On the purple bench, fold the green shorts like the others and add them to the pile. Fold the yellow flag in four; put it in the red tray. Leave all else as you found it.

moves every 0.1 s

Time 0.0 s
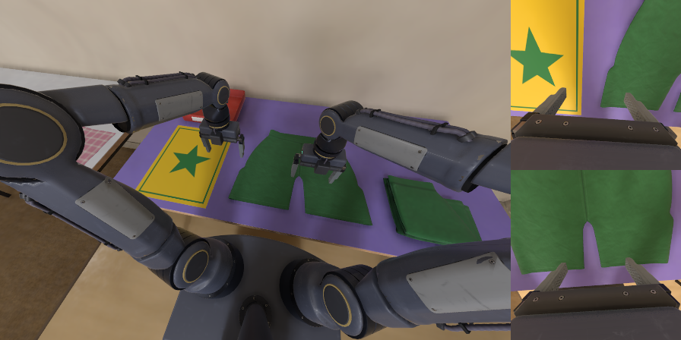C556 R543615320500600500598500480110e576529254 L471613344500600500598500480110e431529282 E511556

R500499499 L500499499
E491500
E467499
E434498
E399497
E374496
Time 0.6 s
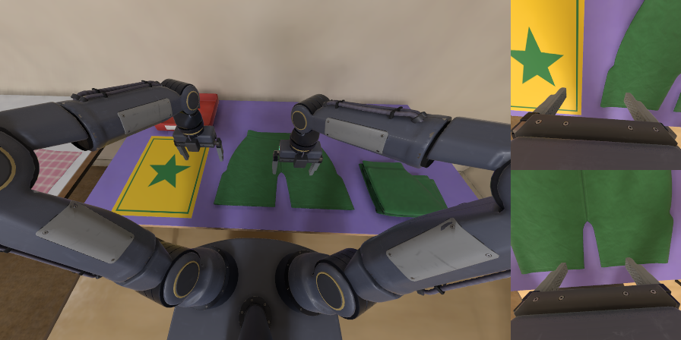C556 R523615327500600500600500501110e569529271 L447613336500600500600500502110e421529266 E499556

E362496
E365496
E384496
E416497
hold
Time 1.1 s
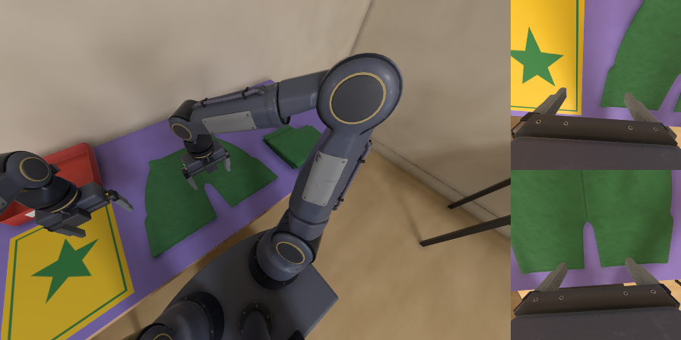C555 R458615322500600500578500562110e529529305 L393613283500600500578500562110e415530212 E461555

hold
hold
hold
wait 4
R501500499 L501500499
Re498496501 Le499496502
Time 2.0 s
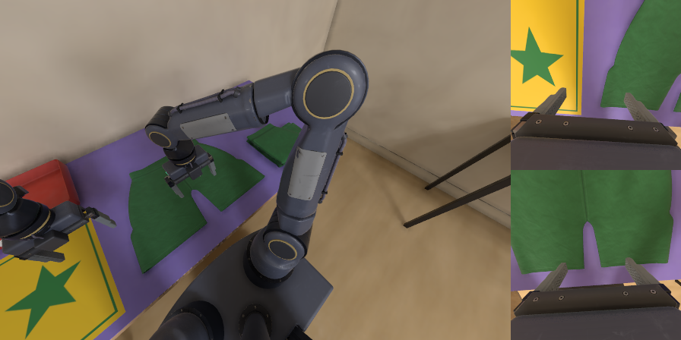C554 R451616319500600500574500568110e523529307 L389614275500600500573500568110e416530206 E457554

R500500500e497493502 Le498493503
Re495490503 L500500500e497490504
R501501499e495489503 Le497489505
Re494487503 Le497487505
Re493485503 Le496485506
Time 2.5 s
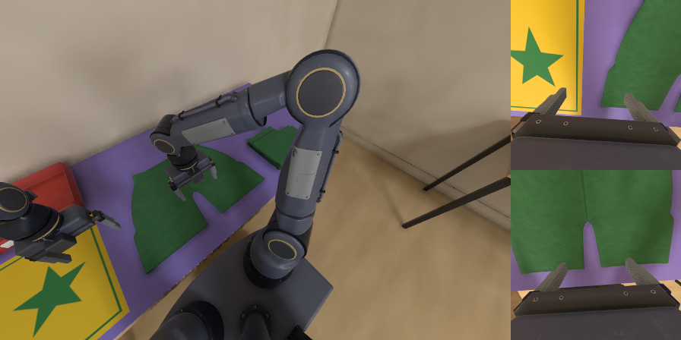C554 R451621319500600500574500568110e521530309 L389619275500600500573500568110e415530208 E457554

Re492483504 Le495484507
Re491482505 Le495482508
R501500500e490482506 Le494482509
R501500500e489481506 Le494481510
Re488482506 Le494482510
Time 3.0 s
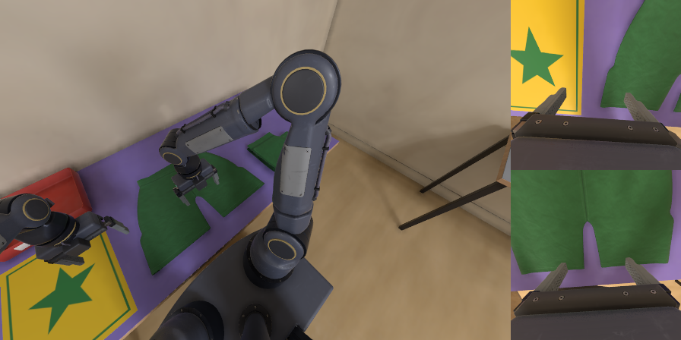C554 R451632319500600500574500568110e516531311 L389630275500600500573500568110e412531212 E457554

Re488482506 L501500500e493482510
Re487483506 Le493483510
Re487483506 Le493483511
Re487484506 Le493483511
Re486484507 Le493483512
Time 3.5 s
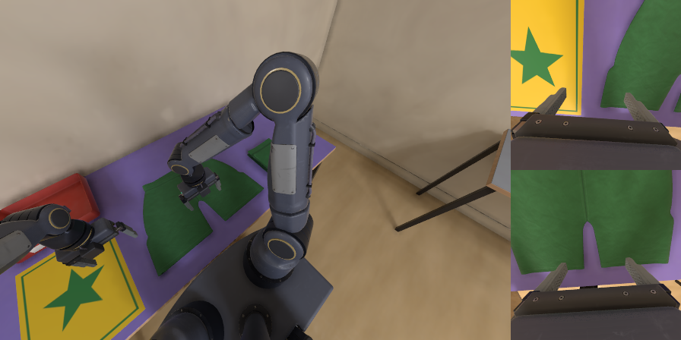C554 R451643319500600500574500568110e510532314 L389641275500600500573500568110e409533217 E457554

Re486484506 Le493484512
Re485485506 L501499499e492485512
Re485485506 Le492485512
Re485486506 Le493486512
R501499499e487489505 Le494488511
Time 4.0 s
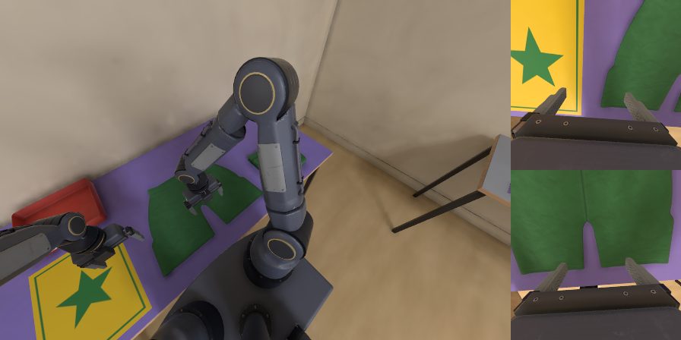C554 R451653319500600500574500568110e502535317 L389651275500600500573500568110e405536223 E457554

Re490492504 Le495492508
Re493494503 Le496494506
R501498500 L501498500
Re497497501 L501498500e499497503
hold
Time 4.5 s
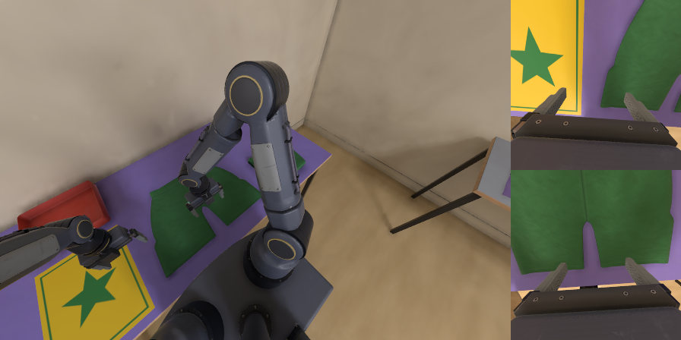C554 R452658319500600500574500568110e499537319 L389656275500600500573500568110e404537226 E457554

hold
R500499499
hold
hold
B500499500
B500490500
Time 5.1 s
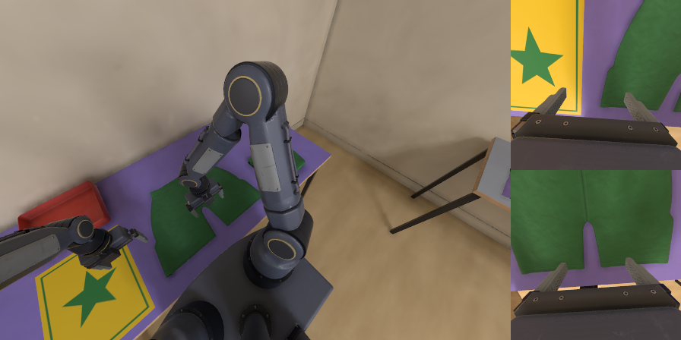C554 R451658319500600500574500568110e499537319 L389656275500600500573500568110e404537227 E457554

B500475500
B500460500
B500451500
B500451499
B500460499
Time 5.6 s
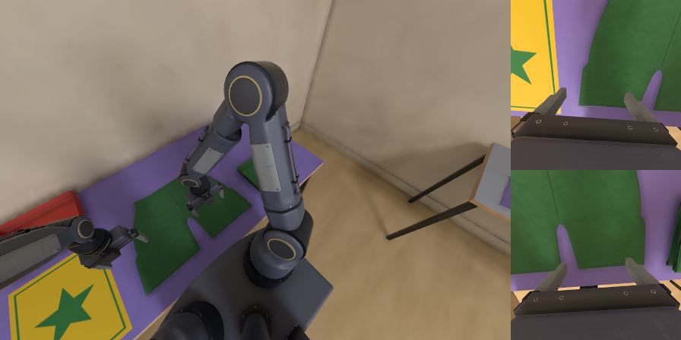C555 R451658319500600500574500568110e496537317 L389656275500600500573500568110e401537224 E457554

B500475500
hold
hold
hold
hold
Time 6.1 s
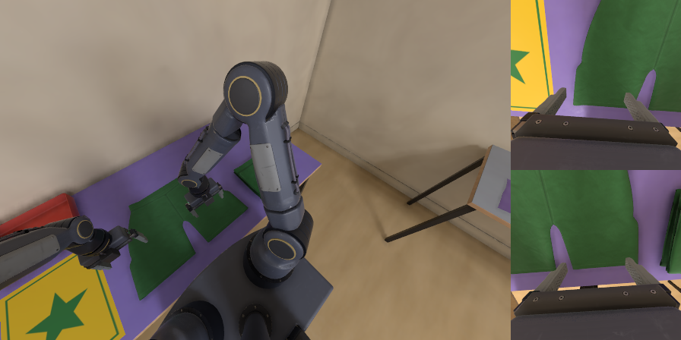C554 R451658319500600500574500568110e499537319 L389656275500600500573500568110e404537227 E457554

hold
hold
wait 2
E506501
E528504
E561508
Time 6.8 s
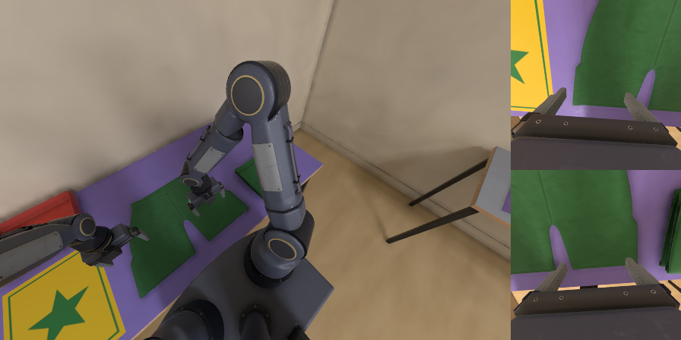C555 R454658320500600500576500566110e501537319 L390656278500600500575500566110e403537229 E459555

E594513
E617516
E624517
E612515
E582511
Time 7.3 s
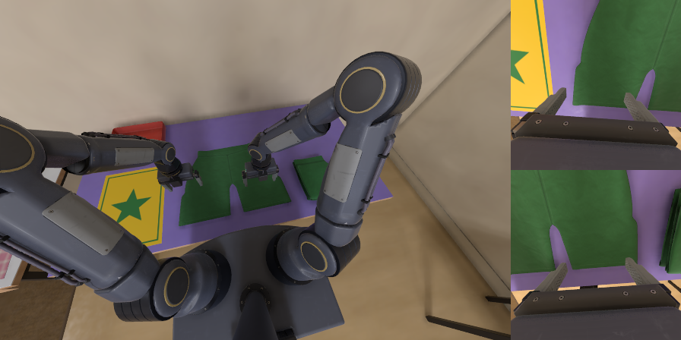C559 R508656331500600500599500516110e548535305 L432654329500600500599500516110e418536280 E491559

hold
hold
hold
hold
hold
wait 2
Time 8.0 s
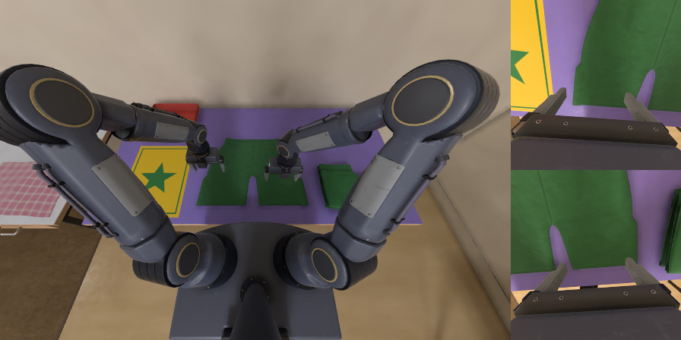C560 R525656328500600500600500500110e559535296 L449654338500600500600500500110e427535293 E500560

R494500507501500500497 L500501497500500500497
R487500515 L499504495500500500493
R482500521501500500493 L498506493
R480500524501500500488 L497506492500500500488
R478500526502500500500 L497506491
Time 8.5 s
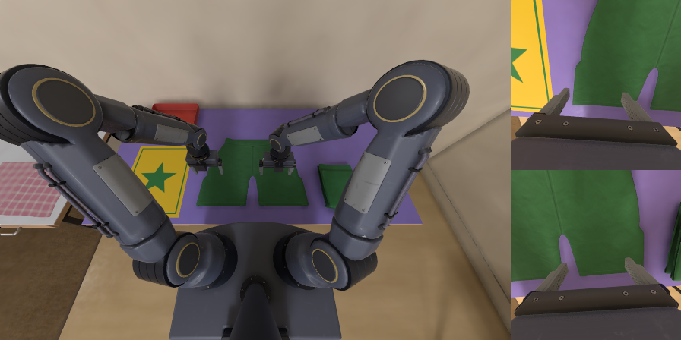C560 R518656337500600501600500500101e555538301 L448656336500600500600500500098e427535293 E500560

R476500529502500500492 L497507490500500500494
R474500531502500500500 L497508490
R473501533503500500493 L497509489500500500494
R472502534 L497510489
R472502536503500501494 L497510488500500500494
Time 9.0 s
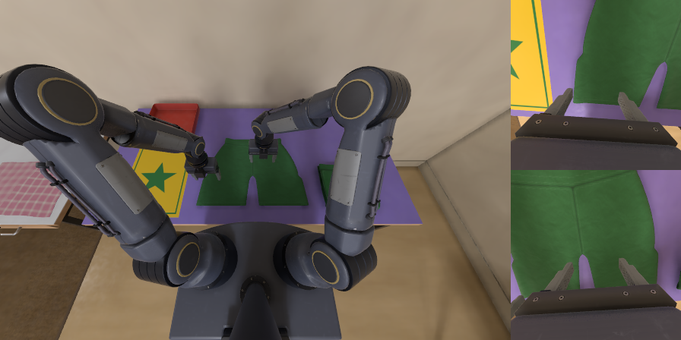C560 R504657354501600505600499500086e545545310 L447661331500600500600500500086e427536294 E500560

R470502537503500501500 L496510488
R471503536503500500493 L496510488501500500494
R471503536503500500500 L497510488
R472504536503500500494 L497510488500500500493
R473504534503500500500 L497510488
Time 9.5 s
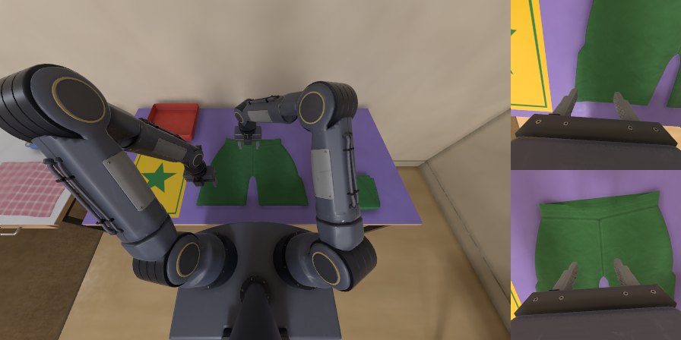C560 R489659373500600509600500499067e533557320 L445667325500600500600500500067e428537296 E500560

R473506533503500500495 L496510488500500501495
R475510532 L497509488
R476515531502500501495 L497509489500500500495
R479518528503500501500 L497508490
R480520527503500500496 L498508490500500500496
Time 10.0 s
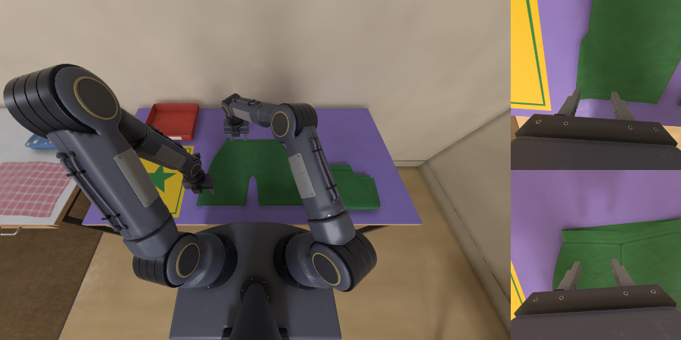C560 R475665390500599512600500499057e520576326 L443672320500600500600500500057e430539300 E500560

R482520524 L498507491
R484519521502499500497 L498506492500500500497
R486516518 L498505493
R489513515502500501500 L499504493
R495507508 L500502496
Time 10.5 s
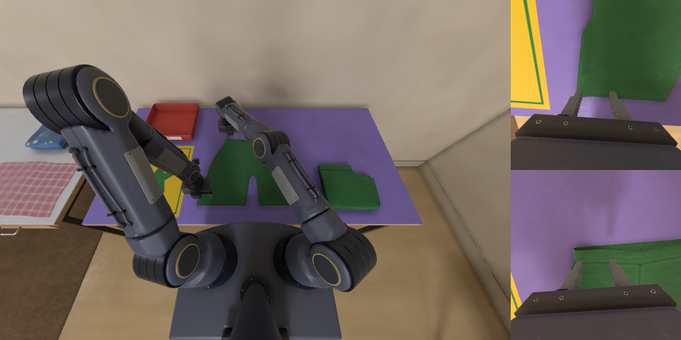C560 R467675401501599514600499500050e509602328 L441675316500600500600500500050e432540302 E500560

hold
hold
hold
R501499499
hold
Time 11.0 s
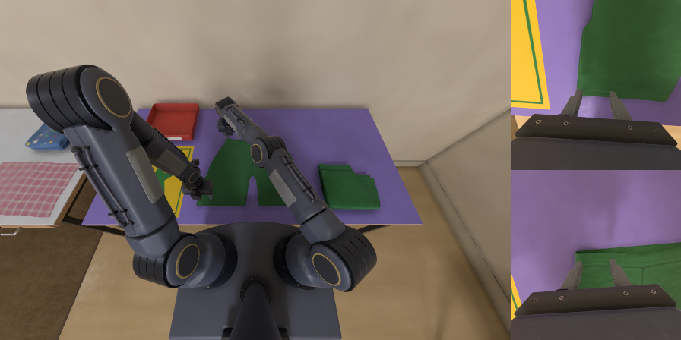C560 R467676402500599515600500500050e508606327 L441676316500600500600500500050e432540303 E500560

L502499498
hold
hold
hold
R501499499 L500500499
R500501499501500500500 L499502499
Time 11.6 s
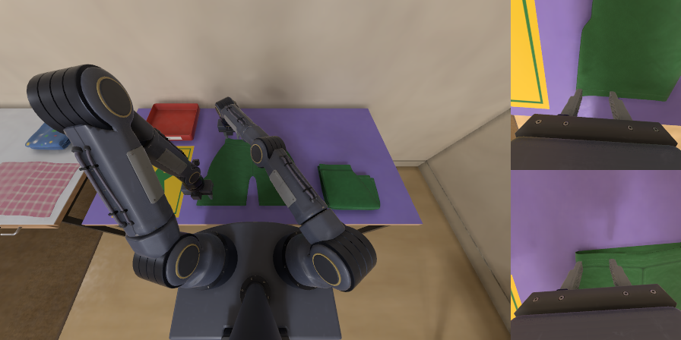C560 R467676402500599515600500500050e508606327 L441676315500600500600500500050e433540303 E500560

R498504498502500500500 L498504499
R498504498502500500500 L498505499
R499503499502500500500 L498505500
R500504499502500500500 L498505500
R500504499503500500500 L498505499
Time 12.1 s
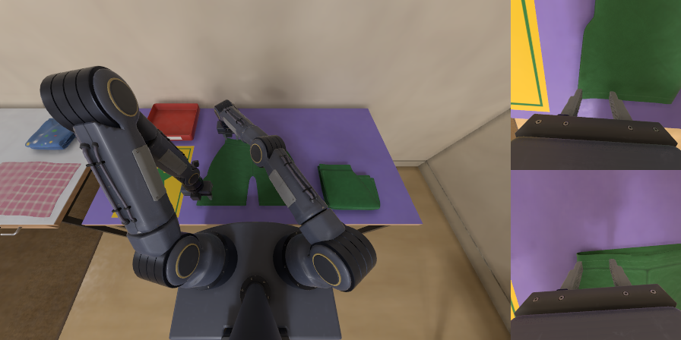C560 R465678402500598518600500500050e508605327 L440678316500600500600500500050e433542306 E500560

R500505499 L499505499
R500504499502500500500 L500504499501500501500
R500504499502500500500 L500505499
R501504499 L501505499
R501505499 L500505499
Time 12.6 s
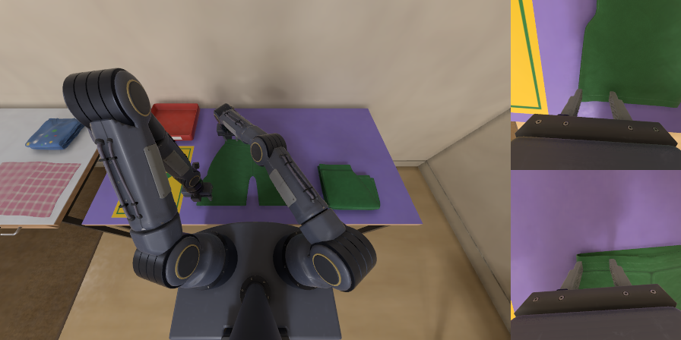C560 R465681402501598522600500500050e508603327 L439681316499600501600501500050e437545309 E500560

R501505499 L500505499
R501504499 L501505499
R501504499 L501505499
R501505499 L501505500
R501505498 L500505500
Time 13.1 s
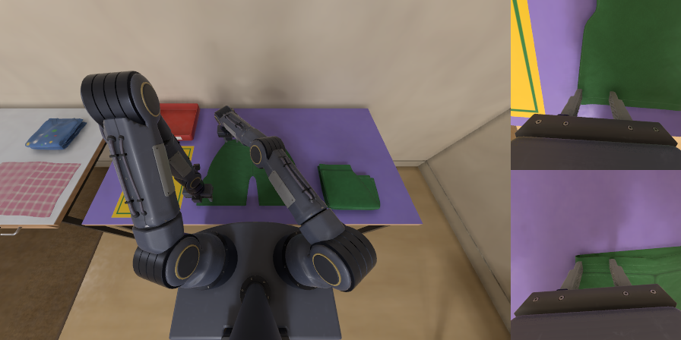C560 R465684402501598521600500500050e507607327 L439684316500600501600500500050e439547312 E500560

R501505498 L501506499
R501504498 L501506499
R501505498 L501505499
R501499499 L501499499
hold
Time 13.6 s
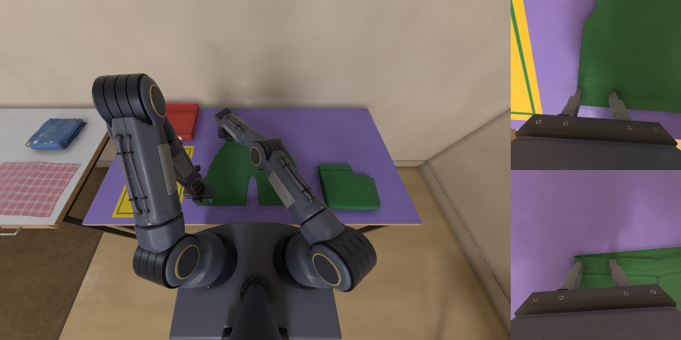C560 R465686403500598522600500500050e507608327 L439686316500600501600500500050e440549315 E500560

hold
R501499498
hold
hold
hold
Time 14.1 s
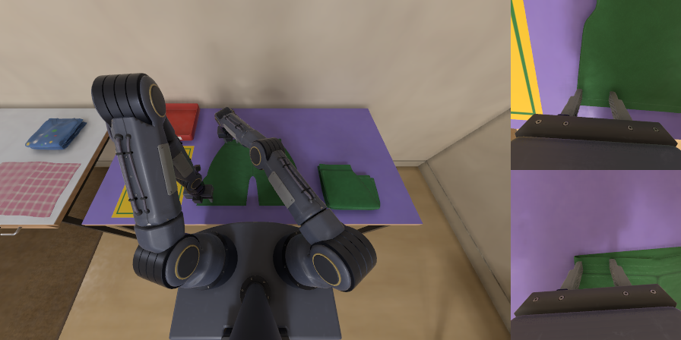C560 R465685402500598521600500500050e507608327 L439686316500600501600500500050e441549314 E500560

R501500499
R501501499 L501501499
R501502499
hold
hold
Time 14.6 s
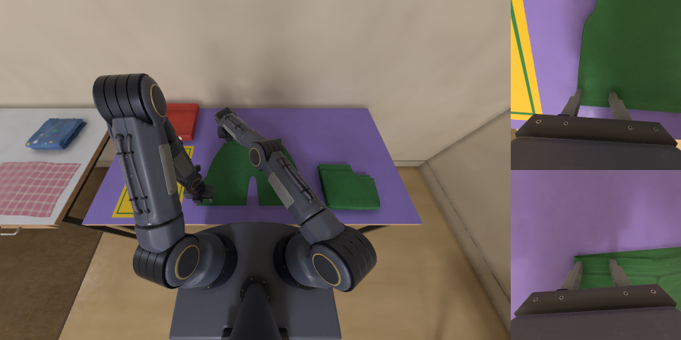C560 R465686403500598521600500500050e507609327 L439686316500600501600500500050e441549315 E500560

L500501500
R501502499
hold
hold
R501503498501500500496 L501502499500500500495
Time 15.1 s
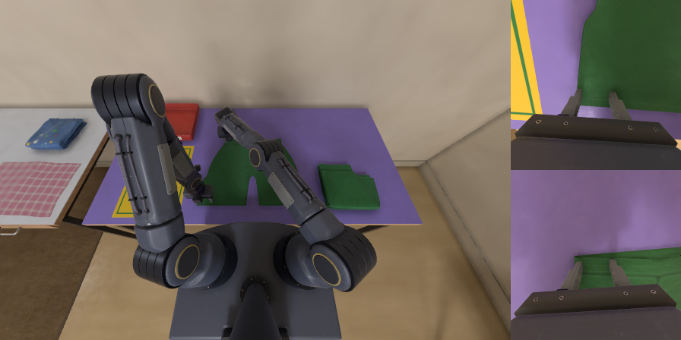C560 R465686403500598522600500500050e507610327 L439686316500600501600500500050e440549315 E500560

R502503498
R503502499500500500490 L502501499500500500490
R504502499 L503501499
R504502498500500500490 L503501499500500501490
R504503498500500500496 L502501499500500501496
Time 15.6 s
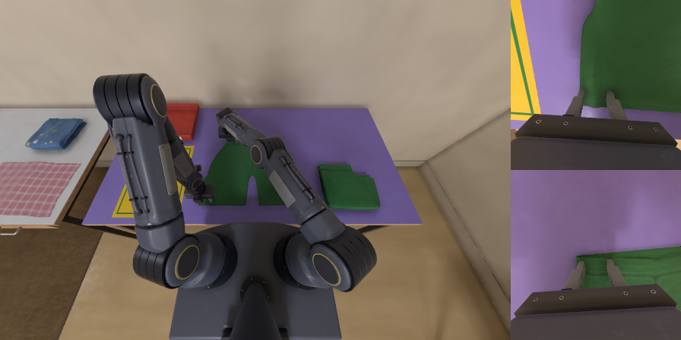C560 R465686403500598522600500500037e508607327 L440686316500600501600500500040e441549315 E500560

R504502498500500500492 L503501499500500500492
R504502499 L503501499
R504503499500500500495 L503501499500500500490
R504502498 L502501499500500501495
R504502498500500499495 L502501499500500501493
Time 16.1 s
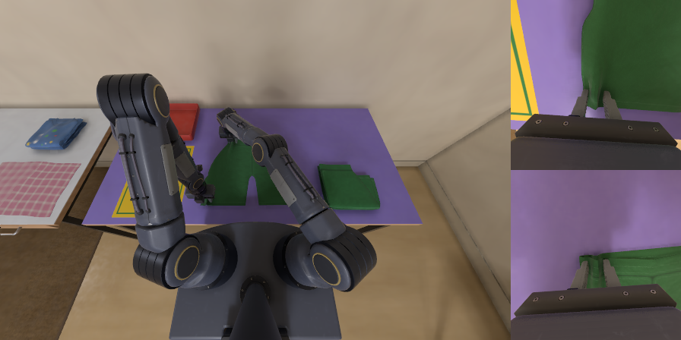C560 R467686403500598522600500500023e509605328 L441686316500600501600500499023e442549315 E500560

R505503499 L502502499
R504502499500500500495 L502502499500500500495
R505502499 L503501499
R504503499500500500496 L503501499499500500495
R505502499 L503501499
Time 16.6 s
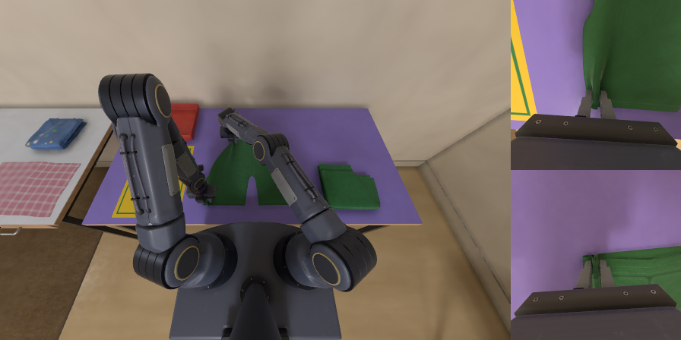C560 R467686403500598522600501500015e510603328 L442686316500600500600500499014e443549315 E500560

R505502499500500499495 L503501499500500500495
R505503499
R504503499500500500497 L503502498500500500495
R505502499 L503501498
R505503499 L504501499500500500495
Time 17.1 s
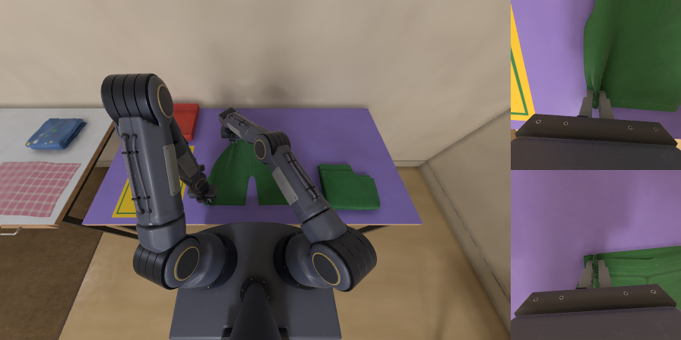C560 R469686402499598522600501500009e511602329 L444686316500600500600500499010e444549315 E500560

R505503499 L503502499500500500495
R505502499 L503501499500500500495
hold
R504503499
L501502499
hold
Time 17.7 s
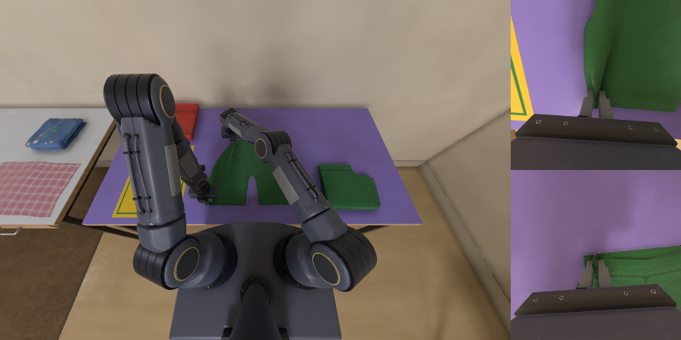C560 R469686403499598522600501500009e511601329 L444686316500600500600500499009e445549315 E500560

R503502499
L501501499
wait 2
R504501499 L502498498500499501500
R504499499501499500500 L502494498500499502500
R505497499501499501500 L503490498499499503500
R504495499502500502500 L505488499500500503500
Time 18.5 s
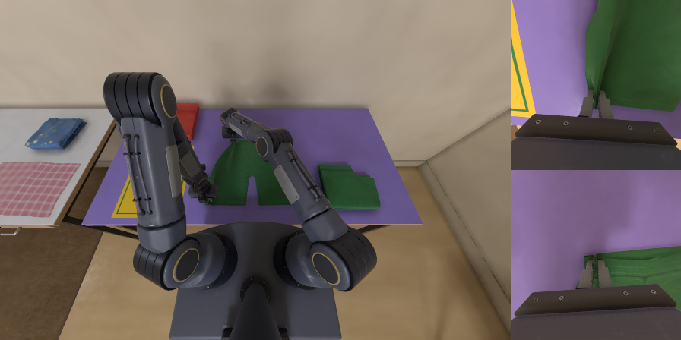C560 R470685402499597522600501501009e513599329 L445684315497600500600503500009e447547313 E500560

R504493499502500503500 L507486499500500502500
R504491499 L508484499500500502500
R505491499501499502500 L509483499500500503500
R505491499501499503500 L510483499500500503500
R507490500502499503500 L512482499500500503500
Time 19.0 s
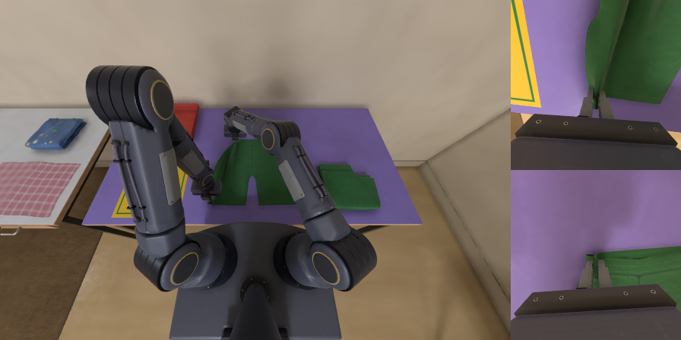C560 R472682402494597525600506501009e517591330 L449676315493600500600507500009e450540305 E500560

R507490499502499502500 L513481499500500502500
R508490499501500502500 L514481499500500502500
R508490499501500503500 L515481499500500502500
R509490500501499503500 L517481500500500503500
R509490499502499502500 L518481500500500503500
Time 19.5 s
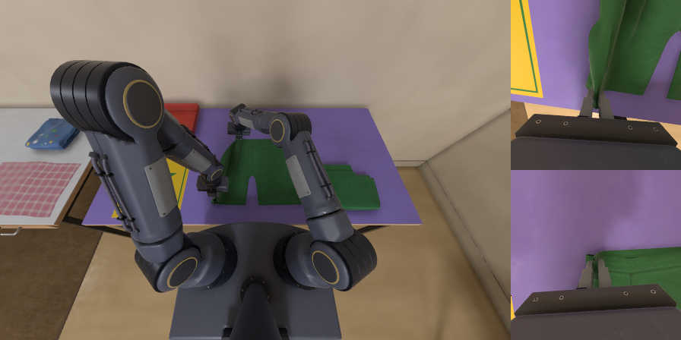C560 R476677402489596527599510503009e523584330 L456666316489599500599511500009e451533294 E500560

R509490499502499502500 L519482499
R509490499501499502500 L519482499500500502500
R511490500501499503500 L521482499500500503500
R511492499 L522483499500500503500
R511492499502500502500 L522485499500500502500
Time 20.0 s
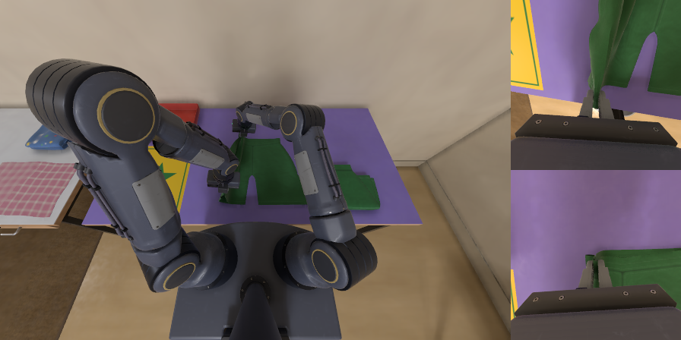C560 R481672402485595529599514505009e529577330 L466657316484599500599516500009e453530287 E500560

R511492499502500502500 L523486499500500502500
R512492500501499503500 L524487499500500502500
R513492500501499503500 L525487499500500503500
R513494499501499502500 L524489500
R512494499502499502500 L525490500500500502500
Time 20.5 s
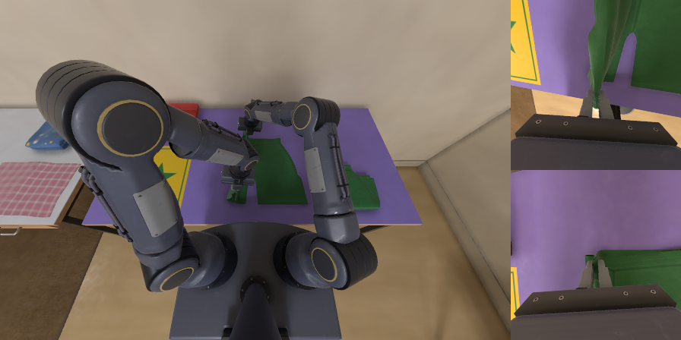C560 R487669402481593531598518506009e536572329 L479650316480598500598520500009e458529284 E500560

R512495499502499502500 L525492499500500502500
R513495499501499503500 L526494499500500503500
R513497499501499503500 L526496499500500502500
R513498500 L525497499500500502500
R508498499501500501500 L516498499
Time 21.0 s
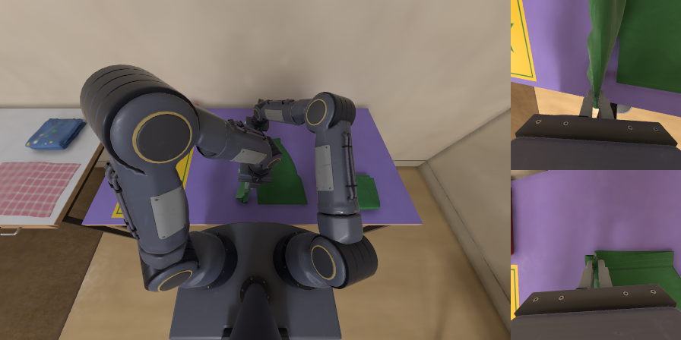C560 R493667402477592533597522508009e543570329 L492647316475597500597525500009e467531284 E500560

R502498499
hold
hold
hold
hold
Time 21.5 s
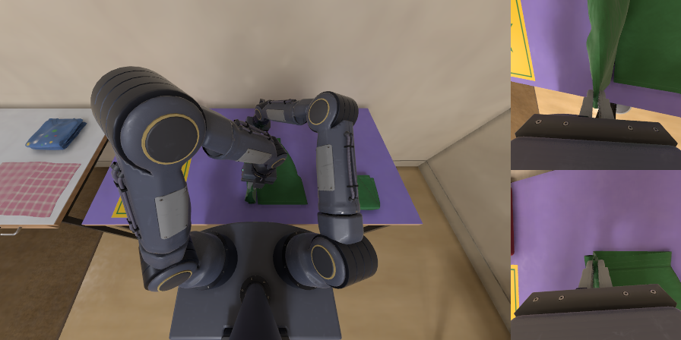C560 R494667402476591533597522508009e544569328 L494647316475597500597525500009e468531284 E500560

L499499499
R500499498 L498499499
hold
hold
hold
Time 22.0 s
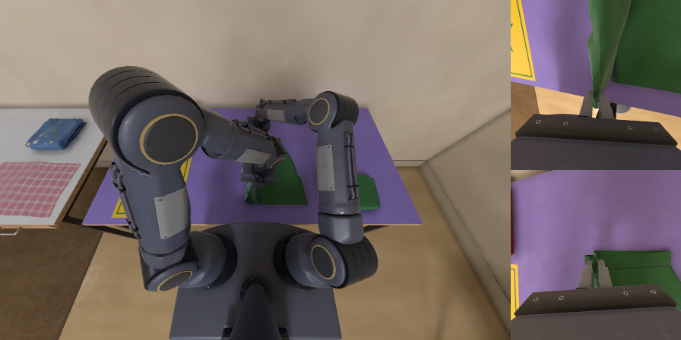C560 R494667402476591533597522508009e544569328 L493647316475597500597525500009e468531284 E500560

hold
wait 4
Le495501507
Le491502511
Le491503512
R503498500500499501500 L509499499500500501500
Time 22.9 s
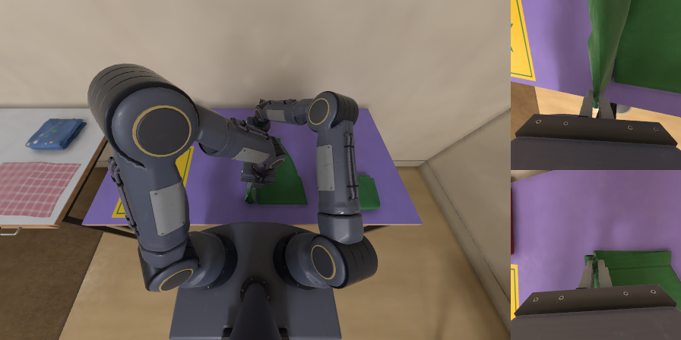C560 R494667402476591533597522508009e544569328 L493647316475597500597525500009e465532287 E500560

R507496500501499502500 L521498499501500502500
R510497500501499503500 L527499499
R511499500500499503500 L525500499500501502500
R511501500 L523503499500500502500
R511501499500499502500 L523505499500500502500
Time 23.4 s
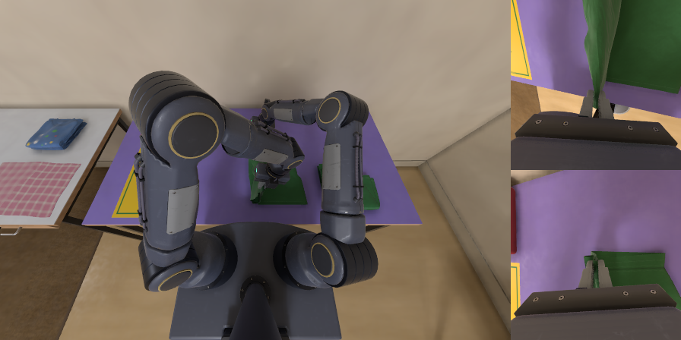C560 R499667402472590533596526510009e550569329 L505648316471596500596529500009e474535288 E500560

R511501499 L522506499500500502500
R511502499500500502500 L522506499500500502500
R510503499500500502500 L522508499500500502500
R510504499500499502500 L521509499
R510504499500499502500 L520510499501500501500
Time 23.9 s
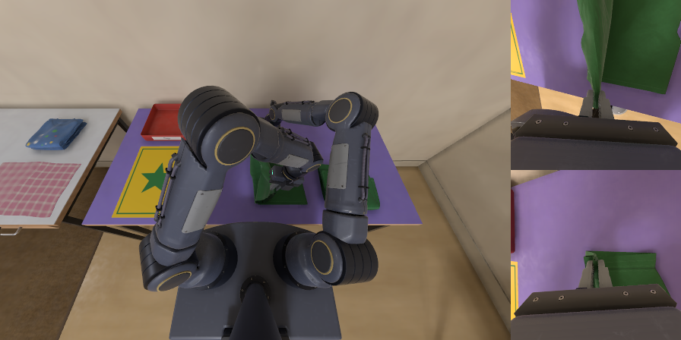C560 R505668402468589533595530511009e557571329 L517652316468595500595532500009e485541290 E500560

R509504499500499502500 L519510499501500502500
R509504499500499502500 L519512499500500502500
R509505500500499502500 L519512499500500502500
R508505500500500502500 L518513499500500502500
R508505499501500502500 L517513499500500502500
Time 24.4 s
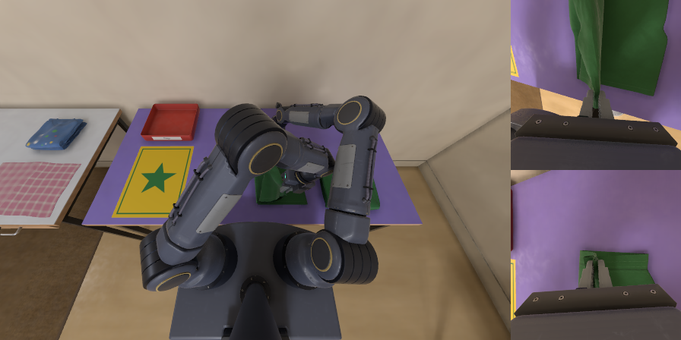C560 R510671402465588532594533512009e564574329 L527658316464593500593536500009e496550291 E500560

R507505499501499502500 L515514499
R507506499500499502500 L515515499500500502500e515520505
R507506499500499502500 L514515499e513521508
R506506500500499502500 L513515499500500502500e512521508
R506506500500500502500 L512514499
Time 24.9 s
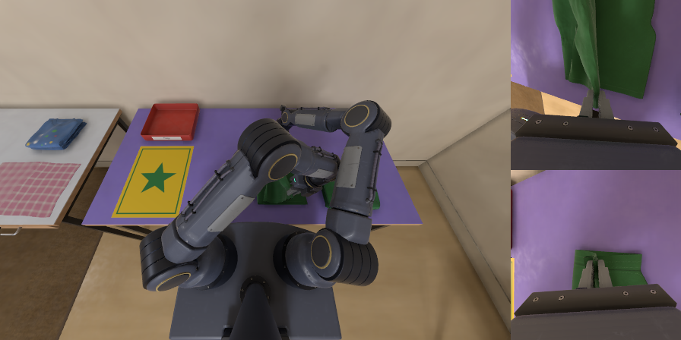C560 R514674402461586532592537514009e570578329 L535666316461592500592539500009e504560294 E500560

R505506499500500502500 L512515499500500502500
R505506499500499502500 L511515499500500502500
R505506499500499502500 L510515499501500502500
R504506500 L508514499501500502500
R503506499501500502500 L507513499
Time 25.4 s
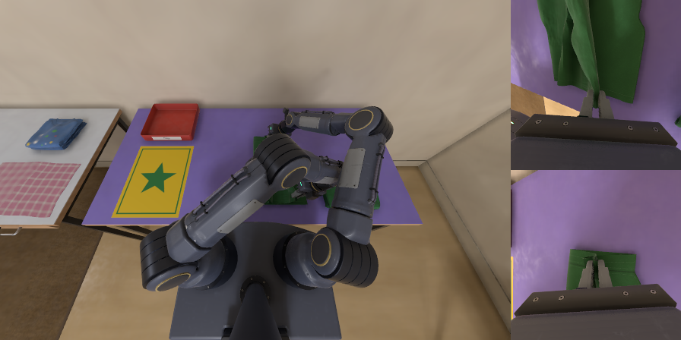C560 R516678402457585531590540514009e574583329 L541674316457590500590543500009e511570294 E500560

R502505499501499502500 L506512499500500502500
R502505499500499502500 L506512499
R502504500500499502500 L505511499500501502500
R501504499500499502500 L503510499500501502500
R500503499500499502500 L502508499500500502500
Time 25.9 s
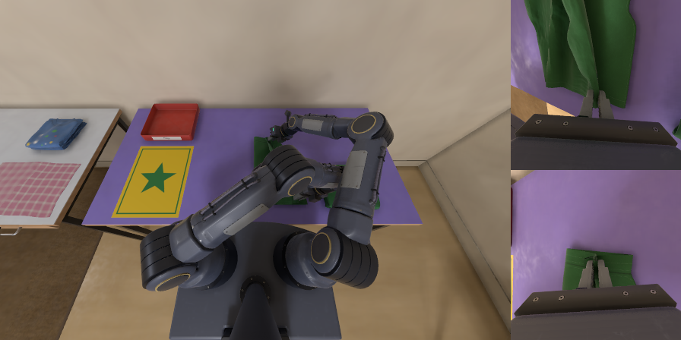C560 R518681402454583530589543516009e578587329 L544681316453589501589547500009e515578293 E500560

R500502500500500502500 L501506499500500502500
hold
hold
R499499499
hold
L499500499500499500507
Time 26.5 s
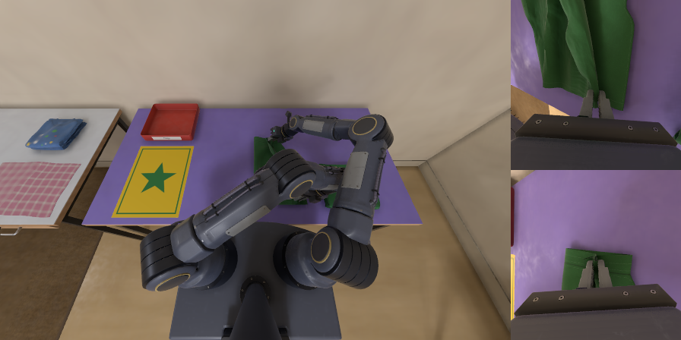C560 R518682402452582530588545516009e579589329 L544682316452588501588548500009e516581293 E500560

R500500500500500499500 L500500499500499499500
R502500500500501497507 L501500499500500497510
R503501500500501496500 L502500499500500495505
R503501500500502495515 L503501500500500494505
R504501501501503492500 L504501499500500492500
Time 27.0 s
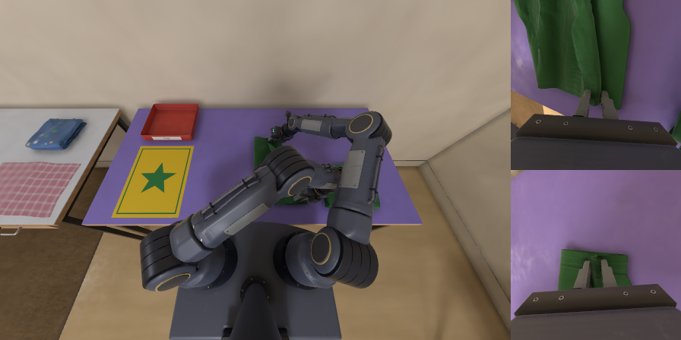C560 R520683403458585531591540514024e576587330 L545683316458591500591542500017e515579294 E500560

R504500500501503490509 L504500499500500489509
R505500499500504487500 L504501499500500486500
R506500499500505485504 L505501500500500485504
R505499499500506485500 L505500499500500485500
R505499498500505486503 L505499499500500485500
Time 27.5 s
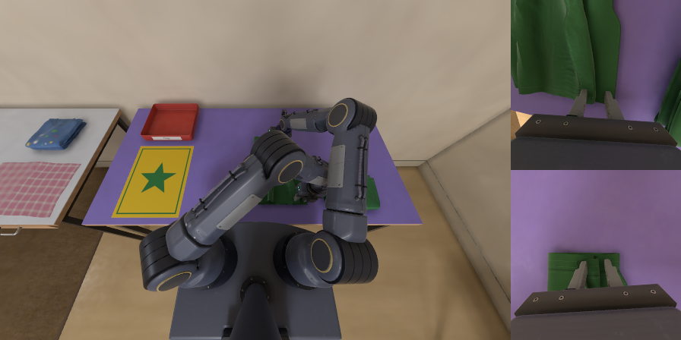C560 R523683403482592534598517506036e559576331 L549684315482598500598518500032e509570297 E500560

R504498498500504488500 L504500499500500487500
R503498499500504490500 L503500499500500489500
R502499499500503494500 L501499499500500494500
L500499500500500497503
R500499499500500499500
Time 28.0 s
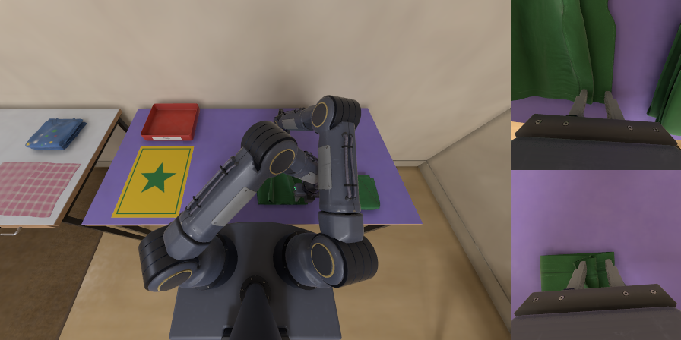C560 R524683403495594534600505502036e548573330 L550684316495600500600505500032e504566300 E500560

hold
hold
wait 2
L499500499
R500500499 L500501499500500499500
R501500498500501499500 L500501499500500497500
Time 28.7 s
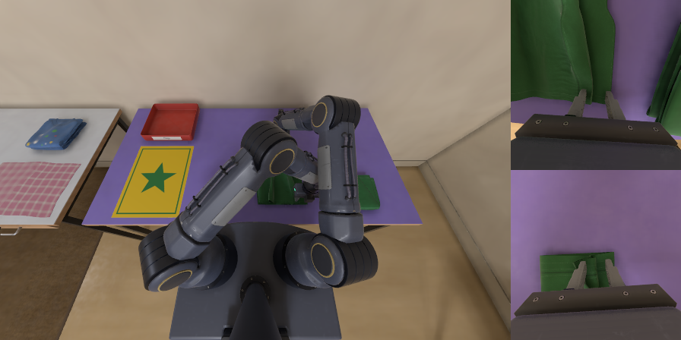C560 R525683403495594534600505502036e547573330 L550684316496600500600504500035e504566300 E500560

R502501498500501498500 L500501499500500497500
R502500499 L500500499500500497497
R503500499 L501500499500500498509
R505499499 L504500500
R506500499 L506500499
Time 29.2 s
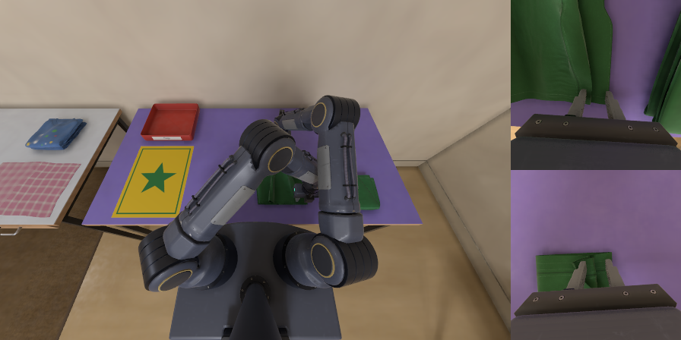C560 R527683402497594534600503501036e547573330 L551685316500600500600500500034e503566301 E500560

R507500500 L507500499
R507499499 L508499499
R507499499 L510499499
R508500499 L510500499
R507500499 L509500499
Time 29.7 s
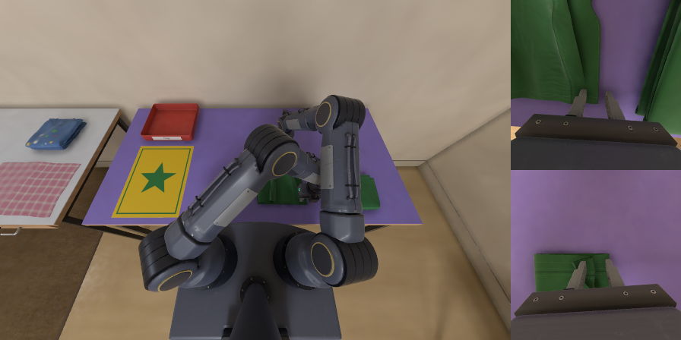C560 R531683403497594534600503501036e550572330 L556685316500600500600500500034e505568300 E500560

R506499499 L507499499
R503499499 L504499499
hold
hold
hold
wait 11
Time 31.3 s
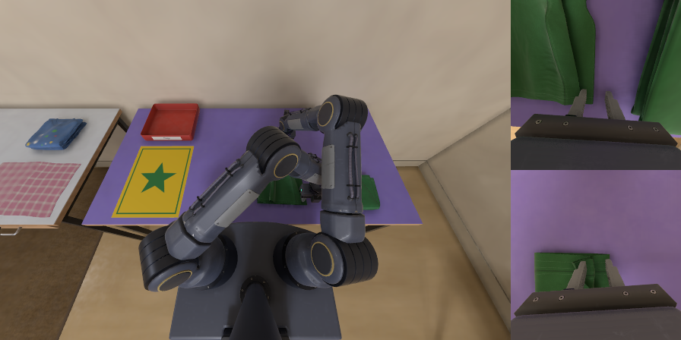C560 R532683402497594534600503501036e551572330 L558685316500600500600500500034e506569300 E500560

R500496500e502500500 L499496499
R500493500e503498499 L499493499
R500491499e503496498 L499491499
R500491499e502496498 L498490499
R500489499e502496498 L497489499
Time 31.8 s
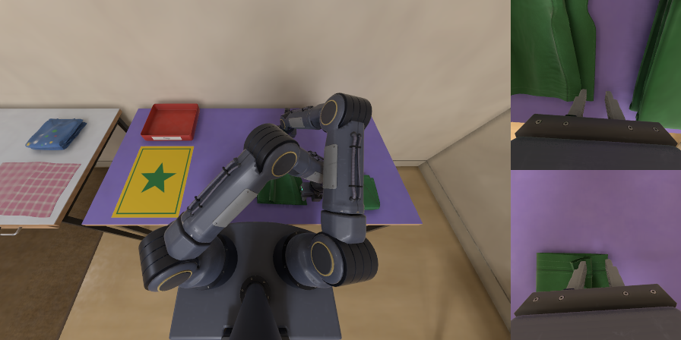C560 R532680403497594534600503501035e552571329 L558681315500600500600500500034e505567299 E500560

R500488499e503495497 L496489499
R501488499500500499500e503494497 L495488499501500500500
R502488499 L495488500
R503487500 L494488500
R504487499 L491488499
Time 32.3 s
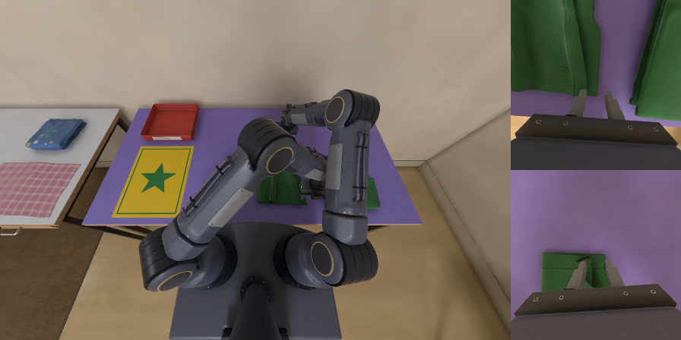C560 R534674403497594534600502501035e554567327 L555676316500600501600500500034e503562298 E500560

R505487498499500499500 L486487499
R505487497499501499503 L481487500500500500503
R507486496499501499500 L472487501e478483505
R508487494498500499500 L466487501500500500504
R510487493 L460487502
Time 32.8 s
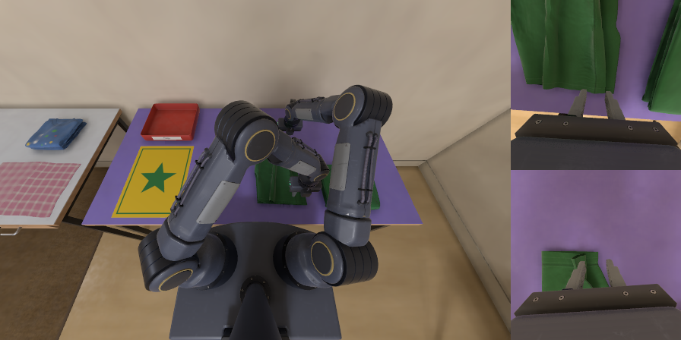C560 R538667401499595532600501500038e557563324 L542669316500600501600500500037e493553299 E500560

R511488493499500499500 L457488502500500500505
R512488493499501499500 L454489502
R512490492498501499503 L454490503
R512492492498500500500 L455491504
R513494491498500500500 L455492504500500500504
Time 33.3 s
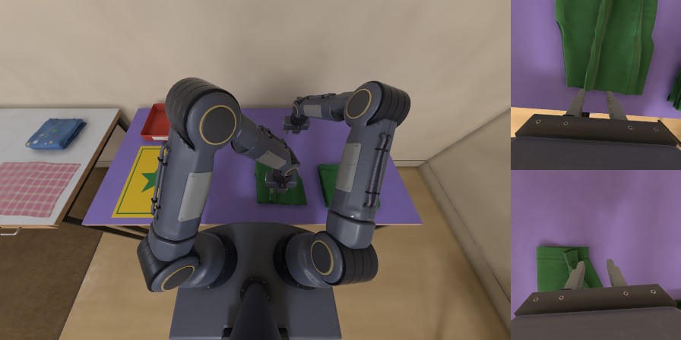C560 R545663397500596529600500500041e561558321 L519664318501600501600499500043e477543299 E500560

R513494490497500499500 L456494504
R513494489497500499504 L454494505
R513495490498500500500 L455494506
R513496489498500500500 L456494507500500501503
R513496488497500500500 L457495508
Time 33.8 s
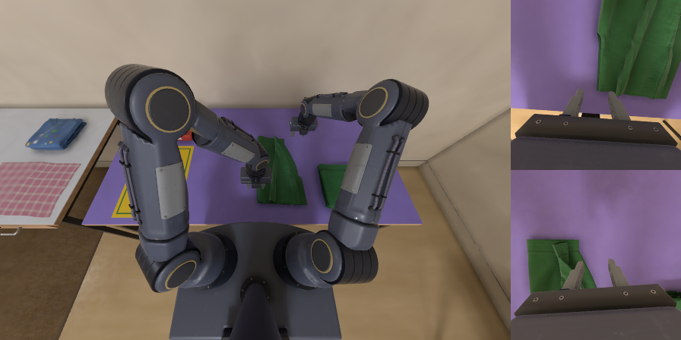C560 R552660392501597525600499500045e566556318 L496661322500600501600500500046e460537299 E500560

R513496488498500500503 L456496508
R512497489498500500500 L458497507
R512497489498500500500 L460497507
R512498490498500500500 L464497507
R511498490 L466497507500500500503
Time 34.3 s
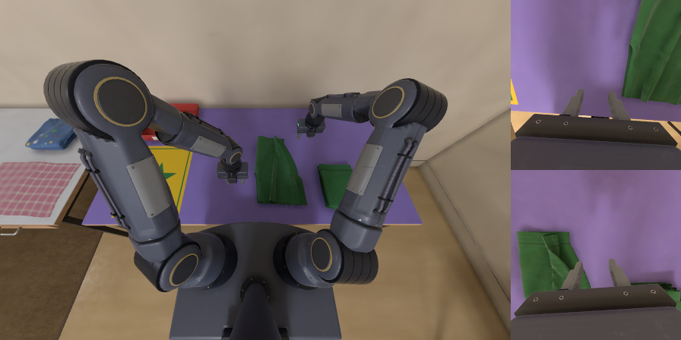C560 R559659387500598521600500500048e571553314 L475659326500600501600500500046e445535297 E500560

R510499491499500500500 L469498505
R508499492499500500500 L474499504
L485499503
hold
R500499499
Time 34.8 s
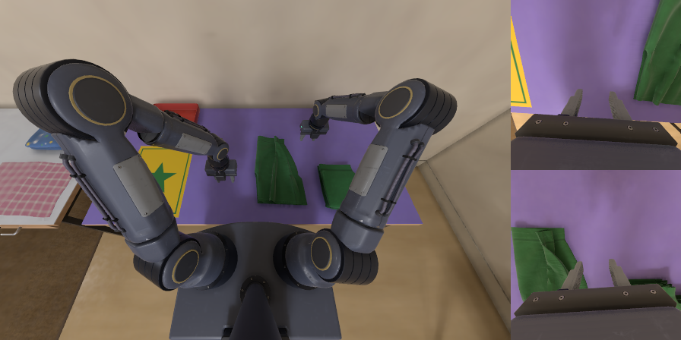C560 R561659384500598520600500500048e573552312 L466659328500600500600500500049e438534296 E500560

L500500499
hold
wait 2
R498500497500497500503 L503500501500503500500
R496501495499494500505 L506501502500506500504
R495502493499492499500 L507503504501508500500e500505509
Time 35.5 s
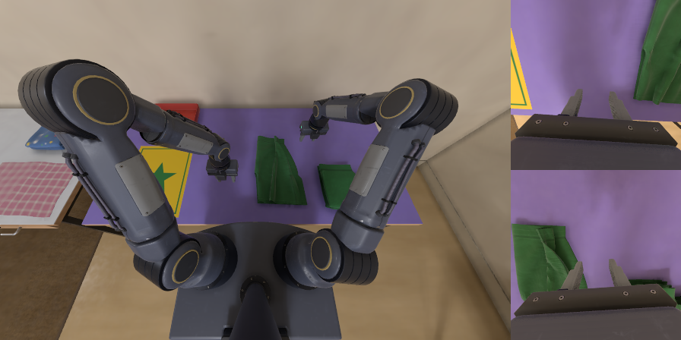C560 R561659384500598520600500504054e573552312 L467659329500600500600500496049e439535297 E500560

R495503492500491499500 L508503504501509500506
R493503492500489499500 L508503505501511499500
R493503491499488500505 L509504505500512499500
R492504490499487500500 L511504506500513499500
R492504490500487499500 L512504506501513499505
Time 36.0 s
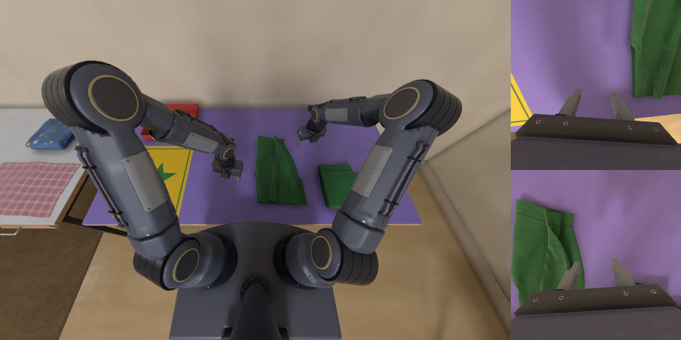C560 R557662380497598518597499524058e575553312 L472662332501600501597499476055e439538302 E500560

R492504489500486499500 L512505507501514499500
R491504488499485499505 L512505507501514499503
R491506488499485499500 L513505507501515499500
R490505488499485499504 L514505507501516499503
R490505487499484500500 L514506508501517499500
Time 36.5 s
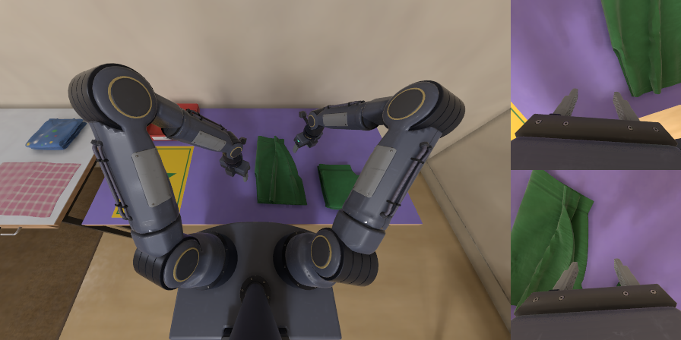C560 R553665374494599516588497548067e576553311 L479665336503600502587498451066e441542307 E500560

R490505487499483500503 L514505509501517499503
R491506486499483499500 L514505508501516499500
R490505487499483499503 L514506508501517499504
R490506486499483499500 L514506508501517499500
R490506487499483499503 L514505508501517499503
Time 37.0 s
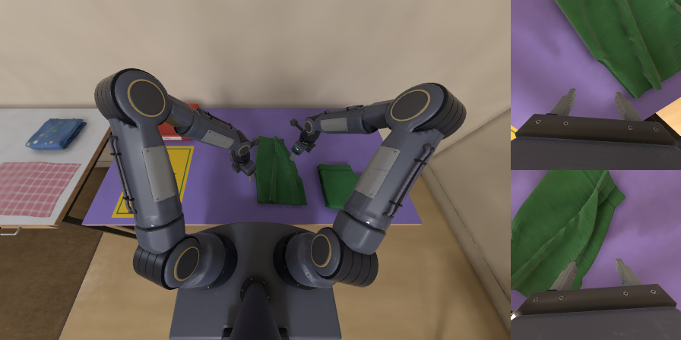C560 R548668367491599512568498573073e579554311 L487668341505600502568498427073e443548313 E500560

R490505487499483499500 L514505508501516499500
R490505487499483499503 L514506508502517499503
R490505487499484500500 L514506508502516499500
R491505487499484499503 L514505507501516499500
R492505488499485499500 L513505507501515500500
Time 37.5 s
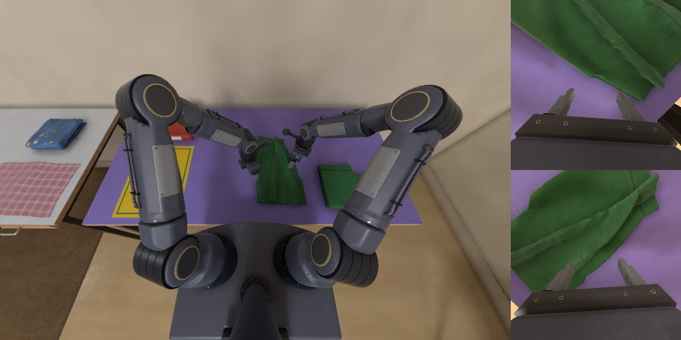C560 R543671361490599507543498590082e579556312 L494671345507600502543498410079e444554319 E500560

R491505488499485499500e504506503 L512504507501515499505
R492505488499486500500 L512504507501514499500
R492504489500487500505 L511504506501513499500
R493504490500487499500 L511504506501513499500
R493503490499488499500 L510504505500512500504
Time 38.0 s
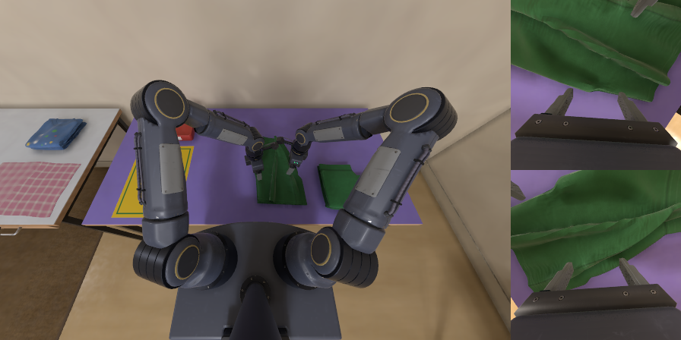C560 R539674356490599503519499598087e580558313 L501674349509600501519499402084e446560323 E500560

R493503491499489499500 L509504505501511500500
R494503492500490500503 L508503504501510499500
R495502493500491500500 L507502503501509499500
R496502494499493500500 L506502503500507500500
R497501496 L504501502500504500500
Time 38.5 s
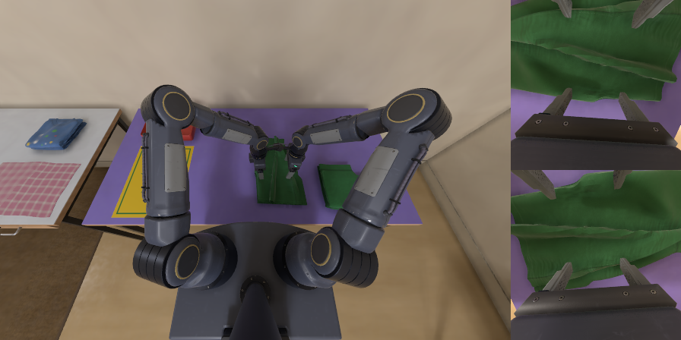C560 R536676352490599500502500600090e580559315 L505676351509600500501500400088e447564326 E500560

R499500498500499500500
hold
hold
hold
R499501499 L499502499
R499504499 L499504499
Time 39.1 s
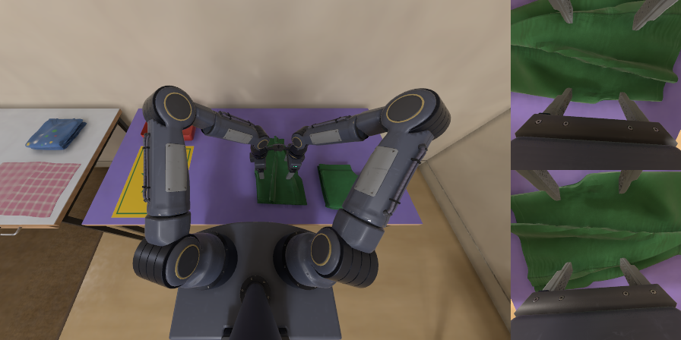C560 R536676352490599500501500600090e580560315 L505676352510600500500500400088e448565326 E500560

R499506499 L500506499
R499505499 L500505499
R499505499 L500505499
R500505499 L500505499
R500506499 L500506499
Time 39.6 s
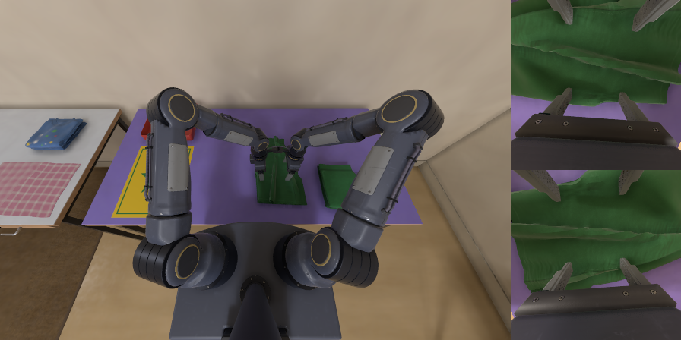C560 R536679351490599500501500600090e579561317 L506679352510600500500500400088e449567327 E500560

R499505499 L500506499
R499505499 L499505499
R499505500 L499505499
R499505500501499499500 L500505499
R499505499 L500505499
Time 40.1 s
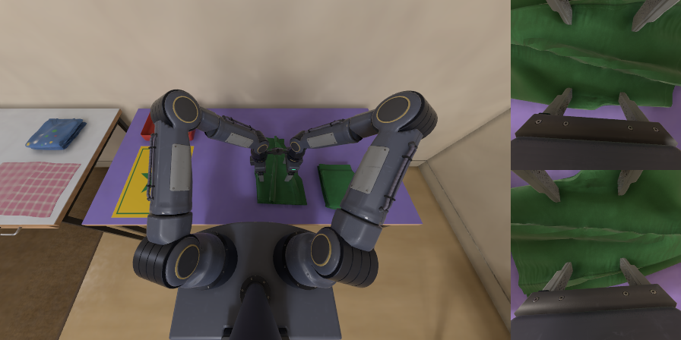C560 R536682352490600500500500600090e578563318 L505682352510600500500500400088e450569328 E500560

R499505499500500500500 L500505499
R499506499 L500506499
R499506499 L500506499
R500505499 L500505499501500499500
R500504499 L500504499
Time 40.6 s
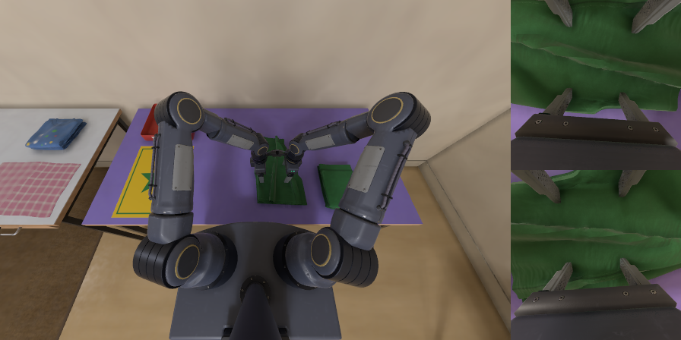C560 R535685352490600500500500600090e577565320 L506685351510599500500500400088e451570329 E500560

R499499499 L499499499500500500500
R500498499
hold
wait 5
L499501500
hold
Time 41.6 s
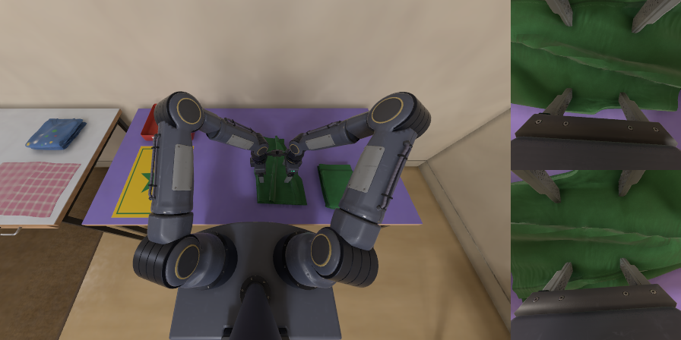C560 R536685352490600500500500600090e578565320 L506685352510599500500500400088e450570329 E500560

hold
L500501499
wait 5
R502500499
R504500500
R505500500
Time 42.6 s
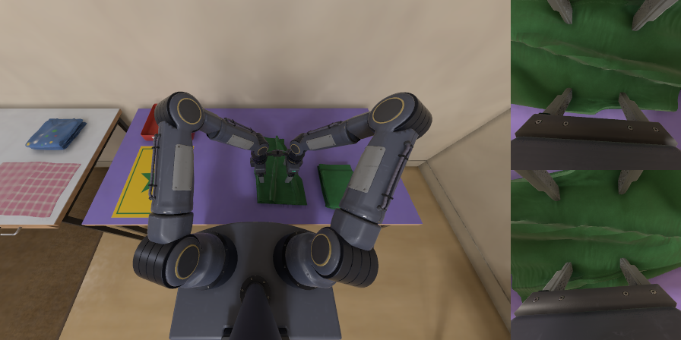C560 R537685352490600500500500600090e578565320 L506685352510600500500500400088e451570329 E500560

R505500499
R506500499
R506500499
R507500499
R507500499
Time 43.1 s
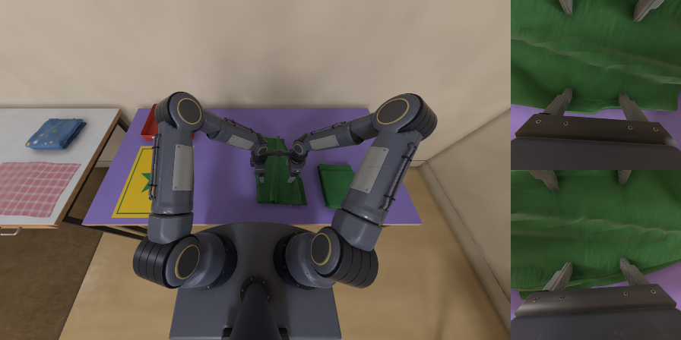C560 R540685352490600500500500600090e580565319 L506685352510600500500500400088e451570329 E500560

R507501499
R507501500
R508500500
R508500499
R507501499
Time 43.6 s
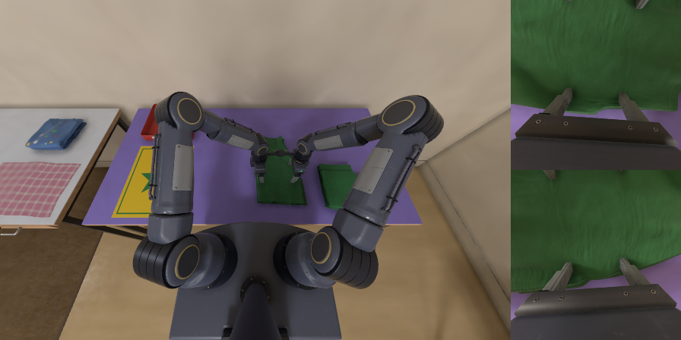C560 R544686352490599500500500600090e583565317 L506685352510600500500500400088e451570329 E500560

R506501499
R506500499
R506500499
R505501499
hold
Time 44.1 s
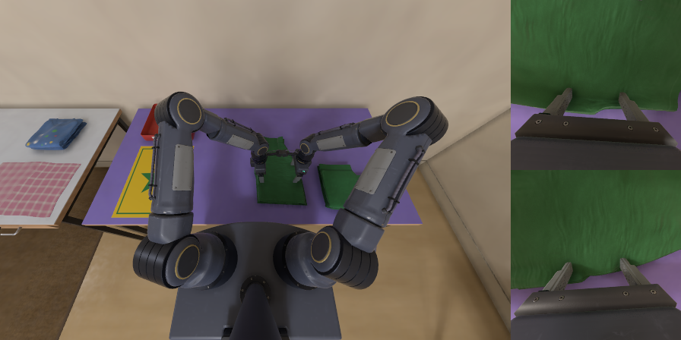C560 R546686352490599500500500600090e585565316 L506685352510599500500500400088e451570329 E500560

R502500499
hold
hold
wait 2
R500497499
R500494500
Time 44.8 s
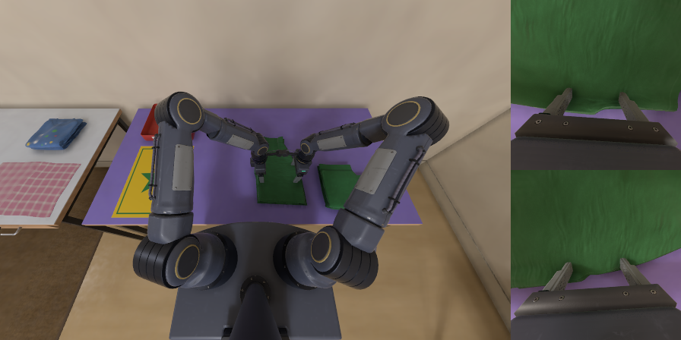C560 R547685352490599500500500600090e585565316 L506685352510600500500500400088e451570329 E500560

R499493500
R497493499
R494495499
R491498499
R489499499
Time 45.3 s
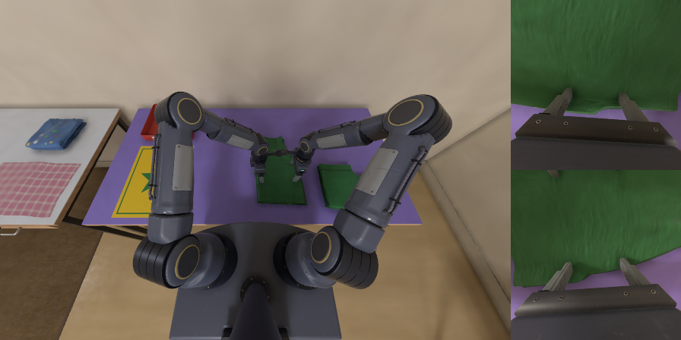C560 R545683352490600500500500600090e584563315 L506685352510600500500500400088e451570329 E500560

R489500499
R492502499
R496504500
R499505500
R499506499
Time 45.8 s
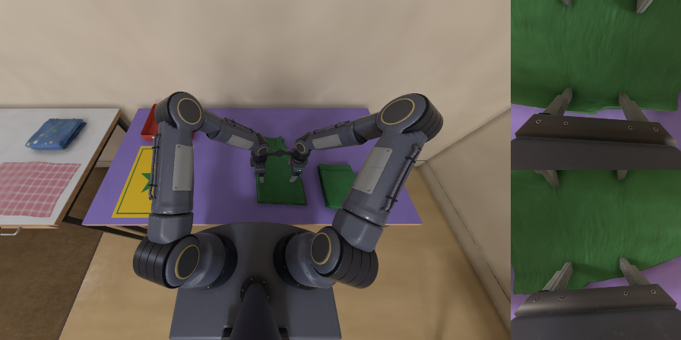C560 R542684352490600500500500600090e582564317 L506685352510600500500500400088e451570329 E500560

R499504499
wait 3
R500501499 L499502500
hold
R499501499
R499502499
hold
hold
L500502499
hold
hold
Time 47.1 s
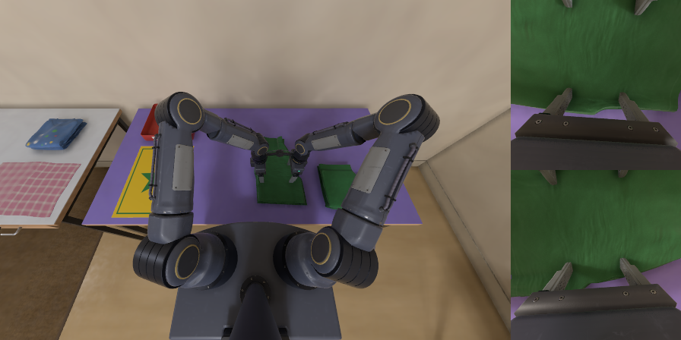C560 R542686352490600500500500600090e581565318 L506686352510600500500500400088e451571329 E500560

R499502499500500500494 L499502499501500500496
hold
R499501499
hold
R500502499500500500494 L500502500500500500494
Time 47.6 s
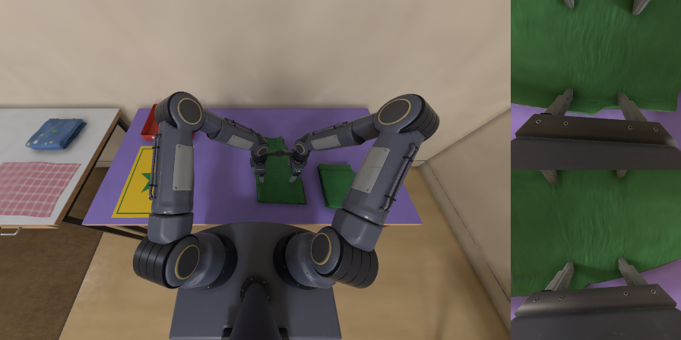C560 R541686352490600500500500600080e581565318 L506686352510600500500500400080e451570329 E500560

hold
hold
L499502499501500499497
R500502499500500500494 L499502499500500499494
L499502499500500500500
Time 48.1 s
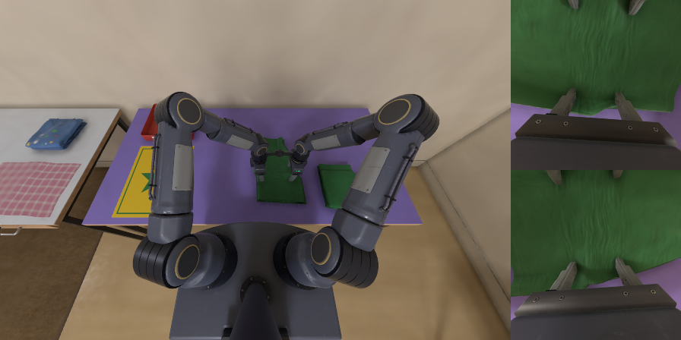C560 R542686352491600500500500600074e581565318 L506686352511599500500500400074e450571329 E500560

R500502499500500500494 L499502499500500500494
hold
hold
hold
R500501499500500500493 L499502499500500500494
hold
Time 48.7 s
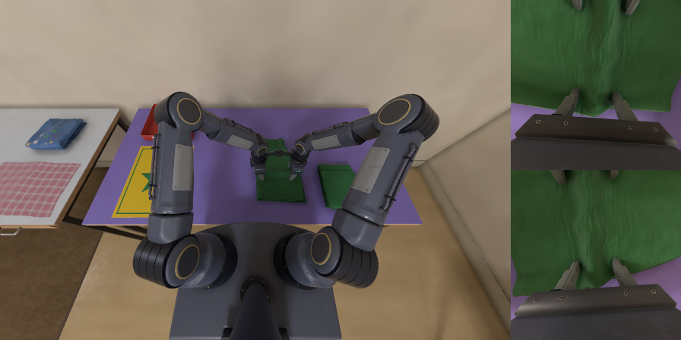C560 R542686352490600500500500600062e581565318 L506686352511599500500500400063e450571329 E500560

R500502499 L500502499500500500497
hold
R500502499500500500494 L499502499500500500496
hold
R500502498500500500494 L499502499500500500494
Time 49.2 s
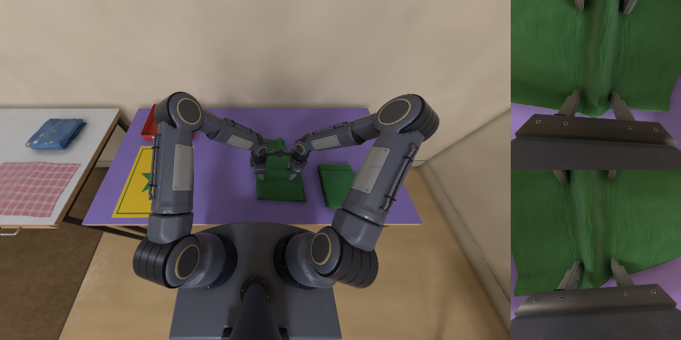C560 R542686352490600500500500600057e581565318 L506686352511599500500500400057e450571329 E500560

hold
L499502499500500500497
hold
R500502499500500500494 L499502499500500500496
hold
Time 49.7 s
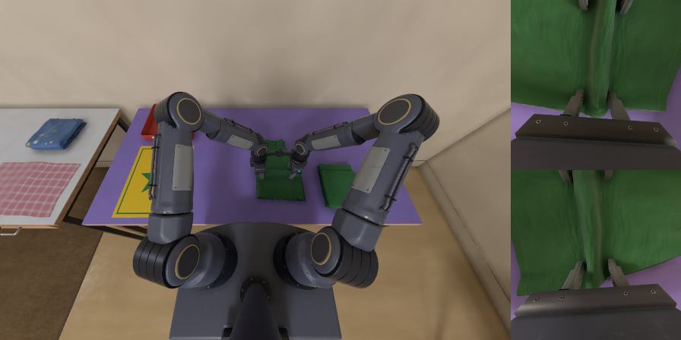C560 R541686352490600500500500600046e581565318 L506686352511599500500500400046e450571329 E500560

R500502499500500500494 L499502499500500501494
hold
L500502499500500500497
hold
R500502499500500500494 L499503499500500500496
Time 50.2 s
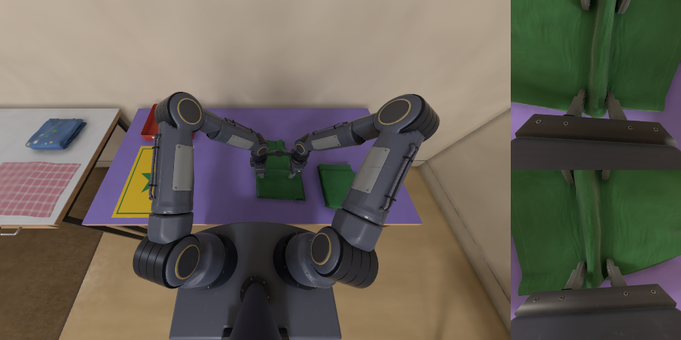C560 R541686352490600500500500600040e581565318 L506686352510599500500500400038e451571329 E500560

hold
R500502499500500500494 L499502499500500500493
hold
hold
hold
R500502498500500500493 L499502499500500500494
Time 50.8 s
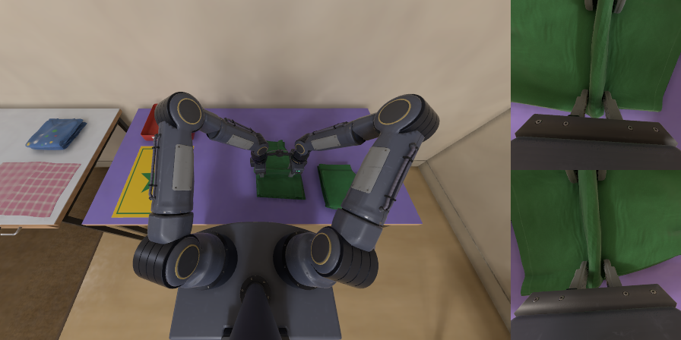C560 R541686352490600500500500600030e581565318 L506686352510599500500500400029e451571329 E500560

hold
R500502499500500500493 L499502499500500500493
hold
R500502498500500500493 L499503499500500500492
hold
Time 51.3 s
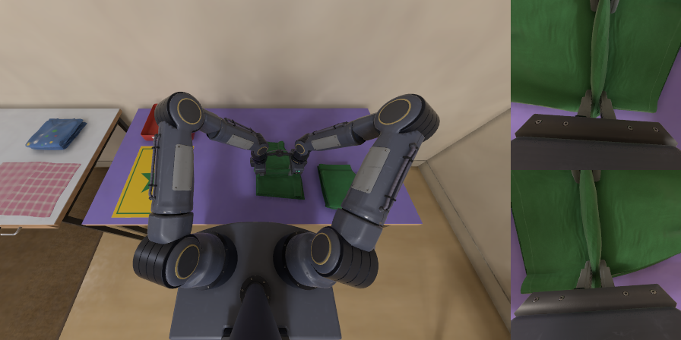C560 R541686352490600501500499600013e581565318 L506686352510599500500500400013e451571329 E500560

R500502498500500500495 L499502499500500500494
hold
R500502498499500500495 L499503498500500500495
R501502498499500500495 L499502498500500500495
hold
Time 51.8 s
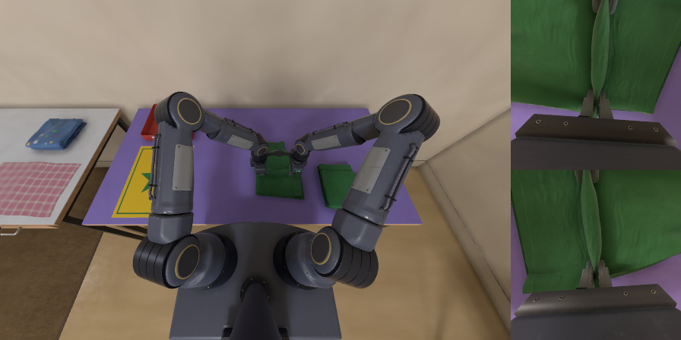C560 R541686352490599501500499600009e581565318 L506685352511599500500500400008e451570329 E500560

hold
L498503499
hold
hold
hold
L498502498
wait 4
R501498498 L499498499
R501493498 L499492498
R500487498 L499487498500500501500
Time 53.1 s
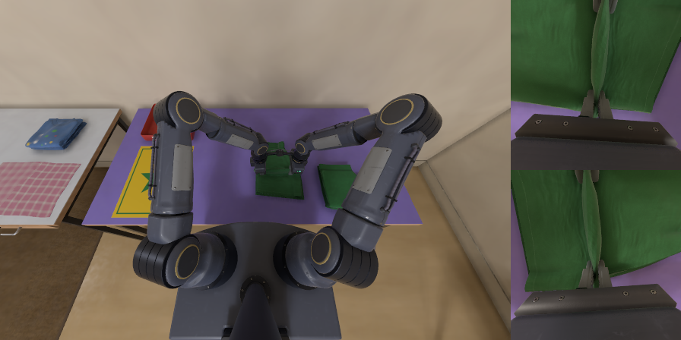C560 R541684352490599500500500600008e582564317 L506684352511599500500500400007e450569329 E500560

R500483499500501499500 L499483499
R500480499 L499481499
R500479499 L499479499
R500478499 L499479499
R500479499 L499479499
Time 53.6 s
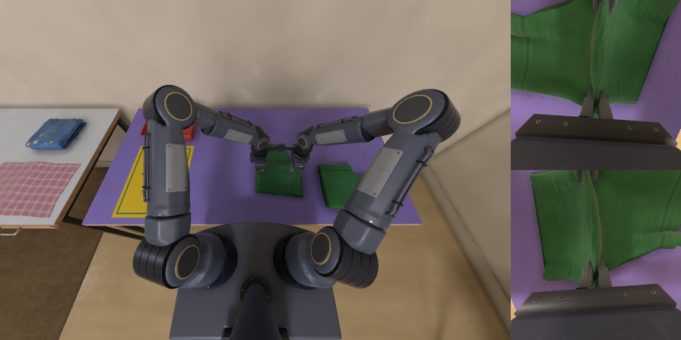C560 R541674351491600500500500600008e582558312 L506674352510600500500500400007e448563325 E500560

R500480499 L500480499
R499482499 L500482499499500501500
R499485499 L499485499
R500488499499500500500 L499487500
R500492499 L499492499
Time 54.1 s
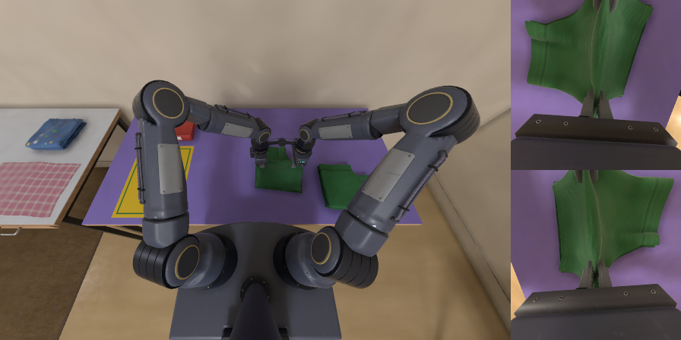C560 R541666351490600500501500600008e583553308 L506666351509600499500499400007e446559323 E500560

hold
hold
hold
R499495499 L500495499
R499489499 L500489499
R499485499 L500485499
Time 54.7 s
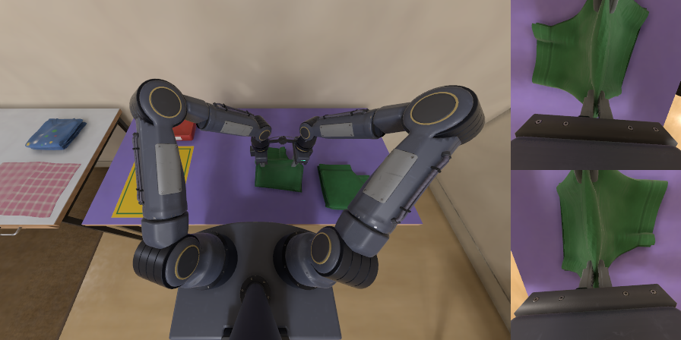C560 R541663351490600499501501600008e583552306 L506663351509600499500500400007e445558322 E500560

R500485499 L499485499
R500484500 L500484500
R500482500 L500482500
R499482500 L500482499
R499481500 L499481499
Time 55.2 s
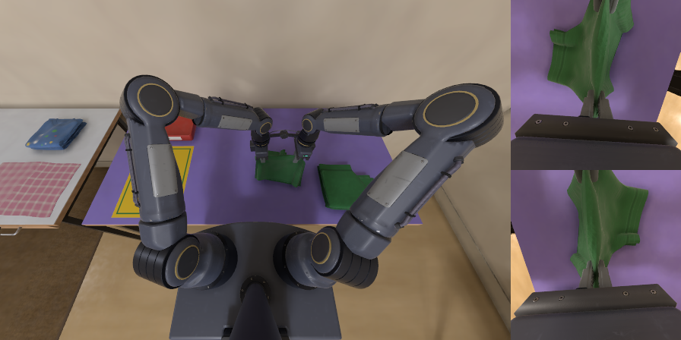C560 R541655352490600500501501600008e584548302 L506655352509600500500500400007e443554319 E500560

R499480500 L500481500
R499480499 L500480500
R499480500 L500480500501500499500
R499481500 L499481500
R499481501501500500500 L499481501
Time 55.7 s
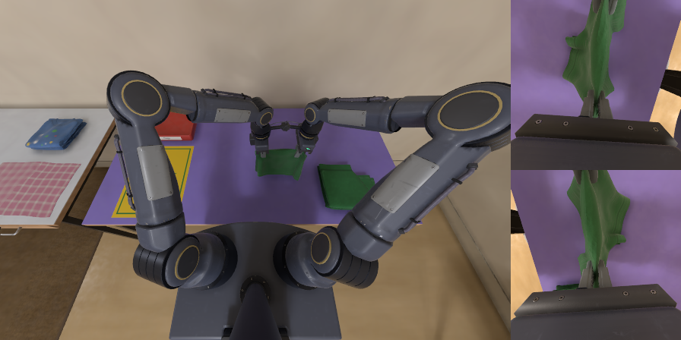C560 R541645352490600500501500600008e583544297 L506645352510600500500500400007e441550315 E500560

R499482501 L499481501
R499482501 L500482501
R498482503 L499482502
R497482506 L498482506
R497482510 L497482510
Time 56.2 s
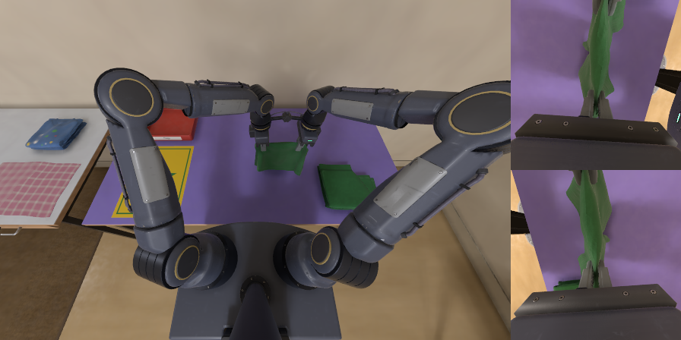C560 R541636354490600500501500600008e583542294 L506635354510600500500500400007e440547313 E500560

R496483514 L496483514
R495484517 L495484518
R494484520 L494485521
R494486522 L494486522
R494488523 L493487522
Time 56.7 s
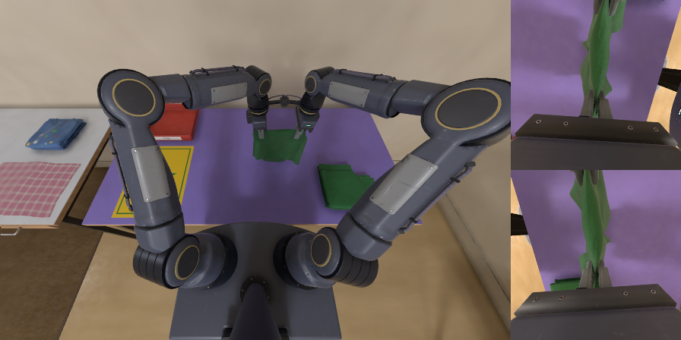C560 R538628364490600500501500600008e580544299 L504628364510599500500500400007e440549314 E500560

R493490523 L493490522
R494492521 L493493521
R494495520 L494495520
R494497519 L494496520e503513511
R494498518 L494497519
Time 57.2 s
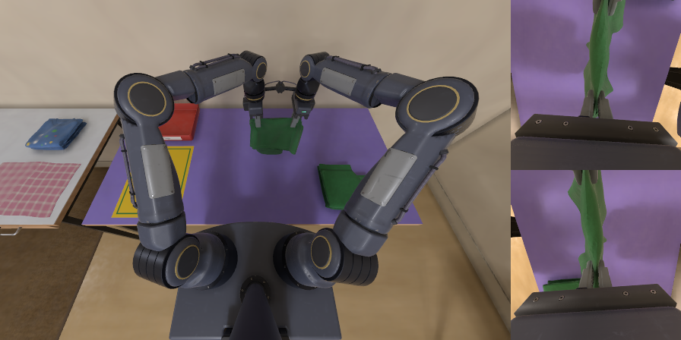C560 R535624375490600500501500600008e576549307 L501624375510599500500500400007e442554318 E500560

R494497519 L494498518
R494497518 L494498517
R494498517 L494498517
R494498516 L494498517
R495498516 L494498517
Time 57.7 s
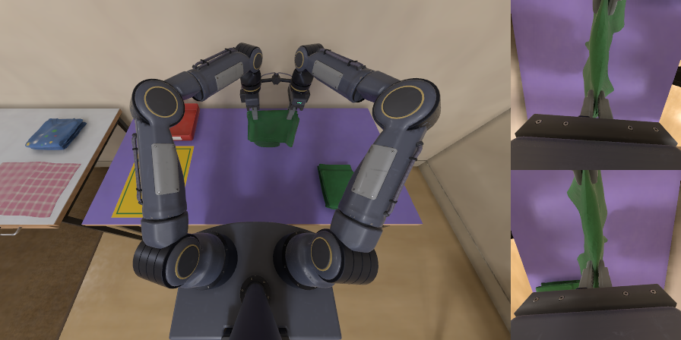C560 R532624385490600500500500600008e571554315 L498623385510600500500500400007e445559322 E500560

R495498516 L495498515
R495499515 L495498515
R494499514 L495499514
R495499512 L495499513
R496499512 L495499511
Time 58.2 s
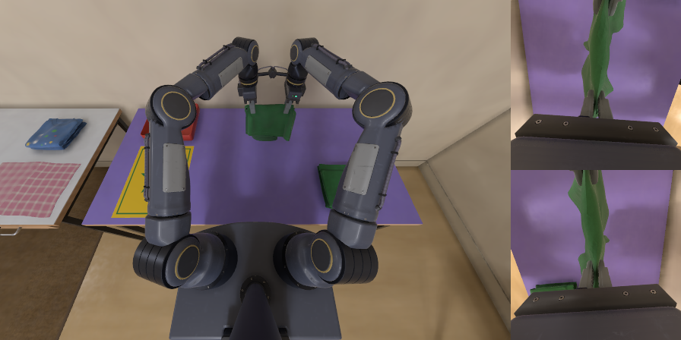C560 R530623394490600500501500600008e565560321 L495623394510599500500500400007e449565326 E500560

R496499510 L496499510
R497499508 L496499509
R498499504
L499499500
hold
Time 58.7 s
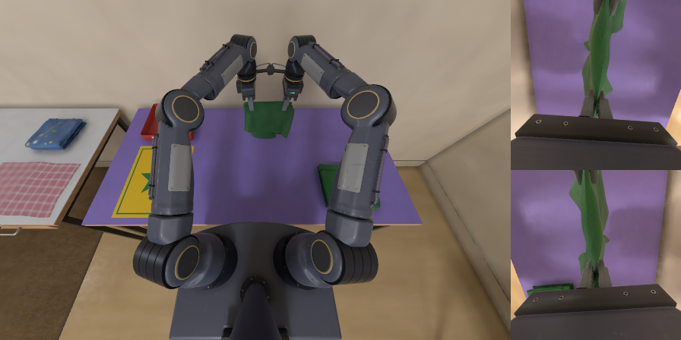C560 R528623397490600500501500600008e562563323 L494623398510600500500500400007e452568328 E500560

hold
hold
hold
hold
hold
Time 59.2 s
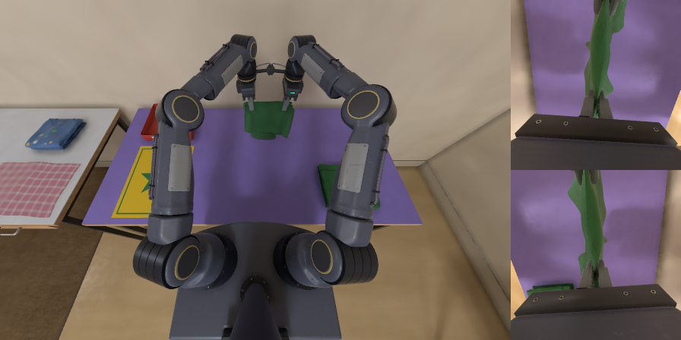C560 R528623397490600500501500600008e562563323 L494623398510600500500500400007e452568328 E500560

hold
hold
hold
hold
hold
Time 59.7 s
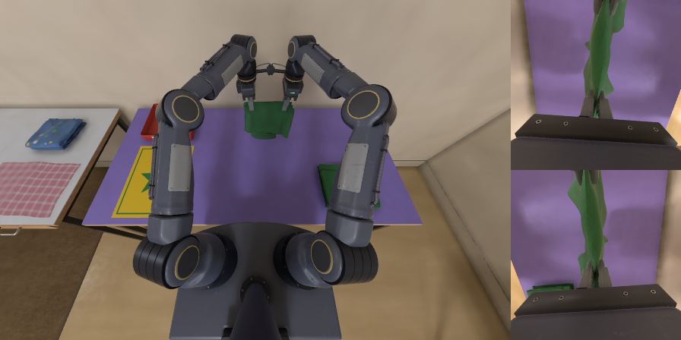C560 R528623397490600500501500600008e562563323 L494623398510600500500500400007e452568328 E500560

hold
hold
hold
hold
hold
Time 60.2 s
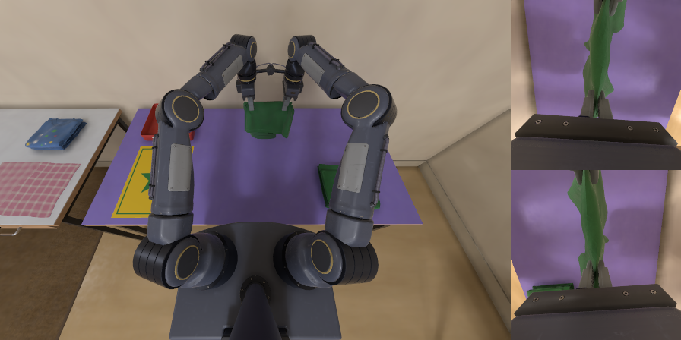C560 R528623397490600500501500600008e562563323 L494623398510600500500500400007e452568328 E500560

hold
hold
hold
hold
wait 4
B499497500
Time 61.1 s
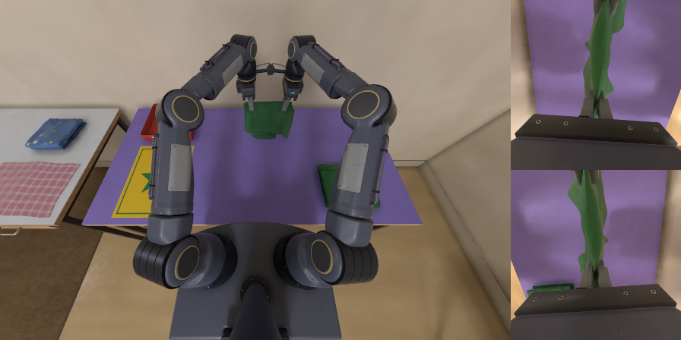C560 R528623397490600500501500600008e562563323 L494623398510600500500500400007e452568328 E500560

B497489500
B493479500
B490469500
B487460500
B484451500
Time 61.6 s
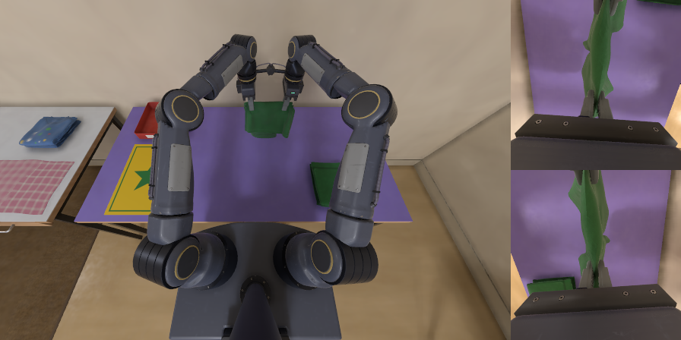C560 R529623397491600500501500600008e562563323 L494623398510599500500500400007e452568327 E500560

B482445501
B481440501
B479436500
R501499499 B478433500
B479434500
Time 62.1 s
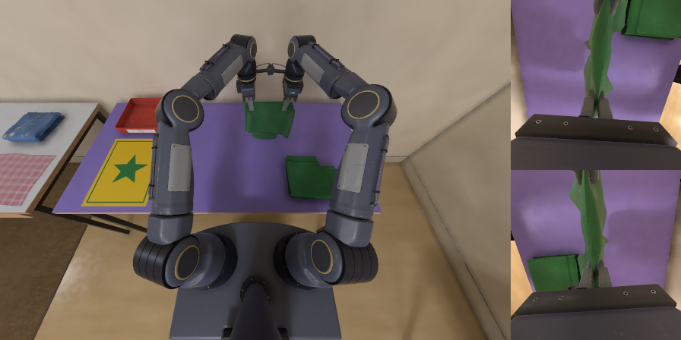C560 R529623397490600500501500600008e561563323 L494623398510600500500500400007e451568328 E500560

B479434500
B480438500
B481441500
B483446500
B486455500
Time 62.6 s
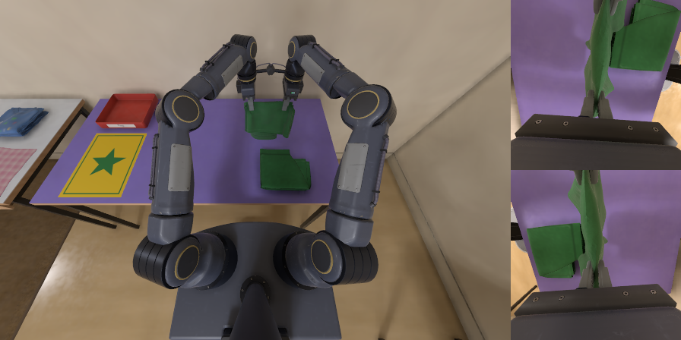C560 R528623398490600500501500600008e561563324 L494623398510600500500500400007e451568328 E500560

B488462500
B491472500
B494481501
B497491500
hold
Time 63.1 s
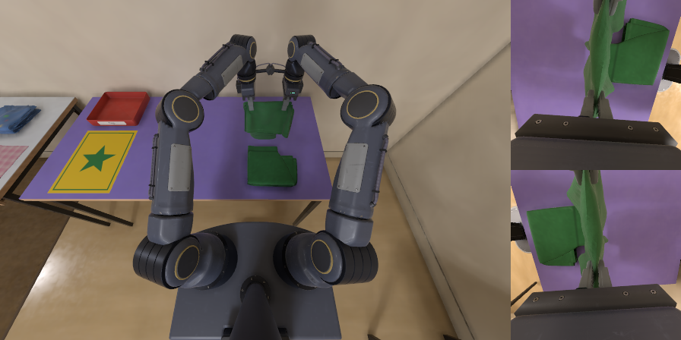C560 R528623398490600500501500600008e561563324 L493623398510600500500500400007e451568328 E500560

hold
hold
hold
hold
hold
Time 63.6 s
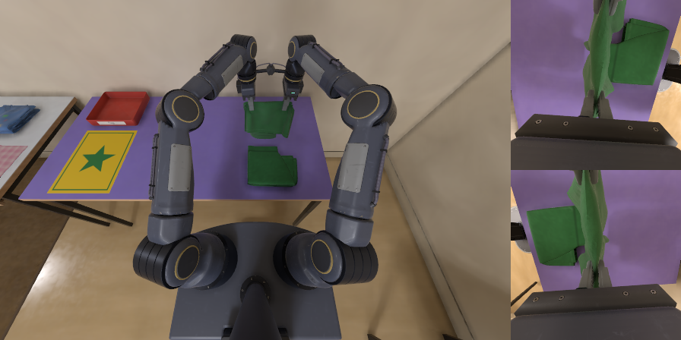C560 R529623398490600500501500600008e562563323 L494623398510600500500500400007e452568328 E500560

hold
hold
hold
hold
hold
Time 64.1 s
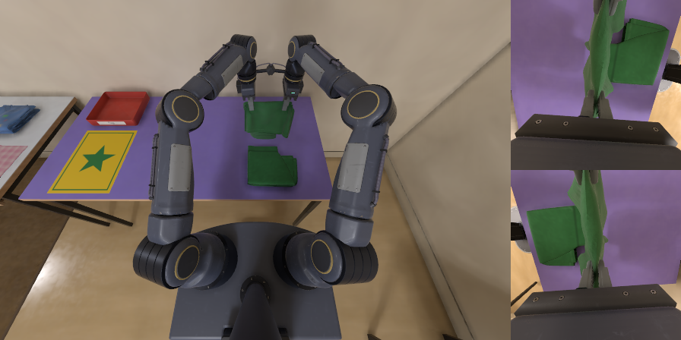C560 R529623398490600500501500600008e562563323 L494623398510600500500500400007e452568328 E500560

hold
hold
hold
hold
hold
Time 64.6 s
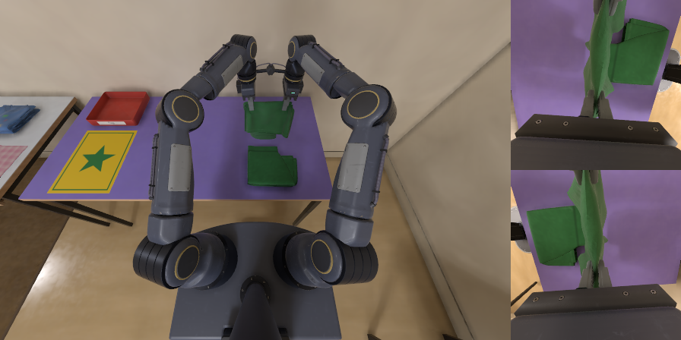C560 R529623398490600500501500600008e562563323 L494623398510600500500500400007e452568328 E500560

hold
hold
hold
hold
hold
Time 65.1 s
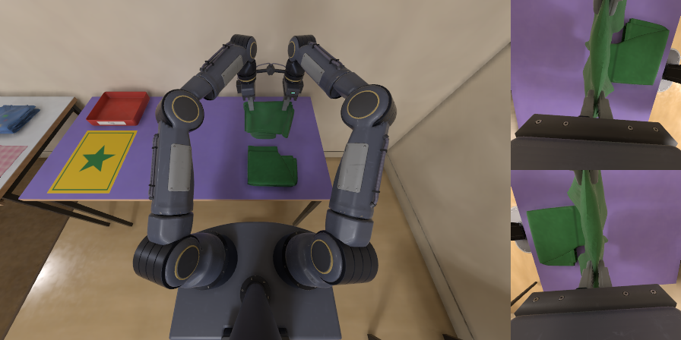C560 R529623398490600500501500600008e562563323 L494623398510600500500500400007e452568328 E500560

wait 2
R501501502501500500500 L501502501501500500500
R502504505502500500500 L501504504503500500500
R503507506503500500500 L502506506503500500500
R502507506504500500500 L502506507504500500500
R503507506505500500500 L503508507504500500500
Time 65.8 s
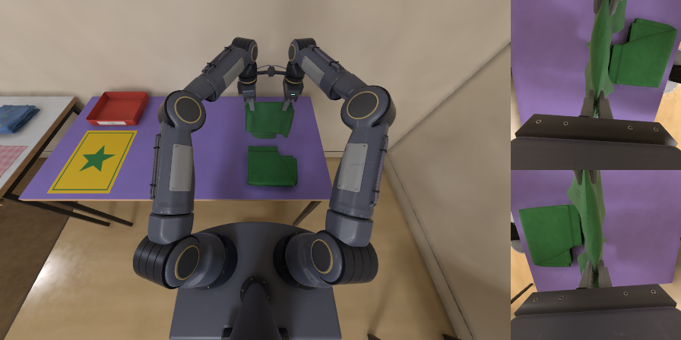C560 R529626400490599504501496600008e562564324 L495626400510599504500504400007e452570328 E500560

R503507507505500500500 L503508507505500500500
R503509506505500500500 L502509506505500500500
R503510505505500500500 L502509505505500500500
R503510505506500500500 L502510505506500500500
R502509504506500500500 L502510504506501500500
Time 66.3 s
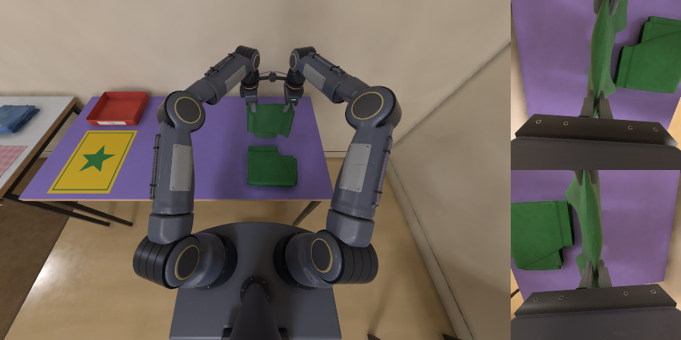C560 R531631404490599513501487599008e565564323 L496631404510599513500513401007e451570328 E500560

R501510502506500500500 L500510502506501500500
R501511501505500500500 L500510501506500500500
R500511499505500500500 L500511498505500500500
R500512496504500500500 L500512495504500500500
R500512492504500500500 L499512492504500500500
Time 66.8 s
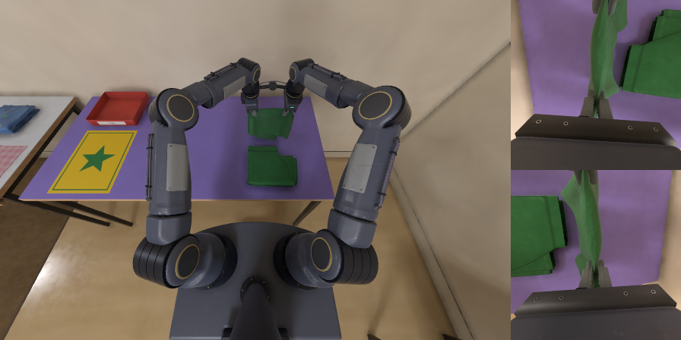C560 R532638405490597522501478598008e568562321 L497638405510597522499522402007e448567327 E500560

R500512489504500500500 L499512490504500499500
R499511488504500500500 L500512488504500499500
R499511487504500500500 L500511487504500500500
R500511487504500500500 L500510487504500500500
R500508487504500500500 L500508487504500500500
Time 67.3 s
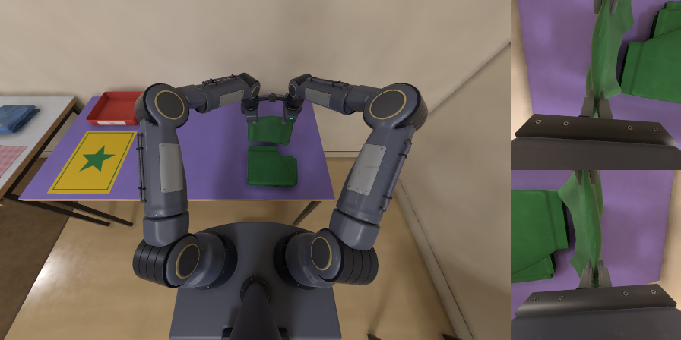C560 R532644399490595529501471596008e571558318 L497644399510595529499529404007e444562324 E500560

R500507487504500500500 L499508488504500500500
R500507488504500500500 L499507488504500500500
R499507487504500500500 L499507487504500500500
R499506487504500499500 L500506487504500500500
R499505487504500499500 L500506487504500500500
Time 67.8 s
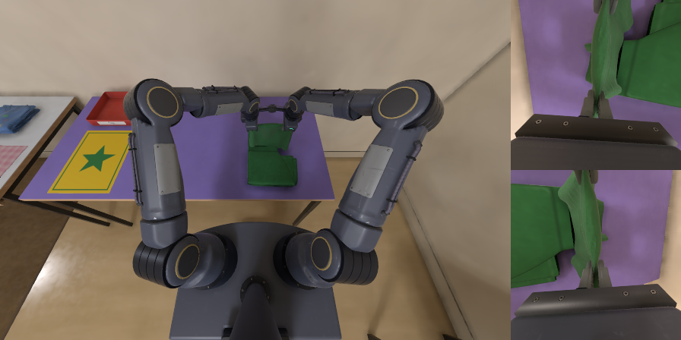C560 R531649393490593535501464593008e572554314 L497649393510593535499536407007e443557321 E500560

R500505488504500500500 L500505487504500500500
R500504487504500500500 L500504487504500500500
R500504486504500500500 L500504487504500500500
R499503487504500500500 L499503487504500500500
R500503488503500500500 L499503487503500500500
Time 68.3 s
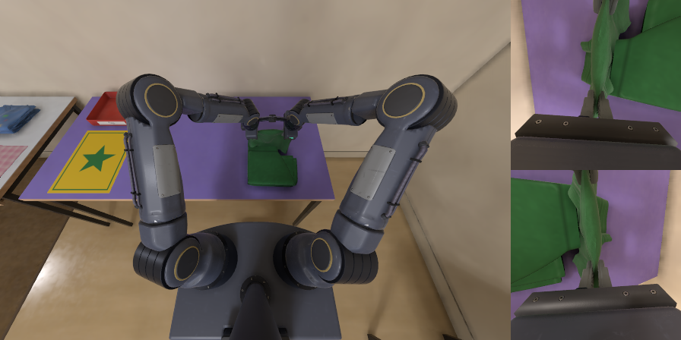C560 R531651387490590542501458591008e570549310 L497651387510590542499542409007e446552317 E500560

R500502488503500500500 L499502488503500500500
R500502488503500500500 L500502487503500500500
R499501488 L500501488
R499500489502500500500 L500500490502500500500e503496496
R499500491503500500500 L499500492503500500500
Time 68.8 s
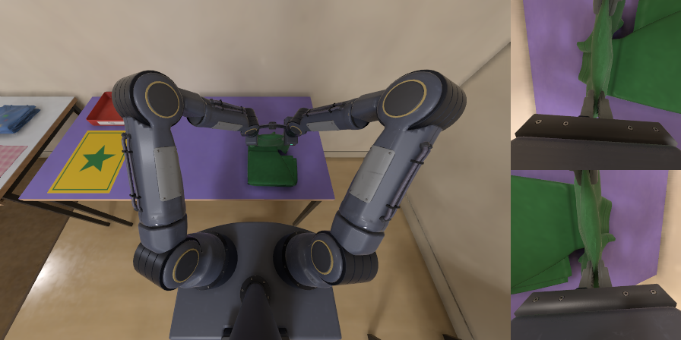C560 R531653381490588546501454589008e567545307 L497653381510588546500546411007e448548314 E500560

R500500492 L499501492
L500500494
R500499497
hold
hold
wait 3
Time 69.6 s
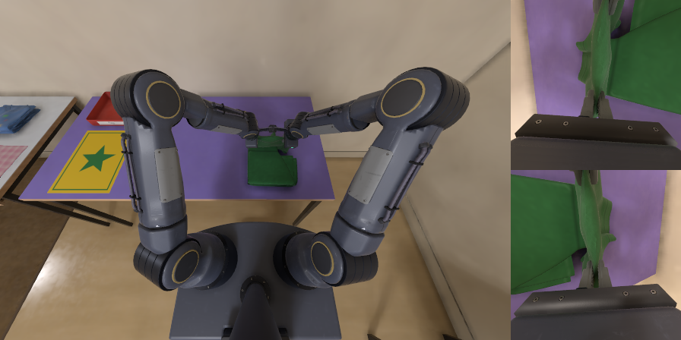C560 R531653379490588547501453588008e565544306 L497653379510588547499547412007e450547313 E500560

Re492498501
R500500499e483496500 L499499499501500500500
Re479495499 L499499499
R499499499501500499500e481496499
Re483496499
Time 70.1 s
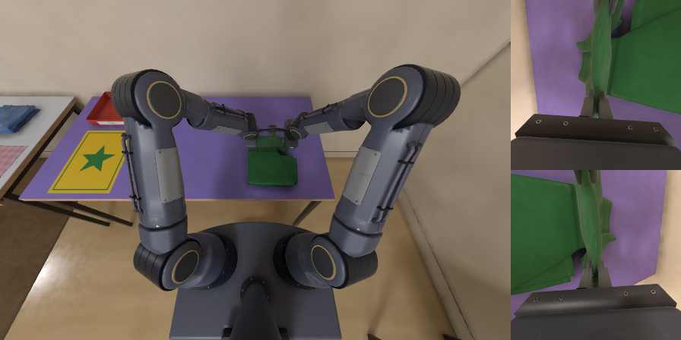C560 R531653379490587548501452588008e558541305 L497653379510587548499548412007e450547312 E500560

Re484498499
Re486498499
Re488499500
Re488499500
Re489500500
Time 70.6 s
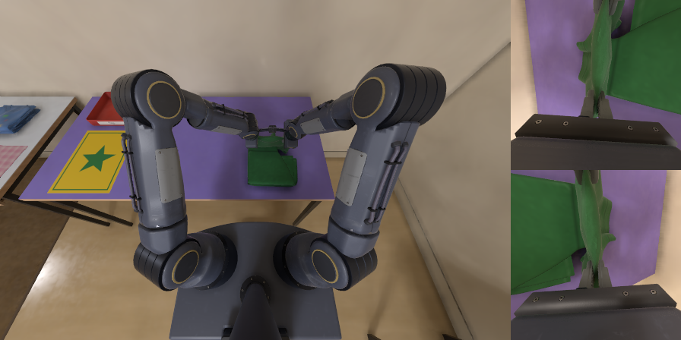C560 R531653379491587548501452588008e551540304 L497653379510587548499548412007e450547312 E500560

R500499498e491500499 L500500497
R500500495502500500500e493499499 L500500494502500500500
R500501492503500500500e493498498 L500501492503500500500
R500502490503500500500e493498498 L500501491503500500500
R500503490503500500500e491499498 L499502490503500500500
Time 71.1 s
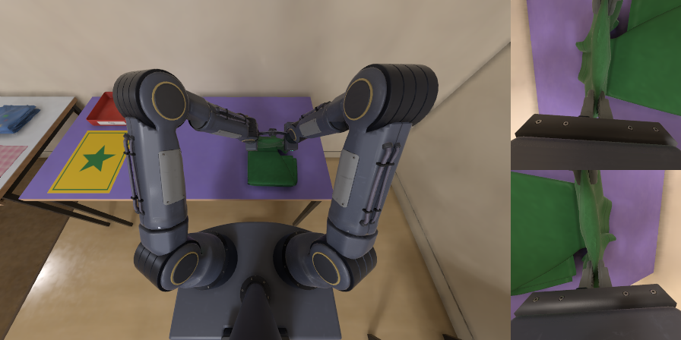C560 R531654377491586550501449586008e547539303 L497654377510586550499550414007e453545310 E500560

R500503489503500500500e489499498 L500503489504500500500
R499503488504500500500e488499498 L500503488504500500500
R499504487504500500500e487500498 L500504487504500500500
R500504486505500499500 L499504486504500500500
R500504486505500500500 L499505485505500500500
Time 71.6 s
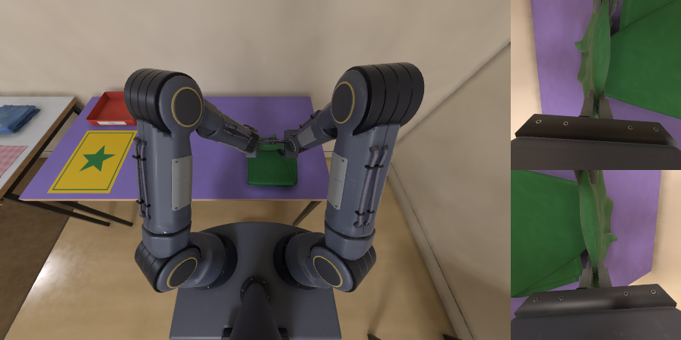C560 R531656371491582556500444583008e540538302 L497656371511582556499556417007e462542305 E500560

R500504485505500500500 L499504485505499500500
R500505485505500500500 L500505486505499500500
R500506485505500499500 L500505485505500500500
R500506485505500500500 L500505484505500500500
R500506484505500500500 L500506484505500500500
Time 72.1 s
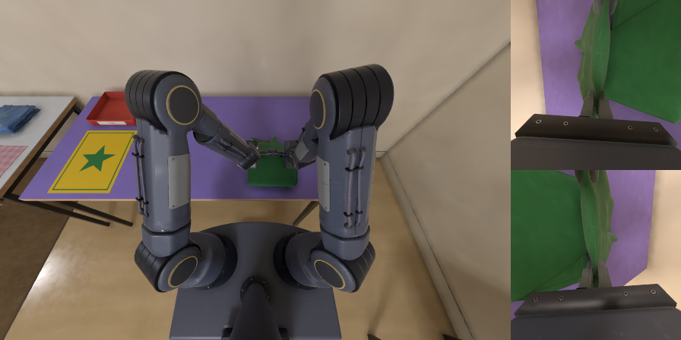C560 R532659363491577563500437577008e532540302 L497659363510577563500563423007e460544308 E500560

R500505484505500500500 L500506484505500500500
R500506484505500499500 L500506484505500500500e505507507
R500507484504500500500 L500506484505500500500e507507506
R500507484504500500500 L500507484504500500500e508508507
R500507484504500500500 L500507484504500500500e508509507
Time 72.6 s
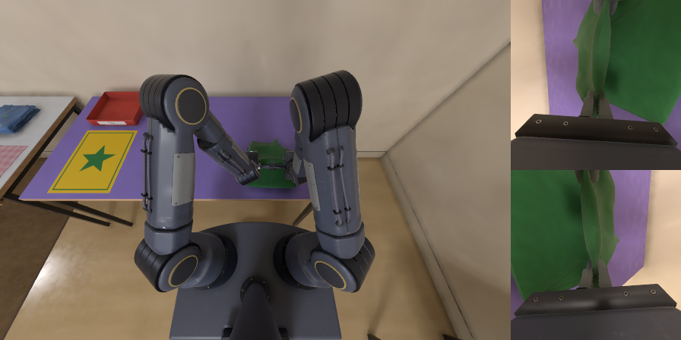C560 R532663356491572569500431572008e524544305 L497663355510572569500569428007e462548312 E500560

R499507484504499500500 L500507485504500500500e509510507
R500507485503500500500 L500507485503500500500e510511507
R500507485503500500500 L500507485503500500500e511511507
R500507486504500500500 L499507486504500500500e512512507
R500508486504500500500 L500507486504500500500e513513506
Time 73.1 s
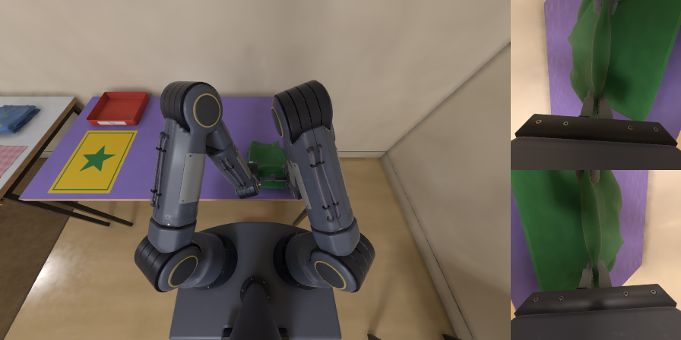C560 R532667348491567574500426567008e518552310 L497667348510567573500574433007e468554315 E500560

R500507487503500500500 L500507487503500500500e513512505
R499506487503500500500 L500506488503500500500
R500506488503500500500 L500506488503500500500
R500506489 L500505489503500500500
R500505490502500500500 L500505490
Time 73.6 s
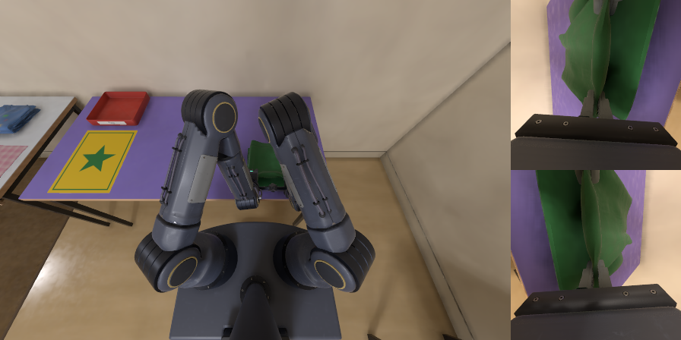C560 R532671342491564577500423564008e512561315 L497670342510563577500577437007e474560318 E500560

R500504491502500500500 L499505491502500500500
R500504492502500500500e501514510 L499505492
R500503495e505509508 L500503494501500500500
R500501497
hold
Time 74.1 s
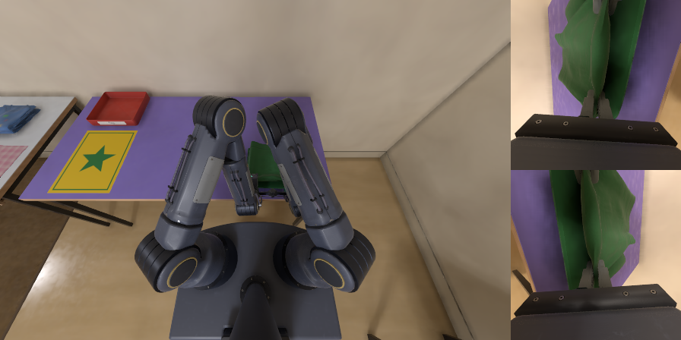C560 R531672339491561578500421562008e512567318 L497672339510561578500579438007e478563319 E500560

hold
L500499499
R499498498 L499497499
R499496498 L499496498
R499495497499500501500 L500495497
R500496496 L500496497499500500500
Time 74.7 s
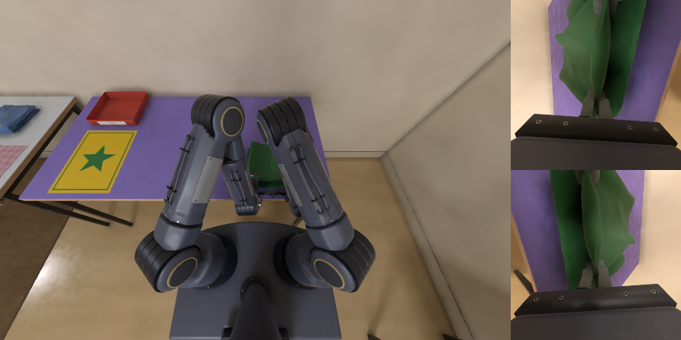C560 R531671339491562578500422562008e512565317 L496671339510562578500578438007e477562318 E500560

R500497495 L500497496
R500499494499500500500 L500499494499500500500
R500499493 L500499493
R500499494499500500500 L500500493499500500500
R500499496
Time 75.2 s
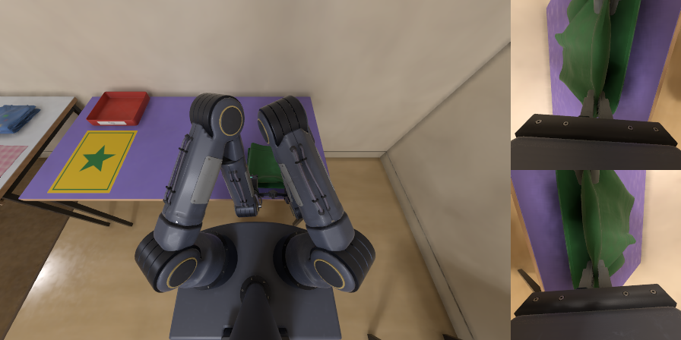C560 R531671336490563577500423564008e512564317 L496671337510563577499577436007e477561317 E500560

hold
hold
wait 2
R499499500500500500505 L500498500500500500503
R499497501500500500512 L500496501500500500513
R500496502 L500495502
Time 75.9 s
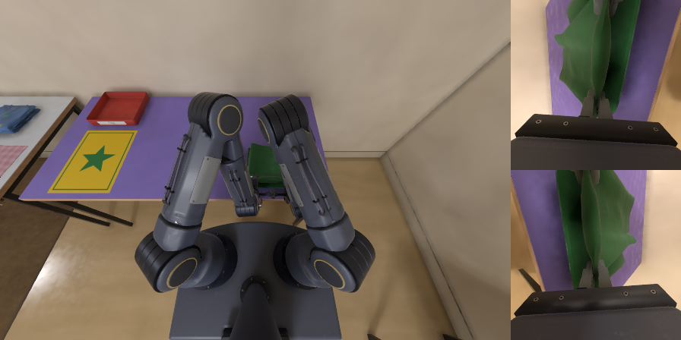C560 R531670337490564577501423564008e512563316 L497670337510564576499577436007e477560317 E500560

R500495502500500500522 L500496502501500500523
R500496502 L500496502
R500496501500500500514 L500496502500500499520
R499496502 L500496502
R499496501 L500496502
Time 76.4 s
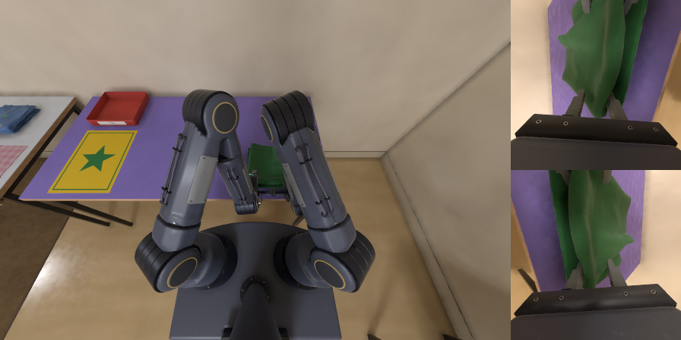C560 R531668338490564576501423564041e514560314 L497668338511563577500577436040e475558317 E500560

hold
hold
R500499500
hold
R500499498 L500499498
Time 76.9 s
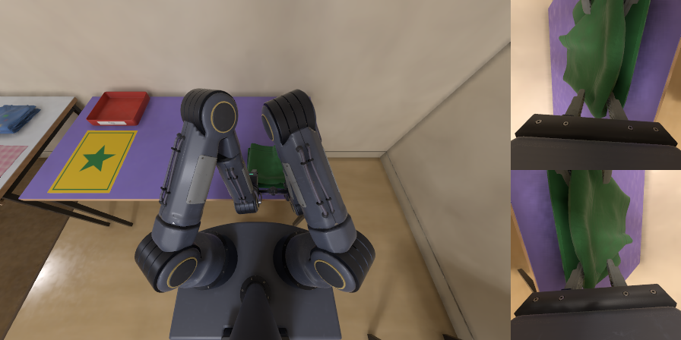C560 R531668338490564576501423564041e514559314 L497668339511563577500577436040e474558316 E500560

R500499493498500500500 L500498493498500500500
R500498487495500500500 L500497486495500501500
R500495482493500500500 L500496481493500501500
R500494480492500500500 L500495480491500500500
R500492483490500500500 L499493482490500500500
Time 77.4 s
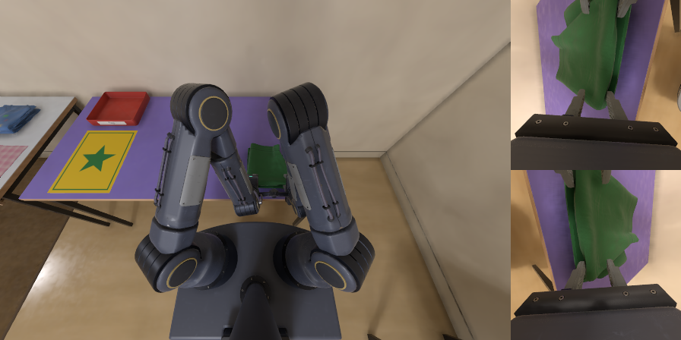C560 R531666331490572569501431572041e517552309 L497666331510572569500569428040e472553313 E500560

R500491487489500499500 L499491486489500500500
R500488491488500499500 L499488491488500501500
R500486494488500500503 L499486495488500501503
R500483497488500500500 L500484497488500500500
R500481498488500500500 L500482498487500500500
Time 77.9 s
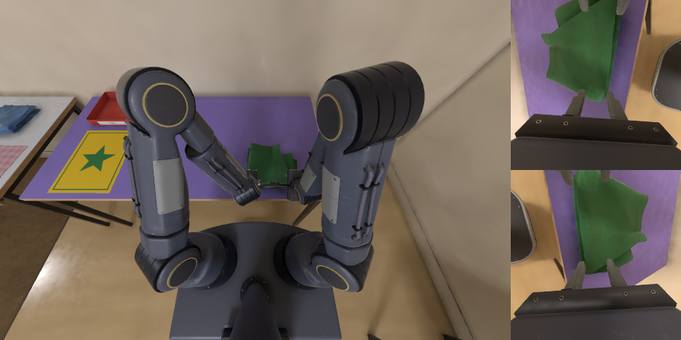C560 R531659328490585552500448585041e531533291 L496659328509585552499552415043e459540304 E500560

R500479499488500500500 L500479499488500500500
R500479499488500500504 L501478499489500500500
R500479500489500500500 L501479501489500500500
R500480501490500500500 L500480502490500500500
R500482501491500500500 L499481502492500500500
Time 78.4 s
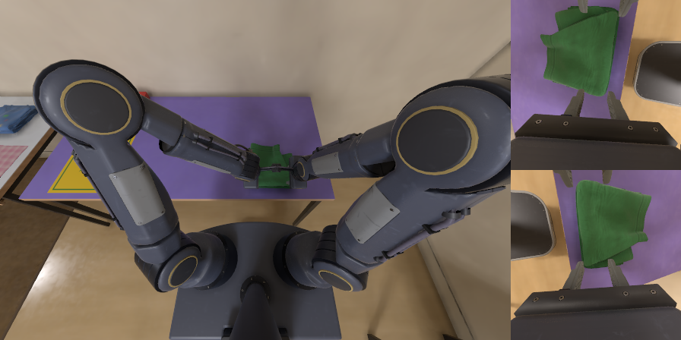C560 R531648329490593535500465594045e546525273 L497648329510593535499535406043e446532294 E500560

R500485501493500499500 L499485501493500500500
R500491500 L500491500
R500496500499500500500
hold
R500500499
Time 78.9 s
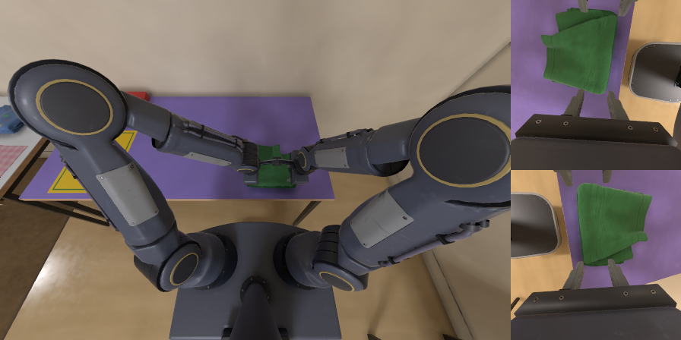C560 R531645329490595530500470595045e549524270 L497645329510595530499530405043e441532293 E500560

hold
B501503500
B502508500
B503515500
B505521500
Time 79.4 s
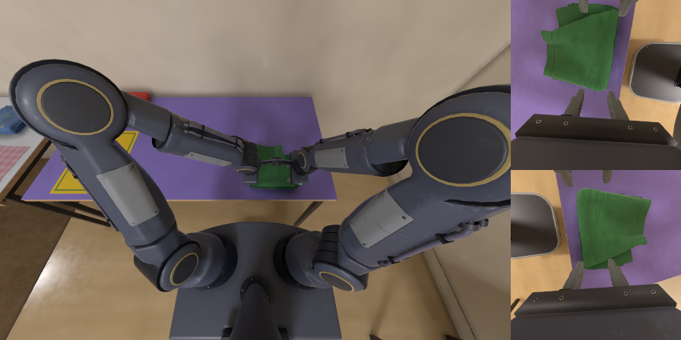C560 R531645329490595530500470595045e550524270 L496645329510595530499530405043e441532293 E500560

B506527499
B508532499
B509538499
B510543500
B511548500
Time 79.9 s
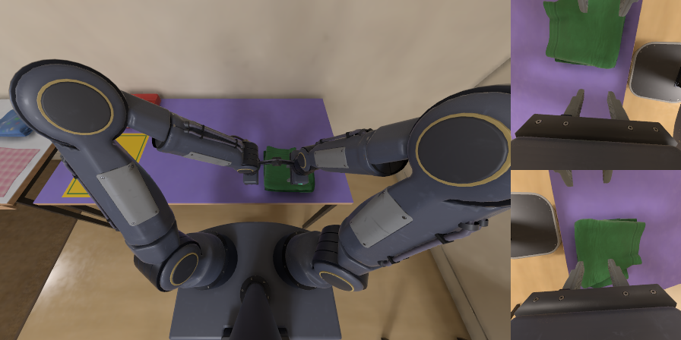C560 R531645329490595530500470595045e551524269 L496645329510595530499530405043e443532292 E500560

L499499499 B512552499
B513557499
B514560499
B515564499
B515566499
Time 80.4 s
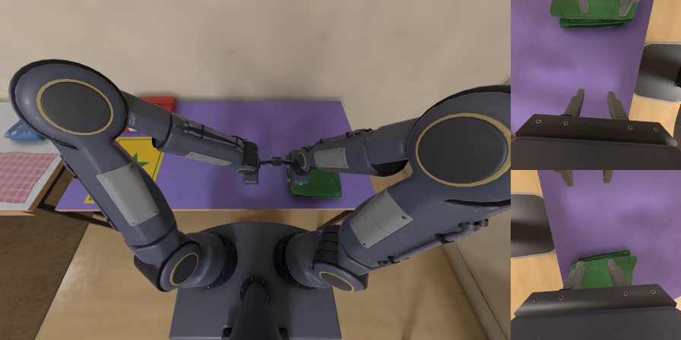C560 R531645329490595530500470595045e552524269 L496645329510595530499530405043e444532292 E500560

B516570499
B517570499
B518574499
B517573499
B517574499
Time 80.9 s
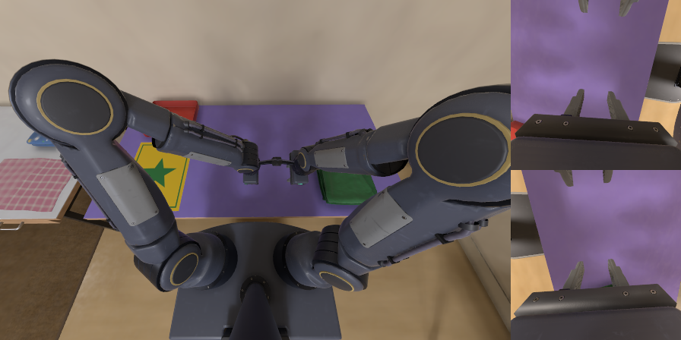C560 R531645329490595530500470595045e553524269 L497645329510595530499530405043e445532292 E500560

B517573499
B517575499
B517572499
B517571499
B516569499
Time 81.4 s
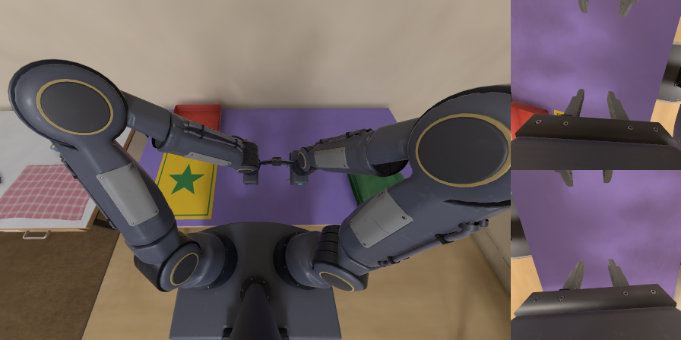C560 R531645329490595530500470595045e553524269 L497645329510595530499530405043e444532292 E500560

B515567499
B514564499
B514560499
B513554499
B512550499
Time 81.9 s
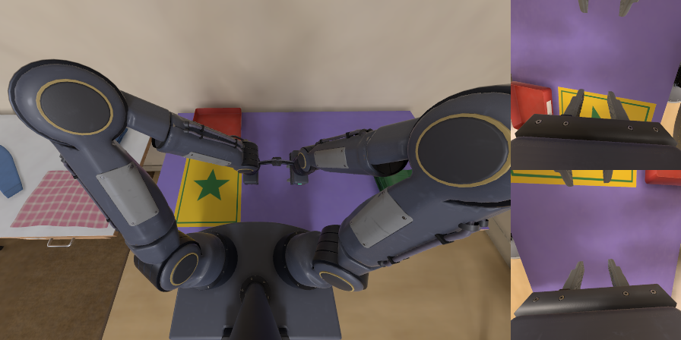C560 R532645329490595530500470595045e552524269 L497645329510595530499530405043e444532292 E500560

B511546500
B510543500
B508537500
B507531499
B506526499
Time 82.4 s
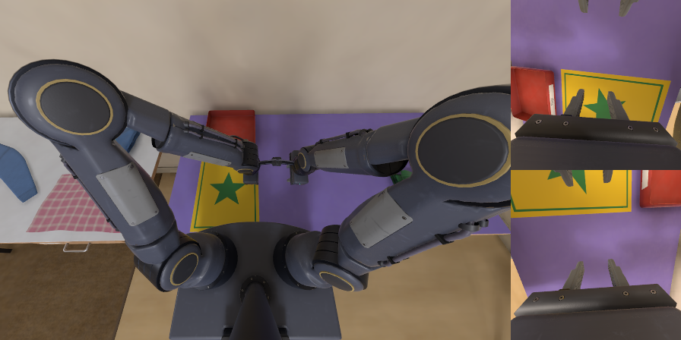C560 R531645329490595530500470595045e551524270 L497645329510595530499530405043e442532293 E500560

B505519500
B503513500
B502507500
hold
hold
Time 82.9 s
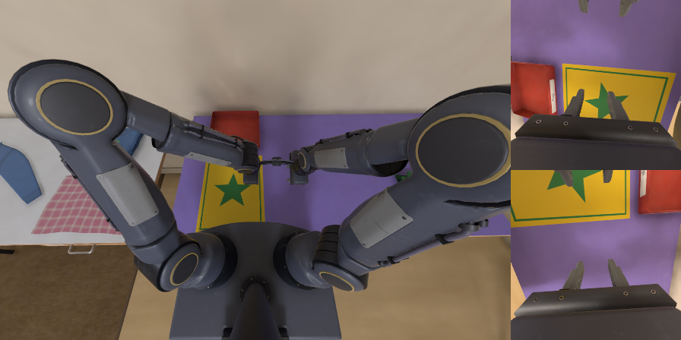C560 R531645329490595530500470595045e549524270 L497645329510595530499530405043e441532293 E500560

hold
hold
hold
R493500500499500499500 L488500499499500500500
R485502500497500499500 L476500499498500501500
R479503500496500499500 L467501499497499501500
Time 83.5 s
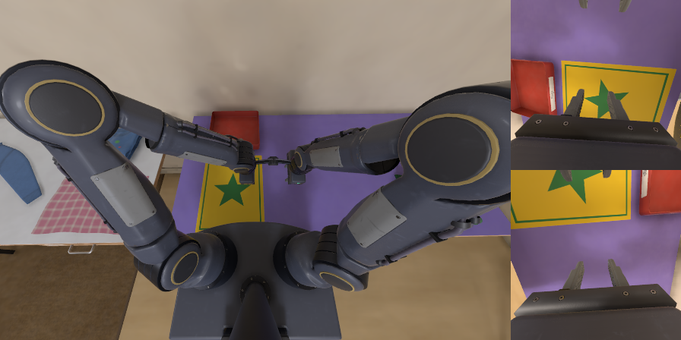C560 R528646329491595528500471596045e546524271 L492645329509595529499529404043e437532292 E500560

R478504500496500498500 L464502499496499501500
R476506501495500498500 L461504500496500502500
R475508501494500498500 L458505499495500502500
R475510501494500498500 L456507499495499502500
R475512500494500498497 L457509499495499502500
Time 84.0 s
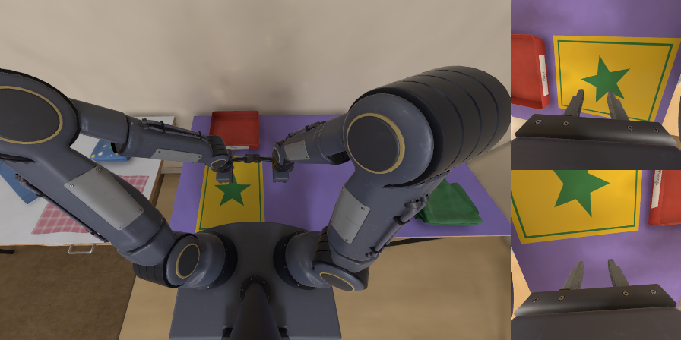C560 R516650330495598519499481598045e534527277 L471648329507598521500521402043e425532286 E500560

R477514499494500498500 L458511499494499503500
R480515499493500498500 L461512499494499503500
R483516499493500498500 L463514499494499503500
R486517499493500498500 L466515499494499503500
R489518499495500498500 L470516499494499502500
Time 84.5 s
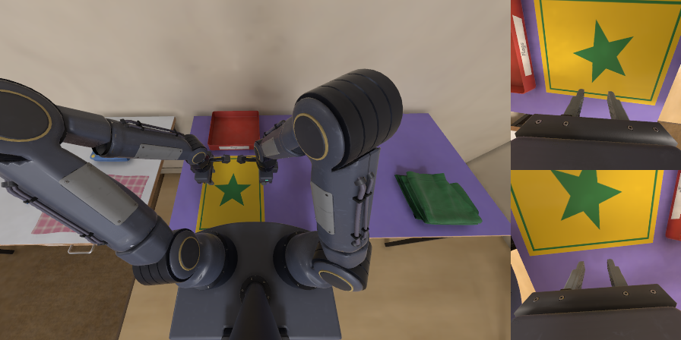C560 R506658330499600507499493600042e522534287 L451655329502599510501510401043e418535287 E500560

R491519499497500499500e483514515 L474516499495499502500
R492521499498500500500e485514515 L477520498496500502500
R494521500498500500500e488515517 L481523499497500501500
R496521499498499500500e491515517 L485526499497499500500
R497520499498499501500e492514516 L488527499498499500500
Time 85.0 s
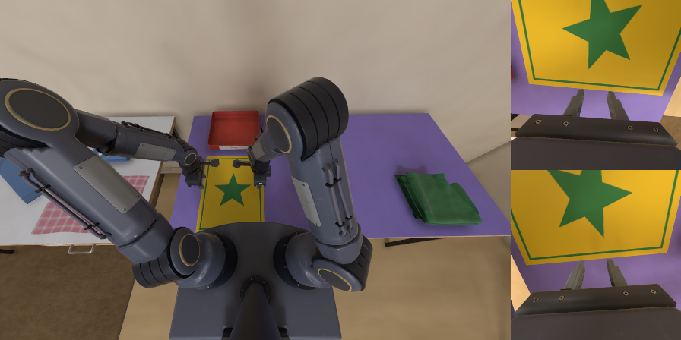C560 R502669330501600502498498600042e515541295 L439667329500600502502502400043e413541295 E500560

R499519499e494513515 L491526499498500500500
R500515499499500500500e496511512 L494522499
R500508499 L497512499
L500503499500500501500
hold
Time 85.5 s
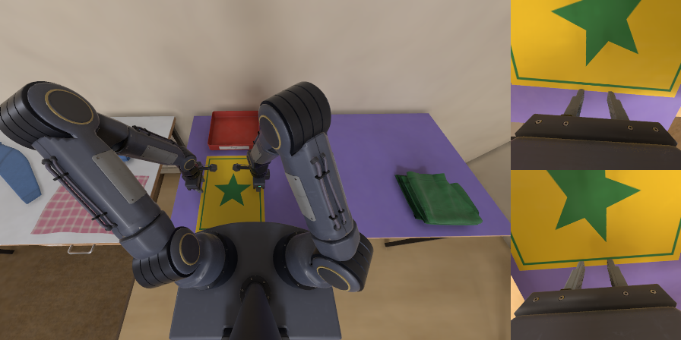C560 R501675330500600500498500600042e513546299 L436676329500600500502500400043e413547302 E500560

hold
hold
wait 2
R502500499 L502499500
hold
L501499499
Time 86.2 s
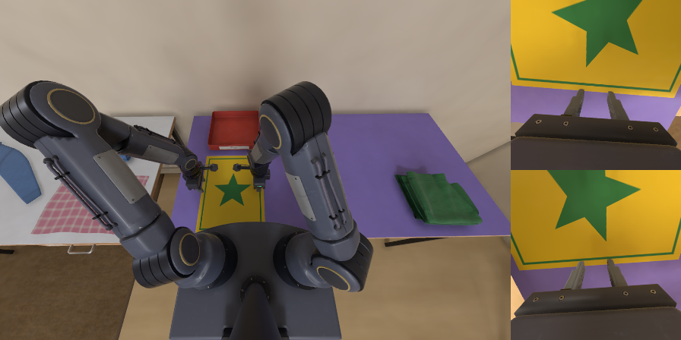C560 R501676330500600500498500600042e513546300 L437676329500600500502500400043e413547302 E500560

hold
hold
R501500500 L501501499
R502503500 L501503500
R502505499 L501504500
R502505499 L501505499
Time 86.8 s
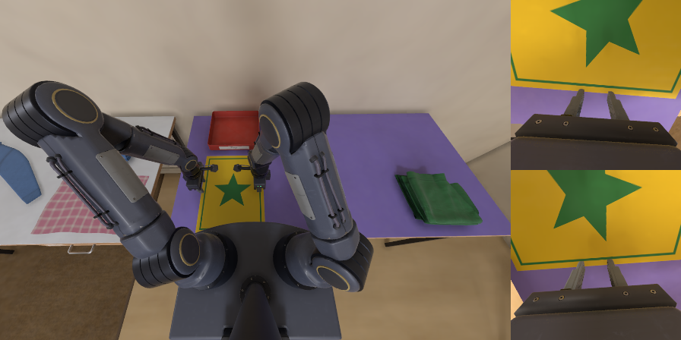C560 R502677330500600500498500600042e513546301 L437677329500600500502500400043e414548303 E500560

R502505499 L502505499500499500500
R503505499 L502505499
R502505499 L501505500
R502505499 L501505499
R501506499 L501505499
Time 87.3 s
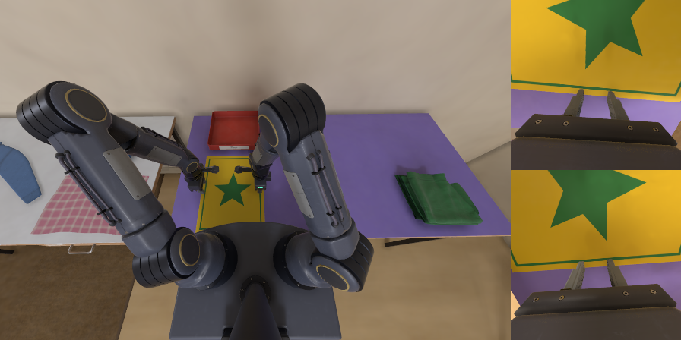C560 R503680330500600500498500600042e513548303 L437680329500600500502500400043e415550306 E500560

R501505499 L501505499
R501505499 L501505499
R501505499 L501505499
R501506499 L501505499
R501505500 L501505499
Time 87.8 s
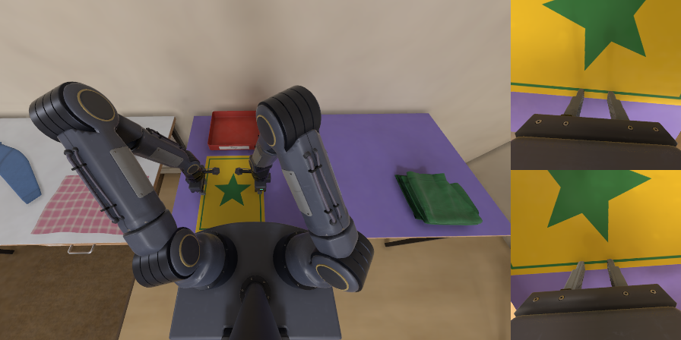C560 R503683330500600500498500600042e512551305 L437683329500600500503500400043e416552309 E500560

R501505500 L501505499
R501505499 L500505499
R501506499 L500505499
R500506499 L500505499
R500505499 L501505500
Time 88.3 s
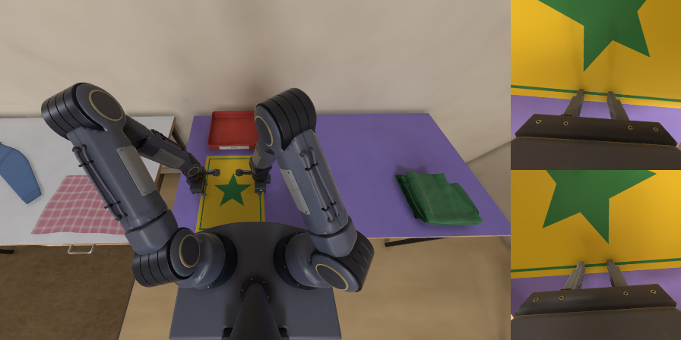C560 R503686330500600500498500600042e511553307 L437686329500600500503500400043e417554311 E500560

R501505499 L501505500
R501500499 L501499499
hold
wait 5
L501500500
R501501499 L501501500
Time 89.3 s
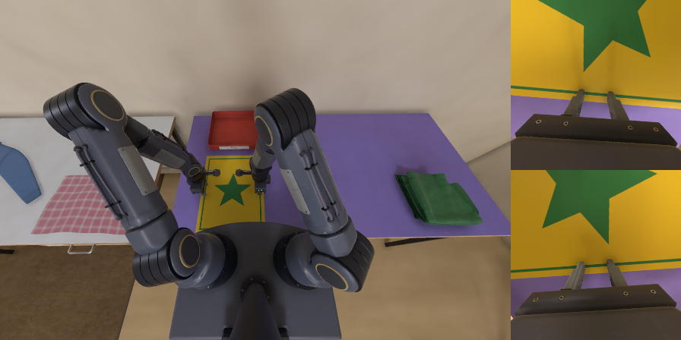C560 R503686330500600500498500600042e511553307 L437686329500600500502500400043e417554312 E500560

L501502499
R501502499
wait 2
L500501499
hold
R501501499
R501501499500501500497 L500501499500500500496
hold
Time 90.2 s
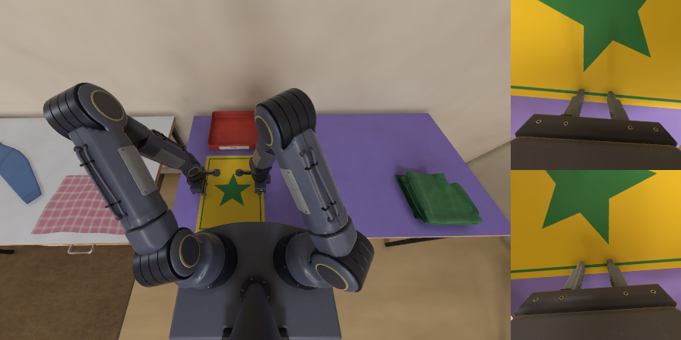C560 R503686330500600500498500600042e511553307 L437686329500600500502500400043e417554312 E500560

R501502499
hold
L501502499
hold
R501501499500500500496 L501501499500500500495
hold
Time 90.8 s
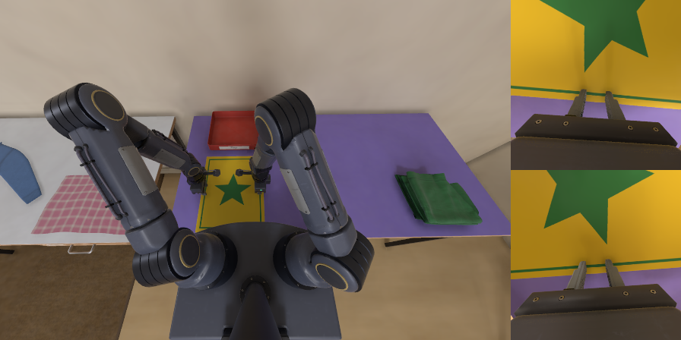C560 R503686330500600500499500600036e511553307 L437687329500600500502500400035e417554312 E500560

R501502499500500500497
hold
R501502499500500500497 L500502499500500500496
hold
R501501499 L500501499500500500497
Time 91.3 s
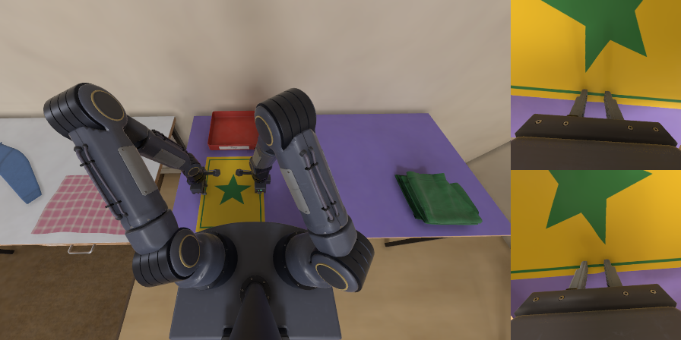C560 R503687330500600500499500600030e511553307 L437687329500600500502500400031e417554312 E500560

hold
R501502499500499500496 L500501499500500500497
hold
R501502499500500500495 L500502499500500500496
hold
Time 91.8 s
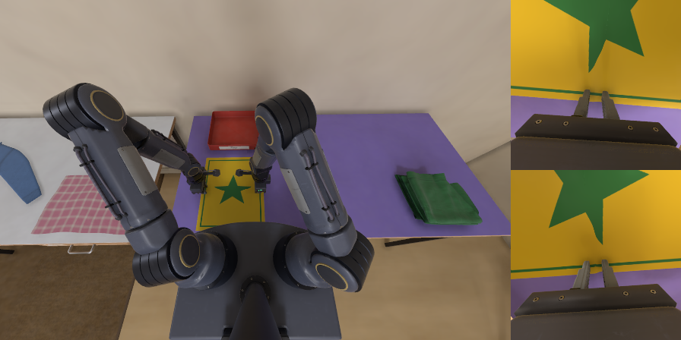C560 R503687330500600500498500600022e511553307 L437687329500600500502500400022e417554312 E500560

R501501499500500500496 L500501499500500500495
hold
R501502499500500500497
L501502499
R501502499500500500497 L501502500500500501496
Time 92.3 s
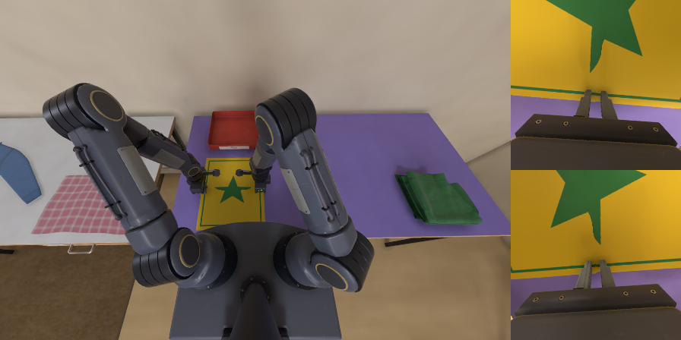C560 R503686330500600500498500600016e511553307 L437687329500600500502500400017e417554312 E500560

hold
R501502499500500500497 L500501499500500500496
hold
R500502499500500500497 L500501499500500500497
hold
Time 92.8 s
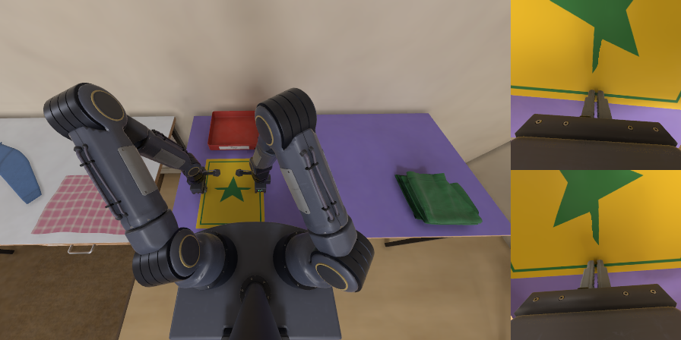C560 R503686330500600500498500600005e511553307 L437686329500600500502500400004e417554312 E500560

R501501499500500500504 L500502499500500500505
hold
hold
R501502499 L500501499
R501502499500500500495 L500501499500500500497
hold
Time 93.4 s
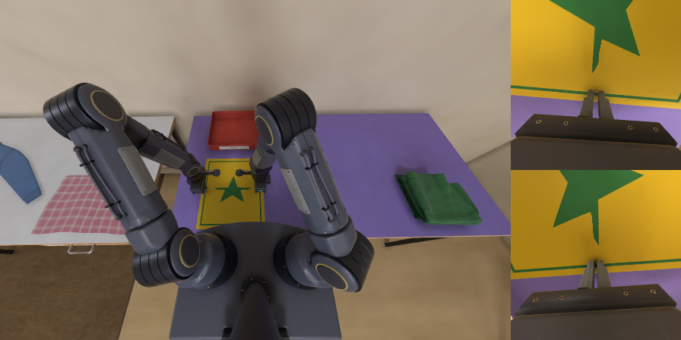C560 R503686330500600500498500600008e511553307 L437687329500600500502500400008e417554312 E500560

R501502499500500500497
hold
L501502499500500500506
R501501499500500500505
hold
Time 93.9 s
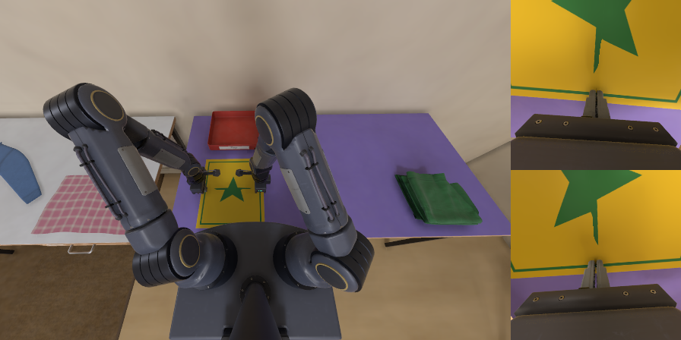C560 R503686330500600500498500600004e511553307 L437687329500600500502500400001e417554312 E500560

R500502499500500500495 L500501499
L500501499500500500495
hold
hold
hold
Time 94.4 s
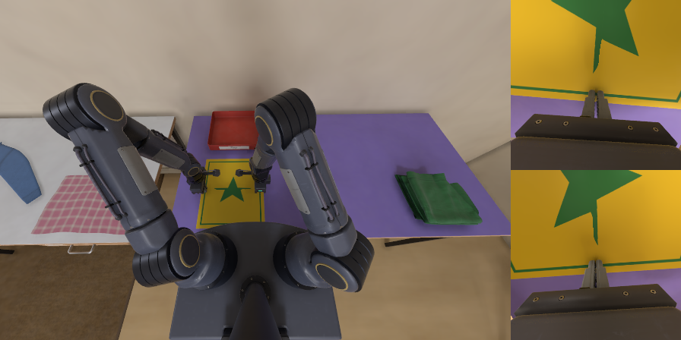C560 R503686330500600500498500600002e511553307 L437687329500600500502500400000e417554312 E500560

L500502499
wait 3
L500501499
R501501499
hold
R501502499
L500502499
hold
hold
R501498500 L500498500
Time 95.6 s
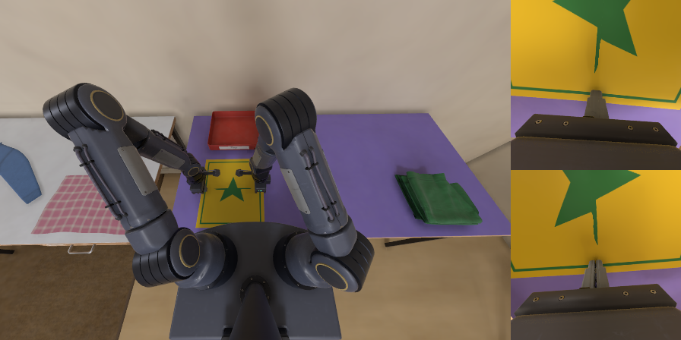C560 R503686330500600500498500600002e511553307 L437686329500600500502500400000e417554312 E500560

R501494500 L500494500
R500490500 L501489500
R500486499 L501486499
R500485500 L501485500
R501484501 L501484500
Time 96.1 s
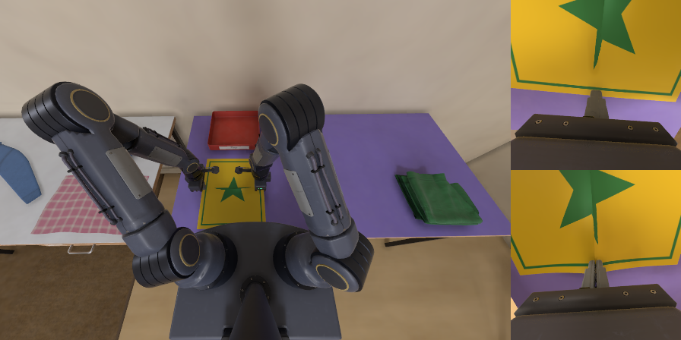C560 R503680330500600500498500600002e513549304 L437680329500600500502500400000e415551307 E500560

R501484501 L501483501500500501500
R501483500 L501483501
R500483500 L501484500
R500484500 L500484500
R501485500 L501484500
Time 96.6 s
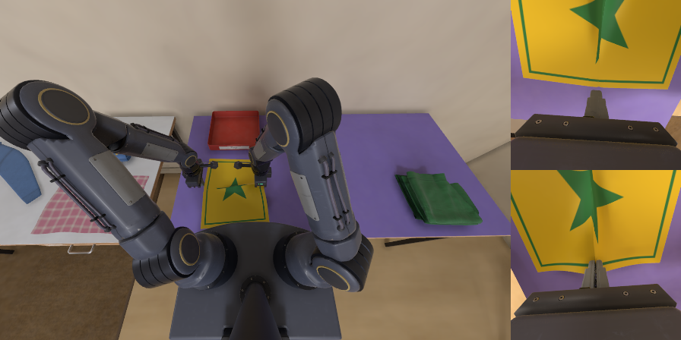C560 R503672331500600500498500600002e516544299 L437672330500600500502500400000e413546300 E500560

R501486500 L501486500
R501488500 L501488500
R500490500 L501491500
L501494500
R501498500
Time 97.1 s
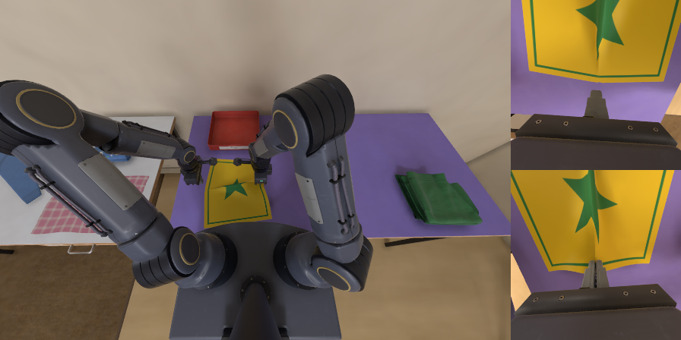C560 R503667331500600500498500600002e518540296 L437667330500600500502500400000e412543296 E500560

hold
hold
hold
L502503498500500500510
L503507497500500500515
L505511496
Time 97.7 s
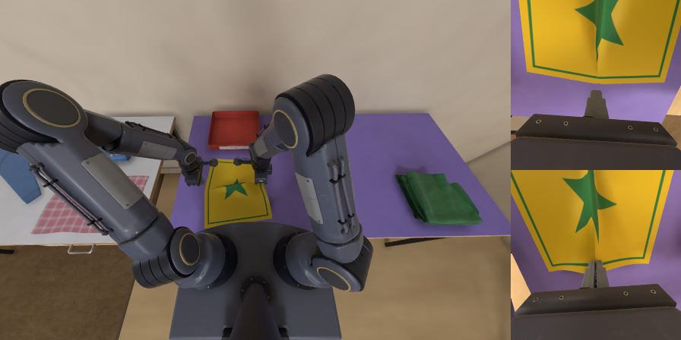C560 R503667331500600500498500600002e518540296 L438669330500600500502500400000e413544297 E500560

L505512496500500500526
L505514496
L505515497501500500530
L504515497
L504515498500500500506
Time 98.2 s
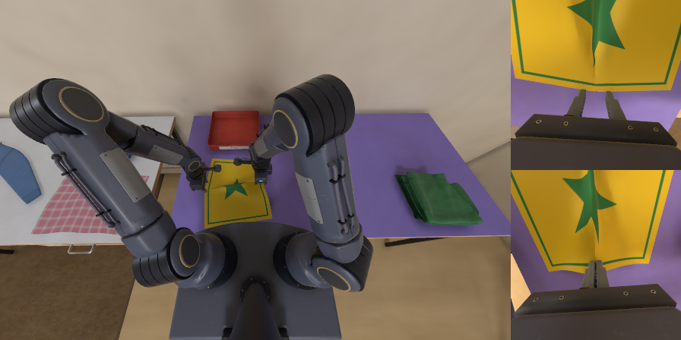C560 R503667331500600500498500600002e518540296 L440677328500600500502500400042e416547304 E500560

L503514498
L502514498
L502511499501501500500
L501509500
L501505499
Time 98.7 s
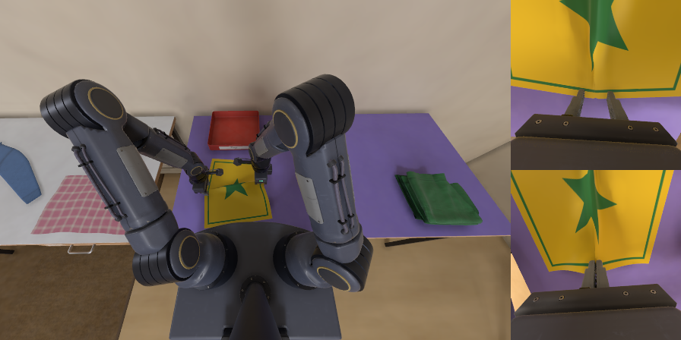C560 R503667331500600500498500600002e518540296 L441684328500600500502500400042e419551310 E500560

hold
L501499499
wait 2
L501502500
L501504500500499500500
L501506499
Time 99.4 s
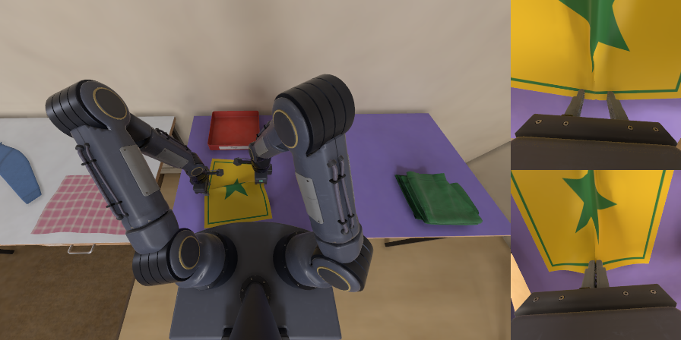C560 R503667331500600500498500600002e518540296 L441685329500600500502500400042e420552312 E500560

L500506499
L500505499
L501504499
L501499499
hold
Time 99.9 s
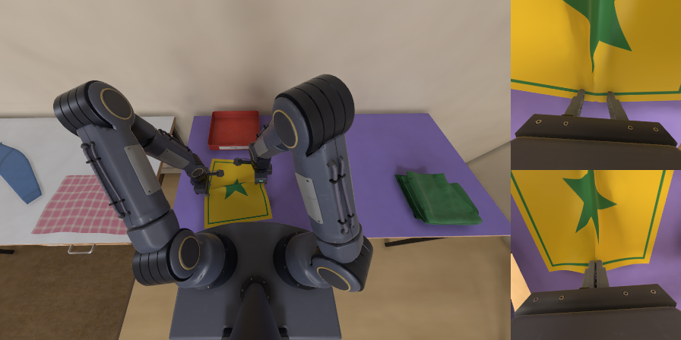C560 R503667331500600500498500600002e518540296 L441686328500600500502500400042e421554313 E500560

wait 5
L500500499
L500501499
hold
hold
hold
L501501499500500500505
hold
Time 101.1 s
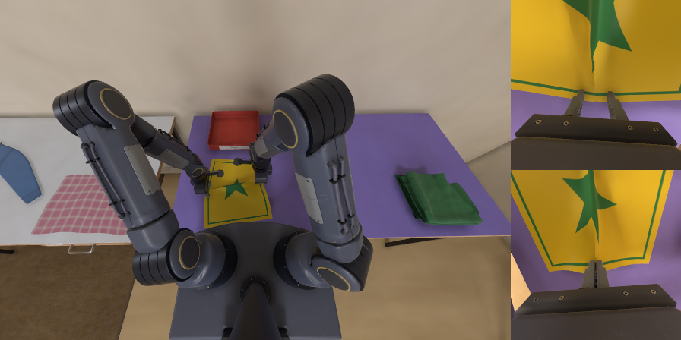C560 R503667331500600500498500600002e518540296 L441687328500600500502500400042e421554313 E500560

hold
hold
L500500499500500500505
hold
L500501499500500500506
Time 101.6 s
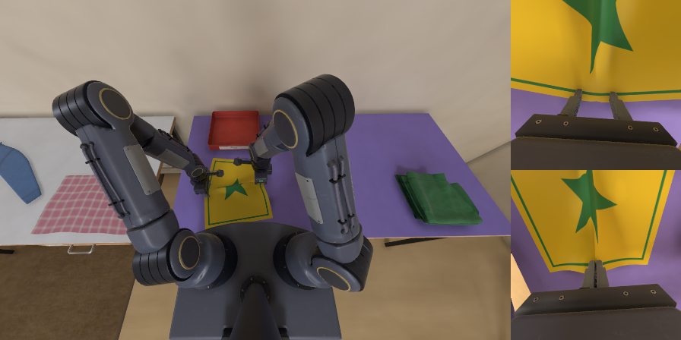C560 R503667331500600500498500600002e518540296 L441686328500600500502500400056e421554313 E500560

hold
L500501499500500500505
hold
L500500499500500500505
hold
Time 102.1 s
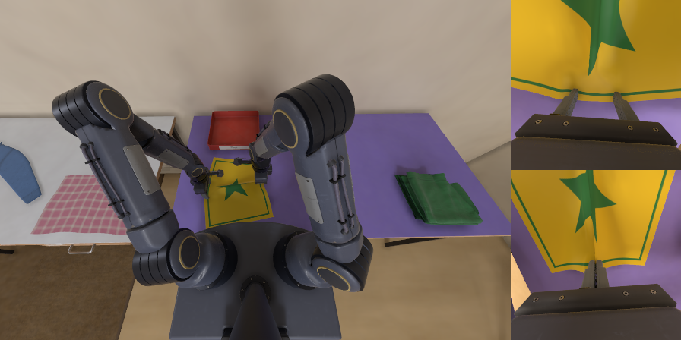C560 R503667331500600500498500600002e518540296 L441686328500600500502500400066e420554313 E500560

L501501499500500500505
hold
L500501499500500501506
hold
L500501499500500500505
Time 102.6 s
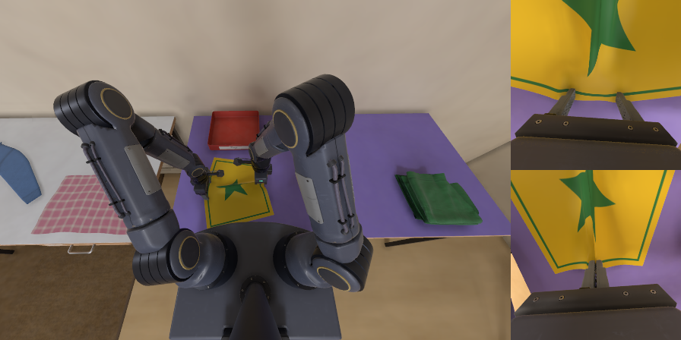C560 R503667331500600500498500600002e518540296 L441687328500600500502500400081e421554313 E500560

hold
hold
L500500499
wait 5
L501501499
hold
hold
L500501499500500500497
hold
hold
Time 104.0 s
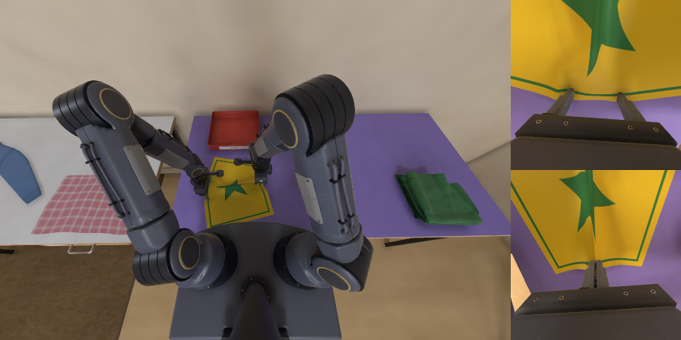C560 R503667331500600500498500600002e518540296 L441687328500600500502500400081e421554313 E500560

hold
hold
L501501499500500500497
hold
hold
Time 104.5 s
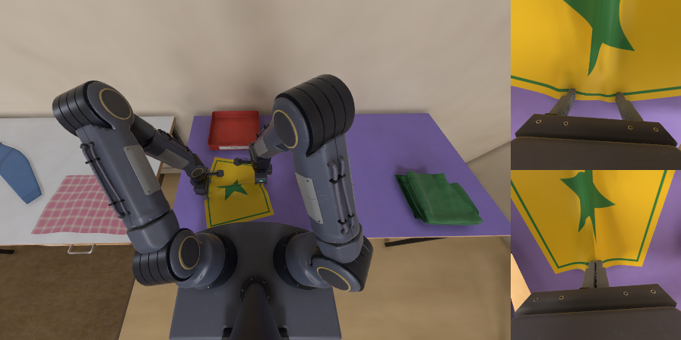C560 R503667331500600500498500600002e518540296 L441687328500600500502500400075e421554313 E500560

L500501499500500500497
hold
hold
hold
L500501499500500500497
hold
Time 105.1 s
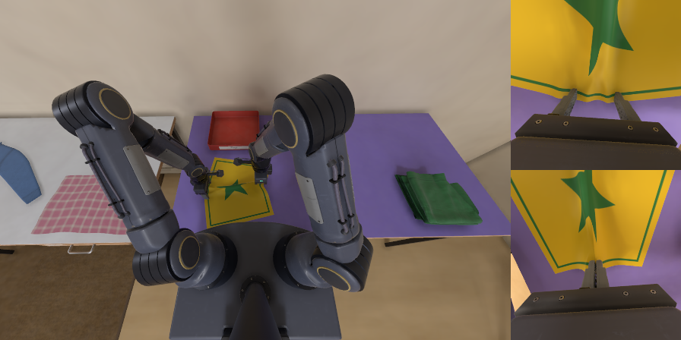C560 R503667331500600500498500600002e518540296 L441687328500600500502500400070e420554313 E500560

hold
hold
L501501499500500501496
hold
L501501499500500500497
hold
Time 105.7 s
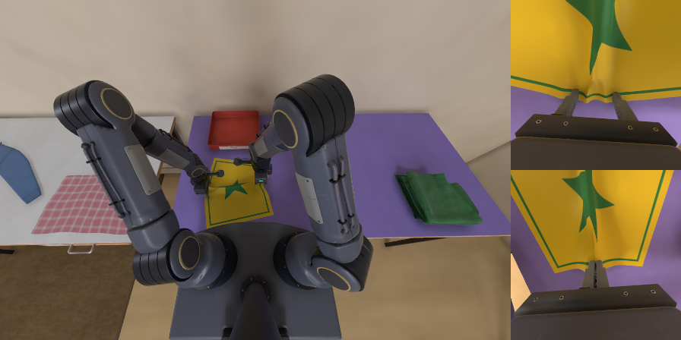C560 R503667331500600500498500600002e518540296 L441687328500600500502500400063e421554313 E500560

hold
hold
L500501499500500500497
hold
hold
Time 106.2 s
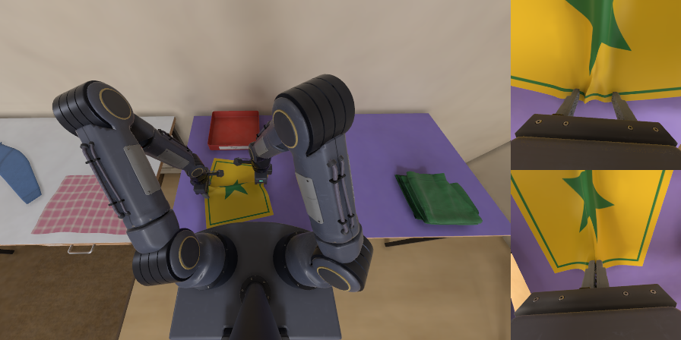C560 R503667331500600500498500600002e518540296 L441687328500600500502500400061e421554313 E500560

hold
L500501499500500500497
hold
L500501499500500500497
hold
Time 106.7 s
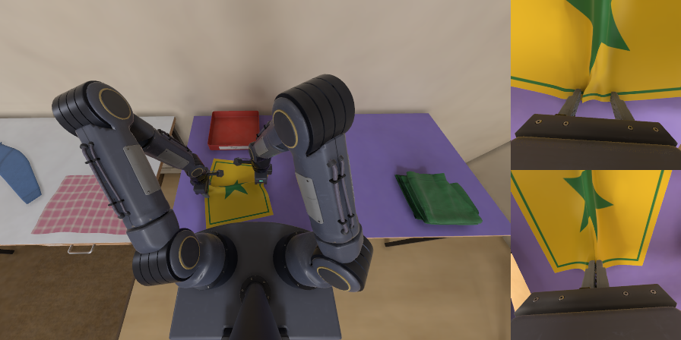C560 R503667331500600500498500600002e518540296 L441687328500600500502500400055e420554313 E500560

hold
hold
L501501499500499501497
L501501499500499501508
L501501499500500500500
hold
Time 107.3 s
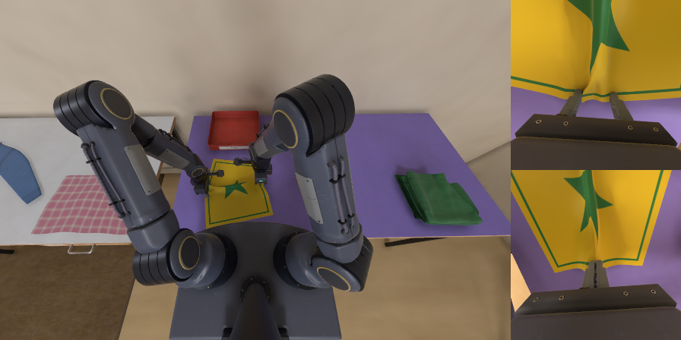C560 R503667331500600500498500600002e518540296 L441687328500600500502500400053e421554313 E500560

L500501500500500500496
hold
hold
hold
hold
hold
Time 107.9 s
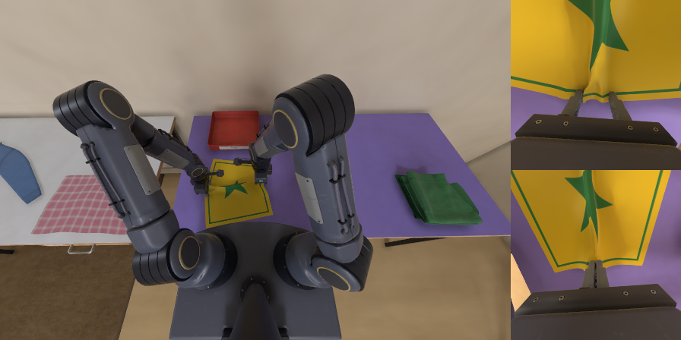C560 R503667331500600500498500600002e518540296 L441687329500600500502500400049e421554313 E500560

L501501499500500500496
hold
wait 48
L501502499500500500496
L501501499
L501501499500500500496
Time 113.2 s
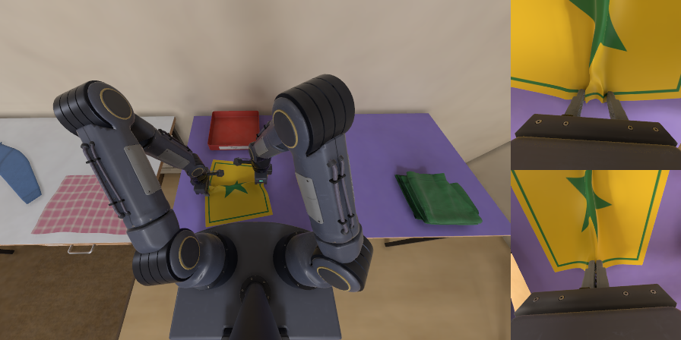C560 R503667331500600500498500600002e518540296 L441687329500600500502500400042e421554313 E500560

L500501499500500500497
hold
hold
L500501499500500500509
hold
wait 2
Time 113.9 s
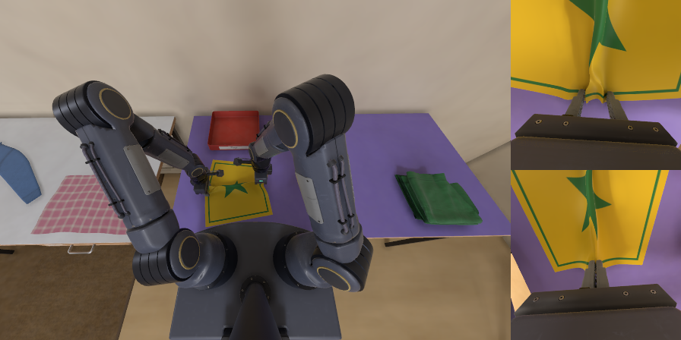C560 R503667331500600500498500600002e518540296 L441687328500600500502500400040e421554313 E500560

L501501499500500500496
hold
hold
hold
hold
hold
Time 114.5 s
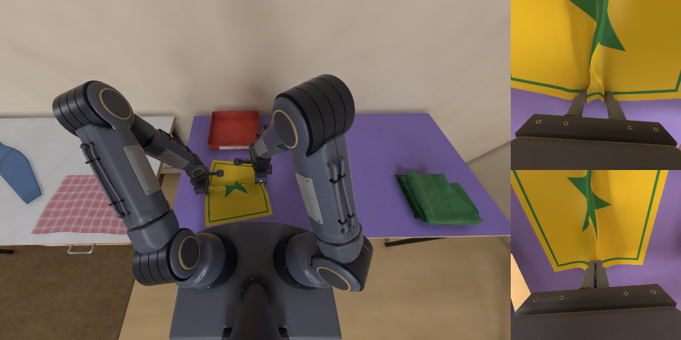C560 R503667331500600500498500600002e518540296 L441687328500600500502500400037e421554313 E500560

L500501499500500500496
hold
hold
hold
L500502499500500500496
L500501499
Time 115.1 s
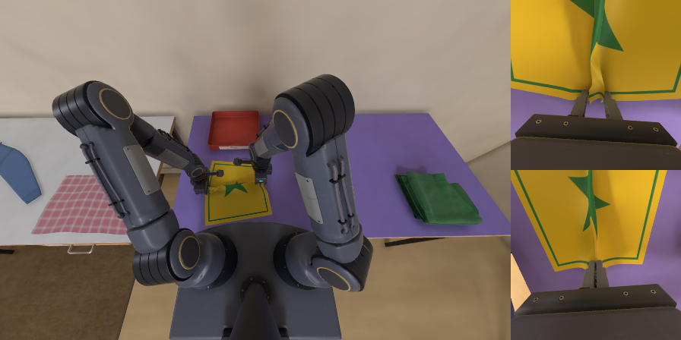C560 R503667331500600500498500600002e518540296 L441687329500600500502500400029e420554313 E500560

L500501499500500500497
hold
hold
hold
L501501499500500501497
L501501499500500501496
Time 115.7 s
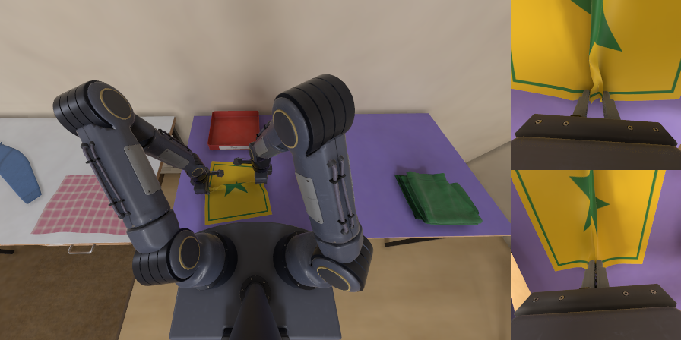C560 R503667331500600500498500600002e518540296 L441687328500600500502500400023e421554313 E500560

hold
hold
L500501499500500500497
hold
hold
hold
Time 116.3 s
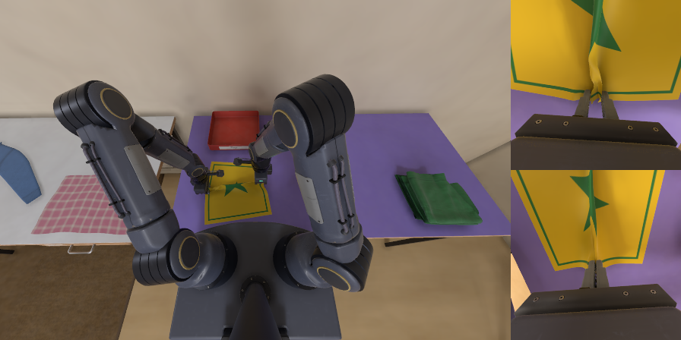C560 R503667331500600500498500600002e518540296 L441687328500600500502500400020e421554313 E500560

L500501499500500500496
hold
hold
hold
L501501499500500500496
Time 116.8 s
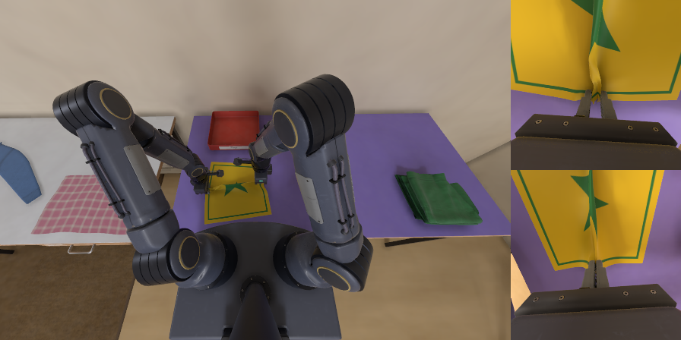C560 R503667331500600500498500600002e518540296 L441687328500600500502500400012e421554313 E500560

hold
hold
hold
L501501499500500500497
L500501499500500500497
L500501499500500500497
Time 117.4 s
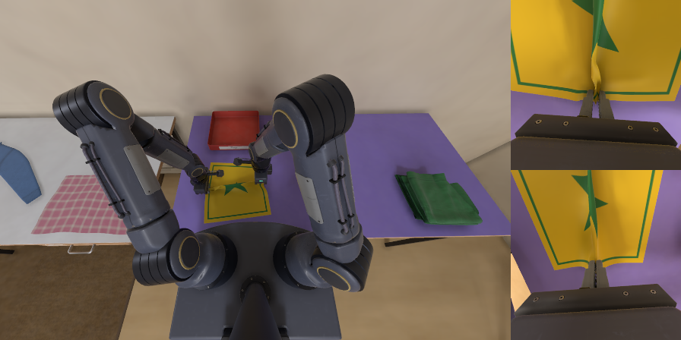C560 R503667331500600500498500600002e518540296 L441687328500600500502500400005e421554313 E500560

hold
hold
hold
L501501499500500500495
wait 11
R501498499 L500497499
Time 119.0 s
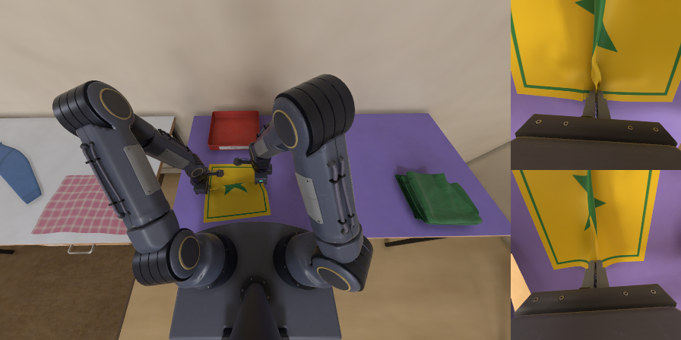C560 R503667331500600500498500600002e518540296 L441687328500600500502500400002e421554313 E500560

R501497499 L500493499
R500496499 L499489499
R500495499 L499487500
R501494500 L499486500
R501494500 L498484500
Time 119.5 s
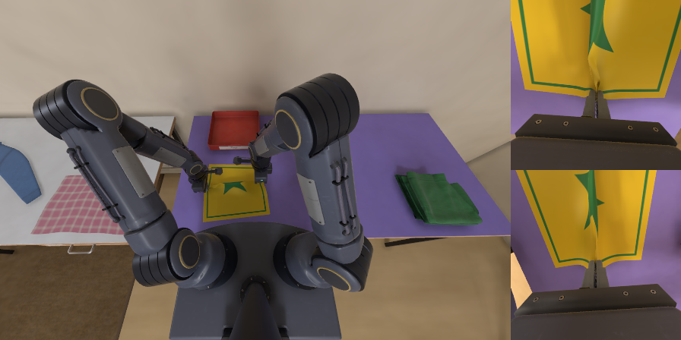C560 R503665331500600500498500600002e519539294 L440681328500600500502500400002e418550308 E500560

R501493500 L499483501
R501492500500501500500 L499483501
R501492500 L499483501
R500491500 L499481502
R500490501 L499481502
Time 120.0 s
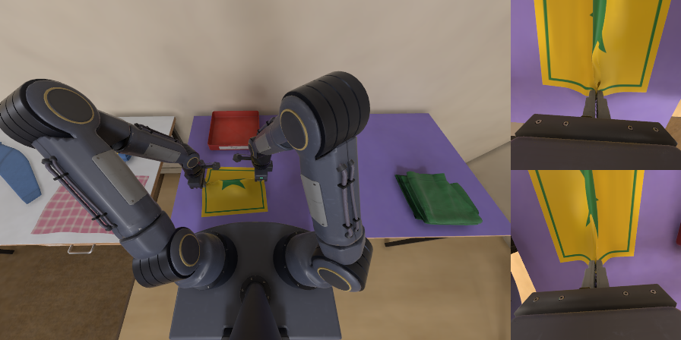C560 R503662332500600500499500600002e520537292 L439672329500600500502500400002e414545300 E500560

R501489501 L499480502
R501488501 L499479503
R501486502 L499479503
R501484503 L500478504
R501482504 L500476505
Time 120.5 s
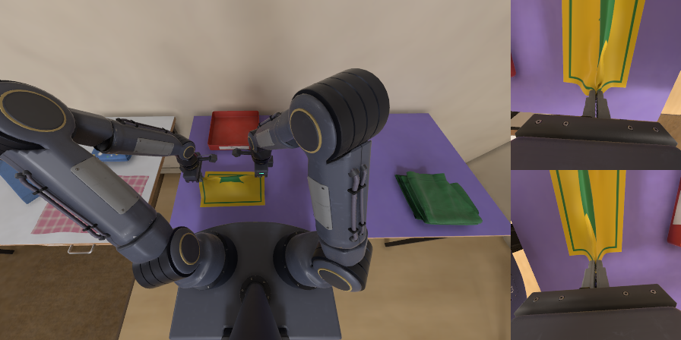C560 R503655333500600500499500600002e523534289 L438662331500600500502500400002e412540292 E500560

R501480505 L500476507
R500478506 L500476508
R500478508 L500476509
R501479509 L499478510
R501482510e502498497 L500481511
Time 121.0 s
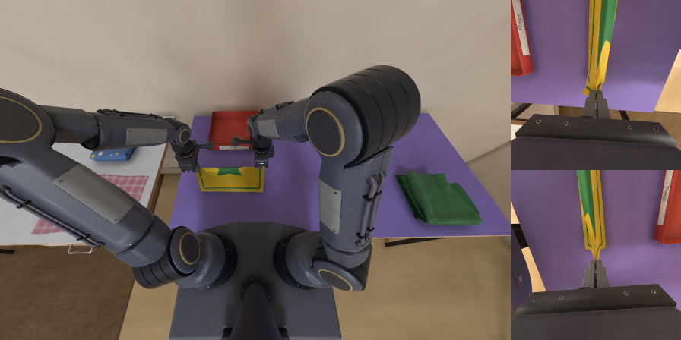C560 R503644337500600500499500600002e528532286 L438649336500600500502500400002e412537285 E500560

R501485511 L500484512500501500500
R500488512501500500500 L500487514501501501500
R500491514 L501491515
R501493517502500500500 L501493518502500500500
R501494520503500500500 L501494521503500500500
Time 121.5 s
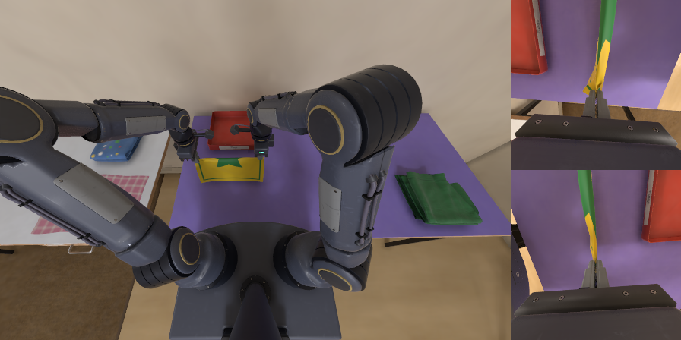C560 R502638345500600501499499600002e528532287 L438643344500600501501501400002e413537286 E500560

R500494522503500500500 L500494522503500500500
R500495523503500500500 L500495523503500500500
R500496525503500500500 L500496525503500500500
R501497525 L500496525503500500500
R501498523502500500500 L500497524
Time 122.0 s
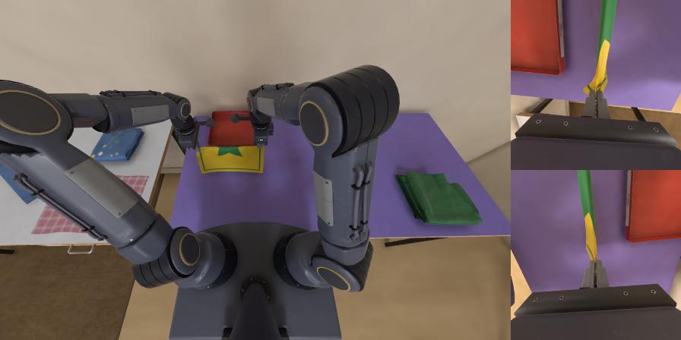C560 R502636357500600505499495600002e526535292 L437641357500600506501506400002e413540292 E500560

R500498522503500501500 L501498522502500500500
R500498520503500500500e494508509 L501499521503500500500
R501499519503500500500e493508509 L501499519503500501500
R500500517 L500499517503500501500
R501500517502500501500 L500499517
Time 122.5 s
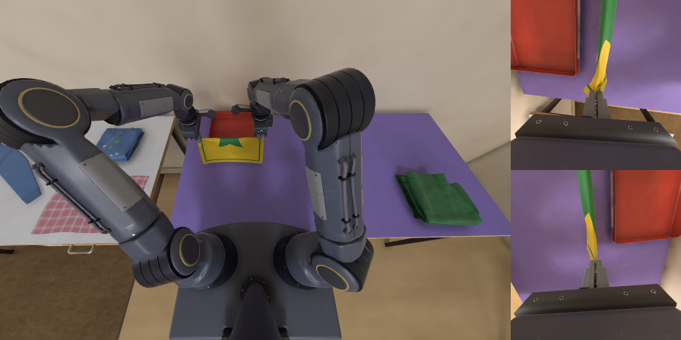C560 R502636368500600510499490600002e524539297 L437641368499600510501510400002e414544298 E500560

R501500515502500500500 L500500516502500500500
R500501515503500500500 L501501515502500500500
R500501514 L500501514502500500500
R501501513502500500500 L500501513502500500500
R501501512 L501501512502500500500
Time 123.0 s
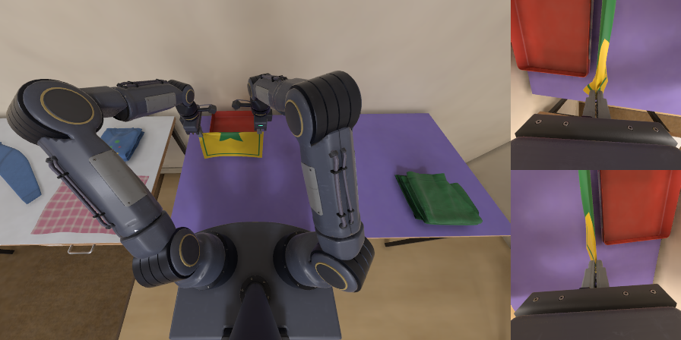C560 R502636376500599513499487599002e523543302 L437642377500599513501513401002e415547303 E500560

R500501510502500500500 L501501511502500500500
R501501509 L501500510
R501501508502500501500 L501500508501500500500
R501501505 L501500504
hold
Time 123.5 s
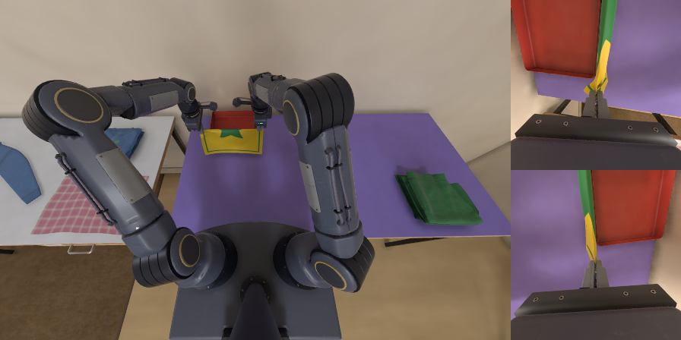C560 R502637381499599515499485599002e523545304 L437642381500599515501515401002e415549306 E500560

L500499499
hold
hold
hold
hold
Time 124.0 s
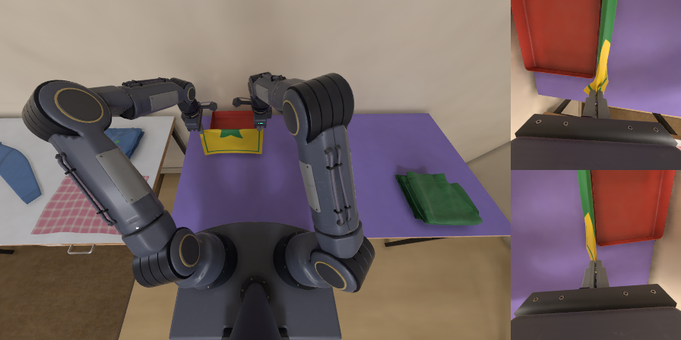C560 R502637381499599515499485599002e523545305 L437643381500599515501515401002e415549306 E500560

hold
hold
hold
hold
hold
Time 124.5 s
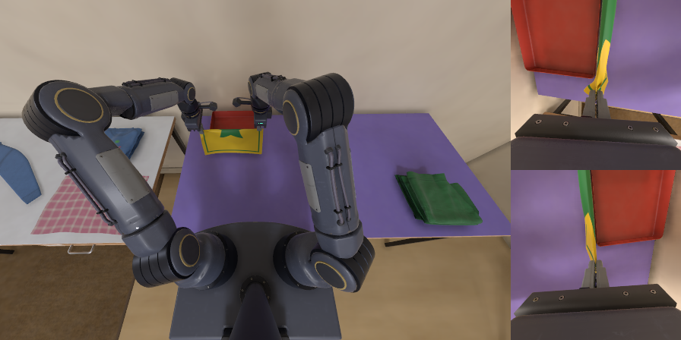C560 R502637381499599515499485599002e523545305 L437643381500599515501515401002e415549306 E500560

hold
hold
R501501497 L501502497501500500500
R501504494501500500500 L501504495502500500500
R501506492502501499500 L501505493502500500500
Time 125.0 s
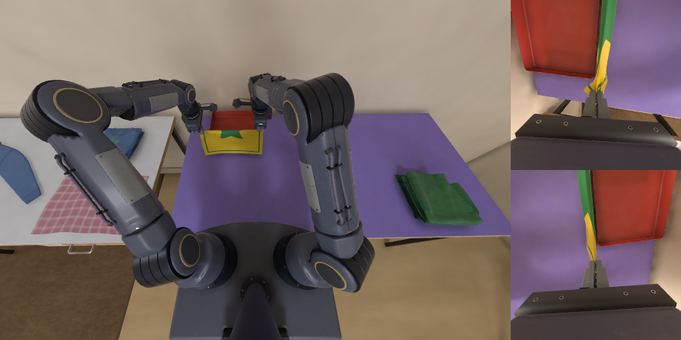C560 R502638381499599516499484599002e523545304 L437644381500599516501516401002e415549305 E500560

R501507492 L500506492502500500500
R501507491502500500500 L500507492502500500500
R501508490503500500500 L501507492503500500500
R501507489503500500500 L501506490503500500500
R501507488503500500500 L501506489503500500500
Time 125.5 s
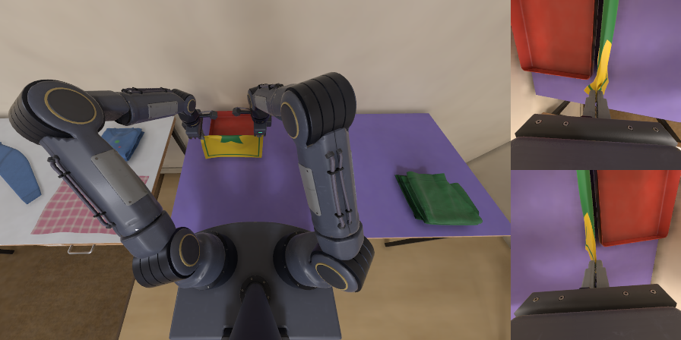C560 R502643376500598520499480598002e522543301 L437647377500598520501520402002e414547303 E500560

R501506488503500500500 L501506489503500500500
R501506486503500500500 L501506487503500500500
R501506485503500500500 L501505486503500500500
R501506484503500500500 L501505485503500500500
R501506483503500500500 L501505484503500501500
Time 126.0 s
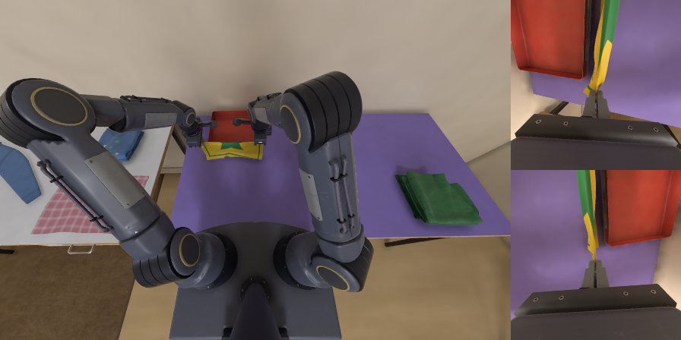C560 R502646369500597525499475597002e521540296 L437651370500597525501525403002e414544299 E500560

R501506482504500500500e493495487 L501505484503500500500
R501506481504500500500e492495486 L501505483504500500500
R501506482504500500500 L500506483504500500500
R501507482504500500500 L501506483504500500500
R501508482504500500500 L501507484504500500500
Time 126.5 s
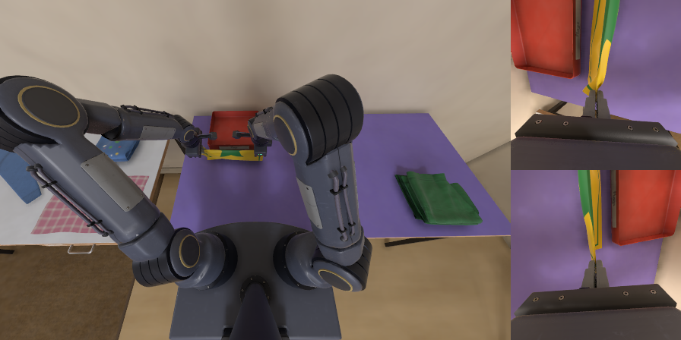C560 R502650360500595532499468595002e517537290 L437654362500595532501532405002e416541295 E500560

R501509482504500500500 L501507484504500501500
R501510482504500500500 L501509484504500501500
R501510483504500500500 L501509485504500501500
R501510484504500500500 L501510486504500500500e518496504
R501510486504500500500 L501509487504500500500e518497505
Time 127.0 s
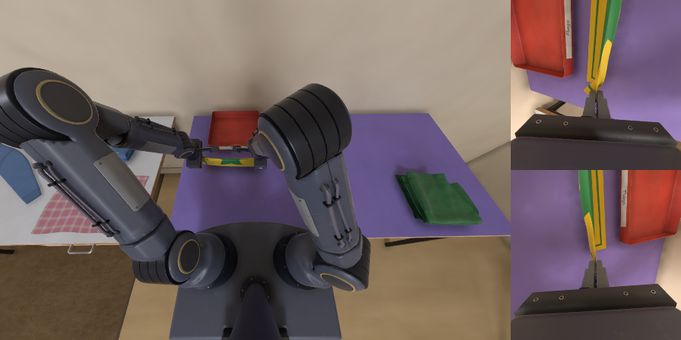C560 R503655352500592539499461592002e512537284 L437659355499592539501539408002e424537295 E500560

R501510488504500500500 L500509488503500500500e507500505
R501509488503500500500 L501509488502500500500e489506504
R500511487504500500500 L500510488503500500500e472512503
R500512486504500500500 L500511488505500500500e466516503
R501513485504500500500 L501511488506500500500
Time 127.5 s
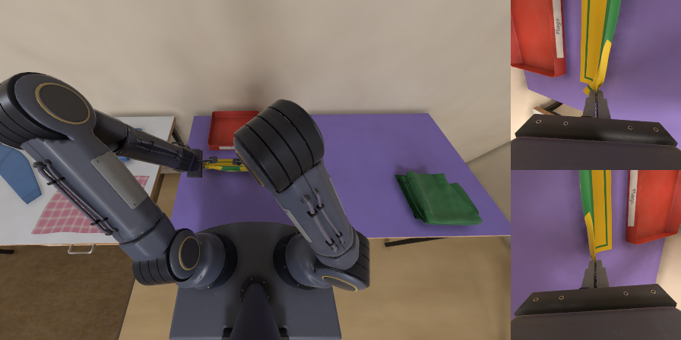C560 R503661345501589545499455589002e504540281 L437665349499590544501544410002e417541297 E500560

R501513485504500501500 L502512487505500500500
R501513486505499501500 L501511488505500500500
R501513486504500500500 L501511488504500500500
R501513486504500500500 L501511488504500500500
R501513487504500500500 L501511488504500500500
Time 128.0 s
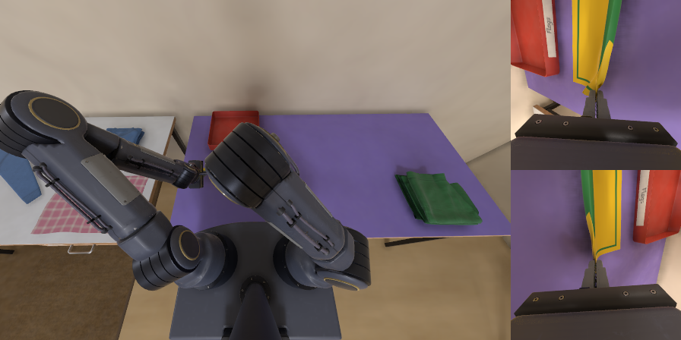C560 R503668338500586551499449586002e494547278 L437671342499586551501551414002e405551300 E500560

R501512488503500500500 L501511488504500500500
R501512488503500500500 L501510489504500500500
R501512488503500500500 L501510489503500500500e483523506
R501511489503500500500 L501510489503500500500e478527503
R501511490502500500500 L501510490503501500500e471534497
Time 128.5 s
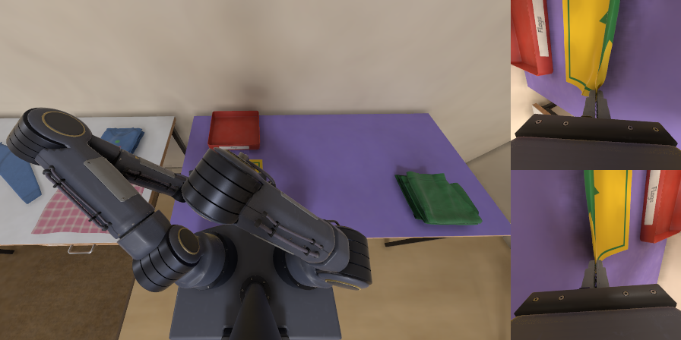C560 R503675333500583556499444583002e485555274 L438677337500583556501556417002e396563304 E500560

R501511490502500500500 L501509491503501501500e465540492
R501510491502500500500 L501509491503500501500e460548485
R501509491502500500500 L501508491e456557474
R501509492502500500500 L502508492502500500500e456566464
R501508493502500500500 L501506493503500500500e460571454
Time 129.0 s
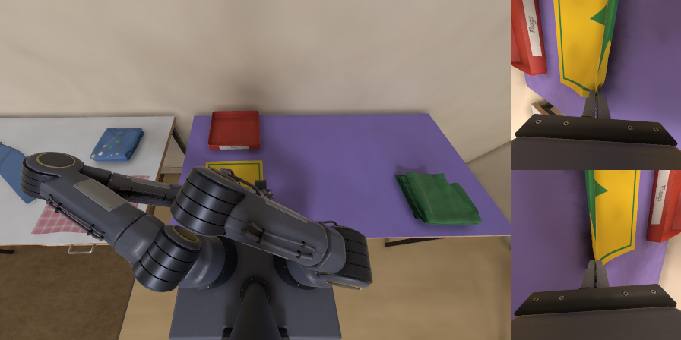C560 R503681328500581559499441581002e479562271 L438682333499581559500559419002e375589294 E500560

R501507494502500500500e494508496 L502506494e468580445
R501505495502500501500e495509499 L500503495502500500500e480575444
R501503497e495506499 L499502497e491548461
R501501498e497503499
Re499501499 L501500500501500500500
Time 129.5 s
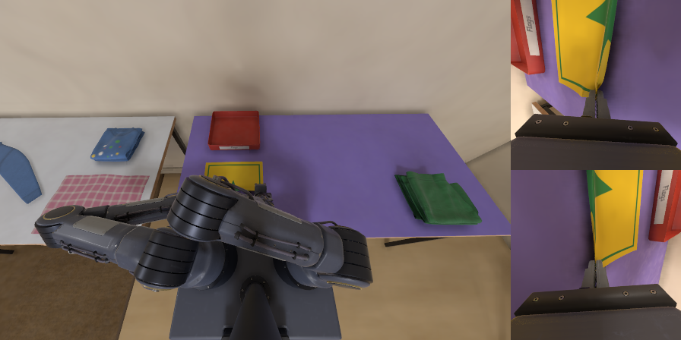C560 R503683327500579561499439579002e476567270 L438684331500579561501561421002e366618273 E500560

hold
hold
hold
R500499500500500500510 L501499500500500501510
R500499502500500500506 L501498501499500501506
R500499503500500500510 L501497502499500500510
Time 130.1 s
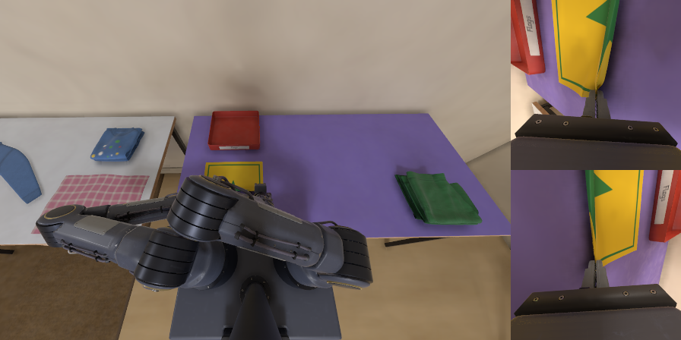C560 R503683327500579561499439579002e476566270 L438684331499579561501561421002e366618274 E500560

R501499503499499500500 L501496502499500500500
R501498502499499500511 L501496501499500500512
R501498501499500500500 L501497500498500500500
R500499499498500500500 L501498499497500500500
R500500496496500500500 L501499496495500501500
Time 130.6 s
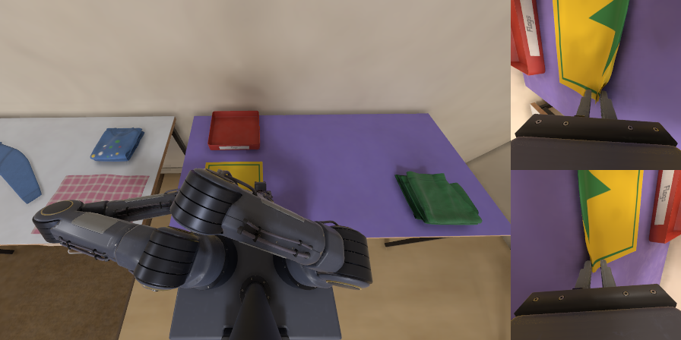C560 R503683328500581559499441581017e478564273 L438683332499581558501558419016e367614276 E500560

R501500494494500500500 L501499493494500501500
R502500492493500500500 L500499491493500500500
R501499490492500500500 L501500489493500499500
R501500489492500500500 L501500488493500500500
R501500490493500500500 L501499488493500500503
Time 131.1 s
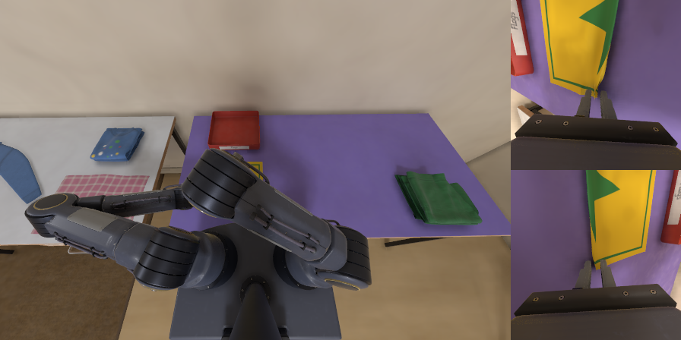C560 R503683324500588548499452588017e484558278 L438683328499588548501548412016e367608279 E500560

R501500491493500500500 L501499488493500500500
R501499491493500500503 L501499488493500500500
R500499492493500500500 L501499488493500500500
R501499493493500500500 L501499488493500500500e501493501
R501499494493500500500 L501498488493500500500
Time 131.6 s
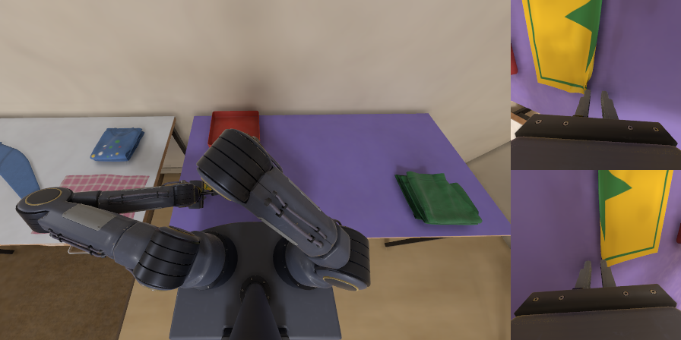C560 R503683320500593537499463593017e491553283 L438683322499593537501537407019e368603280 E500560

R501498494493500500505 L501498489493500500500
R501498495493500500500 L501498493493500500500
R500497497494500500504 L501497496493500500506
R501495498495500500500 L501495498494500500500
R501492499495500500503 L501493498495500500510
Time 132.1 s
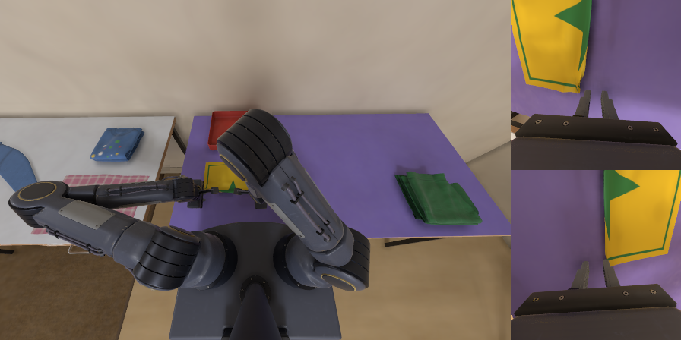C560 R503681318500597526499474597026e498548288 L438681318500597525501525403019e369597282 E500560

R501491500495500500500 L500490499496500500500
R501489501496500500504 L501488500496500500513
R500486501496500500500 L501486501496500500500
R501484502495500500504 L501484501496500500503
R501483503495500500500 L500483503495500500500e504485500
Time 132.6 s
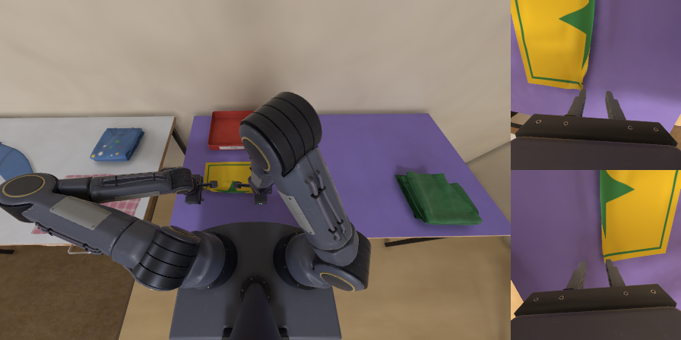C560 R503675319500599517498483598037e508542289 L438675319500598517501517402036e371589283 E500560

R501482504496500500503 L501482504495500500504e505486501
R500480505496500500500 L501480506496500500500e506484501
R501481505496500500500 L501480506496500500500e505486501
R501487504 L501487504
R501495501499500500500
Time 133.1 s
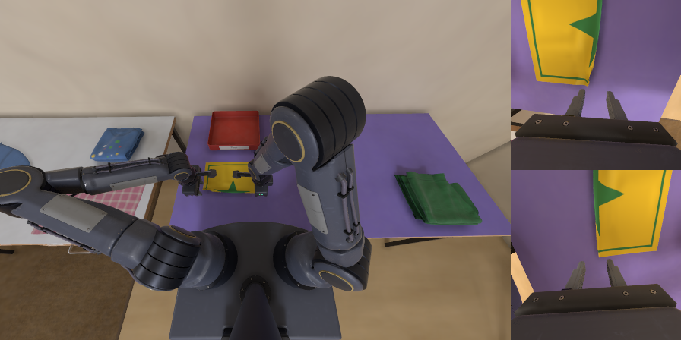C560 R503667322500599510498490599040e517536288 L438667322500600510501510400040e372582283 E500560

hold
hold
R499499505500498501500 L501498498500497500500
R498498511499495501503 L503497496499495500503
R498497515499493500500 L504497496499493500500
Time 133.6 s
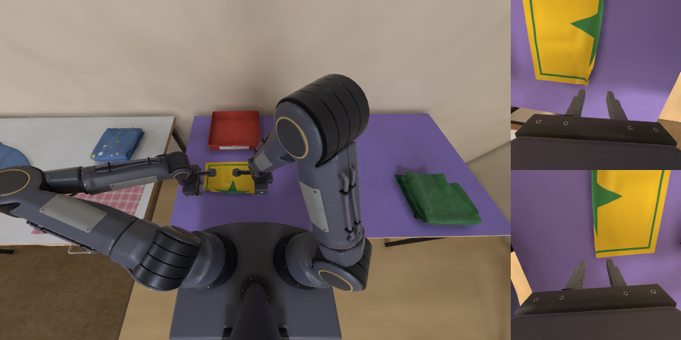C560 R502666324499600509495491599040e519537290 L438666321500600509505509401040e373581283 E500560

R497497516499492500505 L504497495499492499505
R496497517499491500500 L504496495500491499500
R496496519499490500505 L505496495500490499500
R495496520498489501500 L507497495499489499500
R495497521498488501500 L507497495499488498505e502502503
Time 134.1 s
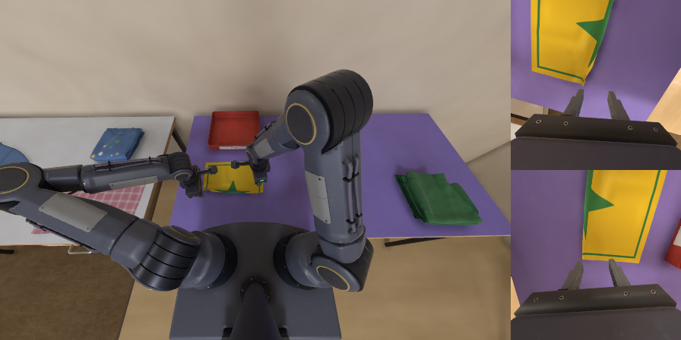C560 R500664334498600507478493597048e524539297 L441665319500600508522508403045e374580284 E500560

R494498521498488501500 L507497496499488498500e501502503
R493498521498487500505 L508497496499487498503e502501505
R492497521498486500500 L509497497498487498500e503500507
R493498520498486501503 L509498497498487498503e503501507
R492498520498486501500 L510498497499486498500e504501508
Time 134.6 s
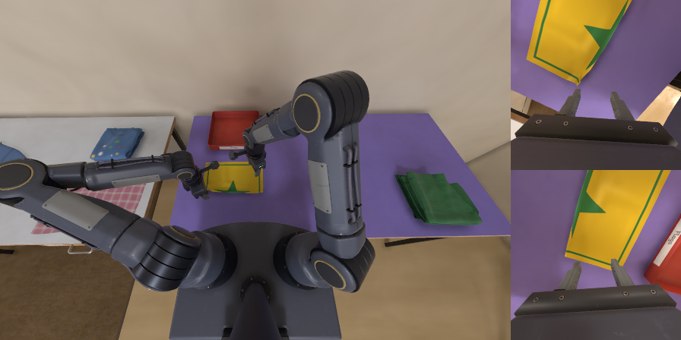C560 R496663345496600502455497589056e528544305 L444663318502600506544504410056e375580287 E500560

R492499518498486501503 L510499497499485499503e504501509
R490499516498486501500 L510499498499485498500
R490499514498485501503 L511499499499485498503
R490498513499485500500e497511511 L511499499499485498500
R490500511499484500503e496511510 L512499500499484499503
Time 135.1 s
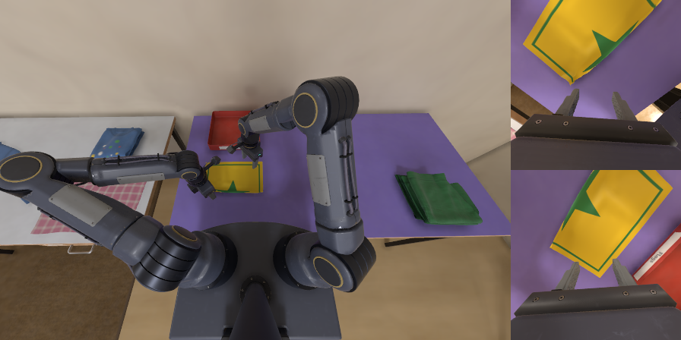C560 R490663354496600496433500574062e529550312 L449663317504600504567501426062e377580291 E500560

R489500510499484501500e496512510 L512500501500484499500
R489501509499484501500 L513501503501484500500
R489502508500484501500 L513502503501484500500
R488503508500483500505 L513502505501483500505e510505518
R488503507500484500500 L513503506501484499500
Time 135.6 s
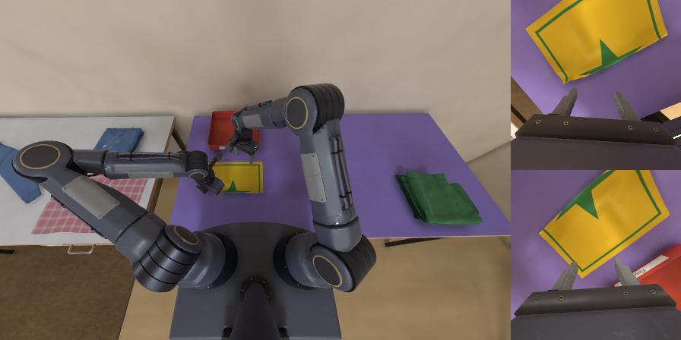C560 R484664359496600494414500551070e526556317 L455664319503600506586501449069e382580299 E500560

R487503507499484500503 L514504506501485499503
R488504506499486501500 L514504507501486500500
R489505505500486501500 L514505508501485500500
R489505504500486501500 L513505508501486500500
R488505503500487500504 L513505508501487500504e511508516
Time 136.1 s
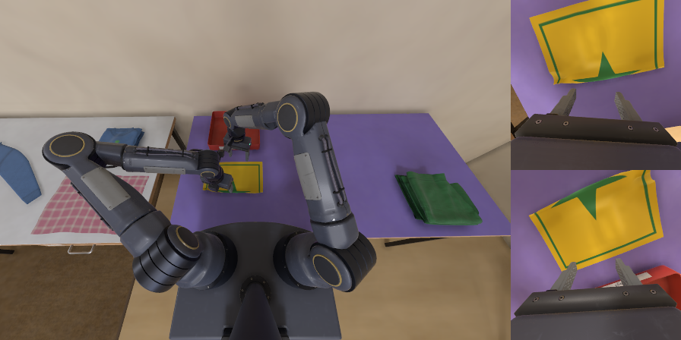C560 R477667363498600492403500526073e523563321 L462667323501600508597501474072e388583309 E500560

R489505502500488500500 L512504508501488500500e512510515
R489504502500488501500 L512505507501488500500
R491504501499489501500 L511505507501489500500
R492504501500491500503 L510504507500491500503
R493504499500492500500 L509503506500492500500
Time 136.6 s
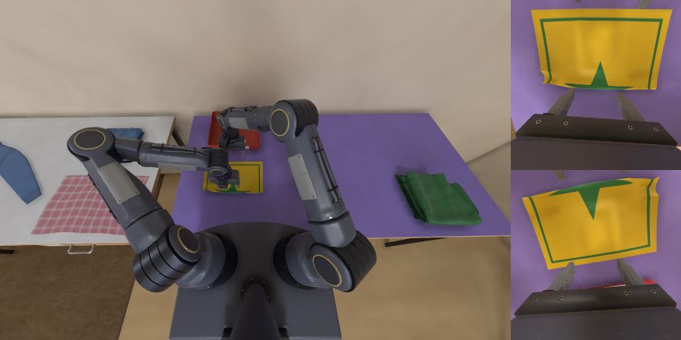C560 R472669364499600490400500506080e520569323 L468670327500600509600501494079e394587316 E500560

R493503499500493500500 L508503505501493500500
R496502499500496500500 L505502503501496500500
hold
hold
hold
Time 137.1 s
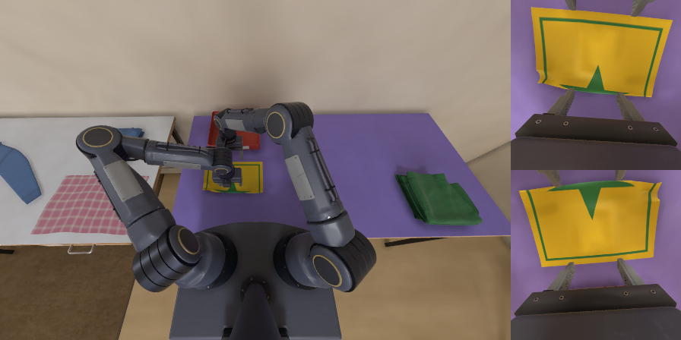C560 R470671364500600490400500499080e518571323 L470671329499600510600501501079e397588318 E500560

R501500499500500501496 L501500499500500500496
R501502499501500501500 L501503499499500500500
R501504499 L501505498
R501505499502500500500 L501505498499500500500
R501506498502500500497 L501505498498500499496
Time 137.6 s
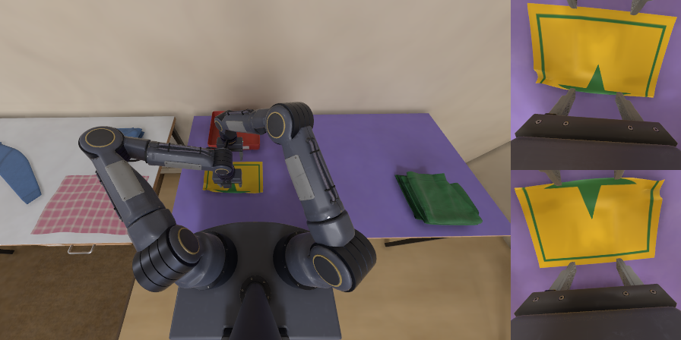C560 R470673364500600492400499499073e518571323 L470673329499600508600501501071e397589318 E500560

R501505498 L501505499
R501505498501500500500 L501506499499499500500
R501505499502500500496 L501505498499500500496
R500505499 L501505498498500500500
R500505498502500500500 L501505498
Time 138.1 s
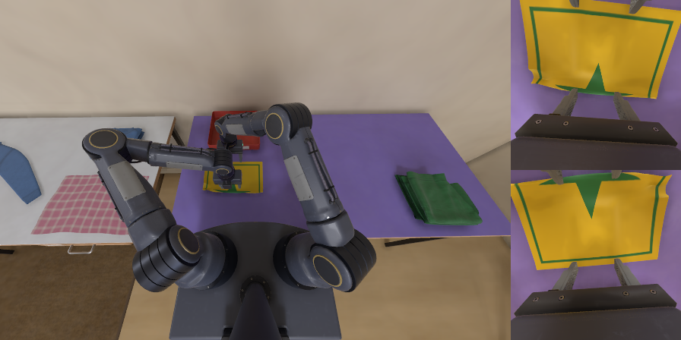C560 R469676364499600495400499499069e518572323 L470676328500600505600500501067e397591319 E500560

R501506498502500500496 L501505499499500500497e499509501
R501505499 L501505499499500500500
R501505499501500500500 L501505499498500500500
R500505499502500500500 L501505498
R501505499502500500496 L501505498499500500496
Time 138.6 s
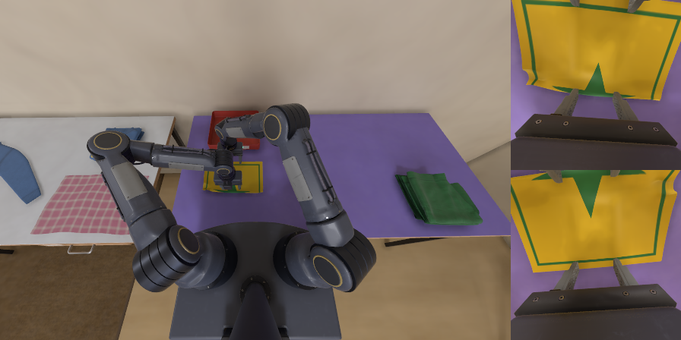C560 R469679363500600498400500499061e516572323 L470679328500600502600500501060e397594319 E500560

R501504499 L501505498499500500500
R501505500502500500500 L501505499498500500500
R501505500 L500506499
R501505499 L500505499
R501505499 L501505499
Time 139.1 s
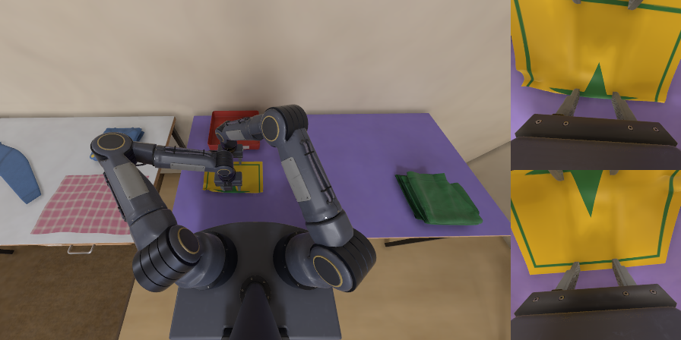C560 R470682363500600499400500499061e515573323 L470682328500600500600500501060e397596320 E500560

R501505499 L501505500500500500500
R501505499 L501505499
R501505500 L500505499
R501506500 L501505499
R500505499 L501505500
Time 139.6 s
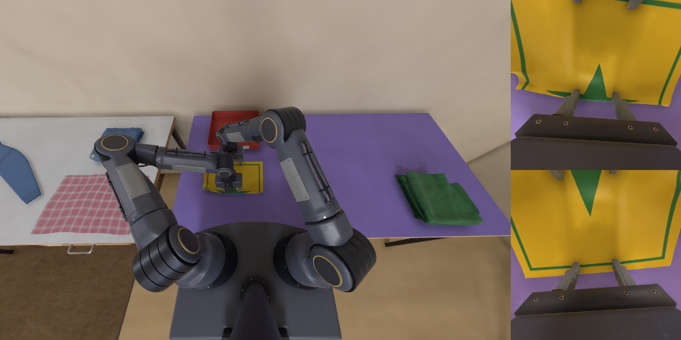C560 R470685363500600499400500499061e515575324 L470685328500600500600500501060e397598320 E500560

R500505499 L501505499
R501505499 L501505499
R501505499 L501505499
R501499499500500500497 L501499499
R501499499500500500509
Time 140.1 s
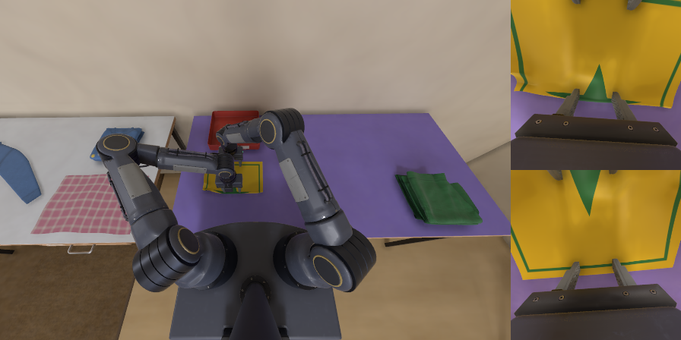C560 R469686364500600500400500499061e514577324 L470686328500600500600500501060e398599321 E500560

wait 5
R501500499 L501500499
R501502499 L501501499
hold
R501503499
hold
R501502498500499501500 L501502499
hold
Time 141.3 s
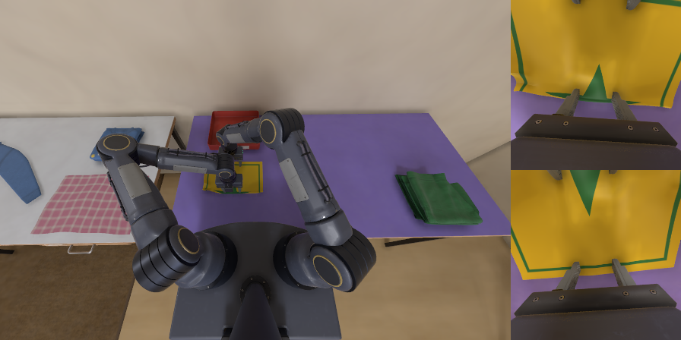C560 R469686364500600500400500499060e515577324 L470686328500600500600500501061e398599321 E500560

R501502499500500500496 L501501499500500500495
hold
hold
hold
R501501499500500501497
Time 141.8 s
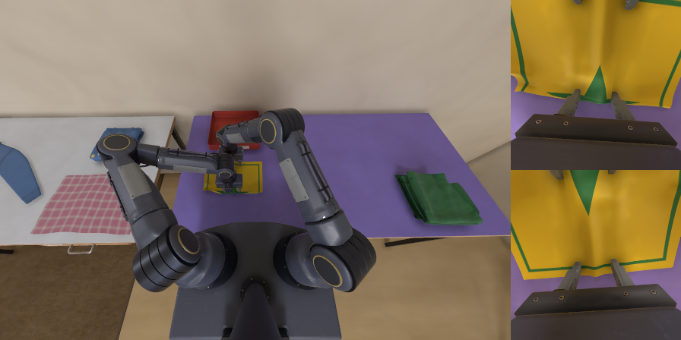C560 R469686364500600500400500499056e514577324 L470686328500600500600500501056e398599321 E500560

hold
R501502499500500500497 L500501499500500500495
hold
R500502499500500500497 L500501499500500500496
hold
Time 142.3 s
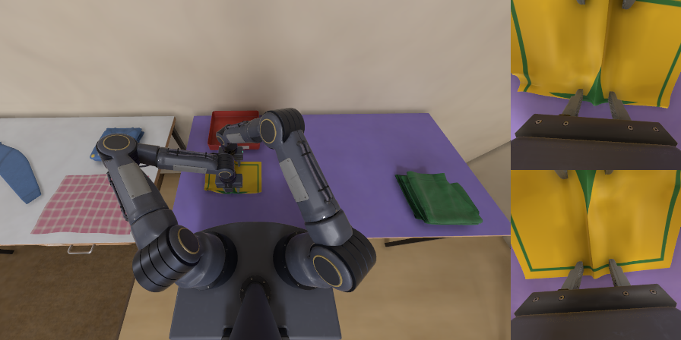C560 R469686364500600500400500499048e514577324 L470686328500600500600500501047e398599321 E500560

R501501498500500501497
hold
R501502499
hold
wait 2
R501502499500500500503
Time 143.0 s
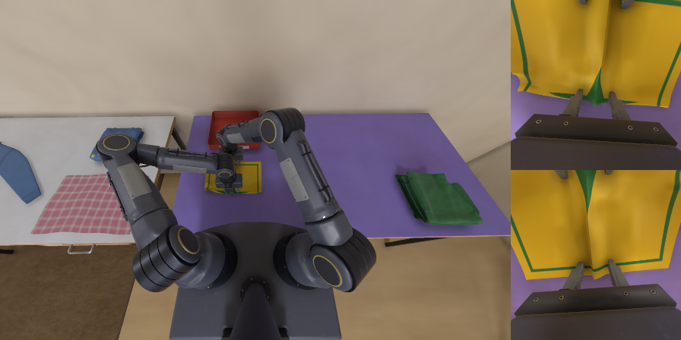C560 R469686364500600500400500499045e515576324 L470686328500600500600500501047e398599321 E500560

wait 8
L501502499
hold
L501501499
hold
hold
hold
R501501499
hold
R501502499500500501497
hold
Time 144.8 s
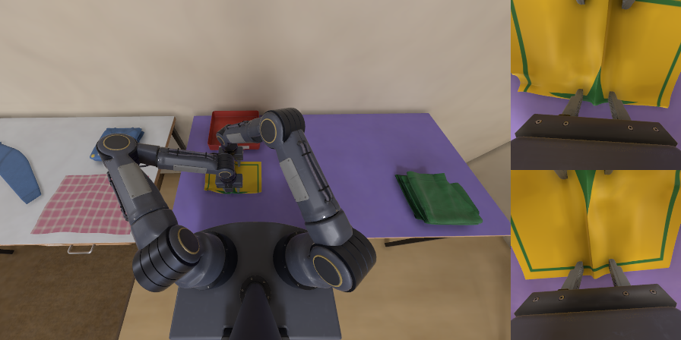C560 R469686364499600500400499499048e515576324 L470686328500600500600500501047e398599321 E500560

R501502499500500500500
R501502499500500500509
hold
hold
hold
hold
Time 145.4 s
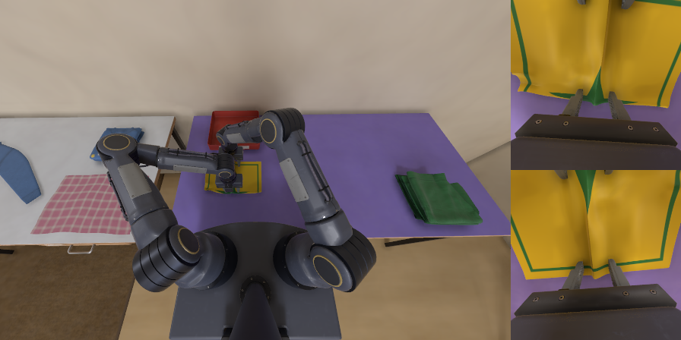C560 R469686364500600500400500499047e515576324 L470686328500600500600500501047e398599321 E500560

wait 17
R501502499500500500496 L501502499500500500495
hold
L501501499
hold
hold
hold
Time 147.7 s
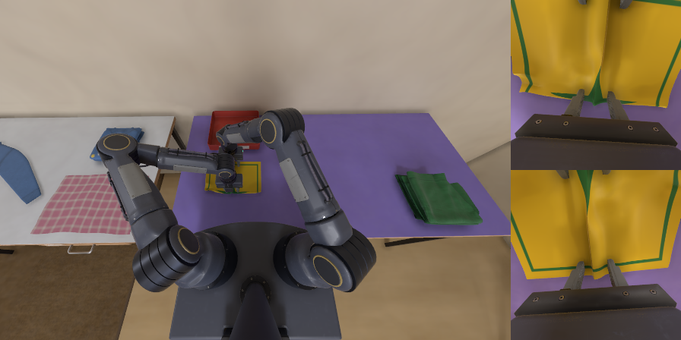C560 R469686364500600500400500499043e514577324 L470686328500600500600500501043e398599321 E500560

R501502498500500501496 L500501499500500500496
hold
R501502499500500500495 L500501499500500500495
hold
R500502499500500500496 L501502499500500500496
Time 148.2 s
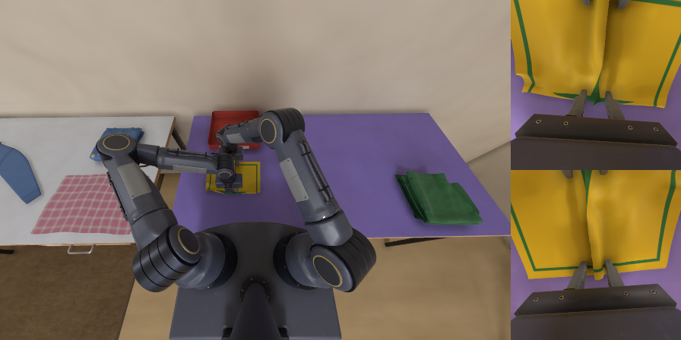C560 R469686364500600500400500499035e514576324 L470686328500600500600500501034e398599321 E500560

hold
R501502499500500501497 L501501499
hold
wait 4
R501502499500500500503
hold
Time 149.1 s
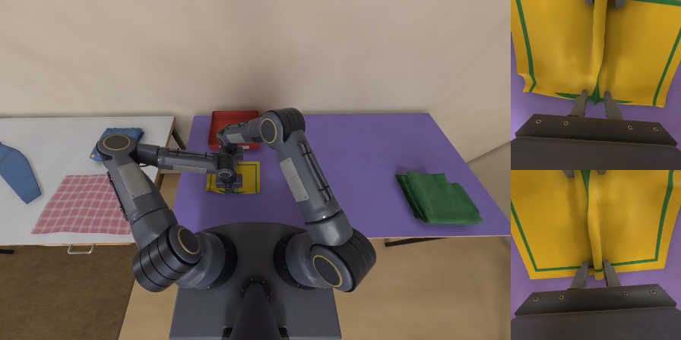C560 R469686364500600500400500499028e515576324 L470686328500600500600500501030e398599321 E500560

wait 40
R501501499500500500495 L501502499500500500495
R501502499
L501501499
hold
hold
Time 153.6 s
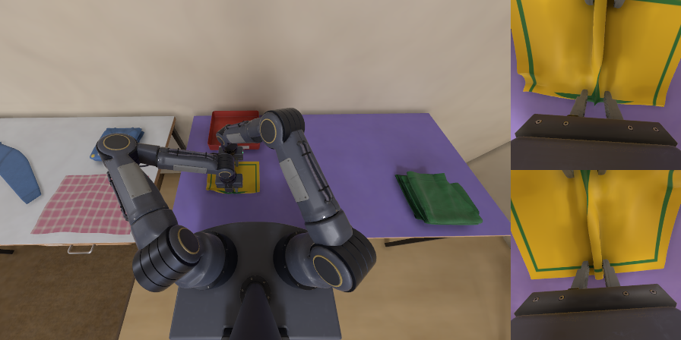C560 R469686364500600500400500499026e515577324 L470686328500600500600500501030e398599321 E500560

hold
hold
hold
R501501498500500500496 L500501500500500500496
hold
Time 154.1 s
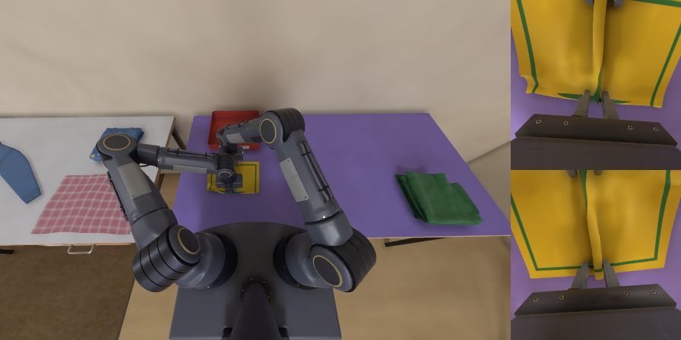C560 R469686364500600500400500499026e514576324 L470686328500600500600500501022e398599321 E500560

R501502499
hold
hold
R501502499500500501497
L501502499
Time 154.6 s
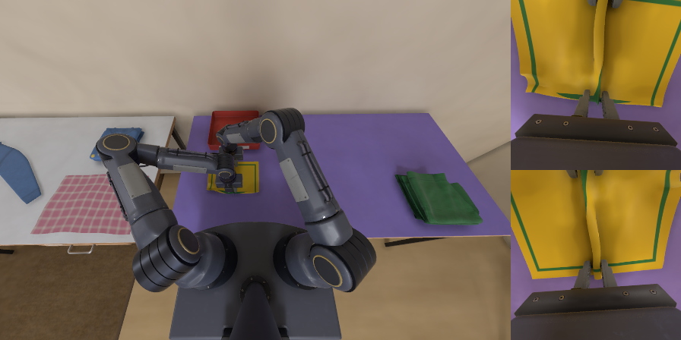C560 R469686364500600500400500499020e515576324 L470686328500600500600500501021e398599321 E500560

hold
L500501499
hold
hold
R500502499500500500503
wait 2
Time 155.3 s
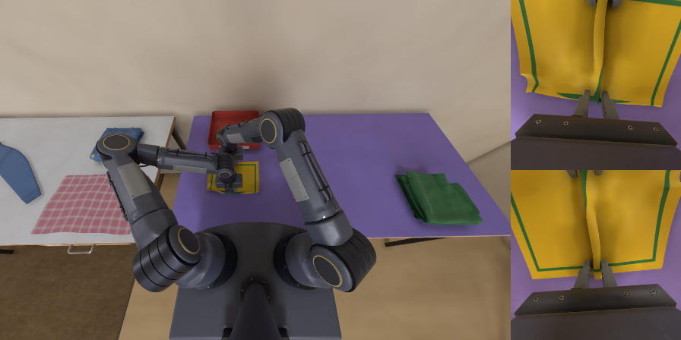C560 R469686364500600500400500499020e515576324 L470686328500600500600500501021e398599321 E500560

hold
R501501499500500500497
R501502499
hold
R501502499500500500496
L501502499
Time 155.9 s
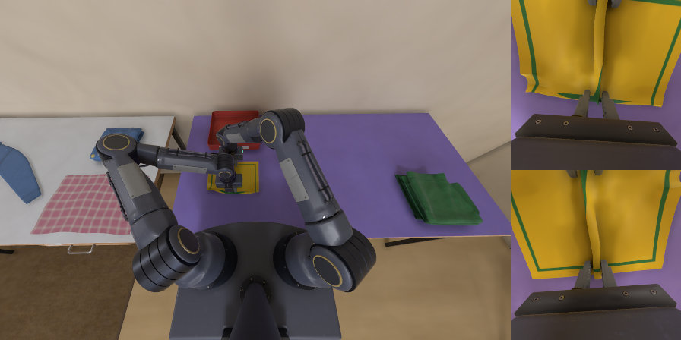C560 R469686364500600500400500499019e514577324 L470686328500600500600500501022e398599321 E500560

R501502499500500500503
hold
L500501499
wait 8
L501502499
hold
L500501499
hold
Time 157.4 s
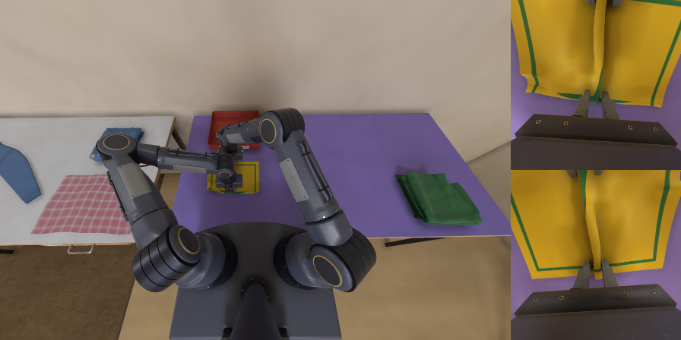C560 R469686364500600500400500499021e514577324 L470686328500600500600500501021e398599321 E500560

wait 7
L501502499
hold
hold
L500501499
hold
hold
hold
hold
R501501498500500501496 L501501499500500500496
hold
R501502499500500500500 L501502499500500500496
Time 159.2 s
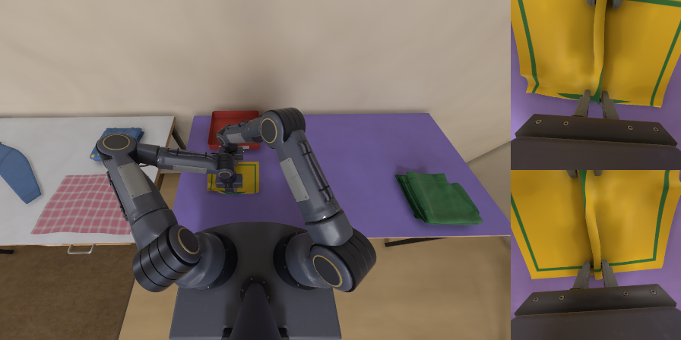C560 R469686364499600500400499499022e515576324 L470686328500600500600500501018e398599321 E500560

L500501499500500500497
hold
hold
L501501499500500500496
hold
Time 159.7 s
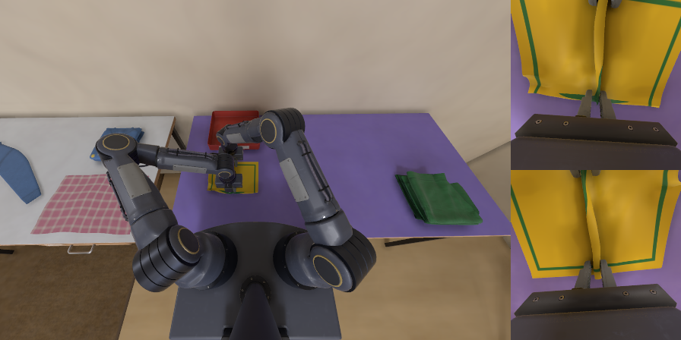C560 R469686364500600500400500499018e515576324 L470686328500600500600500501014e398599321 E500560

R501502499500500500495 L501502500500500500497
hold
L500501499
hold
R501502499500500501496 L501501500500500500497
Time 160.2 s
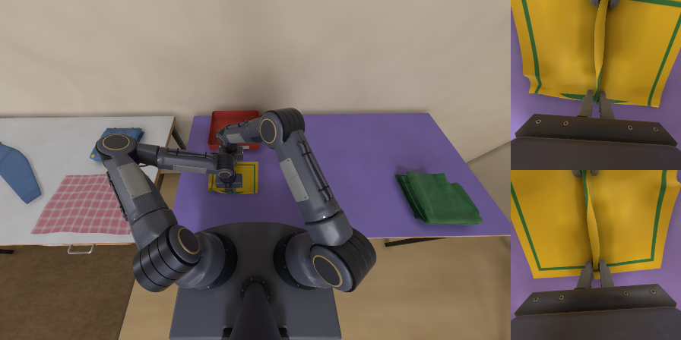C560 R469686364500600500400500499013e515577324 L470686328501600500600499501011e398598321 E500560

hold
R501501499500500500497 L501501499500500500497
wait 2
R501502499
L500502499
hold
L500501499
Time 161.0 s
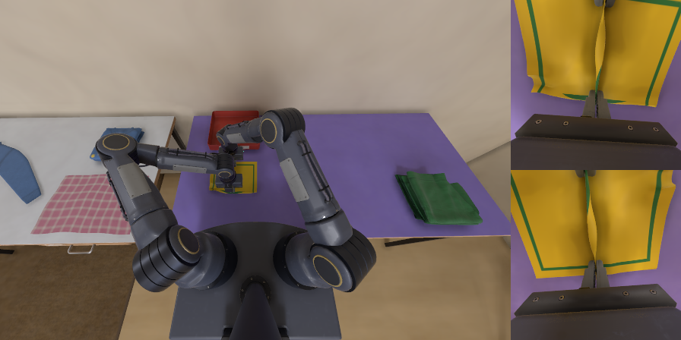C560 R469686364500600500400500499003e515576324 L470686328501600500600499501002e398598321 E500560

hold
hold
hold
hold
hold
L501502499
hold
L500501499
hold
hold
hold
hold
R501501499
L501502499
R500502499
L500501499
hold
hold
hold
hold
hold
hold
L501502499
R501501499
L500501499
R501502499
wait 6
L501502499
hold
L500501499
hold
hold
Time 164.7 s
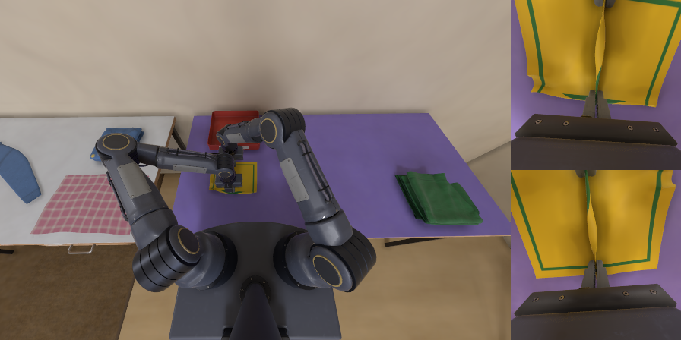C560 R469686364500600500400500499003e515576324 L470686328501600500600499501002e398598321 E500560

hold
hold
hold
R501501499
hold
R501502499
hold
hold
L501502499
hold
L500501499
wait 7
R501499499 L501498499
R501496499 L501495500
R500492499 L501492500
R500488499 L500489499
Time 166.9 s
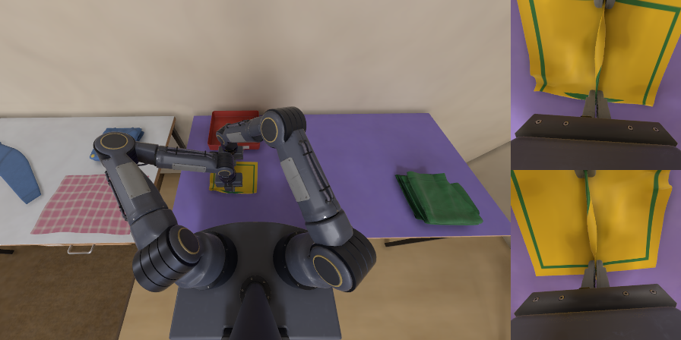C560 R469684363500600500400500499003e515575324 L470684328501600500600499501002e398597321 E500560

R501487499 L500488499
R501487499 L501487500
R501487499 L501486500
R501485500 L501486500500499501500
R501485499 L501486500e498493498
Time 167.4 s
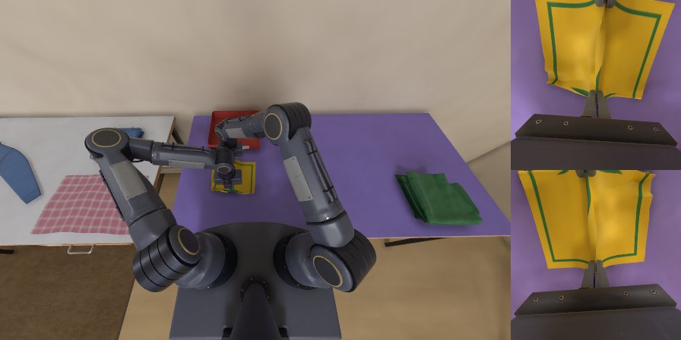C560 R470677364500600500400500499003e517571323 L470677328500600500600500501002e398592319 E500560

R501487499 L501487500e499495498
R501488499500501500500 L500488499e497494497
R500488500 L500488500
R501490499 L500490500
R501492499 L501493500
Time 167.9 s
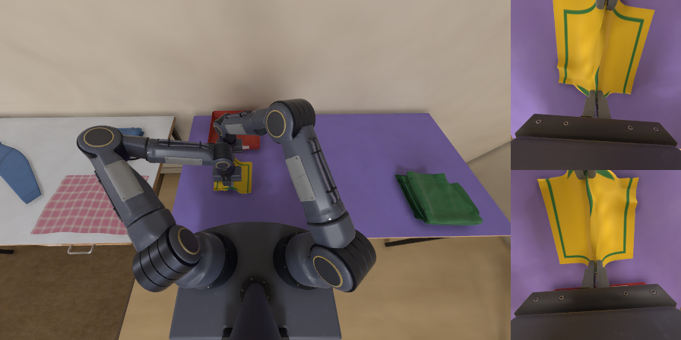C560 R470672363500600500400500500003e518568321 L470671328500600500600500502002e397588318 E500560

R501495499 L501496499
L501498499
hold
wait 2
R501495500 L500495500500501500500
R501490500500499500500 L500490500
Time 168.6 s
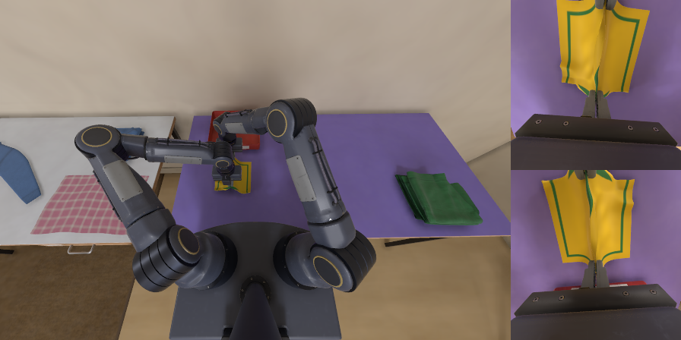C560 R470670364500600500400500499003e518567321 L470669329500600500600500501002e397587318 E500560

R501487499 L501487500
R501487499 L502487499
R501486499 L501487500
R501485500 L501486500e498495497
R501485499 L501485500e498495497
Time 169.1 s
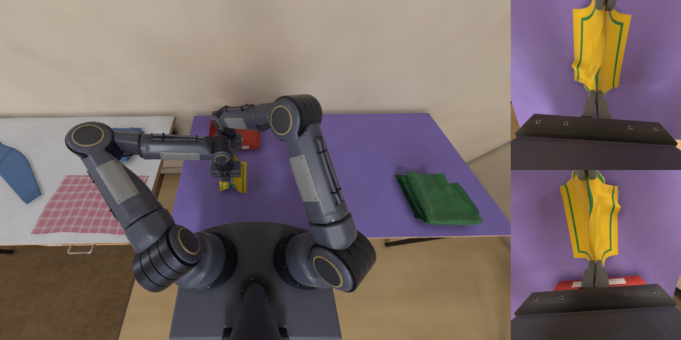C560 R470663364500600500400500499003e520563320 L470663329500600500600500501002e396583316 E500560

R500484500 L500484500e499493496
R500484500 L501484500e499492496
R501484500 L501485500
R501485501 L501485500
R501485501 L501485501
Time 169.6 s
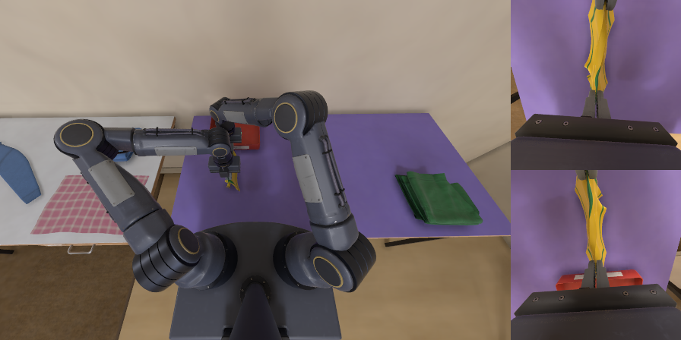C560 R470655365500600500400500499003e521560318 L470655329500600500600500501002e396578314 E500560

R501486500 L501487501
R501486501 L500487501
R502488502500502500500 L500488501500502500500
R503488503500503500500 L499488503500503500500
R504488504500505500500 L498488505500505501500e498499498
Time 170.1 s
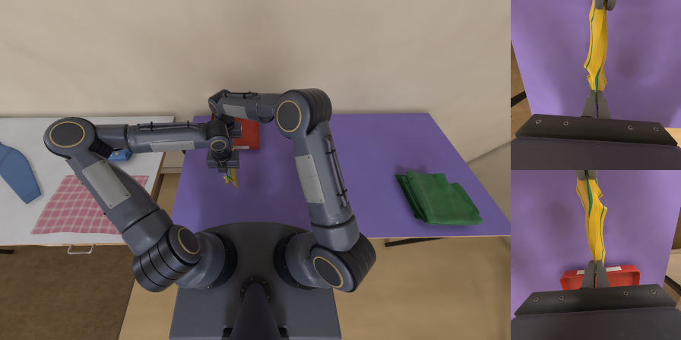C560 R470648366500600500400500502003e522558317 L469648331500600500600500498002e396575311 E500560

R505488506501507500500 L497488506501506501500e498500498
R506489507500509500500 L496489507500508501500
R506488507500510501500 L494488509500510501500
R507488509500511501500 L493489511500512501500
R509489509501513501500 L492489512501513501500
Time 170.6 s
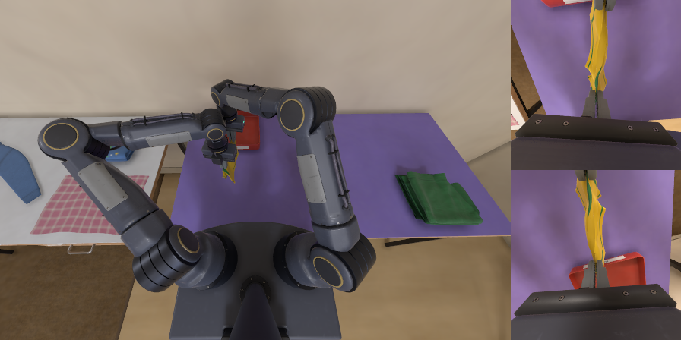C560 R473642370499600500402499519003e524557316 L466643336498600500598502480002e394574310 E500560

R509490510501514501500 L492490513501514501500
R509491509501514502500 L492491514500514502500e497505501
R508492509500515502500 L492492516500515502500
R509493510500515501500 L492493517501515502500
R508494509501514501500 L493494517501514501500
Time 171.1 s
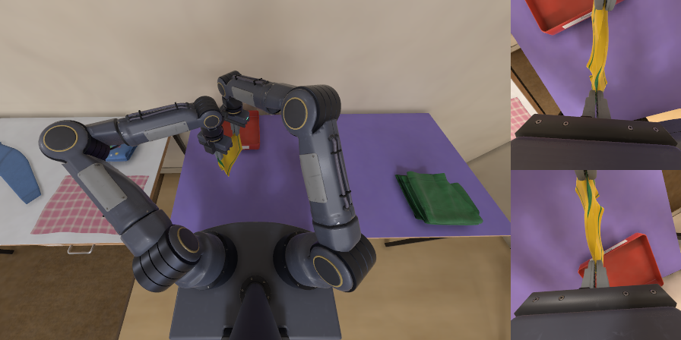C560 R477639376497600502411496545003e526556316 L461638345496600502589504455002e393575310 E500560

R508495509501513501500 L494495516501513501500
R507496509501512501500 L495496516501512502500
R507497509501512502500 L495497517501512502500e502506505
R506498508501512502500 L494498518502512502500e502508506
R506498508502512502500 L494498518502512502500
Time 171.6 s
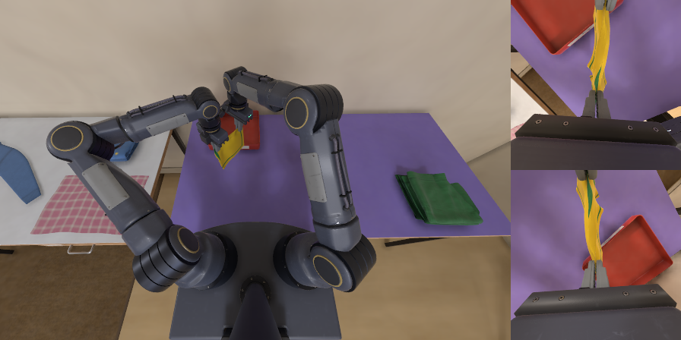C560 R480637381495600504423493563003e527556317 L458637354494600505577507436002e394578311 E500560

R506498509502513502500 L495498519502513502500
R506498509502513502500 L495498519502513502500
R506498509502513502500 L495498520503513502500
R505498509503512502500 L495498521503512502500
R505498509503512502500 L496498521503512503500e504508507
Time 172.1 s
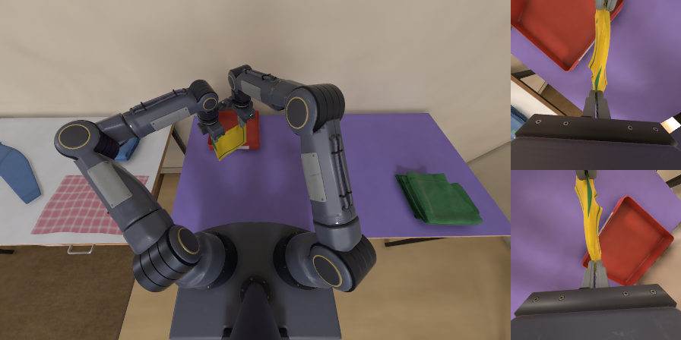C560 R483637386493599510440488579003e527556317 L455637365493599510560512421002e395579313 E500560

R505498509503512502500 L497498521503513503500e504506506
R504498509503512502500 L497498522503512502500e505505506
R504498510504512502500 L496498523504512502500e504504505
R503498510504512502500 L497499522504511502500e504505505
R503498510504511502500 L498499522504511502500e504505505
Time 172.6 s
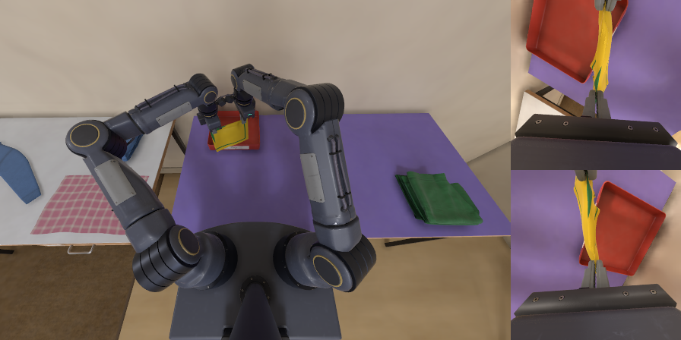C560 R484636392492598518459481589003e527555316 L453636377492598517540519411002e398581316 E500560

R503499510504510502500 L498498522504510502500
R503499511504509502500 L498498522504510501500
R502499511504509501500 L499499522504509501500
R502498512504508501500 L499499521504508501500
R502499512504507501500 L500498520505507501500e505506506
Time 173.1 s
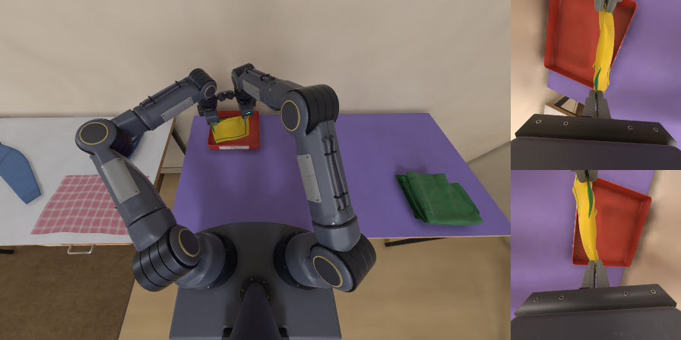C560 R485636398493596526474474593003e525557316 L452636389493597525525526407002e400583319 E500560

R502499513504507501500 L499498520505506502500e505507506
R501499513504506501500 L500499520504506501500
R501500513504505501500 L500500520504505501500
R502500513504505501500 L500500518505505501500
R502500513505504501500 L501500519505505501500
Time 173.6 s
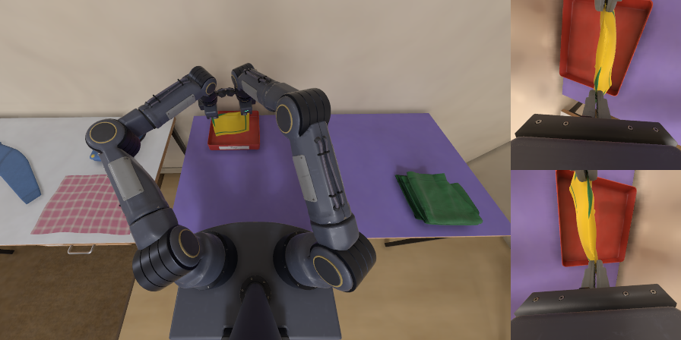C560 R485636406495594533485467593003e523560318 L451636400494594533515534407002e403586321 E500560

R501500514505504501500 L500500518504504501500
R501501514504504501500 L500500519504504501500
R501501514504504501500 L500500519505504500500e506508506
R501501513505504500500 L501501518505504500500e505511506
R501501513505503500500 L501501517505503500500
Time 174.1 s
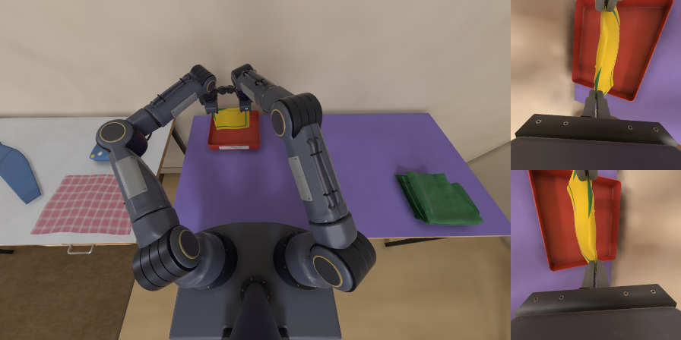C560 R485637414497591541491459591003e520564320 L451637411497591540508541409002e406589324 E500560

R500500513505503501500 L501501517505503501500
R501502513504503501500 L500501516505503501500
R501501513504503500500 L500501516504503500500
R501502513504502500500 L501501516504502500500
R500501512505502500500 L501502515504502500500
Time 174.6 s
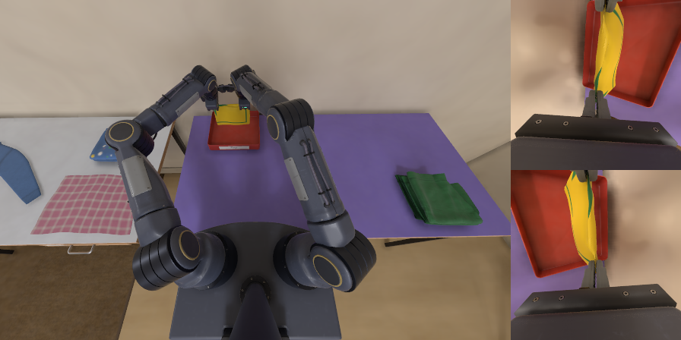C560 R485638421498588547496453588003e518570322 L451638420498588547503547412002e409591326 E500560

R501502512504502500500 L501501514504502501500
R501501511504501500500 L500501513504501501500
R501502511504501501500 L501501513504501500500
R501501511504501501500 L501501512504501500500e505509503
R501501510503501500500 L501501511504501500500e505510504
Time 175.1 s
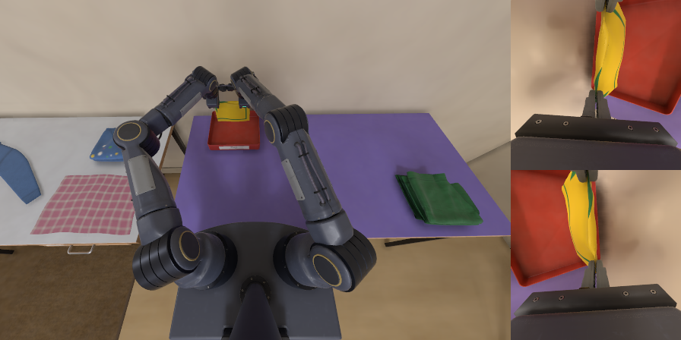C560 R485640428499585553498447585003e517576325 L451639427499585553501553415002e412593328 E500560

R501501509503501500500 L501501510503501500500
R501500509503501500500 L500500510503501500500
R501501507503500500500 L500500508503500500500
R501500504502500500500 L501500504502500500500
hold
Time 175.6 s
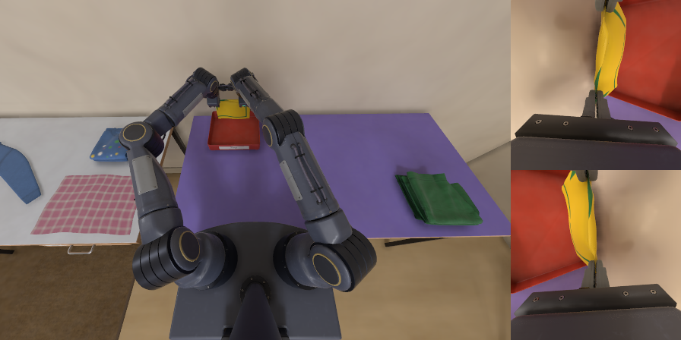C560 R485640432500582557499443582003e516581326 L451640431500583556501556417002e413596329 E500560

hold
L501499499
hold
hold
hold
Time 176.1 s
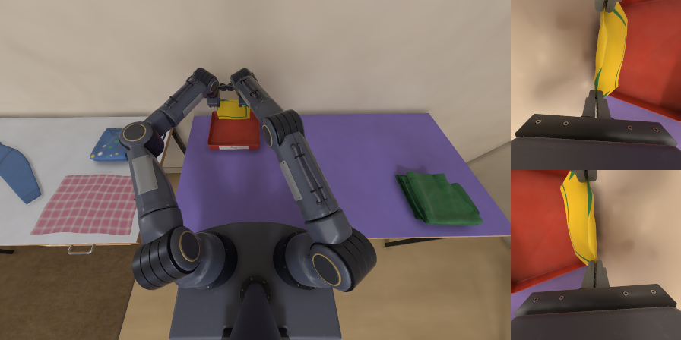C560 R485640432500582557499443582003e516582327 L451640431500582557501557418002e414596329 E500560

hold
hold
hold
hold
hold
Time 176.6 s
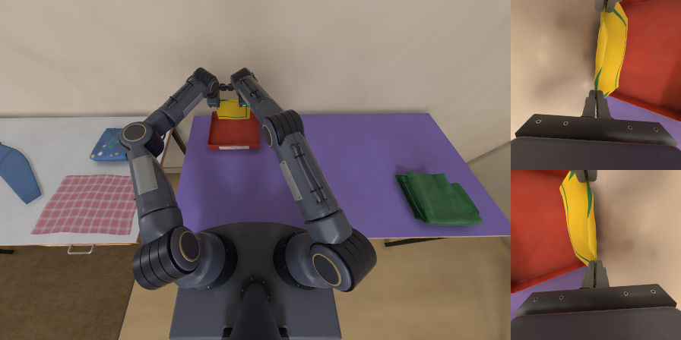C560 R485640432499582557499443582003e516582327 L451640431500582557501557418002e414596329 E500560

hold
hold
hold
R502502500 L500501502501500500500
R502505503501500500500 L500504504
R502507505502500500500 L500507506502500500500
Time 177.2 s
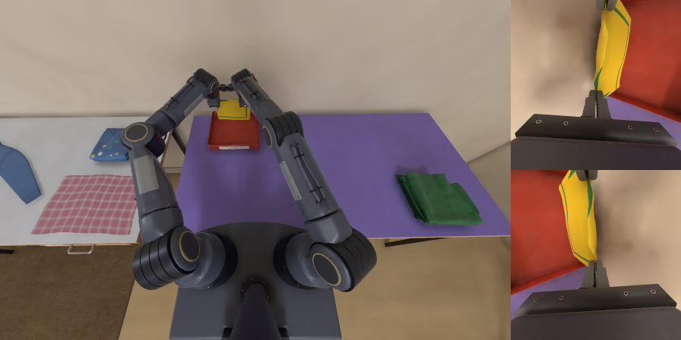C560 R485642433500582557499443582003e516583327 L451642433500582557501557418002e414597330 E500560

R502507505502500501500 L500507506
R501507505503500501500 L500507506503500501500
R501509505 L501508505
R501509505502500500500 L501509505502500500500
R501509504502500500500 L500509505502500500500
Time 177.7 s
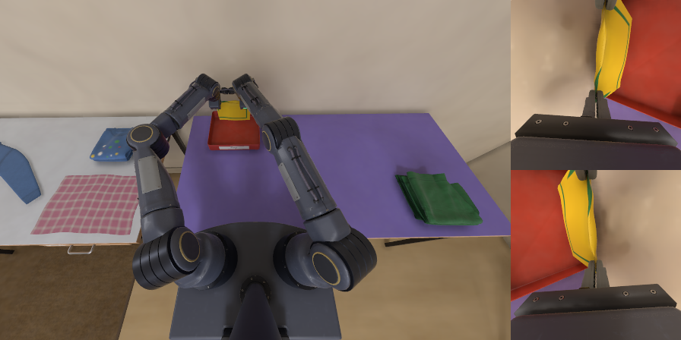C560 R485647437499580560499440580003e516590329 L450647436499580560500560420002e416599330 E500560

R501509503503500500500 L501509504503500500500
R501509502 L501509502
R501509501502500500500 L501509501502500500500
R501509500 L500509501
R501509499 L500509500
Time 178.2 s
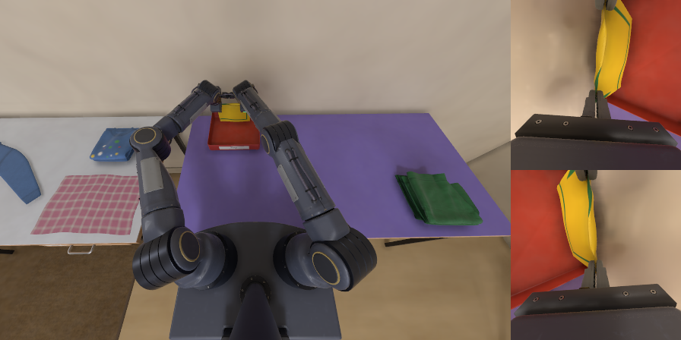C560 R485652438499578563499437578003e516594329 L450652438499578563500563422002e416602331 E500560

R502509498 L501509498e502511502
R502509495 L501509495e498508499
R501508490 L501508491e495506499
R501507486 L500506488
R501507483499500500500 L501508485499500500500
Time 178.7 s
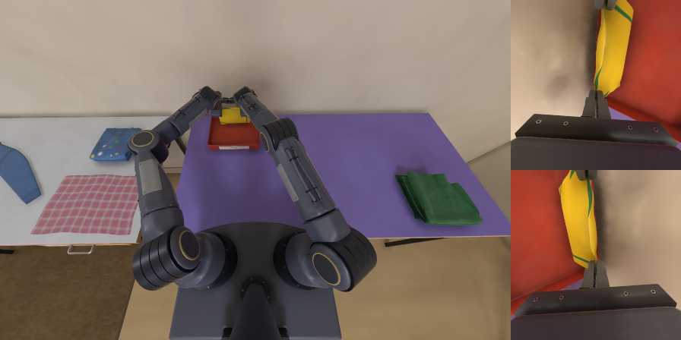C560 R486657435499578563499437578003e515590328 L450657435499578563500563422002e413605330 E500560

R502510482 L501509483
R501507484499500500500 L501508483499500500500
R501508484499500500500 L501508484499500500500
R501508485499500500500 L501508486
R501509486499500500500e493496495 L501508487499500500500
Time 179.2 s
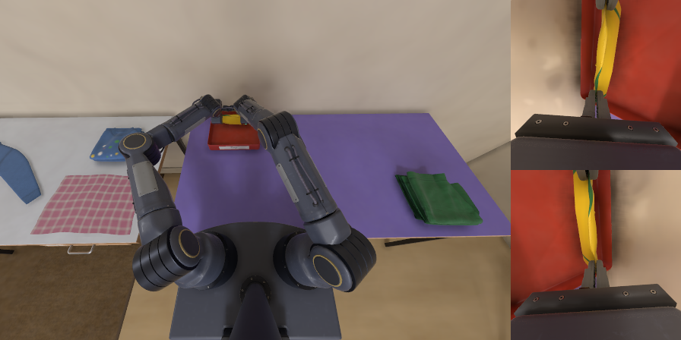C560 R486662427499579561499439579003e513582325 L451662427499579561501561421002e407605327 E500560

R501508486499500500500 L501508486498500500500
R500508485498500500500 L501508486
R501508486 L501508486499500500500
R501509486 L501509486499500500500e493506497
R501509487499500500500 L501509487e494507496
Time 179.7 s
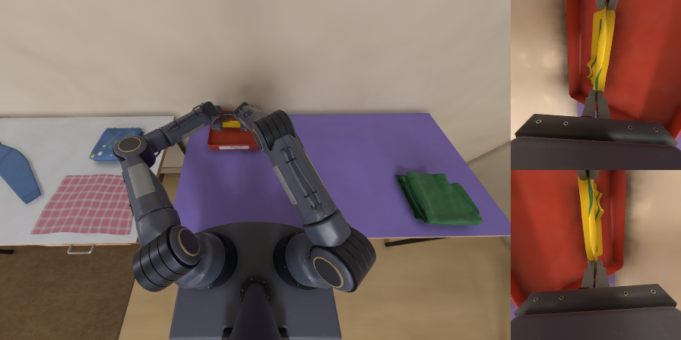C560 R486667420499580559499441580003e510579322 L451667420499580559501559420002e403606325 E500560

R502508487 L501509487499500500500e495505497
R502509488499500500500 L501509488e496503497
R501508489499500500500 L501508489499500500500e496504497
R501509489 L501509489499500500500
R501509489499500500500 L501509490499500500500
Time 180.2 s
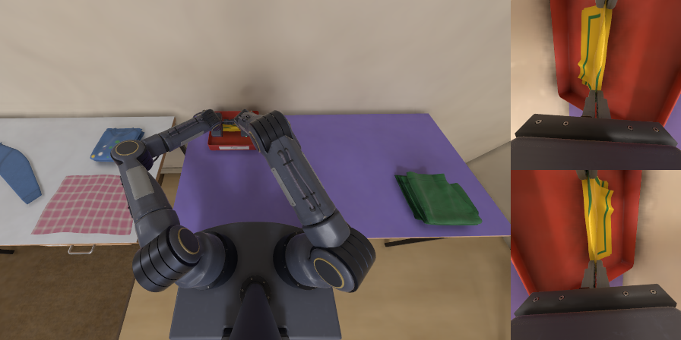C560 R486673415500582558499442582003e507578321 L451673415499581558501558419002e401609323 E500560

R501510490 L501509490499500500500
R500509491499500500500 L501509491
R501509491 L501509492499500500500
R501508492499500501500 L501508492
R501509493 L501508492499500500500
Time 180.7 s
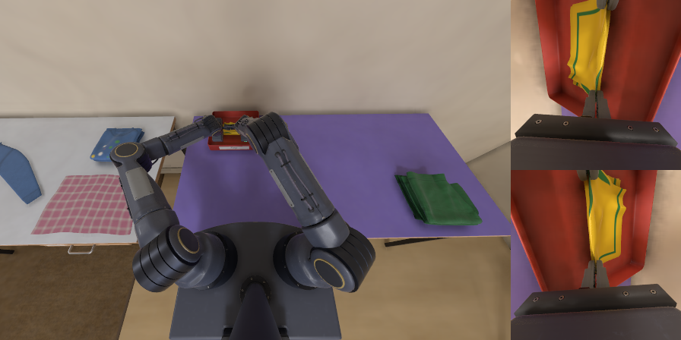C560 R486678411499583556499444583003e506579320 L451678411500582557501557418002e399610322 E500560

R501508493499500500500 L501508493
R501508493 L500507494499500500500
R501506494499500500500 L500506494
R501506495 L501506494499500501500e500507500
R501506495 L502506495
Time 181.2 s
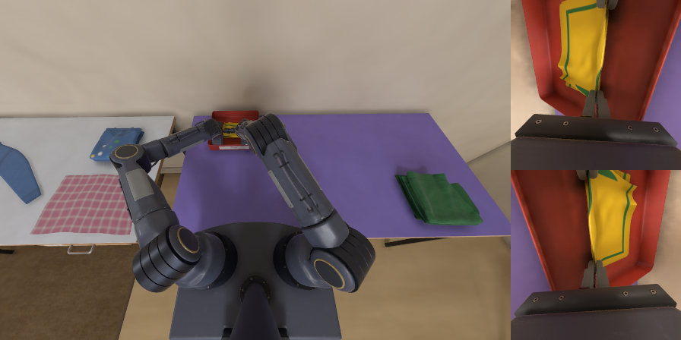C560 R486681408499583555499445583003e505579320 L451681408499583555501555417002e398611321 E500560

R501505496 L501505496
R501500497500500500500
R501500498 L501500498
hold
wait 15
R501499499500500500505 L500499499500500500505
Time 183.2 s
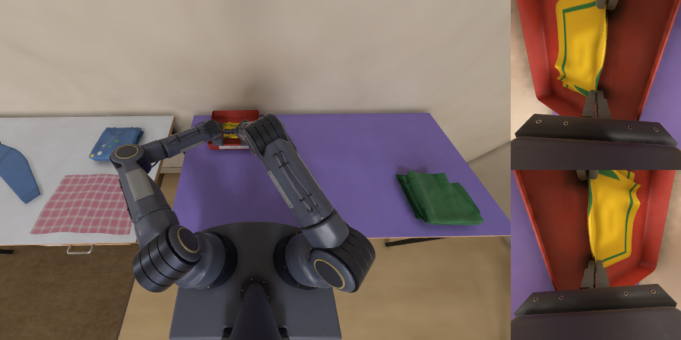C560 R486682407499584555499445584003e504580320 L451682407499583555501555417002e398612321 E500560

R501499501 L500499501
R501498502499500500508 L501498502499500500508
R501498503 L502498502
R500497502499500500506 L501497501499501500505
R500498500 L500498501
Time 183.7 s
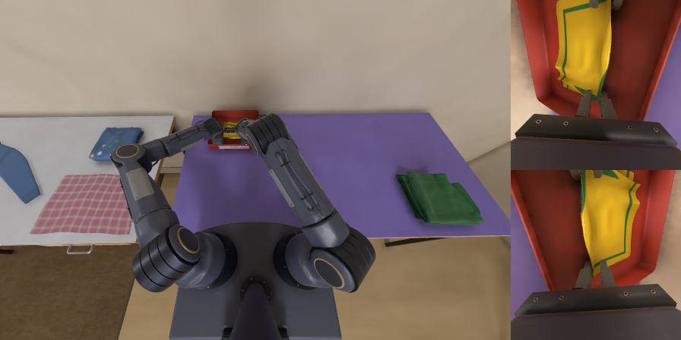C560 R486681408500584554499446584017e506580321 L451681408500584554500554416016e399611322 E500560

R500498500499500501500 L500498500499500499500
R501499499497500501500 L501499499497500500500
R501499498496500500500 L501499497495500500500
R501500496495500500500 L502499496495500500500
R501500495494500500500 L500500495494500500500
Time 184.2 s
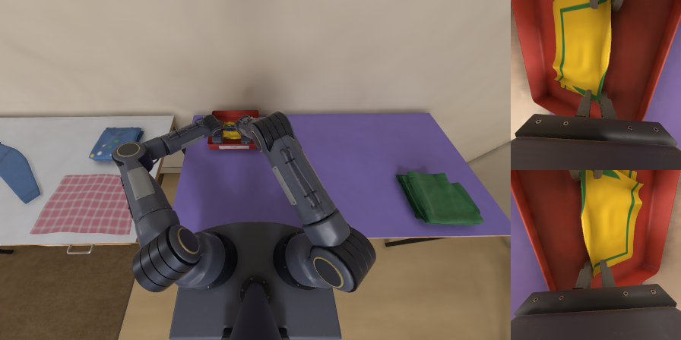C560 R486681408499588548499452588017e509580322 L451681407500588548501548412016e400611323 E500560

R501500494493500500500 L500500494494500500500
R501500494494500500500 L501499494494500500500
R500500493494500500500 L501499494494500500500
R501500493494500500500 L501499494494500500500
R502499494494500500500 L501500494494500500500
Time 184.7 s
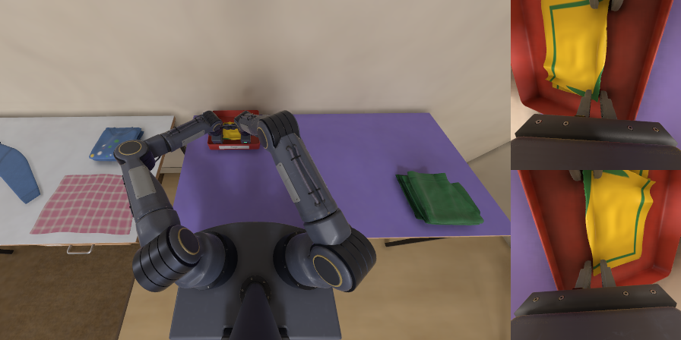C560 R486682405500593537499463593017e513581325 L451682405500593538501538407016e402610324 E500560

R501499494494500500500 L501499494494500500500
R501499494493500500500 L501499493493500500500
R501500493493500500503 L501498494493500500503
R501499494494500500500 L501498495494500500500
R501498495495500500505 L501498495494500500505
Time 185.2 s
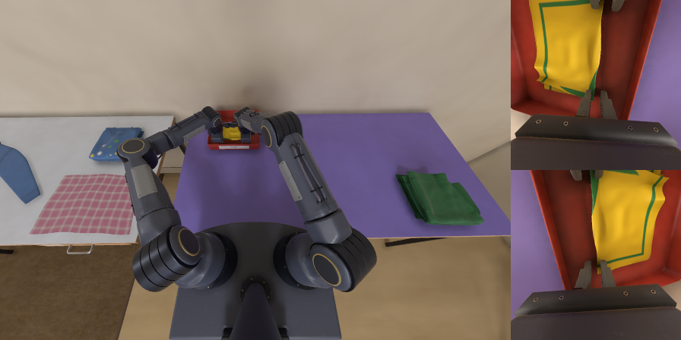C560 R486681402500596527499473596017e515583327 L451681402501596527501527404016e404609325 E500560

R501496497496500500500 L501497497e506503504
R501495499 L501495498498500501503e503501501
R500492500 L500492499e502499501
R501491499499500500505 L501490500499500500503
R501487500 L501488501
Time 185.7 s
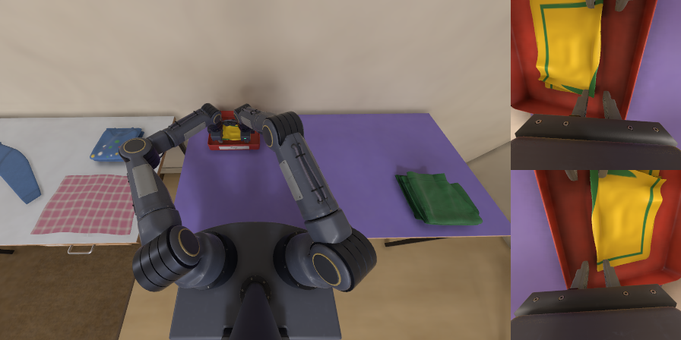C560 R486679402500597523499477597027e516583327 L451679402500597523501523403026e405609326 E500560

R501485501500500500503 L501486501500500500503
R500483501500500500500 L500483501
R500482502499500500503 L501481501499500500503
R501480503 L501480502
R501479503 L501479504
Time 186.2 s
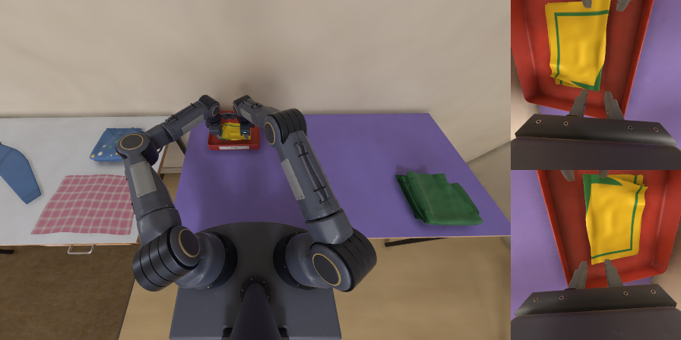C560 R486670404500597522499478597033e517580327 L451670403500598522501522402032e406604326 E500560

R501478503 L501478504e506494504
R501478503499500500500 L500478504
R501486502 L500486502
R501495500500500500503 L500494500499500500503
hold
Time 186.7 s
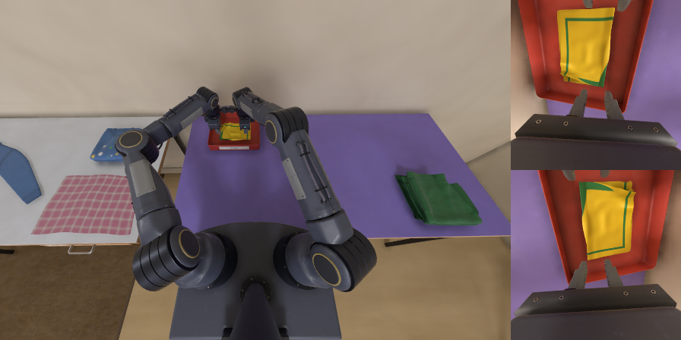C560 R486664405500598522499478598033e518579326 L450664405500598521501521402032e407602327 E500560

L501499499
hold
hold
hold
R504494493499500501504 L500494493500500500504
R508489486498500501511 L498489486499500501511
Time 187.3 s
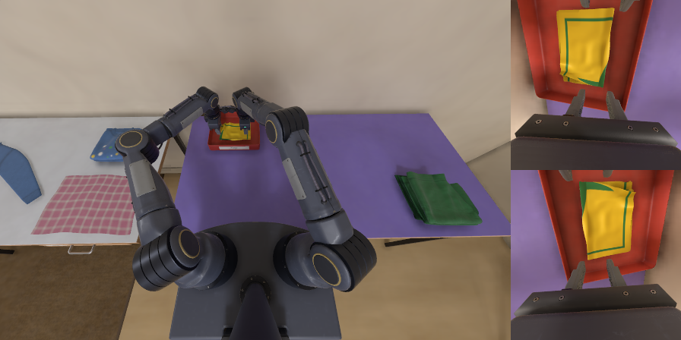C560 R486663404500598521499479598040e519577326 L451663404501598521500521402039e407601326 E500560

R511484480498500500500 L496484481499499501500
R513483477498500500508 L495483478498499500508
R515482475498501500500 L495482475497500500500e486490489
R517481473497500500509 L494482473497500500509e485491488
R519483471496500500500 L493483470497500500500e484491487
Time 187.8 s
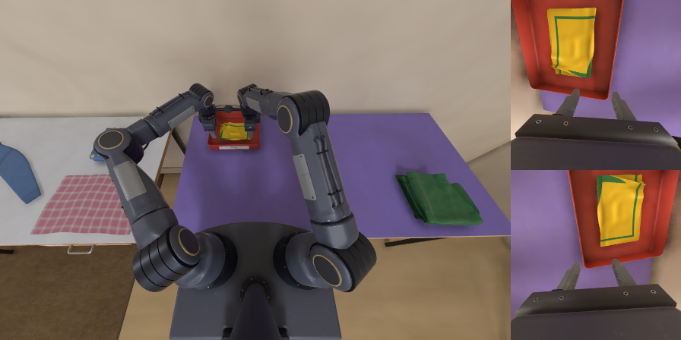C560 R493654393499598517499483598064e525561320 L448654393500598517501517402063e399594321 E500560

R521486470496500500510 L491486468497500500509
R523489469496500500500 L490489467496500500500
R525489468496500500509 L489489465496500500509
R526490469496500500500 L489489465496500500500e482493481
R528491468496500500508 L487490464496500500509
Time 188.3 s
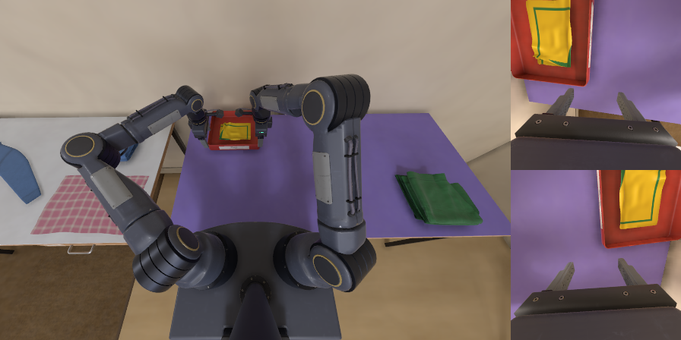C560 R505648377499599511499489599083e535547311 L442648376500599512501512401081e389588311 E500560

R528492469496500500500 L487492465496500500500
R529492470496500500508 L486493465496500500508
R529494471496500499500 L486494466496500500500e485494478
R528495473496500499507e515488485 L486495468496500500507e486496479
R526497476496500500500e514490487 L487496471496500500500e488496480
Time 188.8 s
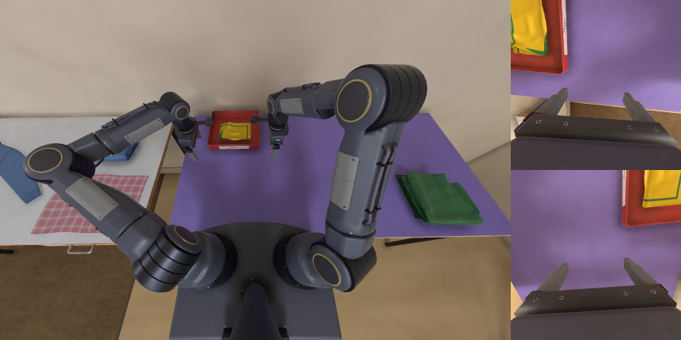C560 R519645362500600504499496600106e545539303 L434645358500600505501505400106e380584299 E500560

R524497478497500500504 L488497472497500500504e489495480
R521499481498500500500 L490498476497500500500e491496483
R518499484498500500500 L492499480e493497486
R511499491 L495499489
R504499496
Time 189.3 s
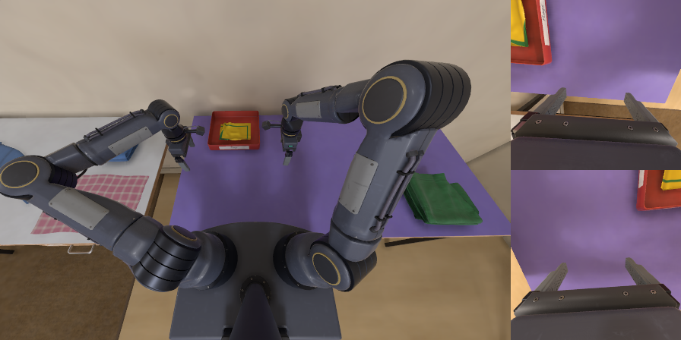C560 R529644354499600500499500600110e551535298 L429644348500600501501501400110e375582290 E500560

hold
hold
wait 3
R501500500
hold
hold
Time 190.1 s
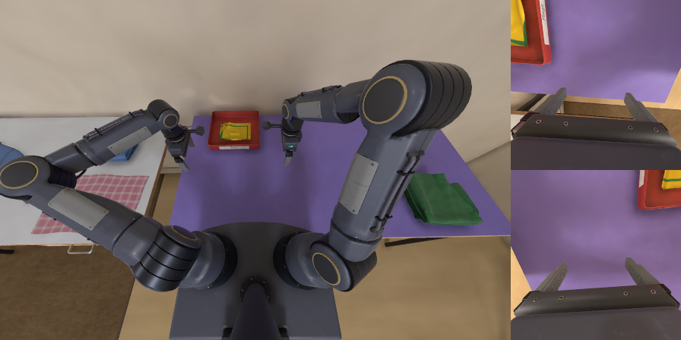C560 R529644354500600500499500600110e551535298 L429644348500600501501501400110e376582290 E500560

hold
E492498
E468492
E435484
E405476
E390473
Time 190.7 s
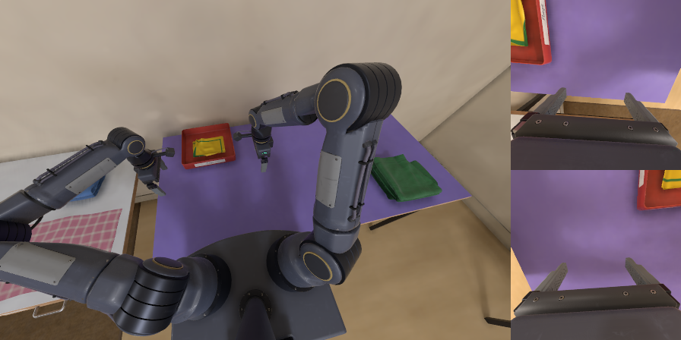C556 R495646356500600500473500596110e532537308 L401646324500600501527501404110e364583255 E485556

E396474
E422480
hold
hold
hold
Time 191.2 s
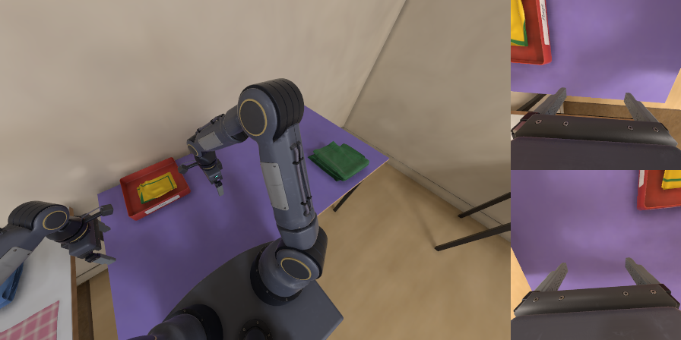C552 R454647347500600500443500582110e504538313 L375647286499600501557501418110e364585209 E466552

hold
hold
hold
hold
hold
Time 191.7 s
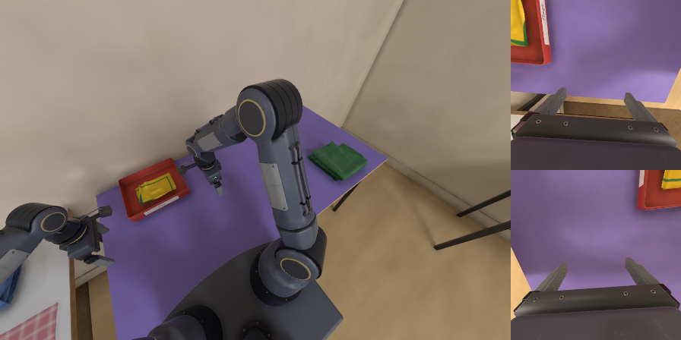C552 R454648347500600500443500582110e504538313 L375647286499600501557501418110e364585208 E466552

hold
hold
hold
hold
hold
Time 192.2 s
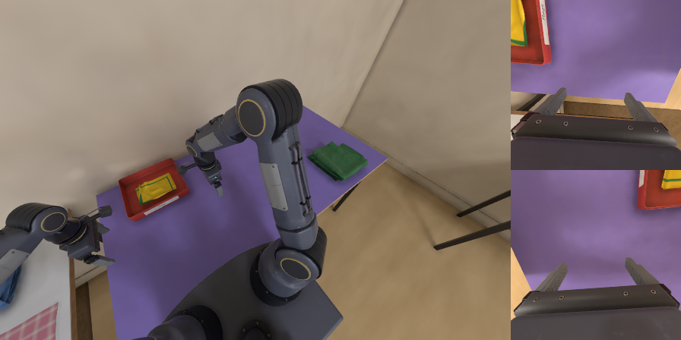C552 R454647347500600500443500582110e504538313 L375647286499600501557501418110e364585208 E466552

done
